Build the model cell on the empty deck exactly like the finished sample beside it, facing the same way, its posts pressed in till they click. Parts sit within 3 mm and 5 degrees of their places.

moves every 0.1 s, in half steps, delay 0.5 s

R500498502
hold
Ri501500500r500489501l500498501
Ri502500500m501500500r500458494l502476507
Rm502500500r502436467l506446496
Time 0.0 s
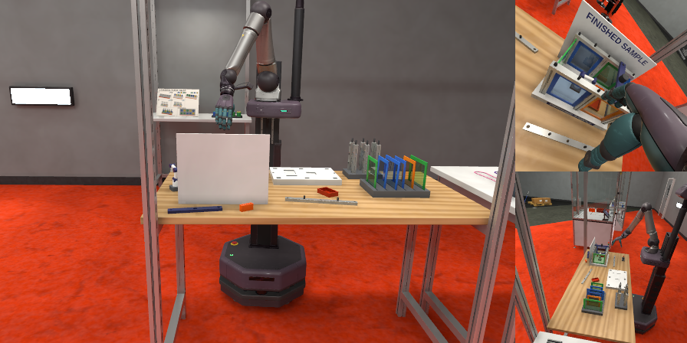C515 R469561675500600500495500400096t515488623i521606624m504606625r487607622l472604602e503435733

Rm502500500r503448447l507438468
Ri501500500r502476454l504461454
Rr501496475l502487462
Rr500500493l500501483
hold
Rr500500498l501500498 B500498500
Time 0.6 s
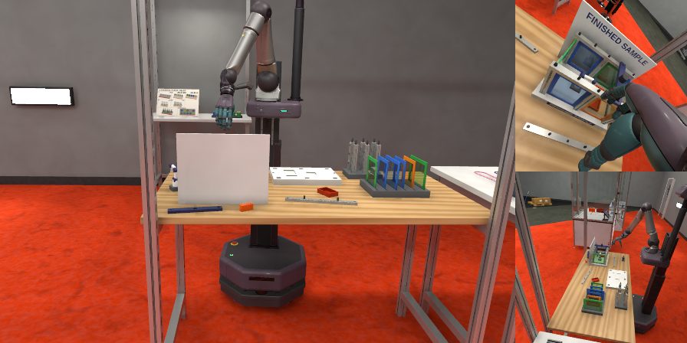C515 R469561675500600500495500400096t515488623i523605624m505606625r488551604l476565606e503435733

B499493500
B497485500
B496477500
B495470500
B493464501
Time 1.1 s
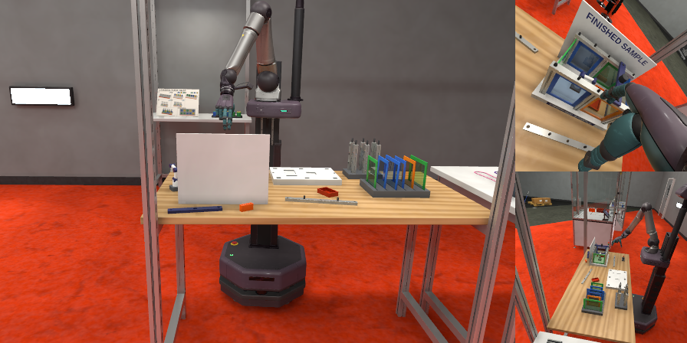C515 R469561675500600500495500400096t515488623i524605624m506606625r490540567l478539561e502435733

B492457501
B491451501
R497500503 B491446500
B490442500
B489438501
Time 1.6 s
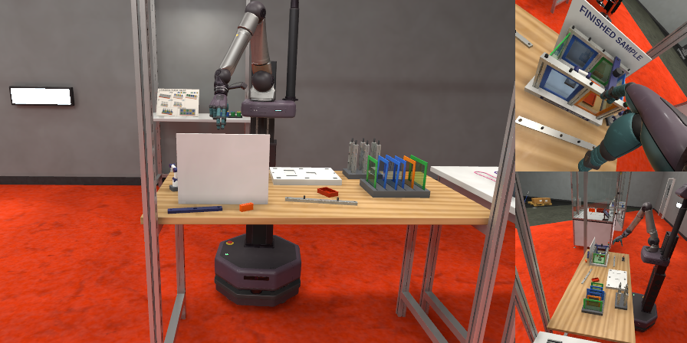C515 R458561677500600500495500400096t515488623i524605624m506606625r490540566l479539560e489435736

B488434501
B488432501
B488430501
B488429501
B487429501
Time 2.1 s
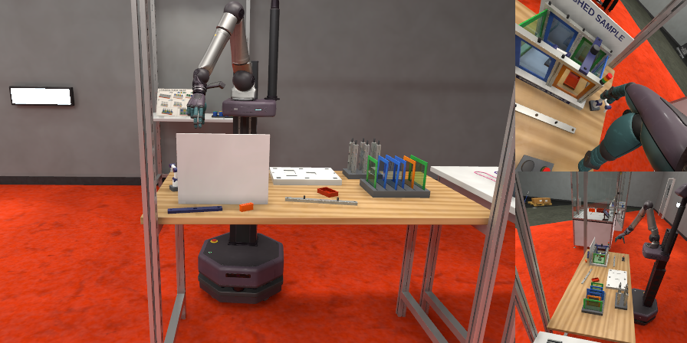C515 R430561684500600500495500400096t515488623i524605624m506606625r490540566l479539560e460435743

B487430500
B488431500
B488433501
B489436501
B489440501
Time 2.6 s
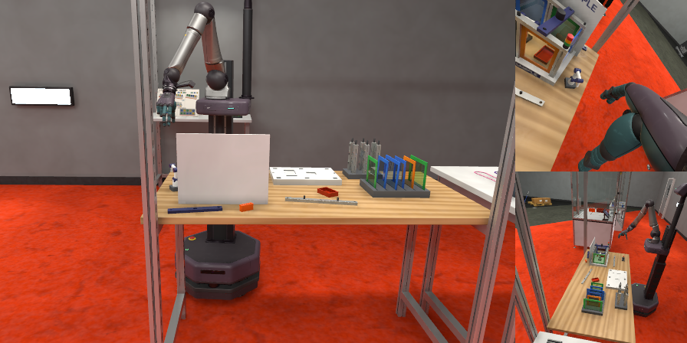C515 R393561692500600500495500400096t515488623i524605624m506606625r490540566l479539560e423435751

B490445501
B491450501
B492455500
B493461500
B494468500
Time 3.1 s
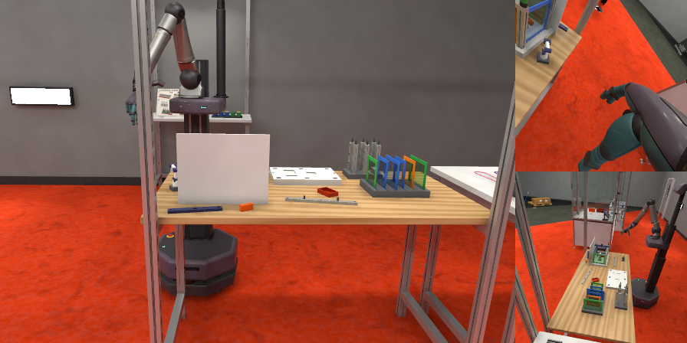C515 R357561700500600500495500400096t515488623i524605624m506606625r490540566l479539560e388435759

B496475500
B497482500
B498489500
B500495500
B506495500
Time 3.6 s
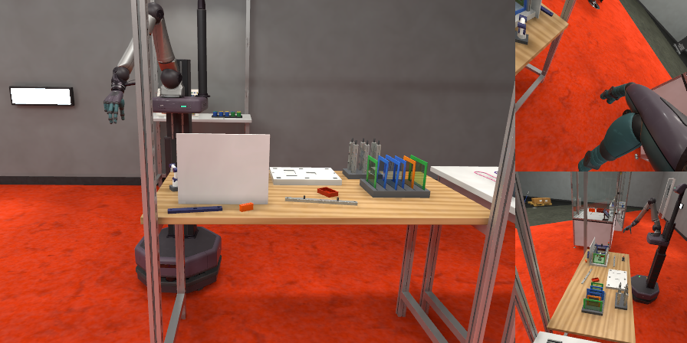C515 R333561706500600500496500400096t515488623i524605624m506606625r490540566l479539560e365435765

B515490500
B524482500
B533475500
B540469500
B545465500
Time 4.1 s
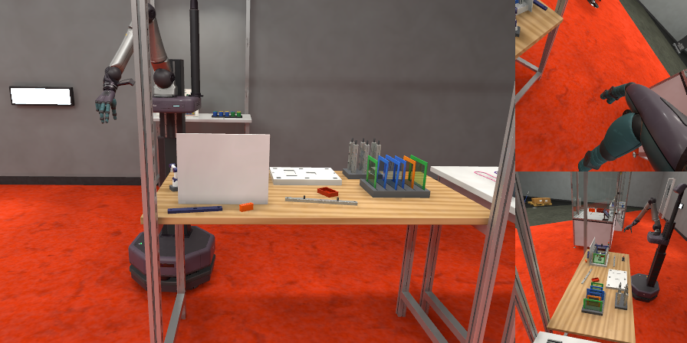C515 R326561707500600500496500400096t515488623i524605624m506606625r490540566l479539560e359435765

B549462500
B552460500
B552460500
B551461499
B548463499
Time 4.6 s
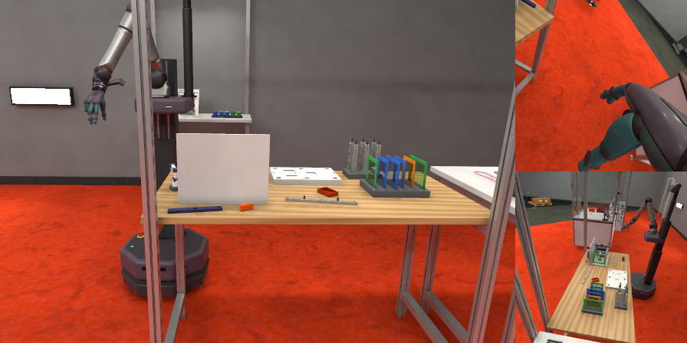C515 R313561691500600500496500400096t515488623i524605624m506606625r490540566l479539560e344435747

B544466500
B538471500
B530477500
B522483500
B513490500
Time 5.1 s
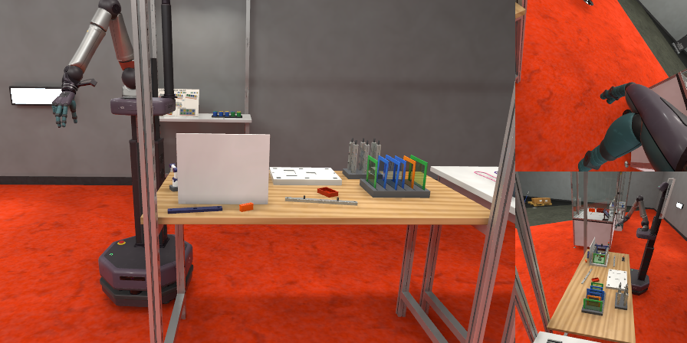C515 R290561664500600500495500400096t515488623i524605624m506606625r490540566l479539560e321435721

hold
hold
B500500500
B502499501
B504497503
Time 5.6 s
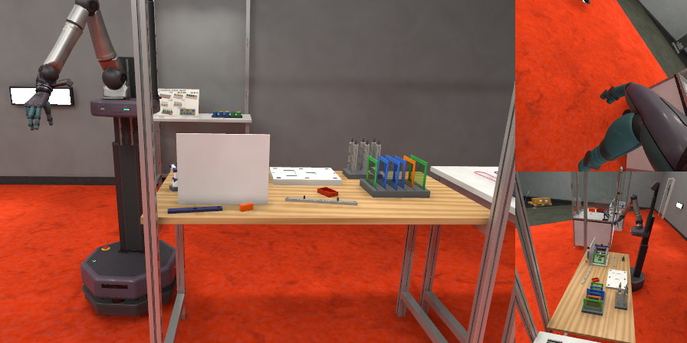C515 R276561648500600500496500400096t515488623i524605624m506606625r490540566l479539560e309434707

B507495505
B510493508
B513491511
B516490514
B520488516
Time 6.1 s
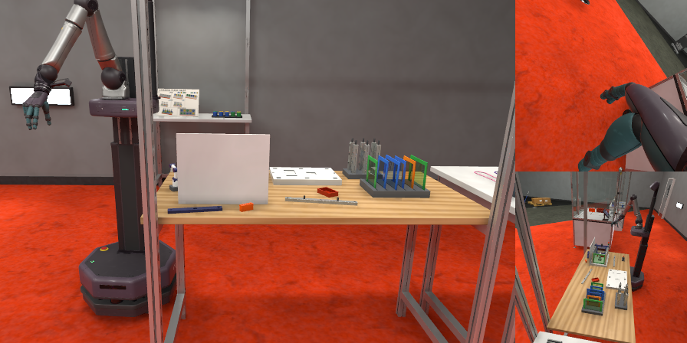C515 R276561647500600500496500400096t515488623i524605624m506606625r490540566l479539560e309435705

B523486519
B525483521
B528482523
B531480526
B534479529
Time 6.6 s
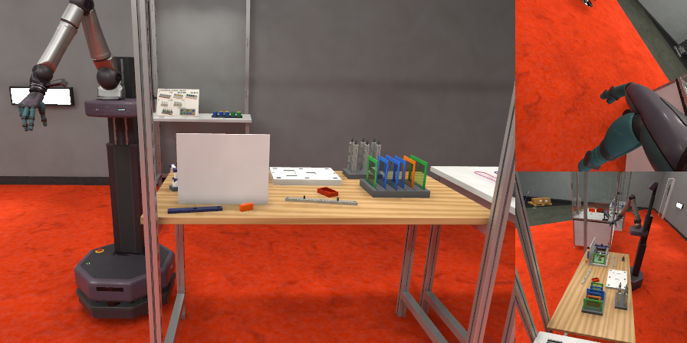C515 R276561639500600500500500400096t515488623i524605624m506606625r490540566l479539560e306435697

B537477531
B539475532
B542474534
B544473537
B547471539
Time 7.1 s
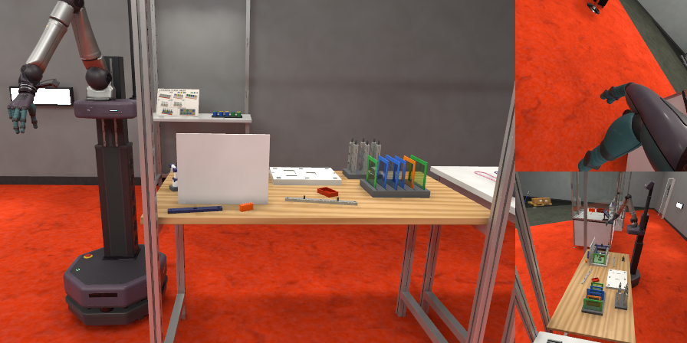C515 R276561621500600500508500400096t515488623i524605624m506606625r490540566l479539560e301435681

B549470541
B551469542
B553467544
B555466545
B557466547
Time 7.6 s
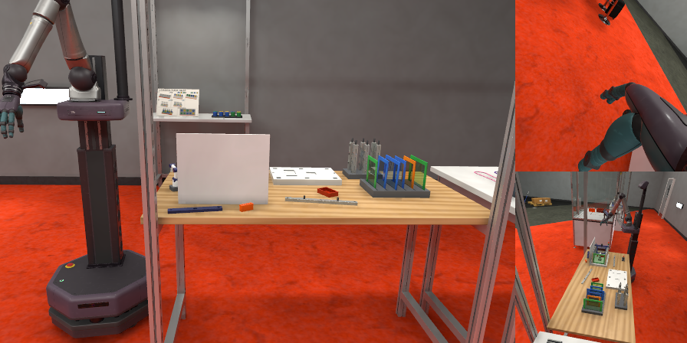C515 R280561594500600500521500402096t515488623i524605624m506606625r490540566l479539560e297435656

B559465548
B560464549
B561463550
B562463551
B563462552
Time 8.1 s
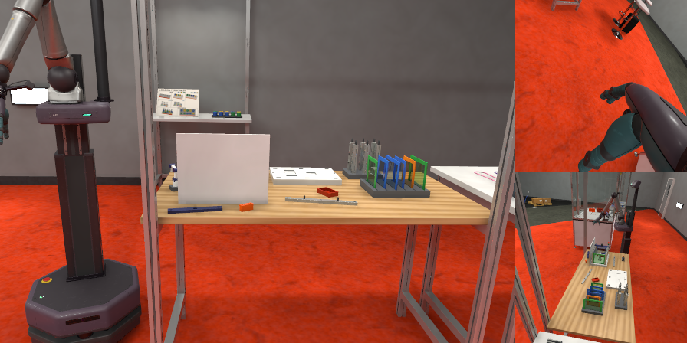C515 R289561561500600500537500407096t515488623i524605624m506606625r490540566l479539560e296435624

B564461553
B565461553
B566461553
B566461554
B566461554
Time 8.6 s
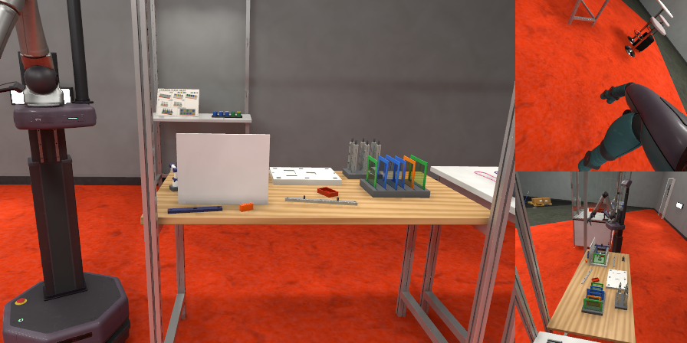C515 R307561525500600500554500416096t515488623i524605624m506606625r490540566l479539560e302435588

B565461554
B565461554
B565461554
B565461553
B564462552
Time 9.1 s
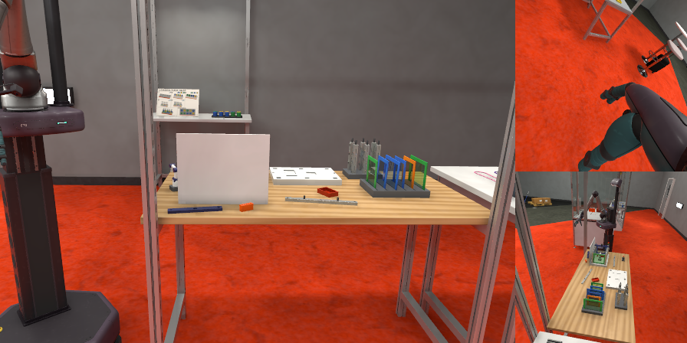C515 R333561491500600500570500428096t515488623i524605624m506606625r490540566l479539560e315435552

B563462552
B562462551
B561463550
B560464549
B559465548
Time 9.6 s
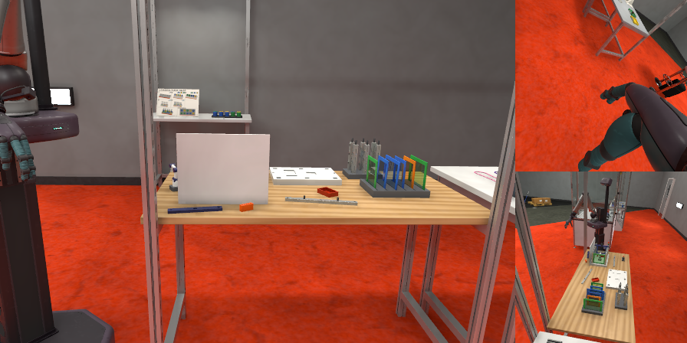C515 R366561463500600500583500444096t515488623i524605624m506606625r490540566l479539560e336435520

B557466547
B555467546
B553467544
B551468542
B549470540
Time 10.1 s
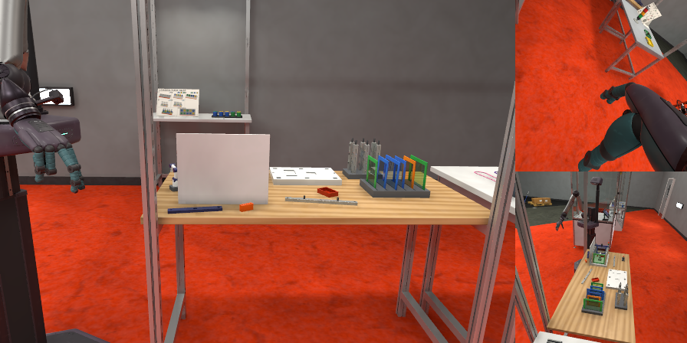C515 R400561444500600500592500461096t515488623i524605624m506606625r490540566l479539560e360435493

B547472539
B544473537
B542474535
B539475532
B537477530
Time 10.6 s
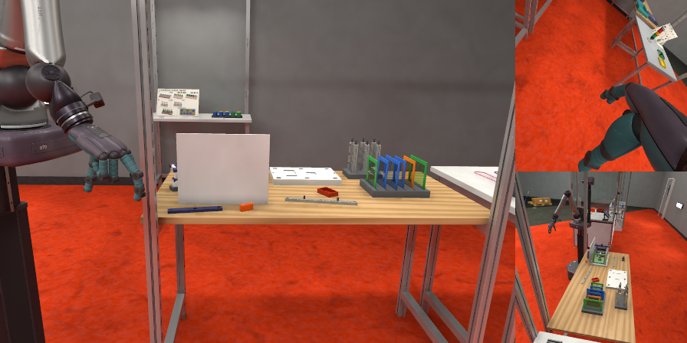C515 R434561432500600500597500476096t515488623i524605624m506606625r490540566l479539560e385435475

B534478528
B531480526
B528482524
B526484522
B523486519
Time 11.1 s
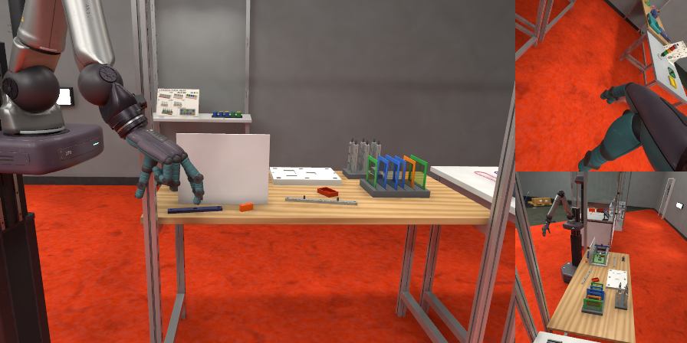C515 R461561427500600500599500489096t515488623i524605624m506606625r490540566l479539560e407435463

B519488516
B516490513
B513491511
B510493508
B506495506
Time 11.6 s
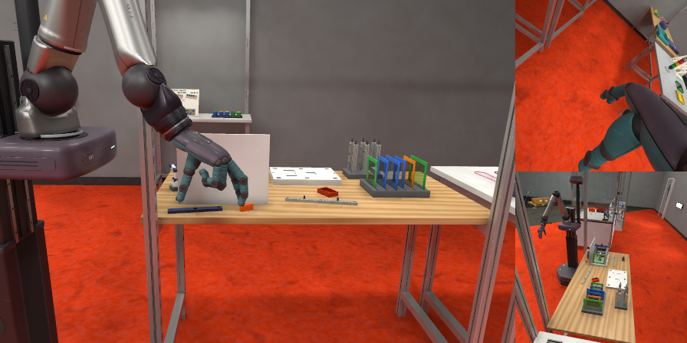C515 R480561426500600500600500499096t515488623i524605624m506606625r490540566l479539560e422435457

B503498503
hold
hold
hold
hold
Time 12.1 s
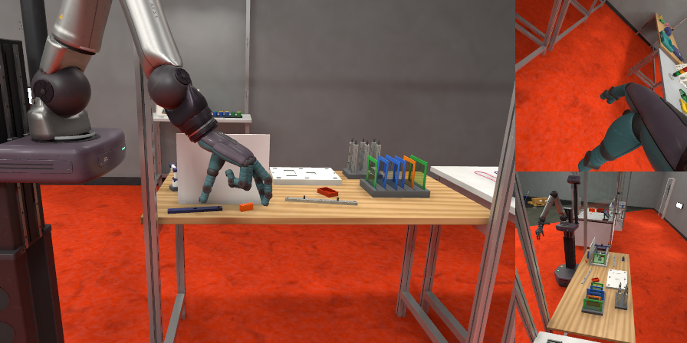C515 R490561426500600500600500503096t515488623i524605624m506606625r490540566l479539560e429435455

R499496523500490500500t500505501i500493501m500494500
R496490550500480500500t500512501i500485501m500488500
R496484589500464500500t500512501i500486501m500488500
R497480621500452500500t500513500i500489500m500488500
R496476646500442500500t500512500i500489500m500488500
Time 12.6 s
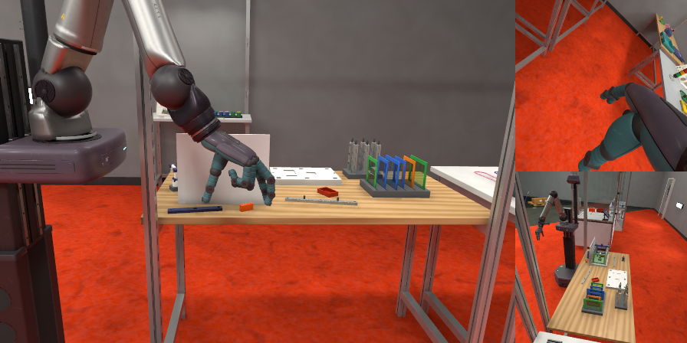C515 R490561426500600500600500503096t515488623i524605624m506606625r490540566l479539560e429435455

R497474658500438500500t500513500i500489500m500488500
R496472664502434500500t500513500i500489500m500488500
R494472667502434500500t500511500i500488500m500488500
R496472666502432500500t500510500i500488500m500488500
R496472666500432500500t500509500i500494500m500489500
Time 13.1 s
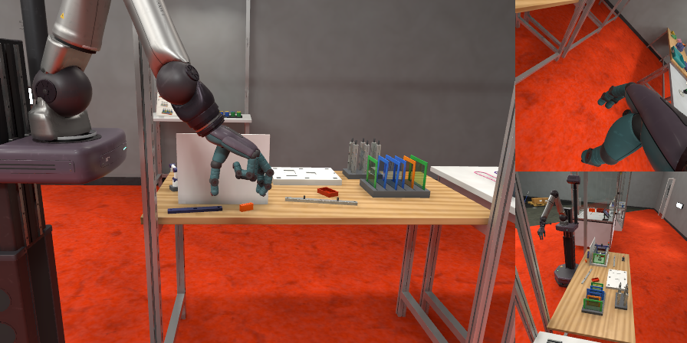C515 R490558441500600500597500524072t515503624i524588626m506591625r490540566l479539560e425432459

R495472669502432500500t500508500i500495500m500495500
R495470669502434500500t500503500m500496500
R494472667502434500500i500499500m500499500
R496472666500434500500t500505499i500496499m500495499r500501499l500500499
R496474666500432500500t500500499i500499500m500499500r500501500l500500499
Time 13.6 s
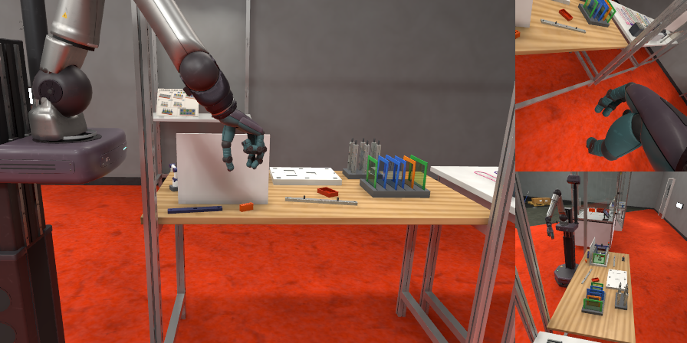C515 R491553475500600500576500565036t515520624i524570626m506572625r490540566l479539560e420431465

R496474666500432500500t500506499i500497499m500497499r500501499
R495476669502432500500t500499500i500501500m500502500r500500501l500500501
R495480669502434500500i500501500
R495484669502434502500t500498501
R494488667502432500500e567558574
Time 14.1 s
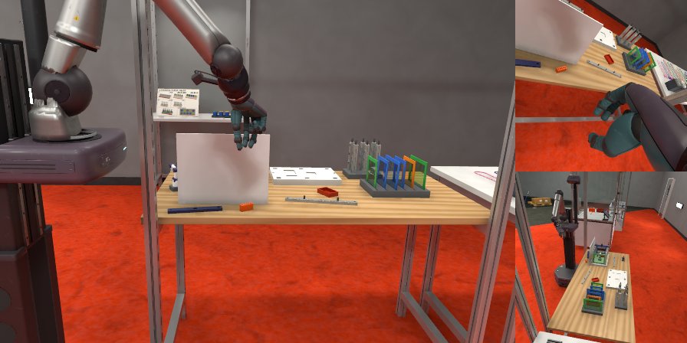C515 R491547509500600499538500592024t515527624i524566625m506566625r490540566l479539559e424433473

R496494666502432500500e570572581
R496502662502434500500e570586587
R496516646500440500500e564594589
R496530624500450500500
R496550587502466500500
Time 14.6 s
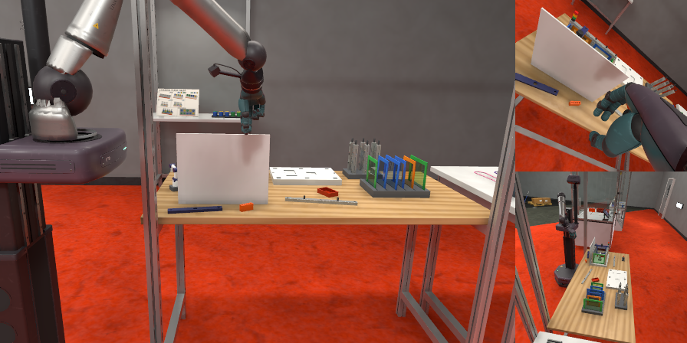C515 R491543544500600500491500600025t515527624i524566625m506567625r490540566l479539560e436441486

R497572552502478500500
R497604523
R498630509
R498652500e542582524
R498662498e544592523
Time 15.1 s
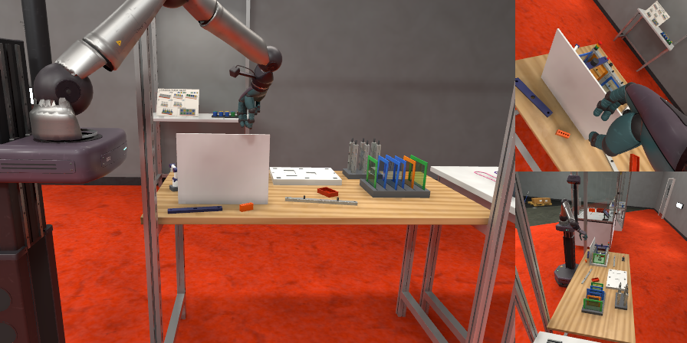C515 R492546575500600499450501587025t515527624i524566625m506567625r490540567l479539560e448459503

R497666497e543600521
R497666497e539608522
R497658497
R497644497
R497614497
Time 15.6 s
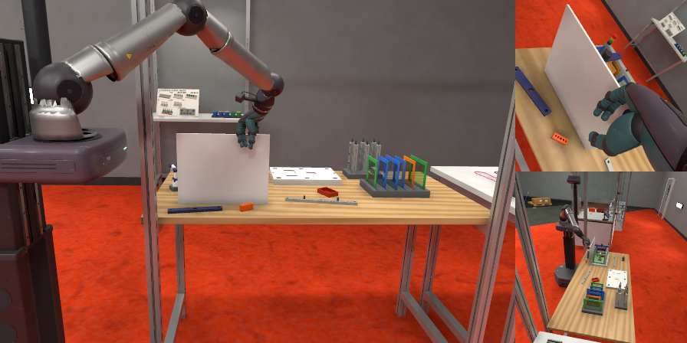C515 R492570580500600499444500583025t515527624i524566625m506567625r490540567l479539560e456474509

R497582497
R498546498
R498522498
hold
hold
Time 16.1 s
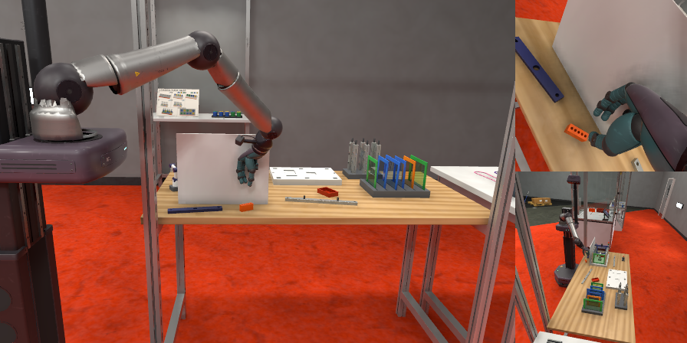C515 R492603580499600500444500583025t515527624i524566625m506567625r490540567l479539560e462495513

hold
hold
hold
R497496497
R497494497
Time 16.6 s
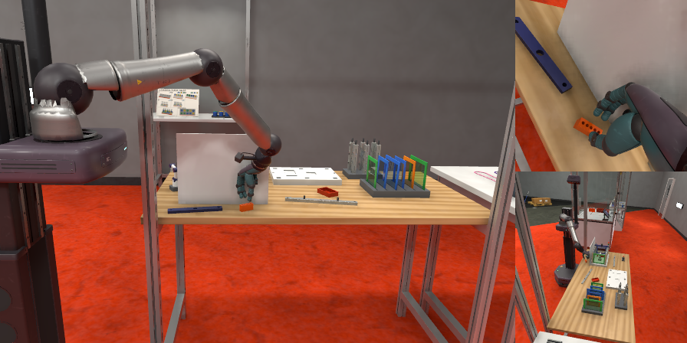C515 R492611580500600500444500583025t515527624i524566625m506567625r490540567l479539560e463500514

hold
R497496497
hold
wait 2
R498516502
R501534504t500506500i500495500m500496500
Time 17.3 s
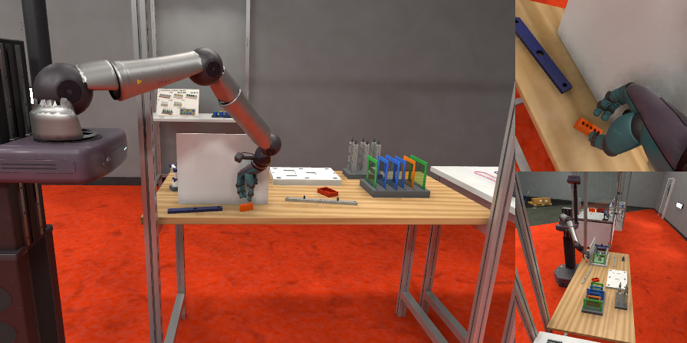C515 R491611580500600500444500583025t515527624i524566625m506567625r490540567l479539560e463499514

R501548504
R500546502i500495500m500496500e506550501
R498532500t500505500i500495500m500496500
Rt500502500i500495500m500496500
Rt500499500i500499500m500496500
Rt500504499i499498499m500499500r500500499l500500499
Rt501510497i499497499m500499499r500500498l500500498
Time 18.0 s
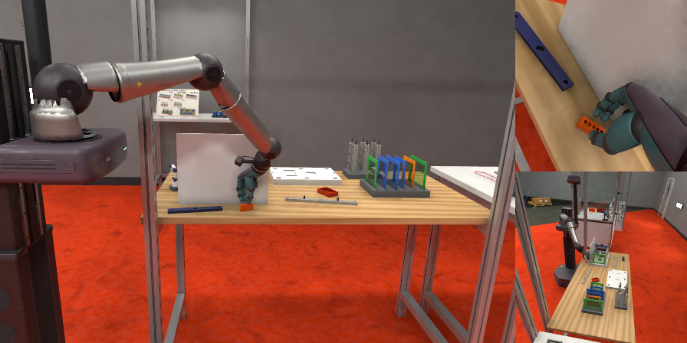C515 R492616580500600500444500583016t515532624i524562625m506564625r490540567l479539560e463506515

Rt501514496i499495498m500497498r500500497l501500497
Rr500500497
Ri499493498m500495498r500500497l501501497
R498490498r500500497
R498478498r500500497l501500498
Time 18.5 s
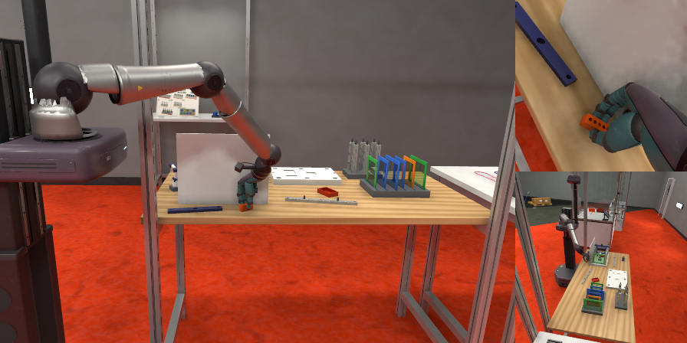C515 R492620581500600500444500583013t515532625i524560625m506561625r490540566l479539560e464508515

R500468498r500500497l500500498
R500466498
R497474497r500501497l500500498
R497484497
Rt502512497r500501498l500501498
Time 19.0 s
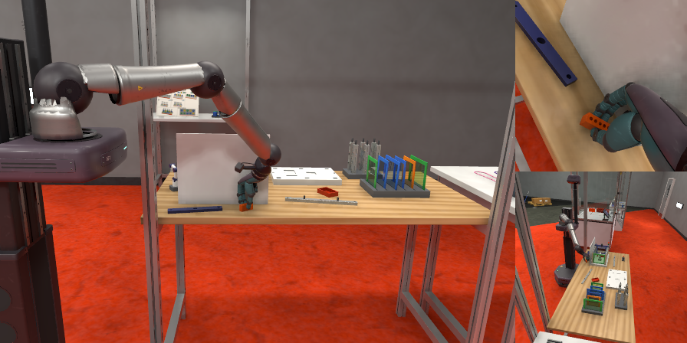C515 R492619581500600500444500583012t515534624i524560626m506561625r490540562l479540556e464507515

hold
Rr499501499
hold
R498492498r499501499l500501499
R498474498
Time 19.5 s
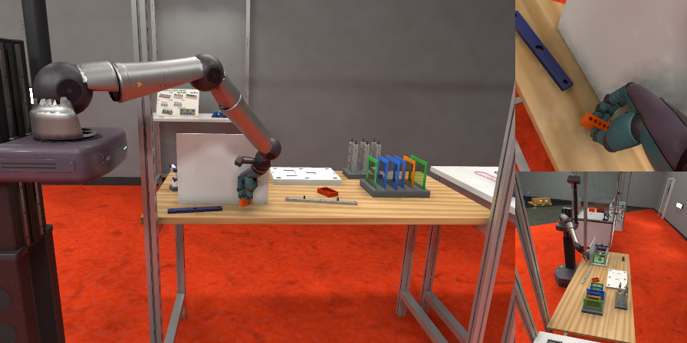C515 R492614580500600500444500583012t515534624i524560626m506561625r490541558l479540553e463503514

R498448498
R500410498
R500376498e485410485
R498350498
R498336498
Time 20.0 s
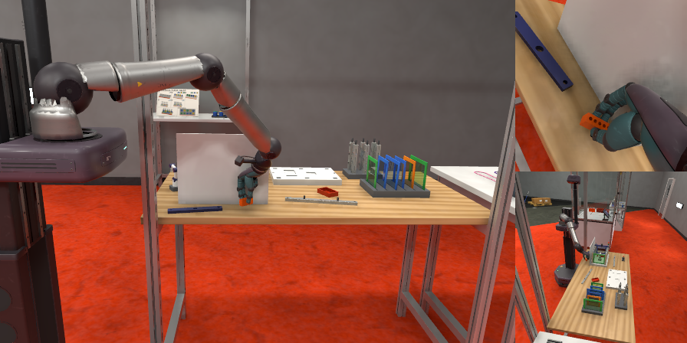C515 R492613580500600500444500583012t515534625i524560626m506561625r490542556l478541551e463502514

R497332497
R497336497e464406477
R496354493
R497378486500504500500
R496412464500514500500
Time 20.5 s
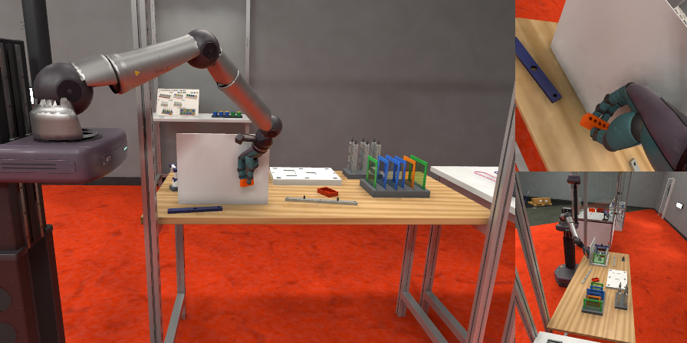C515 R492589581500600500444500583012t515534625i524560626m506561625r490542556l478542551e459483512

R493440436500528498500
R491470398499546496500
R488492368501560494500e457406413
R488512345501568494500
R486526335501572494500
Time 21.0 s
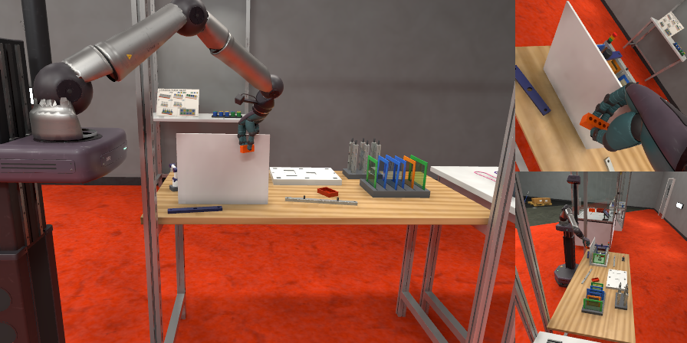C515 R492561579500600500446500584011t515534625i524560626m506561625r490542556l478542551e452466506

R485536332501574494500
R485542333501574494500
R486542346503568493500e495472399
R487542360503562493500e508486394
R487540372501556496500e515496397
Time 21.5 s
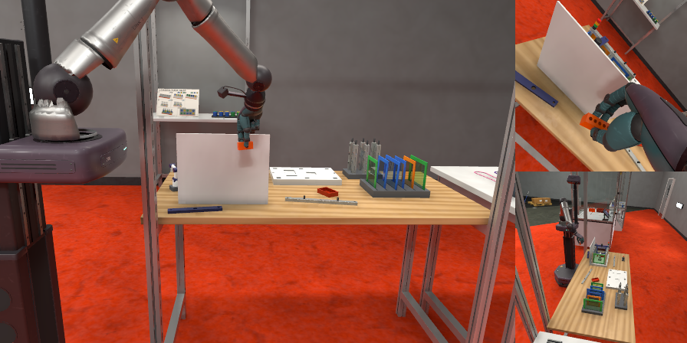C515 R490560554504600500483500599011t515534625i524560626m506561625r490542556l478542551e444447490

R486538384499550496500e505498438
R485536393502546498500e496496489
R487534399501544496500
R490538386503552493500
R492544365504562491500
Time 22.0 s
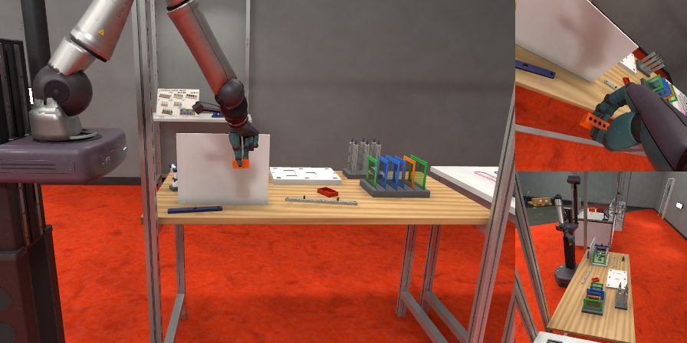C515 R488568524508600500531497595011t515534625i524560626m506561625r490542556l478542551e442442469

R492552344506570491500
R492554336506572491500
R489554333506574491500
R488554335507574492500
R486554339509572492500
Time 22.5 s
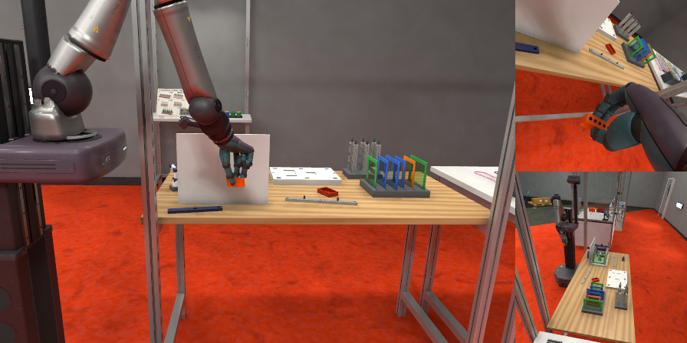C515 R485576501510599499561495579011t515534625i524560626m506561625r490542556l478542551e442442469

R486552346509568492500
R488546368507558492500
R490536396505546495500
R492522434503530495500
hold
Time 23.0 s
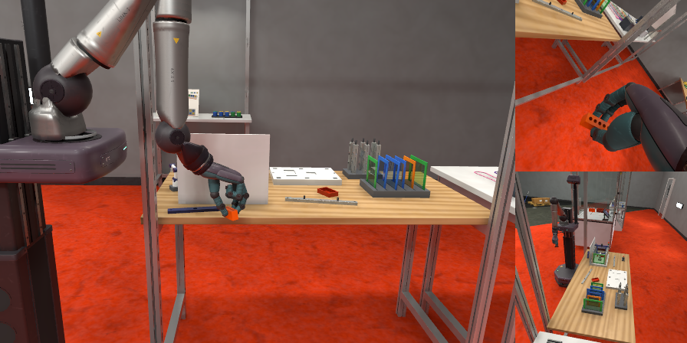C515 R483588468515599498592487538011t515534625i524560626m506561625r490542556l478542551e456453464

hold
hold
hold
Rt503512496r500501499
hold
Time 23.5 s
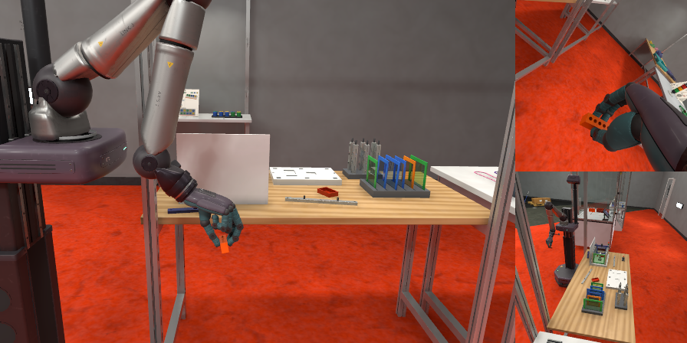C515 R481594449518598497598482508011t515534625i524560626m506561625r490542556l478542551e464464453

R498500500
hold
R498500502
hold
R498500500
hold
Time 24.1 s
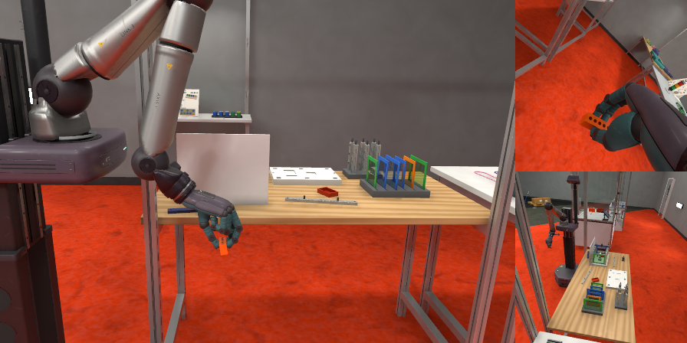C515 R481595448518598496598482507011t516534624i524560626m506561625r490543556l478542551e464464452

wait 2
Rt501511496 B499501499
B496503497
B493505494
B489507491
B486509489
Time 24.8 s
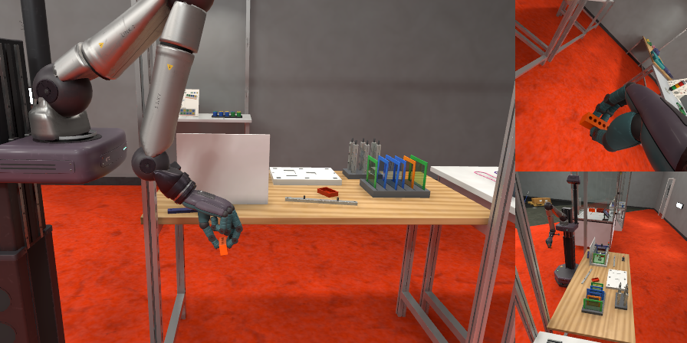C515 R481595449518598496598482507011t516534624i524560626m506561625r490543556l478542551e464464453

B483511486
B481513484
B478515482
B475518479
B472520476
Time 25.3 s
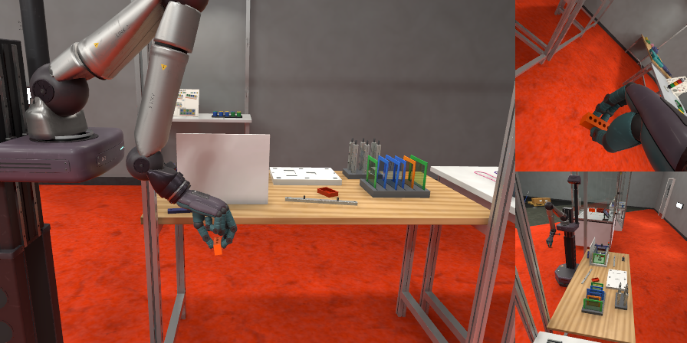C515 R476595449518598496598482505011t516534624i524560626m506561625r490543556l478542551e459464453

B469521474
B467523472
B464525470
B462527468
B460529466
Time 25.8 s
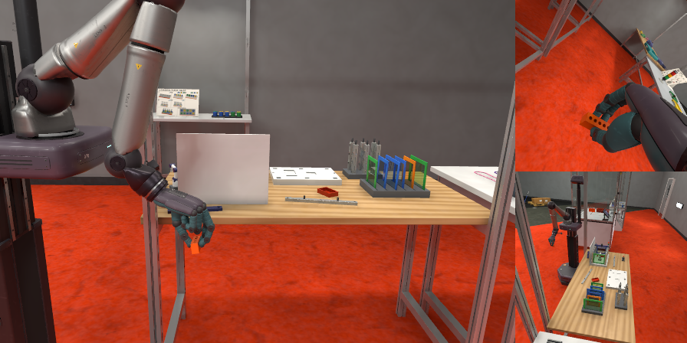C515 R462595450518598495598482498011t516534624i524560626m506561625r490543556l478542551e446464456

B457531464
B455532462
B453534460
B451535458
B449536457
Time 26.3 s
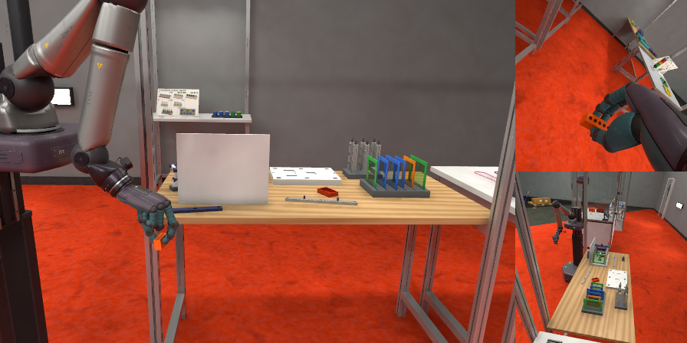C515 R440595454517598493597482486011t516534624i524560626m506561625r490543556l478542551e425464462

Rt500511497 B448538456
B447540454
B445540453
B443541452
B442542451
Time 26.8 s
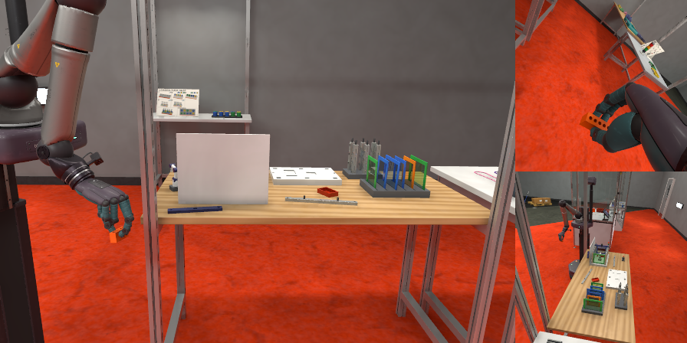C515 R412595463516598490594482472011t516534624i524560626m506561625r490543556l478542551e398464473

B442543449
B441544449
B440544449
B439545448
B438545447
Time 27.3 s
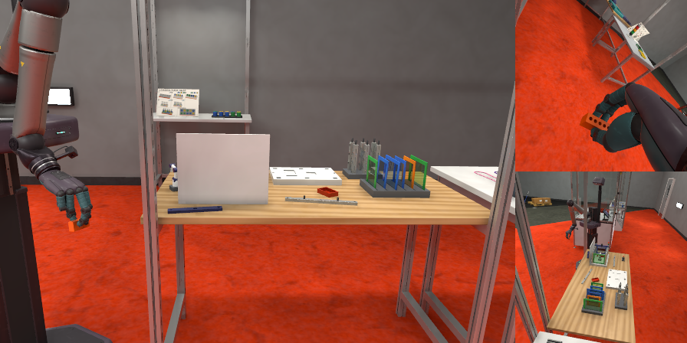C515 R382595480514598488588482455012t515534624i524560626m506561625r490543556l478542551e370464492

Rt502511497 B438545447
B439545448
B439546447
B438546447
B438545447
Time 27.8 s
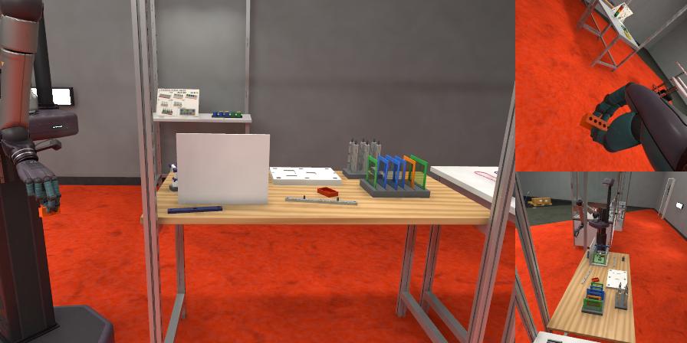C515 R353595503511598485577482439012t515534624i524560626m506561625r490543556l478542551e343464518

B439544448
B440544449
B441544450
B442543450
B443542450
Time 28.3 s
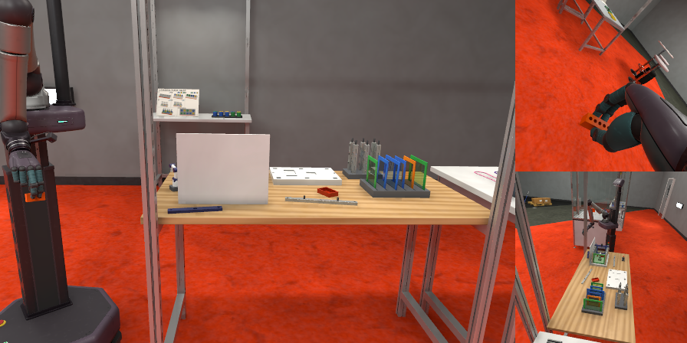C515 R329595533508598483563482425012t515534624i524560626m506561625r490543556l478542551e322464549

B443541451
B444540453
B446539455
B448538456
B450537457
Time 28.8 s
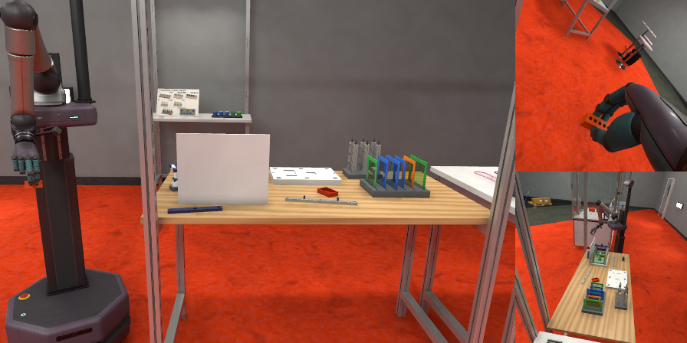C515 R311595565504598482548482414012t515534624i524560626m506561625r490543556l478542551e308464582

B451535458
B453534460
B455532462
B457531464
B460529466
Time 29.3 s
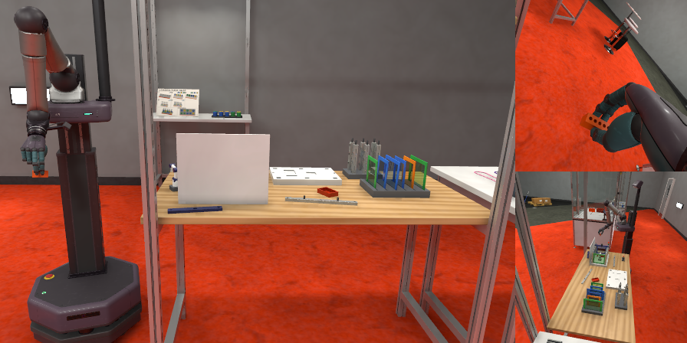C515 R301595596501598481533482407012t515534624i524560626m506561625r490543556l478542551e301464614

B462527467
B464525469
B467523472
B470521475
B472519477
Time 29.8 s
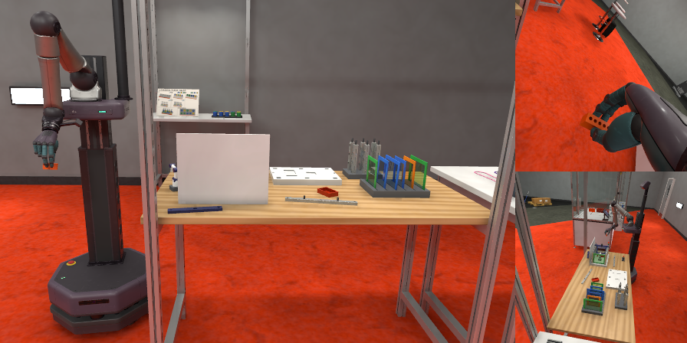C515 R297595623499598481519482404012t515534624i524560626m506561625r490543556l478542551e299464640

B475518479
B478516481
B481513484
B483511486
B486509489
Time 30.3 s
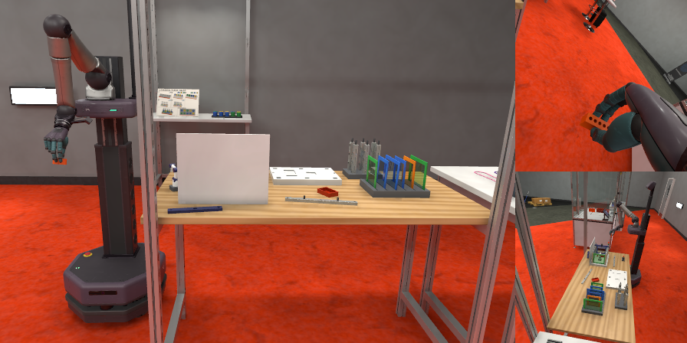C515 R296595643497598482509482402012t515534624i524560626m506561625r490543556l478542551e300464660

B490507491
B493505494
B496503497
B497502499
B493505500
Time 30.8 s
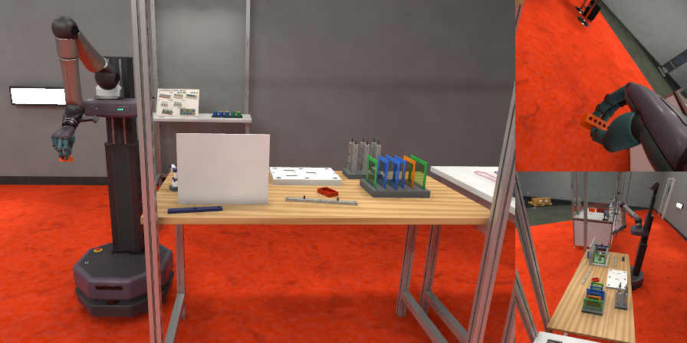C515 R297595654496598482503482402012t515534624i524560626m506561625r490543556l478542551e301464671

B485511500
B475519500
B466526500
B459532500
B454536500
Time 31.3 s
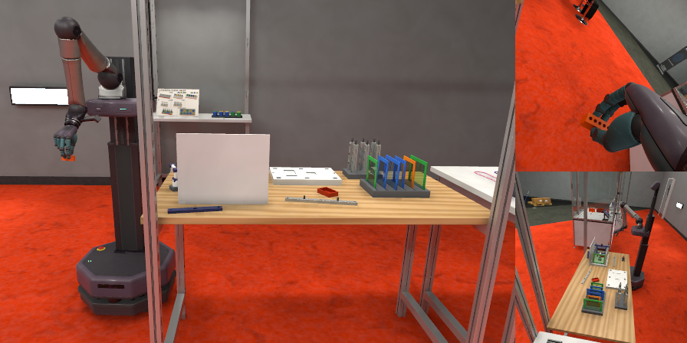C515 R297595657496598482502482402012t515534624i524560626m506561625r490543556l478542551e303464674

B451538499
B449539499
B448540500
B449539500
B453537500
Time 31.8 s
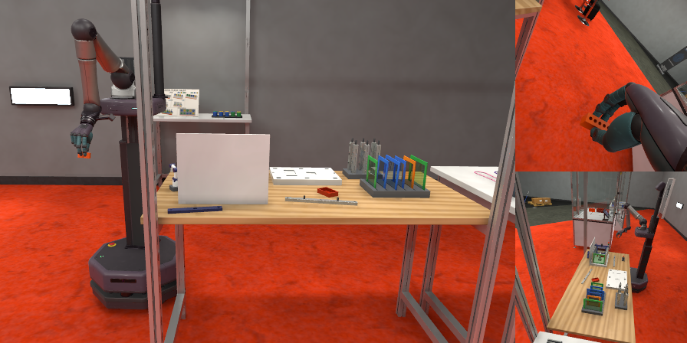C515 R312595676495598482502482402012t515534624i524560626m506561625r490543556l478542551e317464692

B458533500
B464528500
B471523499
B479516500
Rt503510497 B488509500
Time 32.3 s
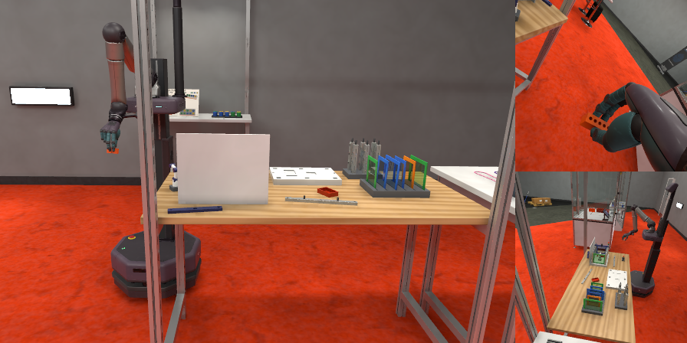C515 R334595703495598482502482402012t515534624i524560626m506561625r490543556l478542551e339464719

hold
hold
hold
hold
hold
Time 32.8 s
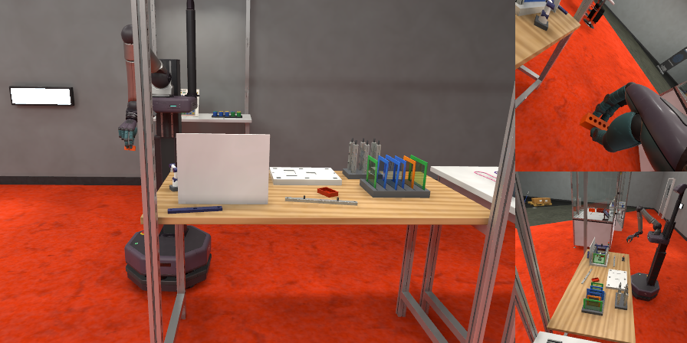C515 R346595717495598482502482402012t515534624i524560626m506561625r490543556l478542551e350464733

Rt500510497
B500502500
B501507500
B503514500
B504520500
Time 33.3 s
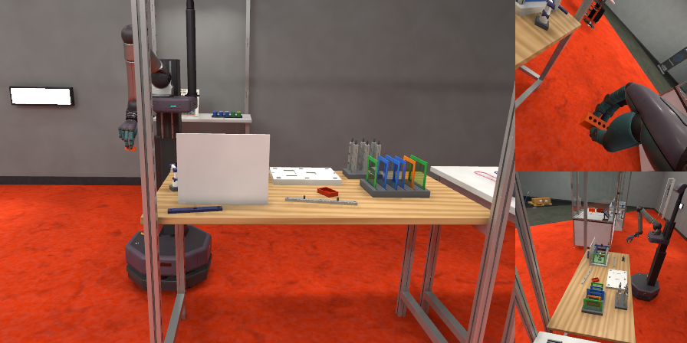C515 R345595717495598482502482402012t516533624i524560626m506561625r490543556l478542551e350464733

B504525500
B505530500
B506535500
B507540500
B507545500
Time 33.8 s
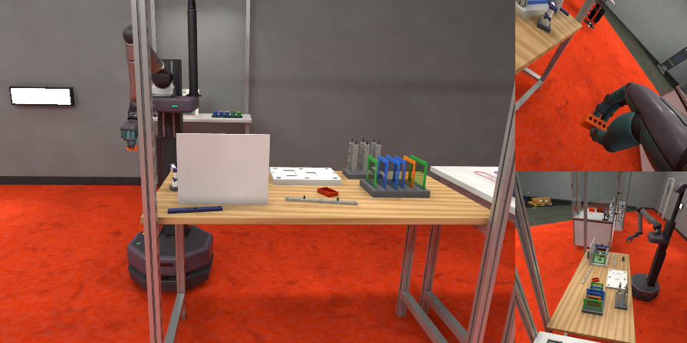C515 R350595715496598482502482402012t515533624i524560626m506561625r490543556l478542551e355464732

B508549500
B509553500
B510557500
B510561499
B511564499
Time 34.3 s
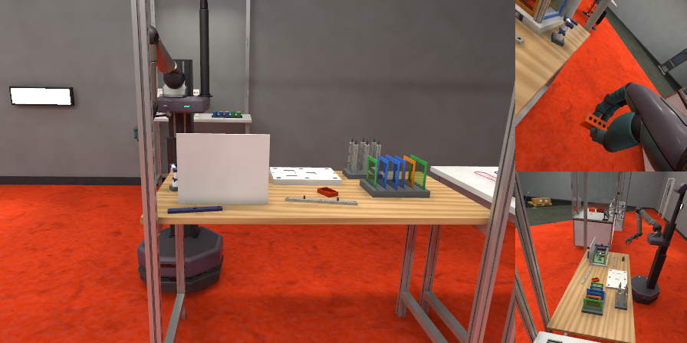C515 R370595712496598482502482402012t515533624i524560626m506561625r490543556l478542551e375464728

B511566500
B512568500
B512570500
B512572500
B512573500
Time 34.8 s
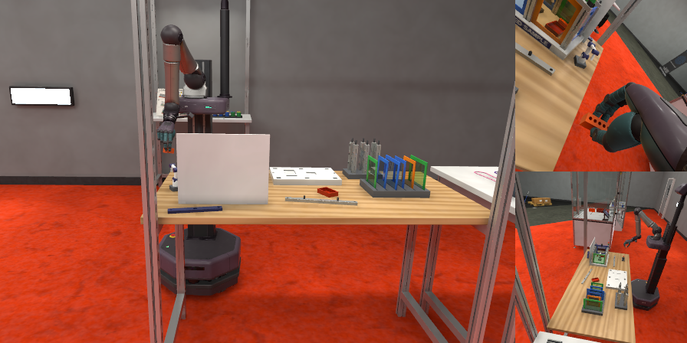C515 R401595706495598482502482402012t515533624i524560626m506561625r490543556l478542551e406464722

B512574500
B512574500
B512573500
B512571500
B512570500
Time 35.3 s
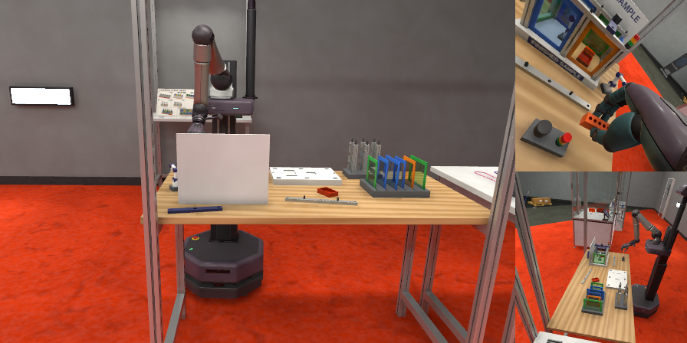C515 R439595698495598482502482402012t515533624i524560626m506561625r490543556l478542551e445464715

B512569500
B511567499
B511564499
B510561500
B510557500
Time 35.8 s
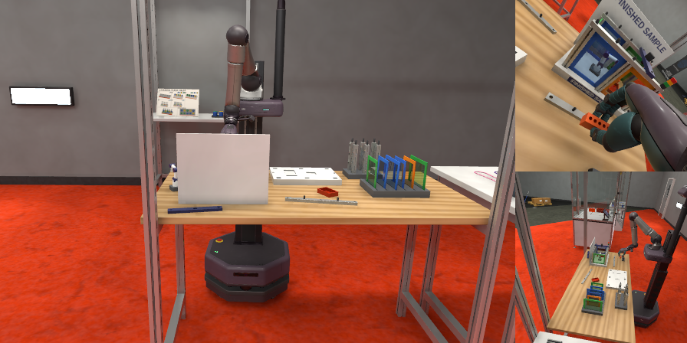C515 R479595691495598482502482402012t515533624i524560626m506561625r490543556l478542551e484464707

B509554500
B508550500
B507545500
B507540500
B506536500
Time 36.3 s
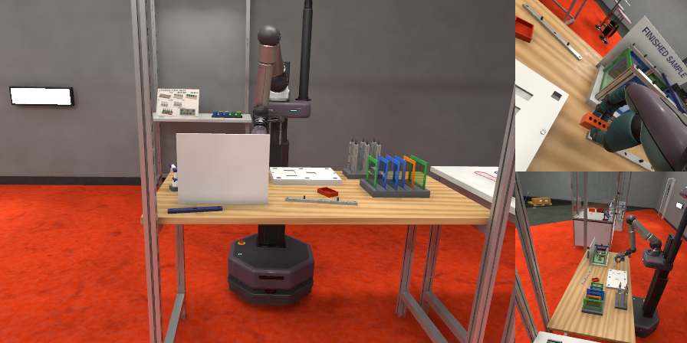C515 R513595684495598482502482402012t515533624i524560626m506561625r490543556l478542551e518464700

B505531500
B504525500
B504519500
B503514500
B501508500
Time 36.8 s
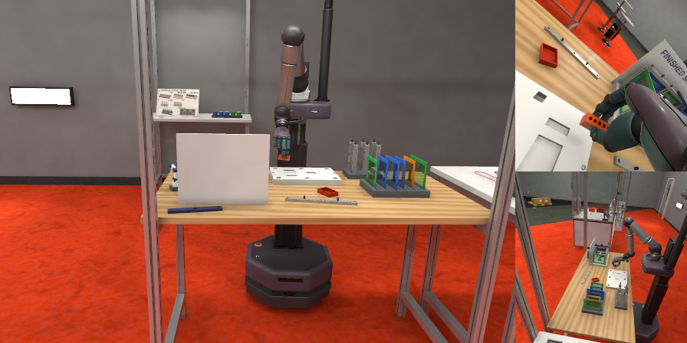C515 R536595679495598482502482402012t515533624i524560626m506561625r490543556l478542551e541464696

hold
hold
hold
hold
hold
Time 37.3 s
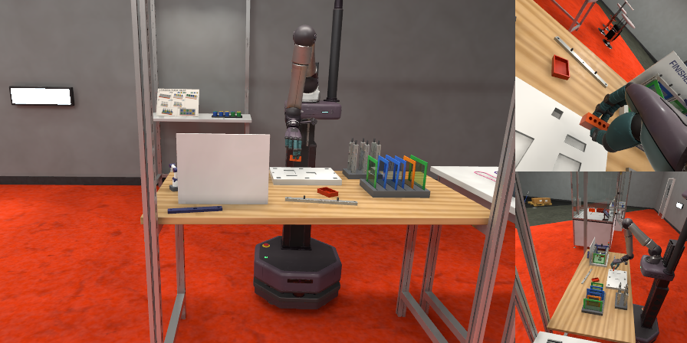C515 R546595677495598482502482402012t515533624i524560626m506561625r490543556l478542551e551464694

hold
hold
R495516503
R489534506500502500500
R481558508500504498500
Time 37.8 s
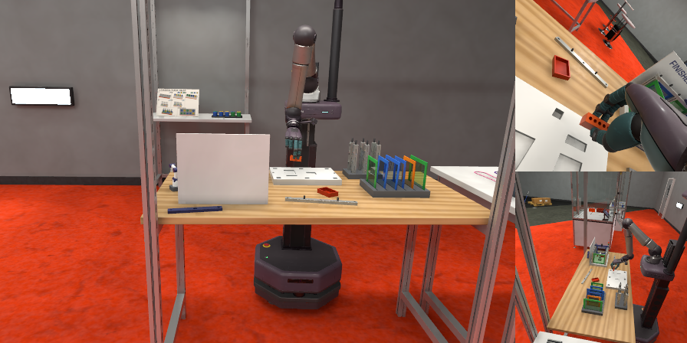C515 R546595678495598482502482402012t515533624i524560626m506561625r490543556l478542551e551464694

R477570509500506498500
R482566510
R487554507
R495532505
hold
R500504502
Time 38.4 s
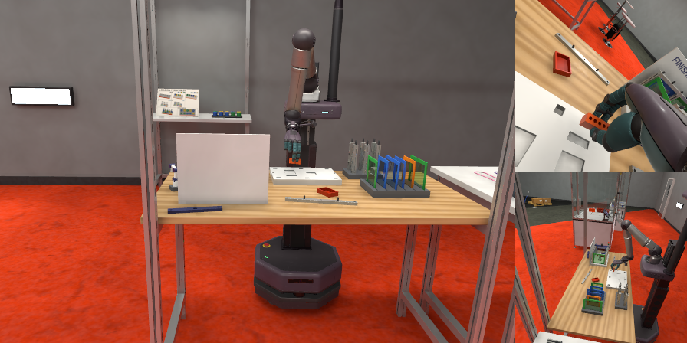C515 R544601678495598482500482402012t515533624i524560626m506561625r490543556l478542551e547473689

hold
hold
R498506500500496498500
R498512500499492496500
R496516501
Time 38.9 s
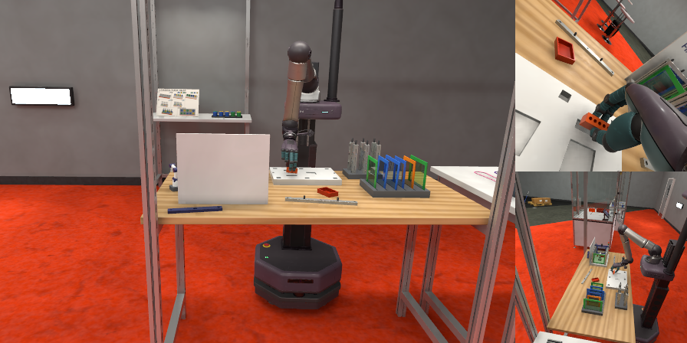C515 R542610679496598482499482402012t515533624i524560626m506561625r490543556l478542551e545482686

R498514502
R501510504
R503504505
R503502505504500499500
R503502503507500496500
R500504498517500492500
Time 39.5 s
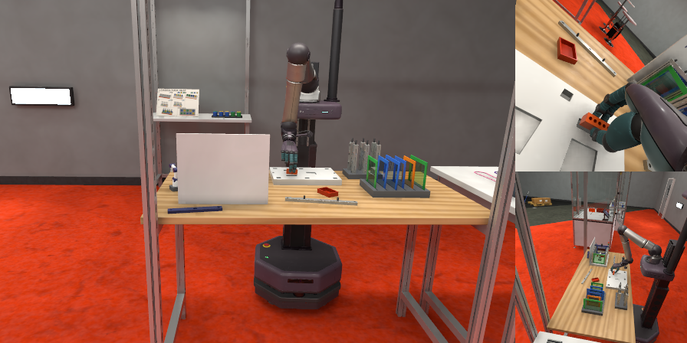C515 R542612679498598482501482402012t515533624i524560626m506561625r490543556l478542551e543484685

R499508494525500491500
R496508493527500490500
R497508495521500493500
hold
hold
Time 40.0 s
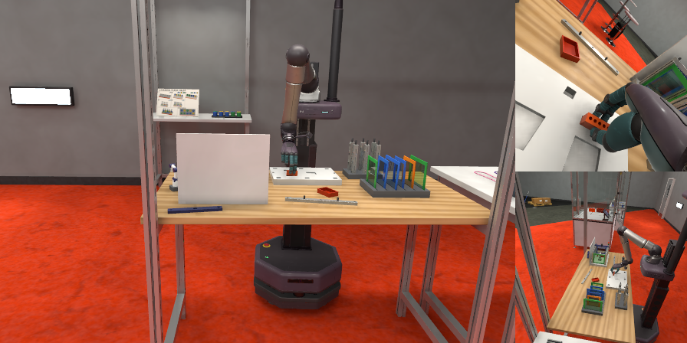C515 R542613679499599484501484401012t515534624i524560626m506561625r490543556l478542551e543484686

R498500500502500500500
hold
hold
hold
Rt500505499i500497499m500498499
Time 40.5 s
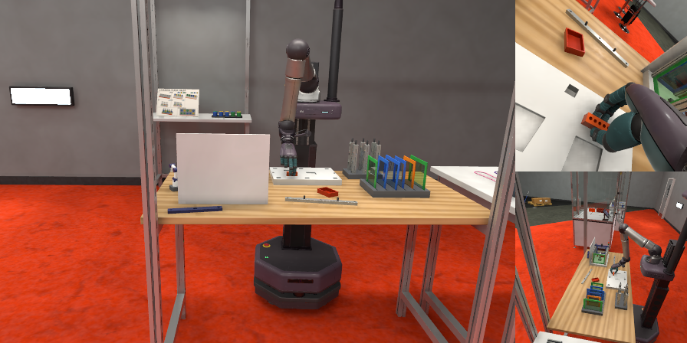C515 R542614679504600498501498400012t515534624i524560626m506561625r490543556l478542551e543479688

R500498502t501500500i500499500m500499500
Rt500498500i500502500m500502500
R500492502t500496500i500504500m500504500
R500474502t500494500i500508500m500507500r500499502l500499501
R500452502500498498500t500499500i500503500m500502500
R505432495500492500500t500489500i500512500m500512501r500498506l501498505
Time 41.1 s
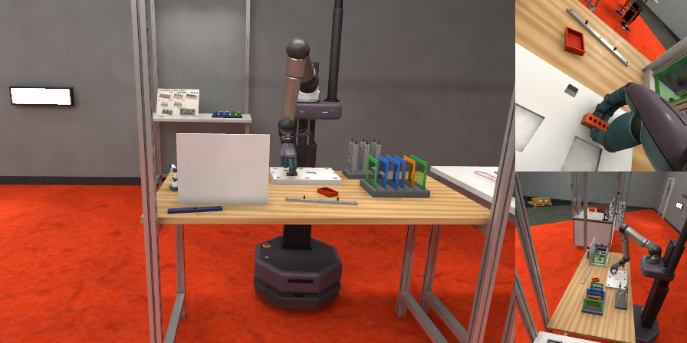C515 R542614678504600499501499400013t515533625i524560626m506561625r490543556l478542551e543478688

R510422490500482500500t500482499i500518499m500518500r500499504l501499504
R521430473498464500500t500483500m500516500r500499507
R531446463498448500500t500489500l500500502
R538468449497432503500i500503500r500500504e499470523
R545484441497420503500m500501500r500500502l500500502e500490508
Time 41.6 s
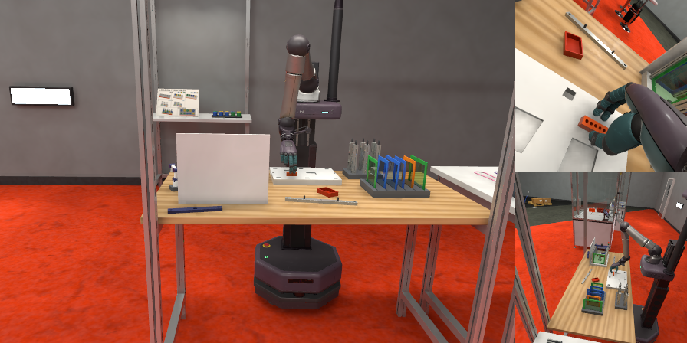C515 R542608678505600499502499400025t515527625i524567626m506567625r490541558l478540552e544471691

R548498437497414503500e502510491
R551508434498410502500l501500502
R552516436498410502500
R552520436498410502500
R552524436498410502500l500500501
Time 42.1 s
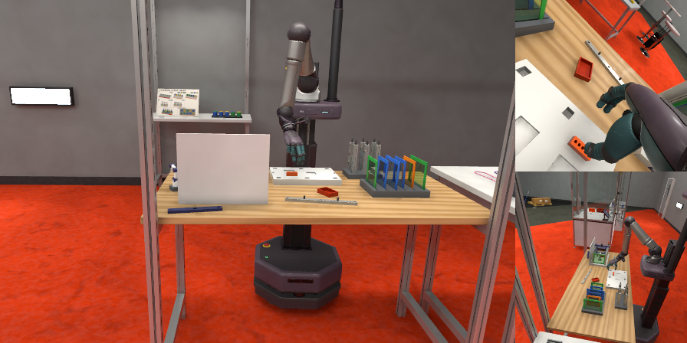C515 R549598670504600499538497408059t515510625i524584625m506583625r490540565l478540557e545461698

R552526436498410502500
R552528436498410502500
R552528436500410502500
R550528436500410502500
R552528436500410502500
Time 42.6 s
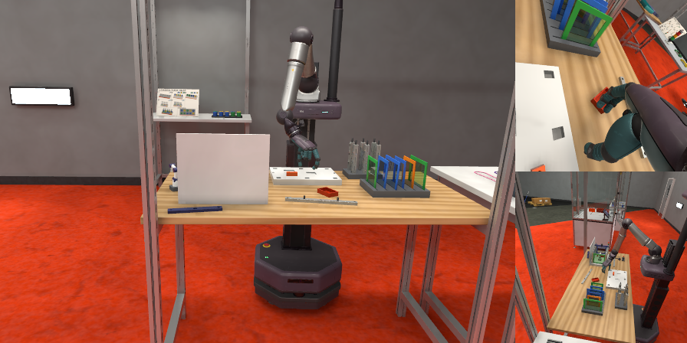C515 R559601656503600499586497448059t515510625i524584625m506584625r490540566l479540559e549468692

R549526441498416502500
R544524446498424502500
R534518458498440502500
R524512468500456502500
R515506483500474502500
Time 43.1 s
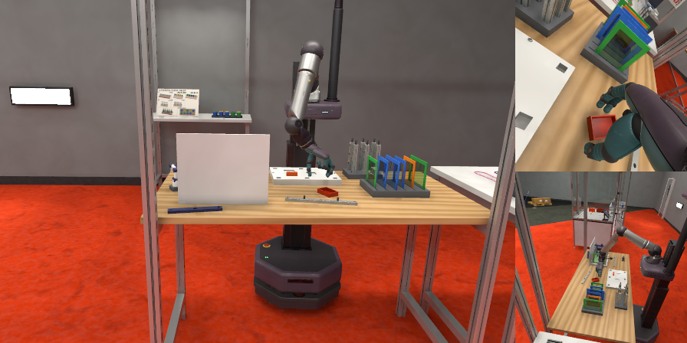C515 R569607642502600500599498510059t515510625i524584625m506584625r490540566l478540559e561484682

R507502492500488500500
hold
hold
hold
R498518502500498500500
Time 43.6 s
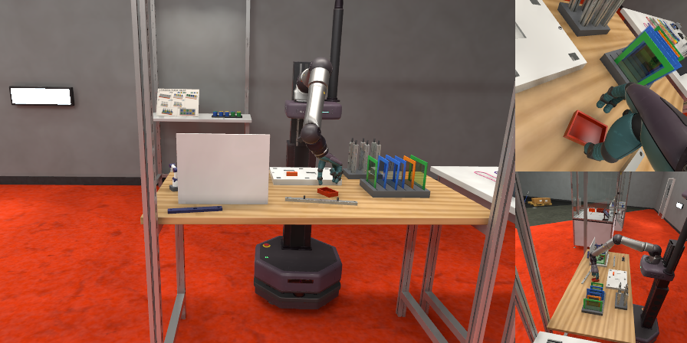C515 R576611633500600501587500549059t515510625i524584625m506584625r490540566l478540559e568499678

R497534503498496498500t500504500i500495500m500495500
R497546503
R496544501t500504500i500495500m500495500
R498532502t500504500i500495500m500495500
Rt500504500i500495500m500495500
Rt500504500i500495500m500495500
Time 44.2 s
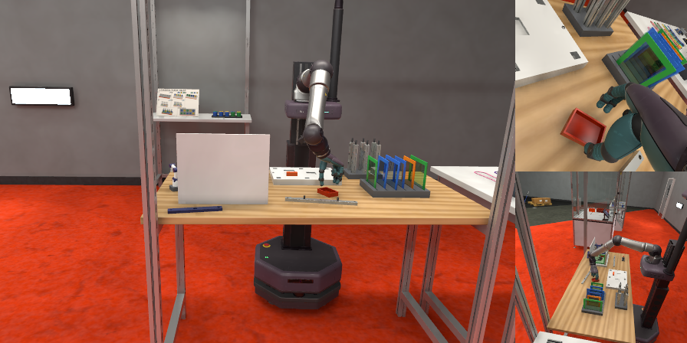C515 R577612632500600501586500551059t515510625i524584625m506584625r490540566l478540559e568502678

Rt500501500i500499500m500499500
Rt500506499i499498500m500498499r500500499l501500499
Rt501511498i499497499m500496498r500500497l501500497
Rt501512498i499495499
Rt501513498i500494499m500494499r500500497
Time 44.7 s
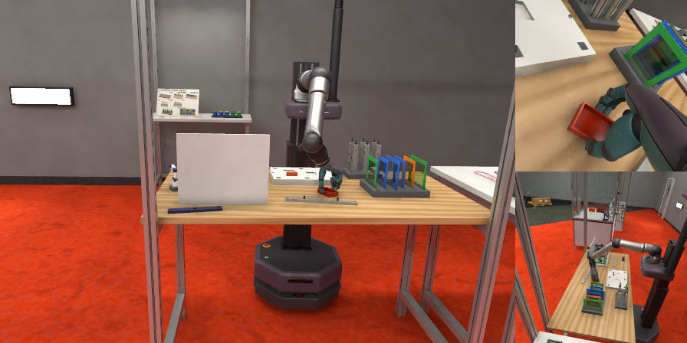C515 R576619632501600500585500552047t515514625i524577625m506576625r490540566l478540559e568508677

Rr500500497l500500498
Rt500512499l500500498
R497498503r500500497l500501498
hold
Rr500501497l500501498
hold
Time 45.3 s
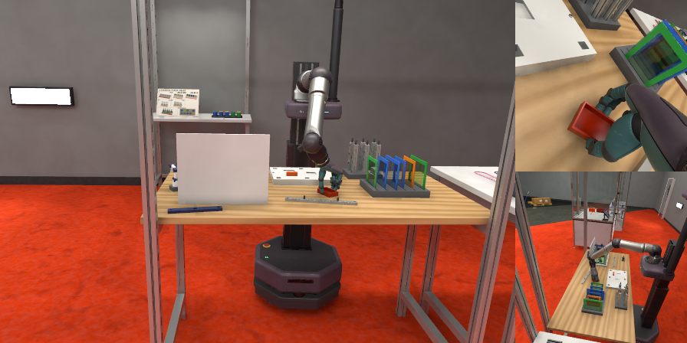C515 R576620632501600500585500552045t515516624i524576625m507576625r490540562l479540556e568508677

hold
R498486502t501512499r500501498l500501498
R498472502
R500466500e497474503
R500468502r500501499
hold
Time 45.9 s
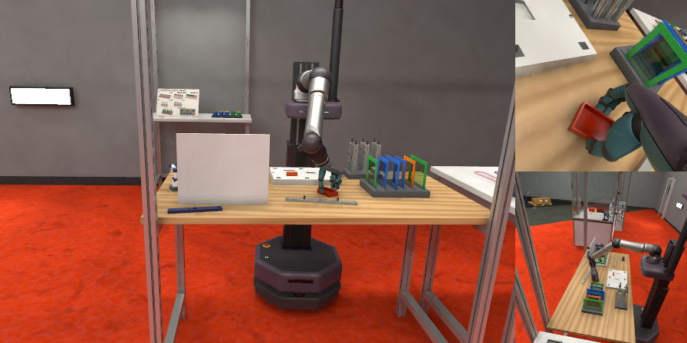C515 R576620632501600500585500552045t515515624i524576625m507576625r490541558l478541553e568508677

R498488502
hold
hold
hold
R488492521500504500500
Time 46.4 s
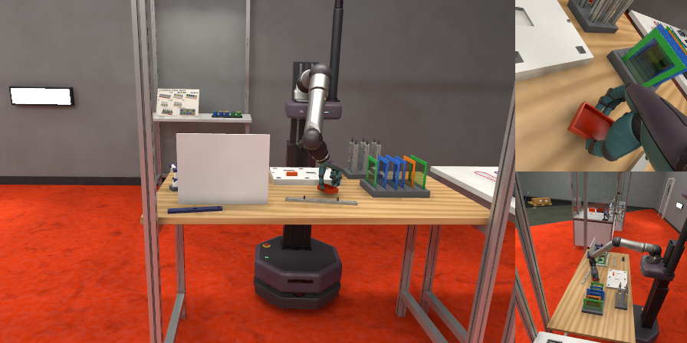C515 R576615632501600500585500552046t515515625i524576625m507576625r490542556l478542551e568503678

R475482544500510498500
R455468577497518497500
R438458603497524497500
R428450626497528495500e446386536
R421446637497530495500e436388544
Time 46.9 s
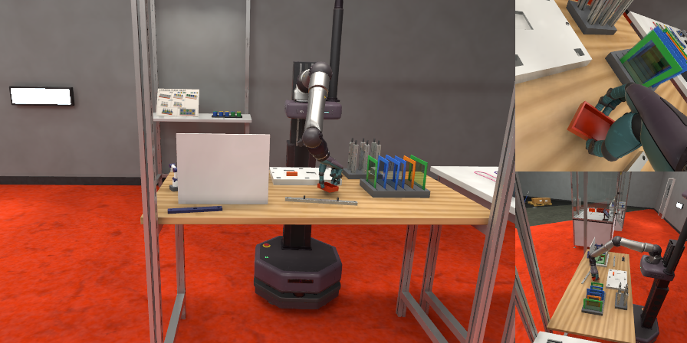C515 R576614633501600500585500552046t515515625i524576625m507576625r490542556l478542551e567502678

R420444644496532493500e427396552
R418446646496532493500e426404557
R419454648498534492500t502512498r499501500e422422557
R418462646498534492500
R425482637501532494500
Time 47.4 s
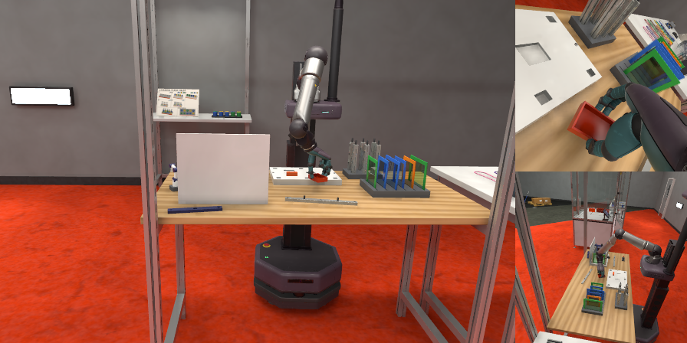C515 R564606653503600497593498537045t515515625i524576625m507576625r490542556l478542551e560481683

R433502618499526494500
R452530590499520496500
R467552564499514496500
R482560539
R490558519
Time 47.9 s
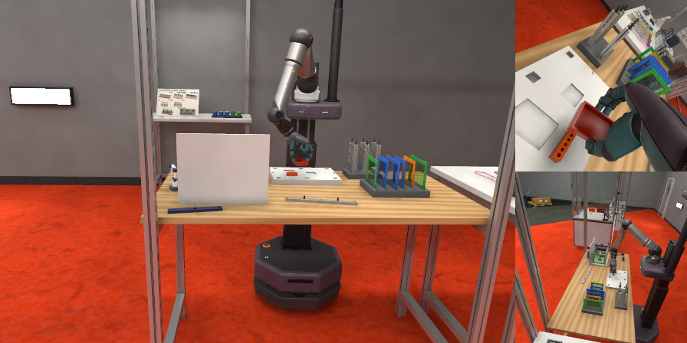C515 R548597682507600493599494515045t516516624i524576625m507576625r490543556l478542551e544466695

R497538507
R501520504
R500506502
hold
hold
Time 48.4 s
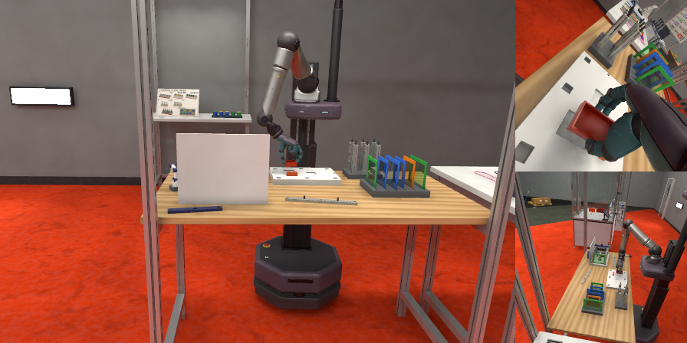C515 R541606695509599492600492505045t516516624i524576625m507576625r490543556l478542551e532473695

hold
R500506502500498500500
R500512500500496500500
R500514500t500512498
R500514502
R499508504
R497506505
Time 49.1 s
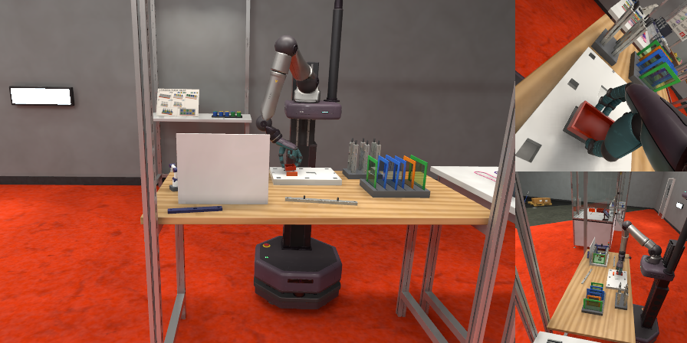C515 R541609695509599492600492505045t516516624i524576625m507576625r490543556l478542551e531475694

R497502505500500502500
R497504505501500506500
R500506502504500511500
R502510500507500515500
R502510500507500515500t499510499i499493499m499493498
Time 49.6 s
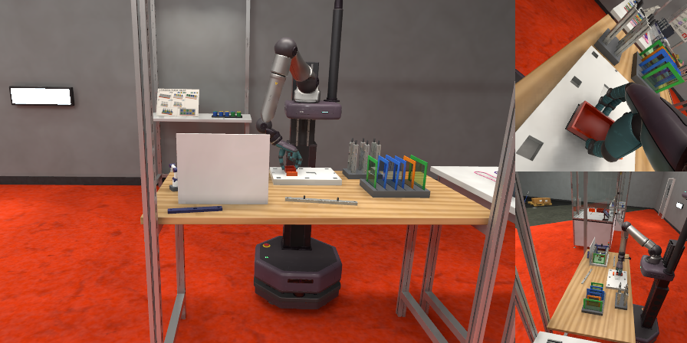C515 R541612695509599492599492507045t516516624i524576625m507576625r490543556l478542551e530478693

R502508500506500511500
hold
hold
hold
hold
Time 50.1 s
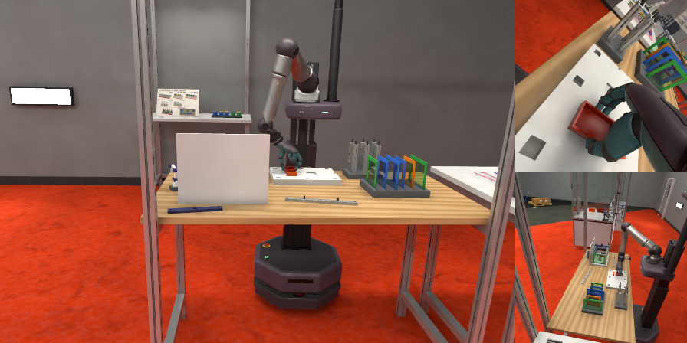C515 R541613695504600495600497506045t516516624i524577625m507577625r490543556l478542551e534477692

Rt500506500i500497500m500496500
R498498500t500499500i500499500m500499500
Rt500498500i500502500m500502500
R498494502t500496500i500504500m500504500
R498480502t500494500i500506500m500507500r500499502l500499501
R500462502t500496500i500506500r500500504l500500503e507464515
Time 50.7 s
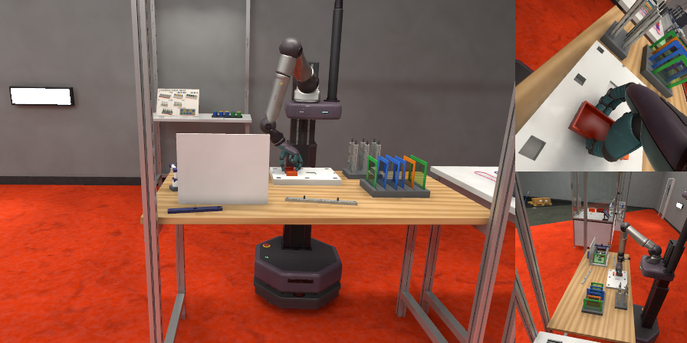C515 R541614695500600497600500506045t515516624i524577625m506576625r490543556l478542551e536477691

R500436502i500503500r500499504l500499503
R500414502m500501500r500498507l501498506
R500398502
R502394502t500507500i500494500m500494500r500499505l501499505
R500406502t500512500i500488500m500488500
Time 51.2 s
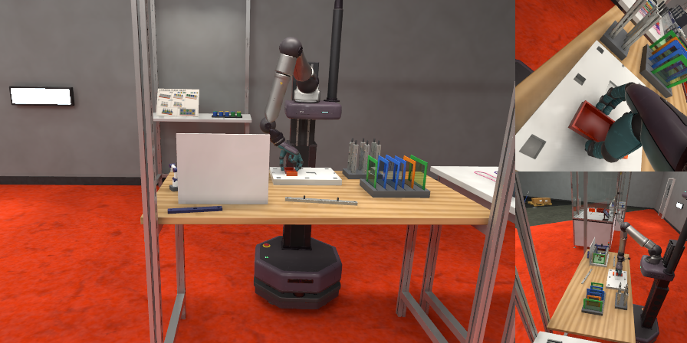C515 R541612695500600497600500506056t515511624i524582625m506582626r490542557l478541552e536475692

R501426504t500512500i500488500m500488500
R500454502t500503500i500499500m500498500
Rt500507499i500497500m500497499r500500498l500500498
Rt500499500i500499500r501500500l500499500
Rt500504499i500495499m500495499r500500499l500500499
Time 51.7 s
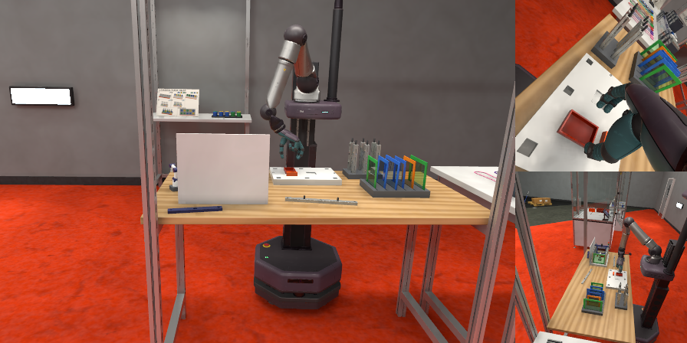C515 R541594695500600497600500506053t515513624i524581625m506581626r490540565l479539559e544459700

Rt500500501i500498500m500498500r500500501l501500501
Rt500503500i500498500
Rt500501500i500500501 B501497500
Rt500499500 B504490500
B508480500
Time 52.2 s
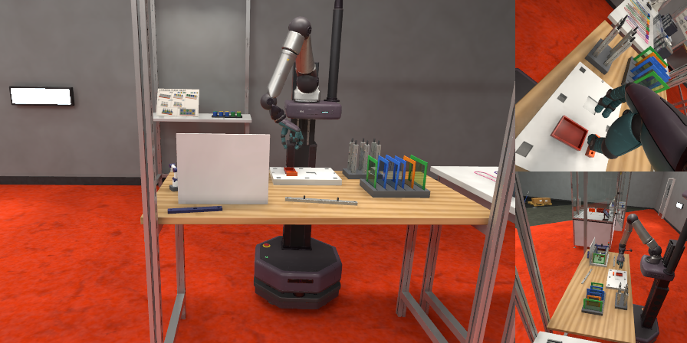C515 R541587695500600497600500506035t515523624i524572625m506572625r490540565l478539559e546455703

B512469500
B516459500
B519452500
B522446500
R500498502 B523441501
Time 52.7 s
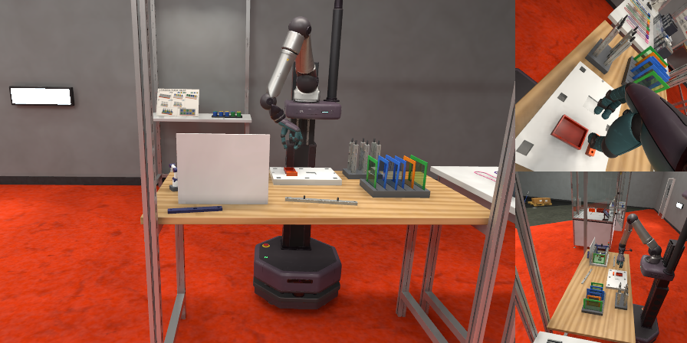C515 R539587694500600497600501506032t515524624i524571626m506571625r490540566l479539559e542455702

B524439501
B524439500
B524440500
B522444500
B520449500
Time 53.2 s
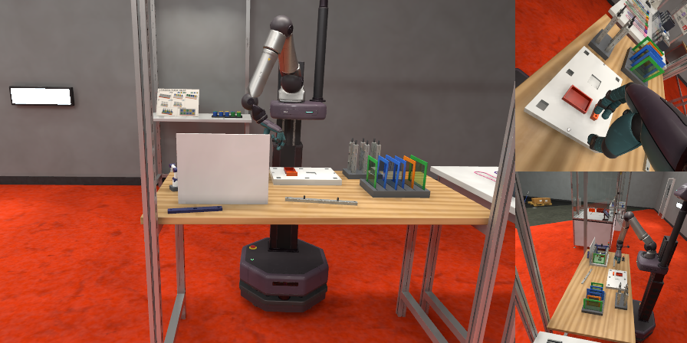C515 R514587685500600497600500506033t515523624i524571626m506571625r490540566l479539559e515455692

B518456500
B514464501
B510474500
B506485500
hold
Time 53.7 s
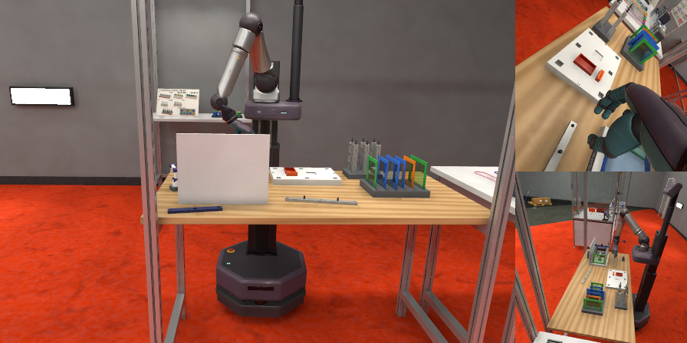C515 R481587673500600497600500507033t515523624i524571626m506571625r490540566l479539559e484454680

hold
hold
hold
hold
hold
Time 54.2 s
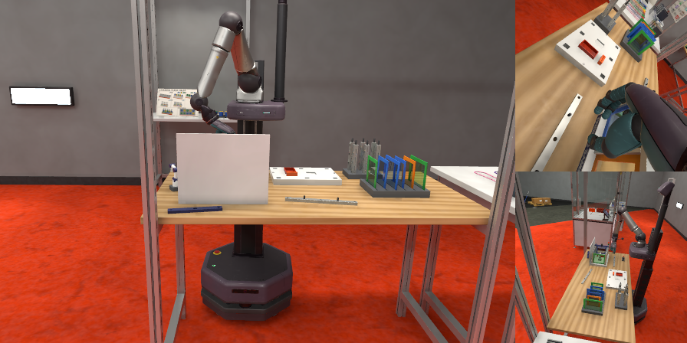C515 R466587667500600497600500507033t515523624i524571626m506571625r490540566l479539559e471454676

hold
R483488497500496500500
R461474492500492500500
R431454482500484500500
R408438472502478500500
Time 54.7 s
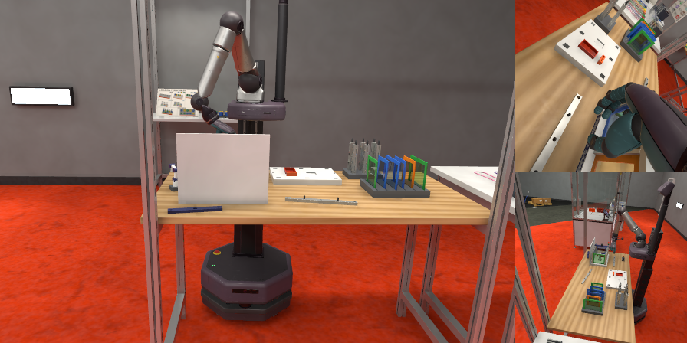C515 R467587667500600497600500507033t515523624i524571626m506571625r490540566l479539559e472454676

R389426460502474502500
R381418450502470502500
R380414437502468502500
R383414429502468502500
R388422417502468502500
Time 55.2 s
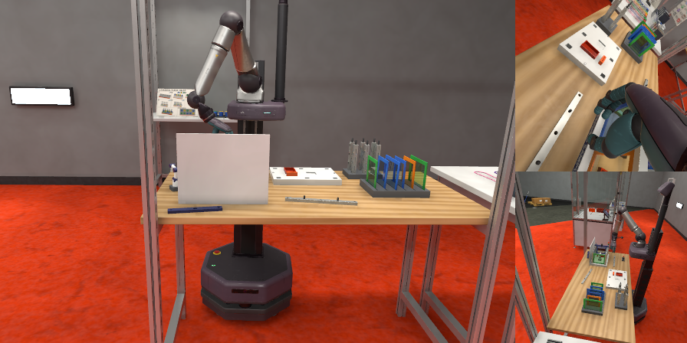C515 R460582666500600497599500512033t515523624i524571626m506571625r490540566l479539559e471453677

R395434412502468502500
R410458411502470502500
R426486420502474502500
R447522434500480500500
R463554449500486500500
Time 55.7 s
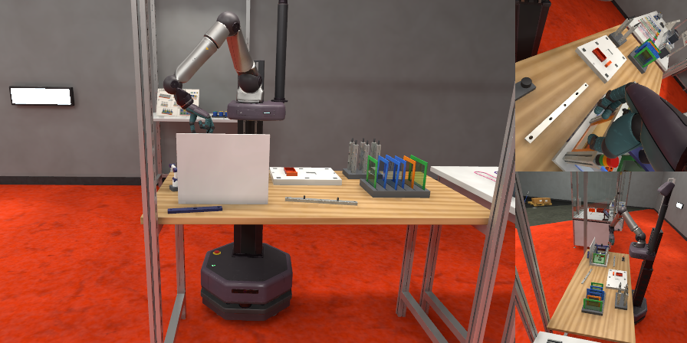C515 R436565654500600498594500533033t515523624i524571626m506571625r490540566l479539559e466457676

R479590468500490500500e463580471
R488616484e471582471
R497630495e487588466
R500628500e493586469
R502606502e495572477
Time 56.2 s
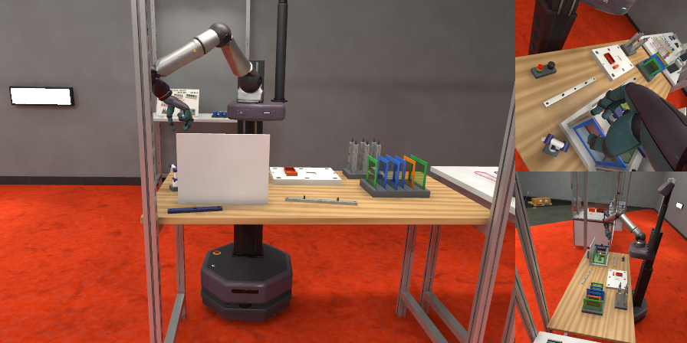C515 R419561638500600500587500550033t515523624i524571626m506571625r490540566l479539559e457471668

R502576502
R502544502
hold
R500506502
hold
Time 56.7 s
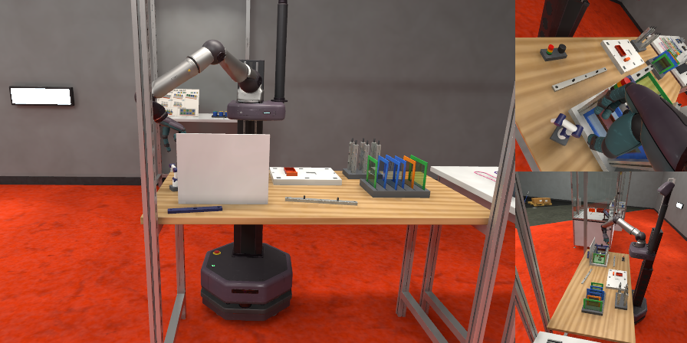C515 R417584634500600501585499553033t515523624i524571626m506571625r490540566l479539559e453489662

hold
hold
hold
hold
R504498501
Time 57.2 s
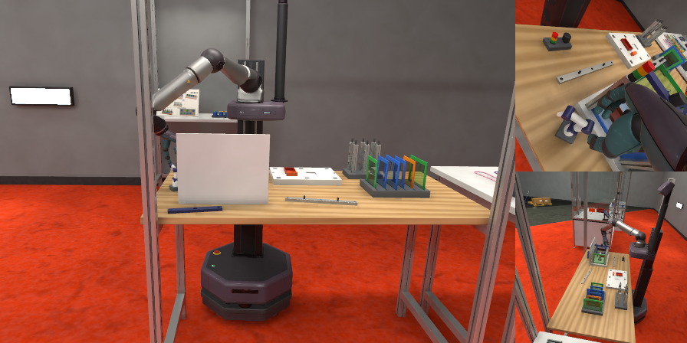C515 R417592634500600500585500553033t515523624i524571626m506571625r490540566l479539559e453492661

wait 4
R505516505
R508534507t500505500i500493500m500496501
R508548507
R505546503t500505500i500493499m500495500
R502532502t500505500i500493500m500494500
Rt500504500i500494500m500494500
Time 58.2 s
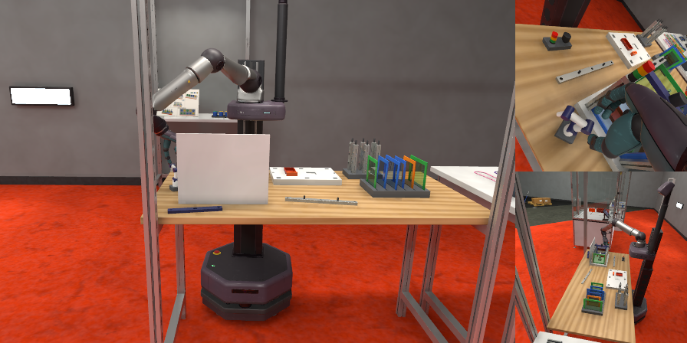C515 R417592634500600500585500553033t515523624i524571626m506571625r490540566l479539559e453492661

Rt499500500i500499500m500495500
hold
Rt500507498i499494498m500498498
R500500502t501514497i499491498m500496498r500500497l500500498
Rt502518495i499490497m500494497
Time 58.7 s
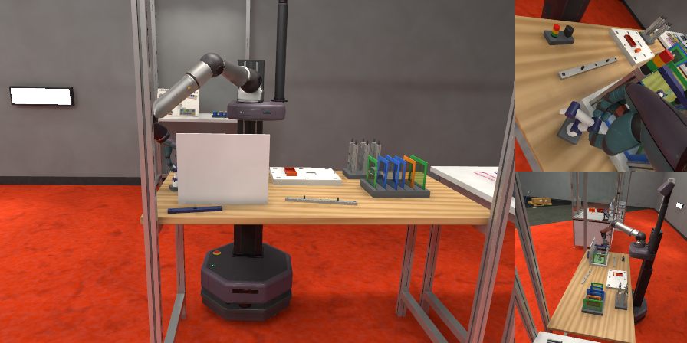C515 R418600635500600500585500553020t515528625i524562626m506564626r490540566l479539559e452497660

Rr500500497l501500497
R500492502t502516495i498491497r500500497l501500497
R500480502
R500468502r500500497l500500498
R500466502r500500497l500500498
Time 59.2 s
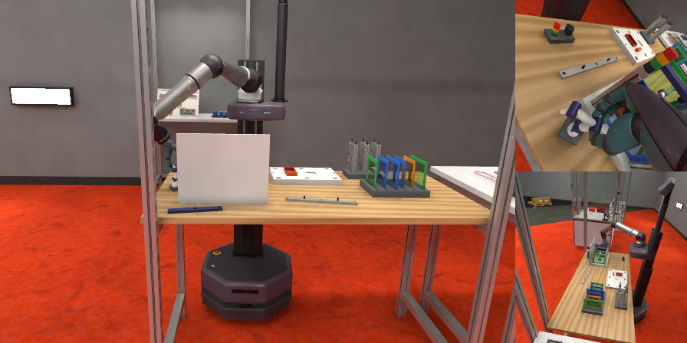C515 R418601635500600500585500553018t515528625i524561626m506562625r490540565l479539558e452498660

R503474503
R502484502r500501497l500501498
hold
R500496502
Rr500501499l500501499
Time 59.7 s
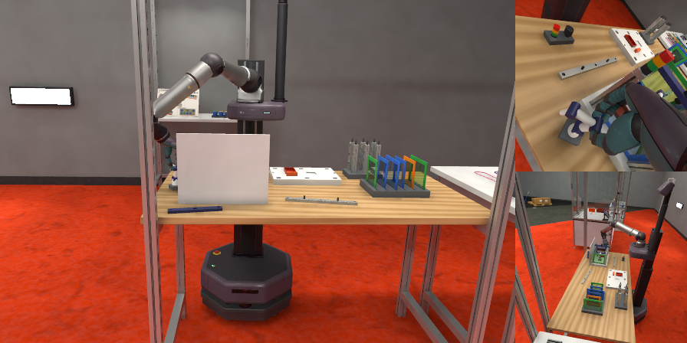C515 R418598635500600500585500553017t515529624i524561626m506562625r490540560l479539555e453495661

hold
R500494502
R500476502t503515496r499501499l500501499
R500450502
R500412502
R503380503
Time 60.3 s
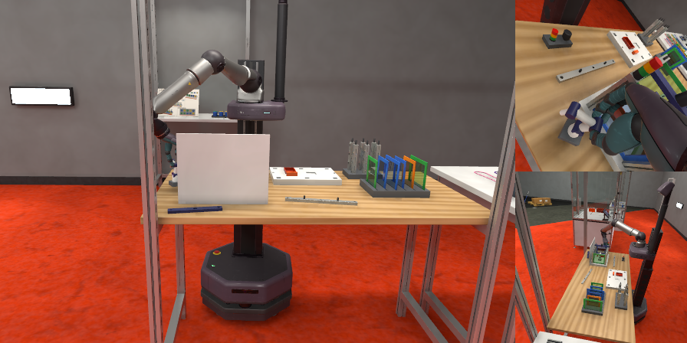C515 R418595635500600500585500553017t515529624i524561626m506562625r490542557l478541552e453494661

R503354503e520412526
R505342503
R507334505
R514334507500498500500
R529338512500494500500
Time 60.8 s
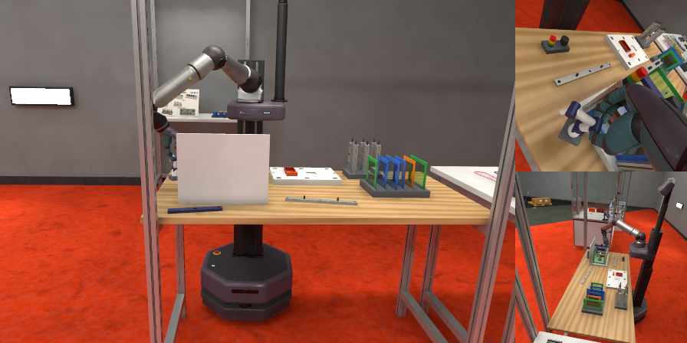C515 R418584635500600500585500553017t515529624i524561626m506562625r490542556l478542551e456486662

R545348519502492500500
R563372528502488500500
R578400532502486500500
R599438540502480498500e570426549
R616470545503478497500e574430552
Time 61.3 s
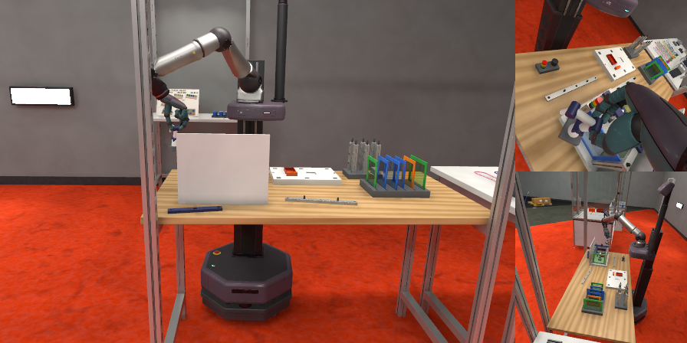C515 R420551635500600499584501554017t515529624i524561626m506561625r490542556l478542551e462467669

R632500552503474497500
R641520558503472497500
R648534561503470497500
R650540562503470497500
R650540560503470497500
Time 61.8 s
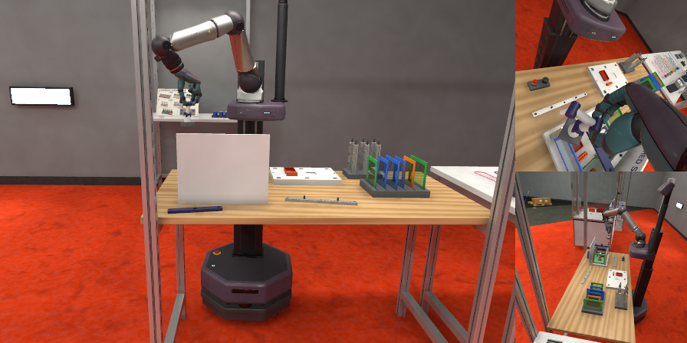C515 R437532641500600500578500563017t515529624i524561626m506561625r490542556l478542551e476451678

R650540560503470497500
R650540560503470497500
R648540563503470497500
R648542563503470497500
R648542561501470496500
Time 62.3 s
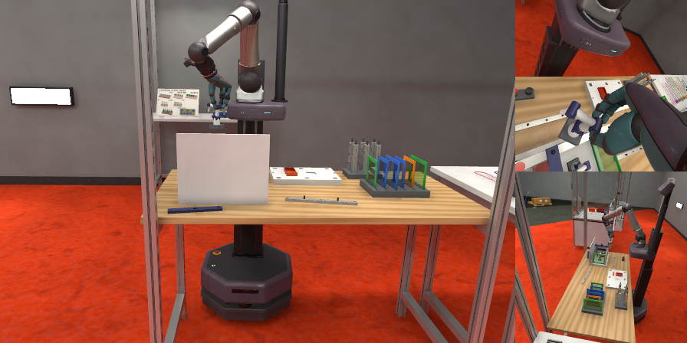C515 R467539652501600503564497577017t515529624i524561626m506561625r490542556l478542551e491441689

R648544561501472496500
R646544561501472496500
R646546561503472495500
R644550562503470495500
R643554560503470495500
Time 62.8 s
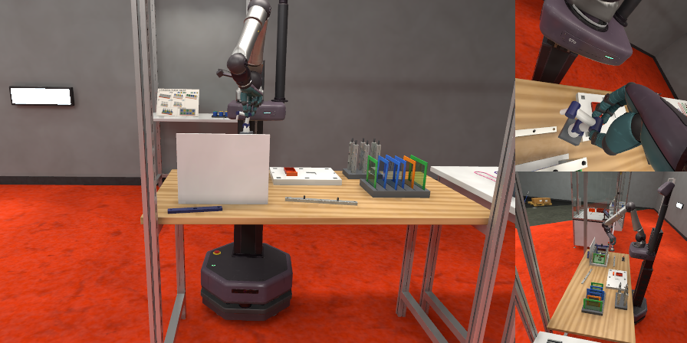C515 R498548664502600505545495589017t515529624i524561626m506561625r490542556l478542551e502437696

R641558560501472496500
R641562558501472494500
R637568557501474494500
R632578556501474494500e579560469
R625588551501476496500
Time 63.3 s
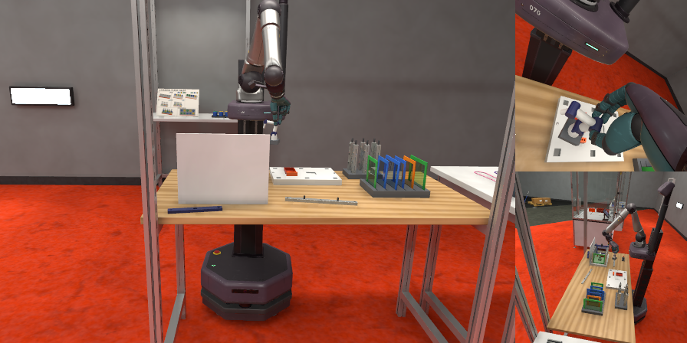C515 R528558675503600507526492596017t515529624i524561626m506561625r490542556l478542551e513439696

R608596545501478496500
R584598537501484496500
R552588526501490496500
R528568515
R509542506500498498500
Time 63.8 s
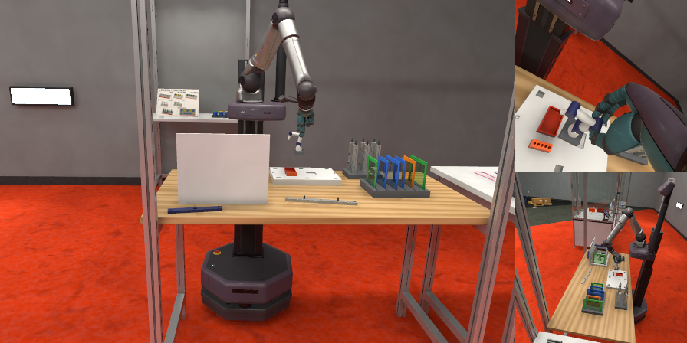C515 R557573686504600509507491599017t515529624i524561626m506561625r490542556l478542551e529450691

hold
hold
hold
hold
hold
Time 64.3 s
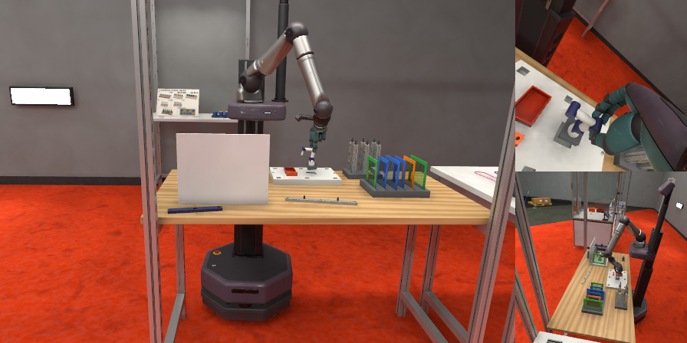C515 R569590690505599510499490599017t515529624i524561626m506561625r490542556l478542551e541463686

hold
R497498503
R494498501
hold
R496498501
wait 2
R498504502498496500500
R498510502e513510505
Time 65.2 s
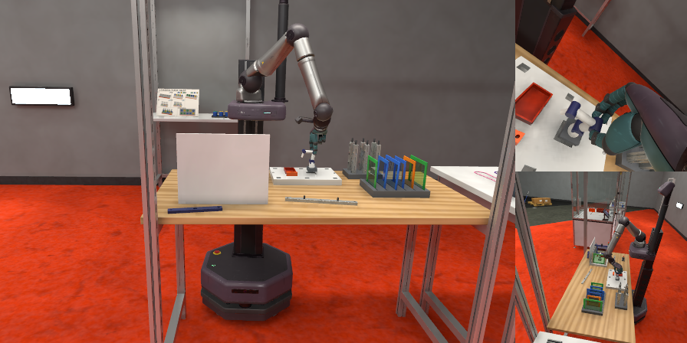C515 R568590690505599510499490599017t515529624i524561626m506561625r490542556l478542551e541464685

R498514502498496500500e520514508
R498514500e521514510
R496508499500498500500e516510507
R496504499
R496502499498500500500
R498502502495500503500
R504506509491500508500
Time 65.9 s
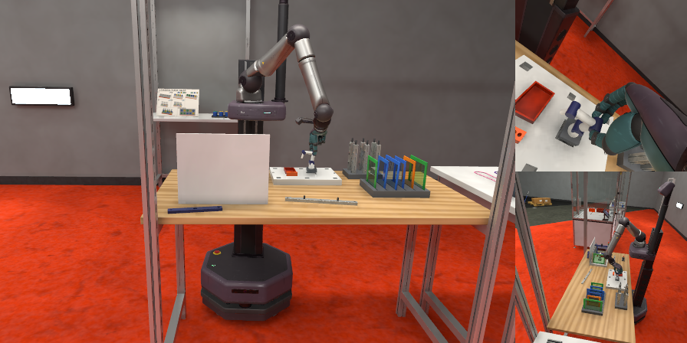C515 R568592690505599509497491600017t515529624i524561626m506561625r490542556l478542551e543465686

R509508514486500511500
R510510516486500511500
R507508513490500508500
hold
R499502504
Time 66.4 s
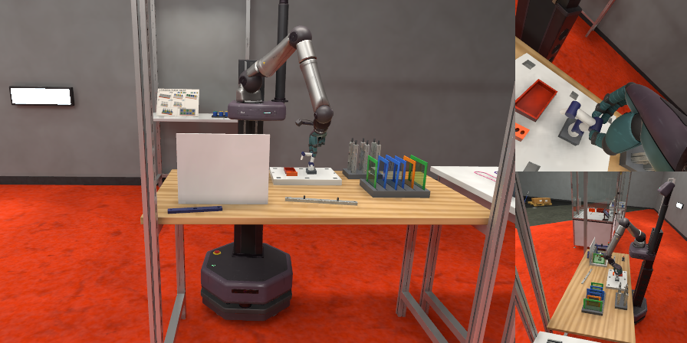C515 R568594690504600508497492600017t516529624i524561626m506561625r490542556l478542551e545466688

R498500502498500500500
hold
hold
Rt502512497i499493498m500496499r500501500
R498498502t501504499i500498499m500499499r500501500
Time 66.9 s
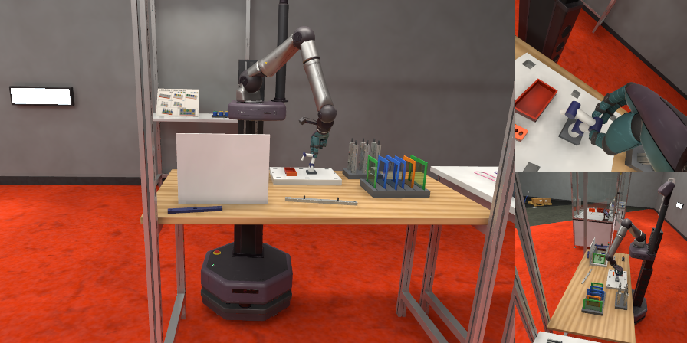C515 R570595692497600501497498600017t515529624i524561626m506561625r490542556l478542551e549466692

R498496502t500499500i500501500m500501500r500499500
R498492502t500497500i500503500m500503500r500499500
R498474502t500495500i500505500m500505500
R498452502t500499500m500502500r500499502l500499501
R503424503t500498500i499506500m500504500r500498502
R511406506i499504500r500499506l501498505
R534406507i499502500l501499503
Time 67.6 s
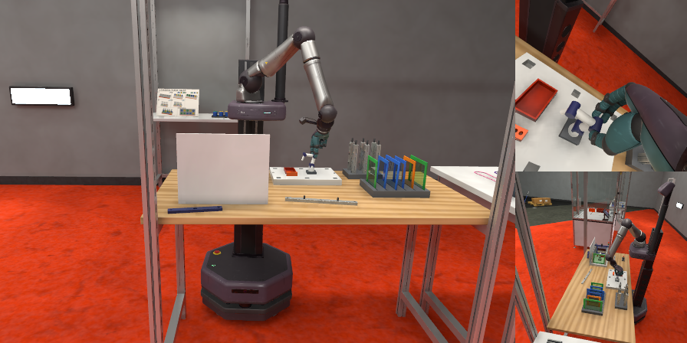C515 R570595692497600501497499600020t515527625i525562626m506563625r490542556l478542551e549465692

R560418512t499500500r500500504
R596438517500500498500r500500502l501498503
R625456523t500501500r500500502
R645474527r500500502
R653486529500498498500r500500502l500500502e558556512
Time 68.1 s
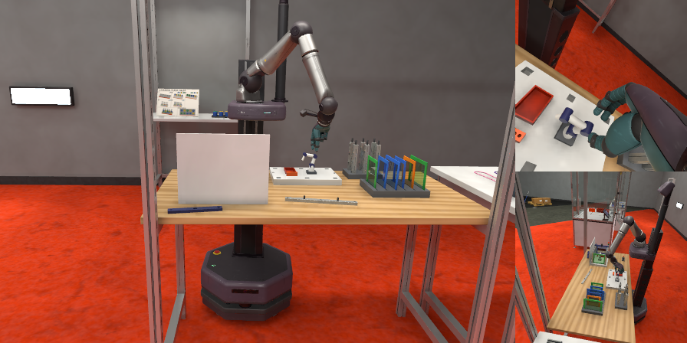C515 R571583692497600501497499600029t515524624i524569626m506568625r490540560l478540554e544456698

R647494530r500500502e559564508
R634498527499500496500
R607500520l500501501
R577500516499500496500
R543498511
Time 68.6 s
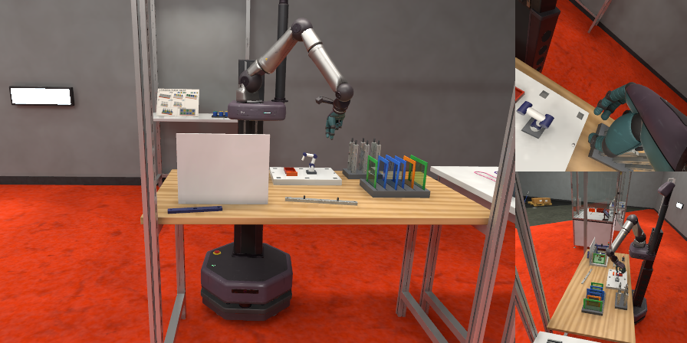C515 R593572695498600501497499600029t515525624i523569626m506568625r490540564l479538558e551459703

hold
hold
hold
hold
R498518500
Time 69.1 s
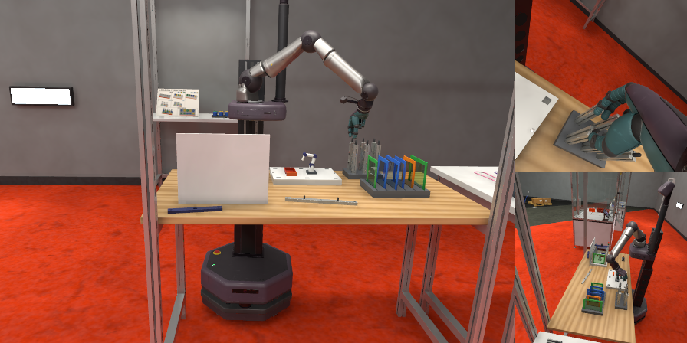C515 R617572699499600500496500600029t515525624i523569626m506568625r490540566l478539559e560470705

R496536501e515524503
R496554501e522534510
R498560502t500505500i500493499m500495500
R498558502
R498550500t500505500m500495500
R498532500t500505500i500495500m500495500
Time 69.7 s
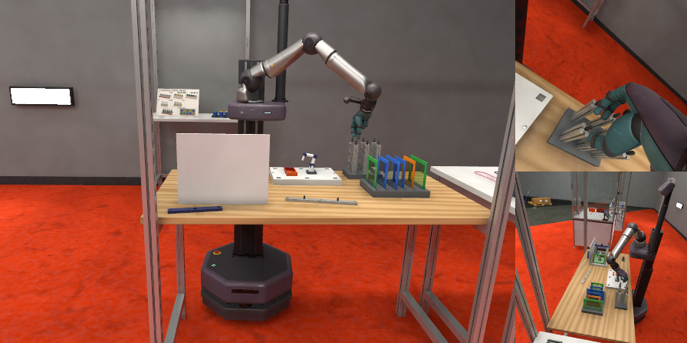C515 R619573699500600500496500600029t515525624i523569626m506568625r490540566l478539559e561471705

Rt500499500m500495500
Rt500501500i500501500m500499500
Rt500506498i500500499m500499499
Rt501512497i500499499m500499499r500500497l501500498
Rt501513496i499495499m500496498
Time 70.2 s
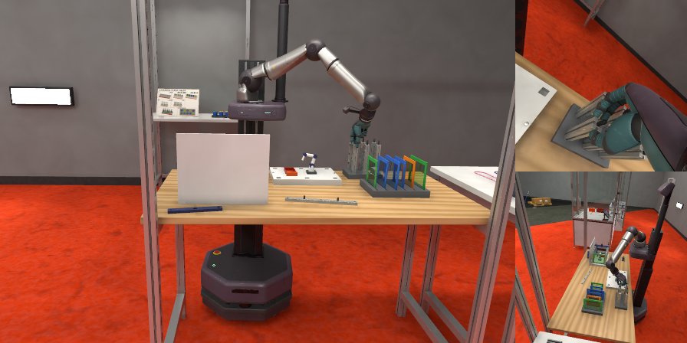C515 R619585699500600500496500600018t515529625i524563625m506563625r490540566l478539559e565478705

Rt501511497m499495498r500500497l501500497
Ri499494498m499494497r500500497l501500497
R497486503
R496464501m500494498r500500497l500500498
R494438499500502498500r500500497l500500498
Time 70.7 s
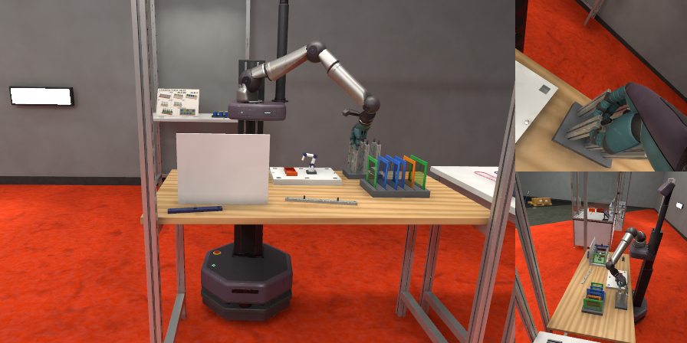C515 R619586699500600500496500600016t515531624i524563625m507563625r490540565l479539558e565479705

R489416496500504498500
R474406485500514500500r500501497l500501498
R449408472500526500500
R419418454500542500500
R389434440500556500500r500501499l500501499
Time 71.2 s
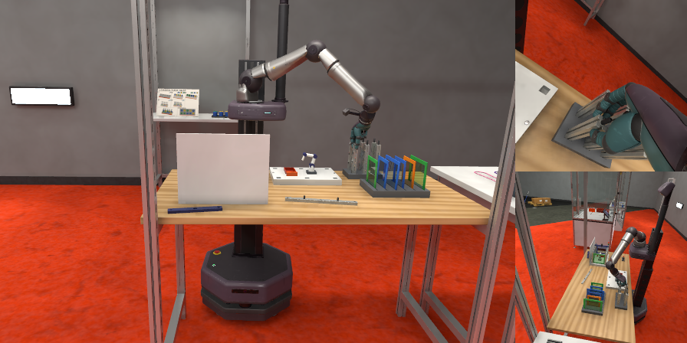C515 R619583699500600500496500600015t515532624i524562625m506562625r490540560l479539555e563476706

R369448430500566500500
R354464429500572502500
R348474430500576502500r499501499l500501499
R344484437500578502500
R340490442500578500500
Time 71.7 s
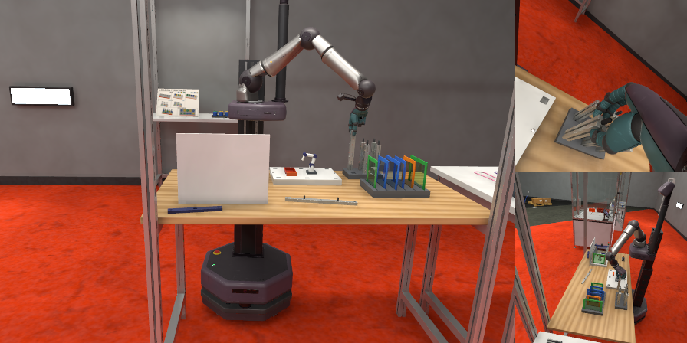C515 R610566694501600500512500599015t515531624i524562625m506562625r490541557l479540552e552458706

R338496448500578500500
R337502453500578502500
R336510459500576502500
R337520465498576502500
R339534473498574502500
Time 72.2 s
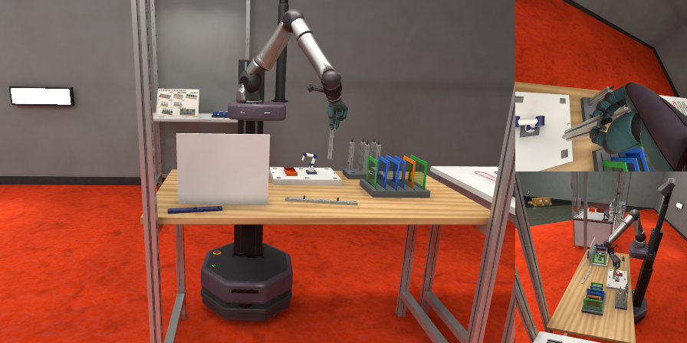C515 R580560679500600500560500580015t515531624i524562625m506562625r490542556l478542551e532443706

R355548480500566502500
R379562487500554502500
R412566492500538502500
R446564497498522500500
R472548502498512500500
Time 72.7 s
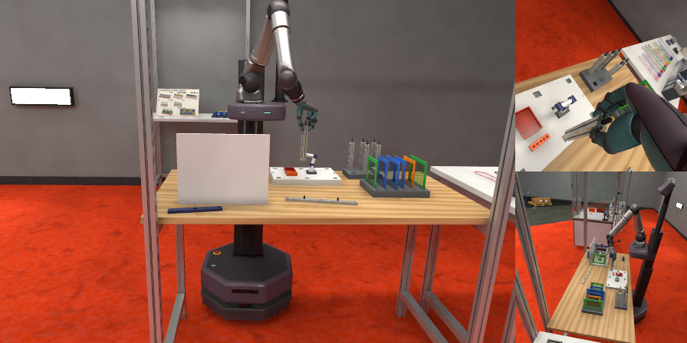C515 R547562670500600500593500537015t515531624i524562625m506562625r490542556l478542551e518437704

R488528502
hold
hold
hold
R498504502498498498500
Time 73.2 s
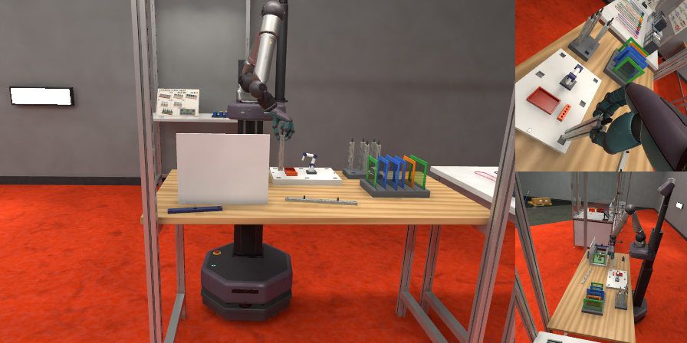C515 R527574668499600501600501506015t515531624i524562625m506562625r490542556l478542551e515442692

R498510502
R498514502498498498500
R498514502498500498500
R498514502
R498512502
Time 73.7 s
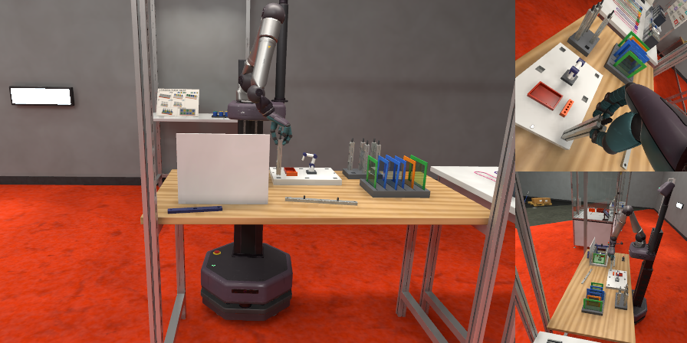C515 R527577668499600500600501504015t515531624i524562625m506562625r490542556l478542551e515444691

R497512503t500510498i499495499r500501500
R497510503
hold
R498502502
hold
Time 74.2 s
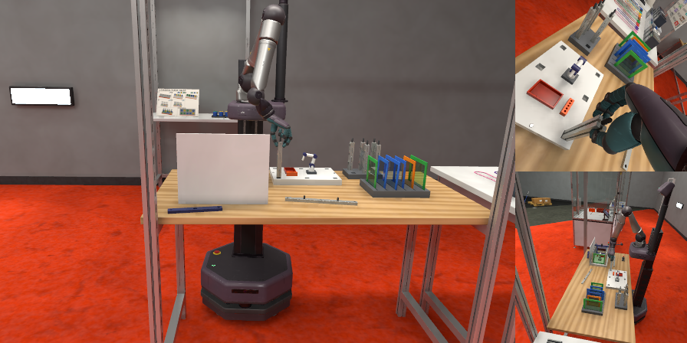C515 R527580668500600499600500505015t515531624i524562625m506562625r490542556l478542551e515446688

hold
hold
R498504500t500514496i499493498m500493497
R498508500t502523491i499489496m499488494r500500501l501500501
R498512500t503529488i498486495m499485493
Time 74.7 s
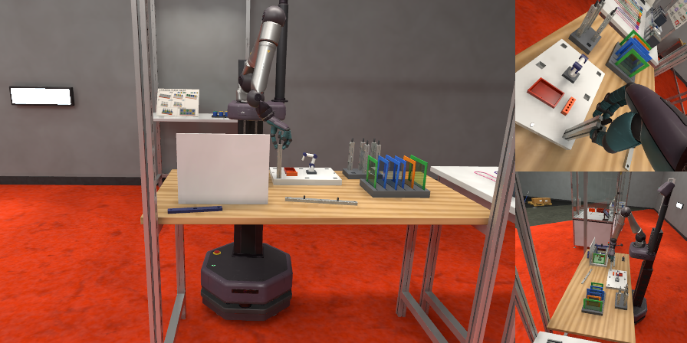C515 R527582668500600498600500505015t515531625i523562625m506562625r490543556l478542551e516447686

R498514502r500500499
R498514502t503530487i497485494m499484492r500500499l500500499
R498516502
R497516503
R497520503
R497520503
Rt504530487i499485495m500486494
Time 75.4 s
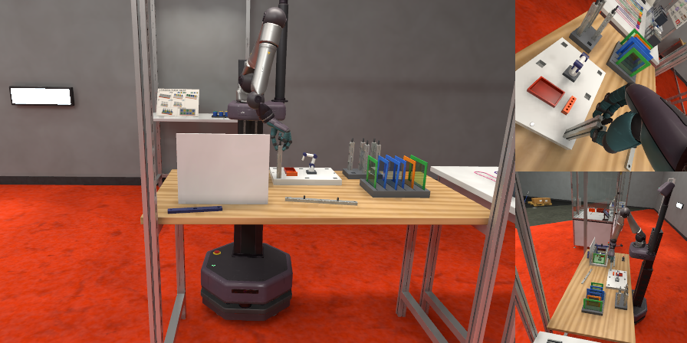C515 R527584668500600499600500505014t515533624i523561625m506562625r490543557l478542552e516449684

hold
hold
R497512503t502516495i499493498m500493498
R497506503t499500500i499500500m500499500
R497500503t500498500i499502500m500502500
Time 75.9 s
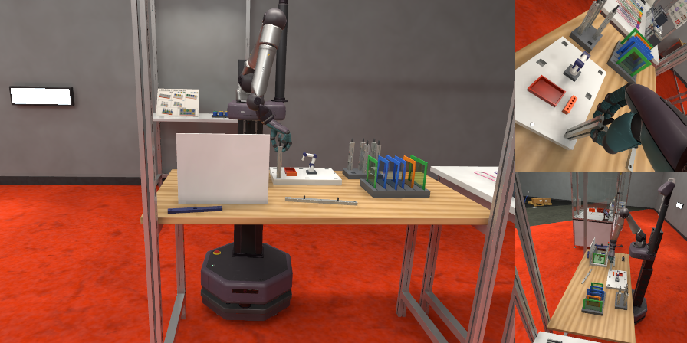C515 R527585668501600498600499505013t514532624i522561624m505561624r490543556l478542551e516450683

R498496500t500496500i499504500m500504500
R498490500t500494500i500506500m500506500r500499502l500499501
R498488502t500494500i500506500m501507501r500497503l501497503
R498474502t500497500i501504500m501504501r500498506l500499504
R497458503r500499504l500499503
R498432502r500500503l501500506
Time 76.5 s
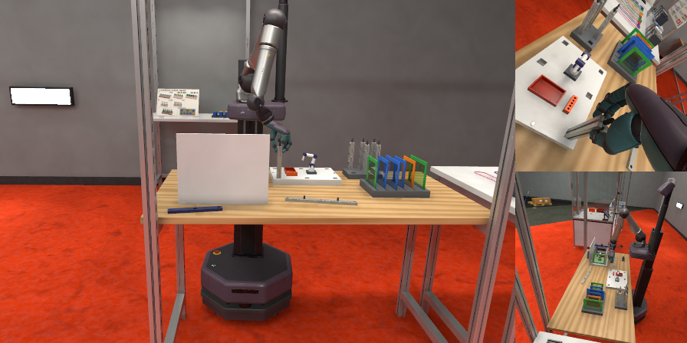C515 R527586668500600498600500505018t515529624i523562625m505562624r490543556l478542551e516450683

R498416502r500500502
R498414502r500500502
R497426503r500500502
R497452503r500500502
Rr500500502
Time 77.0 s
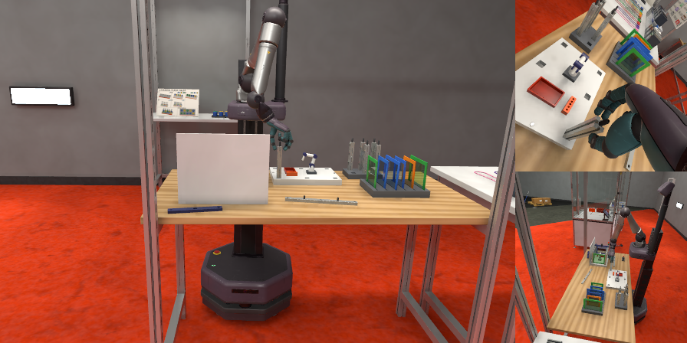C515 R527581668500600498600500505029t515524624i523569625m506569625r490540561l478540555e515445688

R498490502r500500502
hold
hold
hold
B499502500
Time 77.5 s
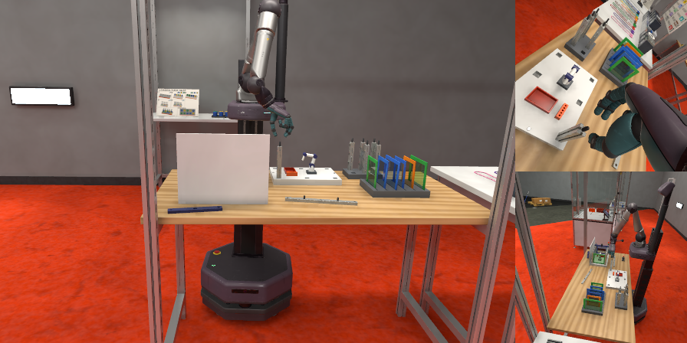C515 R527566668500600498600500505029t515524624i524569625m506569625r490540565l479540559e511436701

B497506500
B495511500
B492517500
B489524500
B487530500
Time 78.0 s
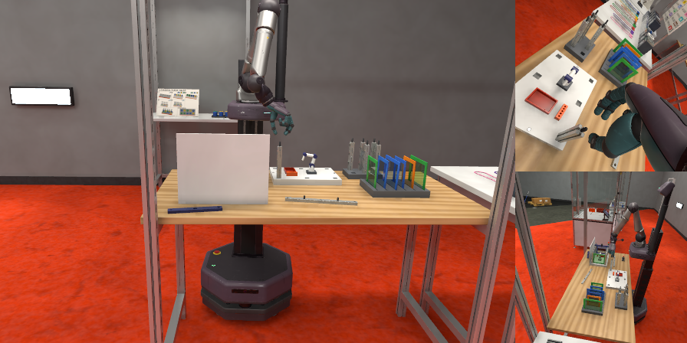C515 R527566668500600499600500505029t515524624i524569625m506569625r490540566l479540559e511436702

B484535500
B482539500
B480544500
B478549500
B475553500
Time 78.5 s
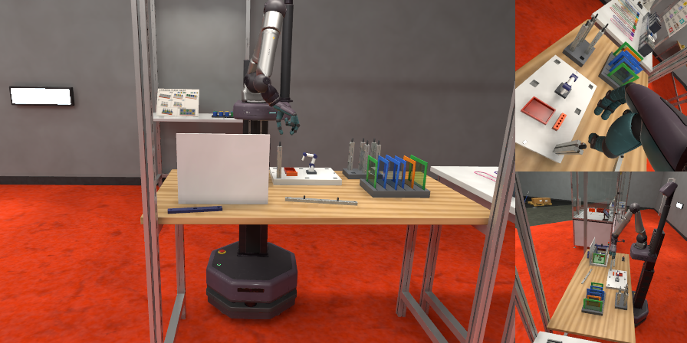C515 R537566673500600498600500505029t515524624i524569625m506569625r490540566l479540559e521436706

B474556500
B473559500
B472562500
B471564500
B470565500
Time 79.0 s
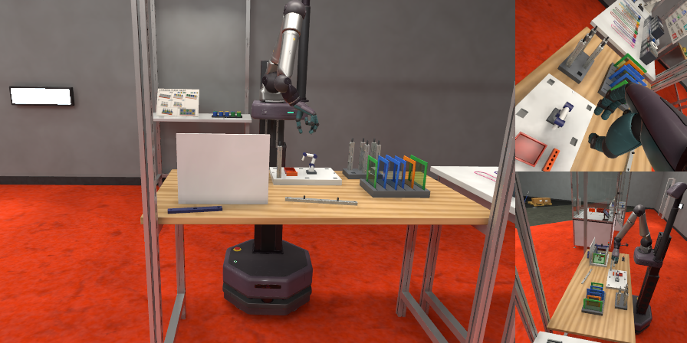C515 R562566683500600499600500505029t515524624i524569625m506569625r490540566l479540559e546436717

B469566500
B469567500
B469567500
B470566500
B471564500
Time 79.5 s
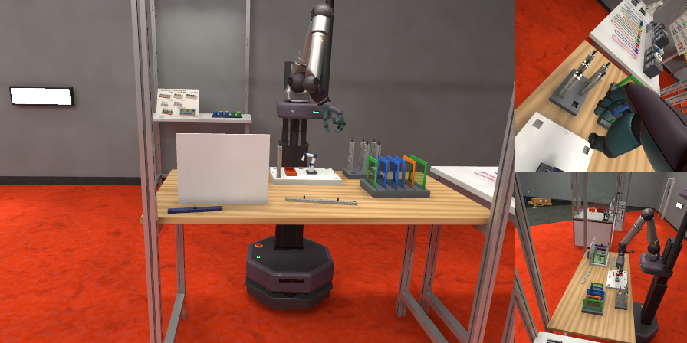C515 R596566698500600498600500505029t515524624i524569625m506569625r490540566l479540559e581436732

B471562500
B472560500
B474558500
B475554500
B477550500
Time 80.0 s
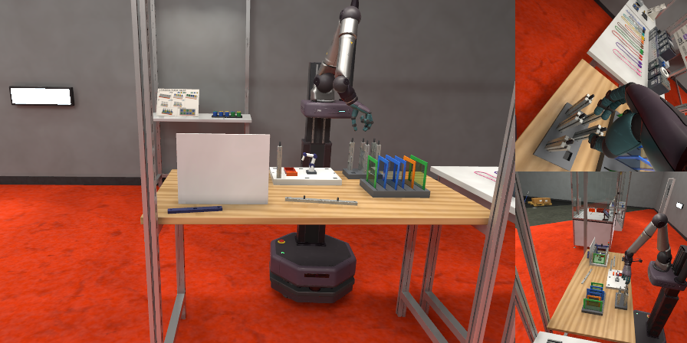C515 R633566714500600498600500505029t515524624i524569625m506569625r490540566l479540559e617436747

B479546500
B481542500
B483536500
B486531500
B488526500
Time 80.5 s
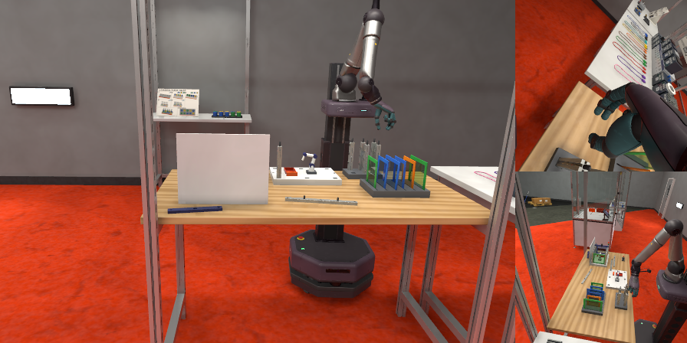C515 R664566727500600498600500505029t515524624i524569625m506569625r490540566l479540559e648436761

B491520500
B494514500
B496508500
hold
hold
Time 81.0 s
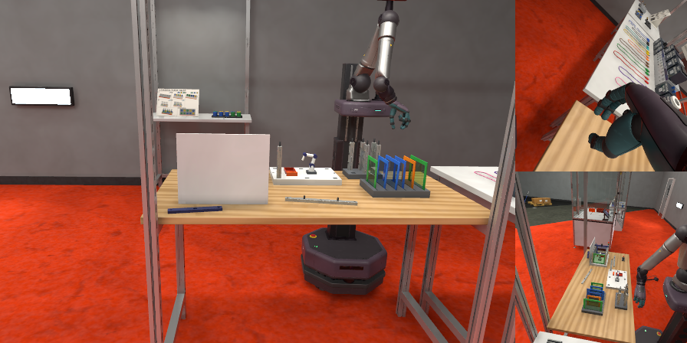C515 R683566735500600498600500505029t515524624i524569625m506569625r490540566l479540559e667436769

hold
hold
hold
hold
hold
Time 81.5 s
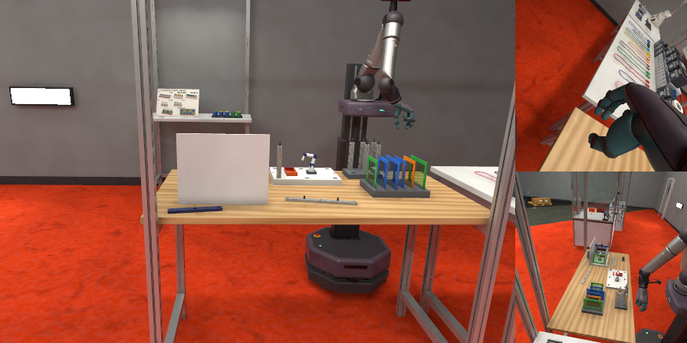C515 R687566737500600498600500505029t515524624i524569625m506569625r490540566l479540559e671436771

R482500492500512500500
R464502477500524500500
R438506458500544500500
R415508444500560498500
R395510438500574498500
R382510437500582498500
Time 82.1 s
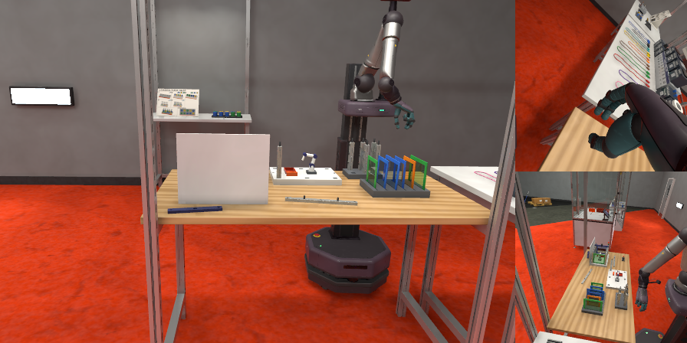C515 R687566737500600498600500505029t515524624i524569625m506569625r490540566l479540559e671436771

R375510441500586500500
R370510446500586500500
R368510454500586500500
R365512461500588500500
R364512467500588500500e477518468
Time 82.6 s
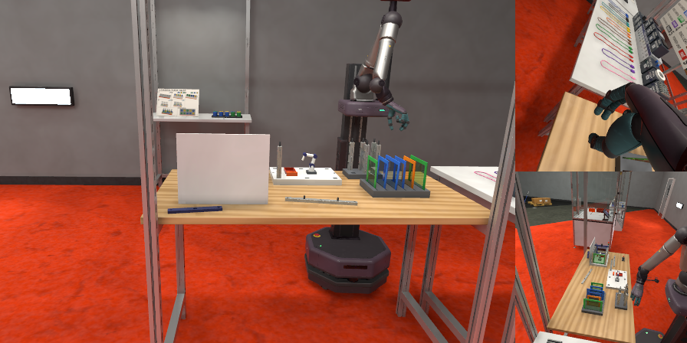C515 R672567727500600499595499469029t515524624i524569625m506569625r490540566l479540559e666438765

R364510474500586500500e479518470
R369510481500582502500e482518471
R381508488500574502500e481516476
R405506494500558502500e485514479
R430504498500542500500
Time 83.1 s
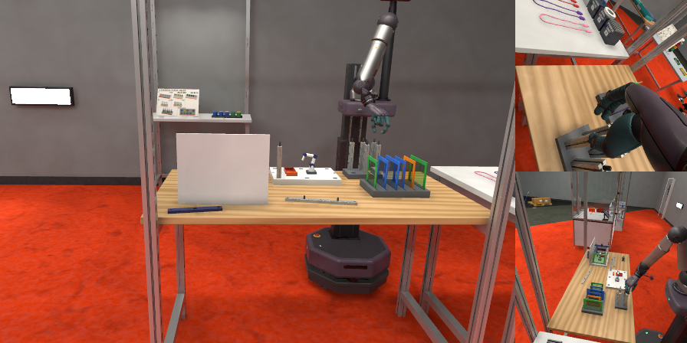C515 R646570717501600499559499420029t515524624i524569625m506569625r490540566l479540559e659441758

R459502500500524500500
hold
hold
hold
hold
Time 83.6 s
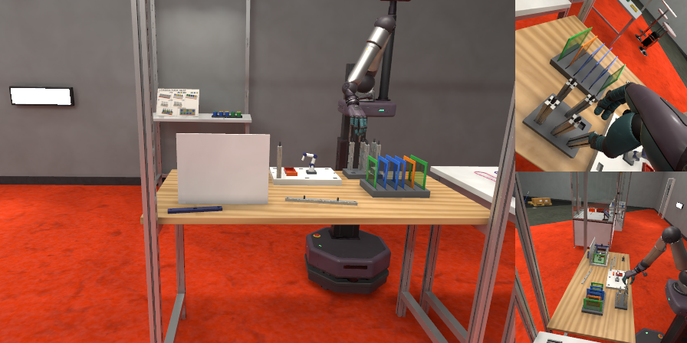C515 R622572714500600500512500401029t515524624i524569625m506569625r490540566l479540559e656444753

R498518502
R498536500
R498554500
R498560500t500504500i500496500m500495500
R498558502
R499550504t500504500m500495500
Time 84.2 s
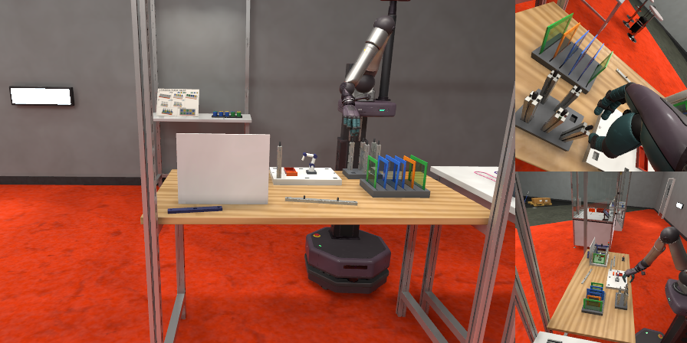C515 R618572714500600500504500400029t515524624i524569625m506569625r490540566l479540559e655445752

R499534504t500504500i500496500m500495500
Rt500504500i500496500m500495500
Rm500495500
Rt500499500i500496500m500500499
Rt500503499i500501500m500498499
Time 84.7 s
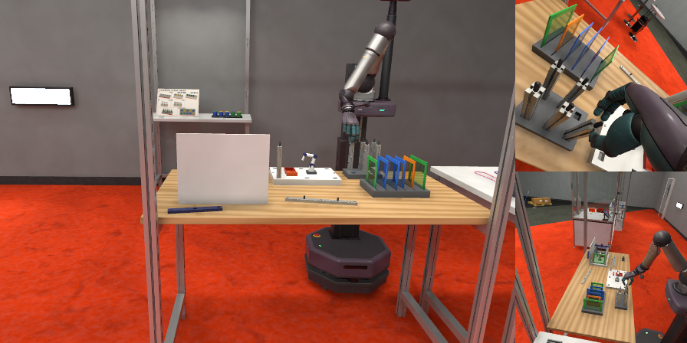C515 R618583713500600500504500400022t515528624i524565625m506565625r490540566l479540559e654455741

Rt501508498i500499499m500497498r500500499l500500499
Rt501513497i499498499m500494498r500500497l500500497
Ri499495499
R500488502i499495499r500500497
R500466502m499493497r500500497l501501498
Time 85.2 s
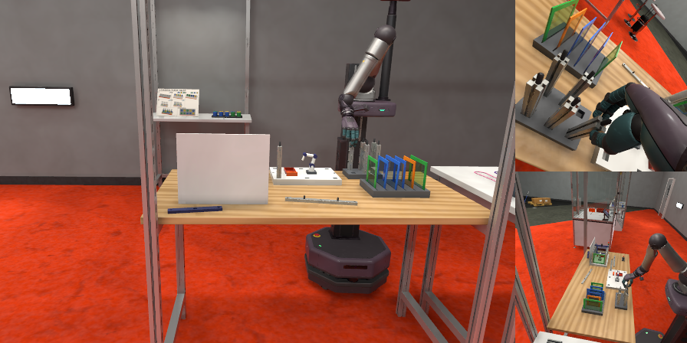C515 R618586714500600500504500400018t515528625i524561625m506561625r490540566l479540559e653457739

R496440501l501501498e509448551
R490414502r500500497l500501498e508428576
R474404501
R447406499m500494498r500501497l500500498
R413418496
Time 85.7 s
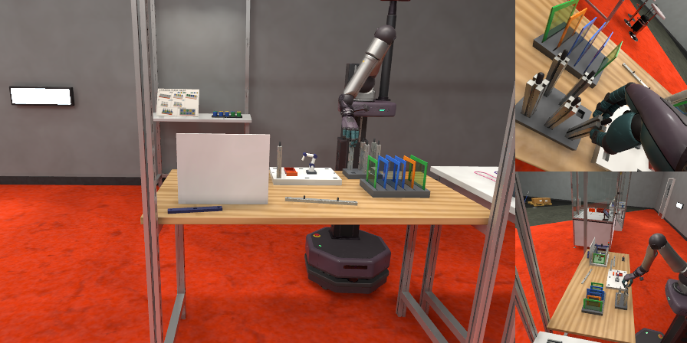C515 R618585714500600500504500400016t515531624i523562625m507561625r490540563l479540556e653455741

R380434495500500502500r500501498l500501498
R358450495
R344464496r500501498l500501498
R340476495
R338484496e414554451
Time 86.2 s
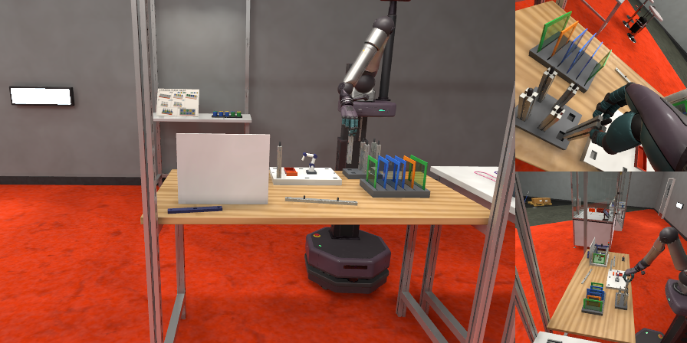C515 R613569713500600500504500400015t515531624i523562625m506561625r490540559l479541553e652443755

R338492496r499502499e408564452
R338498496
R338504496
R338512496
R342522497
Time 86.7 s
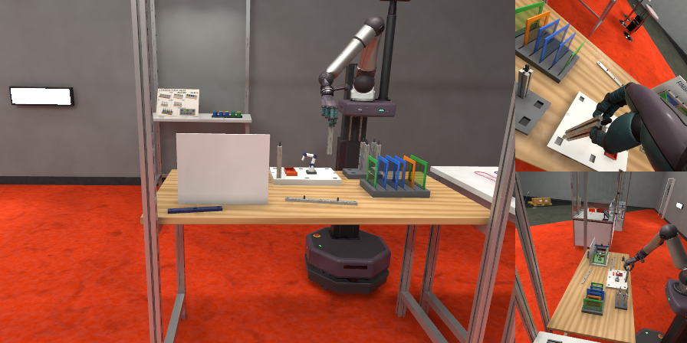C515 R584560712500600500504500400015t515531624i523562625m506561625r490542556l478542551e638447751

R346534496
R362548496
R389562497
R422566498
R455560499
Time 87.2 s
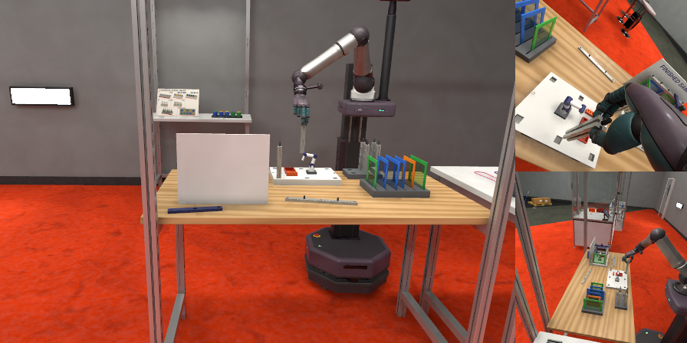C515 R550561711500600501505501400015t515531624i523562625m506561625r490543555l478542551e616463744

R480544500
R494526499
R500510500
hold
Rt499510497
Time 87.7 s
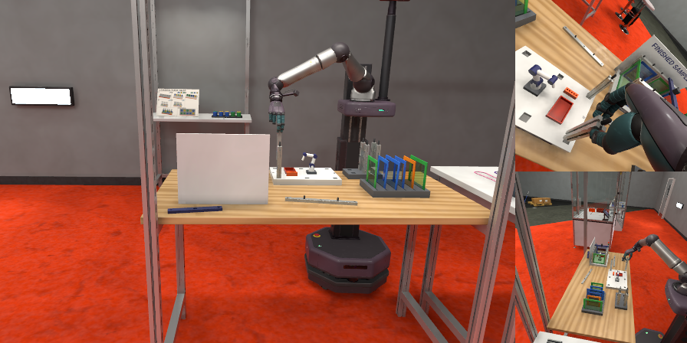C515 R526572710500600501505501400015t515531624i523562625m506561625r490543555l478542551e598481745

hold
hold
hold
R504496501
hold
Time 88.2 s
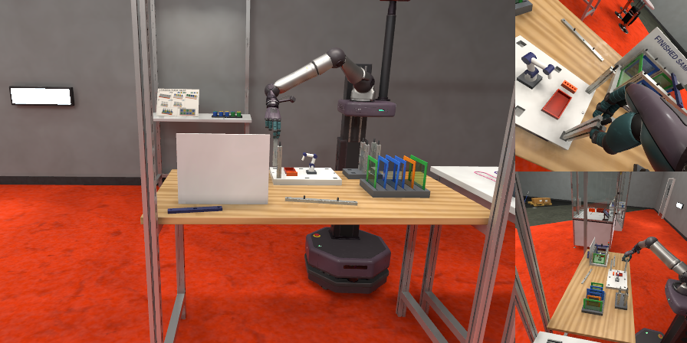C515 R524577710500600500504500400015t515531624i523562625m506561625r490543555l478542551e596484745

hold
R505496503
hold
hold
R502498502
R502500502
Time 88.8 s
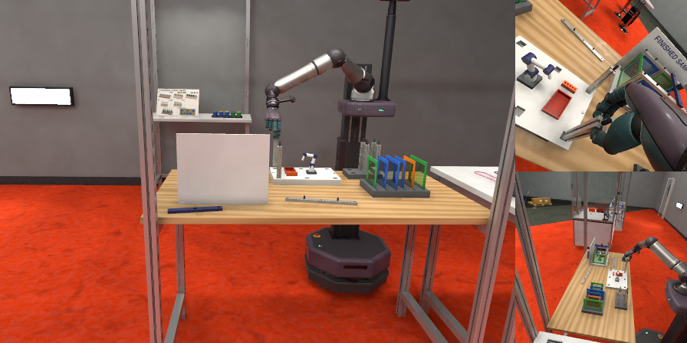C515 R524577710500600500504500400015t514531624i523561625m506561626r490543555l478542551e597483745

R502508502498500500500
R505518503
R505520503
R503518503
R501512504
R501510504
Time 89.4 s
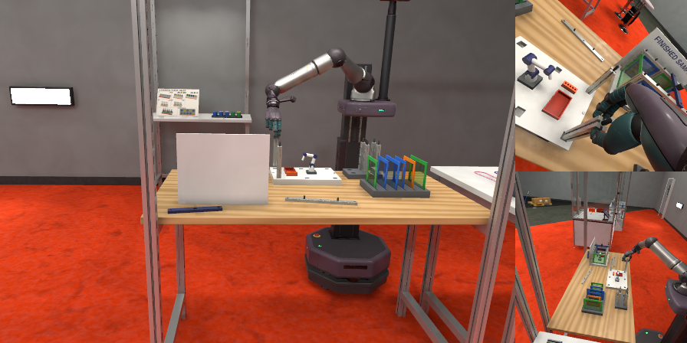C515 R524577710500600500504500400015t514531624i523561625m506561626r490543555l478542551e597483745

hold
R502502502t501510497
hold
hold
R502502502t501513496i499494498m500493497r500500501
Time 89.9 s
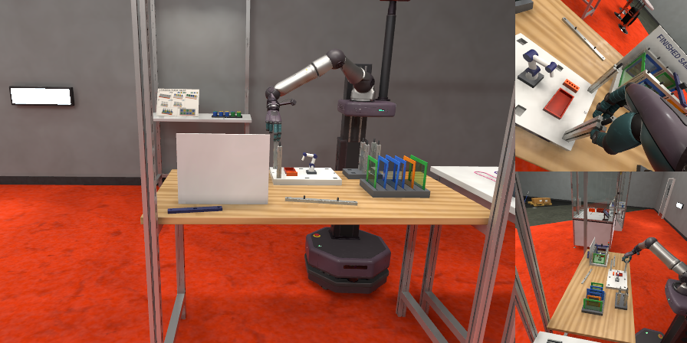C515 R524581710499600499504499400015t514531624i523561625m506561626r490543555l478542551e596485745

R502508502t502523492i499489496m500488495l500500501
R502512502t503529488i498486494m499485493
R502512502
R502512502t504529488i498486495m499484493
R502514502r500500499l501500499
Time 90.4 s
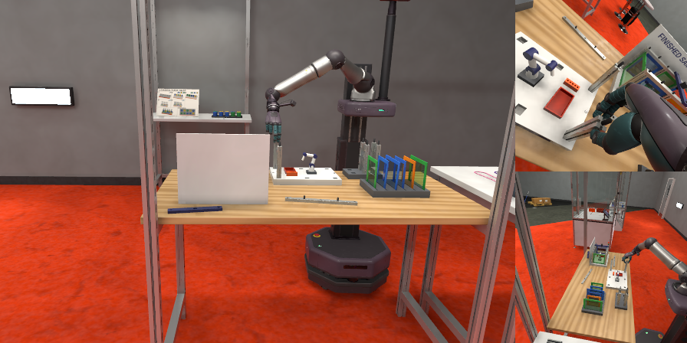C515 R524582710499600499504499400015t514531624i523561625m506561626r490543556l478542551e596486745

R502516502
R503518503
R503520503
hold
hold
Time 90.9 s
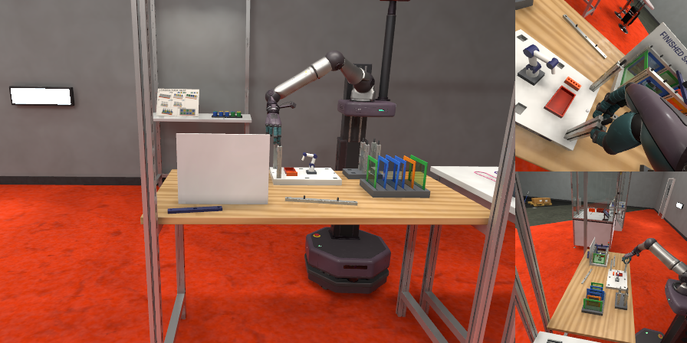C515 R524584710499600499504499400014t515532624i524561625m507561625r490543557l478542552e595487745

R505516503
hold
hold
R505514503t501515495i498493498m498492497
R505510503t501500500i500499500m500499500
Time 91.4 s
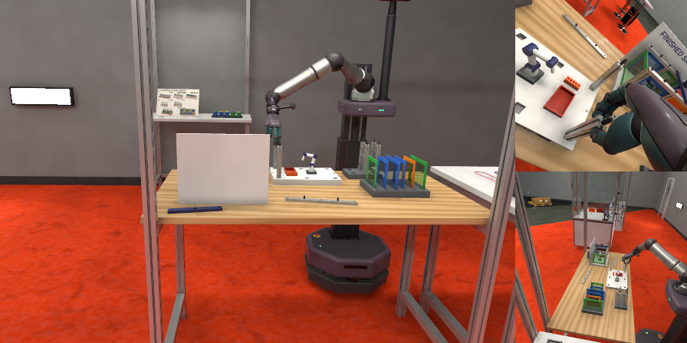C515 R524585710499600499504499400014t515532624i524560625m508561625r490543556l478542551e594488745

R505506503t500498500i500502500m500502500
R503502503t500497500i501505500m501504500
R503496503t500495500i500508500m500509500r500499502l500499501
R503488503t500494500r500497503l501497503
R503470503t500497500m499504500r500498506l501498505
R502450502i499501500r500499504l500499504
R502424502r500500503l500500502
R506404501r500500502l500500503
R521406502r500500502
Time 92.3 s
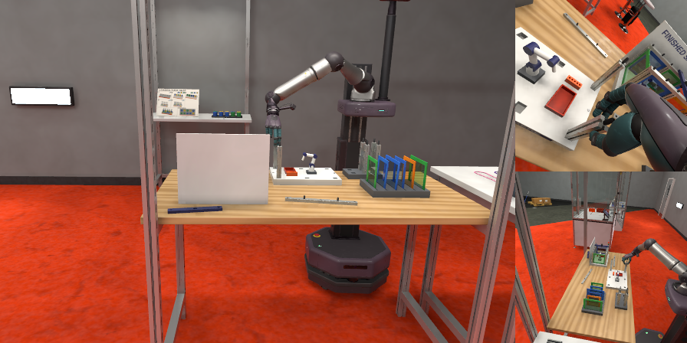C515 R524585710499600499504499400025t515526624i525566625m508567626r490542557l478541551e595488745

R543418499r500500502l500500503
R577436496r500500502
R609452493r500500502
R637470489r500500502l501500501
R651484488
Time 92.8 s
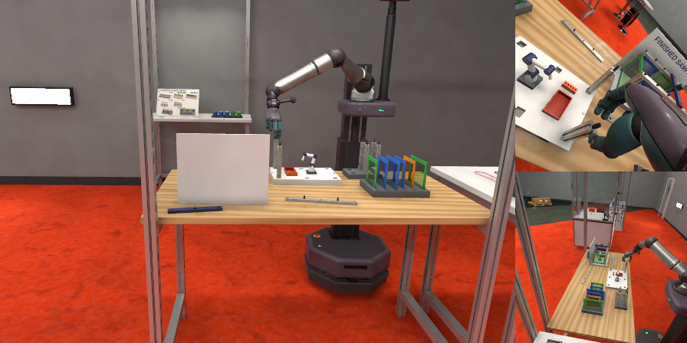C515 R525573710499600499504499400030t515524624i524569625m507569625r490540562l478539557e599479745

R659498489
R662506490
R663512490
R662516490502500498500
R662520490
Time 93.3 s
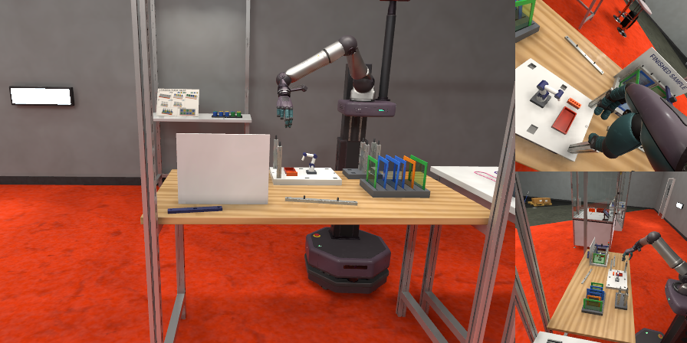C515 R543562708499600499504499400030t515524624i524569625m507569625r490540565l479539559e616464743

R661522488
R659522489
R659522489
R660522491
R658522491
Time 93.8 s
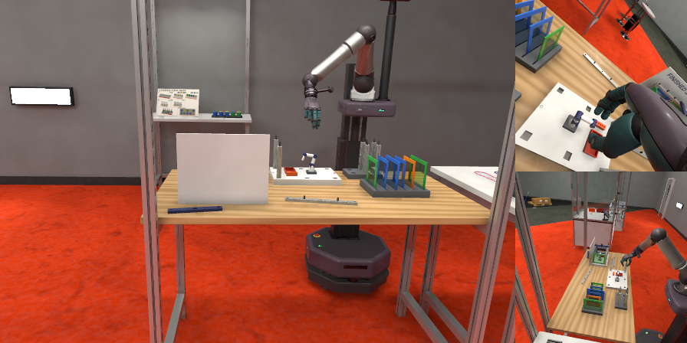C515 R576564705499600499504499400030t515524624i524569625m507569625r490540566l479539560e637452745

R647520491
R633518492
R605516496e558498512
R575510498e544500507
R543506499e527502502
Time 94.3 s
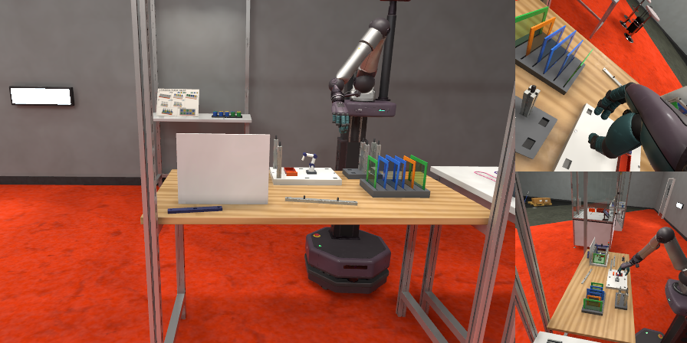C515 R608568701500600499504499400030t515524624i524569625m507569625r490540566l479539560e653446751

Re513502501
hold
hold
hold
hold
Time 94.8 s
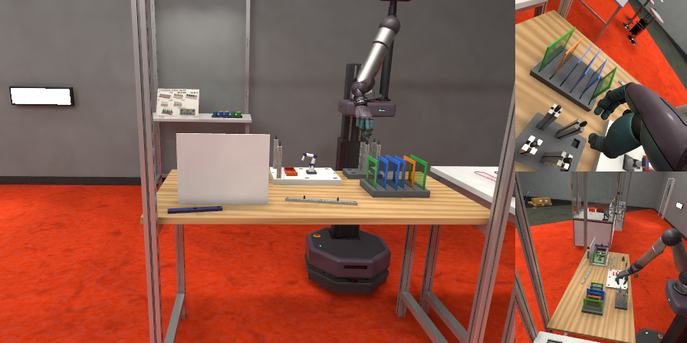C515 R632572699500600500504500400030t515524624i524569625m507569625r490540566l479539560e664445753

hold
hold
R496500501
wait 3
R497516503
R497536503500498500500
R497554503
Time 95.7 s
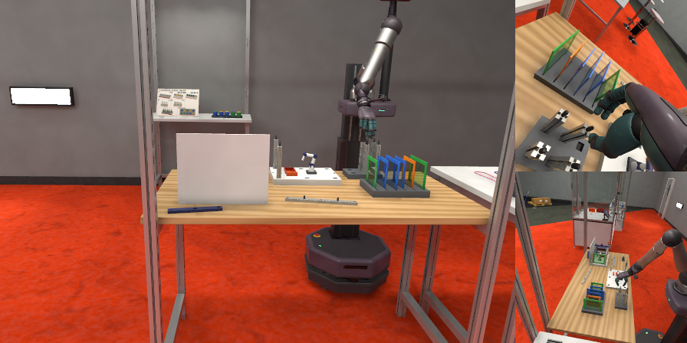C515 R633572699500600500504500400030t515524624i524569625m507569625r490540566l479539560e664445753

R496560501t500504501i500496501m499494500
R496558501
R498550502500500500500t500504500i500496500
R498534502t500506500i500493500m500494500
Rt500506500i500493500m500495500
Rt500505500i500494500m500497500
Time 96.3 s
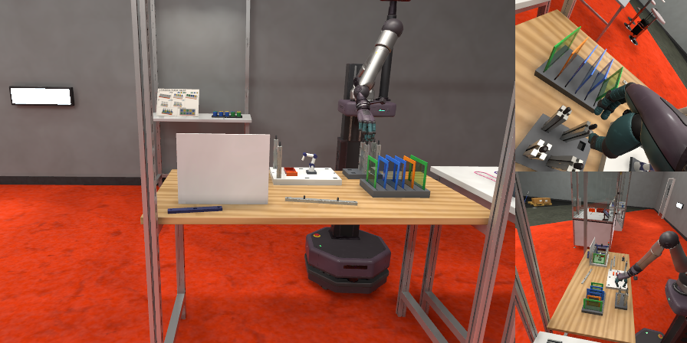C515 R633578699500600500505500400029t515524624i524569625m507569625r490540566l479539560e665451746

Rt500504499i500498499m500498499
Rt501509497i499497498m500497498r500500499l500500499
Rt501513496i499495498m500495497r500500497l500500497
Rt501513496i499494498m500494497
Rr500500497
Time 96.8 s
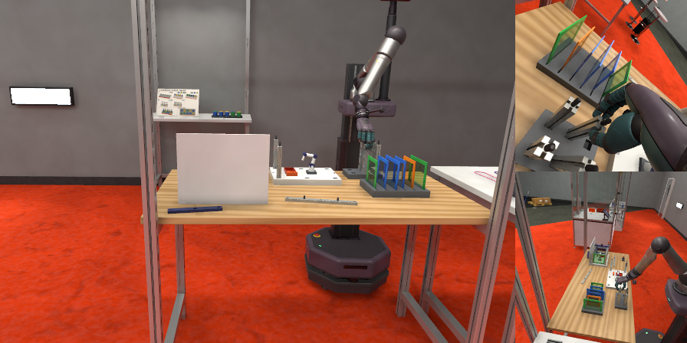C515 R632586699500600500505500400017t515529625i524561626m506561626r490540566l479539560e666457741

R498488502r500500497l501501498
R498468502l501501498
R496440501r500500497l501501498e491450545
R492416500r500500497l500500498e482432567
R476406493e470430572
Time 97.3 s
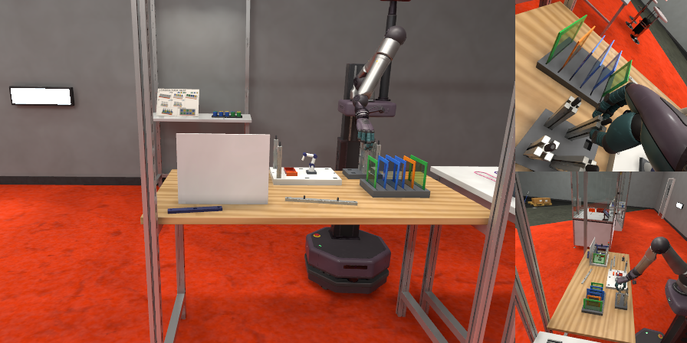C515 R632586699500600500505500400015t515531625i524561626m506561625r490540563l479539557e666457741

R454410483r500501497l500500498
R422422469
R391438458
R368454448r499501499l500501499
R357468444
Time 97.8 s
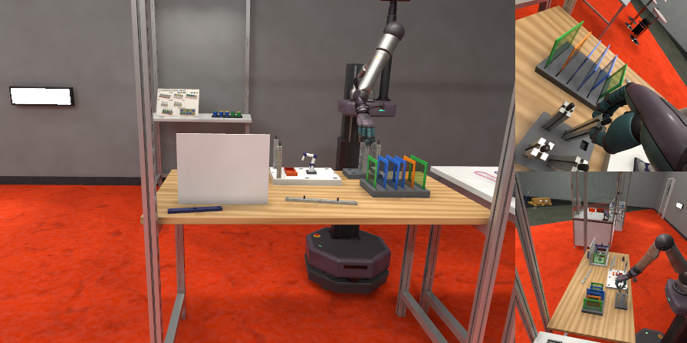C515 R632577699500600500505500400015t515531624i524561626m507561625r490540559l479540554e664448750

R353480443
R351490442r500502499l500501499
R351498442
R351506442
R355516441
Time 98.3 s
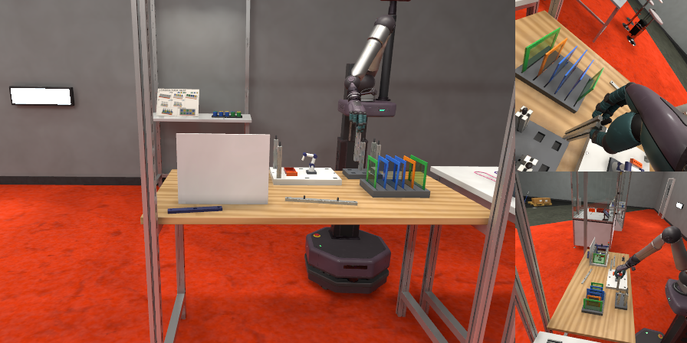C515 R613563691500600500505500400015t515531624i524561626m507561625r490542557l478541552e652445752

R357528442
R373542449
R396556461
R427560473
R458558484
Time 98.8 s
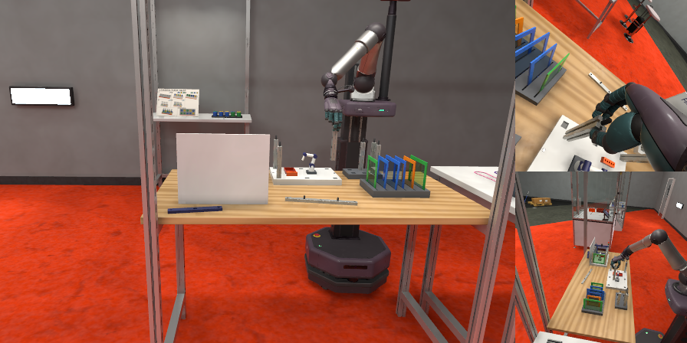C515 R583562679500600501505501400015t515531624i524561626m507561625r490543556l478542551e637459739

R482544492
hold
hold
R500500502
hold
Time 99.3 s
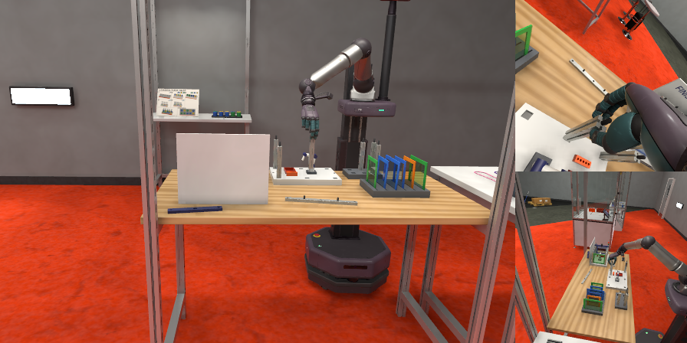C515 R560572670500600501505501400015t515531624i524561626m507561625r490543556l478542551e621477733

hold
hold
hold
R504496501
hold
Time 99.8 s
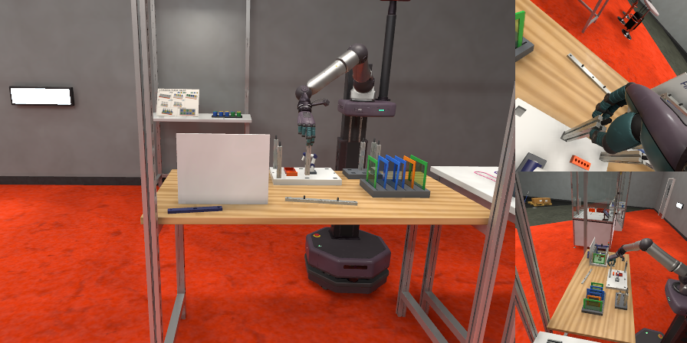C515 R558577669500600500505500400015t515531624i524561626m507561625r490543556l478542551e620479732

hold
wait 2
R501508504498502500500
R501518504
R501522504
R502518502
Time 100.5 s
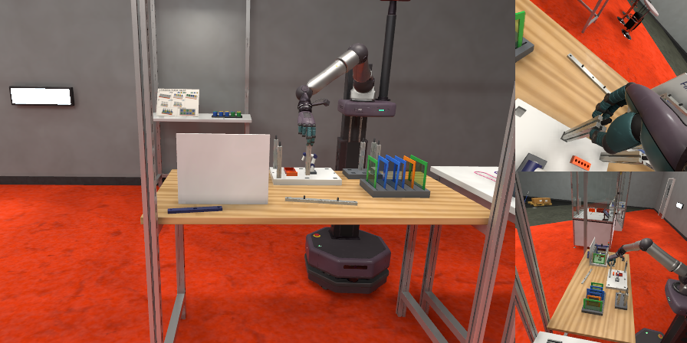C515 R559577669500600500505500400015t515531624i524561626m507561625r490543556l478542551e620479732

R502514502
R502512502
hold
hold
hold
hold
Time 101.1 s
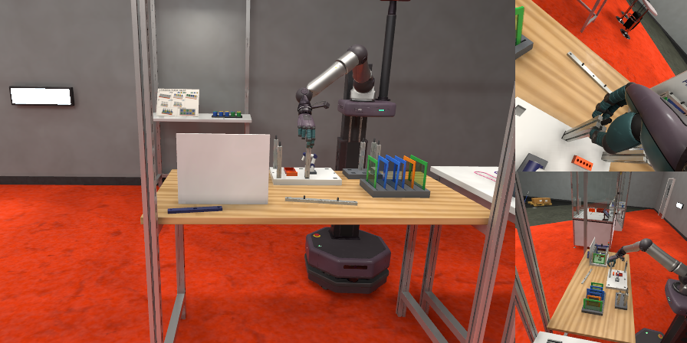C515 R559580669500600499504499400015t515531624i524561626m507561625r490543556l478542551e619481732

R503502503t502520493i498490496m499491496r500499501l501499501
R501506504t503530488i497485494m499486494
R500512502t504531487i497484494
R500514502m499485494
R500514502r500501499l500501499
R501514504
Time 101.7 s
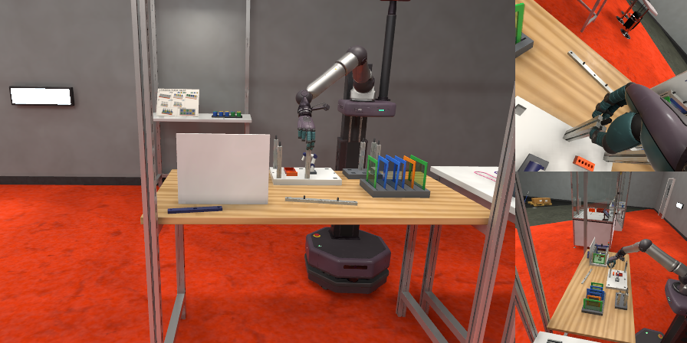C515 R559582669500600499504499400015t515531624i524561626m507561625r490543556l478542551e619481731

R501516504
R503520503
hold
hold
hold
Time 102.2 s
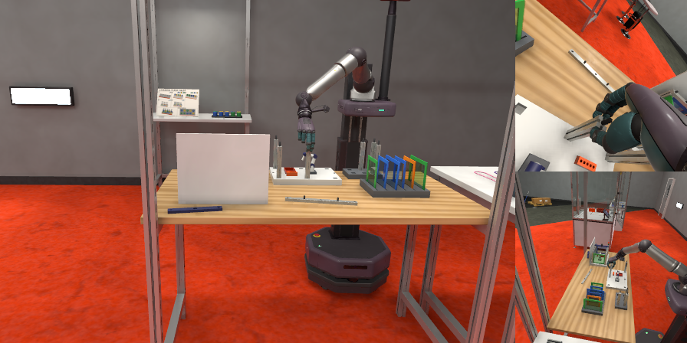C515 R559584669500600499504499400014t515532624i523561625m506560625r490543556l478542551e618483731

hold
R501514504t501516495i499492497m500493497
R501510504t501500500i500499500m500499500
R501506504t500498500i500502500m500502500
R501502504t500497500i500505500m500504500
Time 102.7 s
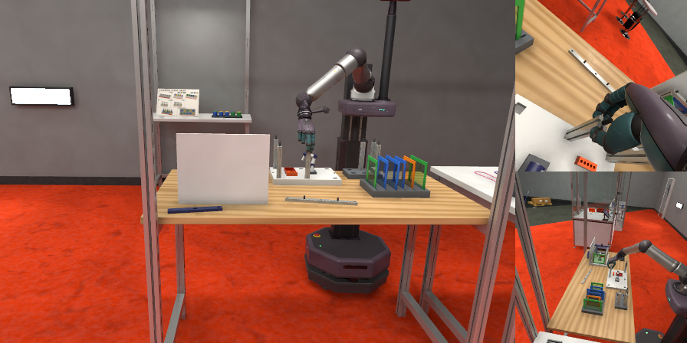C515 R559585669499600499504499400014t515532624i523560625m506560625r490543556l478542551e618484731

R501494504t500494500i500508500m500508500r500499502l500499501
R501486504t500494500i500507500m500508500r500500504l501497503
R502470502t500497500i500504500m500505500r500499505l500498504
R502448502r500497505l501498506
R502420502t500501500r500497504
R505398505r500499504l501500504
R519398512l500500502
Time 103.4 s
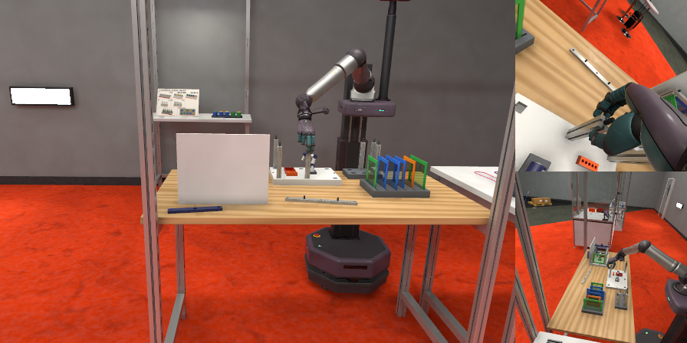C515 R559585669500600499504499400025t515526624i523567625m506566625r490543557l478542551e618483731

R536410525r500500502
R567434545r500500502l500500501
R595454562
R619476577
R632494584
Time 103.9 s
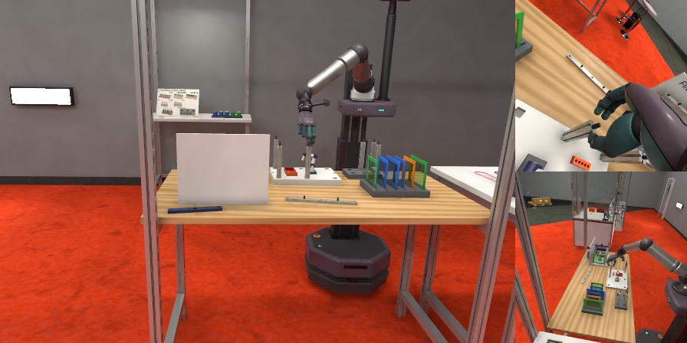C515 R559572669500600499504499400030t515524624i523569625m506569625r490540564l479539558e623474733

R639510589
R642520591
R642526593
R640530593
R640532593
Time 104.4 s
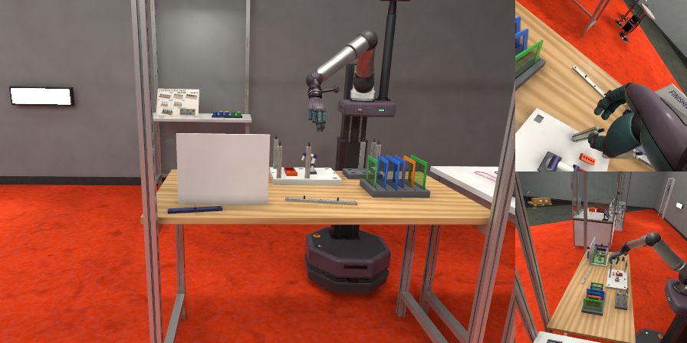C515 R575561679499600499504499400030t515525624i523569625m506569625r490540566l479539560e637457741

R638532591504500499500
R629530587e557476537
R617528579
R593522562
R567516545
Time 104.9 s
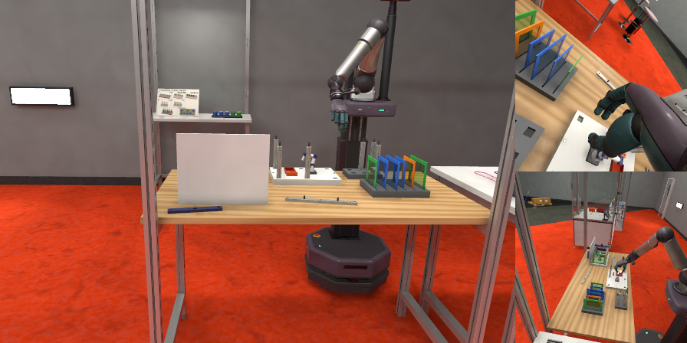C515 R604565697500600499504499400030t515525624i523569625m506569625r490540566l479539560e649445752

R536510527
hold
hold
R501500504
hold
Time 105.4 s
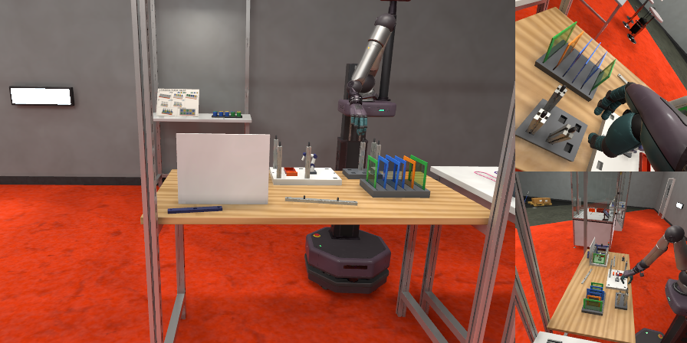C515 R629571712500600500504500400030t515525624i523569625m506569625r490540566l479539560e660441758

hold
R498516502
R498536502
R496554501500498500500
R496560501t500505500i500496500m500495500
R498558502
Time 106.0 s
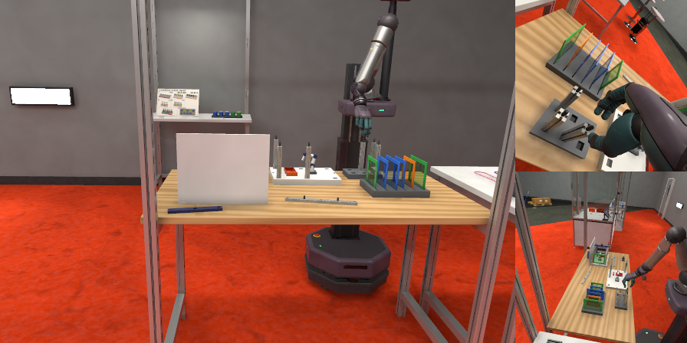C515 R632572714500600500504500400030t515525624i523569625m506569625r490540566l479539560e661441758

R499550504498500498500t500505500i500495500m500495500
R499534504t500505500i500495500m500495500
Ri500495500m500495500
Rt499500500i500495500m500495500
R498500502500500500500t500504499i500499500m500499499
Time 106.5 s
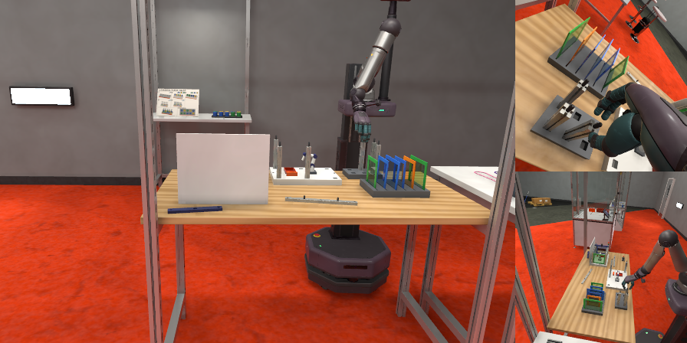C515 R632582714500600501505501400023t515528624i523566625m506566625r490540566l479539560e662450747

Rt501509497i500498499m500498498r500500498l500500498
Rt501515496i499497499m500497498r500500497l501500497
Rt501512496i499496498
Rt501511497i499494498m500494498r500500497l501501497
Rr500500497
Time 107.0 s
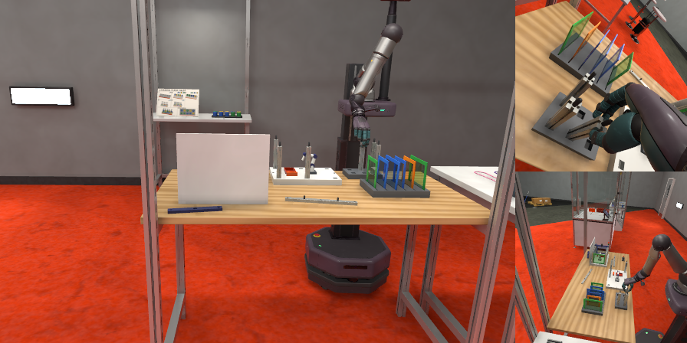C515 R632586714500600500505500400017t515529625i524561626m506561626r490540566l479539560e662454743

Rl500500498
R498500500r500500497l500500498
R496500501
Rr500500497l500501498
hold
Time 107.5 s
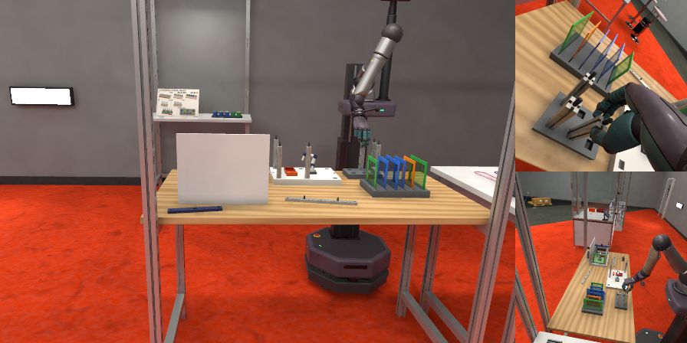C515 R632586714500600500505500400015t515532624i523563625m506562625r490540562l479540556e662454742

hold
R498476502r499501498l500501498
R498450502e500452549
R492420502
R480402502r500502499
R449402501
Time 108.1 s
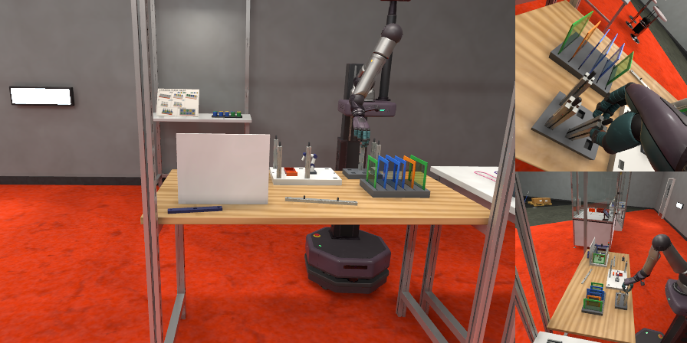C515 R632586714500600500505500400015t515532624i523562625m506562625r491540558l479541553e662455742

R416412499
R381432497e442474537
R352450495
R336468496
R327482496
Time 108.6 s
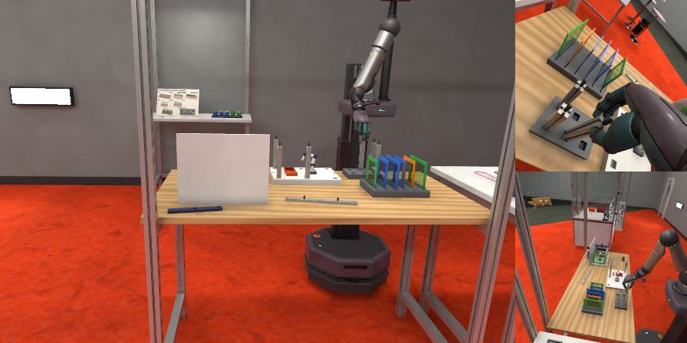C515 R630574714500600500505500400015t515532624i523562625m506562625r490542556l478542551e659441757

R326494498
R326504498
R330518497
R336530496
R358548497
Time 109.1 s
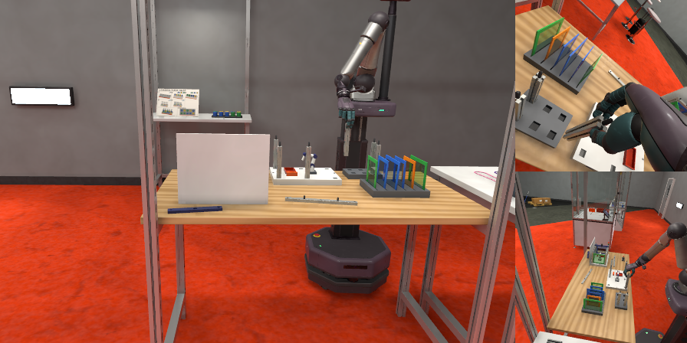C515 R604562713500600500505500400015t515532624i523562625m506562625r490543556l478542551e646441758

R387562499
R429566501
R461558500
R484538501
R496518501498500502500
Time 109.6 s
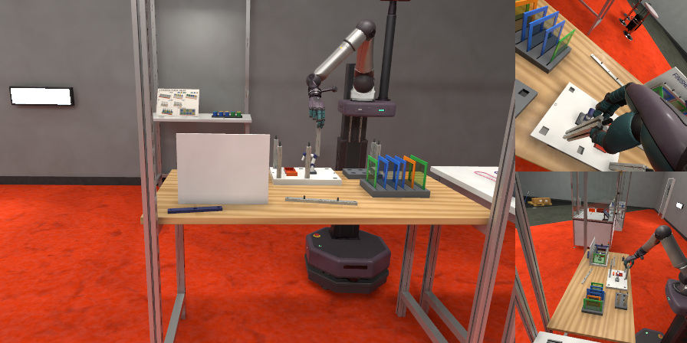C515 R569565712501600500505500400015t515532624i523562625m506562625r490543556l478542551e625455747

hold
hold
hold
hold
hold
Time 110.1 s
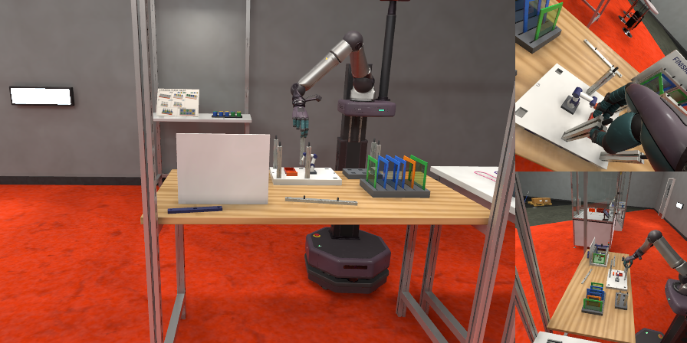C515 R557576712501600500505500400015t515532624i523562625m506562625r490543556l478542551e615465743

hold
R504498501
hold
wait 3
R503508503498498502500
R503516503498494502500
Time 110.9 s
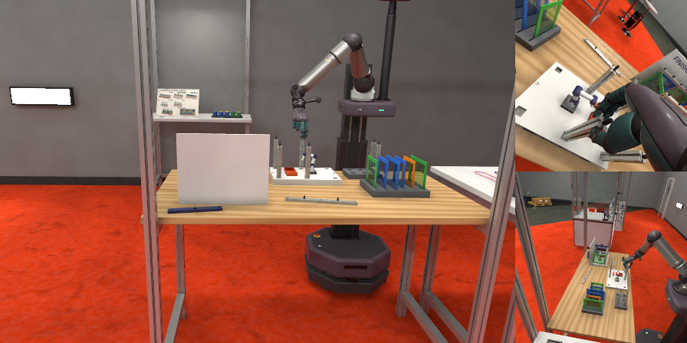C515 R557577712500600500505500400015t515532624i523562625m506562625r490543556l478542551e615465743

R503520503
R502518502
R502514502
R502510502
R502506502
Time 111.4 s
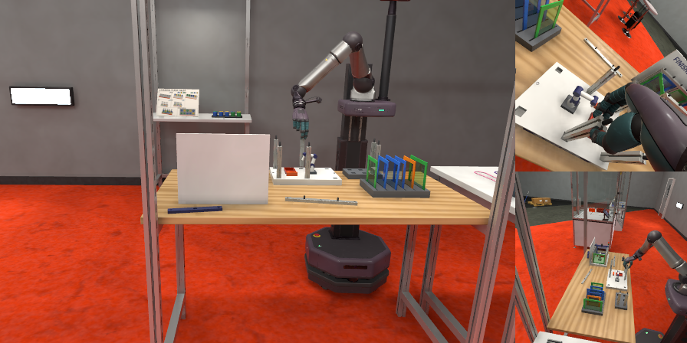C515 R557578712499600499506499400015t515532624i523562625m506562625r490543556l478542551e615465743

hold
hold
hold
R500502502t501514496i499492497m500493497
R500508502t503523492i498487496m499489495r500500501l500500501
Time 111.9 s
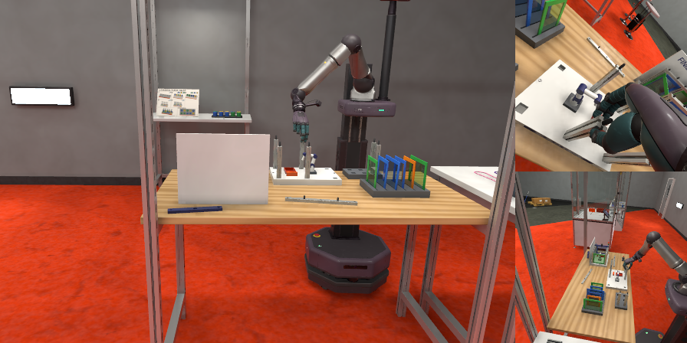C515 R557581712499600499507499400015t515532624i523562625m506562625r490543556l478542551e614467742

R500512502t503529488i498484494m499486493
R502514502
R502514502t503529488m500486494r500501499
R500514502l500500499
R500516502
R501518504
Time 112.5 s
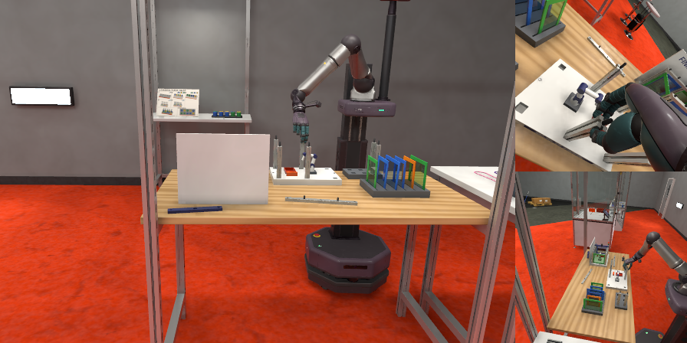C515 R557583712499600499508499400014t516532624i523562625m506561625r490543557l478542551e613468742

R503518503
hold
R503516503
hold
hold
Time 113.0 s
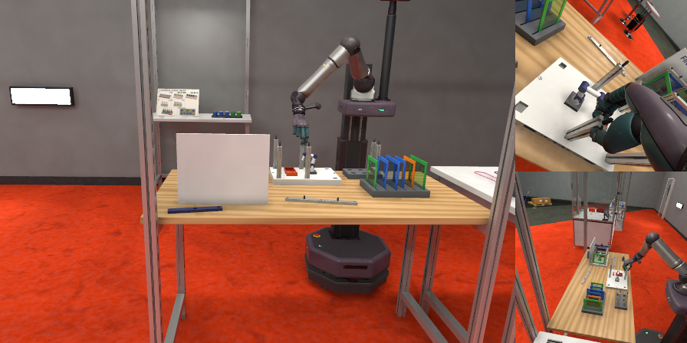C515 R557584712499600499507499400014t516533624i524562625m507561625r490543556l478542551e612470741

R503512503t502515495i498492497m499493497
R503508503t501500500i500500501m500499500
R503506503t500498500i500502500m500502500
R503500503t500497500i501504500m500505500
Rt500494500i500507500m500507500r500499502l500499501
R501488504t500494500r500496504l501497503
R501470504t500496500i499503500r500499505l501498505
R500446502t500499500m499501500r500499503
R502418502r500501505
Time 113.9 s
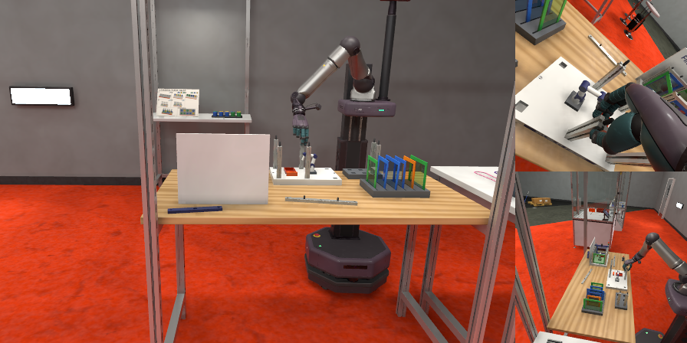C515 R557586712499600499507499400018t515530624i524563625m507562625r490543556l478542551e612470741

R508400500l500501503
R528402498
R553416497r500500502l500500502
R590440491l500500501
R622460488r500499501
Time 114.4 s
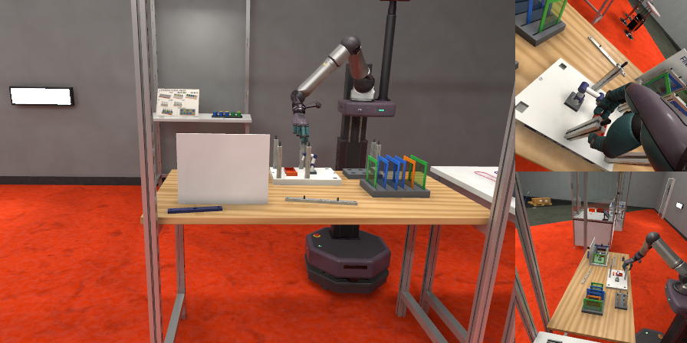C515 R557580712499600499507499400029t515524624i524568625m507569625r490541561l478539555e615465743

R650480483r500499501l501500501
R662496482500502500500
R668510483
R668520485502502500500l500499501e588466528
R668524485e583476525
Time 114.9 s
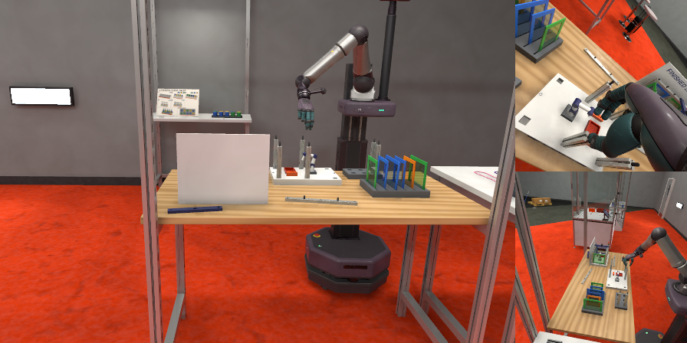C515 R566563711499600499507499400029t515524624i524568625m506569625r490541565l478540558e628452748

R668526485502502498500e580482522
R668528485
R666528483
R656528485
R642526486
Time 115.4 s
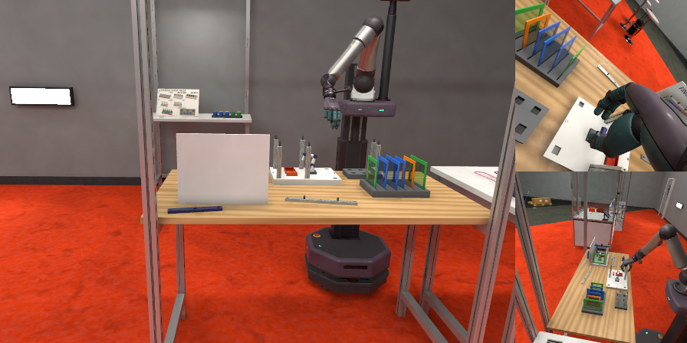C515 R599564706499600499506499400029t515524624i524568625m506569625r490540566l479539559e647443754

R614520490
R583514495500502500500e556508504
R547508498e538506504
Re521504502
hold
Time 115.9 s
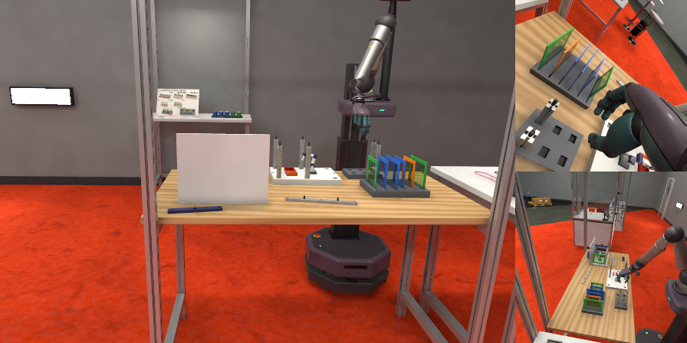C515 R633570701500600500505500400029t515524624i524568625m506569625r490540566l479539560e662442757

hold
hold
hold
hold
hold
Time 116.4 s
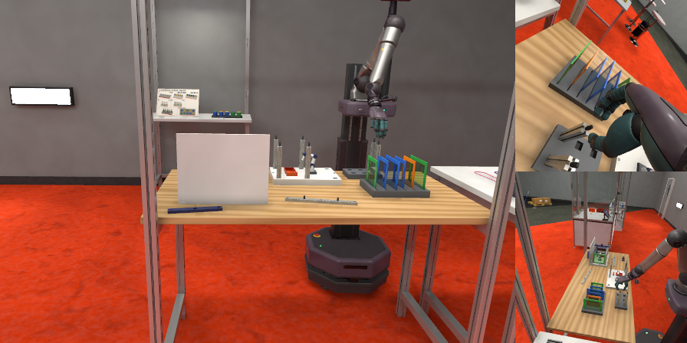C515 R647572700499600500504500400029t515524624i524568625m506569625r490540566l479539560e670443758

R496500501
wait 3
R497516503
R497534503502498498500
R497552503
R497560503t500505500i500496500m500496500
R498558502
R498550502t500505500i500496500m500496500e529552455
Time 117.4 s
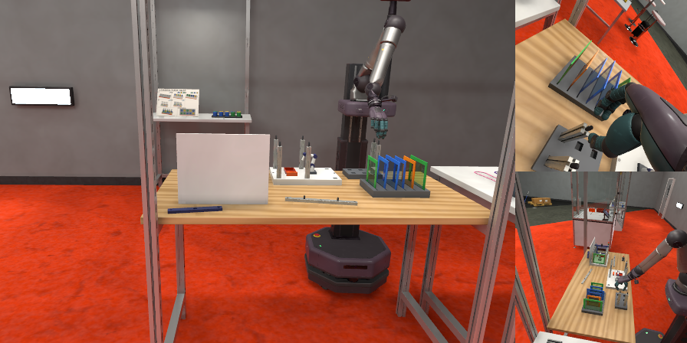C515 R646572700499600500504500400029t515524624i524568625m506569625r490540566l479539560e670443757

R498534502t500504500i500496500m500496500e522538471
Rt500504500i500496500m500496500e515522485
Rt500504500i500496500m500496500
Rt500501500i500499500m501500500
Rt500505498i500498499m500499499r500500499l500500499
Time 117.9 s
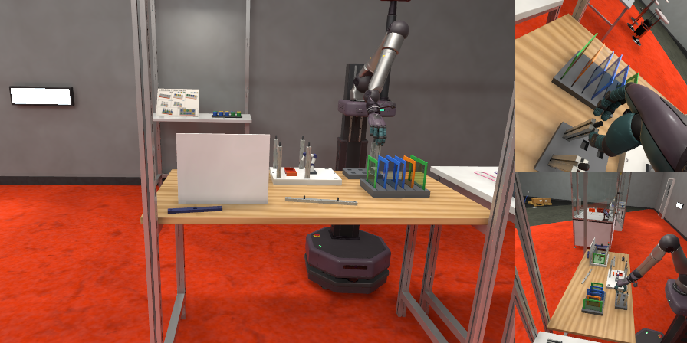C515 R646583700500600501505501400022t515528624i524565625m506565625r490540566l479539560e673453747

Rt501510497i499497499m500497499r500500497l501500497
Rt501512496i499495498m499495498
Rt501511497r500500497l501501497
R498488502i499494498m500495498r500500497l501501497
R498468502
R496440501r500500497l500500498
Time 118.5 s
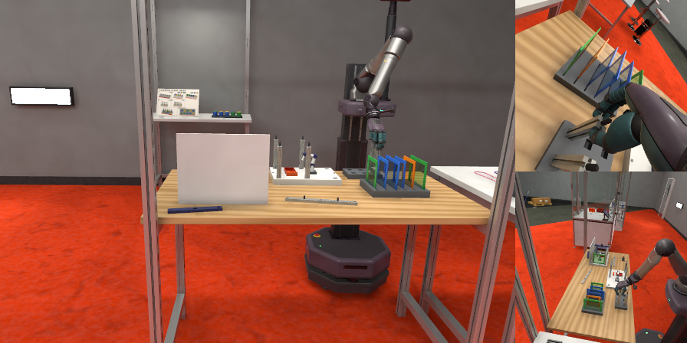C515 R646586700500600500505500400017t515531624i524562625m506563625r490540565l478539559e675456745

R492416500r500500497l500500498
R480404492
R461408482r499501498l500501498
R433420465
R405434449e428478517
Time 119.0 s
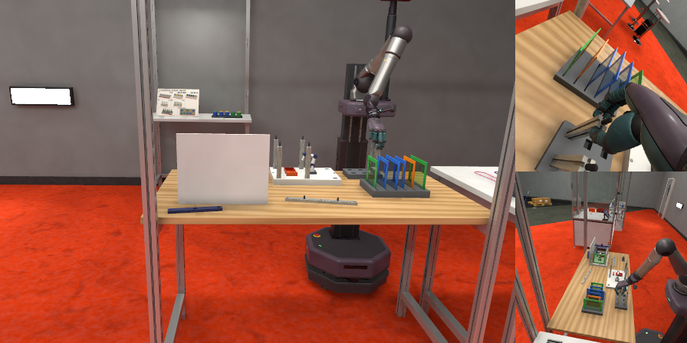C515 R646584700500600500505500400016t515532624i523562625m506562625r491540561l479540555e674452748

R380452437r500501499l500501499
R367468432
R361486431
R358498430r500501499
R363512433
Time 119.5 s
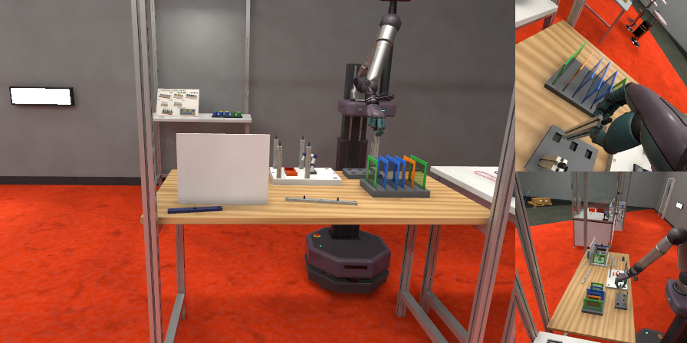C515 R640567696501600500505500400016t515532624i523562625m506562625r490541558l479541552e659439761

R367526434
R386542442
R409558456
R438564470
R466560483
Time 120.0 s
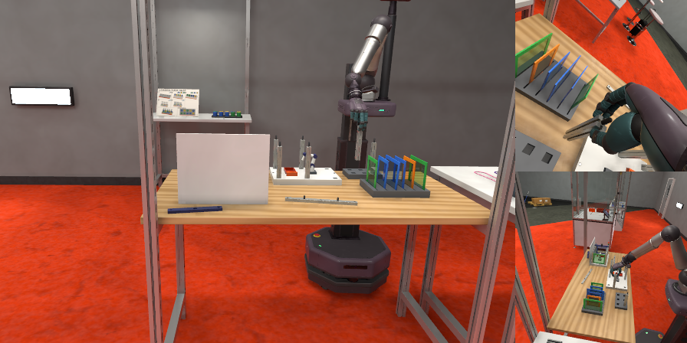C515 R613562682501600501505501400016t515532624i523562625m506562625r490542557l478541551e648447750

R484544493
R494524499
hold
hold
hold
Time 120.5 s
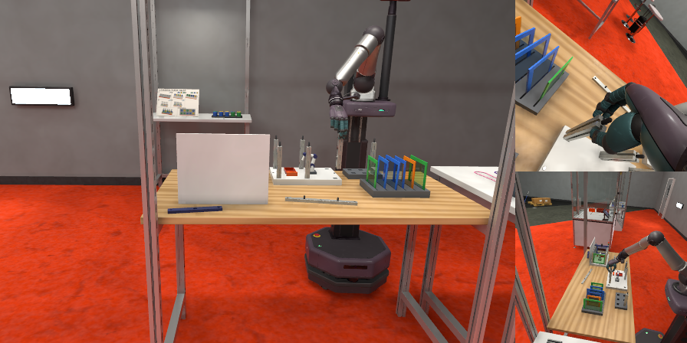C515 R592572672501600501505501400016t515532624i523562625m506562625r490542556l478541551e637461737

hold
hold
R502498502
hold
R502498502
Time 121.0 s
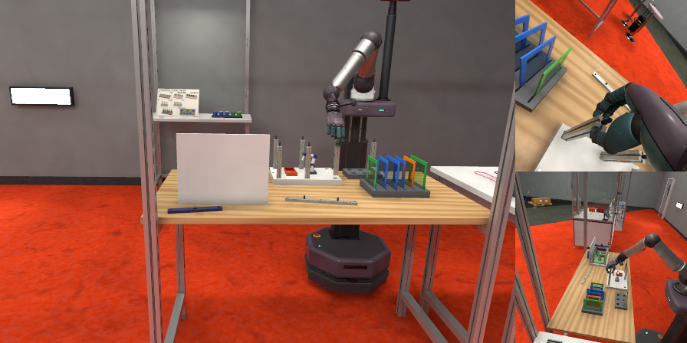C515 R591577671501600500505500400016t515532624i523562625m506562625r490542556l478541551e636463736

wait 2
R501510504498502500500
R501518504498502502500
R501522504
R500518502
R500514502498500500500
R500510502
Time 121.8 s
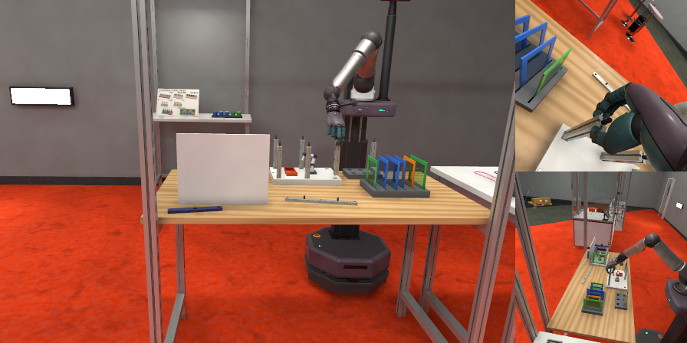C515 R591577671500600500505500400016t515532624i523562625m506562625r490542556l478541551e636463736

R500506502
hold
hold
hold
R500504502t501513496i499493498m499493497
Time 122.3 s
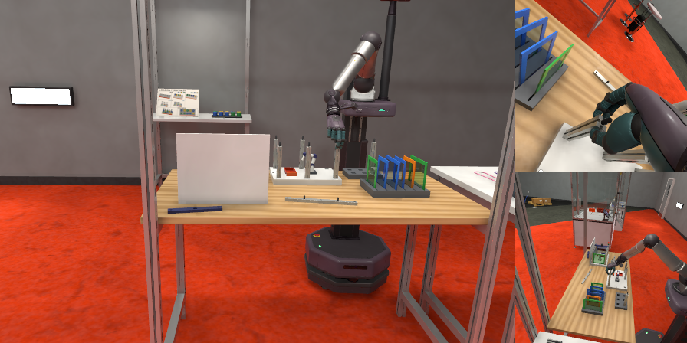C515 R591581671500600499505499400016t515532624i523562625m506562625r490542556l478541551e635465735

R500508502t502523492i499489497m499489495
R500512502t503529488i498486495m499486493
R500514502i498486495
R500514502i498485495m499485494r500501500
R500514502
R500516502
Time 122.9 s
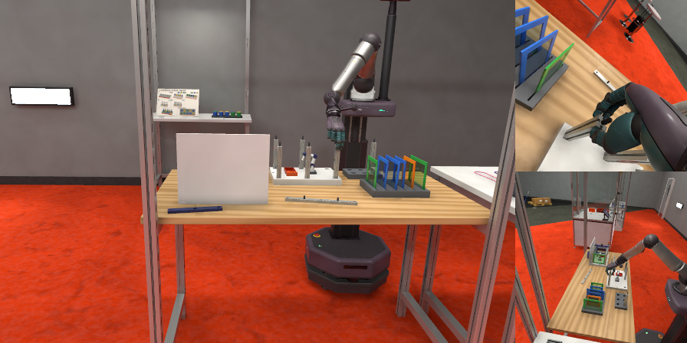C515 R591582671500600499505499400015t515532624i523562625m506562625r490542556l478541551e635466735

R501520504
hold
R499520506
hold
Rt503530488m500487494r499500499
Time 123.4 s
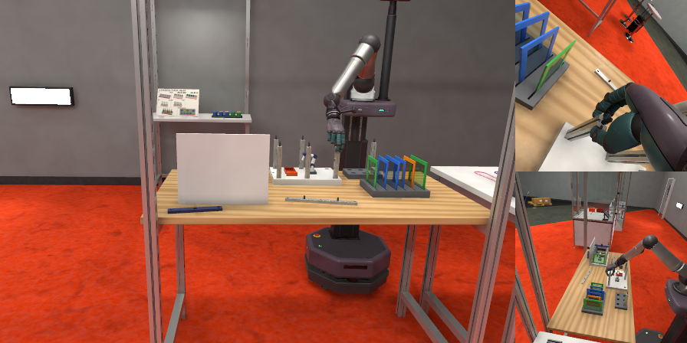C515 R591584671500600499505499400014t515533624i524561625m505561625r490543556l478541551e634467734

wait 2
R501514504t501515495i498493498m500493497
R501510504t500500499i500499500m500499500r501500500
R501506504t500498500i500502500m500502500
R501500504t500496500i501504500m500504500
R501494504t500495500i500507500m500507500r500499502l500499501
R501486504t500494500r499499504l501497503
R501472504t500497501i499504500m501504501r500497505l500498505
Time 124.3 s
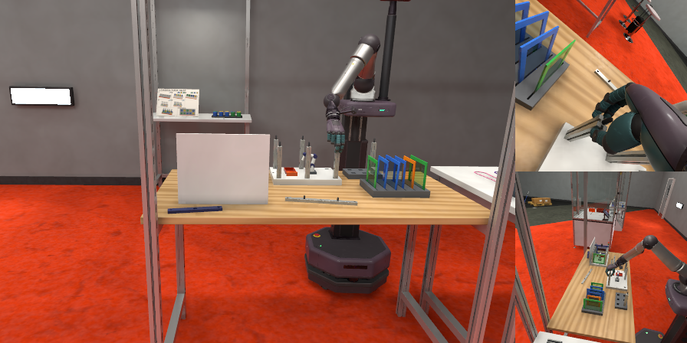C515 R591585671500600498504498400014t515532624i524561625m505561625r489543556l478541551e634468734

R500450502r500499506l500499503
R500420502l500500502
R503398505r500500504l501500502
R513396514
R530410526
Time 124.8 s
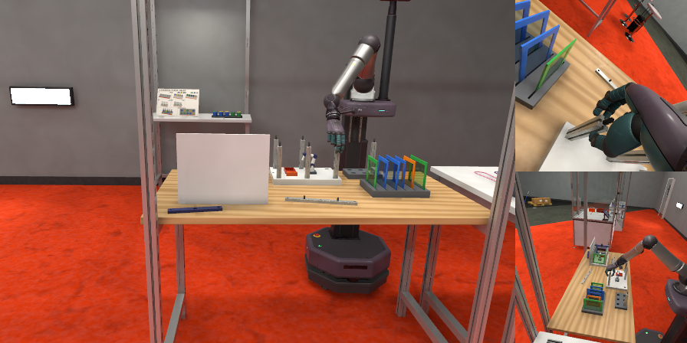C515 R591585671500600499505499400028t515525624i524568625m505568625r490542559l479539553e634467734

R555436548r500500501l500500502
R580458567
R602482585
R615502598502500500500l500500501
R622520605
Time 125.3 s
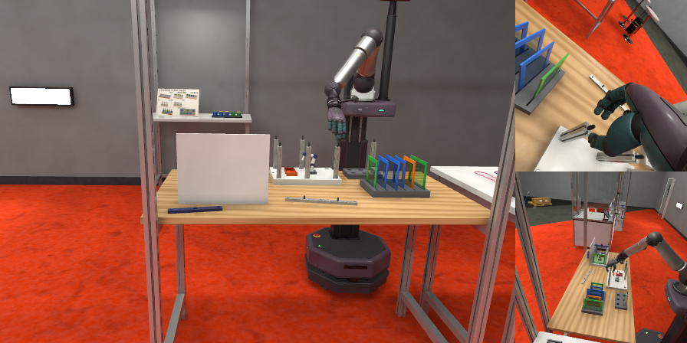C515 R592568672499600499505499400029t515525625i524569625m506569626r490540565l479539557e640456741

R625530606
R625536606
R622538605
R615536600
R603532591502500500500e569498518
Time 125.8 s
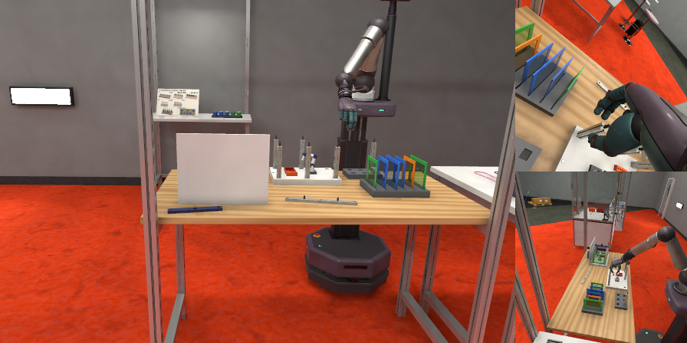C515 R611562686499600499504499400029t515525625i524569625m506569626r490540566l479539559e649443755

R581526573e562502513
R558518553e549504508
R533510532e528504504
Re513502501
hold
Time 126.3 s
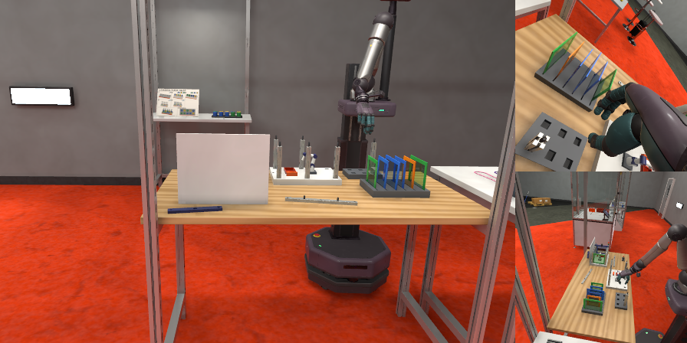C515 R636569706500600499505499400029t515525625i524569625m506569626r490540566l479539559e661439762

hold
R498500502
hold
hold
hold
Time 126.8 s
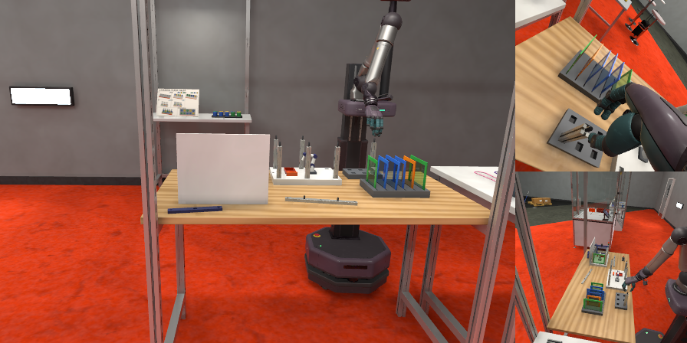C515 R646572715500600500504500400029t515525625i524569625m506569626r490540566l479539559e667439763

hold
R497500503
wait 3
R497516503
R497534503
R497552503
R497560503t500507500i500495500m500495500
R497558503
R497550503i500495500m500494500
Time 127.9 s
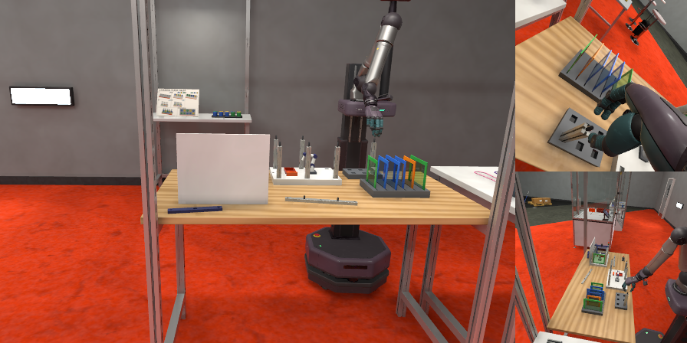C515 R646572715500600500504500400029t515525625i524569625m506569626r490540566l479539559e667440762

R498534502t500506500i500495500m500494500
Rt500501500i500495500m500494500
R498506502t500501499i500497500m500500499
Rt501507497i500499499m500498498
Rt501513496i499498499m500497498r500500498l500501498
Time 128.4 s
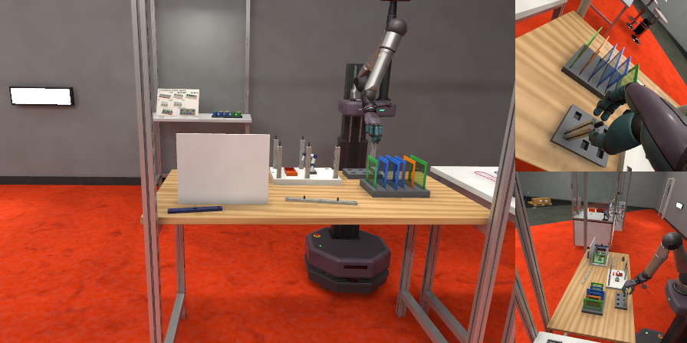C515 R646583715500600500505500400020t515530625i524565625m506565626r490540566l479539559e671450749

Rt501515496i499496498m500494498r500500497l501500497
Rl501501497
Rt501512497i499494498m499493498r500500497l501501498
R498486502r500500497l501500498
R498464502l500500498
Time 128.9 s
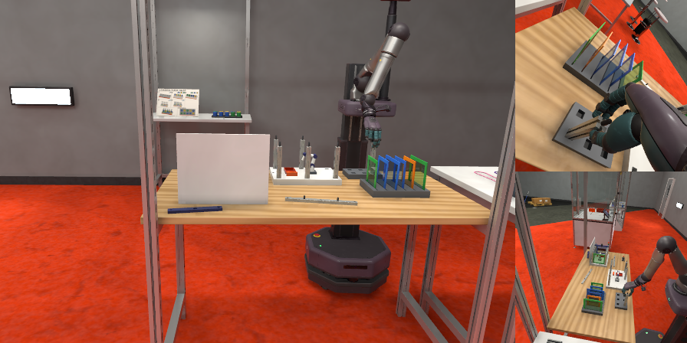C515 R646586715500600500505500400017t515531624i524563625m506563625r490540566l479539559e672453747

R494436501r500500497l500500498e478436568
R488408502e460414600
R469398500r500501497l500501498e438412613
R443402500e422424606
R408420499e416448577
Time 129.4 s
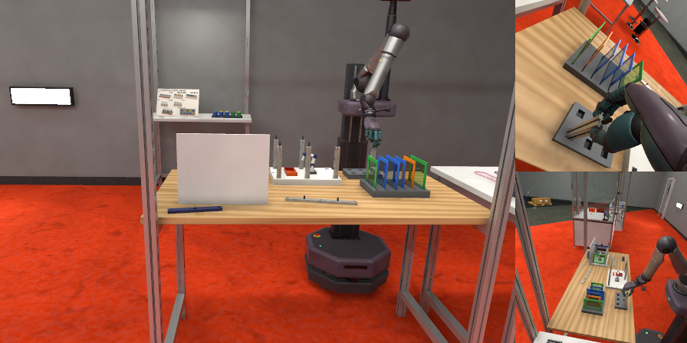C515 R646585715500600500504500400015t515532624i524563625m506562626r491540561l479540555e671451748

R374440496r499501498l500501498e419472542
R348462495e427496501
R334480496
R332502499r500502499
R336520500
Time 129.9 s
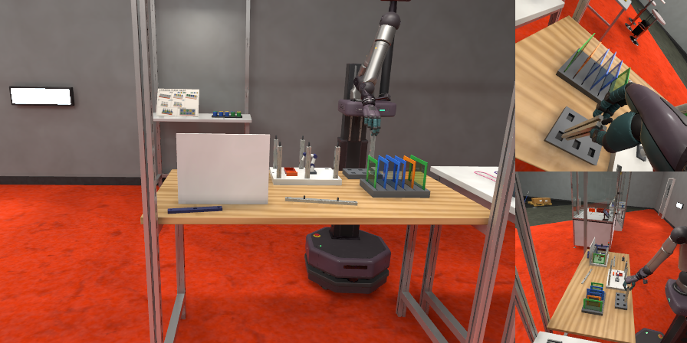C515 R640568715500600500505500400015t515532624i524563625m506562626r491541558l479541552e660435768

R355540502
R384558500
R418566501
R453564502
R478550503
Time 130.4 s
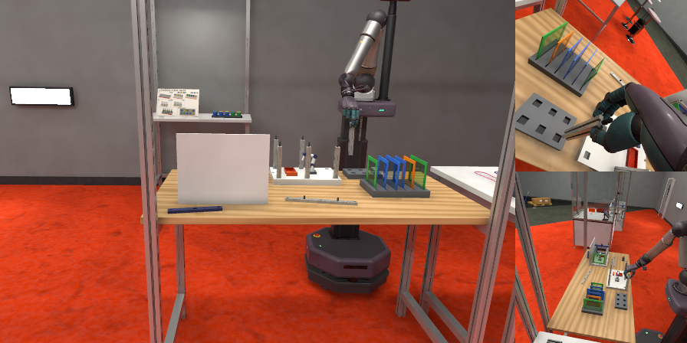C515 R609562714500600500504500400015t515532624i524563625m506562626r490542556l478542551e645438762

hold
hold
hold
R500500502
hold
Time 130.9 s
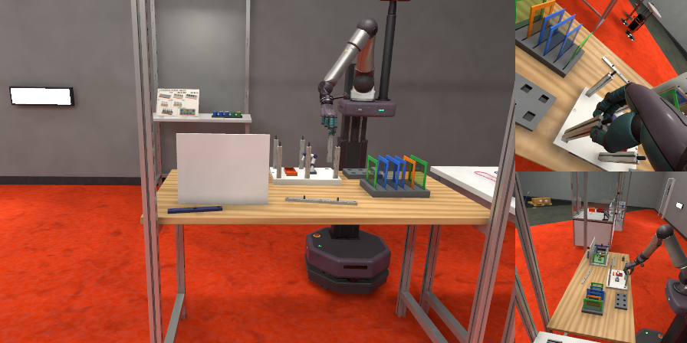C515 R590574714500600500505500400015t515532624i524563625m506562626r490543556l478542551e632450749

hold
R500504502498496502500
R500510502497494507500
R500514502
R502514502
R502512502
R501512504
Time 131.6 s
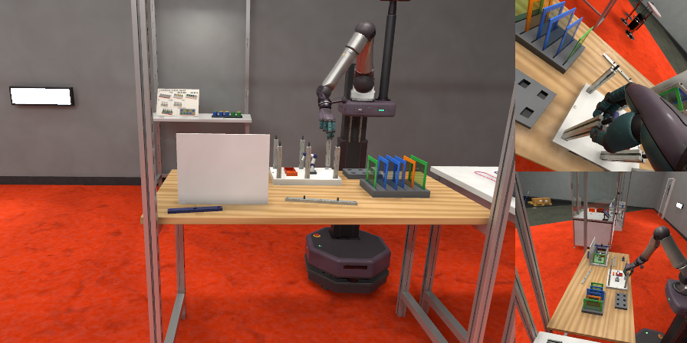C515 R589577714500600500505500400015t515532624i524563625m506562626r490543556l478542551e631451748

R500512502
R500510502
R500506502
hold
R500500502
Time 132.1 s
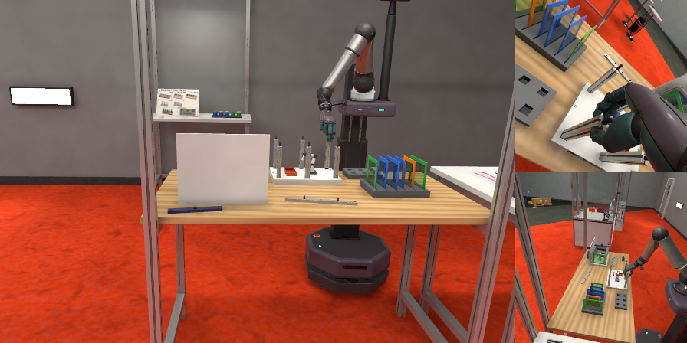C515 R589580714497600499507499400015t515532624i524563625m506562626r490543556l478542551e630453746

Rt500512497m500493497
hold
hold
hold
hold
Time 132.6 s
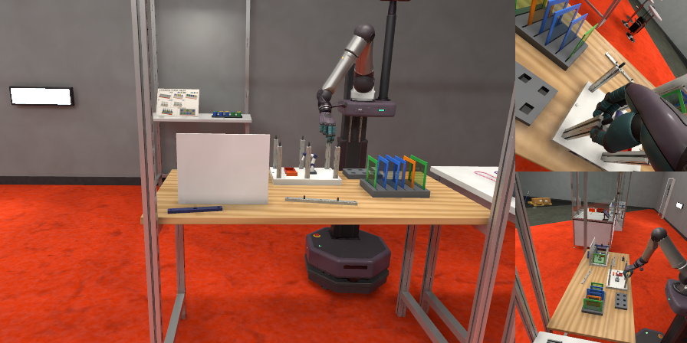C515 R589581714497600499507499400015t515532624i524563625m506562626r490543556l478542551e630455745

hold
R502498502
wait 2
R500502502t501520493i499491497m500490495r500500501l500500501
R501508504t503529487i498486495m499485492
R500512502t503531487i498485495m499484492
R500514502
R500514502r500500499l500500499
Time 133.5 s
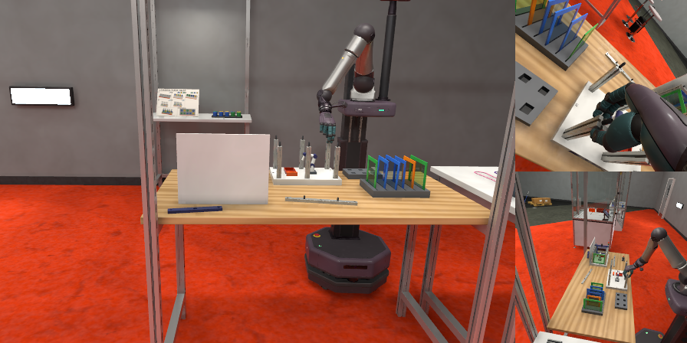C515 R589582714497600499507499400015t515532625i524563625m506562626r490543556l478542551e630455745

R500516502
R500516502
R501520504
hold
Rt504531486m499485493
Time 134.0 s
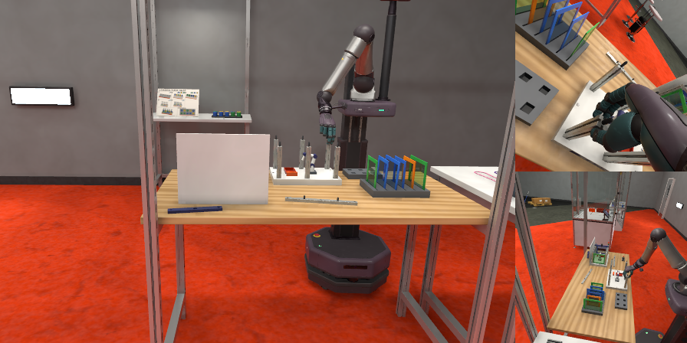C515 R589584714497600499507499400014t515533624i524562625m506562625r490543557l478542552e629456744

hold
hold
R500512502t502516495i499493498m500492497
R500508502t500500501i500499500m500499500
R500504502t500498500i500502500m500502500
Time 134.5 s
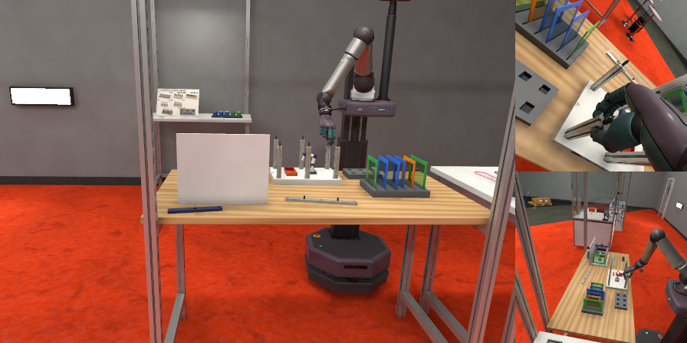C515 R589585714497600498507498400013t515533624i524562625m506562625r490543556l478542551e628457743

R501500504t500497500i500504500m500504500
R499494504t500493499i500508500m500508500r500499502l500499501
R499488504t501493499r500497503l501497503
R501472504t501495499i500503500m500503500r500498506l500499504
R500450502t500499500r500499504l501499503
R500420502m500499500r500500503l501500506
R500402502r500500502
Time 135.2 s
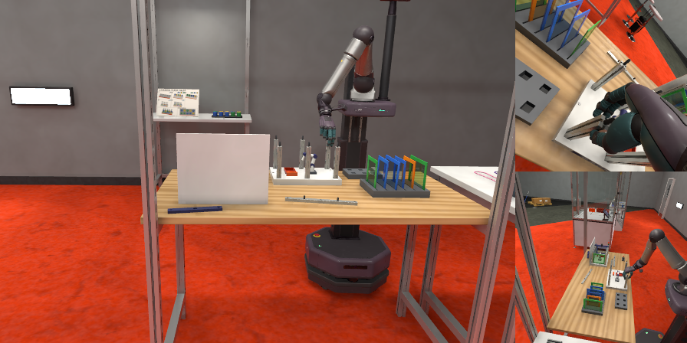C515 R589585714497600499507499400022t514529625i524566625m506566625r490543556l478542551e628457743

R502420502t500501500r500500502e519444561
R500454502r500500502e491460555
Rr500500502e467474548
Rr500500502e457480546
Rr500500502e455484546
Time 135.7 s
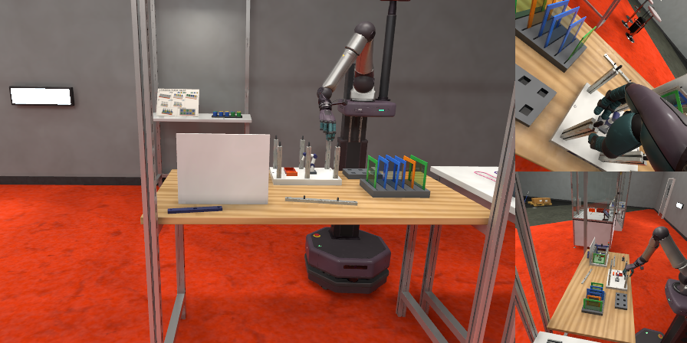C515 R589574714497600499507499400030t515524624i524569625m506569625r490540562l479539558e632449750

Rt500502500i500498500m500498500e455486546
R505480495500504500500t500504500i500496500m500496500
R511456483500512498500t500504500i500496500m500496500
R524442458500528498500t500504500i500496500m500496500
R539442432498546498500t500504500i500496500m500496500e557470527
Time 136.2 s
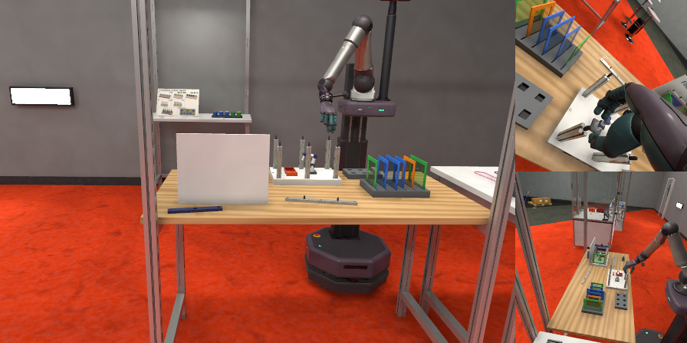C515 R589569714497600499507499400029t515525624i524569625m506569625r490540565l479539559e628443760

R552456407498564498500i500496500m500496500
R561472391498576498500t500501500i500499500m500499500
R567488380498584498500t501509498i499496499m500496499r500500499l500500499
R570498375500588498500t500501500i500499500m500499500r499500500l500499500e542524446
R572508374500590498500t501509497i499495498m500495498r500500499l500500499e538538427
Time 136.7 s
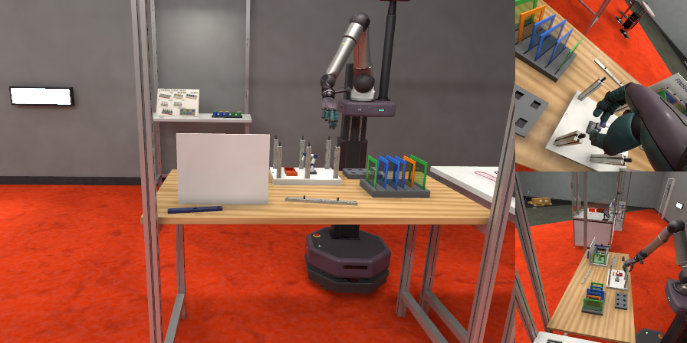C515 R592561708498600499494499400019t515530624i524564625m506564625r490540566l479539559e631438768

R572514376500590498500t500498500i500501500m500501500r500500501l500500501e538554410
R574524376500588498500t499497501i500501501m500501501
R574532376500588500500t499495502
R572548378500586500500m500501501
R570562385500582500500
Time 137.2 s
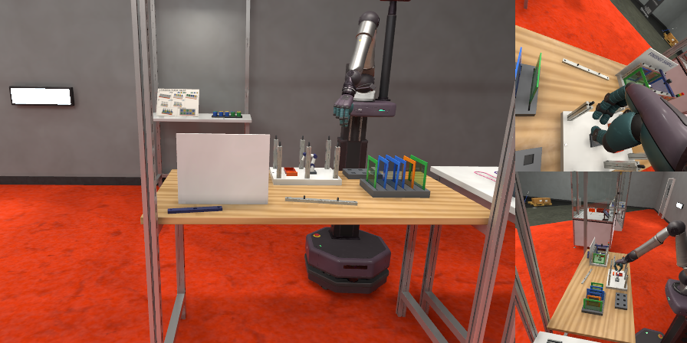C515 R604559683499600499441499420009t516535623i524560625m506559624r490540565l479539559e640440761

R559576404500570498500
R546586427500554498500
R529580455500536500500
R515568476500520500500
R504546491
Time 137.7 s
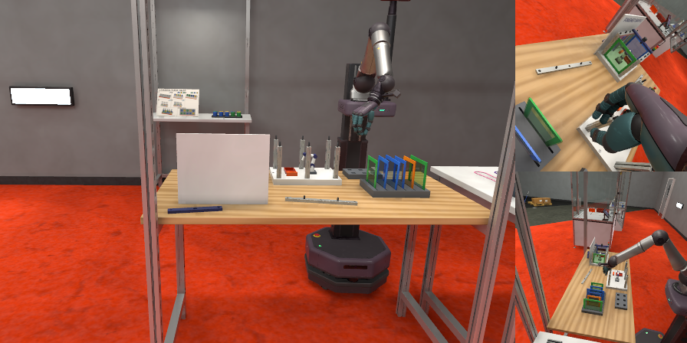C515 R618566657499600500405499469013t515533624i524561626m506561625r490540566l479539560e649459738

hold
hold
hold
hold
hold
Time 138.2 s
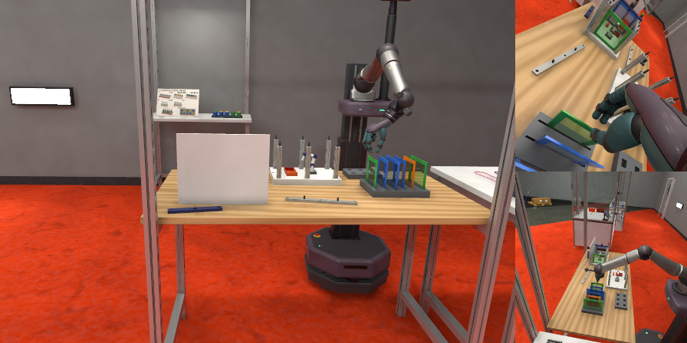C515 R625581647500600500400500495013t515533624i524561626m506561625r490540566l479539560e653480725

hold
hold
R497498503
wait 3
R498520502e491518494
R497540503t500505500i500494500m500495500e493532487
R497554503e492542483
R496554501t500505500i500494500m500495500e499540486
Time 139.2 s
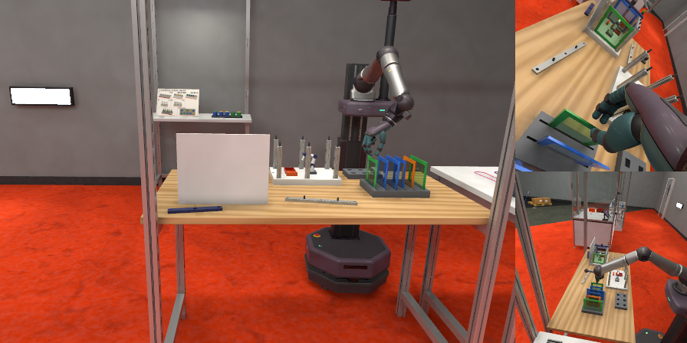C515 R624582647500600500400500495013t515533624i524561626m506561625r490540566l479539560e653481725

R498538502t500505500i500494500m500494500
Rt500504500m500495500
Rt500501500i500497499m500499500
Rt501506498i499496498m500498498r500500499l500500499
Rt501512495i498494497m499496497r500500497l500500497
Rt502517493i498495497m499495496l501500497
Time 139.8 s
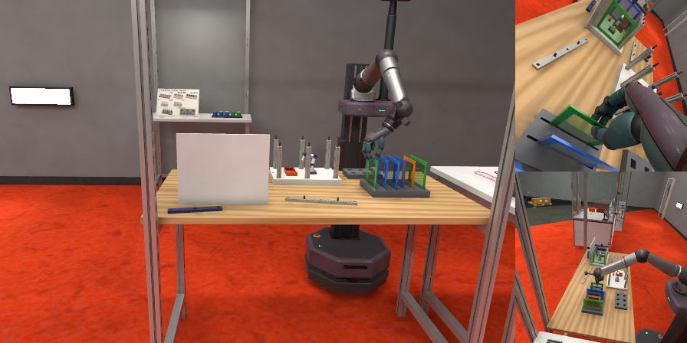C515 R624591646500600500400500495002t515538624i524555626m506555625r490540566l479539560e652487722

R498500502t502516494m499496498r500500497
Rr500500497l501501498
R498488502t502515495l501500498
R498466502r500500497l500500498
R496434501r500500497l500500498
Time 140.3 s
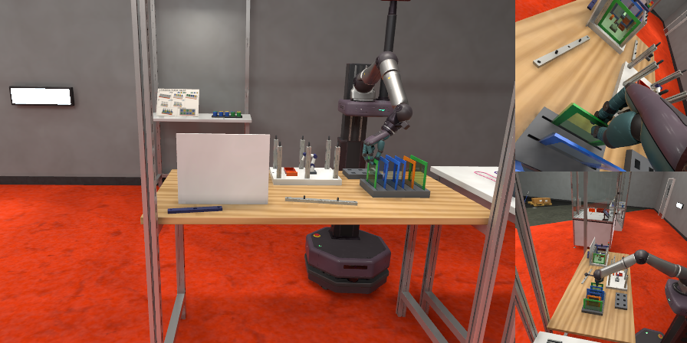C515 R624592646500600500400500495000t515538625i523551626m506552624r490540564l478539558e653488722

R492400502500496500500
R476380501500488500500r500501497l500501498
R451370502500476498500
R423374502500462498500i500497498l500501498e444406553
R397380505498448500500e425406561
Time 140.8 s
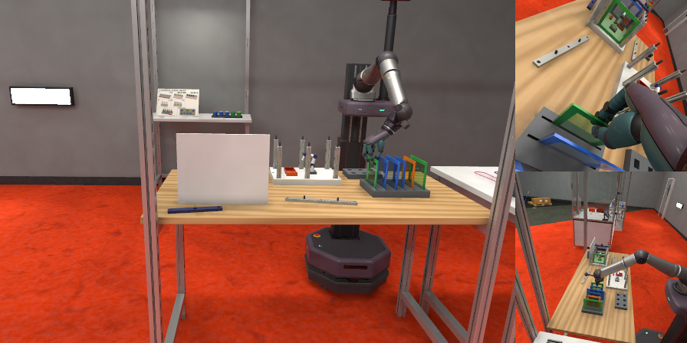C515 R624590647500600500400500495000t514538624i523551626m506552624r490540560l479540555e653485723

R377390510498436500500i500497498r499501499l500501499
R364400514498428500500
R357410520498424500500
R354418527498422500500t503516494i499498498r500502499
R352424533498420500500
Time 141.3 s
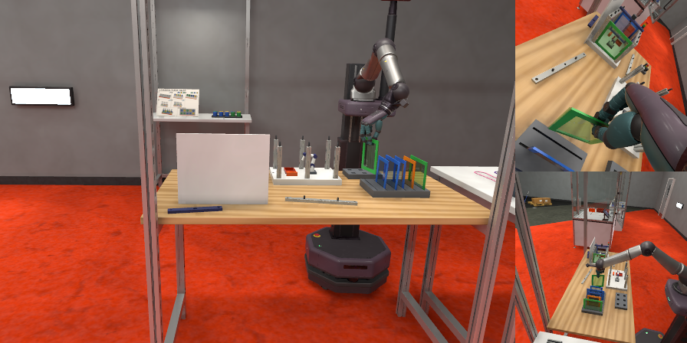C515 R616566646501600500402500480000t514538624i523550625m506553625r491541557l479541552e645467732

R349430540496418501500e328502606
R348434546496416501500e316532615
R348438553494414501500e314562617
R351448560494416501500e331588607
R358464563494420501500
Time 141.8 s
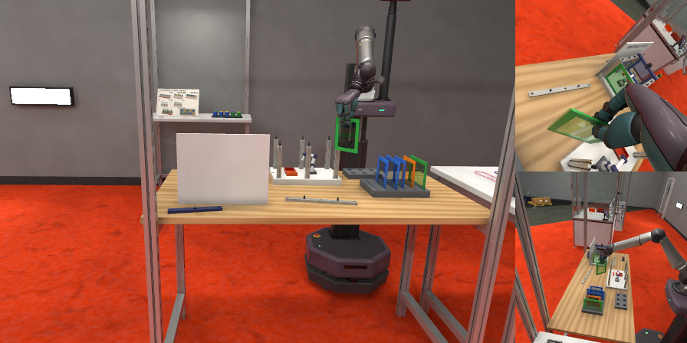C515 R588548650501600500424501435000t514538624i523550625m506553625r490543556l478542551e622454749

R378488561496432499500
R407514552496446499500
R438534538498462498500
R468544523498478500500
R488540513
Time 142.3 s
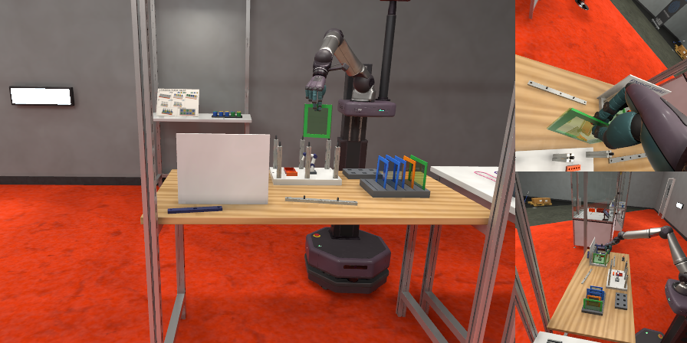C515 R558536660500600499473499404000t514538624i523550625m506553625r490543556l478542551e588465771

R497526507
hold
hold
hold
hold
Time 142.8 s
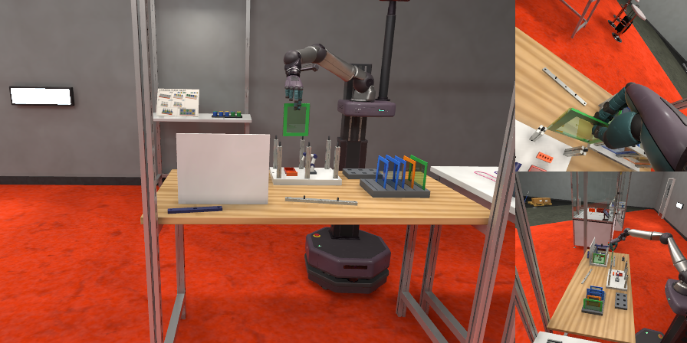C515 R542540668501600497504497400000t514538624i523550625m506553625r490543556l478542551e577480776

hold
hold
R506496501
R508496500
Rt504515495i499498498m500494497
hold
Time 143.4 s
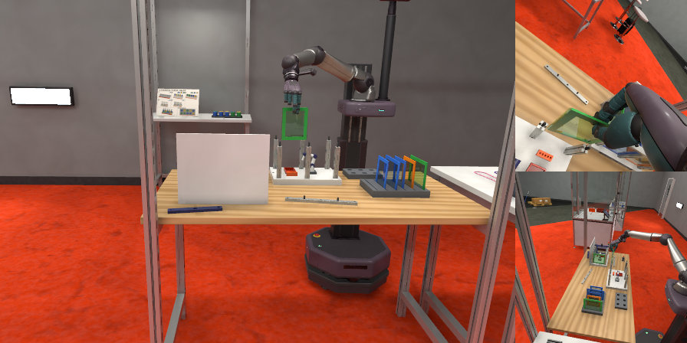C515 R542543668500600497505497400000t514538624i523550625m506553625r490543556l478542551e576480776

R503498503
hold
hold
R502502502500516500500
R502508502502528500500
R504518501502528500500
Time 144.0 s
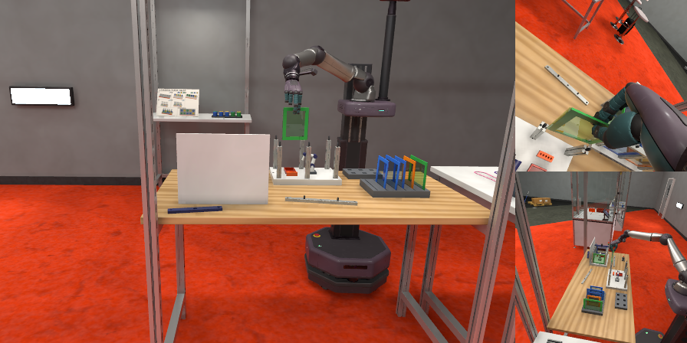C515 R543543668500600497505497400000t514538624i523550625m506553625r490543556l478542551e576480776

R504528501
R502530502
R500524502
R501514504
hold
hold
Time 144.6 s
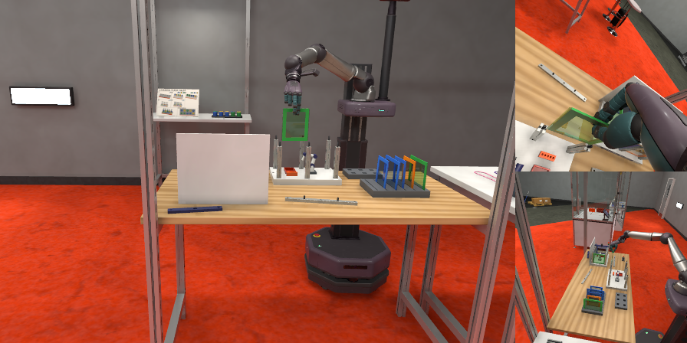C515 R543545668501600498493498400000t514538624i523550625m506553625r490543556l478542551e578477776

hold
R502498502
hold
R502498502
R502500502
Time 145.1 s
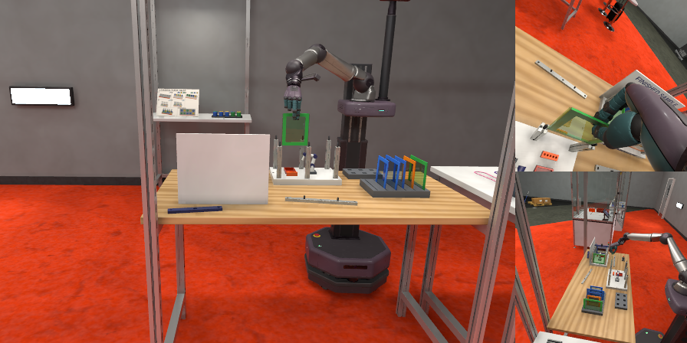C515 R543549668501600498491498400000t514538624i523550625m506553625r490543556l478542551e578478776

R502504502
R502508502
R503512503
R503514503
R503512503
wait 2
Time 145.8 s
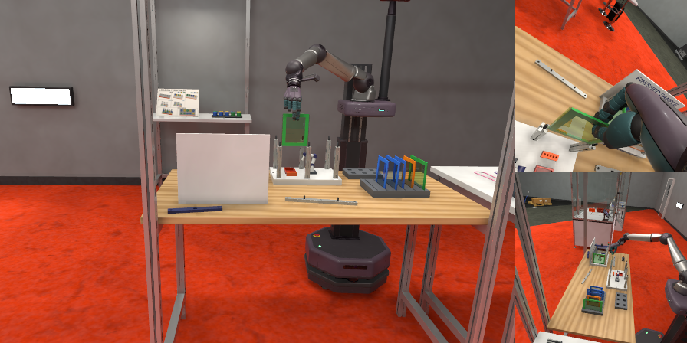C515 R543550668501600498491498400000t514538624i523550625m506553625r490543556l478542551e577478775

Rt504516494i500498499
hold
hold
R500484502
R502472502
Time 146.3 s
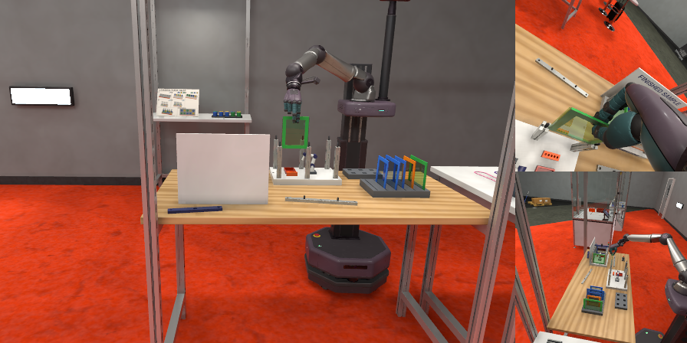C515 R543552668501600498491498400000t514538624i523550625m506553625r490543556l478542551e577479775

R502472502
hold
hold
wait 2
R501494504495500503500e494500511
R501494506493500506500e492500518
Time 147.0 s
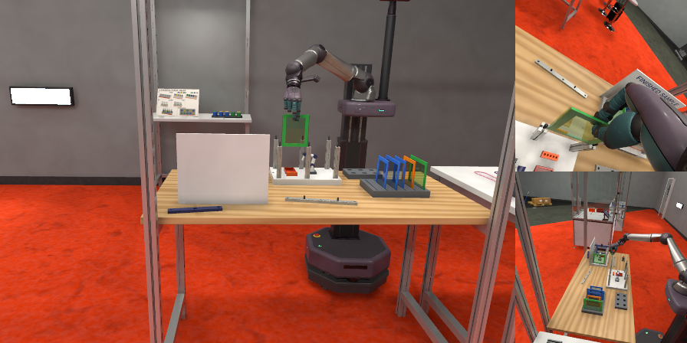C515 R543549668500600498491498400000t514538624i523550626m506553625r490543556l478542551e578478775

R501494506493500506500
hold
hold
hold
hold
R502500502502498500500
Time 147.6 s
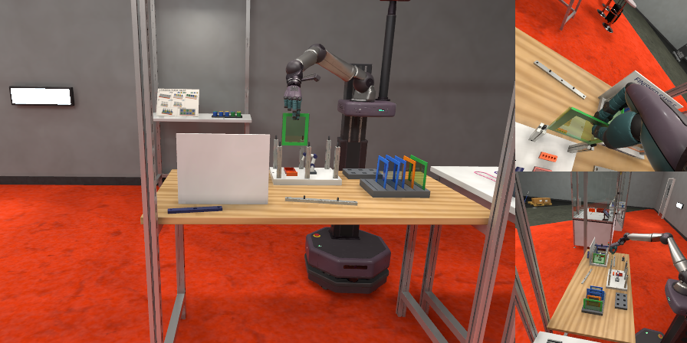C515 R543549668499600496491496401000t514538624i523550626m506553625r490543556l478542551e577478778

R502502502503498497500
R504506501
R502510502504500499500
R503514503502500500500
R503514503
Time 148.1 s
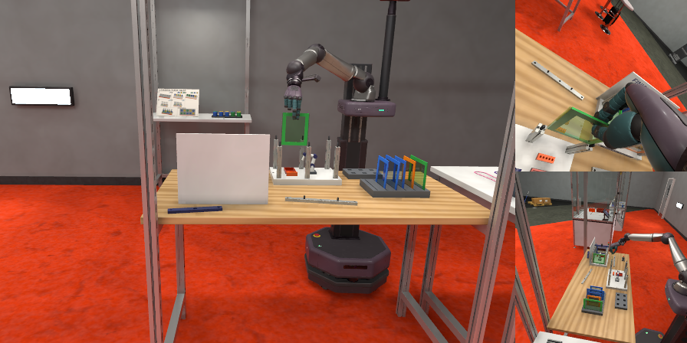C515 R543549668498600495491495401000t514538624i523550626m506553625r490543556l478542551e577478778

R502510502
hold
R502500502
hold
hold
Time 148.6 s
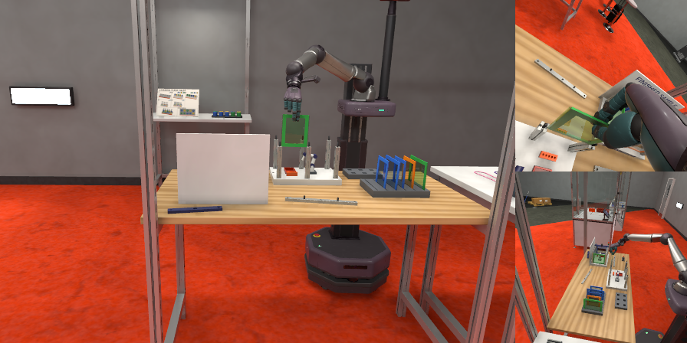C515 R543551668499600497492497400000t514538624i523550626m506553625r490543556l478542551e576479777

R502502502
R502506502500498500500
R502508502
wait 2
R502498502500500500500
hold
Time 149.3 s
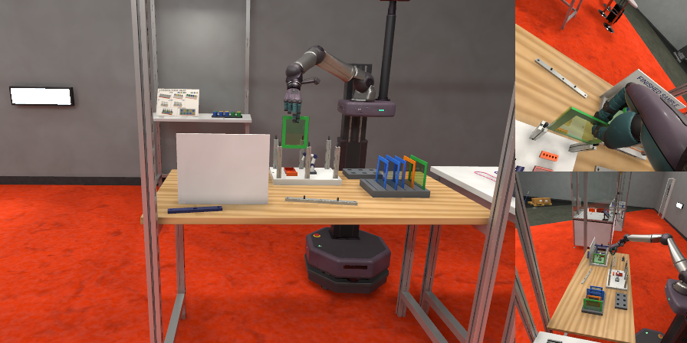C515 R543552668499600497492497400000t514538624i523550626m506553625r490543556l478542551e576480776

hold
R502516502
R503538503502500498500
R503566503i500499499
R500582502
R503592503500500500500
R502596502
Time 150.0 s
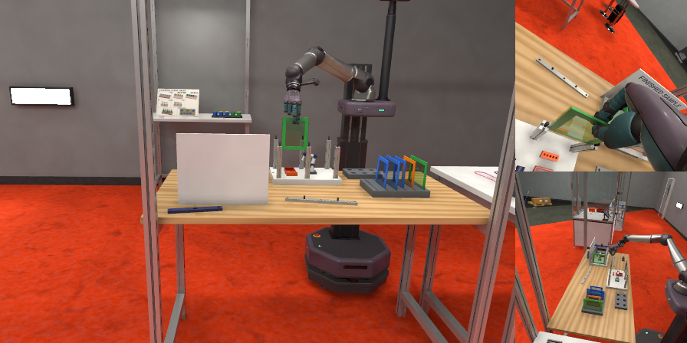C515 R543554668500600497493497400000t514538624i523550626m506553625r490543556l478542551e576481776

R503596503
R503594503
R503580503
R502560502
R502536502
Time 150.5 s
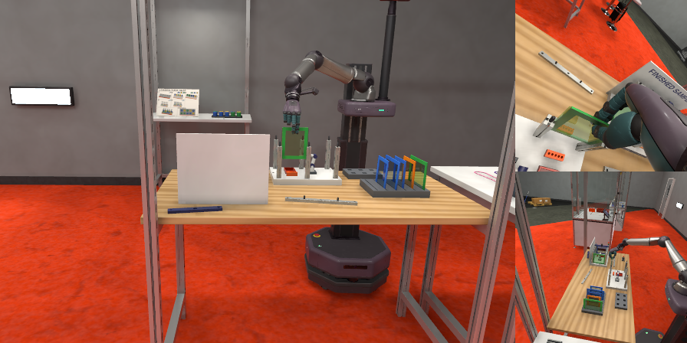C515 R543568668501600498493498400000t515538624i523550626m506553625r490543556l478542551e574489774

hold
hold
hold
hold
hold
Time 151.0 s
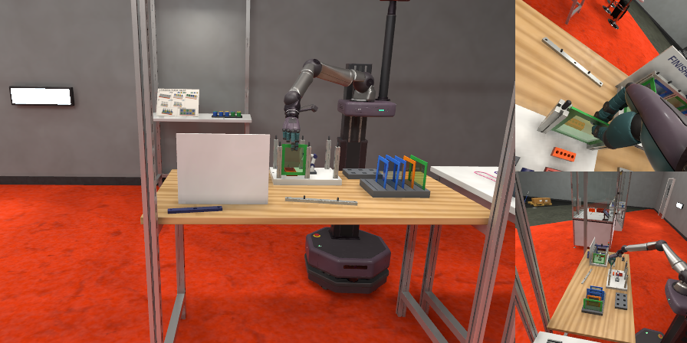C515 R543585668501600498493498400000t515538624i523550626m506553625r490543556l478542551e572498772

Rt502508498i500499500m500497499
Rt501500500i500501500m500499500
Rt500498500i500502501m500502500
Rt500496500i500506501m500504500
Rt500493499i499514500m500509500r500499502l500499501
Rt501492499i501515499r500496504l500500503
Rt501497500i501511500r500499505l500499503
Rt501501500i501502499r500499503l501498506
R500496502r500501505
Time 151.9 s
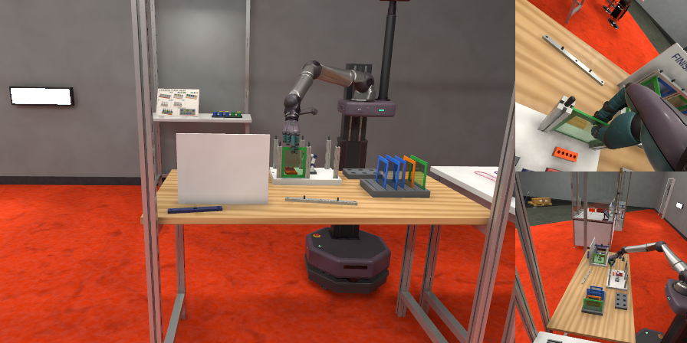C515 R543586668500600498493498400001t514536625i523551626m506554625r490543556l478542551e572499772

R500494502l500500503
R502482502l500500502
R502462502r500500502
R505434503
R508408500500504500500r500499501
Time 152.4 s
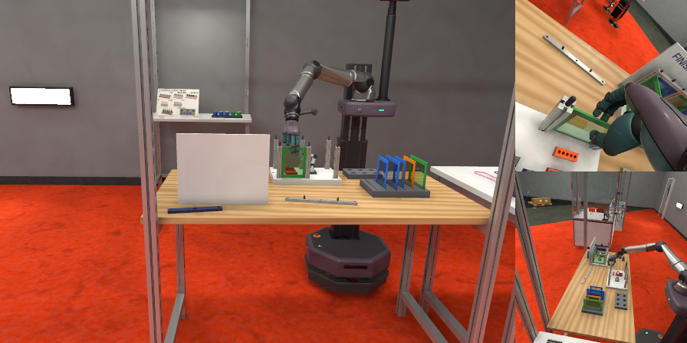C515 R543587668501600498493498400017t515531624i524564626m506562625r490541561l478540556e572499772

R524398497500510500500t500501500i500499500m500499500r500499501e520422508
R549404492500520500500t500506499i499497499m500497499r500499499l501500499
R585422484502534500500t500501500i500499500m500499500r500500501l500500501
R620438477502550500500t500506498i500497499m500497499r500500499l500500499
R640456474502560500500t500499500i500501500m500500501r500500501l500500501
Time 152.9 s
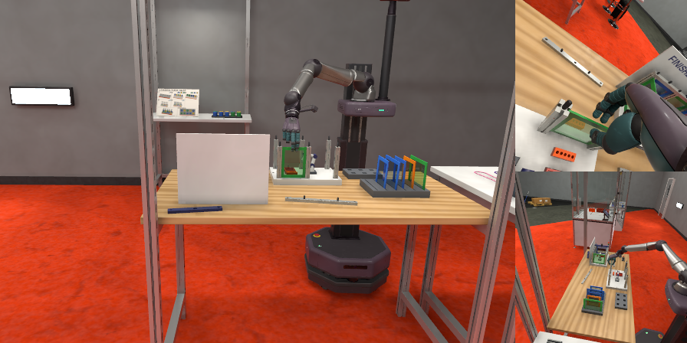C515 R543580668500600498492498400015t515532624i524562625m506562625r490541565l478539559e573493773

R644470474500566500500t500505499i500498499m500498499r500500499l501500499
R640478474500566500500t501508498i499496499m500496498r500500497l501500497e705406397
R640484474500566500500t501510497l501500497e703442408
R641490472500566500500t499494502i500502501m500503501r500500502l500500502
R649500470500568500500r500500502l500500502
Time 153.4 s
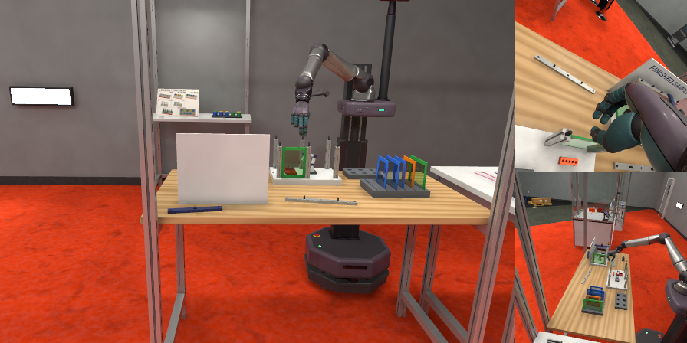C515 R557564665500600499472499404008t516536623i524560625m506560624r490540565l478539559e590467764

R657506467500572502500
R665516467500574502500r500500501l500500501
R667524467502574502500e641558443
R663538468502572502500e617576445
R655554469502568502500e599594444
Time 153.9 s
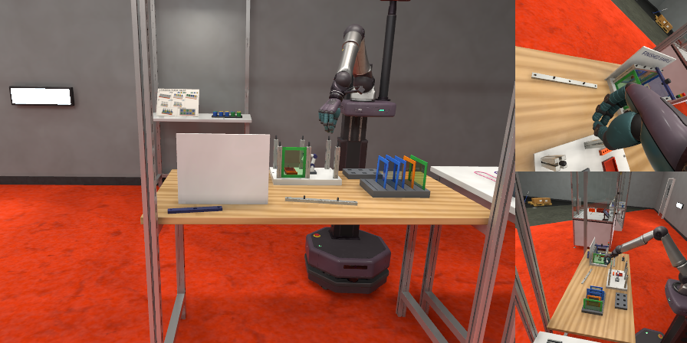C515 R586561658501600499432500426003t516540622i523558624m506558624r490540564l479539558e630454745

R634570476502558502500e578604445
R605580482502546500500
R567576490502530500500
R536568496500516500500
R512546499
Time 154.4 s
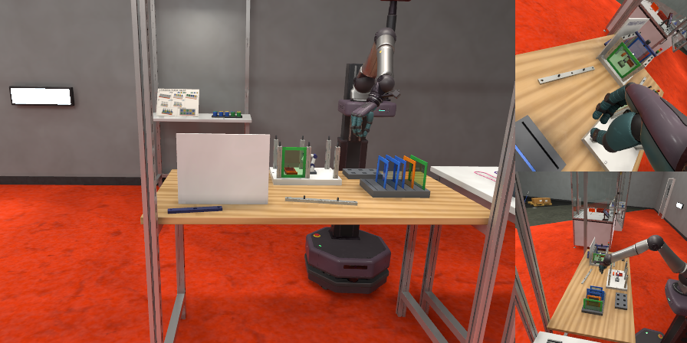C515 R618565651501600499405500469012t515533624i523560625m506561625r490540566l479539560e659465733

hold
hold
hold
hold
hold
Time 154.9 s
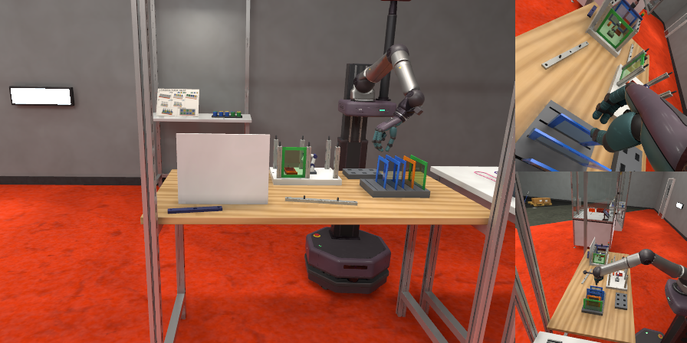C515 R636580647500600500400500495012t515533624i523560625m506561625r490540566l479539560e667481726

hold
hold
R495500503
hold
hold
R497498503
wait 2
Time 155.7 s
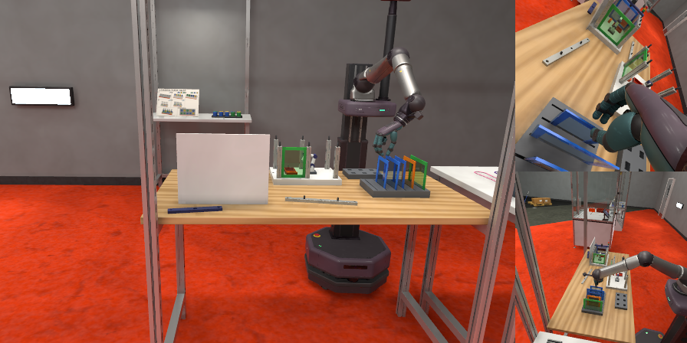C515 R636582647500600500400500495012t515533624i523560625m506561625r490540566l479539560e667482726

R497520503
R497540503t500506500i500496501m500496501
R497554503
R498552502i500495500m500495500
R498536502t500505500i500493500m500494500
R498520502t500505500i500494500m500494500
Rt500500499m500495500
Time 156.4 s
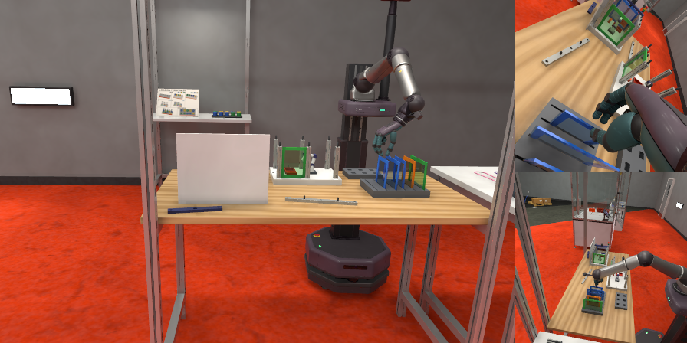C515 R636584647500600500400500495012t515533624i523560625m506561625r490540566l479539560e667484725

Rt501507497i499496497m500499498r500500499
Rt502513495i499495497m500497497r500500497l500500498
Rt502518494i499494497m500496497l501500497
Ri498493497r500500497
Rt502514495m499494497r500500497l501501497
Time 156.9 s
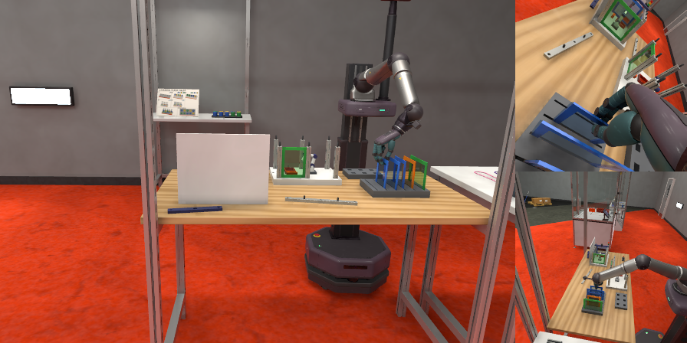C515 R635592647500600500400500495000t515539625i524554627m506554626r490540566l479539560e667489724

R498486502
R498464502i498492497r500500497l500500498
R497428503r500500497l500500498
R490396502500496498500
R474372501500486498500r499501497l500501498
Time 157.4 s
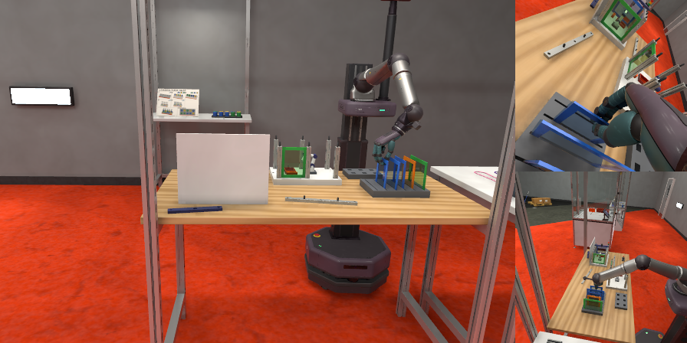C515 R635592647500600500400500495000t515541624i524554626m507554625r490540563l479539557e667489724

R450360504500468500500
R422362506500450500500e443384557
R396368512500434500500r500501499l500501498e418380568
R379380519498420500500
R371392527498412500500
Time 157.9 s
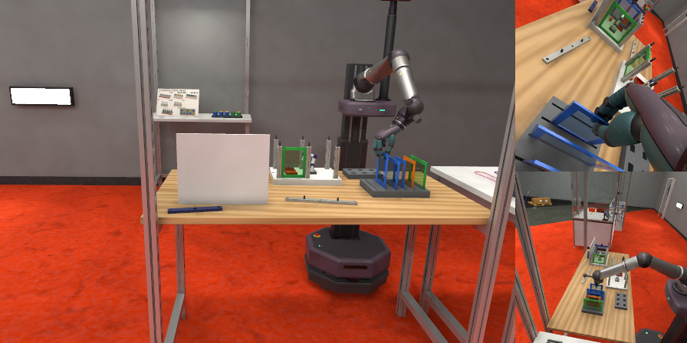C515 R635581647500600500400500494000t515541624i524554626m506554625r491540559l479540553e666479727

R374406535498412500500r500502499
R382420541498414500500
R391430544496418501500
R396438549496420501500
R399444552496422501500e347492598
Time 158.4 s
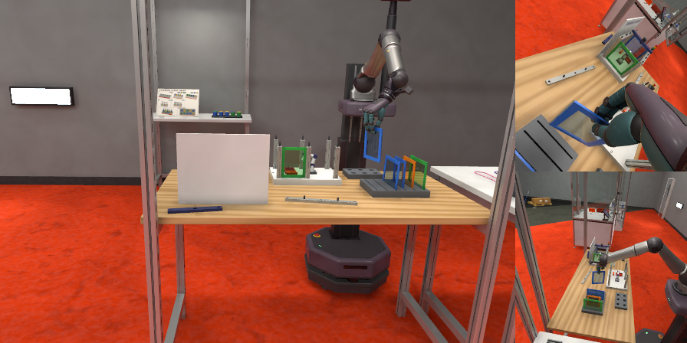C515 R617555649501600500411501455000t515541624i524554626m506554625r490542557l478541551e650455741

R400454558496422501500e343512601
R401466562496422501500
R412488559496430501500
R429512552496442499500
R455532538496460499500
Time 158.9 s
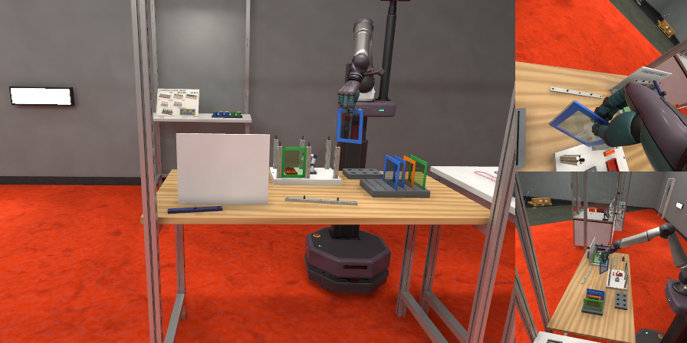C515 R594540657501600500451500413000t515541624i524554626m506554625r490543556l478542551e621445761

R478544523
R492538512
hold
R501508504500498500500
hold
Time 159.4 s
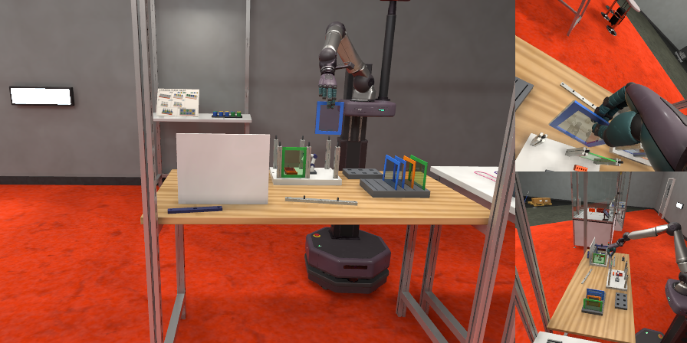C515 R577537669500600498498498400000t515541624i524554626m506554625r490543556l478542551e594454777

R502500502
hold
R502500502
R500502502498500500500
R501510504496500501500
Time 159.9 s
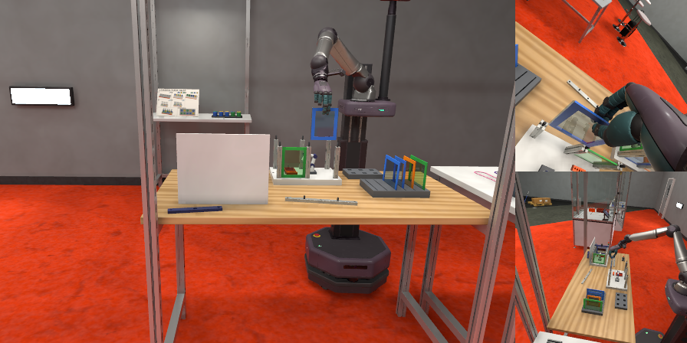C515 R574543671500600497505497400000t515541624i524554626m506554625r490543556l478542551e591457778

R501522504
R503530503
R502530502
R502524502
hold
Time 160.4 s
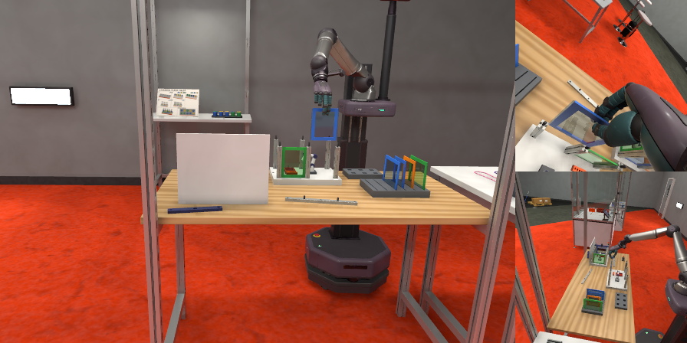C515 R574543670500600497505497400000t515541624i524554626m506554625r490543556l478542551e590458778

hold
hold
hold
hold
hold
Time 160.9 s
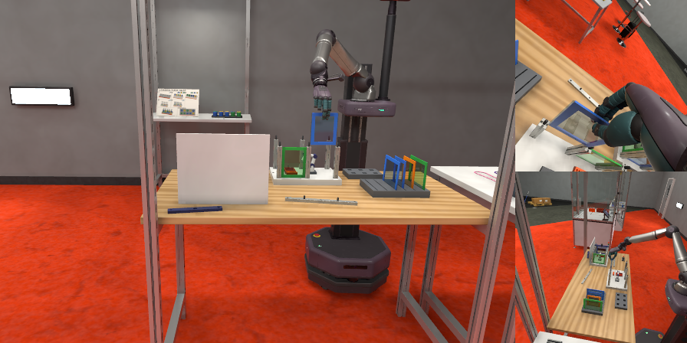C515 R574549670500600496505496400000t515541624i524554626m506554625r490543556l478542551e589460777

R504496501
hold
hold
R505498503
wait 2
R503504503
R503510503
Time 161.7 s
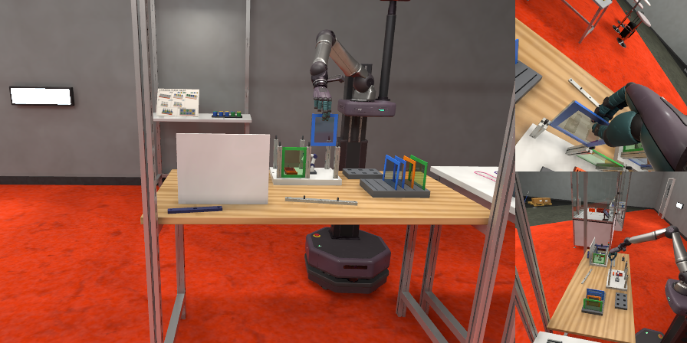C515 R575549670500600496505496400000t515541624i524554626m506554625r490543556l478542551e589460777

R503516503
R502516502
hold
hold
hold
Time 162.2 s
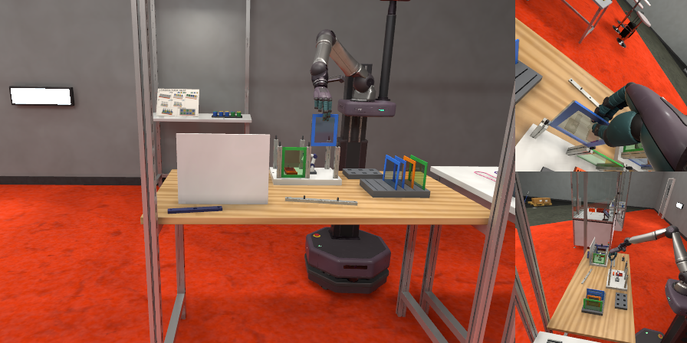C515 R575550671500600496505496400000t515541624i524554626m506554625r490543556l478542551e589460777

R503500503
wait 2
R500518502
R500542502
R500570502
R500586502
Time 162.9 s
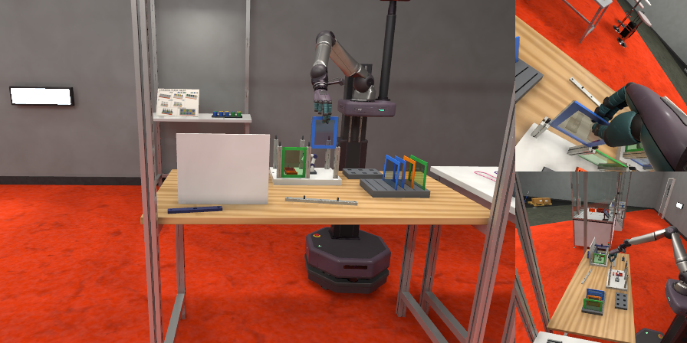C515 R575552670500600496505496400000t515541624i524554626m506554625r490543556l478542551e588461777

R502594502
R502598502
R503600503
R503596503
R503582503
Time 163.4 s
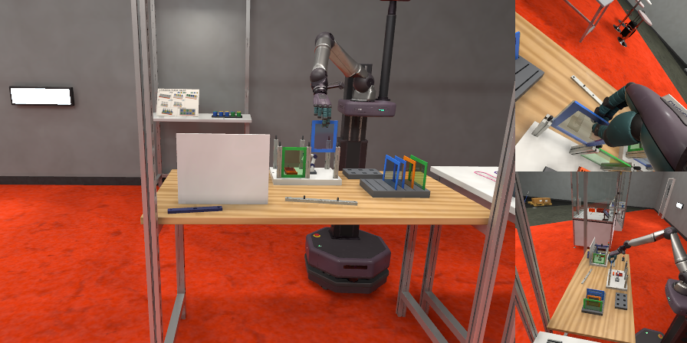C515 R575560670500600496505496400000t515541624i524554626m506554625r490543556l478542551e585466774

R500564502
R500538502
hold
hold
hold
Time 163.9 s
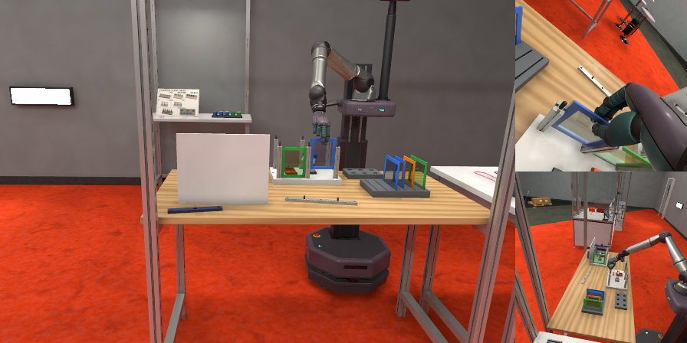C515 R575580671500600496505496400000t515541624i524554626m506554625r490543556l478542551e581477769

Rt501510497i499494498m500495498
R502500502t500503499i500498499m500498499
Rt500499500i500501500m500501500
Rt500497500i500503500m500503500
Rt500495500i500505500m500505500
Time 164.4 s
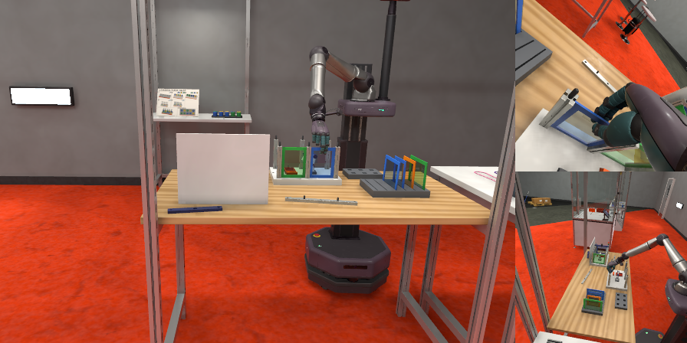C515 R575587671500600496505496400000t515540624i524554626m506554625r490543556l478542551e580481768

Rt500493500i500507500m500507500r500498504l500499504
Rt500495500i500505500m500504500l500499503
Ri500502500r500498507l501498506
Rr500500504l500499503
R502496502r500500504
R502492502l500500502
R502472502r500500502
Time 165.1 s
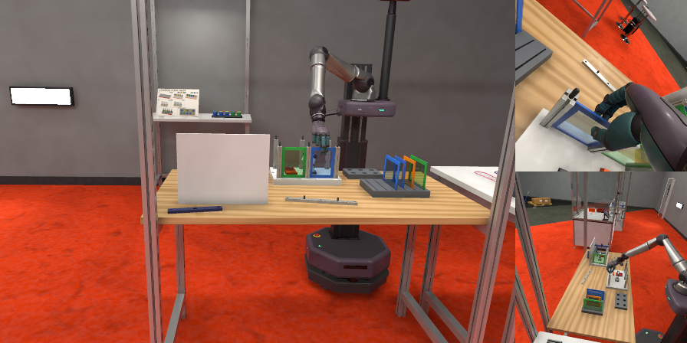C515 R575587671500600496505496400013t514533624i524561626m506561625r490541559l478541553e580481768

R502448502r500500502
R504420501500502500500l501500502
R512402499500506500500r500499501
R535402493502520500500
R558416486502534500500
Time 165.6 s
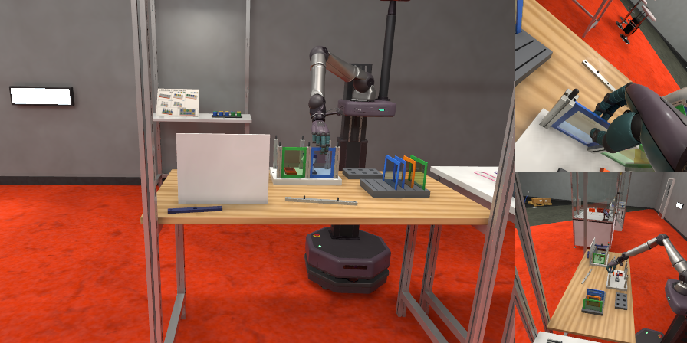C515 R575586670500600496505496400013t515533624i524561626m506561625r490541564l478539558e580480768

R577438478502546500500e644396435
R584456474502552500500e667410422
R587466475502556498500e687430417
R587474475502556498500e701450418
R587480475500556500500e705472426
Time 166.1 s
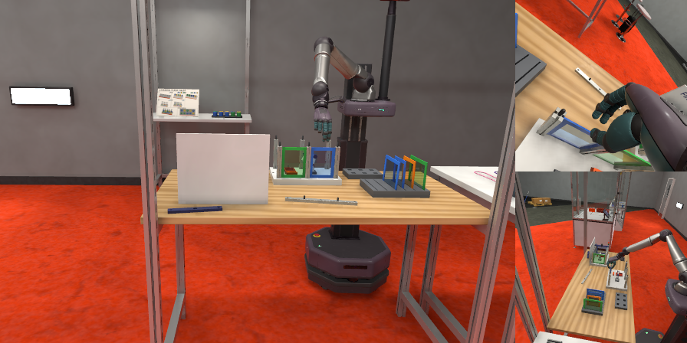C515 R579569669500600497496497400013t515533624i524561626m506561625r490540566l479539559e590464768

R584486474500556500500e701494435
R590490471500560500500e699514444
R601496466502568500500e700534450
R617502463502576502500e697556456
R631510460502582502500
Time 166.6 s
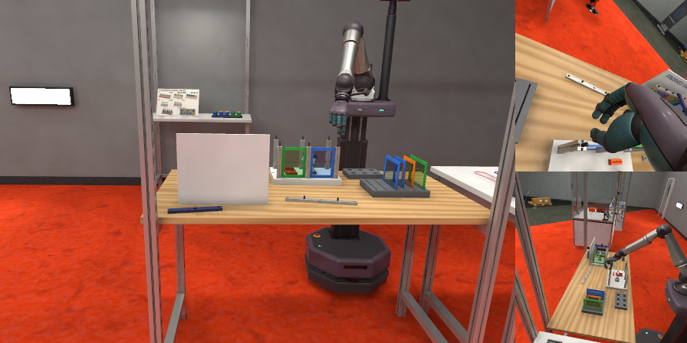C515 R596563664501600498459499409013t515533624i524561626m506561625r490540566l479539559e626450751

R638520456503588503500
R640538458503588503500
R633556462502584502500
R610576471502570502500
R581584479502552500500
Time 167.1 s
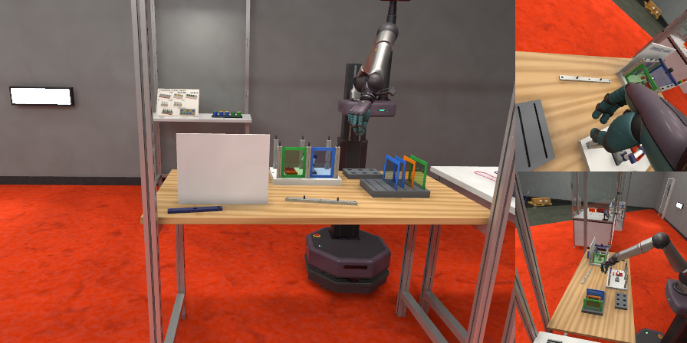C515 R617563656502600499421501438013t515533624i524561626m506561625r490540566l479539559e664457741

R549578490502532500500
R524564497502516500500
R508540500
hold
hold
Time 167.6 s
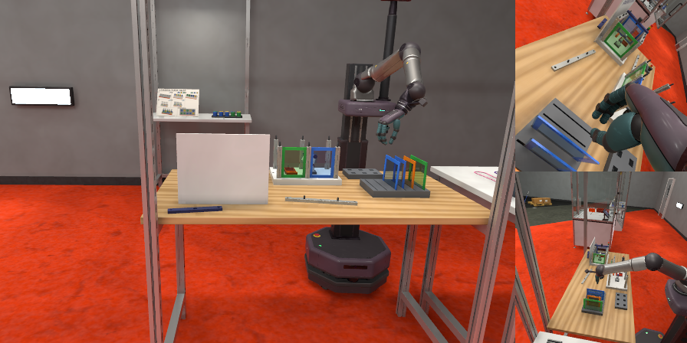C515 R642574648500600500401500488013t515533624i524561626m506561625r490540566l479539559e684480732

hold
hold
hold
hold
R497498503
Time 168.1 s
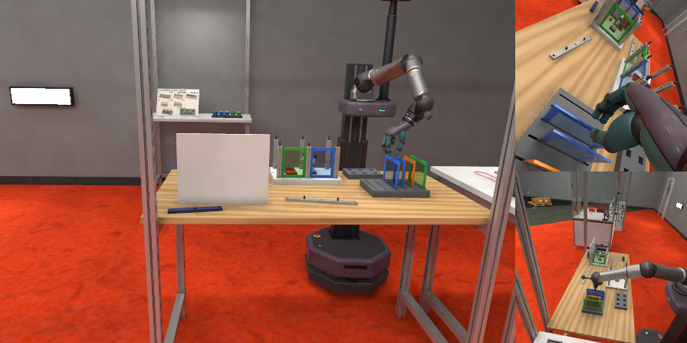C515 R645582647500600500400500495013t515533624i524561626m506561625r490540566l479539559e685489729

R495498503
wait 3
R498502502
R500520502
R501540504500502498500t500505500i500494500m500495500
R501554504
R499554504i500493500m500495500
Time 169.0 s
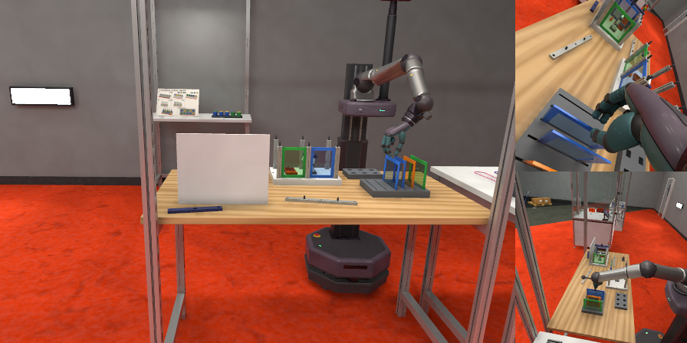C515 R645582647500600501400500495013t515533624i524561626m506561625r490540566l479539559e684489729

R498538502498500500500t500505500i500493499m500495500
Rt500504500m500495500
Rt501500500i499498499m500497500
Rt501506498i498497499m500499499
Rt502512495i498495498m499498497r500500497l500500497
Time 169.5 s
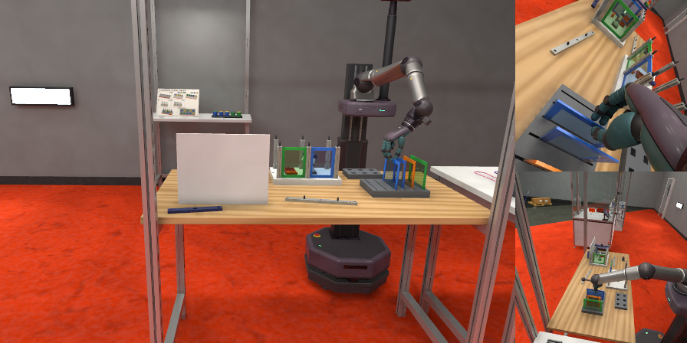C515 R645590647501600501400501496004t515537624i524555626m506556625r490540566l479539559e684493727

Rt502516494i498493498m499496497
Ri498493497r500500497
Rt501513495i498492497m500495498r500500497l501500498
R498486502r500500497l501501498
R498466502l501501498
R497432503r500500497l500500498
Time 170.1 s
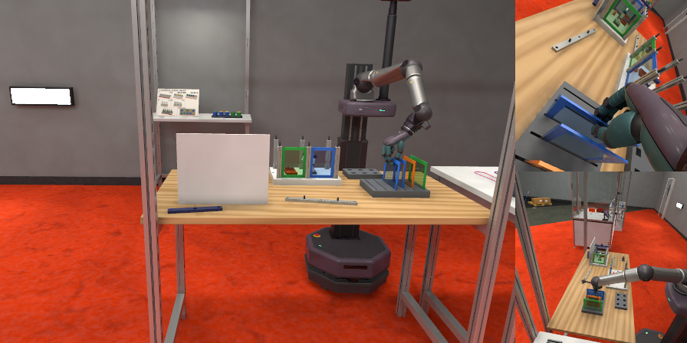C515 R645592647500600500400500495000t515539624i524553626m506553624r490540564l479539558e685495727

R493396504
R479370508r500501497l500500498
R462356514
R436360524
R411370531m499494497r499501499l500501499
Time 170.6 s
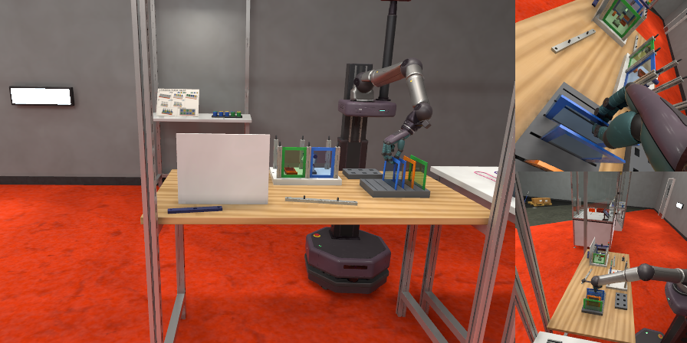C515 R645588647500600500400500495000t515539624i524553626m506553625r491540560l479540554e685492728

R389384538
R374400543
R363416547500500502500r500501499l500501499
R357428551
R352438552
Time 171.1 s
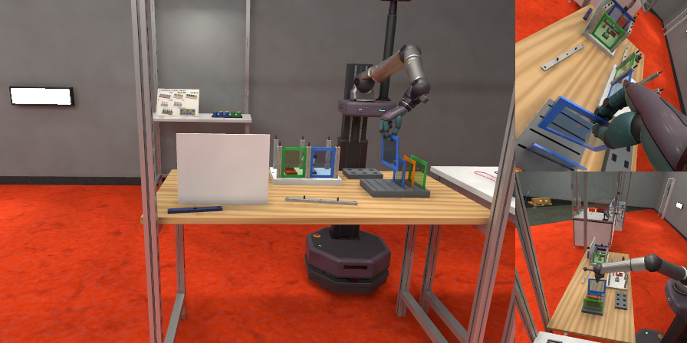C515 R637561650500600500400500495000t514539624i523552626m506553625r490541557l479540552e682474734

R350446552
R346454555500500502500
R346460555
R344466555
R344468554
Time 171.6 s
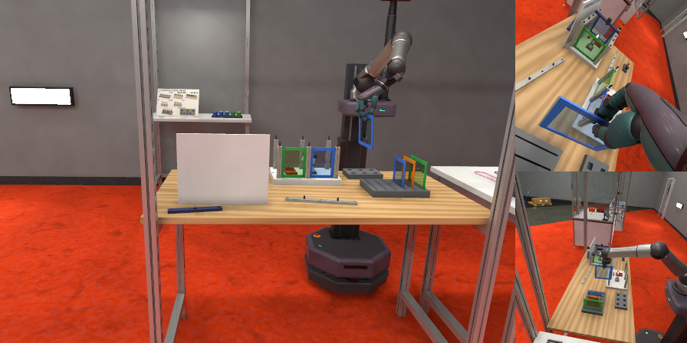C515 R610544660500600500400500495000t514539624i523552626m506553625r490542556l478542551e671460740

R344474555
R344476554498500502500
R344480554
R344484555
R344492555
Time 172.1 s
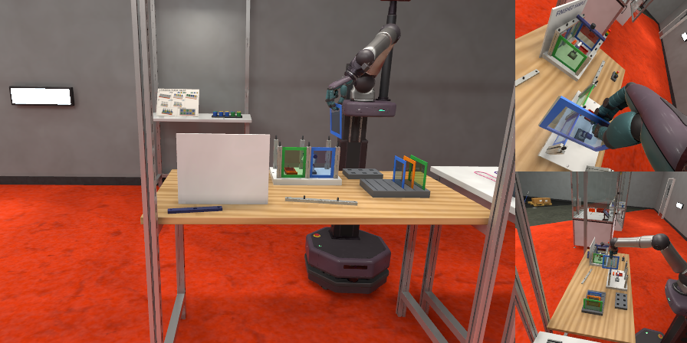C515 R579536671499600500400499495000t514539624i523552626m506553625r490542556l478542551e656454742

R348502555500500502500
R365518547
R390534540
R424544528498500502500
R457548517
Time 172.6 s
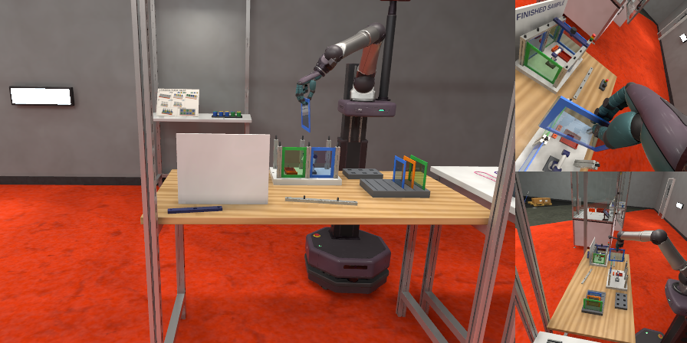C515 R547533682498600500400498495000t514539624i523552626m506553625r490542556l478542551e638454743

R482540510
R497524505
hold
hold
hold
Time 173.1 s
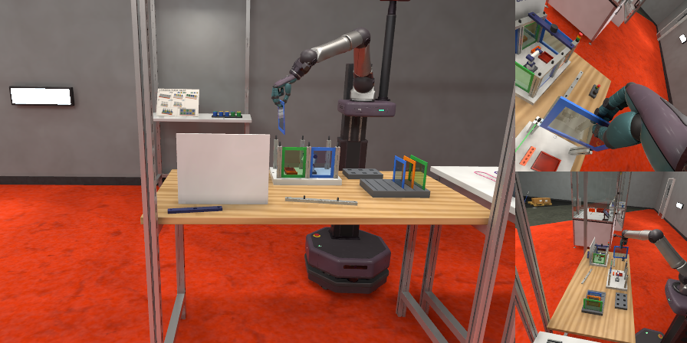C515 R525540689498600500400498495000t514539624i523552626m506553625r490542556l478542551e623461742

hold
R500498502
R502500502498504502500
R505506503496510509500
R505514503496512511500
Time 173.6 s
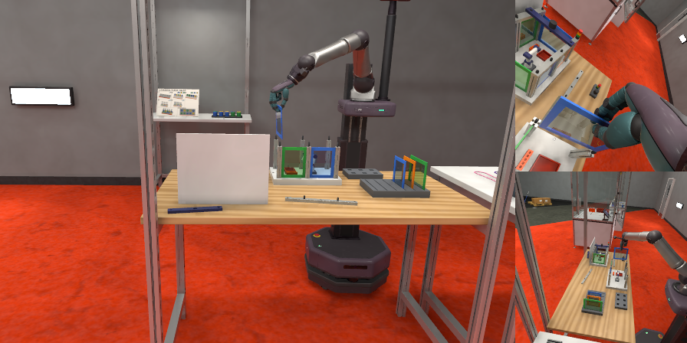C515 R525543689497600500400497495000t514539624i523552626m506553625r490542556l478542551e623462741

R505524503498510511500t501513495r500501500
R503528503
R502528502
R500518502
hold
hold
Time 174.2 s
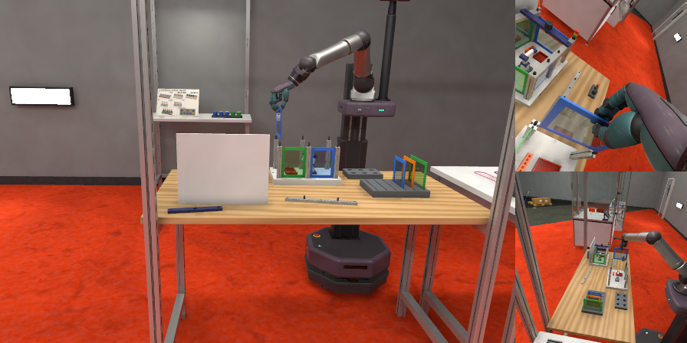C515 R525545689493600498400493500000t514539624i523552626m506553625r490542556l478542551e626464739

hold
hold
hold
hold
R505498503
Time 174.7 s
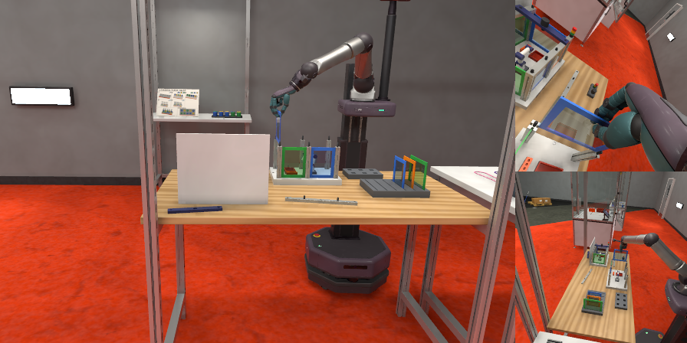C515 R525549689491600499400491502000t514539624i523552625m506553625r490543556l478542551e626466737

hold
hold
hold
hold
R502500502498500500500
R503500503
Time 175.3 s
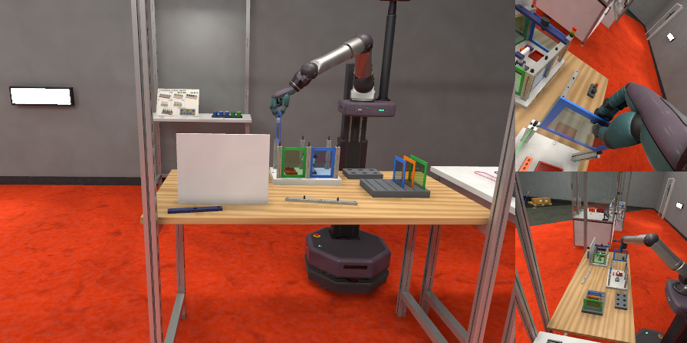C515 R525549689491600499400491502000t514539624i523552625m506553625r490543556l478542551e627466737

R503506503
R503510503
R502514502
R502514502
hold
R502508500
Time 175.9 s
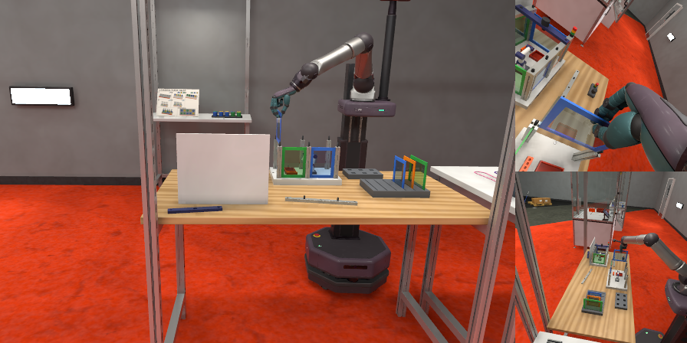C515 R525550689491600498400491502000t514539624i523552625m506553625r490543556l478542551e627466737

hold
hold
hold
R504490499
R504480499
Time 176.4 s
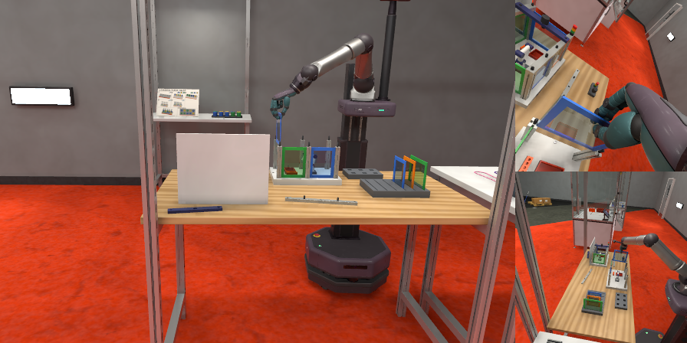C515 R525552690491600498400491502000t513540624i523552625m506554625r490543556l478542551e627467736

R502478500
R500482502
hold
hold
hold
R500500502502502502500
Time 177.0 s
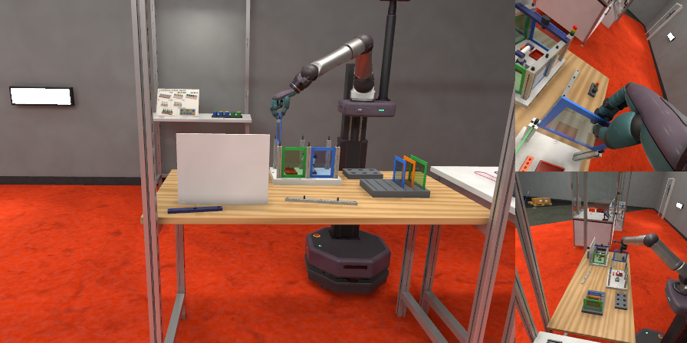C515 R526550689491600498400491502000t513540624i523552626m506554625r490543556l478542551e627466737

R500504502504504501500
R502508502t502512496
R502512502
R500514502
R500514502
R500510502
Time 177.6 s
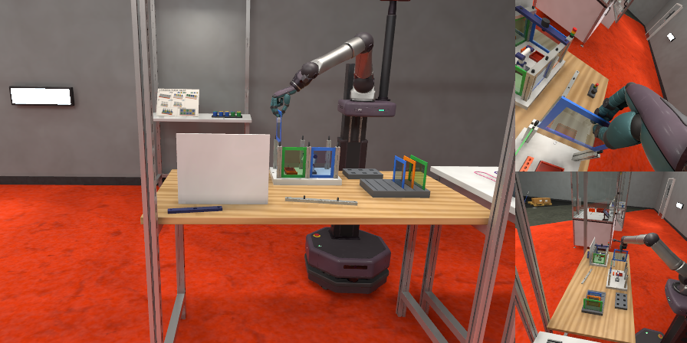C515 R525549689491600499400491502000t513540624i523552626m506554625r490543556l478542551e627466736

hold
hold
hold
R500520502
R500542502502498500500
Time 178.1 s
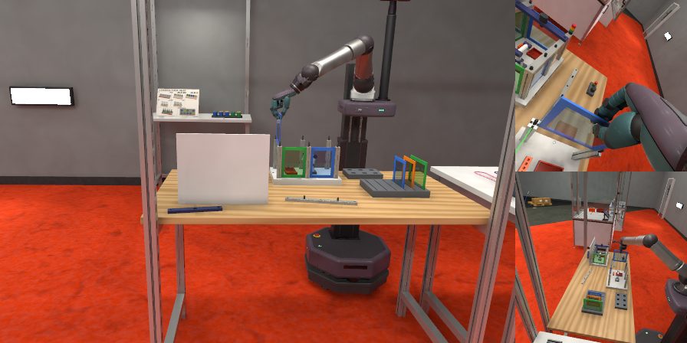C515 R525552689491600500400491503000t514539624i523552625m506553625r490543556l478542551e627468735

R500570502
R500584502
R502596502
R503598503
R503600503
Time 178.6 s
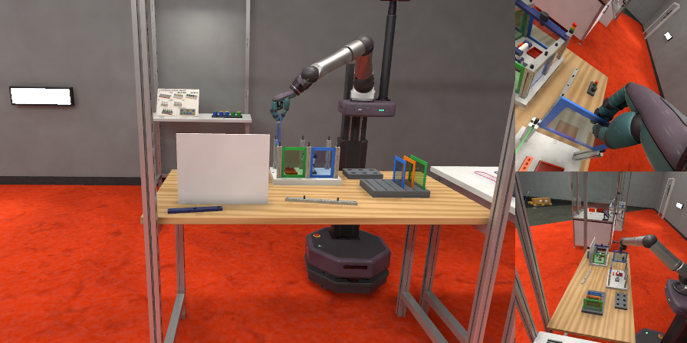C515 R525555689491600500400491503000t514539624i523552625m506553625r490543556l478542551e627470734

R502596502
R500582502
R501564504
R501538504
hold
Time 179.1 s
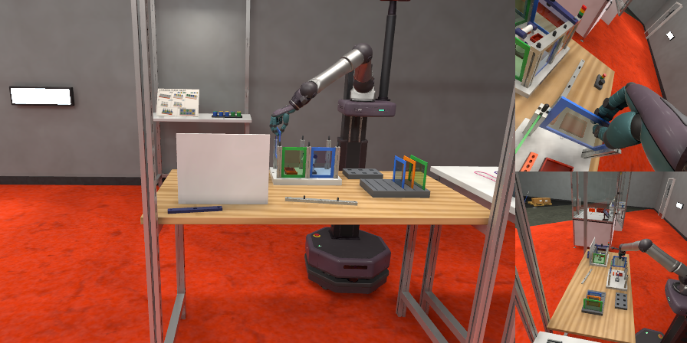C515 R525574689491600501400491502000t514539624i523552626m506553625r490543556l478542551e625481729

R502504502
hold
hold
Rt501506499i499496499m500497499
Rt500499500i500499500m500499500
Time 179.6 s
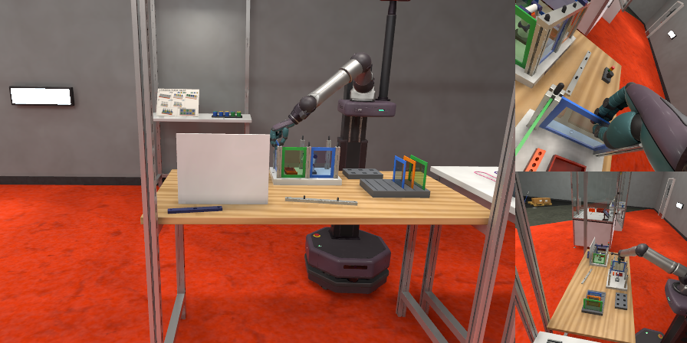C515 R525587689491600501400491502000t514539624i523552625m506553625r490543556l478542551e623490727

Rt500498500i500502500m500502500
R500500502t500496500i500505500m500504500
Rt501495500i501512501m500506500r500499502l500499501
Rt501495500i500508499m500506500r500500504l500500503
Rt501498500i500504499m500503500r500499503l500499504
Rt501499500r500498506l501497504
Ri500499500r500498505l501498505
R502496502m501500500
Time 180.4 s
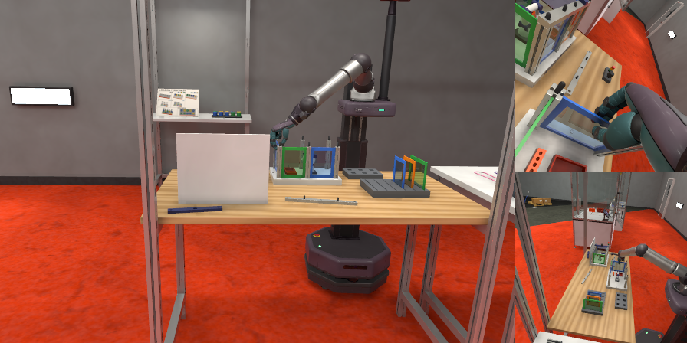C515 R525587689491600501400491502007t514535624i524557626m506557625r490543556l478542551e623490727

R502484502r500500502
R502464502r500500502l500500502
R502436502
R506412501
R522402497e521430522
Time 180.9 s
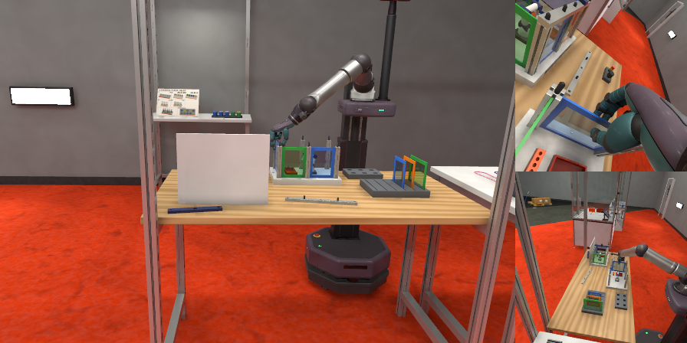C515 R525587689491600501400491502013t515533624i524561625m506561625r490540564l479539558e623490727

R547406490
R579418479500500498500
R614434468500498498500
R637450461500498498500
R650464456501498496500
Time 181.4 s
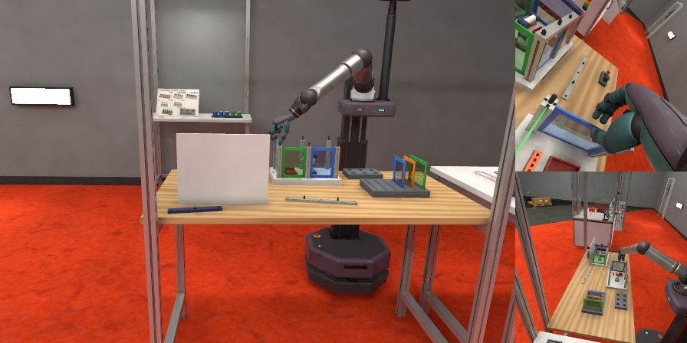C515 R526575689491600501400491502013t515533624i524561625m507560625r490540566l479539560e625481729

R656476455501498496500
R658484456501498496500
R660492456
R660498456499496496500
R660502454
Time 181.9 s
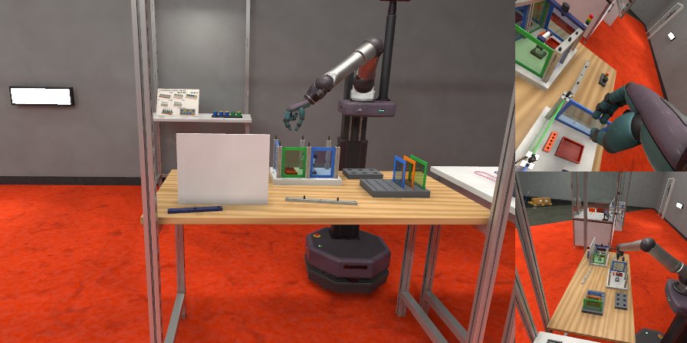C515 R548562682492600500400492501013t515533624i524561625m507560625r490540566l479539560e642470731

R658504454501498496500
R658506454501498496500
R658510454501498496500
R658514454501496496500
R658516454
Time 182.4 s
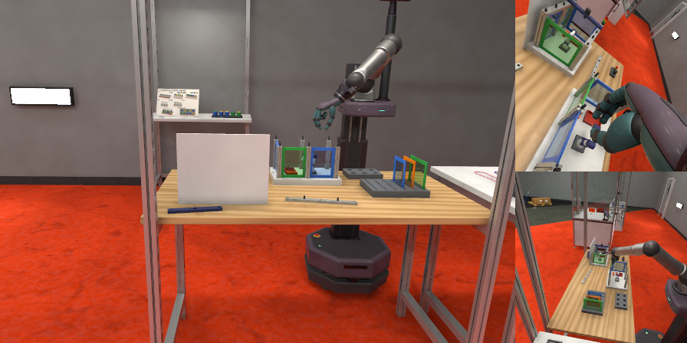C515 R581560672494600500400494499013t515533624i524561625m507560625r490540566l479539560e663467733

R656520455499498496500
R654526455499498496500
R652534456499498496500
R651546458499496496500
R635558463
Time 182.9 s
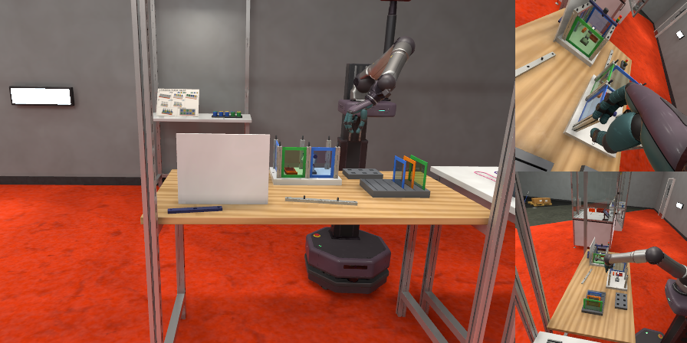C515 R613562661496600500400496498013t515533624i524561625m507560625r490540566l479539560e678471735

R610568471499498496500
R579570479
R545566489
R521548493
R506528499
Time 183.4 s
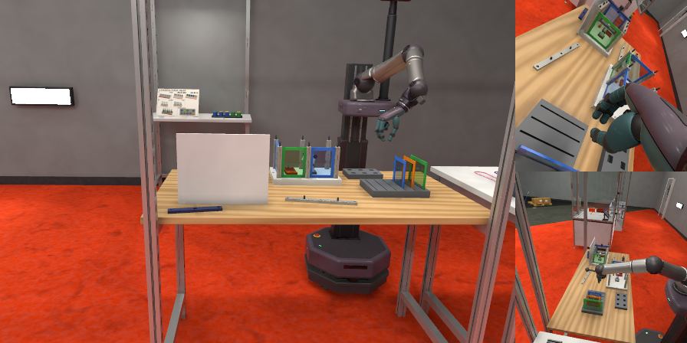C515 R644570651498600500400498496013t515533624i524561625m507560625r490540566l479539560e689481734

hold
hold
hold
hold
hold
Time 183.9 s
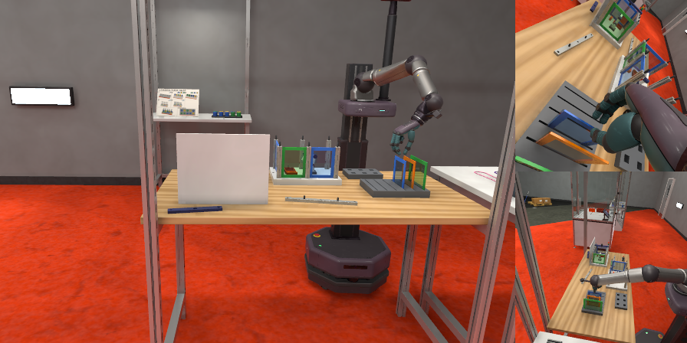C515 R655582648499600500400499496013t515533624i524561625m507560625r490540566l479539560e691491731

hold
R495498503
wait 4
R497520503
R495540503502500500500t500504500i500496500m500495500
R495556503
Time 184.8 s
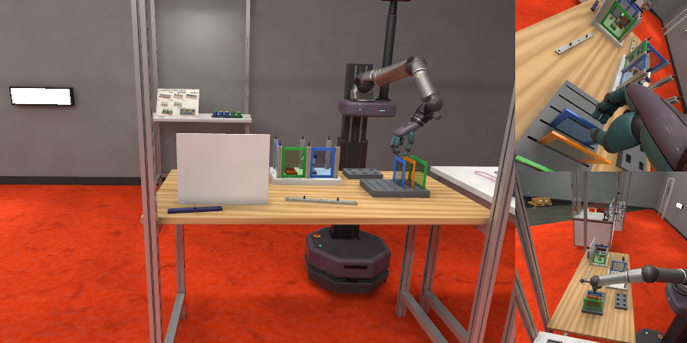C515 R655582648500600500400500496013t515533624i524561625m507560625r490540566l479539560e691491731

R494554501i500495500
R497538503t500504500i500495500m500495500
Ri500495500m500495500
Rt500503500i500495500m500495500
Rt500502499i500499499m499499499
Rt501508497i499498498m499498498r500500499l500500498
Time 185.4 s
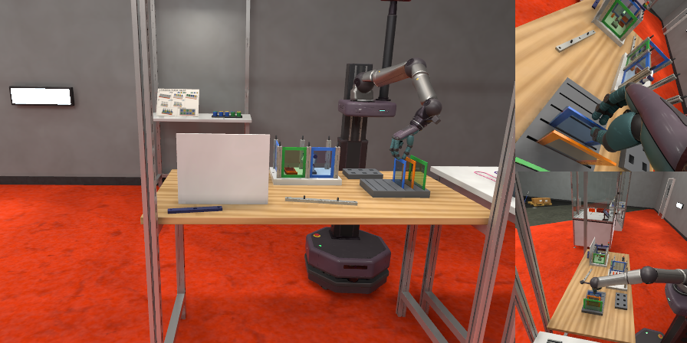C515 R654589648500600501400500496006t515536624i524557625m507556625r490540566l479539560e691496730

Rt501513495i498496498m499496497r500500497l501500497
Rt502514495i498495498m500494497
Rt501512496i499494498r500500497l501501497
R498486502r500500497
R498464502l500500498
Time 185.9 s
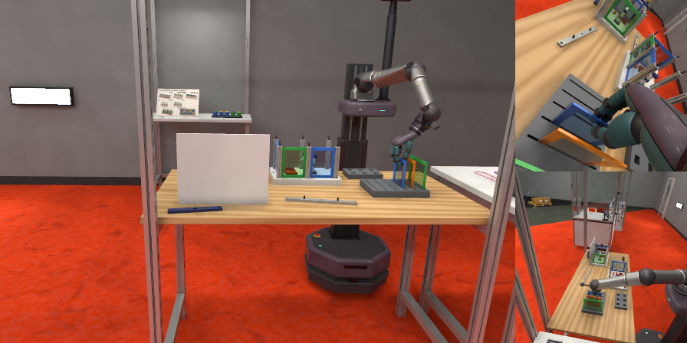C515 R654592648500600501400500496000t515537624i524553625m506553625r490540566l479539560e690498729

R497432503500498498500m499494497r500500497l500500498
R491402506500496498500
R477384519500488500500r500500497l500501498
R456376534500478500500
R432380553498464500500
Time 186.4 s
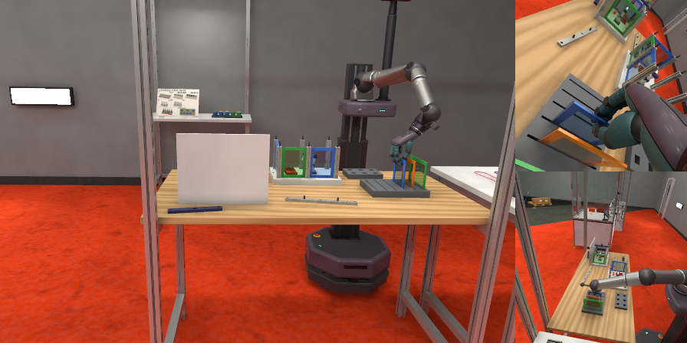C515 R654592648500600501400500496000t515539624i524553625m507553625r490540561l479540555e691497730

R411388570498454500500r499501499l500501498
R395398584498444500500
R385410592500438500500
R381420597500436500500r500501499
R378428599498434502500
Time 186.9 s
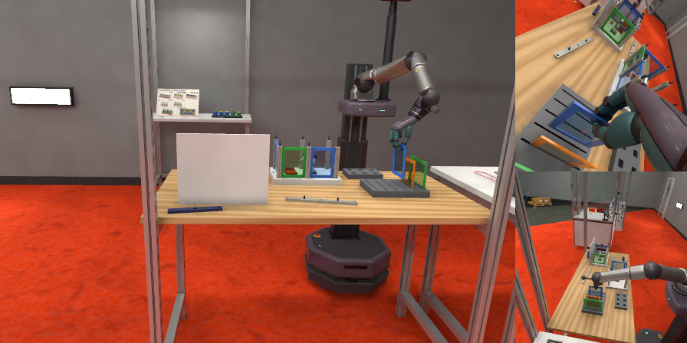C515 R650571651500600500401500488000t515539624i524553625m507553625r491540558l479541553e691477737

R383436596498436502500
R390446589498440500500r500502499
R399452581498444500500
R411458570498450500500e368446583
R423464561498458500500e388462577
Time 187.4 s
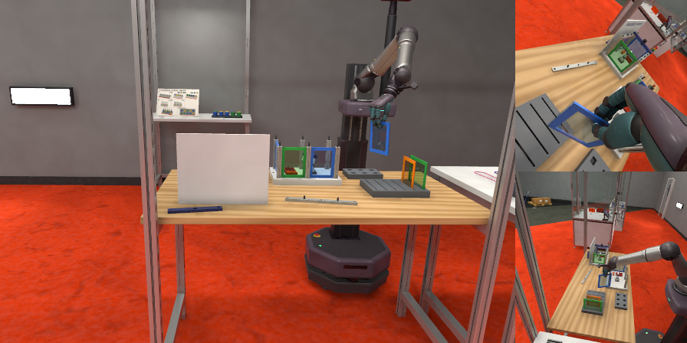C515 R629552668501600500414500449000t515539624i524553625m507553625r490541557l478541551e677448754

R434468555498462502500e402474570
R437472550498464502500e408482569
R435474551498466502500e414488567
R434476553498466500500e421494564
R434478553498464500500e431498560
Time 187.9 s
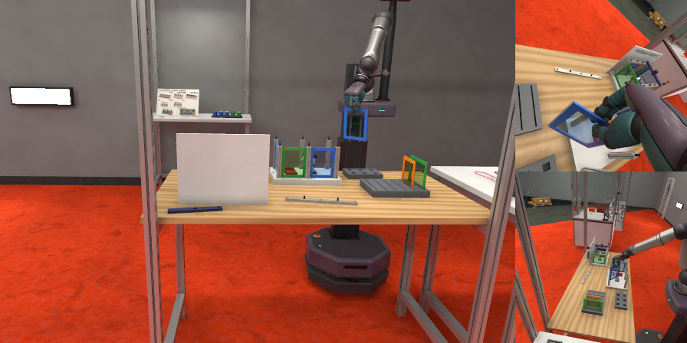C515 R608542685501600499441499420000t515539624i524553625m507553625r490543556l478541551e650433772

R435478553498464500500e439502552
R427482558498458502500e442506547
R409486572498450502500e432512545
R406500575498448502500
R414518567498454500500
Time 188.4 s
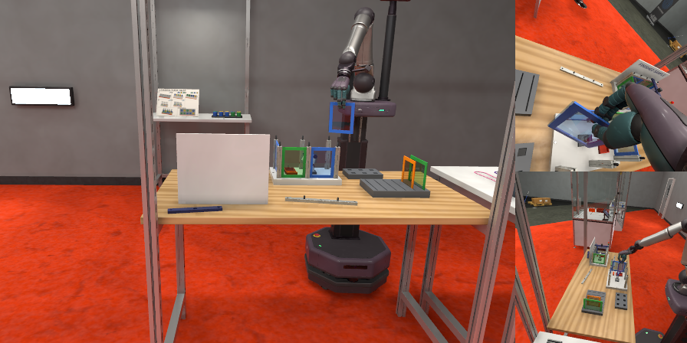C515 R595537695500600498462498408000t515539624i524553625m507553625r490543556l478541551e633431785

R441536547498466500500
R465546528498480500500
R484540514
R495526507500496500500
hold
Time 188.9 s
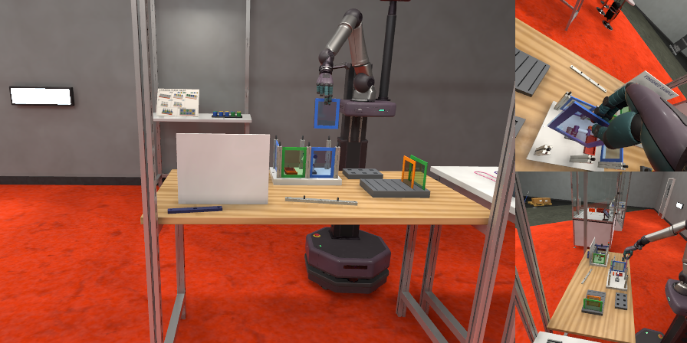C515 R579535708500600498492498400000t515539624i524553625m507553625r490543556l478541551e620433794

hold
hold
hold
hold
hold
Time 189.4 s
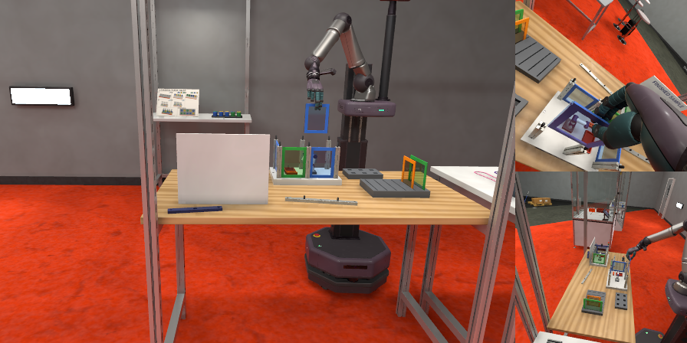C515 R572543713500600497505497400000t515539624i524553625m507553625r490543556l478541551e611437795

R504498501
hold
R504500501
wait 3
R502502502496500501500
R502508502494502501500
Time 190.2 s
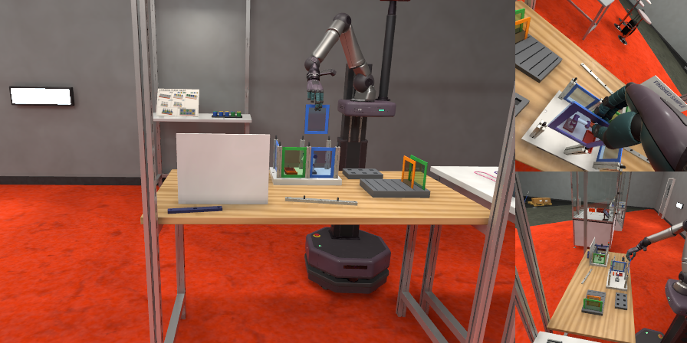C515 R573543713500600497505497400000t515539624i524553625m507553625r490543556l478541551e611437795

R502520502
R500530502
R500532500
R500528502
hold
R502508502
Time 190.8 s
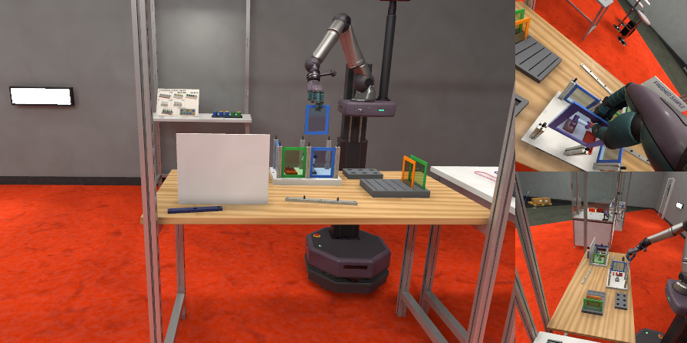C515 R573544713500600495504495400000t515539624i524553625m507553625r490543556l478541551e610437796

hold
hold
hold
hold
R500500502
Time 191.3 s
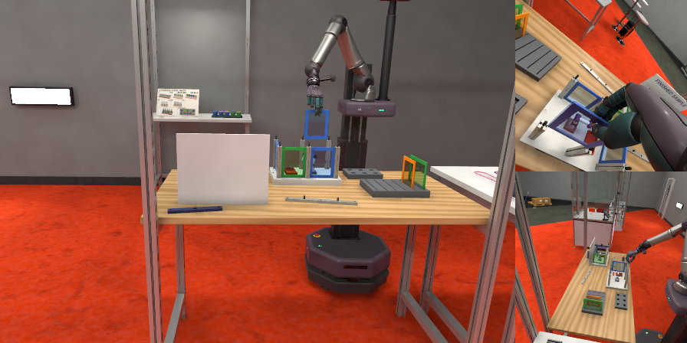C515 R573549712499600495504495400000t515539624i524553625m507553625r490543556l478541551e606440795

R500506502
R500510502
R500514502
R502514502
R502510502
R502506502
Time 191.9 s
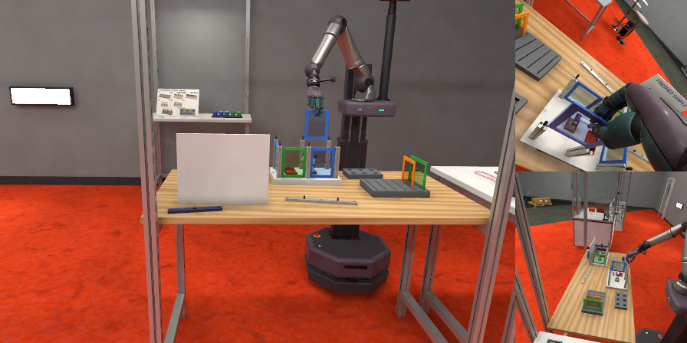C515 R573550712499600495504495400000t515539624i524553625m507553625r490543556l478541551e606440795

hold
hold
hold
R501518504
R501542504498502500500
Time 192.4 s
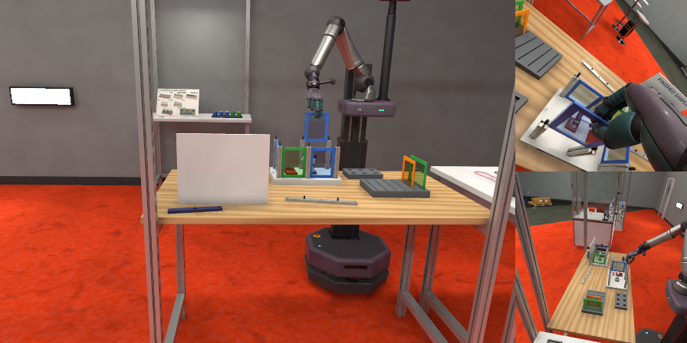C515 R573553712499600495504495400000t515539624i524553625m507553625r490543556l478541551e604441795

R501568504
R500586502
R500596502
R502598502
R502598502
R502596502
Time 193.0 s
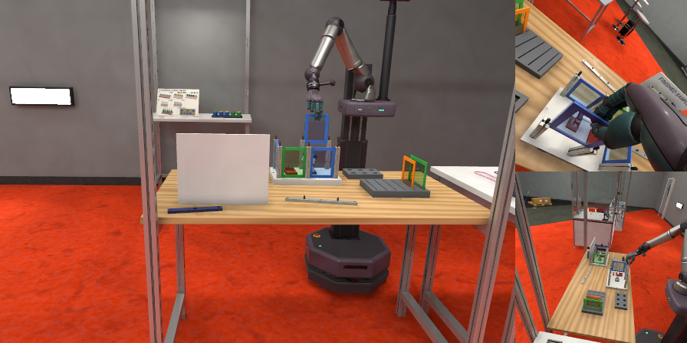C515 R573557713499600494503494400000t515539624i524553625m507553625r490543556l478541551e599444796

R502582502
R502564502
R502538502
hold
hold
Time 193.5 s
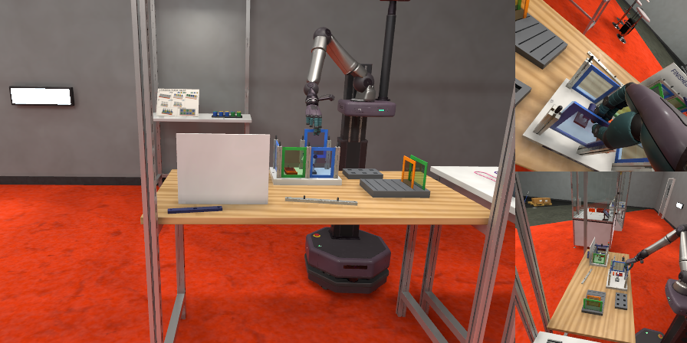C515 R573577713500600494503494400000t515539624i524553625m507553625r490543556l478541551e583460797

hold
hold
R502498502
hold
hold
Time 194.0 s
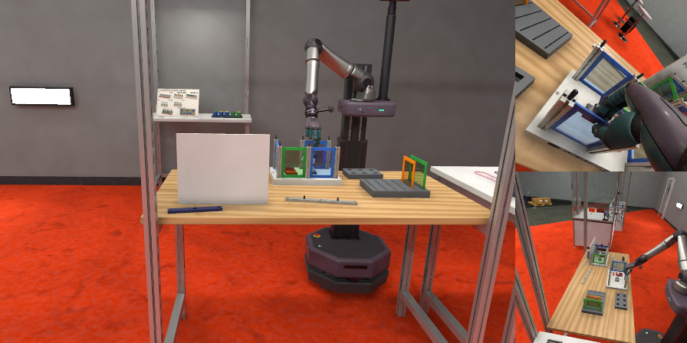C515 R573587713499600494503494400000t515539624i524553625m507553625r490543556l478541551e576469799

hold
R502500502t501507498i499496499m499496498
Rt500501500i500499500m500499500
Rt500498500i500502500m500502500
R500502502t500497500i500504500m500504500
Rt500496500i500505500m500505500
Ri500504500
Ri500504500m500504500r500499502l501498502
Rr500498506l500498505
Rt500499500i500502500m500502500r500498504l500499504
R502496500r500498507l500499503
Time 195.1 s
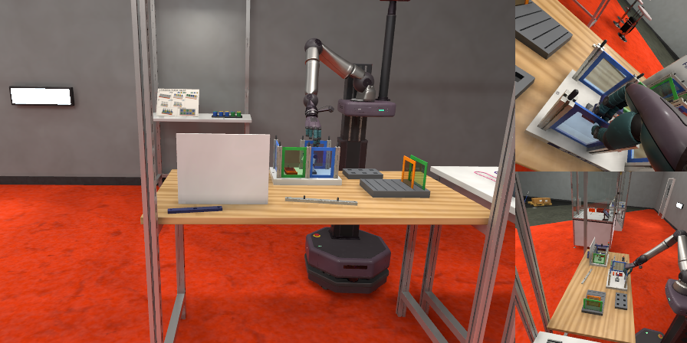C515 R573587713499600494503494400004t515537624i524555625m506556625r490543556l478541551e576469799

R502490502l500500502
R502476502r500499505
R502460502l500500502
R502438502
R502428502l501500502
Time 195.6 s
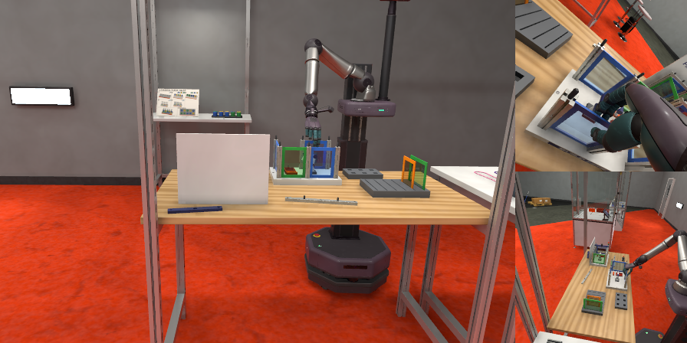C515 R573587713499600494503494400011t515534624i524560625m506560625r490541560l478540555e576469799

R502428502
R502442502l501500502
R502464502l500500501
hold
hold
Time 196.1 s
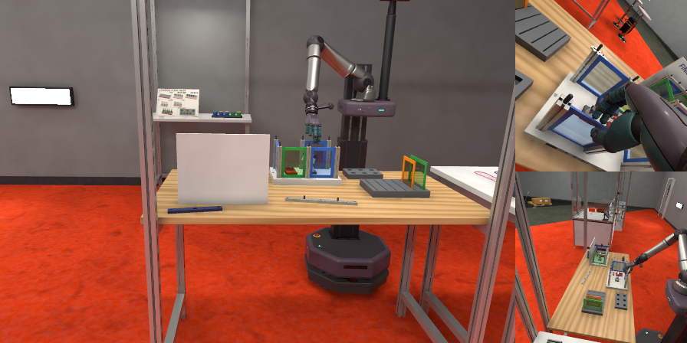C515 R573580713499600494503494400012t515533624i524560625m506560625r490540566l478539558e582461798

hold
hold
B505497500
B516491500
B529483500
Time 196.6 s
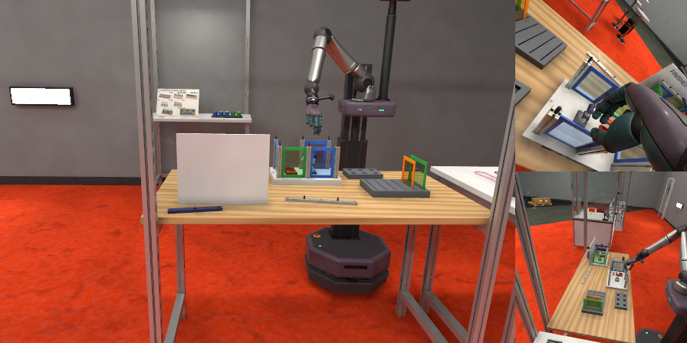C515 R573571713499600494503494400012t515533624i524560625m506560625r490540566l479539559e588454797

B540476500
B547471500
B550470500
B549471500
B544474500
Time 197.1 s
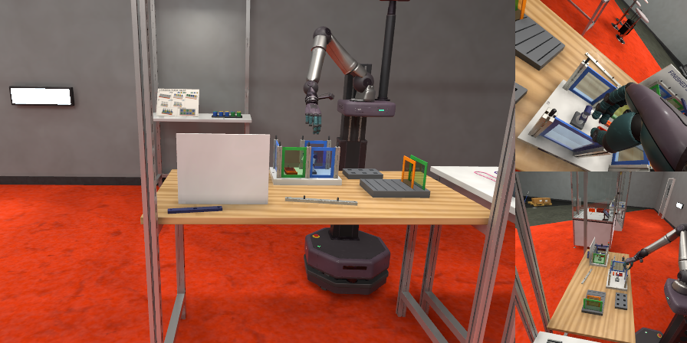C515 R570571707499600493503493400012t515533624i524560625m506560625r490540566l479539559e584454791

B535479500
B524486500
B511494500
R505496505
hold
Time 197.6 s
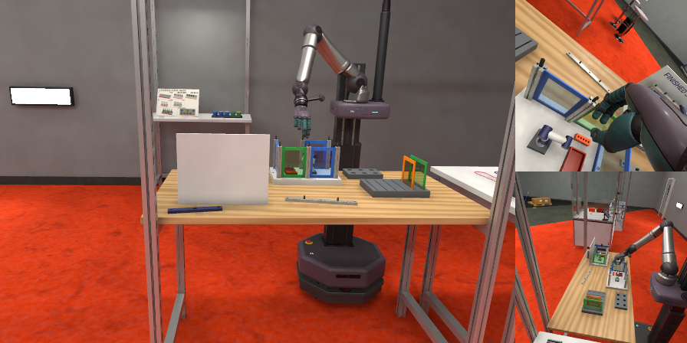C515 R553572681499600494503494400012t515533624i524560625m506561625r490540566l479539559e568454766

hold
hold
hold
hold
hold
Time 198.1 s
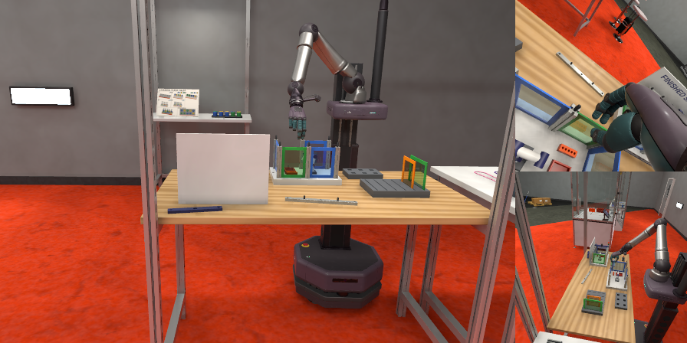C515 R550571675499600494503494400012t515533624i524560625m506561625r490540566l479539559e564454760

R508478500500498500500
R518460498500494500500
R543444493500484502500
R571440487500472502500
R606446480502460502500
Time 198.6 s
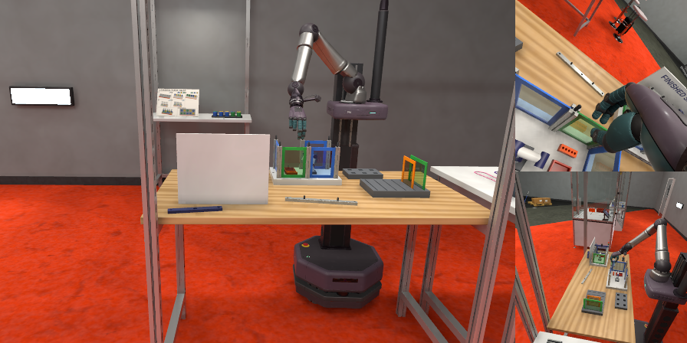C515 R549571675499600494503494400012t515533624i524560625m506561625r490540566l479539559e564454760

R632458474502450502500
R649472470503442503500
R655482469503440503500
R657492469503438503500
R659498468502438502500
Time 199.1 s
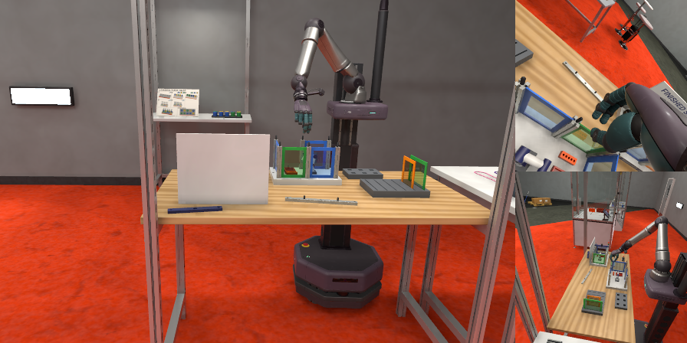C515 R559562673499600494516494401012t515533624i524560625m506561625r490540566l479539559e573447758

R659504468502438502500e526506429
R659506468502438502500
R659510468502438502500
R659514470502438500500
R657518471502438500500
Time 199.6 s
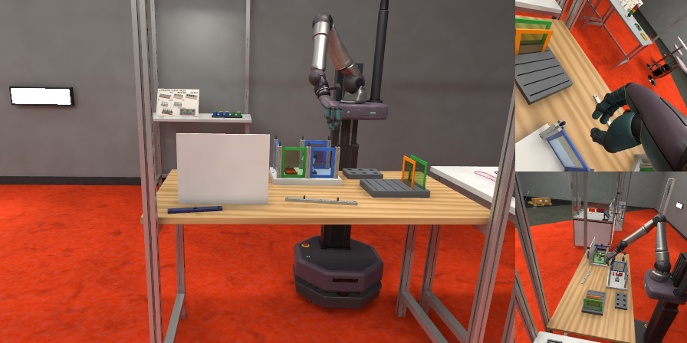C515 R590558665499600496555497416012t515533624i524560625m506561625r490540566l479539559e580443749

R655522471502438500500
R655528469502438502500
R653534470502440500500
R649544470502442500500
R642556474502446500500
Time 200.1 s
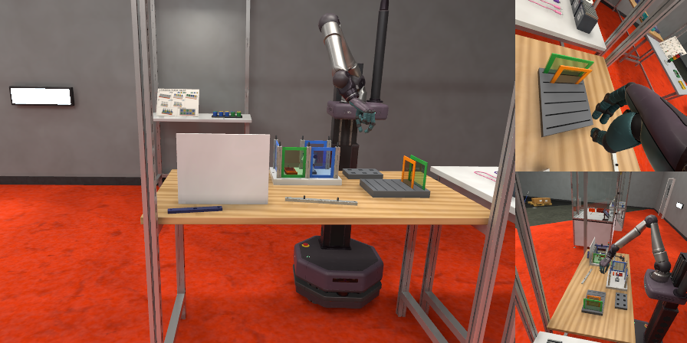C515 R622561658500600497585499448012t515533624i524560625m506561625r490540566l479539559e585447732

R618568479502454500500
R591574485500464500500
R556568492500478500500
R528556496500488500500e522546461
R510536500e512528479
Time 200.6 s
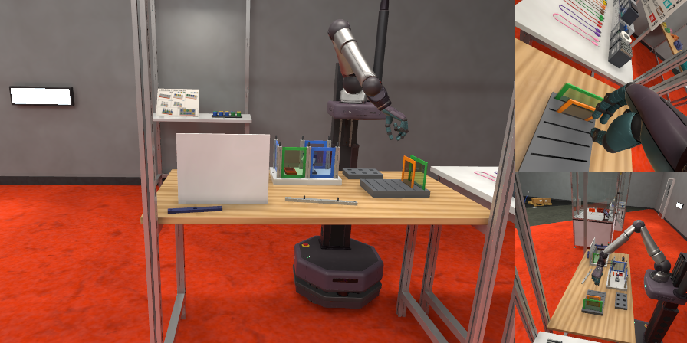C515 R653568651500600500599500488012t515533624i524560625m506561625r490540566l479539559e595458709

Re506514489
hold
hold
hold
hold
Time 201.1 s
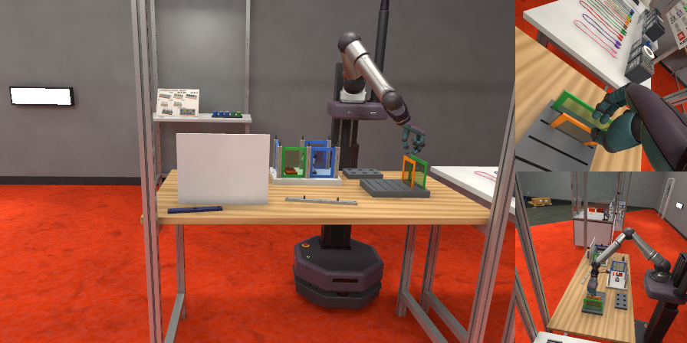C515 R665581648500600501600500505012t515533624i524560625m506561625r490540566l479539559e601470697

hold
hold
R497498503
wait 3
R498520502
R496540501t500504500i500496500m500496500
R496556501498500498500
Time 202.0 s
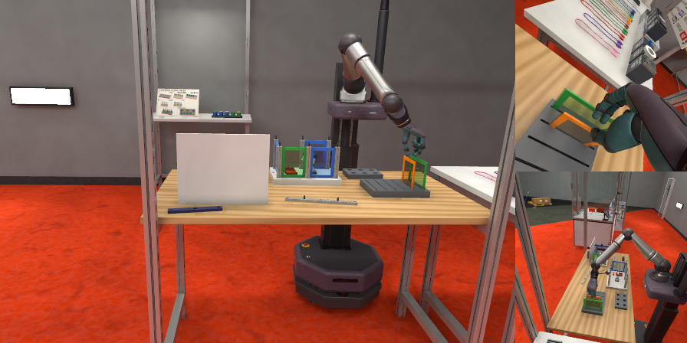C515 R665582648500600500600500505012t515533624i524560625m506561625r490540566l479539559e601470697

R496554501t500504500i500496500m500495500
R498538502t500504500i500495500m500495500
R499520504500500500500m500495500
R498506502t500504500i500495500m500495500
Rt501503499i499499499m500499499
Rt501509497i499498499m499498498r500501498l500500498
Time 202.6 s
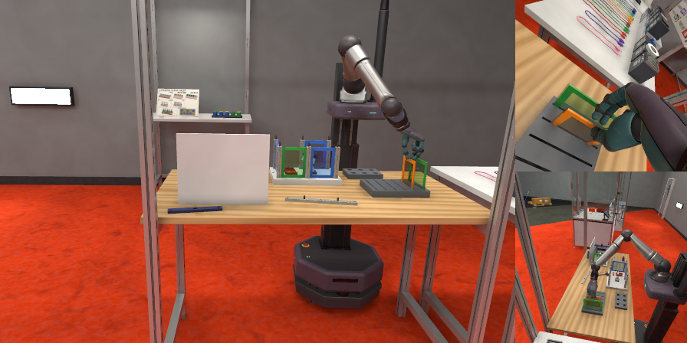C515 R665589648500600500600500505005t515537624i524557625m506557625r490540566l479539559e600476694

Rt502514495i498496498m499496497r500500497
Rt502513495i498494498m499494497l501500497
Rt502513495i498493497m500493497r500500497
Rr500500497l501501498
R498486502r500500497l501501498
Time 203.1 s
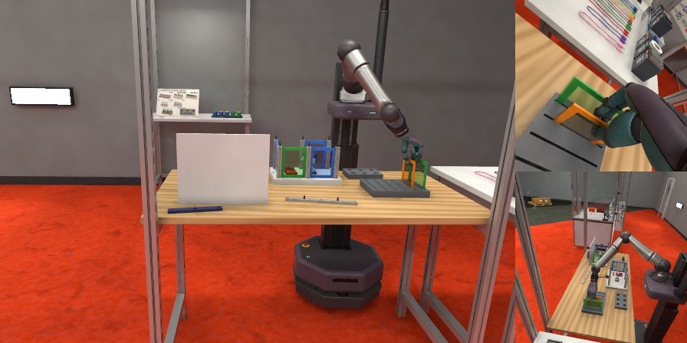C515 R664592648500600500600500505000t515538625i524553625m507553625r490540566l479539559e600478693

R498466502r500500497l500500498
R498434502i499494498r500500497l500500498
R495404505500502500500
R482382510500506500500r500501498l500501498
R463372520500514500500
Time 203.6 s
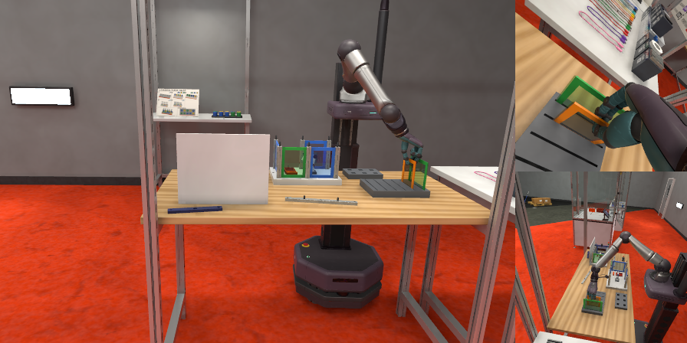C515 R664592648500600500600500505000t515540624i523553625m507553625r490540562l479540556e600478693

R438374534500522500500e477396595
R413382545500530500500t501512496r499501498l500501499e471396613
R395396555500538500500e470402627
R380410560500542500500e471412635
R372424564500546500500r500502499
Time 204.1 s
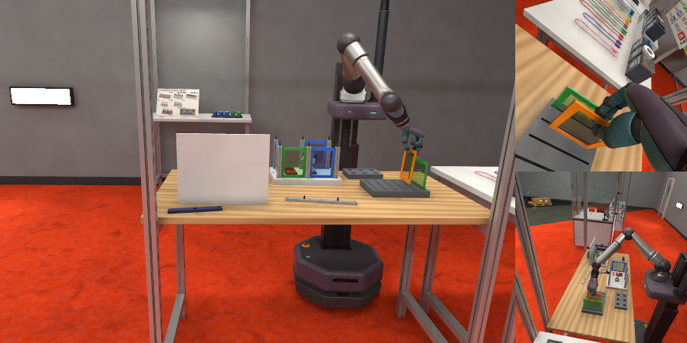C515 R663576649500600500600500503000t515540624i523554625m507553625r491540558l479540553e599464702

R367434567500548500500
R363442570500550500500
R362448570500550500500
R360454573500550500500
R360460573500550500500
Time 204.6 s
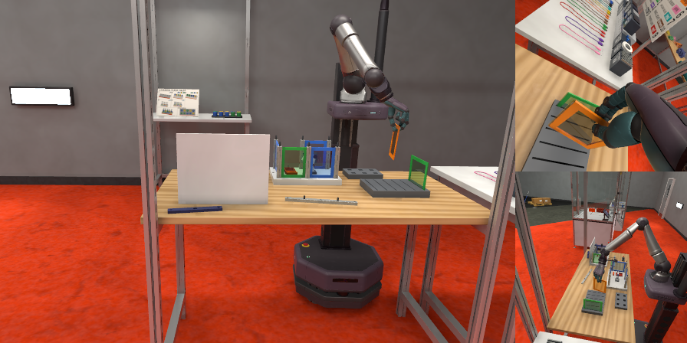C515 R644554658500600499598500479000t515540624i523554625m507553625r490542556l478542551e593444728

R358464573500552500500
R358466573500552500500
R358468573500552498500
R358470573500552498500
R356474573500552498500
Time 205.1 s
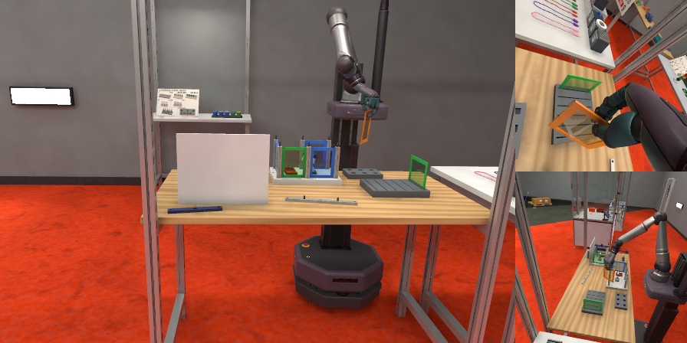C515 R616543673500600498585499447000t515540624i523554625m507553625r490543556l478542551e597433754

R356476573500552500500
R354480574500552500500
R354484574500552500500
R356494573500552500500
R360504571500550500500
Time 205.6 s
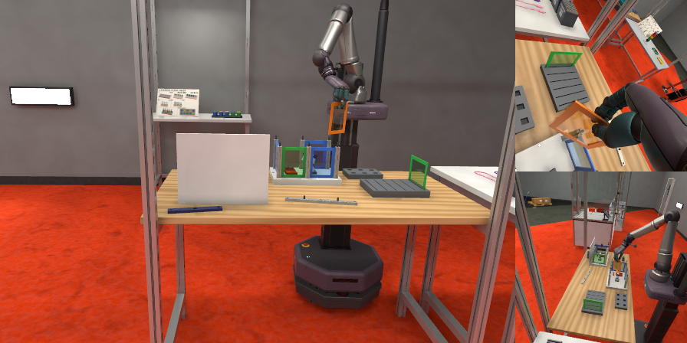C515 R587536688500600497559498420000t515540624i523554625m507553625r490543556l478542551e606429765

R376518563500546500500
R401532552500536500500
R432542535500526500500
R461546520
R484540510
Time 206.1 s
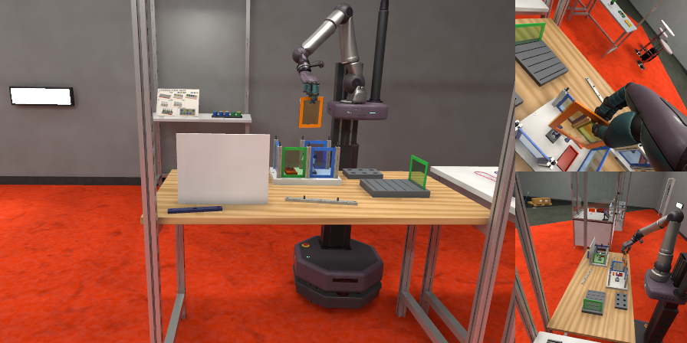C515 R558533703500600497526497404000t515540624i523554625m507553625r490543556l478542551e604430769

hold
hold
hold
R502500500
hold
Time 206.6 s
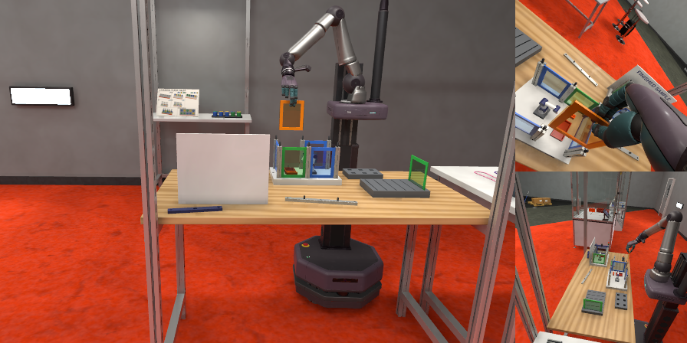C515 R541540711500600496505496400000t515540624i523554625m507553625r490543556l478542551e595433771

hold
R502502500496498501500t500512496i499494498
R502508500494496499500
R502520502494496499500
R500530502
R500532502
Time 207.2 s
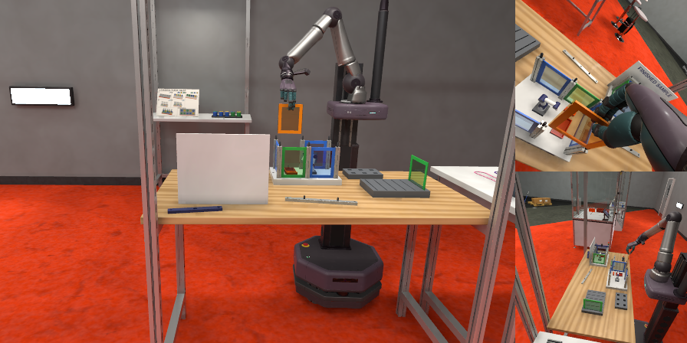C515 R540543711500600497505497400000t515540624i523554625m507553625r490543556l478542551e594433771

R502528502
R502516500
hold
hold
hold
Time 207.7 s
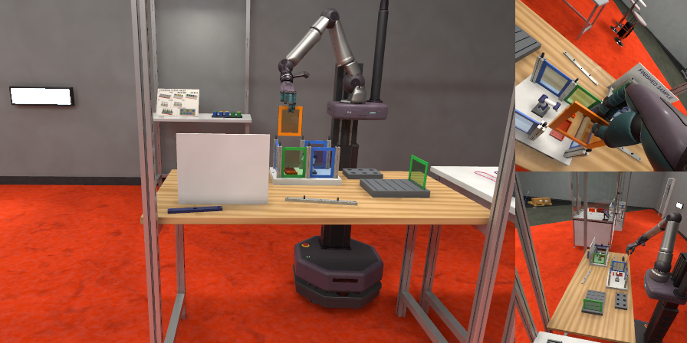C515 R541547711500600494507494400000t515540624i524554625m507553625r490543556l478542551e590435772

hold
hold
R502500502
hold
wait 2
R502500500
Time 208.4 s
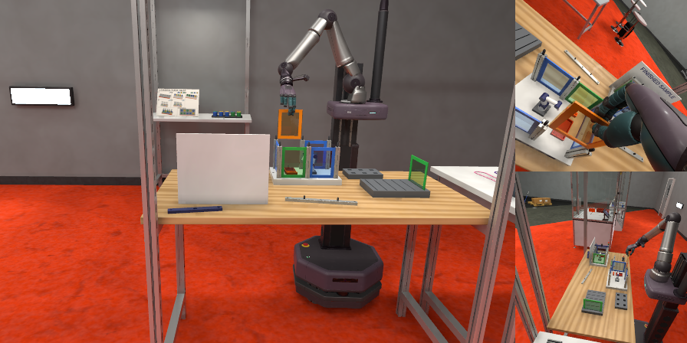C515 R541549711500600493507493400000t515540624i524554625m507553625r490543556l478542551e588436772

R502504500500502500500
R502508500
R502512500
R502514500
R502516502
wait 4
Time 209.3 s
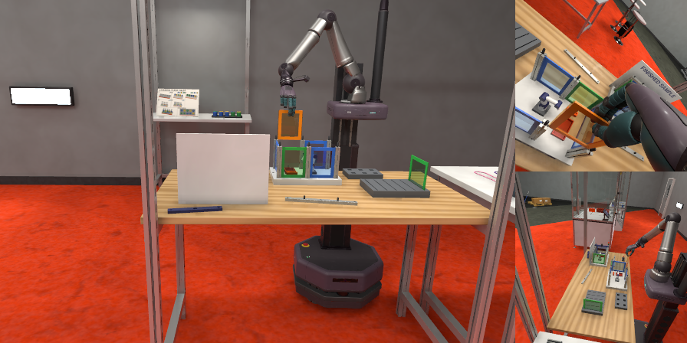C515 R541551711500600494506494400000t515540624i524554625m507553625r490543556l478542551e587437772

R500520500500502500500
R500544500
R500570500
R500586500
R502596500
R502600500
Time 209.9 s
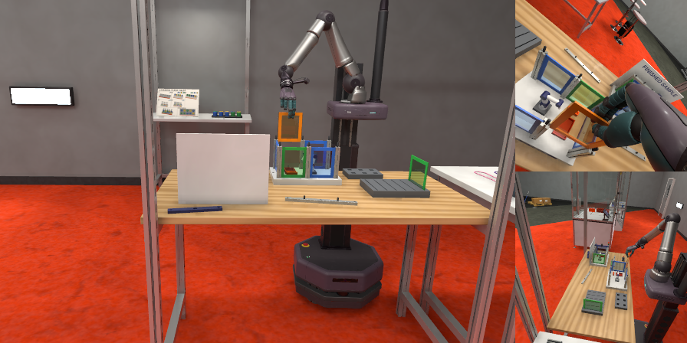C515 R541553711500600493506494400000t515540624i524554625m507553625r490543556l478542551e585438773

R502600502
R502598502
R502584500
R502564500
R502538500
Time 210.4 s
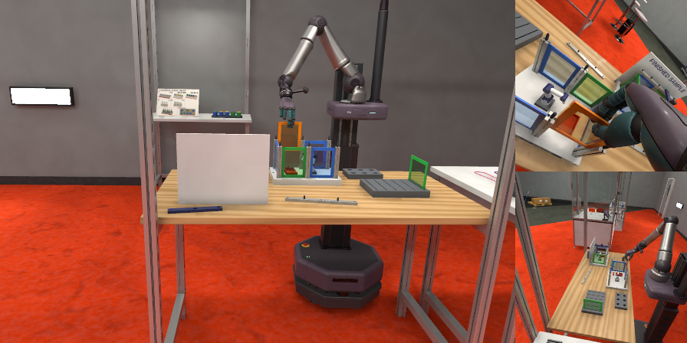C515 R541568711500600494505494400000t515540624i524554625m507553625r490543556l478542551e571447775

hold
R502506500
hold
hold
R502500500
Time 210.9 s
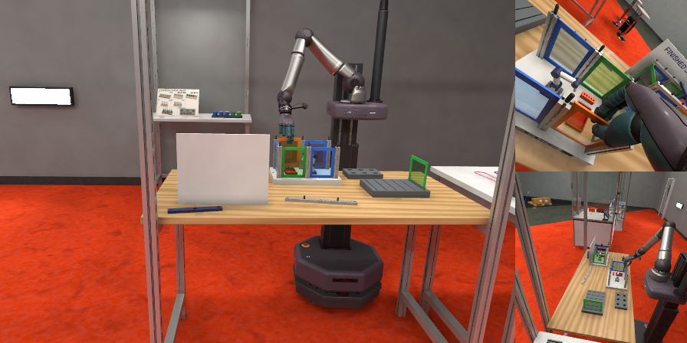C515 R540586711500600494505494400000t515540624i524553625m507553625r490543556l478542551e559460779

hold
hold
hold
R502500500
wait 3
Rt501512495i499496498
Rt500506498i500498499m499497499
R502502500t500499500i500501500m500501500
Rt500498500i500502500m500502500
Rt500496500i500504500m501504500
Rt500494500i500507500m500507500r500498502l500499501
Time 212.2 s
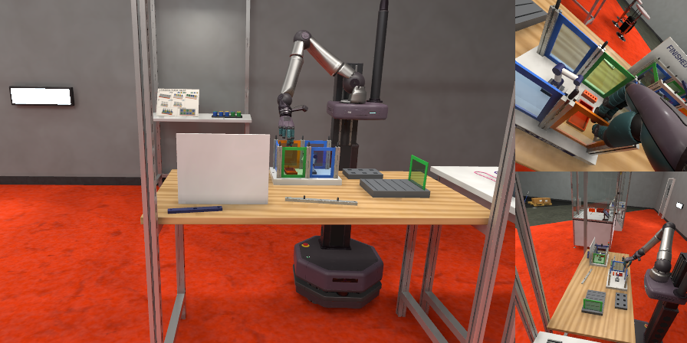C515 R540587711500600493505493400000t515540624i524554625m506553625r490543556l478542551e559461779

Rt500494500r500499504l501497503
Rt500497500i500503500r500498507l501498505
Rr500499506l500499503
Rr500500504l500500502
R502498502r500500502l500500502
R502484502r500500502
R502462502
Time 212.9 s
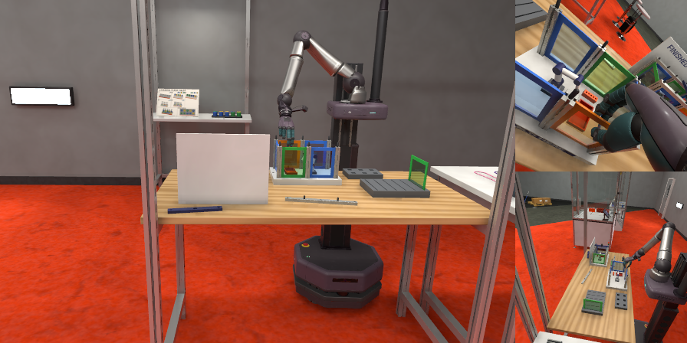C515 R540587711500600493505493400013t514533624i524561625m507561625r490542559l479540553e559461779

R504434499r500500502l500500502
R510412498500498500500r500499501
R525404491500492500500
R545410482500486500500
R577424467502476500500
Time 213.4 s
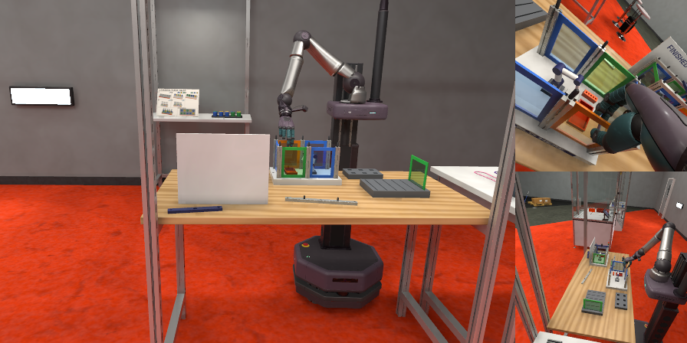C515 R540586711500600493505493400013t515533624i524561625m507561625r490541564l478539557e560459779

R607436453502466502500
R633450441502456502500
R646464436503452503500
R652476435502450502500
R652484435500450502500
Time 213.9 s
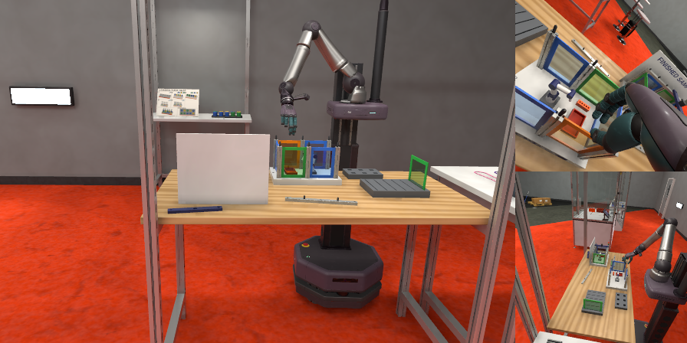C515 R545569709500600493510493401013t514533624i524561625m507561625r490540566l478539559e574445774

R652490435500450502500
R652494435500450502500
R654498435502450502500
R654500435502450502500e514506421
R653502433502450502500e514510411
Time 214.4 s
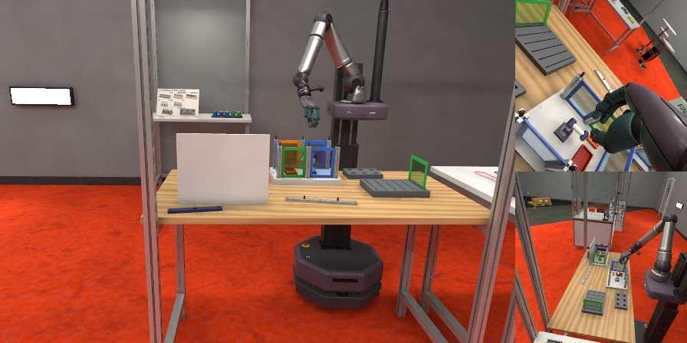C515 R572560697500600495540496408013t514533624i524561625m507561625r490540566l478539559e584438766

R653506433502450500500e517516404
R651508433500450500500
R652510435500450500500
R652512435500450500500
R652516437502450500500
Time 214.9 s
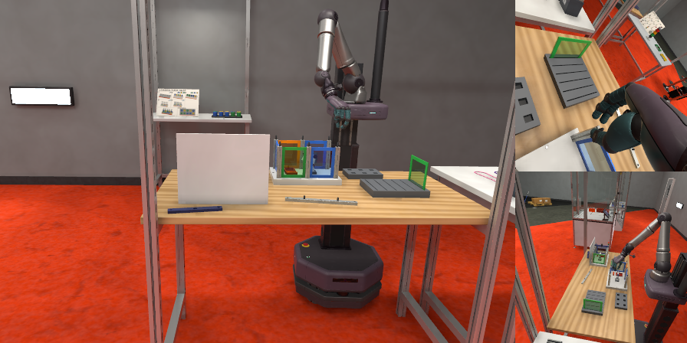C515 R602560682500600497570498428013t514533624i524561625m507561625r490540566l478539559e587438752

R652522437502450500500
R650528438502450500500
R646538438500452500500
R642548439500454500500
R628560446500458500500e578580394
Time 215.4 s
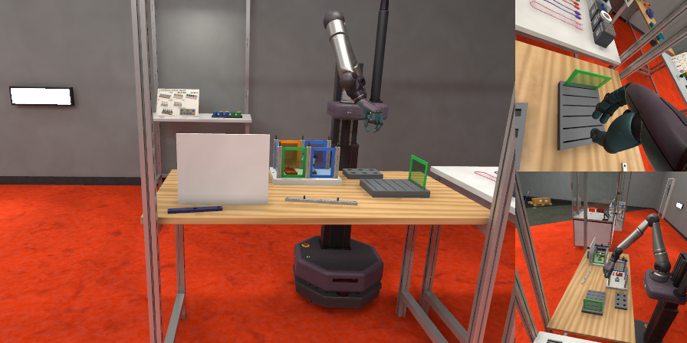C515 R633562668500600498590499457013t514533624i524561625m507561625r490540566l478539559e592444730

R605570457500466500500
R572570473500476500500
R540562485
R517544494498494500500
R504526499
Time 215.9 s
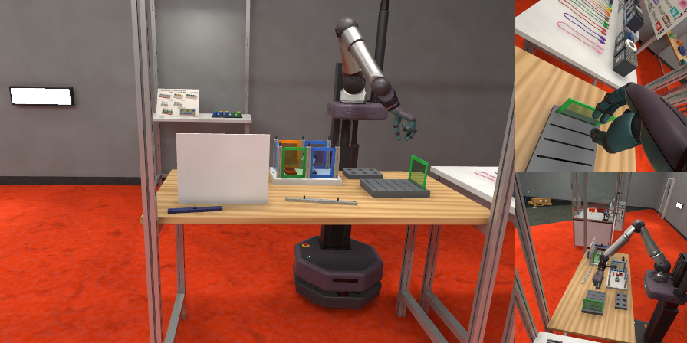C515 R663569654500600500600500490013t514533624i524561625m507561625r490540566l478539559e605458705

hold
hold
hold
hold
hold
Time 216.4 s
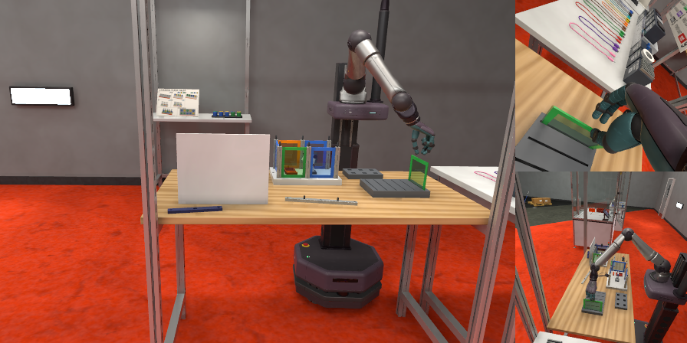C515 R675582649500600501600500504013t514533624i524561625m507561625r490540566l478539559e611469695

hold
R497496503
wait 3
R498502502
R498520502
R498540502t501504500i500495500m500495500
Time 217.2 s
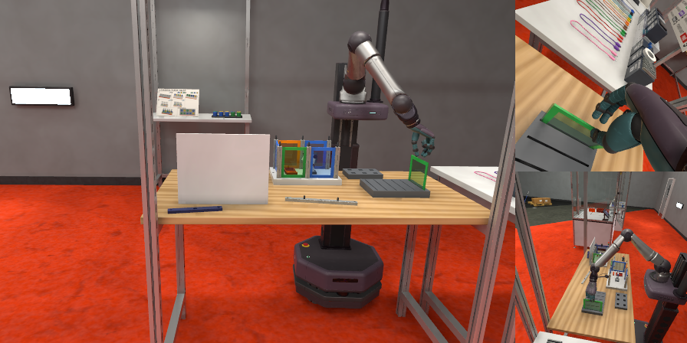C515 R675582649500600500600500504013t514533624i524561625m507561625r490540566l478539559e611469695

R500552502
R500552502t500504500i500495500m500495500
R500536502t500504500i500495500m500495500
R498520502t500504500i500495500m500495500
R498506502t500504500i500495500m500495500
Rt500502499i499499499m499499499
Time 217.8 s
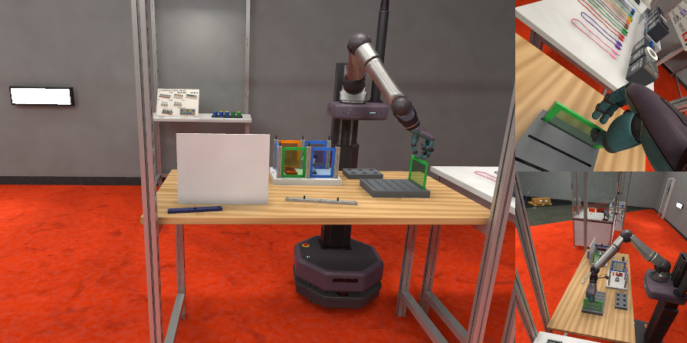C515 R675587649500600500600500504007t515535624i524557625m507558625r490540566l478539559e611472693

Rt501508497i498497498m499498498r500501499l501500499
Rt502513495i498495497m499496497r500500497l501500497
Rt502514495m500494497
Ri499493497r500500497
R498486502r500500497l501501498
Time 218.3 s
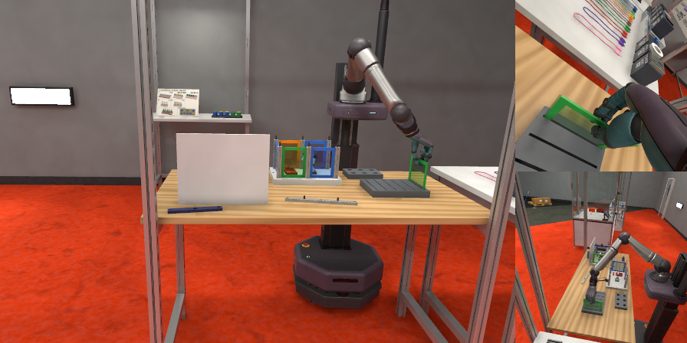C515 R675592649500600500600500504000t515537625i524552626m507553626r490540566l478539559e611476691

R498466502i498494498l501501498
R497436503r500500497l500501498
R493408506
R478388513r500500497l500500498
R457378521
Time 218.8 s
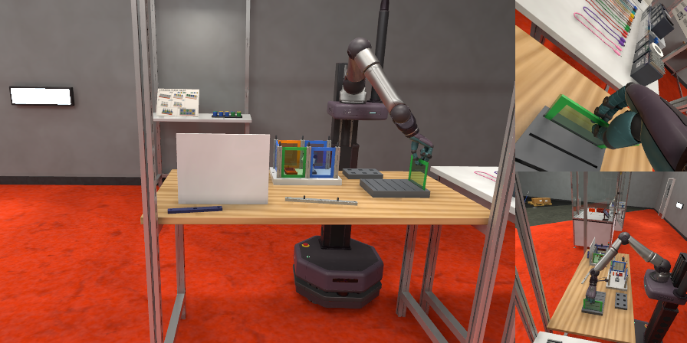C515 R675592649500600500600500504000t515539624i524552625m507553625r490540562l479539556e611476691

R432380535502500498500r500501498l500501498e468412578
R410386546
R393398555
R382408560t501512495r499501499l500501499
R374418563
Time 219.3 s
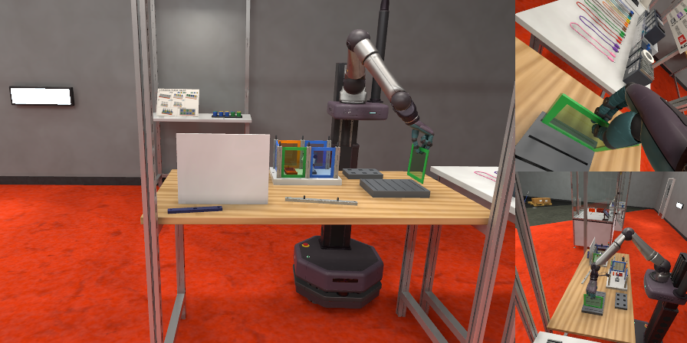C515 R673575650500600500600500504000t515539624i523553625m507553625r491540558l479540553e609463700

R371426566
R367432569502498498500t501512496r500502499
R365438569
R363442570
R363444570
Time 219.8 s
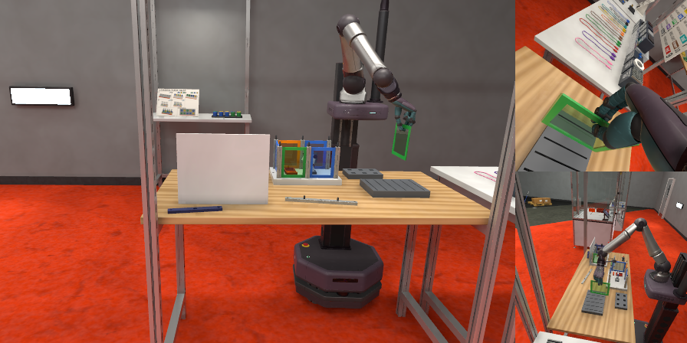C515 R652554661501600500600499504000t515540623i523553625m507553625r490541557l478542551e600446720

R362450570502500500500
R360456571
R362466570502500498500
R369478567
R386498559
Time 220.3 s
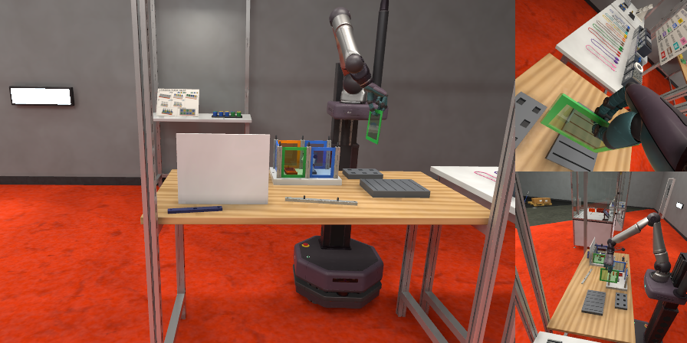C515 R625541675502600500600498505000t515540624i523553625m507553625r490543556l478542551e596437740

R410520548
R439538531
R465546520
R486540509
R495524505
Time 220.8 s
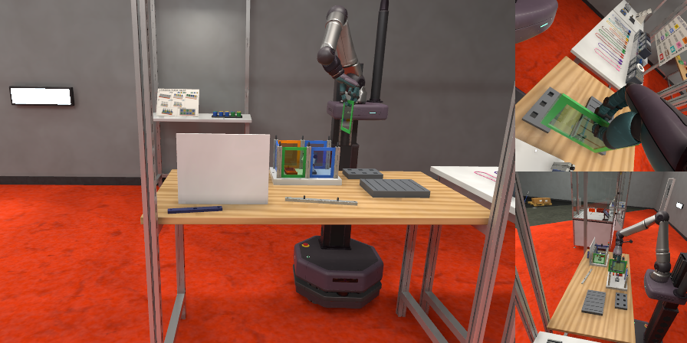C515 R598535688503600500600497505000t515540624i523553625m507553625r490543556l478542551e595435751

hold
R500502502
hold
hold
hold
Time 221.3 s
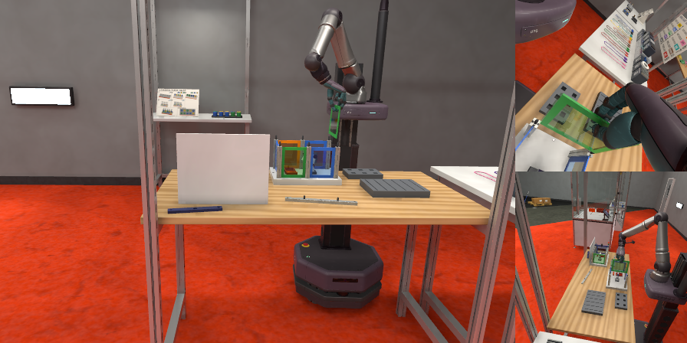C515 R590542692504600500600496505000t515540624i523553625m507553625r490543556l478542551e589438750

hold
R502498502
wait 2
R502504502501500496500
R500510502502500491500
R500520502502500489500t500511496
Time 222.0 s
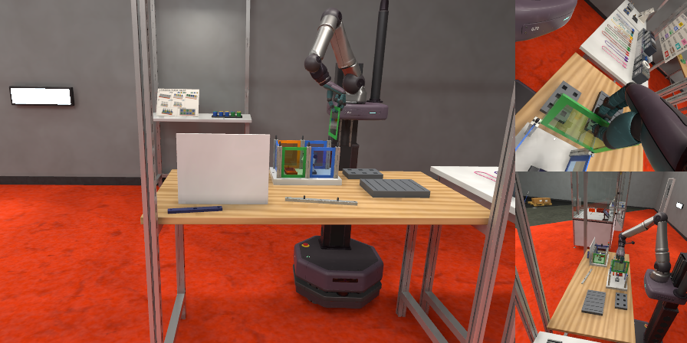C515 R590543692503600500600497505000t515540624i523553625m507553625r490543556l478542551e589438750

R498528500
R500530502
R500524502500500500500
R502516502
hold
hold
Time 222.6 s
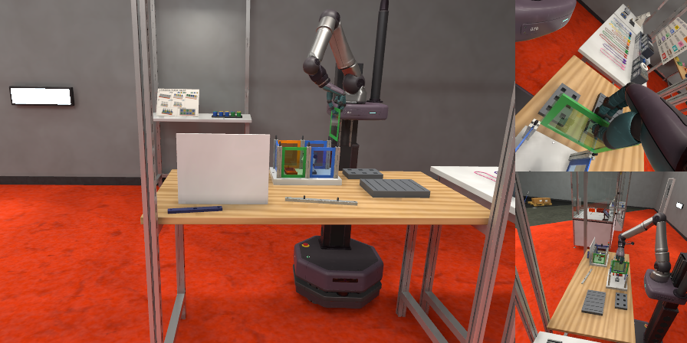C515 R591546692508600501600492505000t515540624i523553625m507553625r490543556l478542551e585440748

hold
R501498504
hold
hold
R500504502
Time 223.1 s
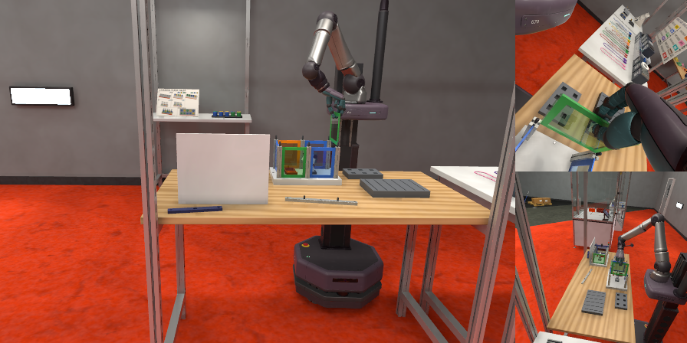C515 R591549692508600502600492505000t515540624i523553625m507553625r490543556l478542551e583442747

R500510502
R500516502
R501516504
R501512504
hold
hold
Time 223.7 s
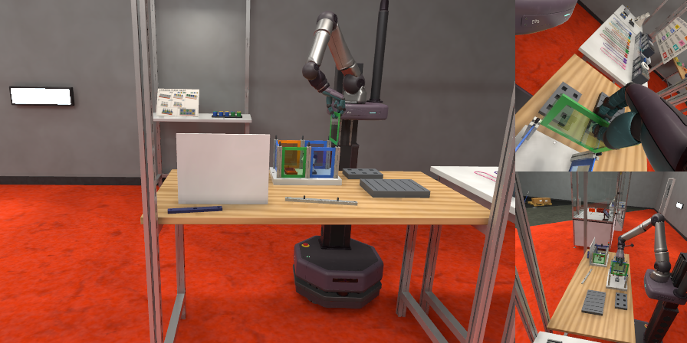C515 R591550692508600501600492505000t515540624i523553625m507553625r490543556l478542551e583442747

hold
hold
R500520502
R500542502
R500568502500502498500
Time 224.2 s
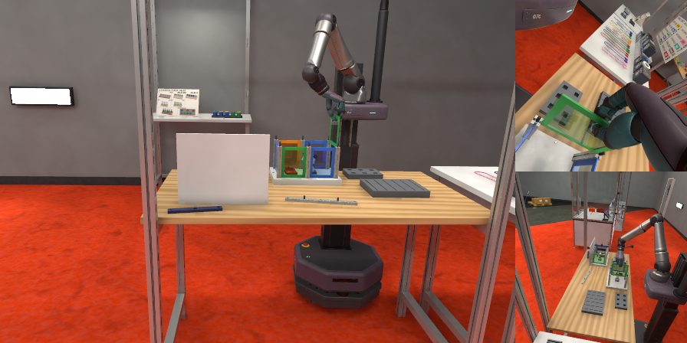C515 R591552692508600501600492505000t515540624i523553625m507553625r490543556l478542551e582443746

R500584502
R500594502
R500598502
R500600502
R500598502e462560457
R502582502e470552463
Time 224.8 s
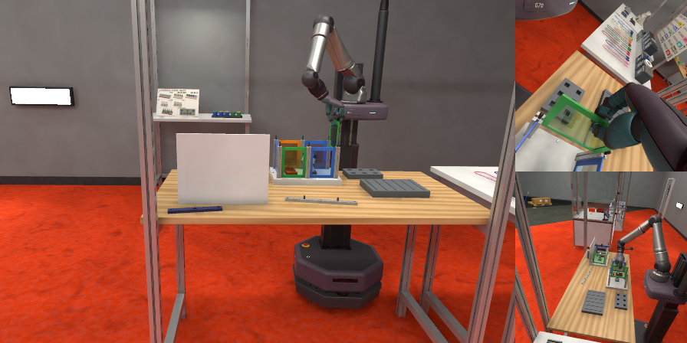C515 R591562692509600502600491504000t515540624i523553625m507553625r490543556l478542551e577448743

R500564502
R503538503
hold
hold
hold
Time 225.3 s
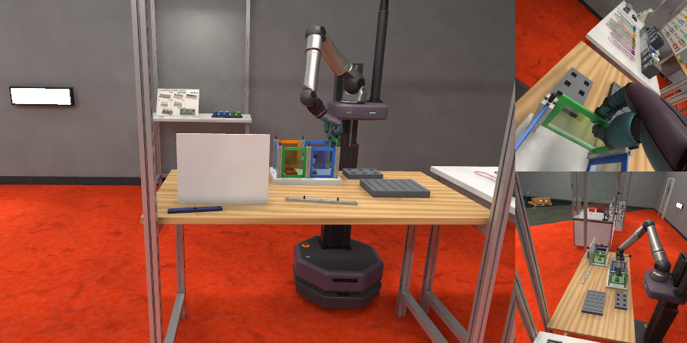C515 R590582692509600501600491504000t515540624i523553625m507553625r490543556l478542551e568460735

hold
Rt500506498i500497499m499497499
R500498502t501500500i500499500m500499500
Rt500498500i500502500m500502500
Rt500496500i500504500m501504500
R500498502t500495500i500508500m500508500r500499502l500499501
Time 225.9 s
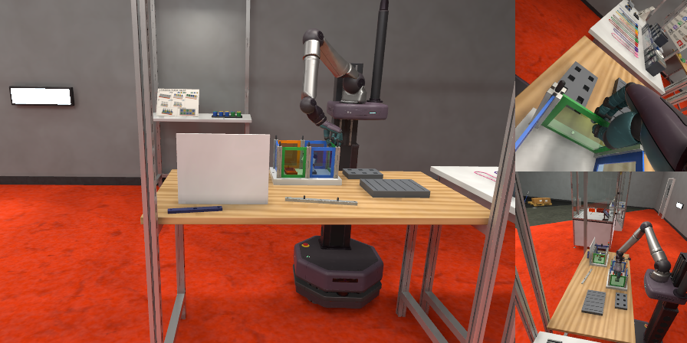C515 R591587692509600501600491504000t515539624i524553626m506553625r490543556l478542551e566463733

Rt500495500m500506500r500497503l501498505
Rt500498500i500504500r500499505l500499503
Rr500499503l501498505
Rr500501505l500499504
Rt500500501r500499505
R502486502t500492501i500508500m499508500r500499505
R502466502l500500502
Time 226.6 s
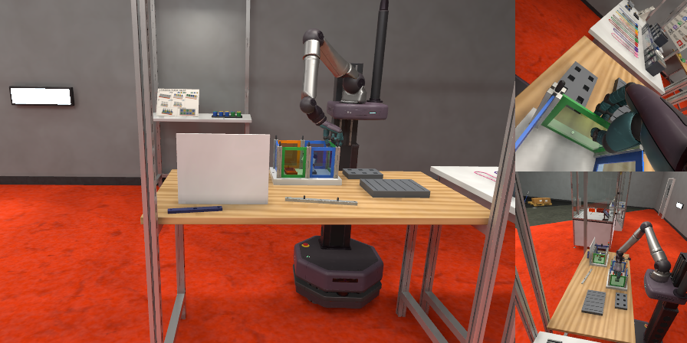C515 R590586692509600501600491504013t515533624i524561626m507561625r490541559l478540554e566463733

R502442502
R500420500500502502500l501500501
R498414488500508502500
R494422471502518502500
R486442444502532502500
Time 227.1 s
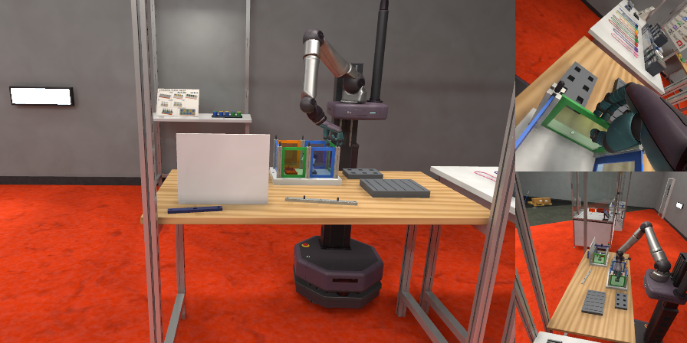C515 R590585692509600501600491504023t515528625i524566625m506566625r490540566l478539558e566462734

R476464415504548501500
R468488388505564503500
R464508369505574505500
R462524359503582505500
R461536355503584505500
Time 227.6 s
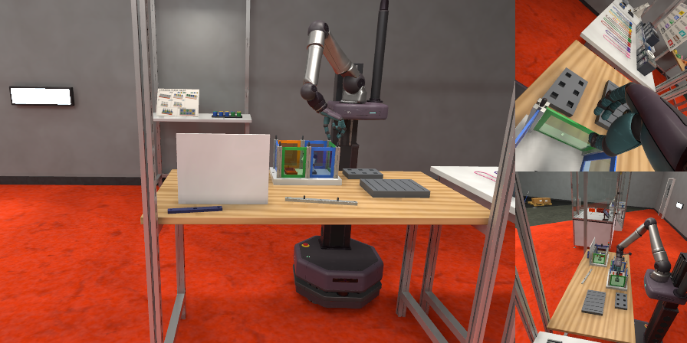C515 R589570688508600501600492495028t515526625i524569625m506569625r490540566l479539559e573453738

R459544355501584506500
R460550357501584506500
R460556359501582506500e516552423
R460560361501582506500e527556417
R463568363499580506500e536564409
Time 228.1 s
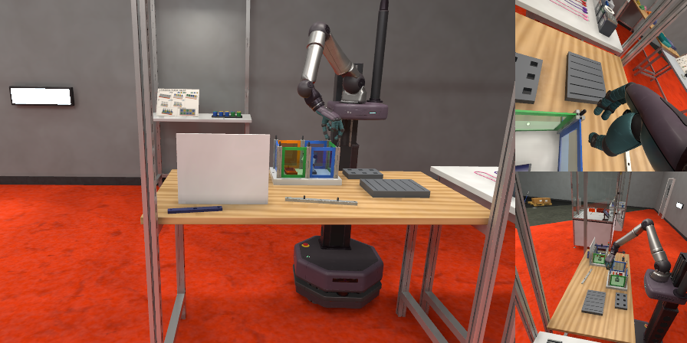C515 R582571662506600502585496447028t515525625i524569625m506569625r490540566l479539559e572457731

R463574365499580506500e545572405
R465584373499576506500
R468594380499572506500
R474602395497562507500
R480606416497550507500
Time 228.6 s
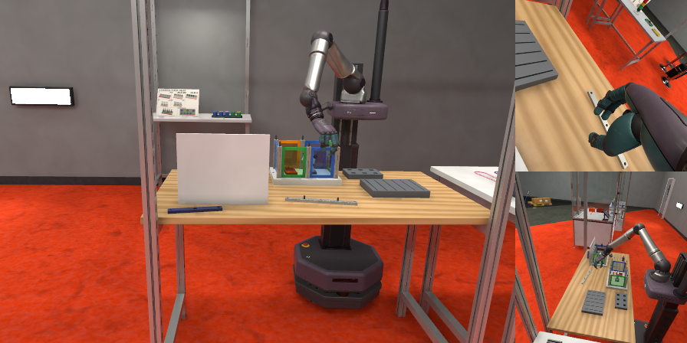C515 R573582633504600502543500409028t515525625i524569625m506569625r490540566l479539559e576468715

R486596442497534505500
R491580467499520504500
R495554487
R499530496498504502500
R500512500
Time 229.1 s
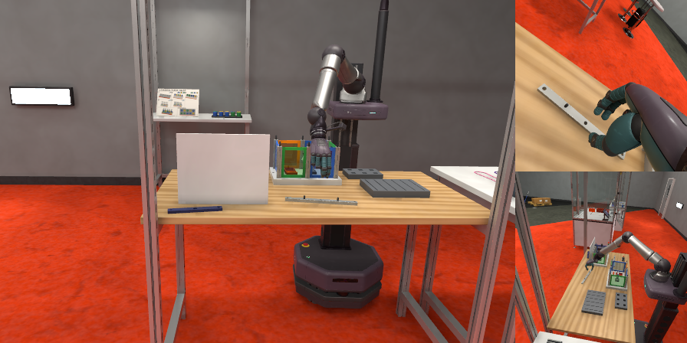C515 R566601609502600501496501400028t515525625i524569625m506569625r490540566l479539559e587488695

R500504502
hold
hold
R499518504
R499536504t500507500i500495500m500495500
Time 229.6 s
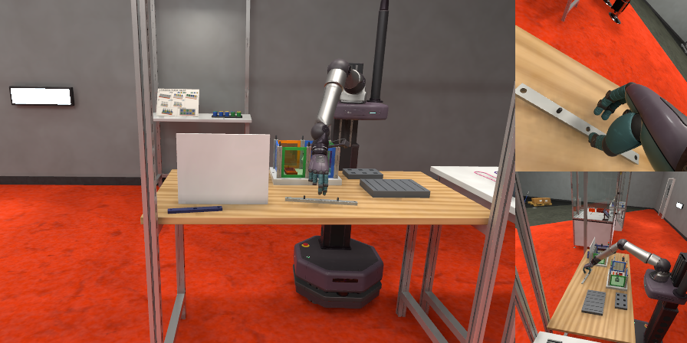C515 R564612605500600501487501401028t515525625i524569625m506569625r490540566l479539559e590499691

R499548504
R498546502t500507500i500495500
R501532504t500506500i500494500m500495500
Rt500503500i500495500m500495500
Rt501504499i500498500m500499500
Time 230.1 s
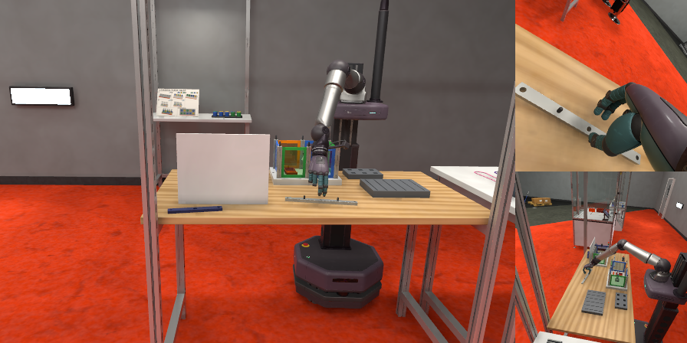C515 R564615605500600501487501401027t515526625i524568625m506568625r490540566l479539559e590501691

Rt501509497i499497498m500498498r500500499l500500499
Rt502513496i499495498m500496498r500500497l500500497
Rt502513496i499494498m500495498
Rm500495498r500500497
Rr500500497l501501498
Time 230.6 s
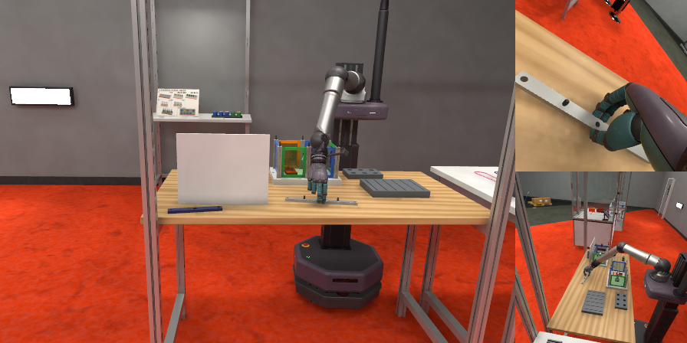C515 R564621605500600500487500401017t514531626i524563626m506563626r490540566l479539559e589506690

R500494502r500500497l501501498
R500480502
R500470502r500500497l500500498
R500464500
R500470500
Rr500501498l500501498
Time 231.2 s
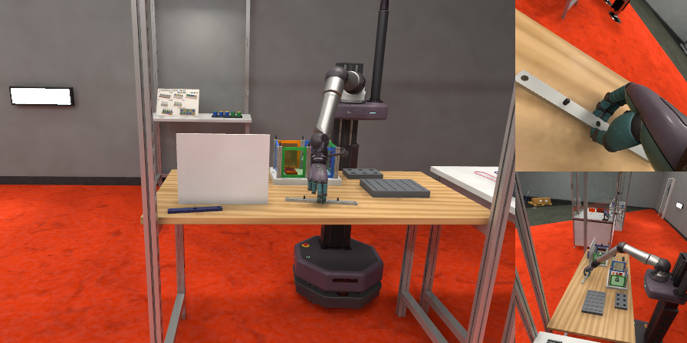C515 R564621605500600500487500401015t515533625i524563626m506564625r490540562l479540556e588506690

hold
hold
Rr499501499l500501499
hold
R501494506
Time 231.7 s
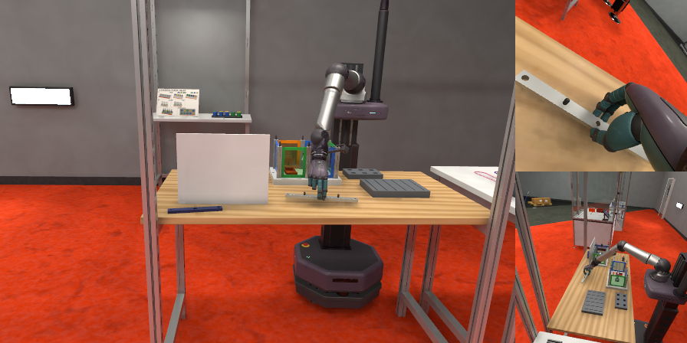C515 R564617605500600500487500401015t515533625i524564626m506564625r491540559l479540553e589502691

R500482518500498500500i499493498r500501499
R496464538
R493438563500494500500
R492416586500494500500
R491398604500492498500
R491390614500490498500
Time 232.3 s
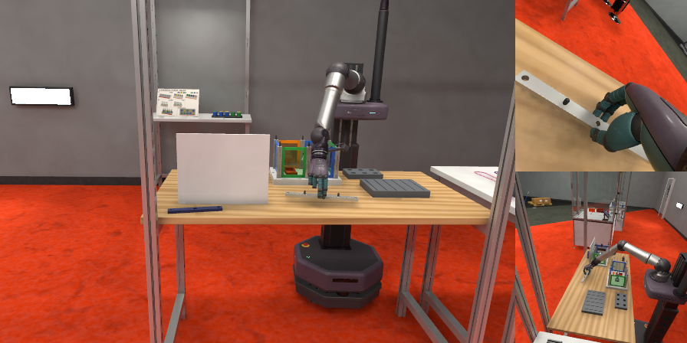C515 R564616605500600500487500401015t515533625i524564626m506564625r490541557l478542551e589501691

R490384619502490498500
R489384621502490498500e478380607
R489384623502490498500e494384608
R490386625502490498500
R490388627502490498500
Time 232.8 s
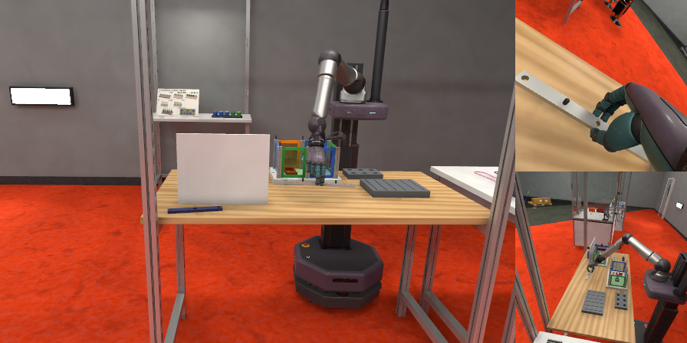C515 R563602620500600500491500400015t515533625i524563626m506564625r490542556l478542551e577480706

R490394629502488498500
R491412622502490498500
R491434612502490500500
R493468591
R494498569502494498500
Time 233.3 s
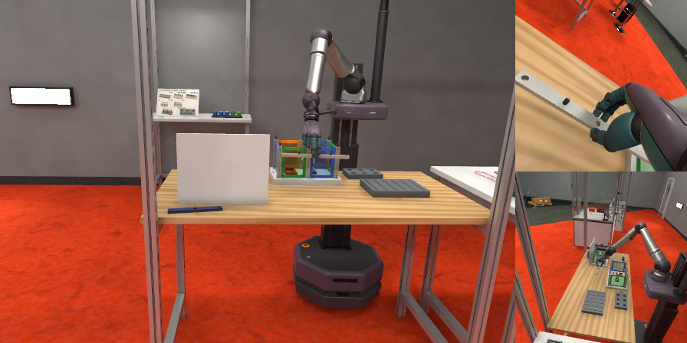C515 R561578644501600500498500400015t515533625i524563626m506564625r490542556l478542551e574457729

R497524542
R499538523
R500530510
hold
R502504502
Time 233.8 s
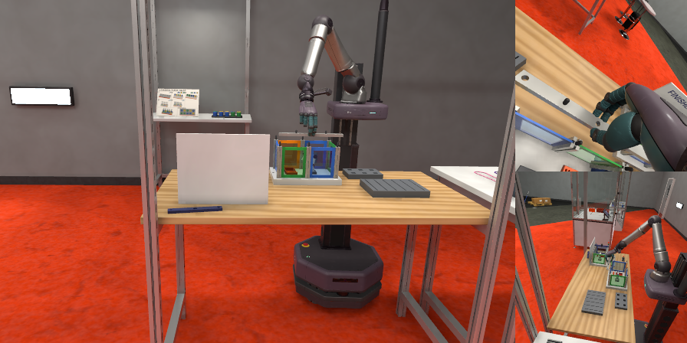C515 R559564666501600500504500400015t515533625i524563626m506564625r490542556l478542551e577446747

hold
hold
hold
R502504502
R502510502498500502500
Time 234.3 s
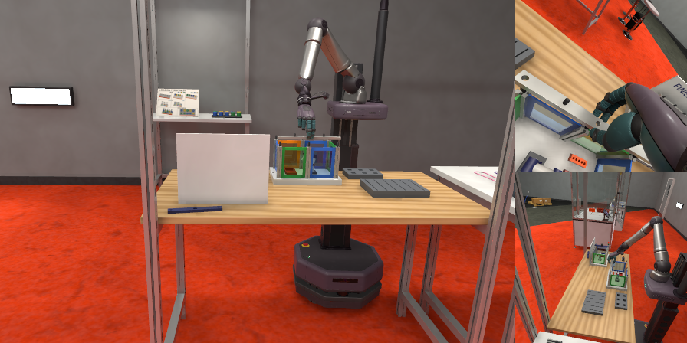C515 R558570670502600501505501400015t515533625i524563626m506564625r490542556l478542551e572449749

R502516502
R500516502
R500516502
R502514502
hold
hold
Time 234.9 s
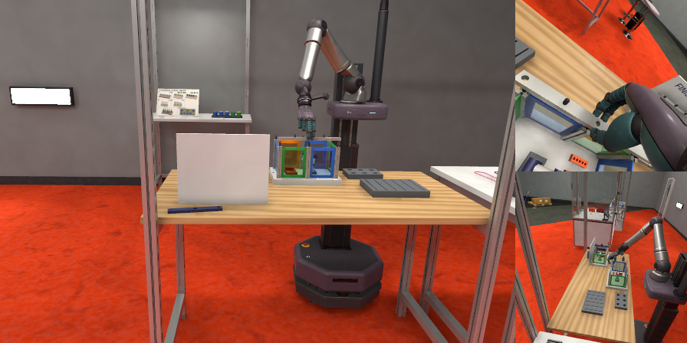C515 R559571670502600501505501400015t515533625i524563626m506564625r490542556l478542551e571450749

hold
hold
R500504502
R500510502
R500514502
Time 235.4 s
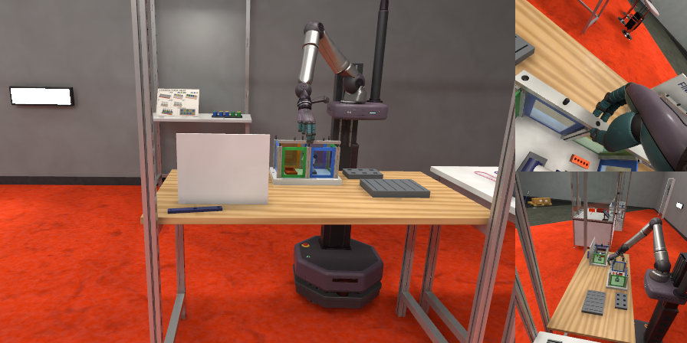C515 R559574670501600500505500400015t515533625i524563626m506564625r490542556l478542551e568453749

R500516502
R500514502t500511497r500501500
R500512502498502498500
hold
hold
R502500502500500500500
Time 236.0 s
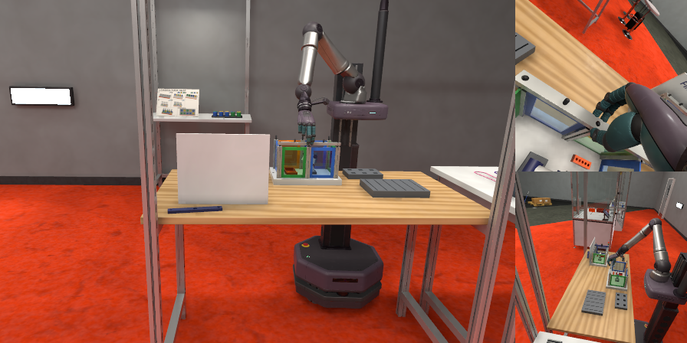C515 R559576670501600500505500400015t515533625i524563626m506564625r490542556l478542551e566455749

hold
hold
hold
Rt501506498i499497499m500498499
Rt501500500i500499500m500499500
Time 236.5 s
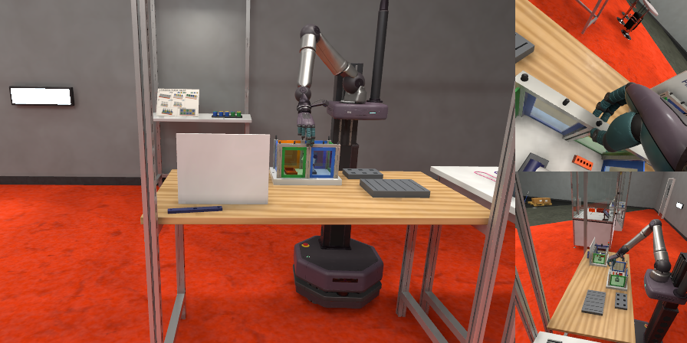C515 R559578670502600500505499400015t515533625i524563626m506563625r490543556l478542551e564457750

R500498502t500498500i500502500m500502500
R500492502t500496500i500504500m500504500
R501472504t500492500i500507500m500507500r500499502l500499501
R502448502i500505500r500498504l501498505
R502430502t500496500i500502500m500501500r500499503l500499503e562442495
R502424502r500499506l501498504
R502444502r500499505l501498503
R502468502i500499500l501498503
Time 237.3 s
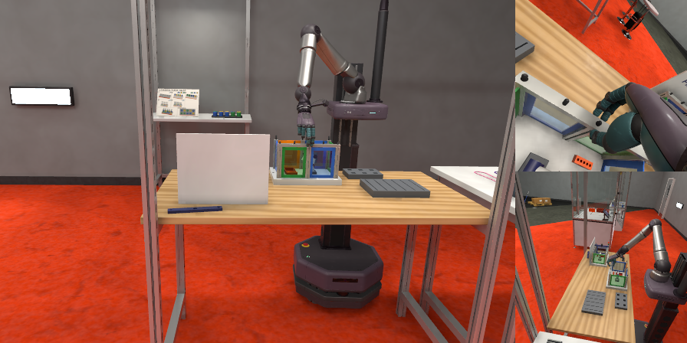C515 R558577670502600500505500400024t515528625i524567626m506568625r490543557l478542551e565455750

Rl500500502
Rr500500502
Rl500500501
Rl500500501
Rl500500501 B499497500
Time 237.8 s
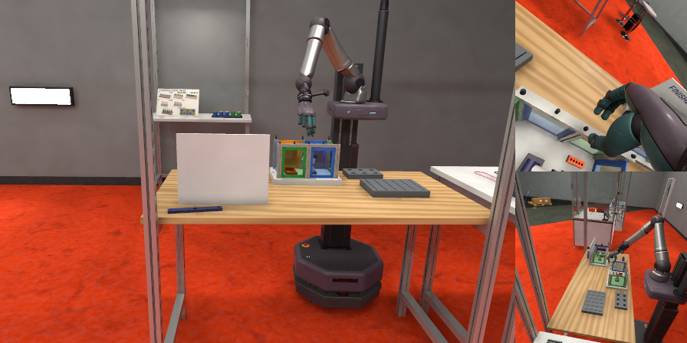C515 R559565670502600500505500400030t515524625i524569626m506569625r490540564l479538557e576446749

B497490500
B495479500
B492468500
B489458500
B487449501
B485443501
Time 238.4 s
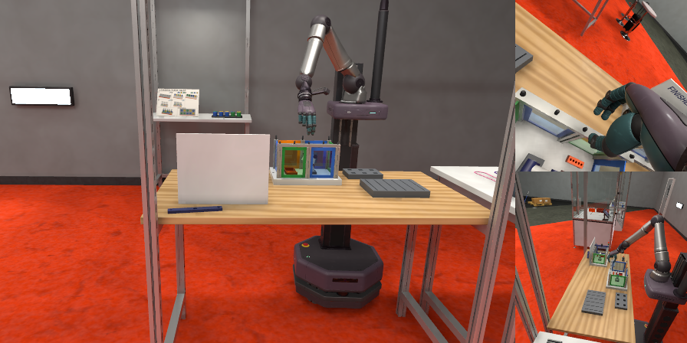C515 R558565670502600500505500400029t515524625i524569626m506569625r490540566l479539559e575446750

B484439500
B483437500
B483436500
B484438501
B485442501
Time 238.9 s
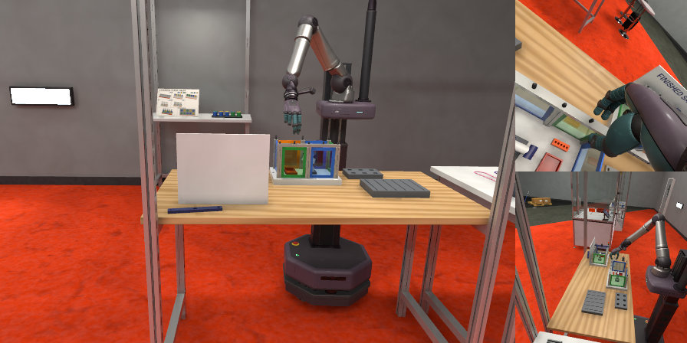C515 R537564676502600500505500400029t515524625i524569626m506569625r490540566l479539559e551446756

R502498502 B486448500
B488455500
B491464500
B494474500
B496485500
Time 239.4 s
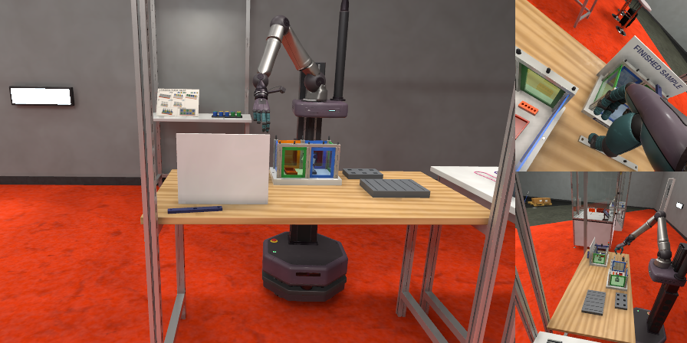C515 R503565686502600500505500400029t515524625i524569626m506569625r490540566l479539559e518446766

hold
hold
hold
hold
hold
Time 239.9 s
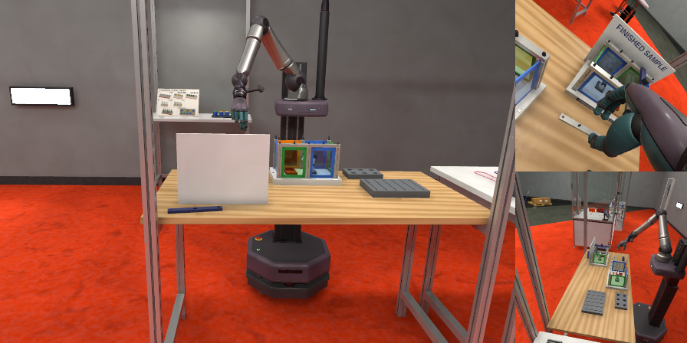C515 R483565691502600500505500400029t515524625i524569626m506569625r490540566l479539559e501445771

hold
hold
hold
R493516495
R483536487
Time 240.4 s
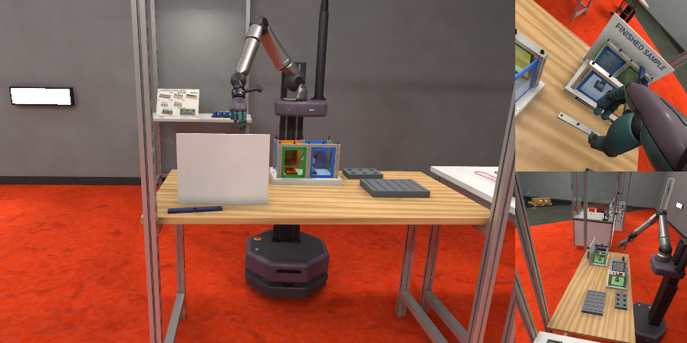C515 R483565691502600500505500400029t515524625i524569626m506569625r490540566l479539559e501446771

R470568474
R458592464
R450614457500498502500
R443624453
R442630449
R440632449498500502500
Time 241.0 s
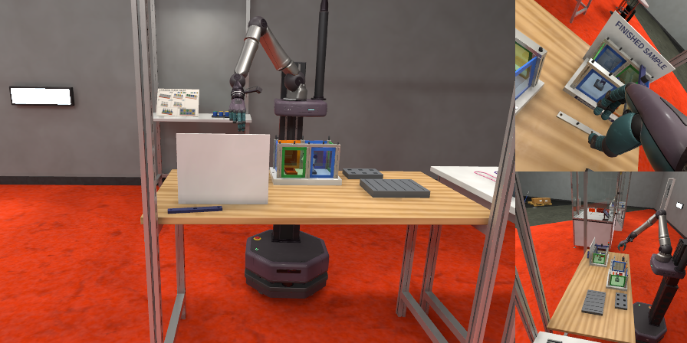C515 R482568690502600500505500400029t515524625i524569626m506569625r490540566l479539559e496450769

R445624454
R451610459499500504500
R463586469
R473562477498498502500e492566471
R485534487
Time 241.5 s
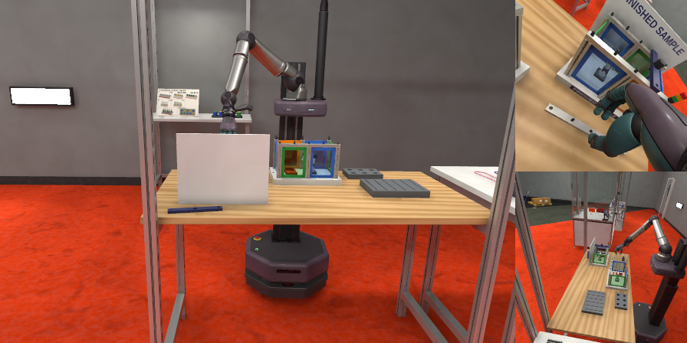C515 R470592681502600501506500400029t515524625i524569626m506569625r490540566l479539559e481473758

hold
hold
hold
hold
R500518502
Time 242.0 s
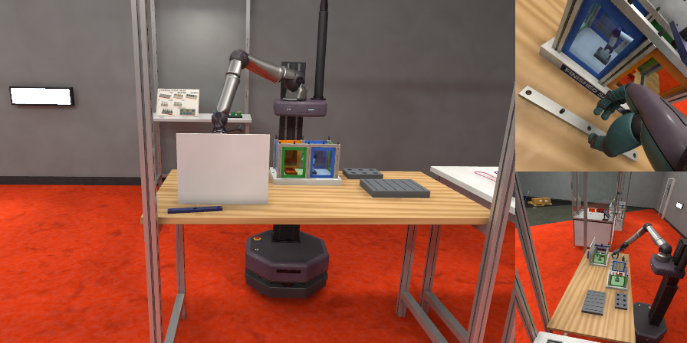C515 R461611673501600500507500400029t515524625i524569626m506569625r490540566l479539559e477491751

R500536502500502502500t500507500i500494500m500496501
R500548502
R500546502i500494500m500495500
R502530502t500506500i500494500m500494500
Rt500505500i500494500m500494500
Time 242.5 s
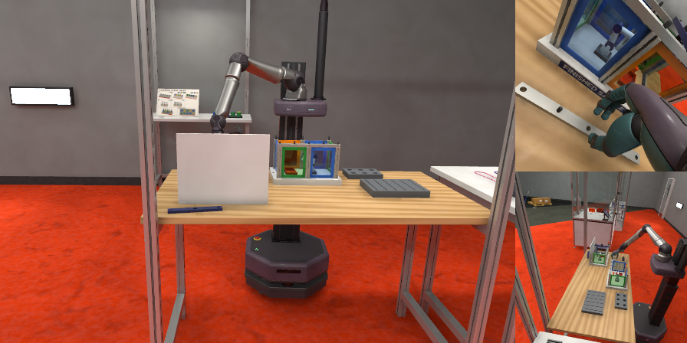C515 R461613673500600500507500400029t515524625i524569626m506569625r490540566l479539559e477492750

R502504502t500502499i500498499m500499499
Rt501507497i499496498m500498498
Rt502512496i499495497m500497497r500500497l500501498
Rt502514496i498493498m500495498l501500497
Rl501501497
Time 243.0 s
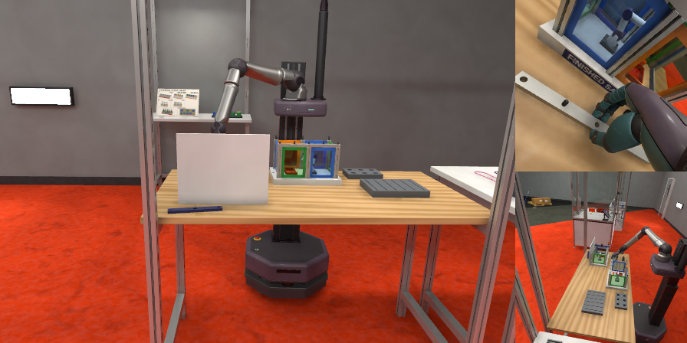C515 R461621673500600500506500400017t514530625i524562626m506562626r490540566l479539559e476499750

Rr500500497l501501498
Ri499493498l501500498
R502498502r500500497l500500498
R502486502
R502474502r500500497l500500498
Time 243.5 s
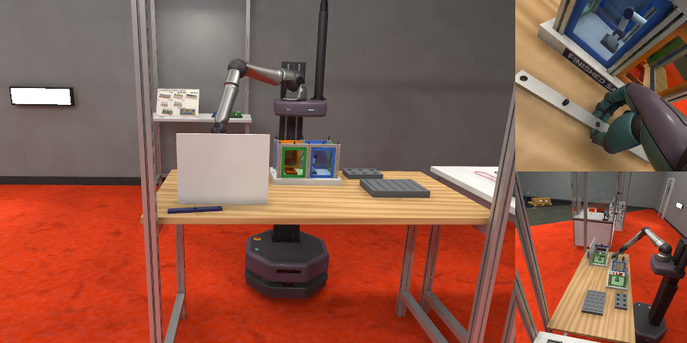C515 R461621673500600500506500400015t515531624i524562626m507562625r490540563l479540556e475499750

R500466502
R500468502r500501497l500501498
R500478502
R502486502
Rr499501499l500501499
hold
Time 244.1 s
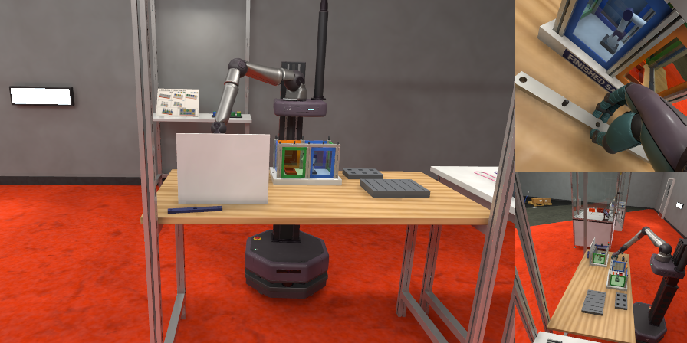C515 R461619673500600500506500400015t515531624i524562626m507562625r491540559l479540554e476497750

hold
Rr500502499
hold
R502494502
R505476505498496500500
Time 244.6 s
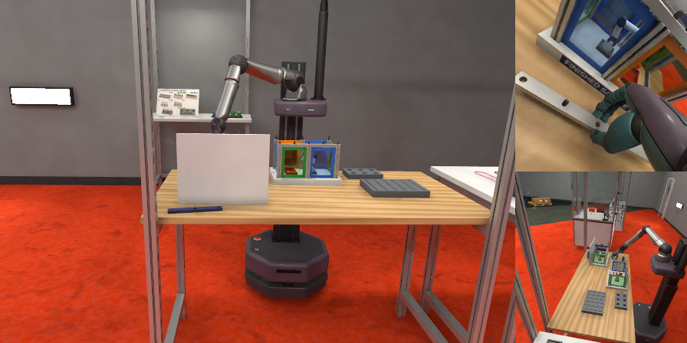C515 R461616673500600500506500400015t515531624i524562626m507562625r490541557l478541552e476494750

R508452510500490500500
R522422526500476500500
R539400541500458500500
R558394559500438500500e522406534
R570398571500424500500
R579408575502414500500
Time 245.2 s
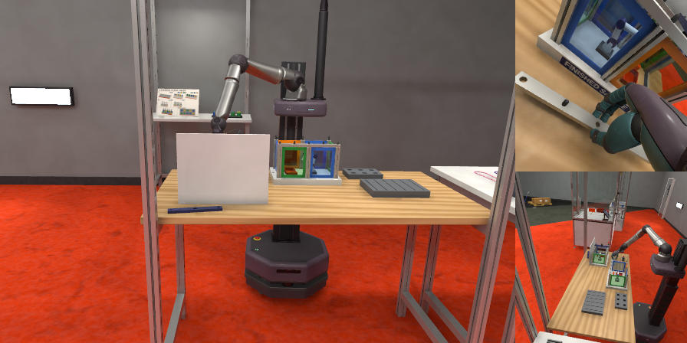C515 R461613673500600500508500400015t515531624i524562626m507562625r490543556l478542551e477492751

R583418574502410498500
R587428572502410498500
R588436567502410498500
R591442564502408500500
R592444560502408500500
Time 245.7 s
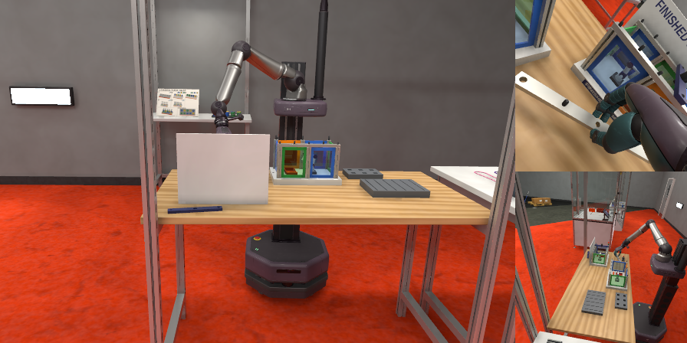C515 R472593684499600499547500412015t515532624i524562626m507562625r490543556l478542551e481474758

R594448556502408500500
R595450553502410500500
R596454549502410500500
R597456545504408499500
R599458540504408499500
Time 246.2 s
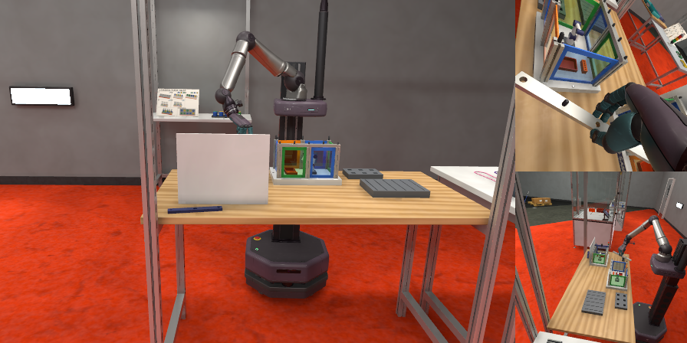C515 R490580697499600499591500458015t515532624i524562626m507562625r490543556l478542551e486464760

R600458538502408500500e554470466
R603460533502410500500
R605462531502410500500
R606466527502410500500
R607470522502410500500
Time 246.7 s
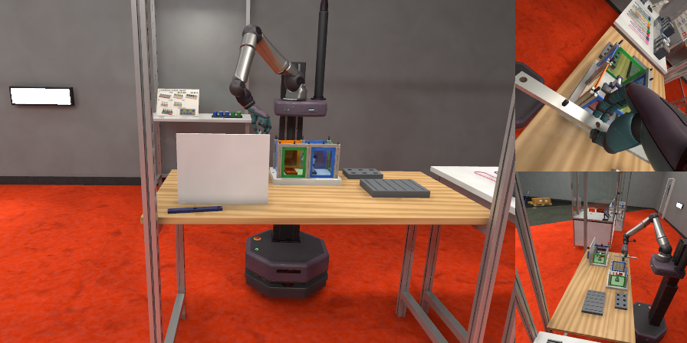C515 R509571706499600500598501520015t515532624i524562626m507562625r490543556l478542551e495457757

R608474518502410500500
R607478514502412500500
R606486510502414500500
R604496507502418500500
R589514506502430500500
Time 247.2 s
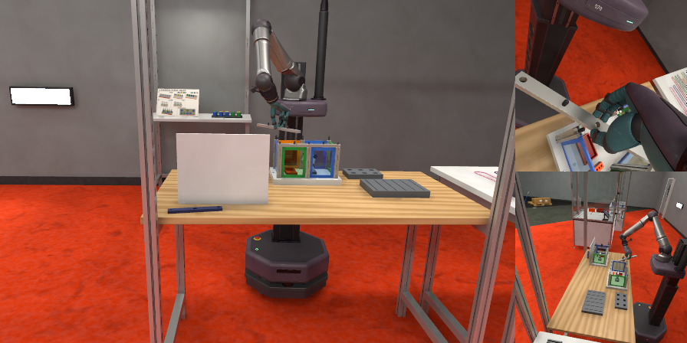C515 R530564711499600500567500575015t515532624i524562626m507562625r490543556l478542551e506451750

R570530504502444500500
R546540503500464500500
R523544501
R509532502500492500500
hold
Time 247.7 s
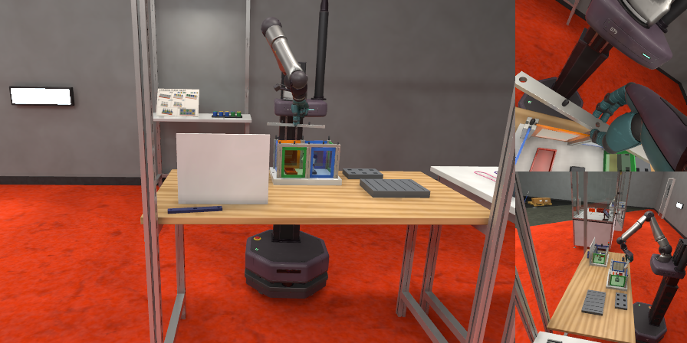C515 R552562712499600501513499599015t515532624i524562626m507562625r490543556l478542551e518452739

hold
hold
hold
R498506502496500499500
R498512502496502499500
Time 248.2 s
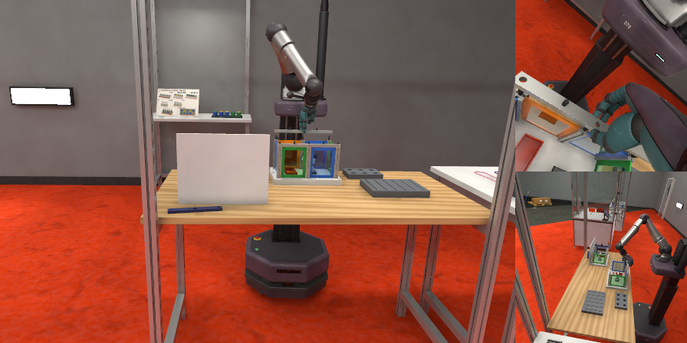C515 R557570712499600501497499600015t515532624i524562626m507562625r490543556l478542551e521457731

R498516502496502499500
R498516502
R498514502
R498512502
R498508502
R500506502
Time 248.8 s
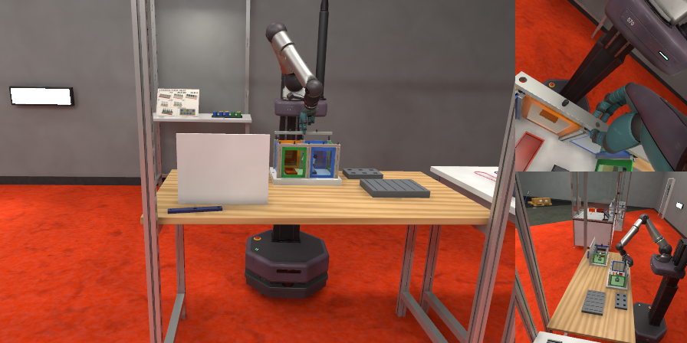C515 R557571712499600500497500600015t515532624i524562626m507562625r490543556l478542551e521458731

hold
hold
hold
R500504502
R500510502
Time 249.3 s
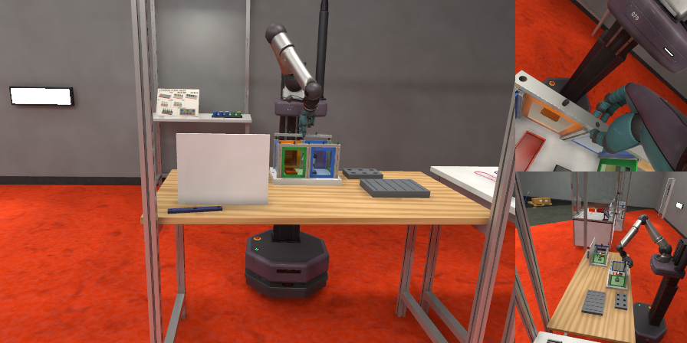C515 R557574712499600499497501600015t515532624i524562626m507562625r490543556l478542551e521459729

R500516502500500498500
R500518502
R500516502
R500512502
hold
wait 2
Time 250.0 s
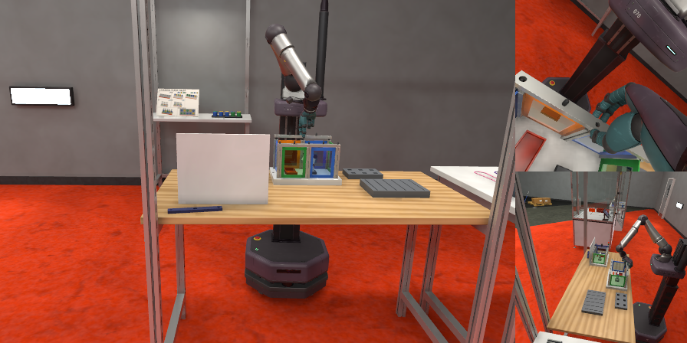C515 R557576712500600499497501600015t515532624i524562626m507562625r490543556l478542551e520461728

Rt501506498i500497499m500497499
R500498502t500501500i500500501m500500501
Rt500498500i500502500m500502500
R498492502t500496500i500504500m500504500
R498474502t500494500i500507499m500507499r500499502l500499501
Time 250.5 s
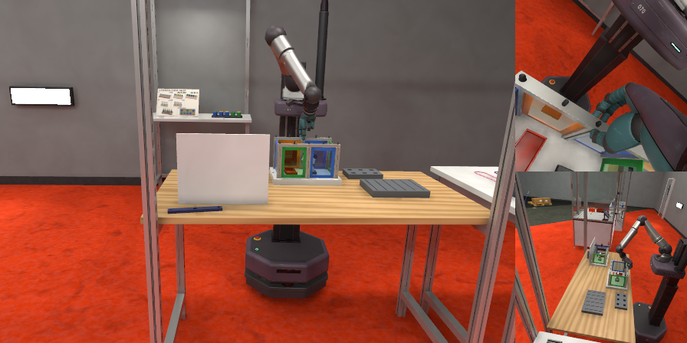C515 R557578712500600499497501600017t515531624i524562626m507563625r490543556l478542551e520462727

R498452502t500499500i500502500m500501500l500498504
R498436502t500499500i500502500m500501500r500498506l500499503
R498430502r500499504l501499506
R498448502502500500500
Rr500498503l501499504
Rr500498503l500500502
Rr500499503
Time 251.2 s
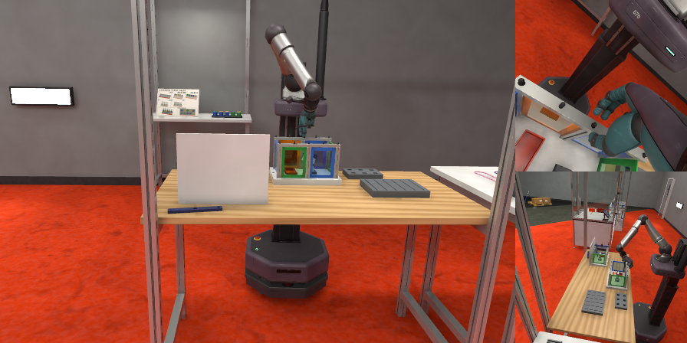C515 R557572712500600499497501600025t515527625i524567626m507567625r490542559l478540554e520458731

Rl500500501
Rr500501501
Rr500501501 B500498500
B500493500
R498498502r500500501 B500484500
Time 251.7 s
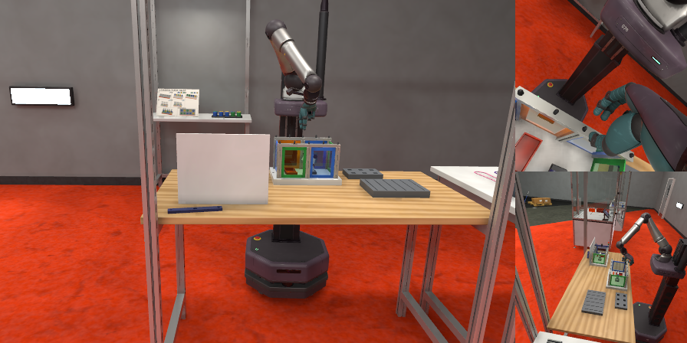C515 R557565712500600500497500600026t515527624i524568626m507567625r490540565l478539559e521454734

B501475500
B501467500
B501460500
B501453500
B501447500
B501442500
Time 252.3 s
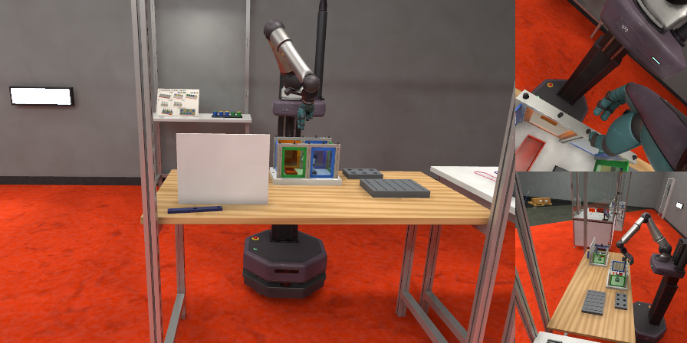C515 R552565712500600500497500600026t515527624i524568626m507567625r490540566l479539560e514454734

B501438500
B501434500
B501431500
B501430500
B501429500
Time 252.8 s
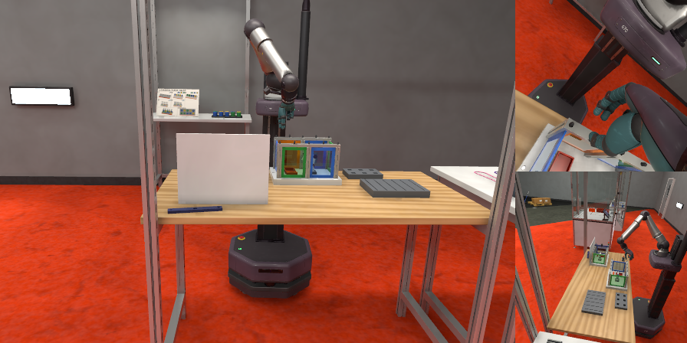C515 R525565712500600500497500600026t515527624i524568626m507567625r490540566l479539560e488454734

B501430500
B501431500
B501434500
B501437500
B501441500
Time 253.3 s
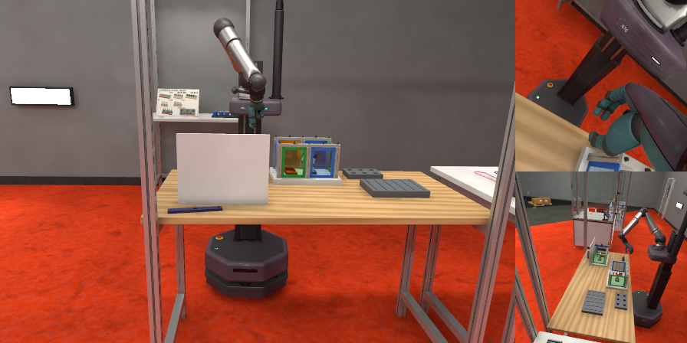C515 R488565712500600500497500600026t515527624i524568626m507567625r490540566l479539560e451454734

B501447500
B501453500
B501460500
B501467500
B500475500
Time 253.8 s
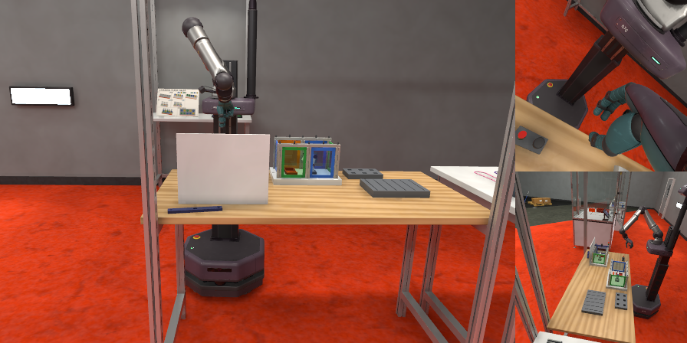C515 R452565713500600500497500600026t515527624i524568626m507567625r490540566l479539560e416454735

B500483500
B500491500
hold
hold
hold
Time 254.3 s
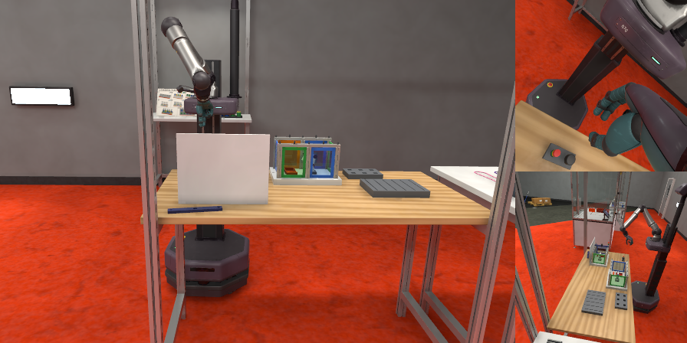C515 R432565713501600500497500600026t515527624i524568626m507567625r490540566l479539560e395454735

hold
hold
R501518496500504500500
R504540489500508500500
R508574480500516500500
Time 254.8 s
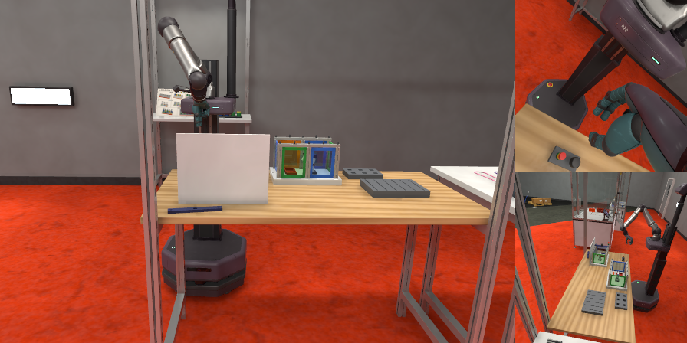C515 R430565713500600500497500600026t515527624i524568626m507567625r490540566l479539560e393454735

R509600474500520500500
R511622467500524500500
R511634465500526500500
R510634469498524500500
R509622476498520500500
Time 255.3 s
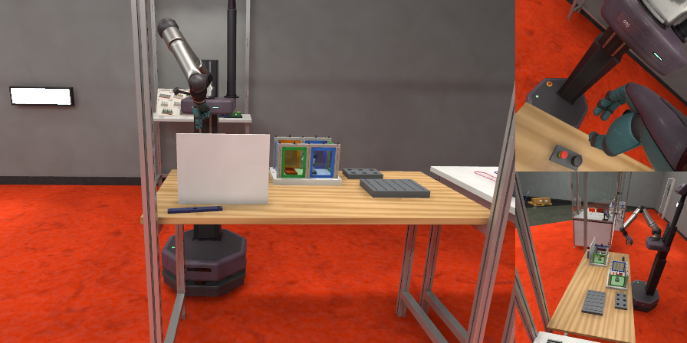C515 R430571711500600500501500600026t515527624i524568626m507567625r490540566l479539560e393458731

R507596484498514500500
R503568493
R500540498
hold
hold
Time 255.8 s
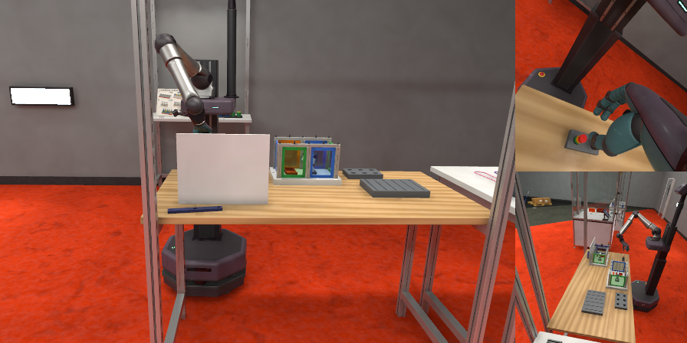C515 R433597704500600500518500598026t515527624i524568626m507567625r490540566l479539560e393478717

hold
hold
R511516502
R519532504t500505500i500493500m500495500
R519546504
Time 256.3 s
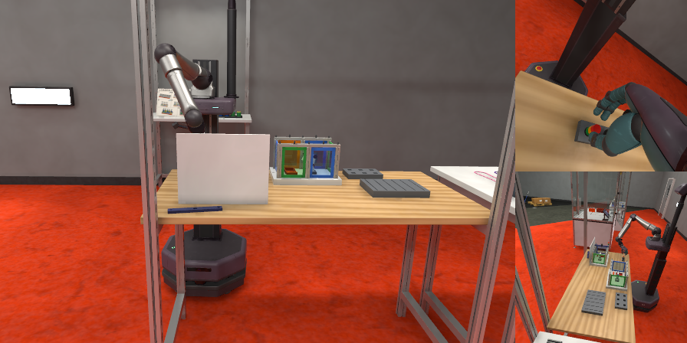C515 R433606703500600500521500598026t515527624i524568626m507567625r490540566l479539560e393485714

R511546504t500505500i499493500m500495500
R505534503t500505500i499493500m500495500
R500518502t500504500i500493500m500495500
Rt500505500i500493499m500495500
Rt500503499i500497499m499499499
Rt501508497i499497498m499498498r500500499l500500499
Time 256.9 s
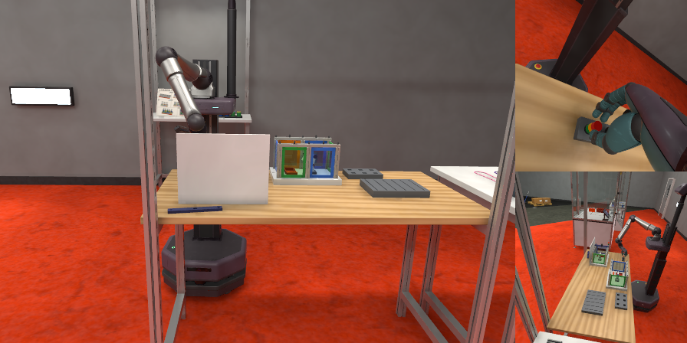C515 R436612703500600500521500598016t515531624i524561626m507563625r490540566l479539560e395490712

Rt501513496i499496498m499497498r500500497l501500497
Rt501513496i498494498m500496498
Rm500495498r500500497
R498488502r500500497l501500497
R498468502
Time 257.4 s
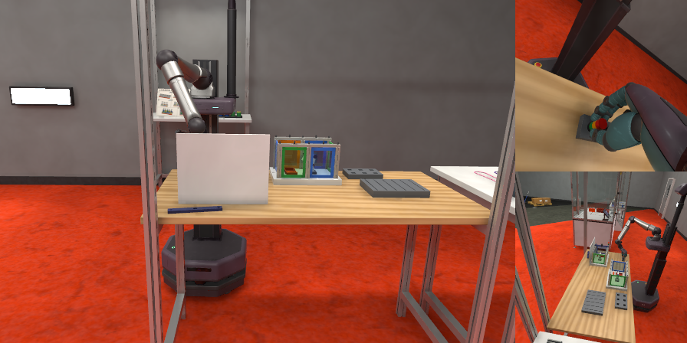C515 R436614703500600500521500598010t515532625i524557626m506559625r490540566l479539560e395492711

R504436501500502500500r500500497
R511406504500504500500r500500497l500500498
R532386506500506500500
R557376508500510500500
R586378510500514500500r499501498l500501498
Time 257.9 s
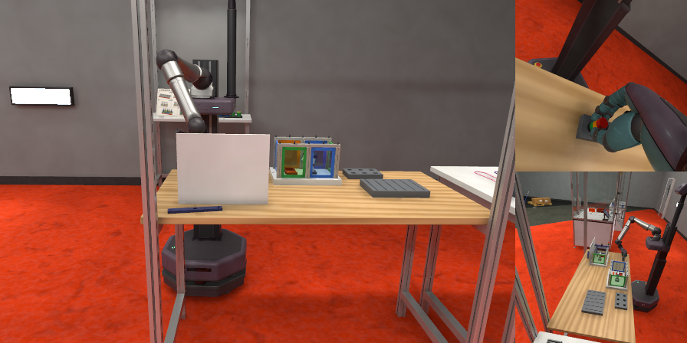C515 R436613703500600500521500598009t515534624i524557626m506559625r491540561l480539555e395491711

R609386514502518500500
R624398517502522498500
R634408517502524498500
R641416517500524498500r500502499l500501499
R645424516500524500500
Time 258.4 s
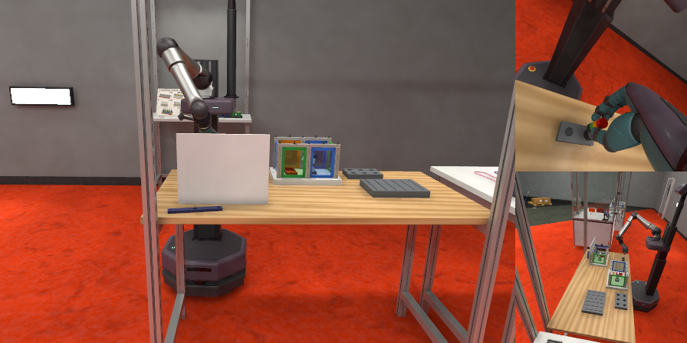C515 R444591704500600499526501597009t515534624i523557626m506559625r491540558l479540553e397475717

R647430518500526500500
R649434520502526498500
R651438519502526498500
R651442519500526498500
R651454519500526498500
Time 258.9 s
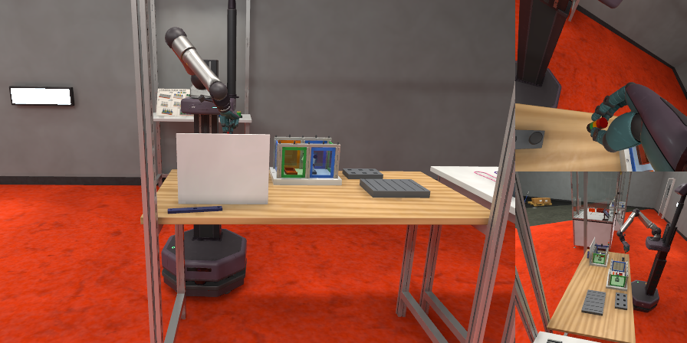C515 R471572706500600500541500591009t515534624i523557626m506559625r490542556l478541551e407466719

R647466520500526498500
R632486517500524498500
R607508514500520498500
R574528511500514498500
R542540507
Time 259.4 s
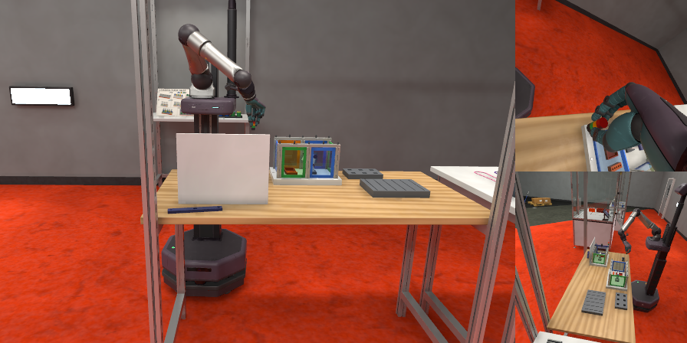C515 R502560709500600500557500582009t515534624i523557626m506559625r490542556l478541551e423463719

R519536504
R507522503
R500510502
hold
hold
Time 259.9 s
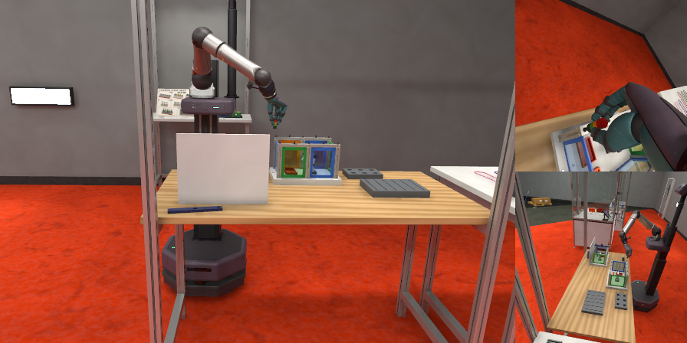C515 R523562711500600501567499574009t515534624i523557626m506559625r490542556l478541551e436467717

hold
hold
hold
R497498503
R495496503
hold
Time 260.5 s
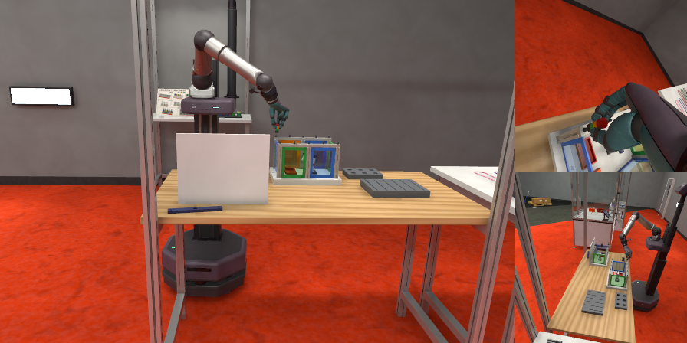C515 R525565711501600500567499574009t515534624i523557626m506559625r490542556l478541551e438469716

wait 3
R498502500i499493497r500501500
R496506501502500498500
R496510501503500497500
R496512501
R497514503
R497514503
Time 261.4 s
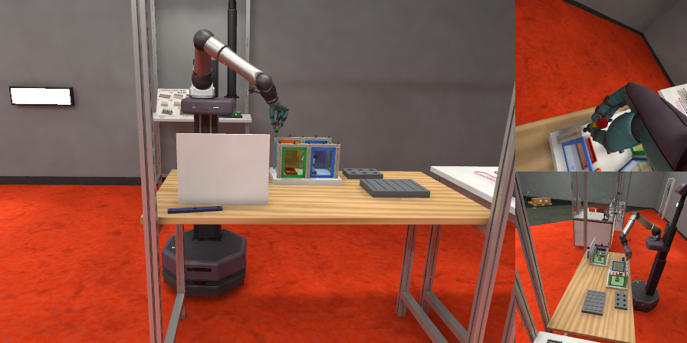C515 R524565711501600500567499574009t515534624i524557626m506559625r490542556l478541551e437469717

R497514503
R498514502
R498514502
R498512502
hold
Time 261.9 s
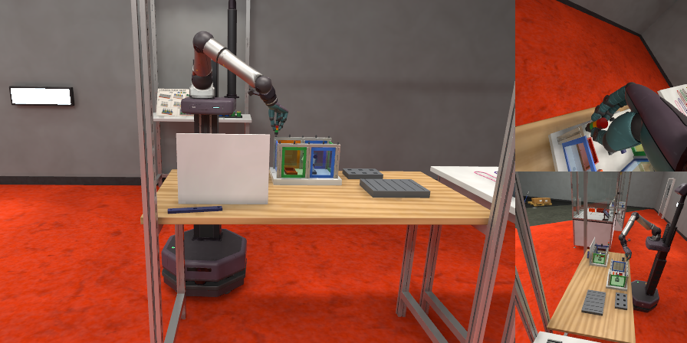C515 R524568711502600502568497574009t515534624i524556625m506559625r490543556l478541551e437471715

hold
hold
Rt501507498i499496499m500497499
R498498500t500502500i500499500m500499500
Rt500498500i500502500m500502500
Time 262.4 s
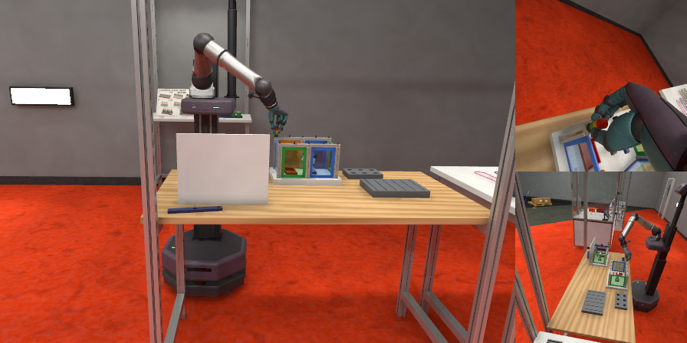C515 R524571711502600502567497574009t515534624i524556625m506559625r490543556l478541551e437473714

R498492502t500496500i500503500m500504500
R498476502t500494500i500509500m500507500r500500501l500500501
R497454503t500499500i500504500m500502500r500499502
R492432502t500491500i500512500m500509500r500497504l500499503
R484418501t501493500m500506500r500498506l501498506
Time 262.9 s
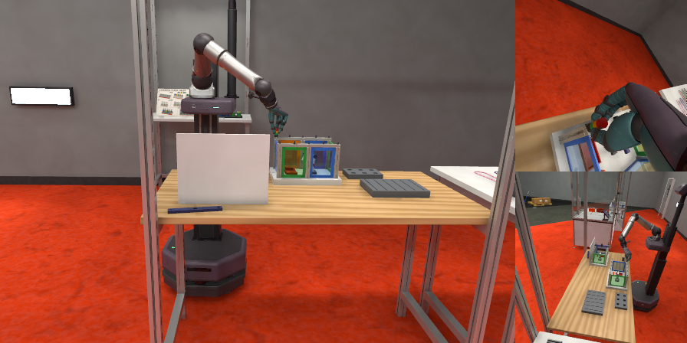C515 R524571711502600502567497574011t514533625i524557626m506560625r490543556l478541551e437473714

R463424500500502500500m500506500r500499504l500499504
R438438495e449450529
R402460490500504500500t500499500r500500502l500500502e429452529
R374476486500506500500
R354494484500508500500r500500502
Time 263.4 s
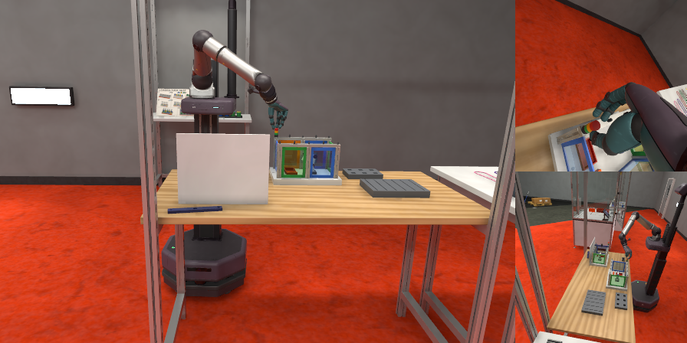C515 R523562711502600502567497574030t514524624i524569626m506570625r490540560l478540554e435468717

R345508484500508502500r500500502l500500502
R344520486500508502500r500500502
R344526486500506502500
R344530486498506502500l501500501
R343532484498506502500
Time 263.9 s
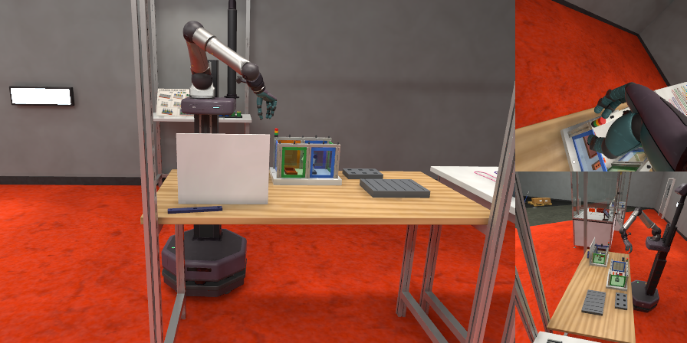C515 R504553708502600501570497572035t515522624i524572626m506572625r490540564l478539558e420458723

R343534484498508502500
R343536484500508502500
R344536486500508502500
R346536486500506502500
R350534485498506502500
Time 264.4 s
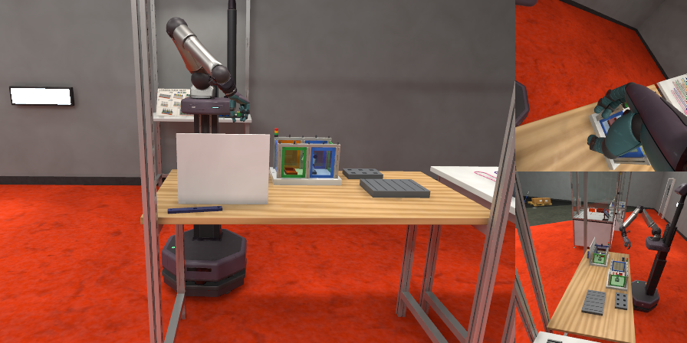C515 R472559705502600501573498568035t515522624i524572626m506572625r490540566l479539560e401455730

R358532487498506502500
R381528488
R409522493500504500500
R444512496
hold
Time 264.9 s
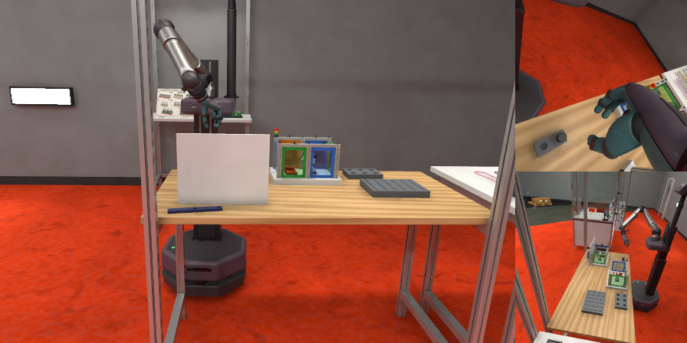C515 R441566702501600500577499564035t515522624i524572626m506572625r490540566l479539560e385457737

hold
hold
hold
hold
hold
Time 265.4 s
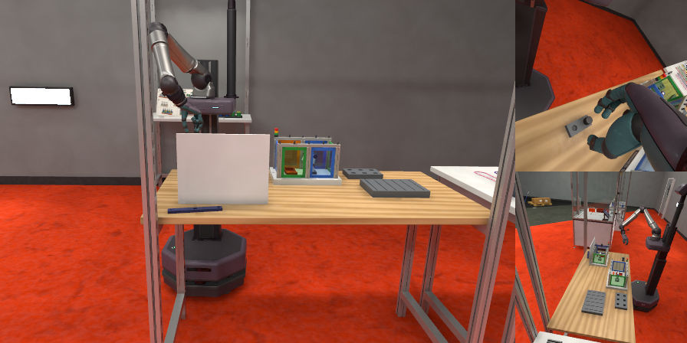C515 R423570700501600500579499562035t515522624i524572626m506572625r490540566l479539560e378460740

R500500502
R502500502
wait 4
B500494500
B501484499
B501472498
B502461497
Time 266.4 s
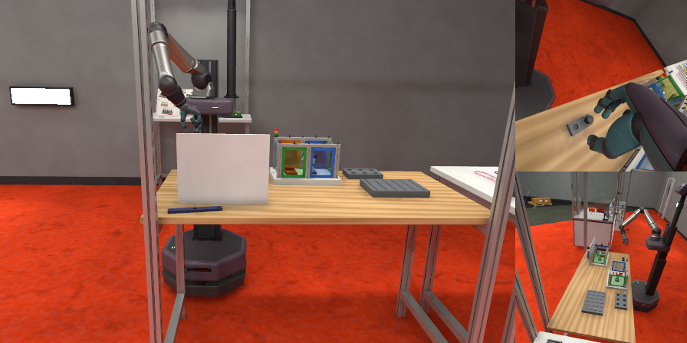C515 R423570700501600500579499562035t515522624i524572626m506572625r490540566l479539560e378460740

B502452497
B502445497
B502439497
B503435496
B503434496
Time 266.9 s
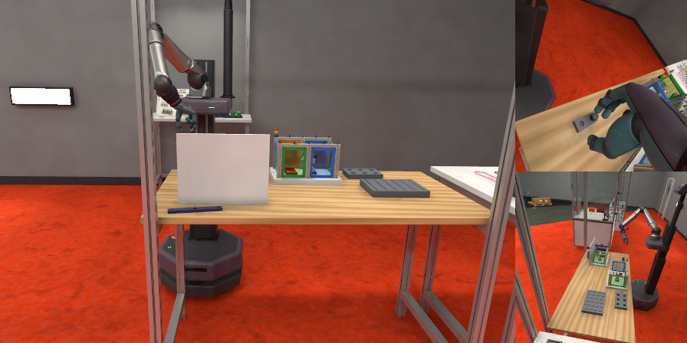C515 R412570700500600500579500561035t515522624i524572626m506572625r490540566l479539560e366460740

B503435496
B502438496
B502443496
B502450497
B502458498
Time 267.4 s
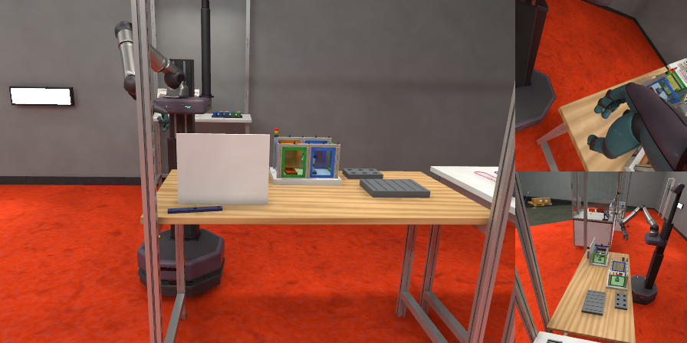C515 R377570700501600500580499560035t515522624i524572626m506572625r490540566l479539560e333460740

B501468498
B501479498
B501490499
B502497501
B504498503
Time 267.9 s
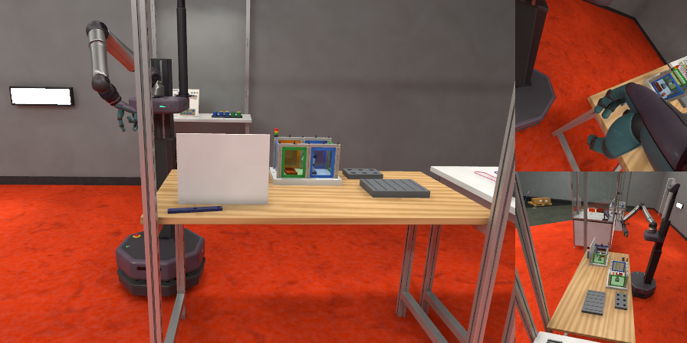C515 R346570700501600500580499559035t515522624i524572626m506572625r490540566l479539560e302460741

B507496505
B511493507
B514490509
B518488511
B521486513
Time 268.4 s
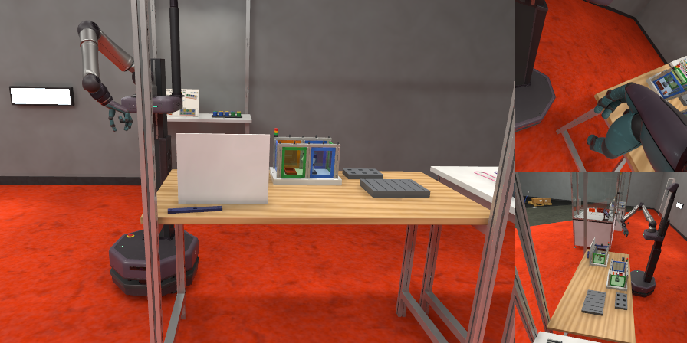C515 R341570699501600500580499559035t515522624i524572626m506572625r490540566l479539560e296460740

B524484515
B527482517
B531481519
B534479521
B536477523
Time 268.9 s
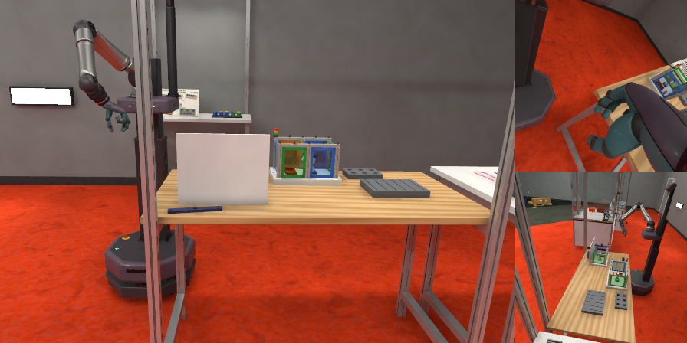C515 R339570691501600500578499562035t515522624i524572626m506572625r490540566l479539560e293460730

B539475525
B542473526
B545472528
B547471529
B549469531
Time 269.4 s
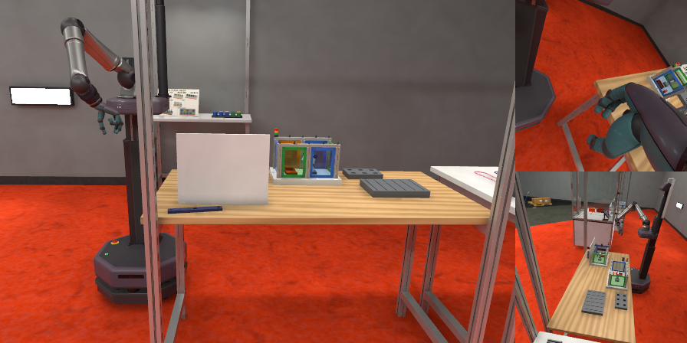C515 R336570674501600500573499568035t515522624i524572626m506572625r490540566l479539560e287460710

B551468532
B554466533
B556465534
B558464536
B559464537
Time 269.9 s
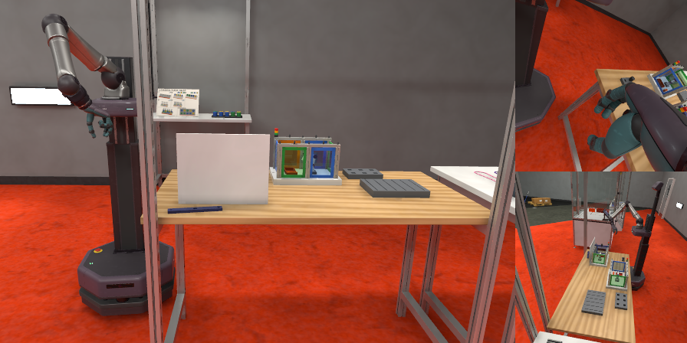C515 R333570650501600500566499575035t515522624i524572626m506572625r490540566l479539560e282460680

B560463538
B561462538
B563462539
B564461539
B564461540
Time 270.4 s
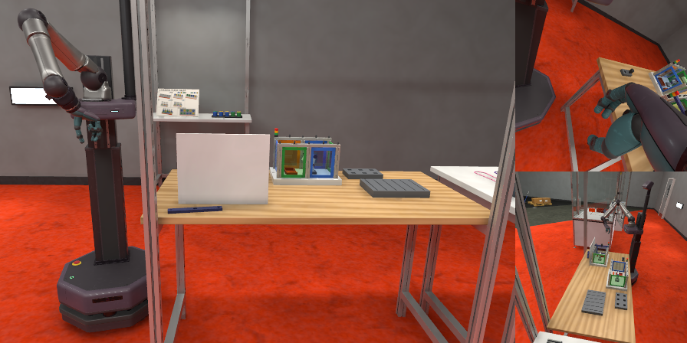C515 R334570619501600500555499583035t515522624i524572626m506572625r490540566l479539560e279460643

B564460540
B565460540
B565460540
B565460541
B565460541
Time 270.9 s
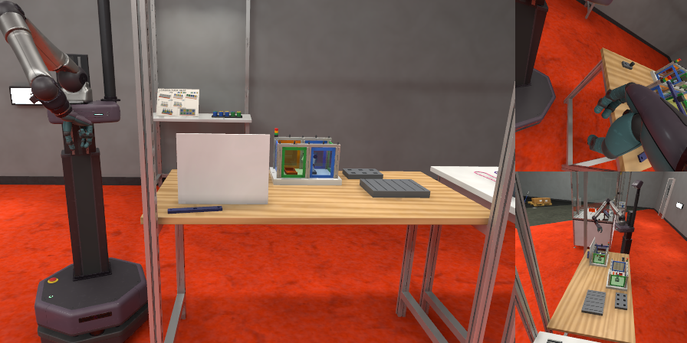C515 R340570586501600501542499591035t515522624i524572626m506572625r490540566l479539560e282460601

B564461540
B563461539
B563461539
B562462538
B561463538
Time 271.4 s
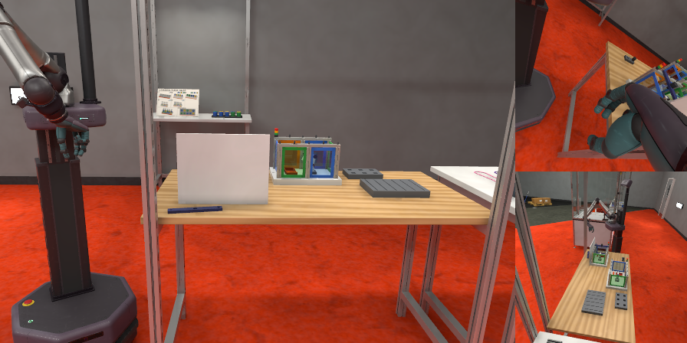C515 R352570553500600501528499596035t515522624i524572626m506572625r490540566l479539560e292460559

B559463537
B558464536
B556465535
B554467534
B552468532
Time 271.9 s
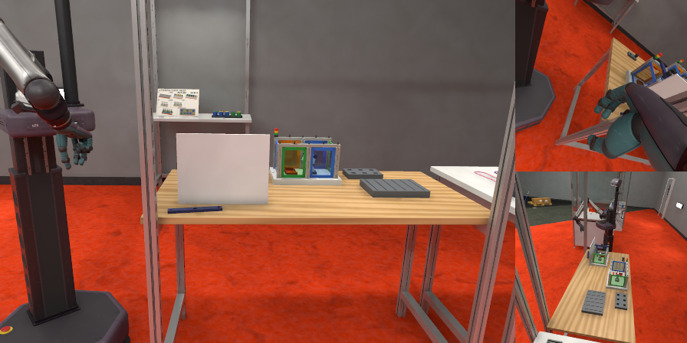C515 R367570523500600501514499599035t515522624i524572626m506572625r490540566l479539560e307460520

B550469531
B547470530
B545471528
B542473526
B540475525
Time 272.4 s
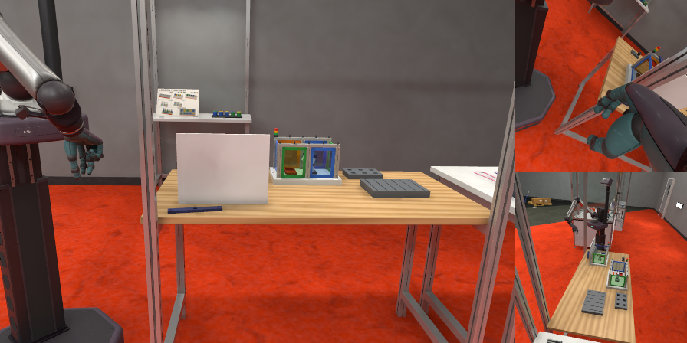C515 R384570498500600501500499600035t515522624i524572626m506572625r490540566l479539560e325460488

B537477523
B534478521
B531480520
B528482518
B525484516
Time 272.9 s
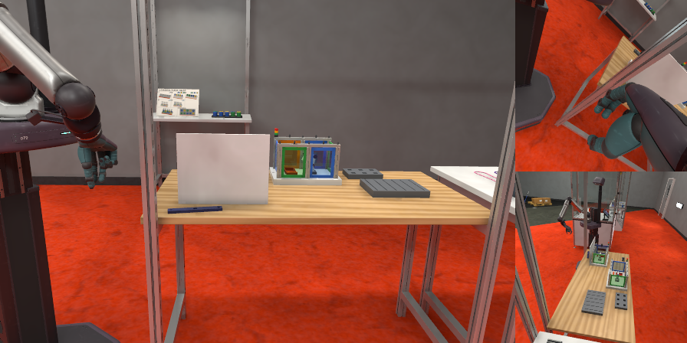C515 R400570480500600501490499599035t515522624i524572626m506572625r490540566l479539560e343460464

B521486513
B518488511
B515490509
B512492508
B508495506
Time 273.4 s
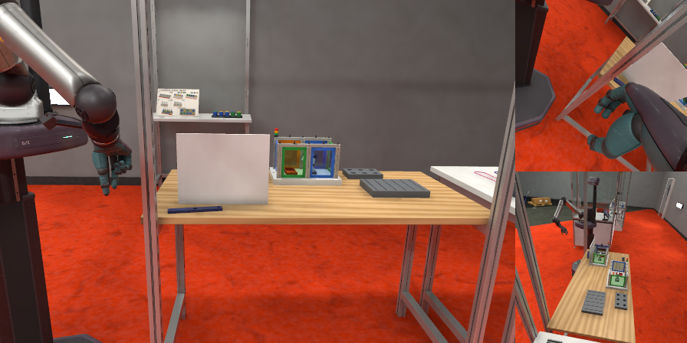C515 R413570469500600501483499599035t515522624i524572626m506572625r490540566l479539560e356460448

B505497503
hold
hold
hold
R502506520
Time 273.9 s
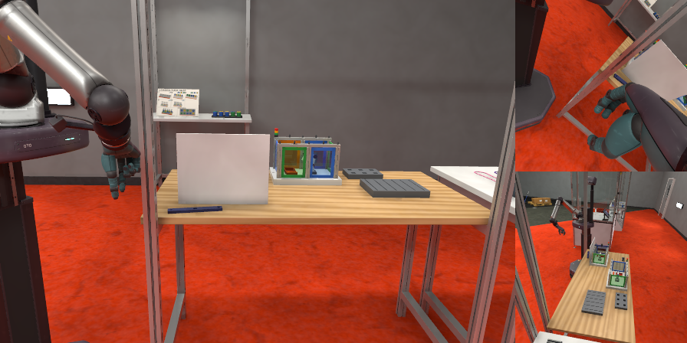C515 R419570464500600501480499598035t515522624i524572626m506572625r490540566l479539560e363460442

R509516541
R516528576
R522536602
R525544626
R527550637
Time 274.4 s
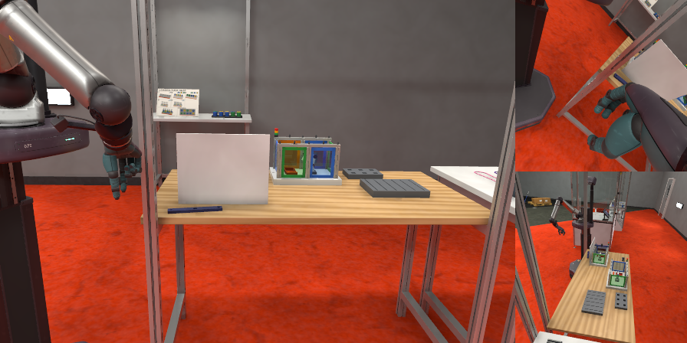C515 R419571465500600501480499598035t515522624i524572626m506572625r490540566l479539560e363460441

R529552645
R529552647
R529552647
R529552645
R531554645
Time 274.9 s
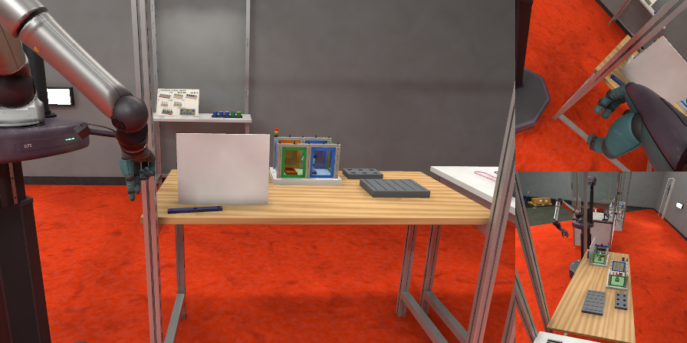C515 R424578485500600500479499598035t515522624i524572626m506572625r490540566l479539560e374464444

R531554645
R531554647
R529552647500500498500
R529552645e584550605
R529552645
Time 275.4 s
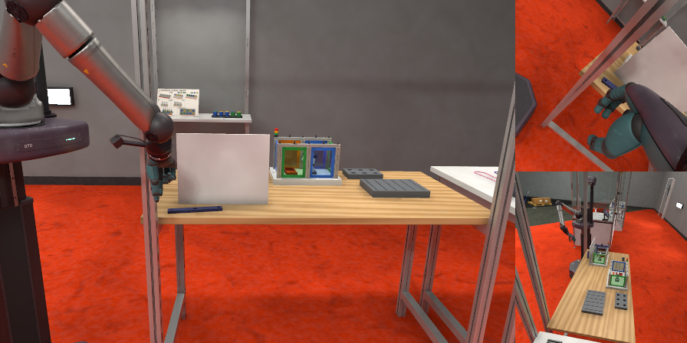C515 R431589514500600500479500598035t515522624i524572626m506572625r490540566l479539560e394472452

R529554645
R528552643
R526548633
R523544620
R518534594
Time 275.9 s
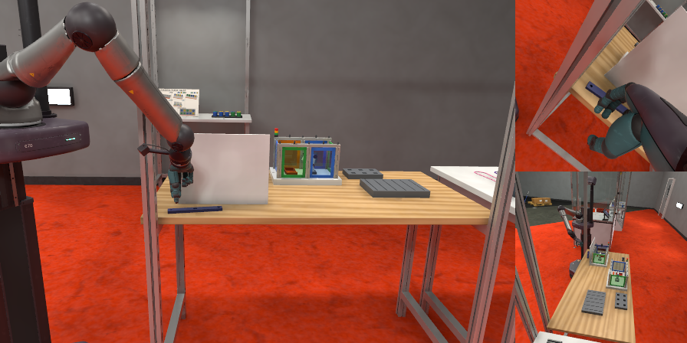C515 R438601544499600500479500598035t515522624i524572626m506572625r490540566l479539560e413483471

R512524567
R506512538
R502504518
hold
R498498502500500500500
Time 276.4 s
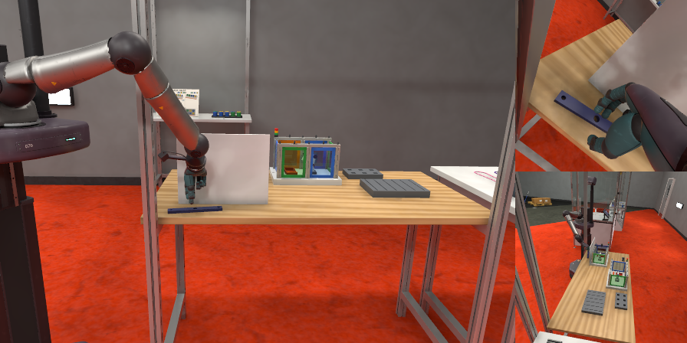C515 R445611570500600500479500598035t515522624i524572626m506572625r490540566l479539560e423495493

hold
hold
hold
hold
hold
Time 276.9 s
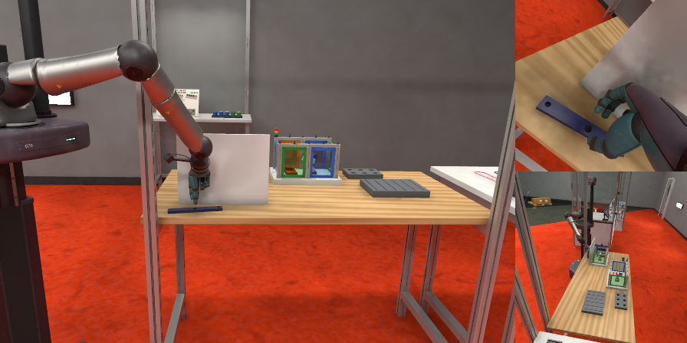C515 R446613575500600500479500598035t515522624i524572626m506572625r490540566l479539560e424497497

R497498497
hold
hold
R495498497
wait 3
R498516500
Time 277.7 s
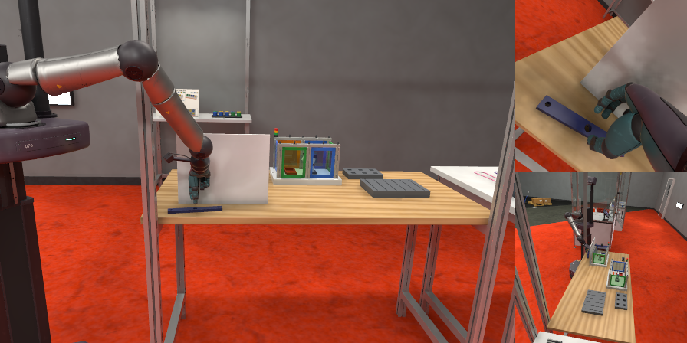C515 R446613575500600500479500598035t515522624i524572626m506572625r490540566l479539560e424497497

R498534500t500505500i500494500m500495500
R498548500
R498546500t500505500i500494500m500495500
R498532500t500505500i499494500m500495500
Rt500504500i500494500m500495500
Rt500499500i500499500m500498500
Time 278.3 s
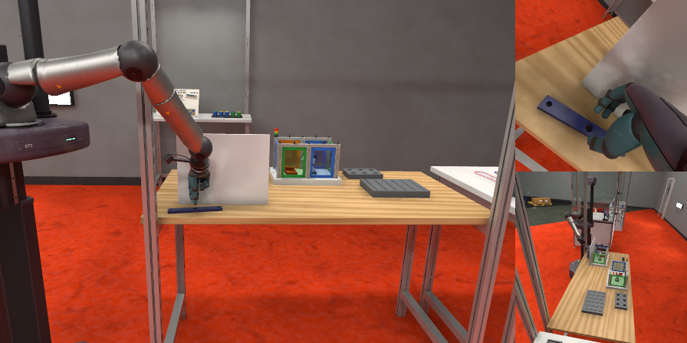C515 R446615575500600500479500598034t515522624i524571626m506571625r490540566l479539560e424499497

Rt500505499i499497499m500499499l500500499
Rt501510497i499496498m500498498r500500498l500500497
Rt501514496i499494498m500496498r500500497
hold
Rt501512497i499493498m500495499r500500497l501500498
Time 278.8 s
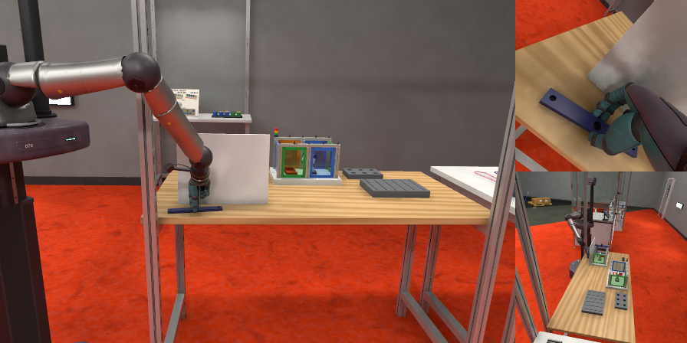C515 R446621575500600500479500598023t515526625i524564626m506565626r490540566l479539560e425504497

R498492498r500500497l501501498
R498478498l501501498
R498468498r500500497l500500498
R498466500
R498474500r500500497l500500498
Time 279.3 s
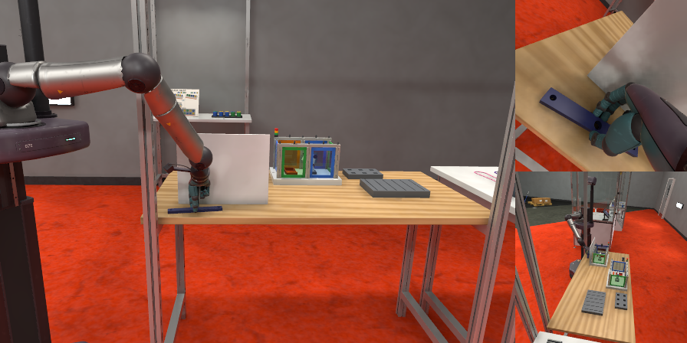C515 R446621575500600500479500598021t515528624i524564626m506565625r490540563l479540557e425504497

R498484500
hold
Rr499501498l500501498
hold
hold
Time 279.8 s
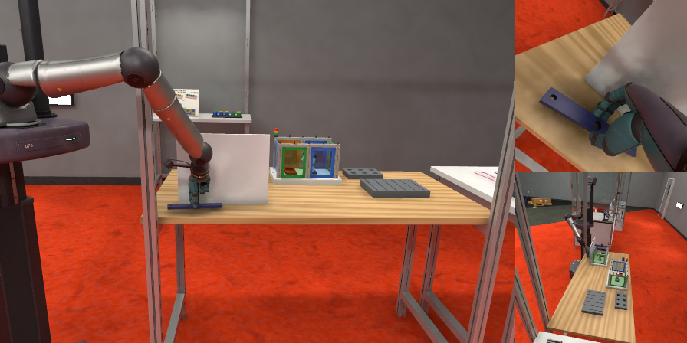C515 R446617575500600500479500598021t515528624i524564626m507565625r491540559l479540554e424500497

R501494477500502500500r500502499l500501499
R504490450500506500500
R510482412502512498500
R512478381502516498500
R511474357500520498500
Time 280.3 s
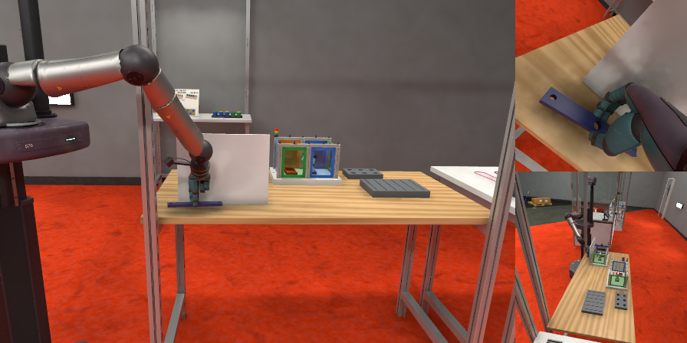C515 R446616575500600500479500598021t515528624i524564626m507565625r490541556l478541551e424500497

R506470343500522500500e455460383
R496470337500524500500e444458381
R490468335500526500500
R481468334500526500500
R475468336500524500500
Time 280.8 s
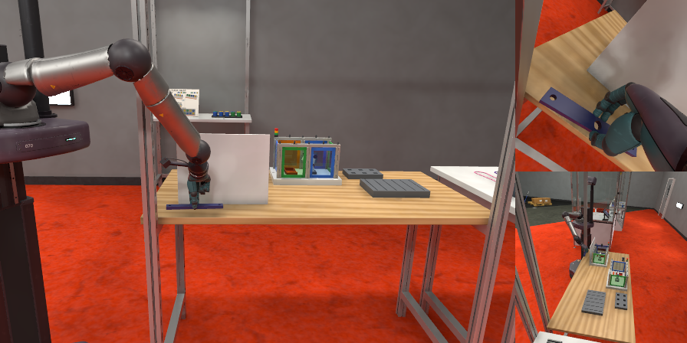C515 R448613558501600500487500599021t515528624i524564626m507565625r490543556l478542551e420496482

R468468337500524498500
R458468339500524498500
R448468341500524500500
R440468343500524500500
R433470347500524500500
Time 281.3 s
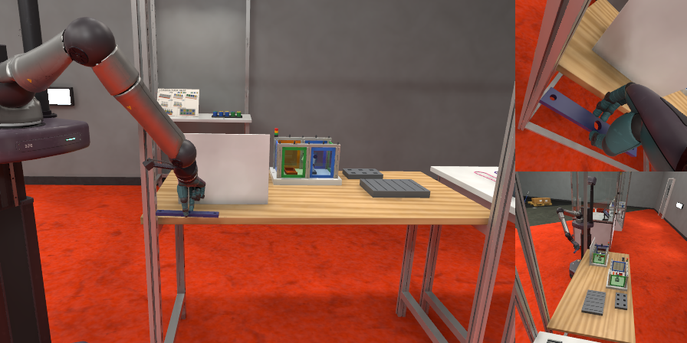C515 R446606524501600500505499600021t515528624i524564625m507565625r490543556l478542551e406487457

R427470350500524500500e375464439
R423470359500524500500e375466451
R423472369500522500500e381468462
R430476392500518500500t502511497m499494497e398474473
R441482416500514500500e421480484
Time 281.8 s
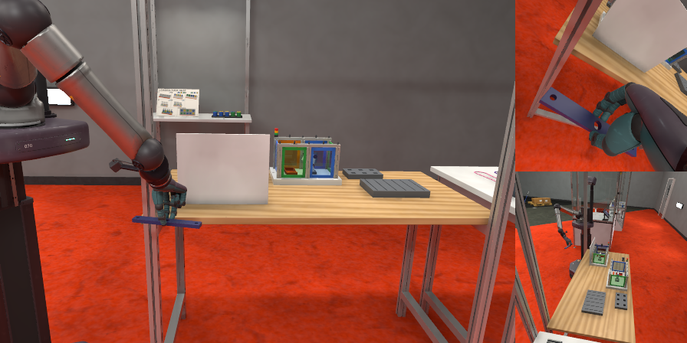C515 R436600492502600500522499598021t515528624i524564625m507565625r490543556l478542551e382480438

R463490449e451488492
R481494476e479494498
R494496493500502500500t501512497m500496499e492496500
Re500498500
hold
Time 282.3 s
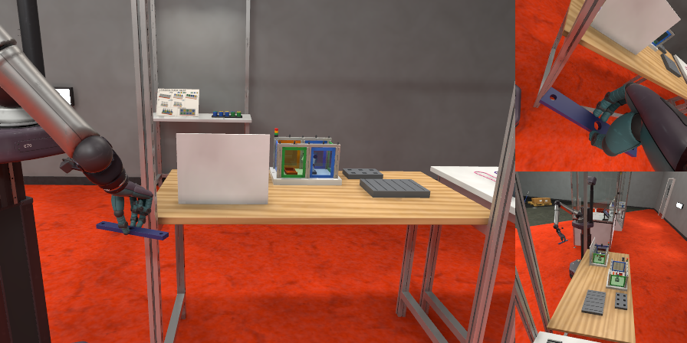C515 R421595467503600500536499593021t516528624i524564625m506564625r490543556l478542551e359474430

hold
R498500500
hold
R498502502
hold
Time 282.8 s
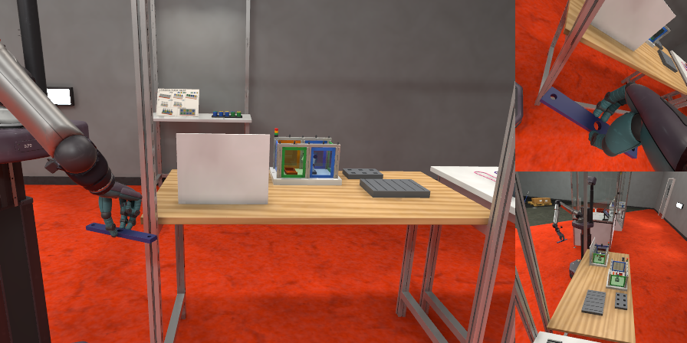C515 R419594464503600501538498592022t516528624i524564625m506564625r490543556l478542551e356474430

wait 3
B499501499
B496503497
B492505495
Rt500512497 B488508493
B485510491
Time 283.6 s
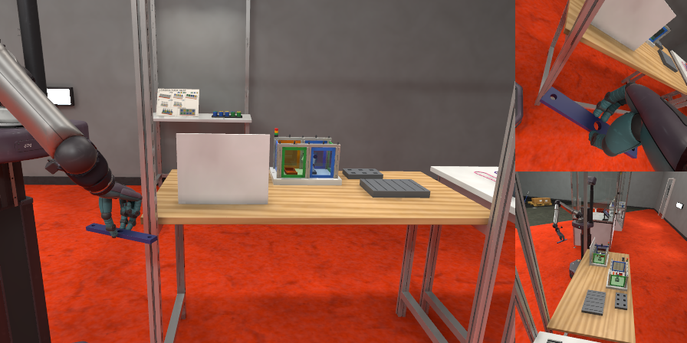C515 R419595464503600500538498592022t516528624i524564625m506564625r490543556l478542551e356474430

B482513489
B479515487
B475517485
B472519483
B470521481
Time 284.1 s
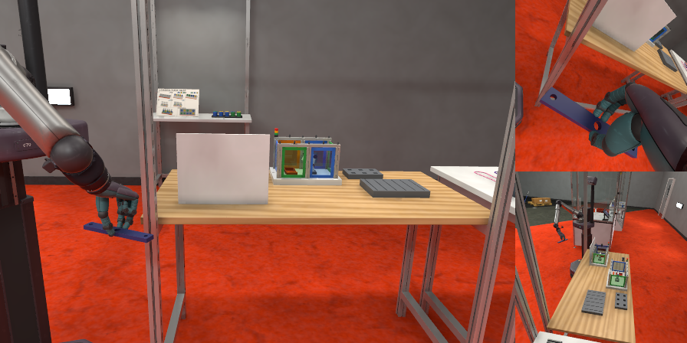C515 R415595467503600500540498592021t515528624i524564625m506565625r490543556l478542551e352474434

B467523479
B464525478
B462527476
B459529474
B457530472
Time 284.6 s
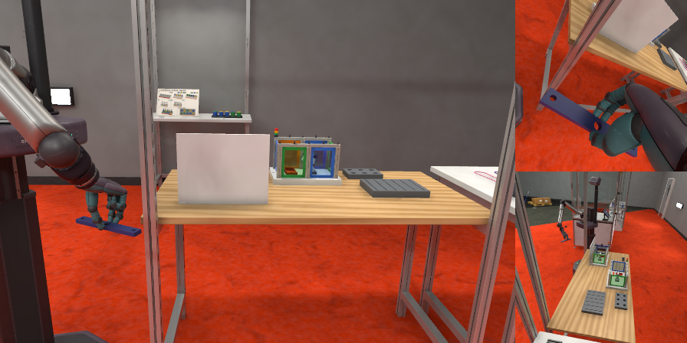C515 R404595477503600500545498589021t515528624i524564625m506565625r490543556l478542551e340474448

B454532471
B452534470
B450536469
B449537468
B447538466
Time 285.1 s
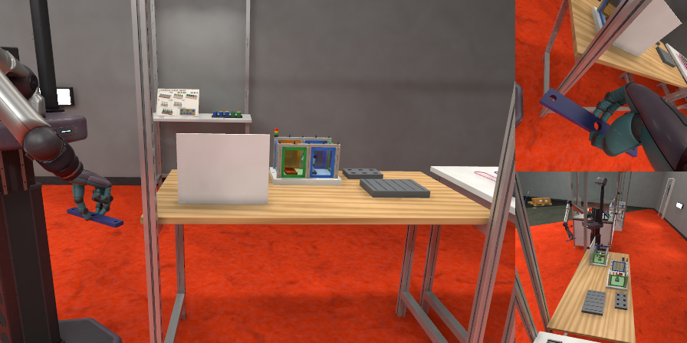C515 R389595493503600500554498584021t515528624i524564625m506565625r490543556l478542551e322474470

B445539465
B443541464
B442542464
B441543463
B441543462
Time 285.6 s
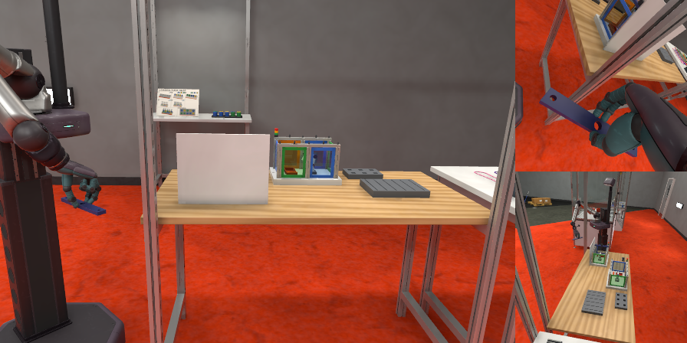C515 R372595515503600500563498577021t515528624i524564625m506565625r490543556l478542551e303474501

B440543461
B439544461
B438545461
B438545461
B438545461
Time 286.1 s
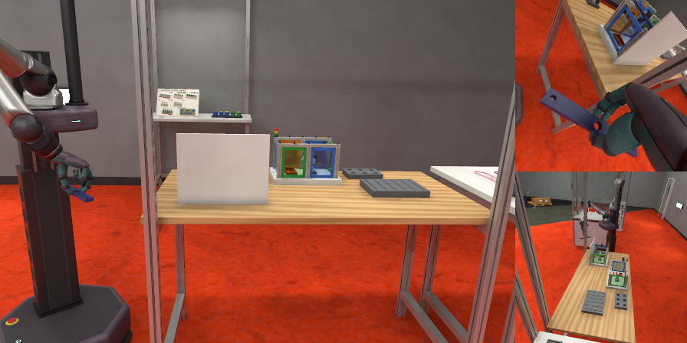C515 R356595544503600499573498568021t515528624i524564625m506565625r490543556l478542551e285474539

B438545461
B439544461
B439544461
B440544461
B440543462
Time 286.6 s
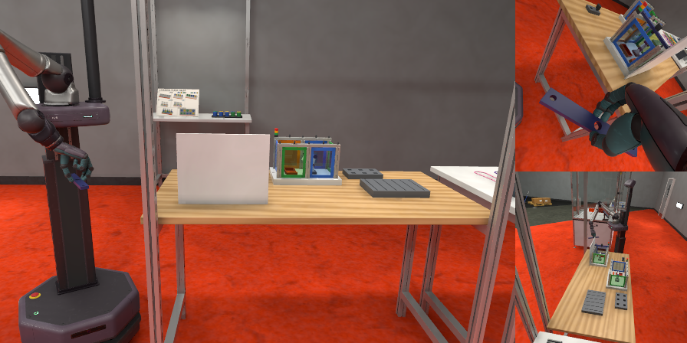C515 R343595577503600499583498556021t515528624i524564625m506565625r490543556l478542551e273474583

B441542463
B442541464
B444541464
B445540465
B447538466
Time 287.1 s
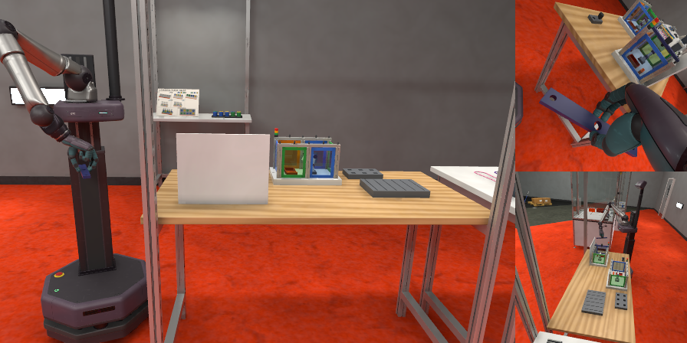C515 R336595611503600498590498544021t515528624i524564625m506565625r490543556l478542551e267474627

B448537468
Rt502512498i499494499m500494498 B450535469
B452534470
B455532471
B457531472
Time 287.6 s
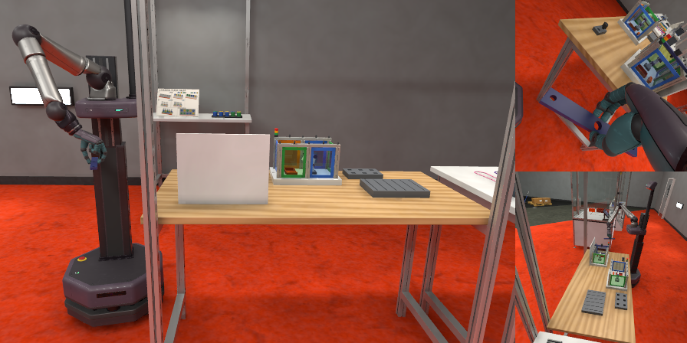C515 R333595642502600498595498531021t515528624i524564625m506565625r490543556l478542551e267474667

B459529474
B461527476
B464525478
B467523479
B470521481
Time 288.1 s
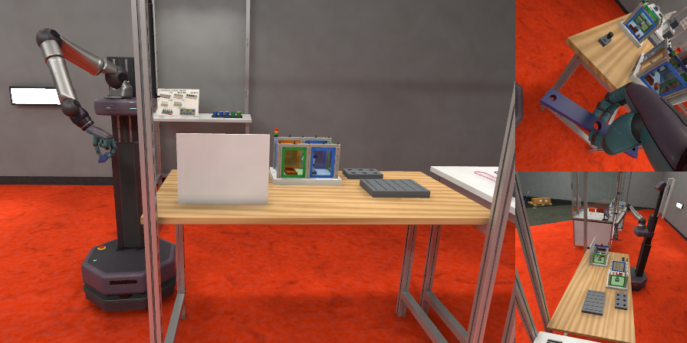C515 R334595669502600498598498520021t515528625i524564626m506564625r490543556l478542551e271474701

B473519483
B476517485
B479514487
B482512489
B485510491
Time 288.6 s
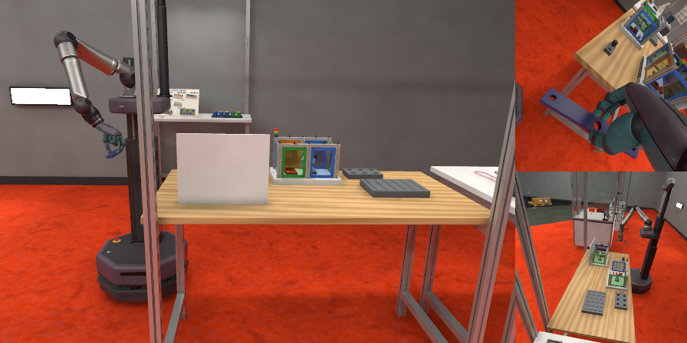C515 R337595689502600498599498512021t515528625i524564626m506564625r490543556l478542551e277474726

B489508493
B492506495
B495503497
B498503499
B499509500
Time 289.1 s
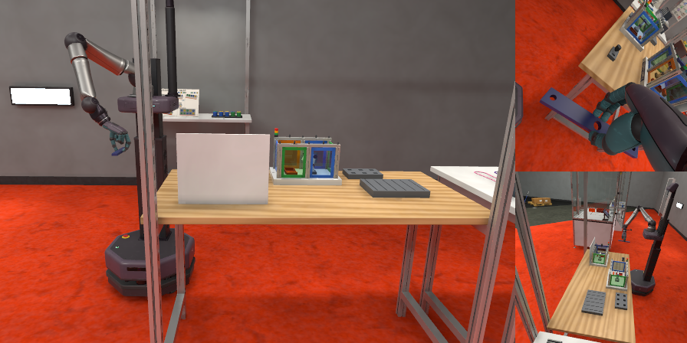C515 R339595700502600497600498507021t515528625i524564626m506564625r490543556l478542551e281474740

B498522500
B496536500
B494548500
B493556500
B493561500
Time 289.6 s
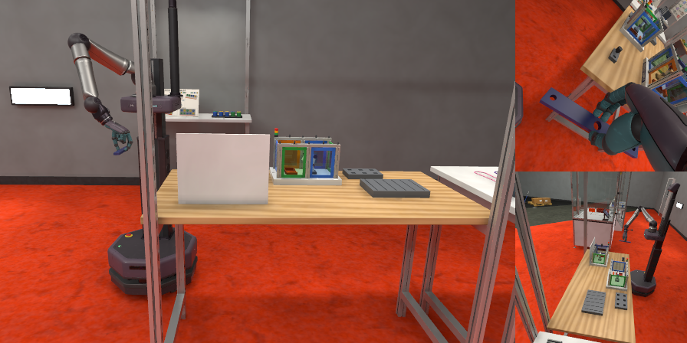C515 R341595702502600498600498506021t515528625i524564626m506564625r490543556l478542551e283474743

B493561500
B494557500
Rt500512496i500494498m499495498 B495550500
B495541500
B496529501
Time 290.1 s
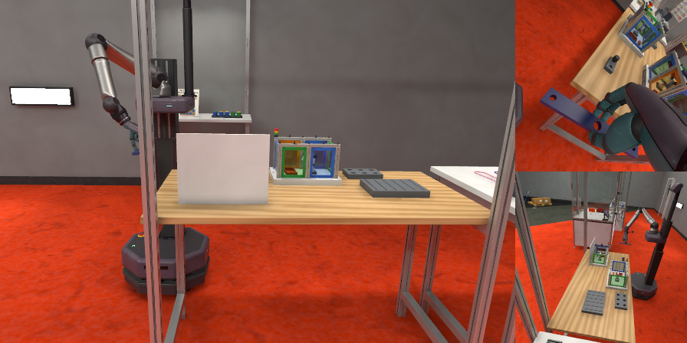C515 R368595704502600497600498506021t515528625i524564626m506564625r490543556l478542551e309474745

B498514501
hold
hold
hold
hold
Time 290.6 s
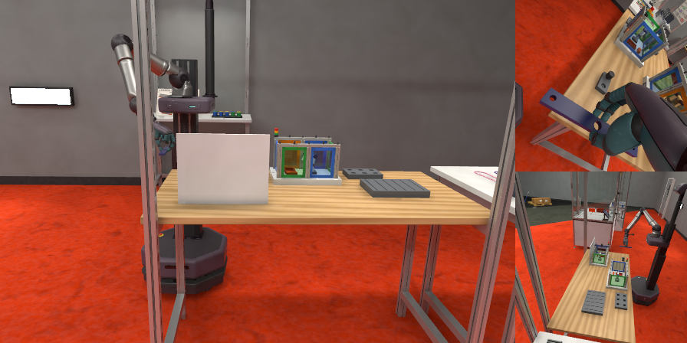C515 R393595706501600498600499507021t515528624i524564626m506565625r490543556l478542551e335474747

hold
hold
hold
R502498502
R520492500
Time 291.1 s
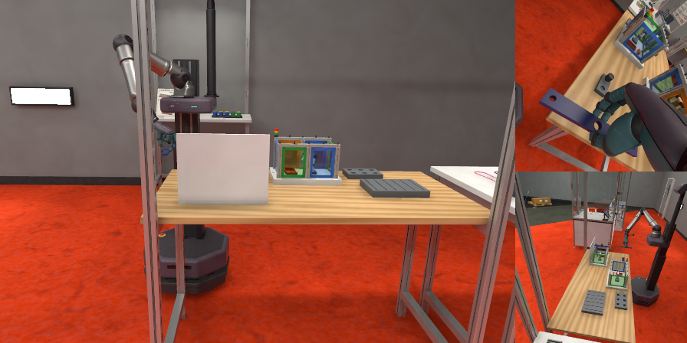C515 R393595706502600498600498507021t515528624i524564626m506565625r490543556l478542551e335474747

R545484499
R581474495
R611464493
R635456490
R647452489500502500500
R653450490
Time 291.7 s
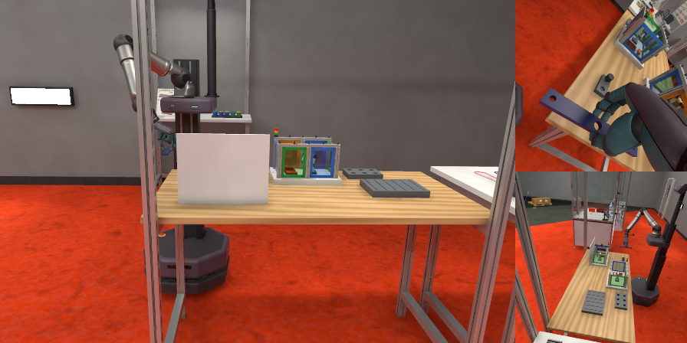C515 R395594706502600498600498506021t515528624i524564626m506565625r490543556l478542551e336473746

R655450490
R655448490t502512497m500495498
R657448487
R655448490e621470472
R655448488
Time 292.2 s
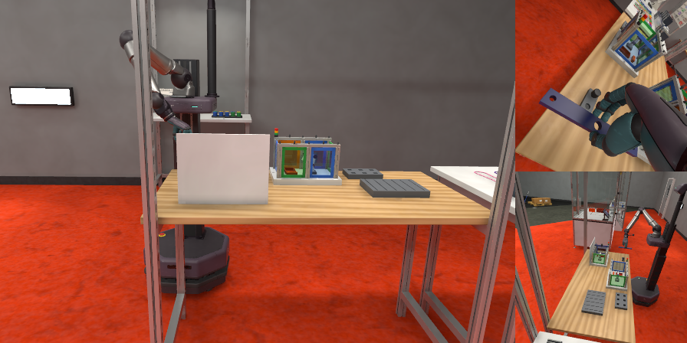C515 R419587704501600498600499506021t515528624i524564626m506565625r490543556l478542551e351468737

R655450490
R655450490
R655450490500502498500
R655450488
R657452489
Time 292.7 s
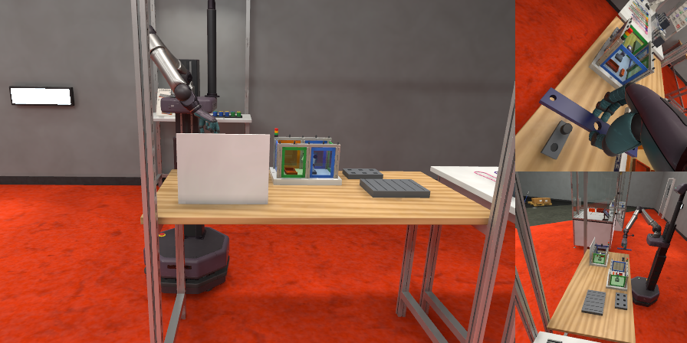C515 R450577700501600498600499506021t515528624i525564626m506564625r490543556l478542551e374461730

R657454489498502500500
R657458489
R657460489
R657468489
R657476489
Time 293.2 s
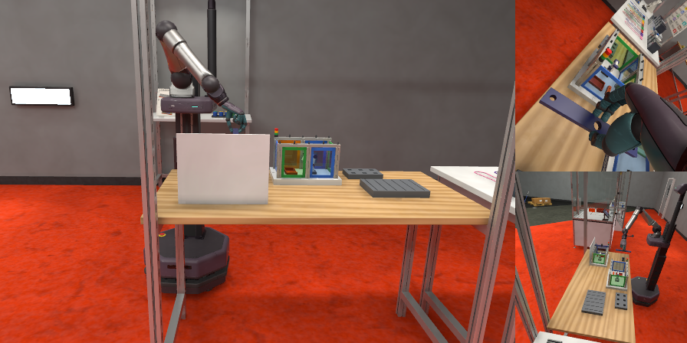C515 R482567697501600498600499505021t515528624i525564626m506564625r490543556l478542551e399459728

R653488488
R641502491500502498500
R613524492
R583542497
R549550498
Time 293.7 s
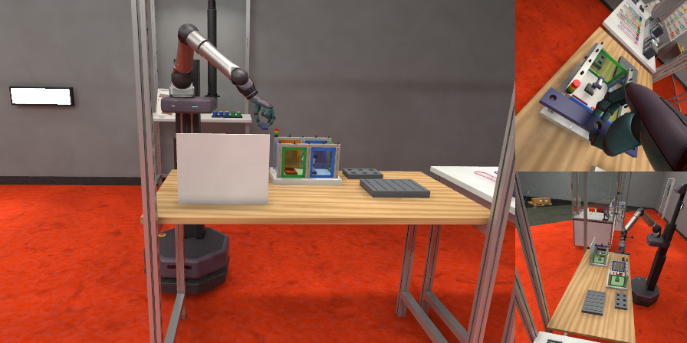C515 R515560693501600498600499504021t515528624i525564626m506564625r490543556l478542551e425465730

R524548499
R506532501
R500516502
hold
hold
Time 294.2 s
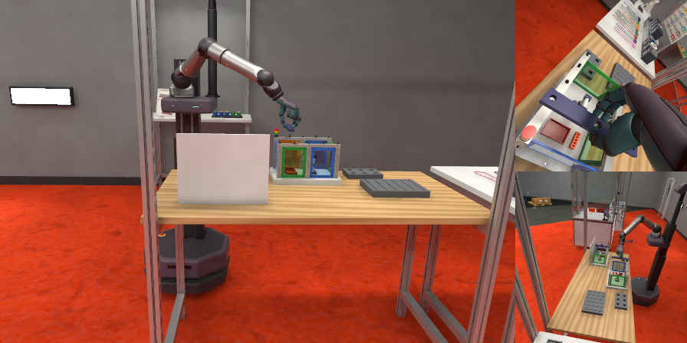C515 R540563691501600498600499504021t515528624i525564626m506564625r490543556l478542551e443481731

hold
hold
hold
R497496503
R495496503
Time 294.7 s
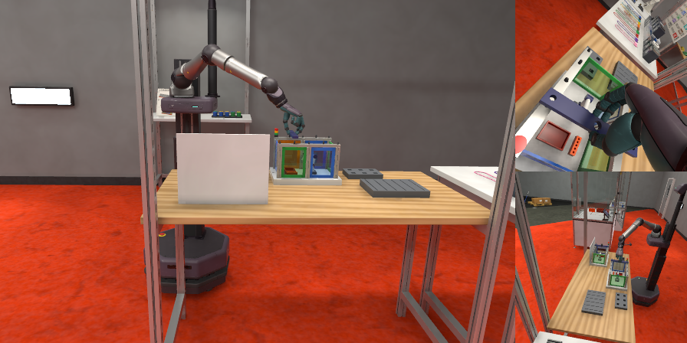C515 R542569690501600498600499504021t515528624i525564626m506564625r490543556l478542551e444484731

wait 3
Ri498493498
hold
hold
R498502502
R498508502502500502500
R498514502
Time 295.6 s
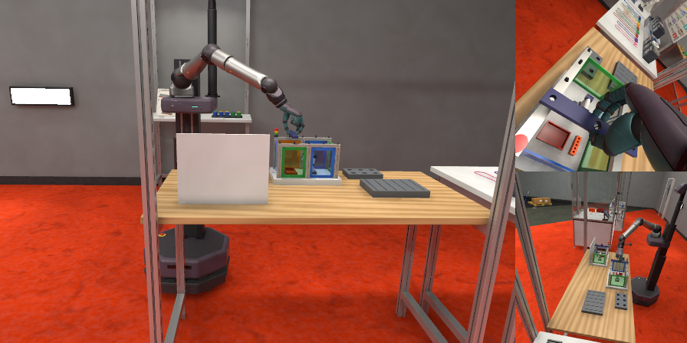C515 R542569690501600498600499504021t515528624i525564626m506564625r490543556l478542551e444484731

R498516502
R496514501
R496512501
R496508501
hold
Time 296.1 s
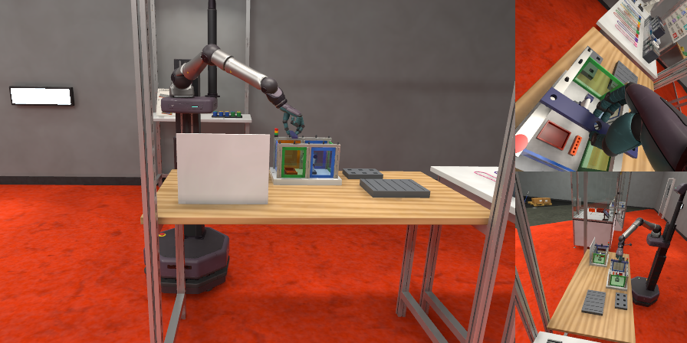C515 R542570690501600498600499504021t515528624i524564626m506564625r490543556l478542551e445485731

hold
hold
R499502504
R499506504500498500500
R498510502
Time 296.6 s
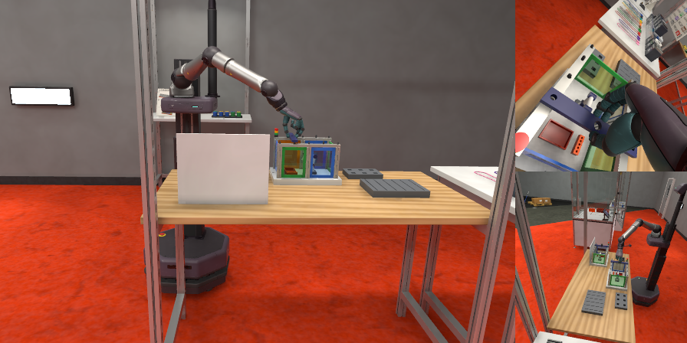C515 R542573690501600499600499504021t515528624i524564626m506564625r490543556l478542551e445487730

R497508503
hold
hold
hold
Rt500509498i500495499m500497499
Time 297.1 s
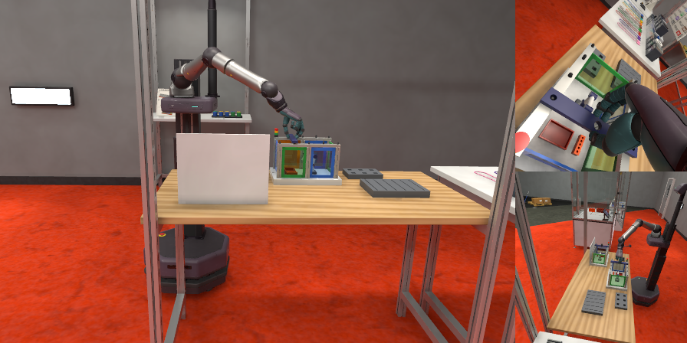C515 R542574690501600499600499504021t515528624i524564626m506564625r490543556l478542551e445488730

Rt500503500i500498500m500499500
R498496502t500499500i500501500m500501500
R498492502
R498474502t500498500i500503500m500503500
R495452503500498500500t500496500i500505500m500505500
R482436504t500496500i500506500m500505500r500500503l500498504
R466432505500496500500t500497500r500499503l500499503
R435446510500496500500t500499500r500498507l501498506
R405464514500492500500r500499503l500499503e429426493
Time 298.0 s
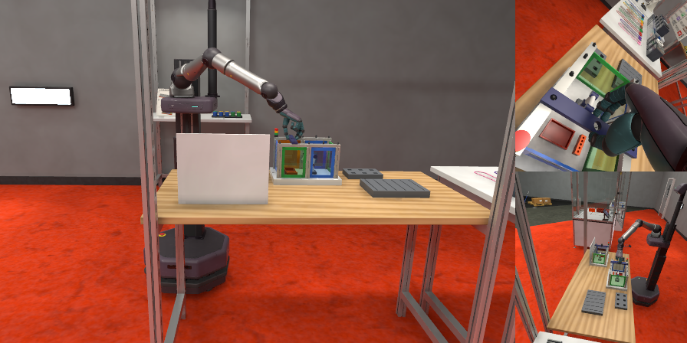C515 R542574690501600499600500504025t515526624i524566626m506566625r490543556l478542551e445487730

R371488517500490500500l500500503
R351508519502488500500r500500502l500500502
R341526521502488502500r500500503
R339538522502488502500
R339546524500486502500r500500502l501500501
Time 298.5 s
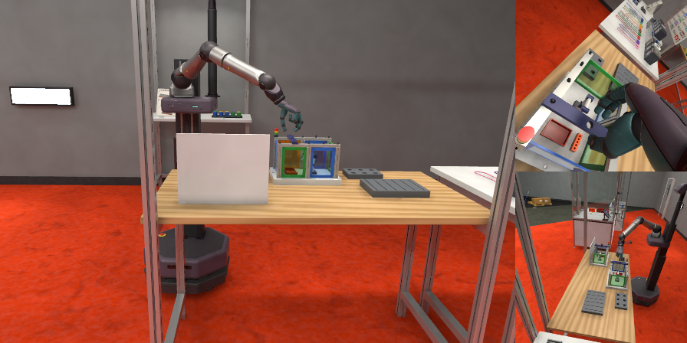C515 R536563691501600499600500507034t515522624i524572626m506571625r490541561l478540555e437476730

R339550524500486500500r500500502
R341554523500486500500l500500501
R343560523502488500500r500499501l500499501
R347566522502488502500
R349572522502488502500
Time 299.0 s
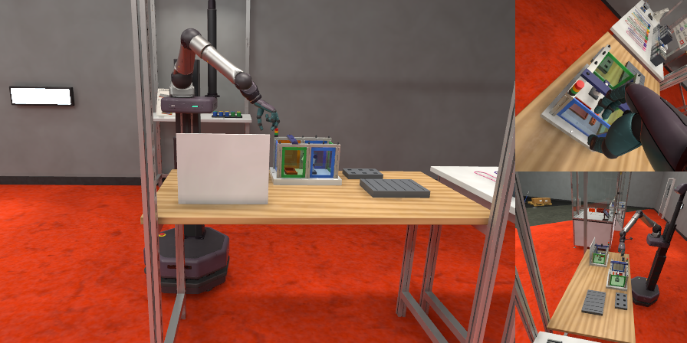C515 R506567695500600499599500514034t515522624i524572626m506571625r490541564l478540558e413466726

R355580520500488502500
R363590519500490500500e411552484
R385600516500490500500
R409604513
R441590510
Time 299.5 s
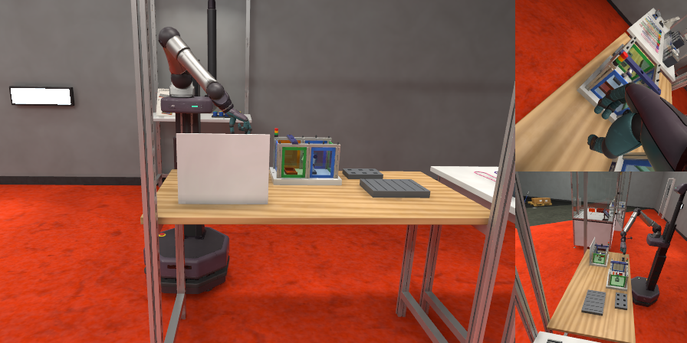C515 R474579700500600500597500523034t515522624i524572626m506571625r490540566l479539559e389468722

R465570507
R485542505500498500500
hold
hold
hold
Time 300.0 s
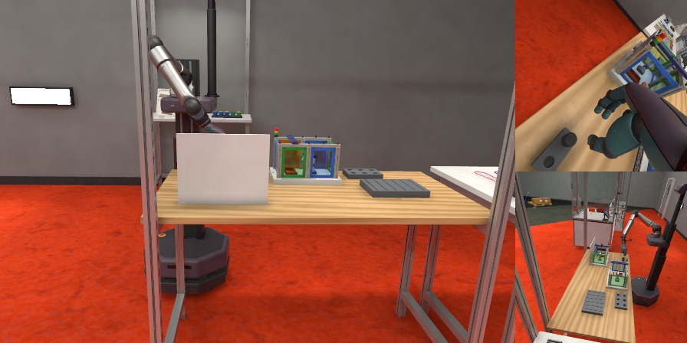C515 R450599703500600500595500530034t515522624i524572626m506571625r490540566l479539560e374481718

hold
hold
hold
hold
R500500500
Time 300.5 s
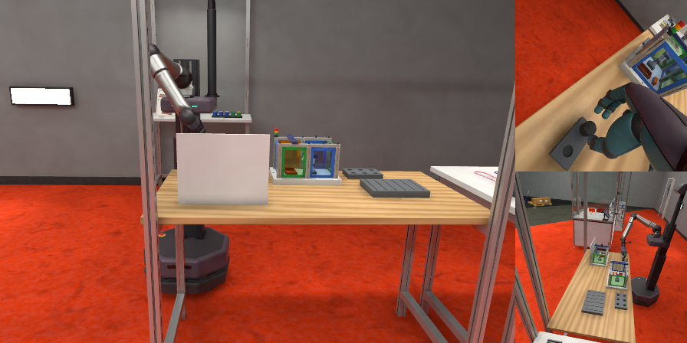C515 R447606704500600500595500531034t515522624i524572626m506571625r490540566l479539560e373485717

hold
hold
R498498502
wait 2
R498518502
R498536502t500505500i500494500m500495500
R498548502
R498546502t500505500i500493500
R498532502t500505500i500493500m500495500
Rt500505500i500493500
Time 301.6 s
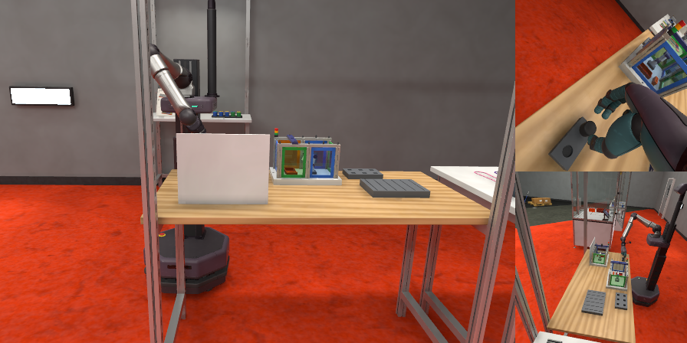C515 R447606703500600500595500531034t515522624i524572626m506571625r490540566l479539560e373486717

Rt500505500i500493499m500495500
Rt500503499i500498499m500500499
Rt501508498i499497499m500498499r500500499l500501499
Rt501513496i499495498m500497498r500500497l501500497
Rm500495498
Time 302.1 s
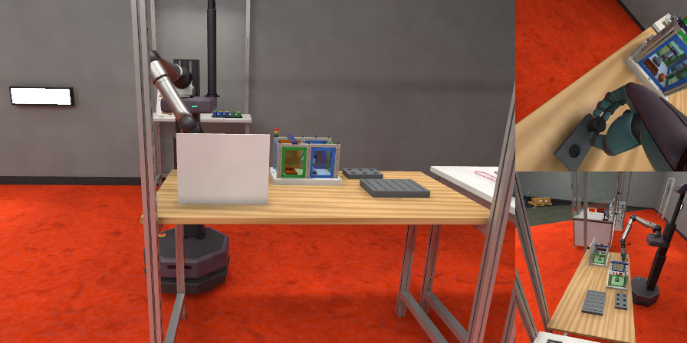C515 R447614703500600500595500531021t515528625i524563626m506565625r490540566l479539560e374493715

Rt501512497i499492498r500500497l501501497
R500486502m500494498r500500497l501501497
R500464502r500500497
R504432501r500500497l500500498
R514400499500502500500
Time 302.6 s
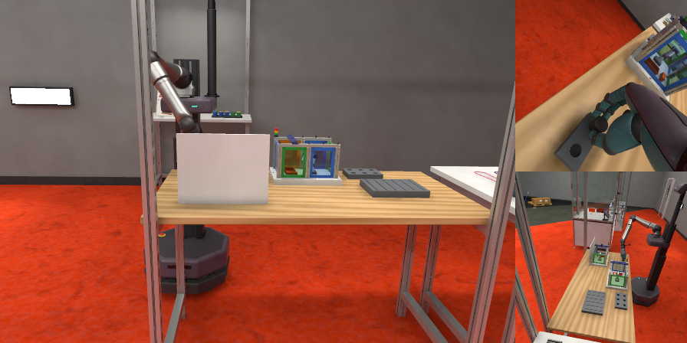C515 R447615703500600500595500531018t515529624i524562626m506564625r490540564l479539558e374493715

R536380498500504500500r500501497l500500498
R564372495500506500500
R594376492500508500500
R618384487500508500500r499501499l500501499e589424526
R634396486500510500500
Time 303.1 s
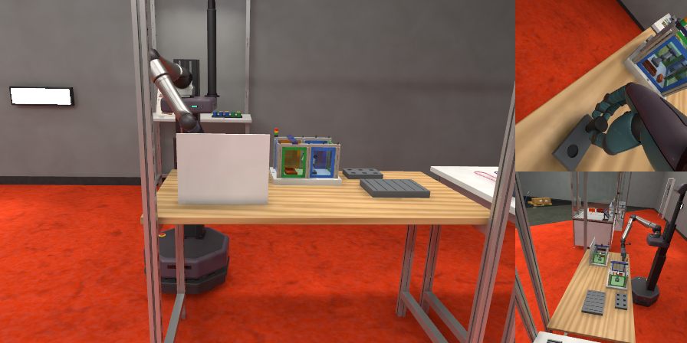C515 R448608703500600500595500531018t515529624i525561626m506563625r491540560l479540554e373486717

R642406484500512500500
R648414485500512500500m500495499r500501499l500501499
R652420484500512498500
R654426484500512498500
R656432483500512498500
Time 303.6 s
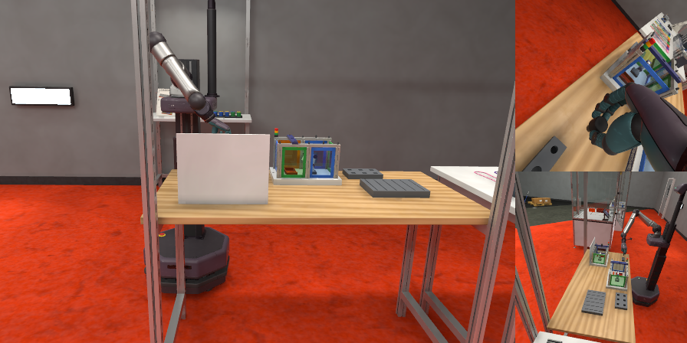C515 R464584701500600500597500526018t515529624i525561626m506563625r490541557l479540552e387468722

R658436483500514498500
R658442485500514500500
R658450485500514500500
R658462485500512498500
R642480486500512498500t502513497m500495498r500501499
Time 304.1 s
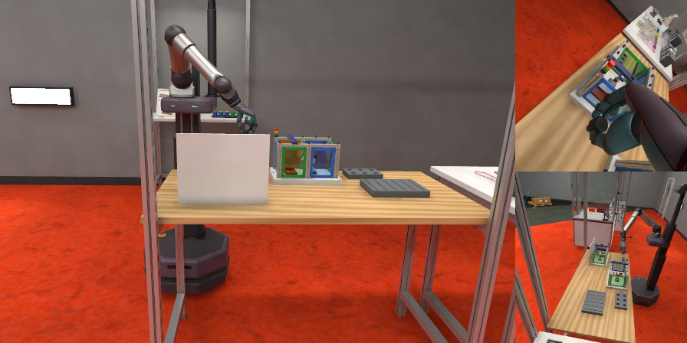C515 R495567696500600500598500518018t515529624i525561626m506563626r490542556l478542551e410464726

R618504489498510498500
R582524493
R548538496498504498500
R522536499
R506524501
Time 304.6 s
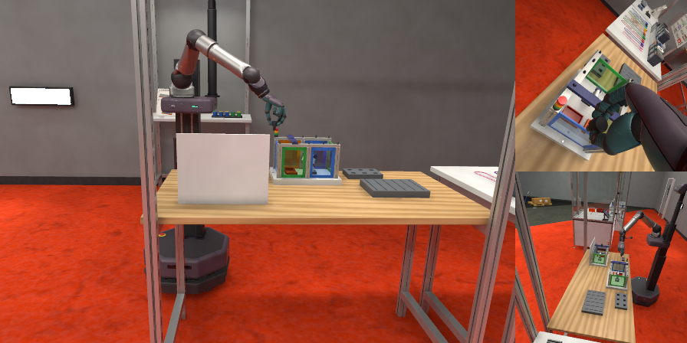C515 R528557692500600501600500509018t515529624i525561626m506563626r490542556l478542551e434472730

hold
hold
hold
hold
hold
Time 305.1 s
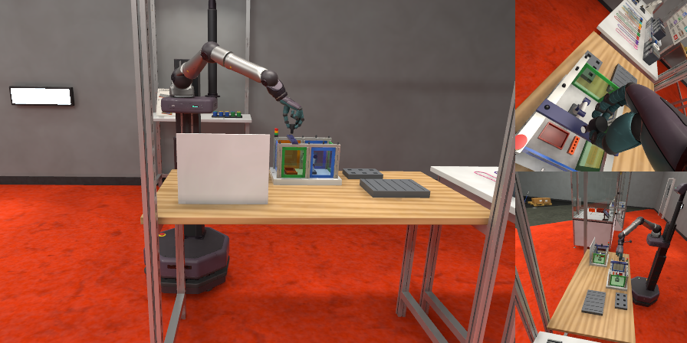C515 R542563690500600501600500505018t515529625i525561626m506563625r490543556l478542551e444482731

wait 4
R497500503
R497504503498500498500t503512496
R497508503496500499500
R497510503496500499500
R497512505
R497514503
R497514503
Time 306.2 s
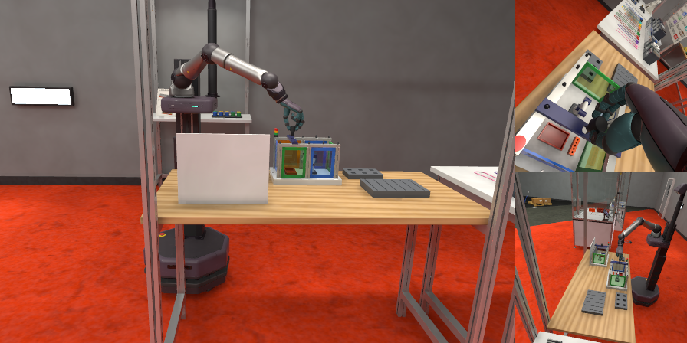C515 R542564690501600500600499505018t515529625i525561626m506563625r490543556l478542551e444482731

R497514503
R498512502
R497512503
R497512503
R497512503
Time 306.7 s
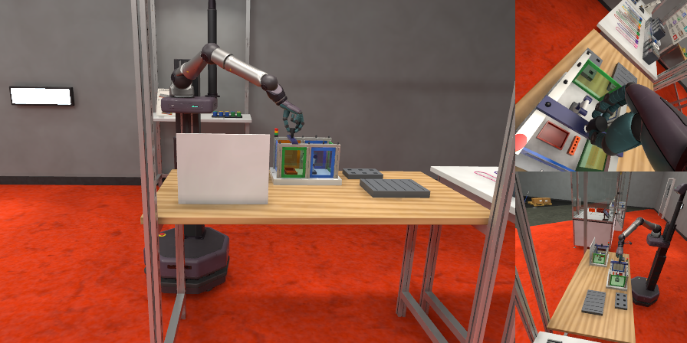C515 R542567690501600498600499505018t516529624i525561626m506563625r490543556l478542551e444483731

R497514503
R498514502t501512497i498492497
R498512502
hold
hold
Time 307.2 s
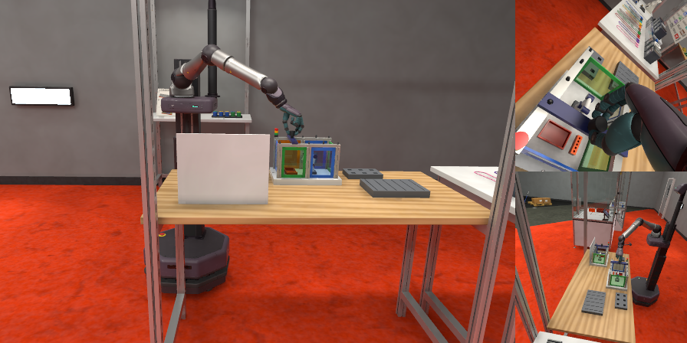C515 R542570690501600498600499505018t516529624i525561626m506563625r490543556l478542551e444485730

Rt501510497i498494498
R497498503t500504499i499497499m500498499
R497496503t500499500i500501500m500501500
R497492503t500497500i501503500m500503500
R497476503t500496500i500505500m500505500
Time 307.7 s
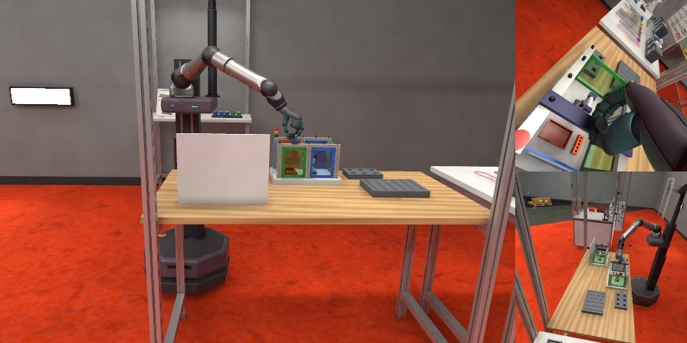C515 R542572690501600498600499505018t516529624i524561626m506563625r490543556l478542551e444486730

R498452502t500493500i500511500m500508500r500499504l500499503
R498418502t500496500i499508500m500506500r500499503
R498392502r500498507l501498506
R498378502r500499504l500499504
R497380503l500500503
R497400503t499500500r500500502l500500502
R497424503
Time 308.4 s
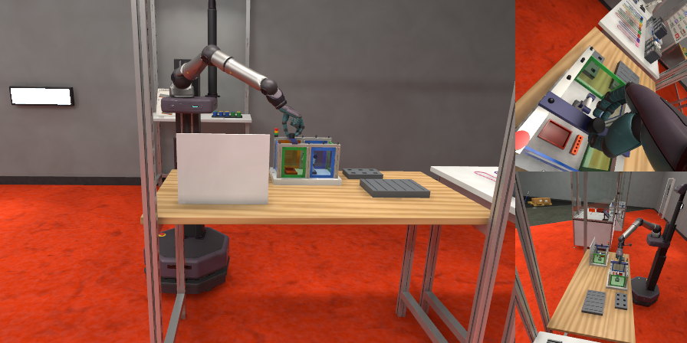C515 R542568690501600498600499505032t516523624i524569626m506570625r490542557l478541552e444482731

R497456503r500500502
Rr500500502l500500501
hold
hold
Rr500500501
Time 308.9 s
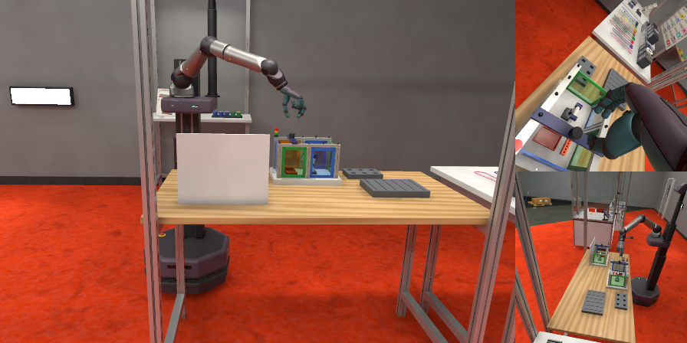C515 R542546690501600498600499505035t515522624i523572626m506571625r490541563l478540558e442473735

Rl501499501
hold
hold
hold
hold
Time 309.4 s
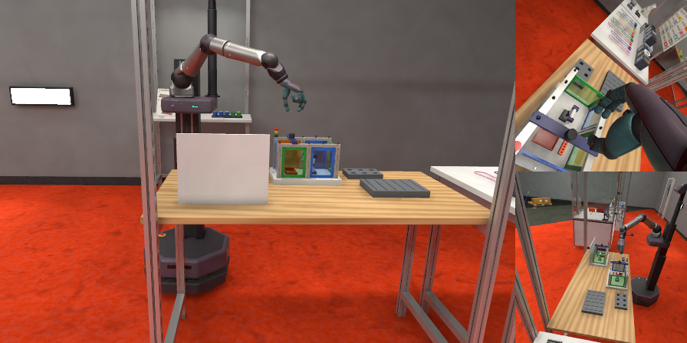C515 R542542690501600498600499505035t515521624i523572626m506571625r490541565l478540559e442472735

hold
hold
hold
hold
hold
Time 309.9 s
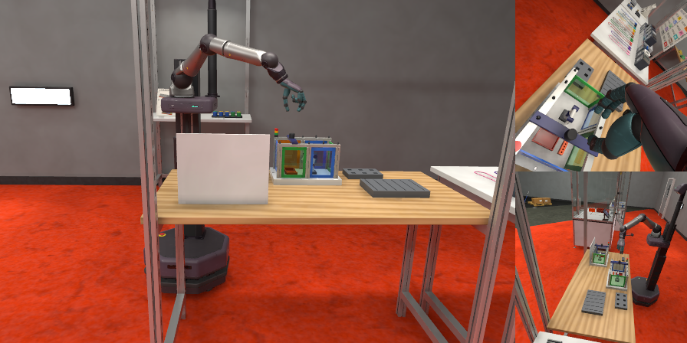C515 R542542690501600498600499505035t515521624i523572626m506571625r490541566l479539560e442472735

done
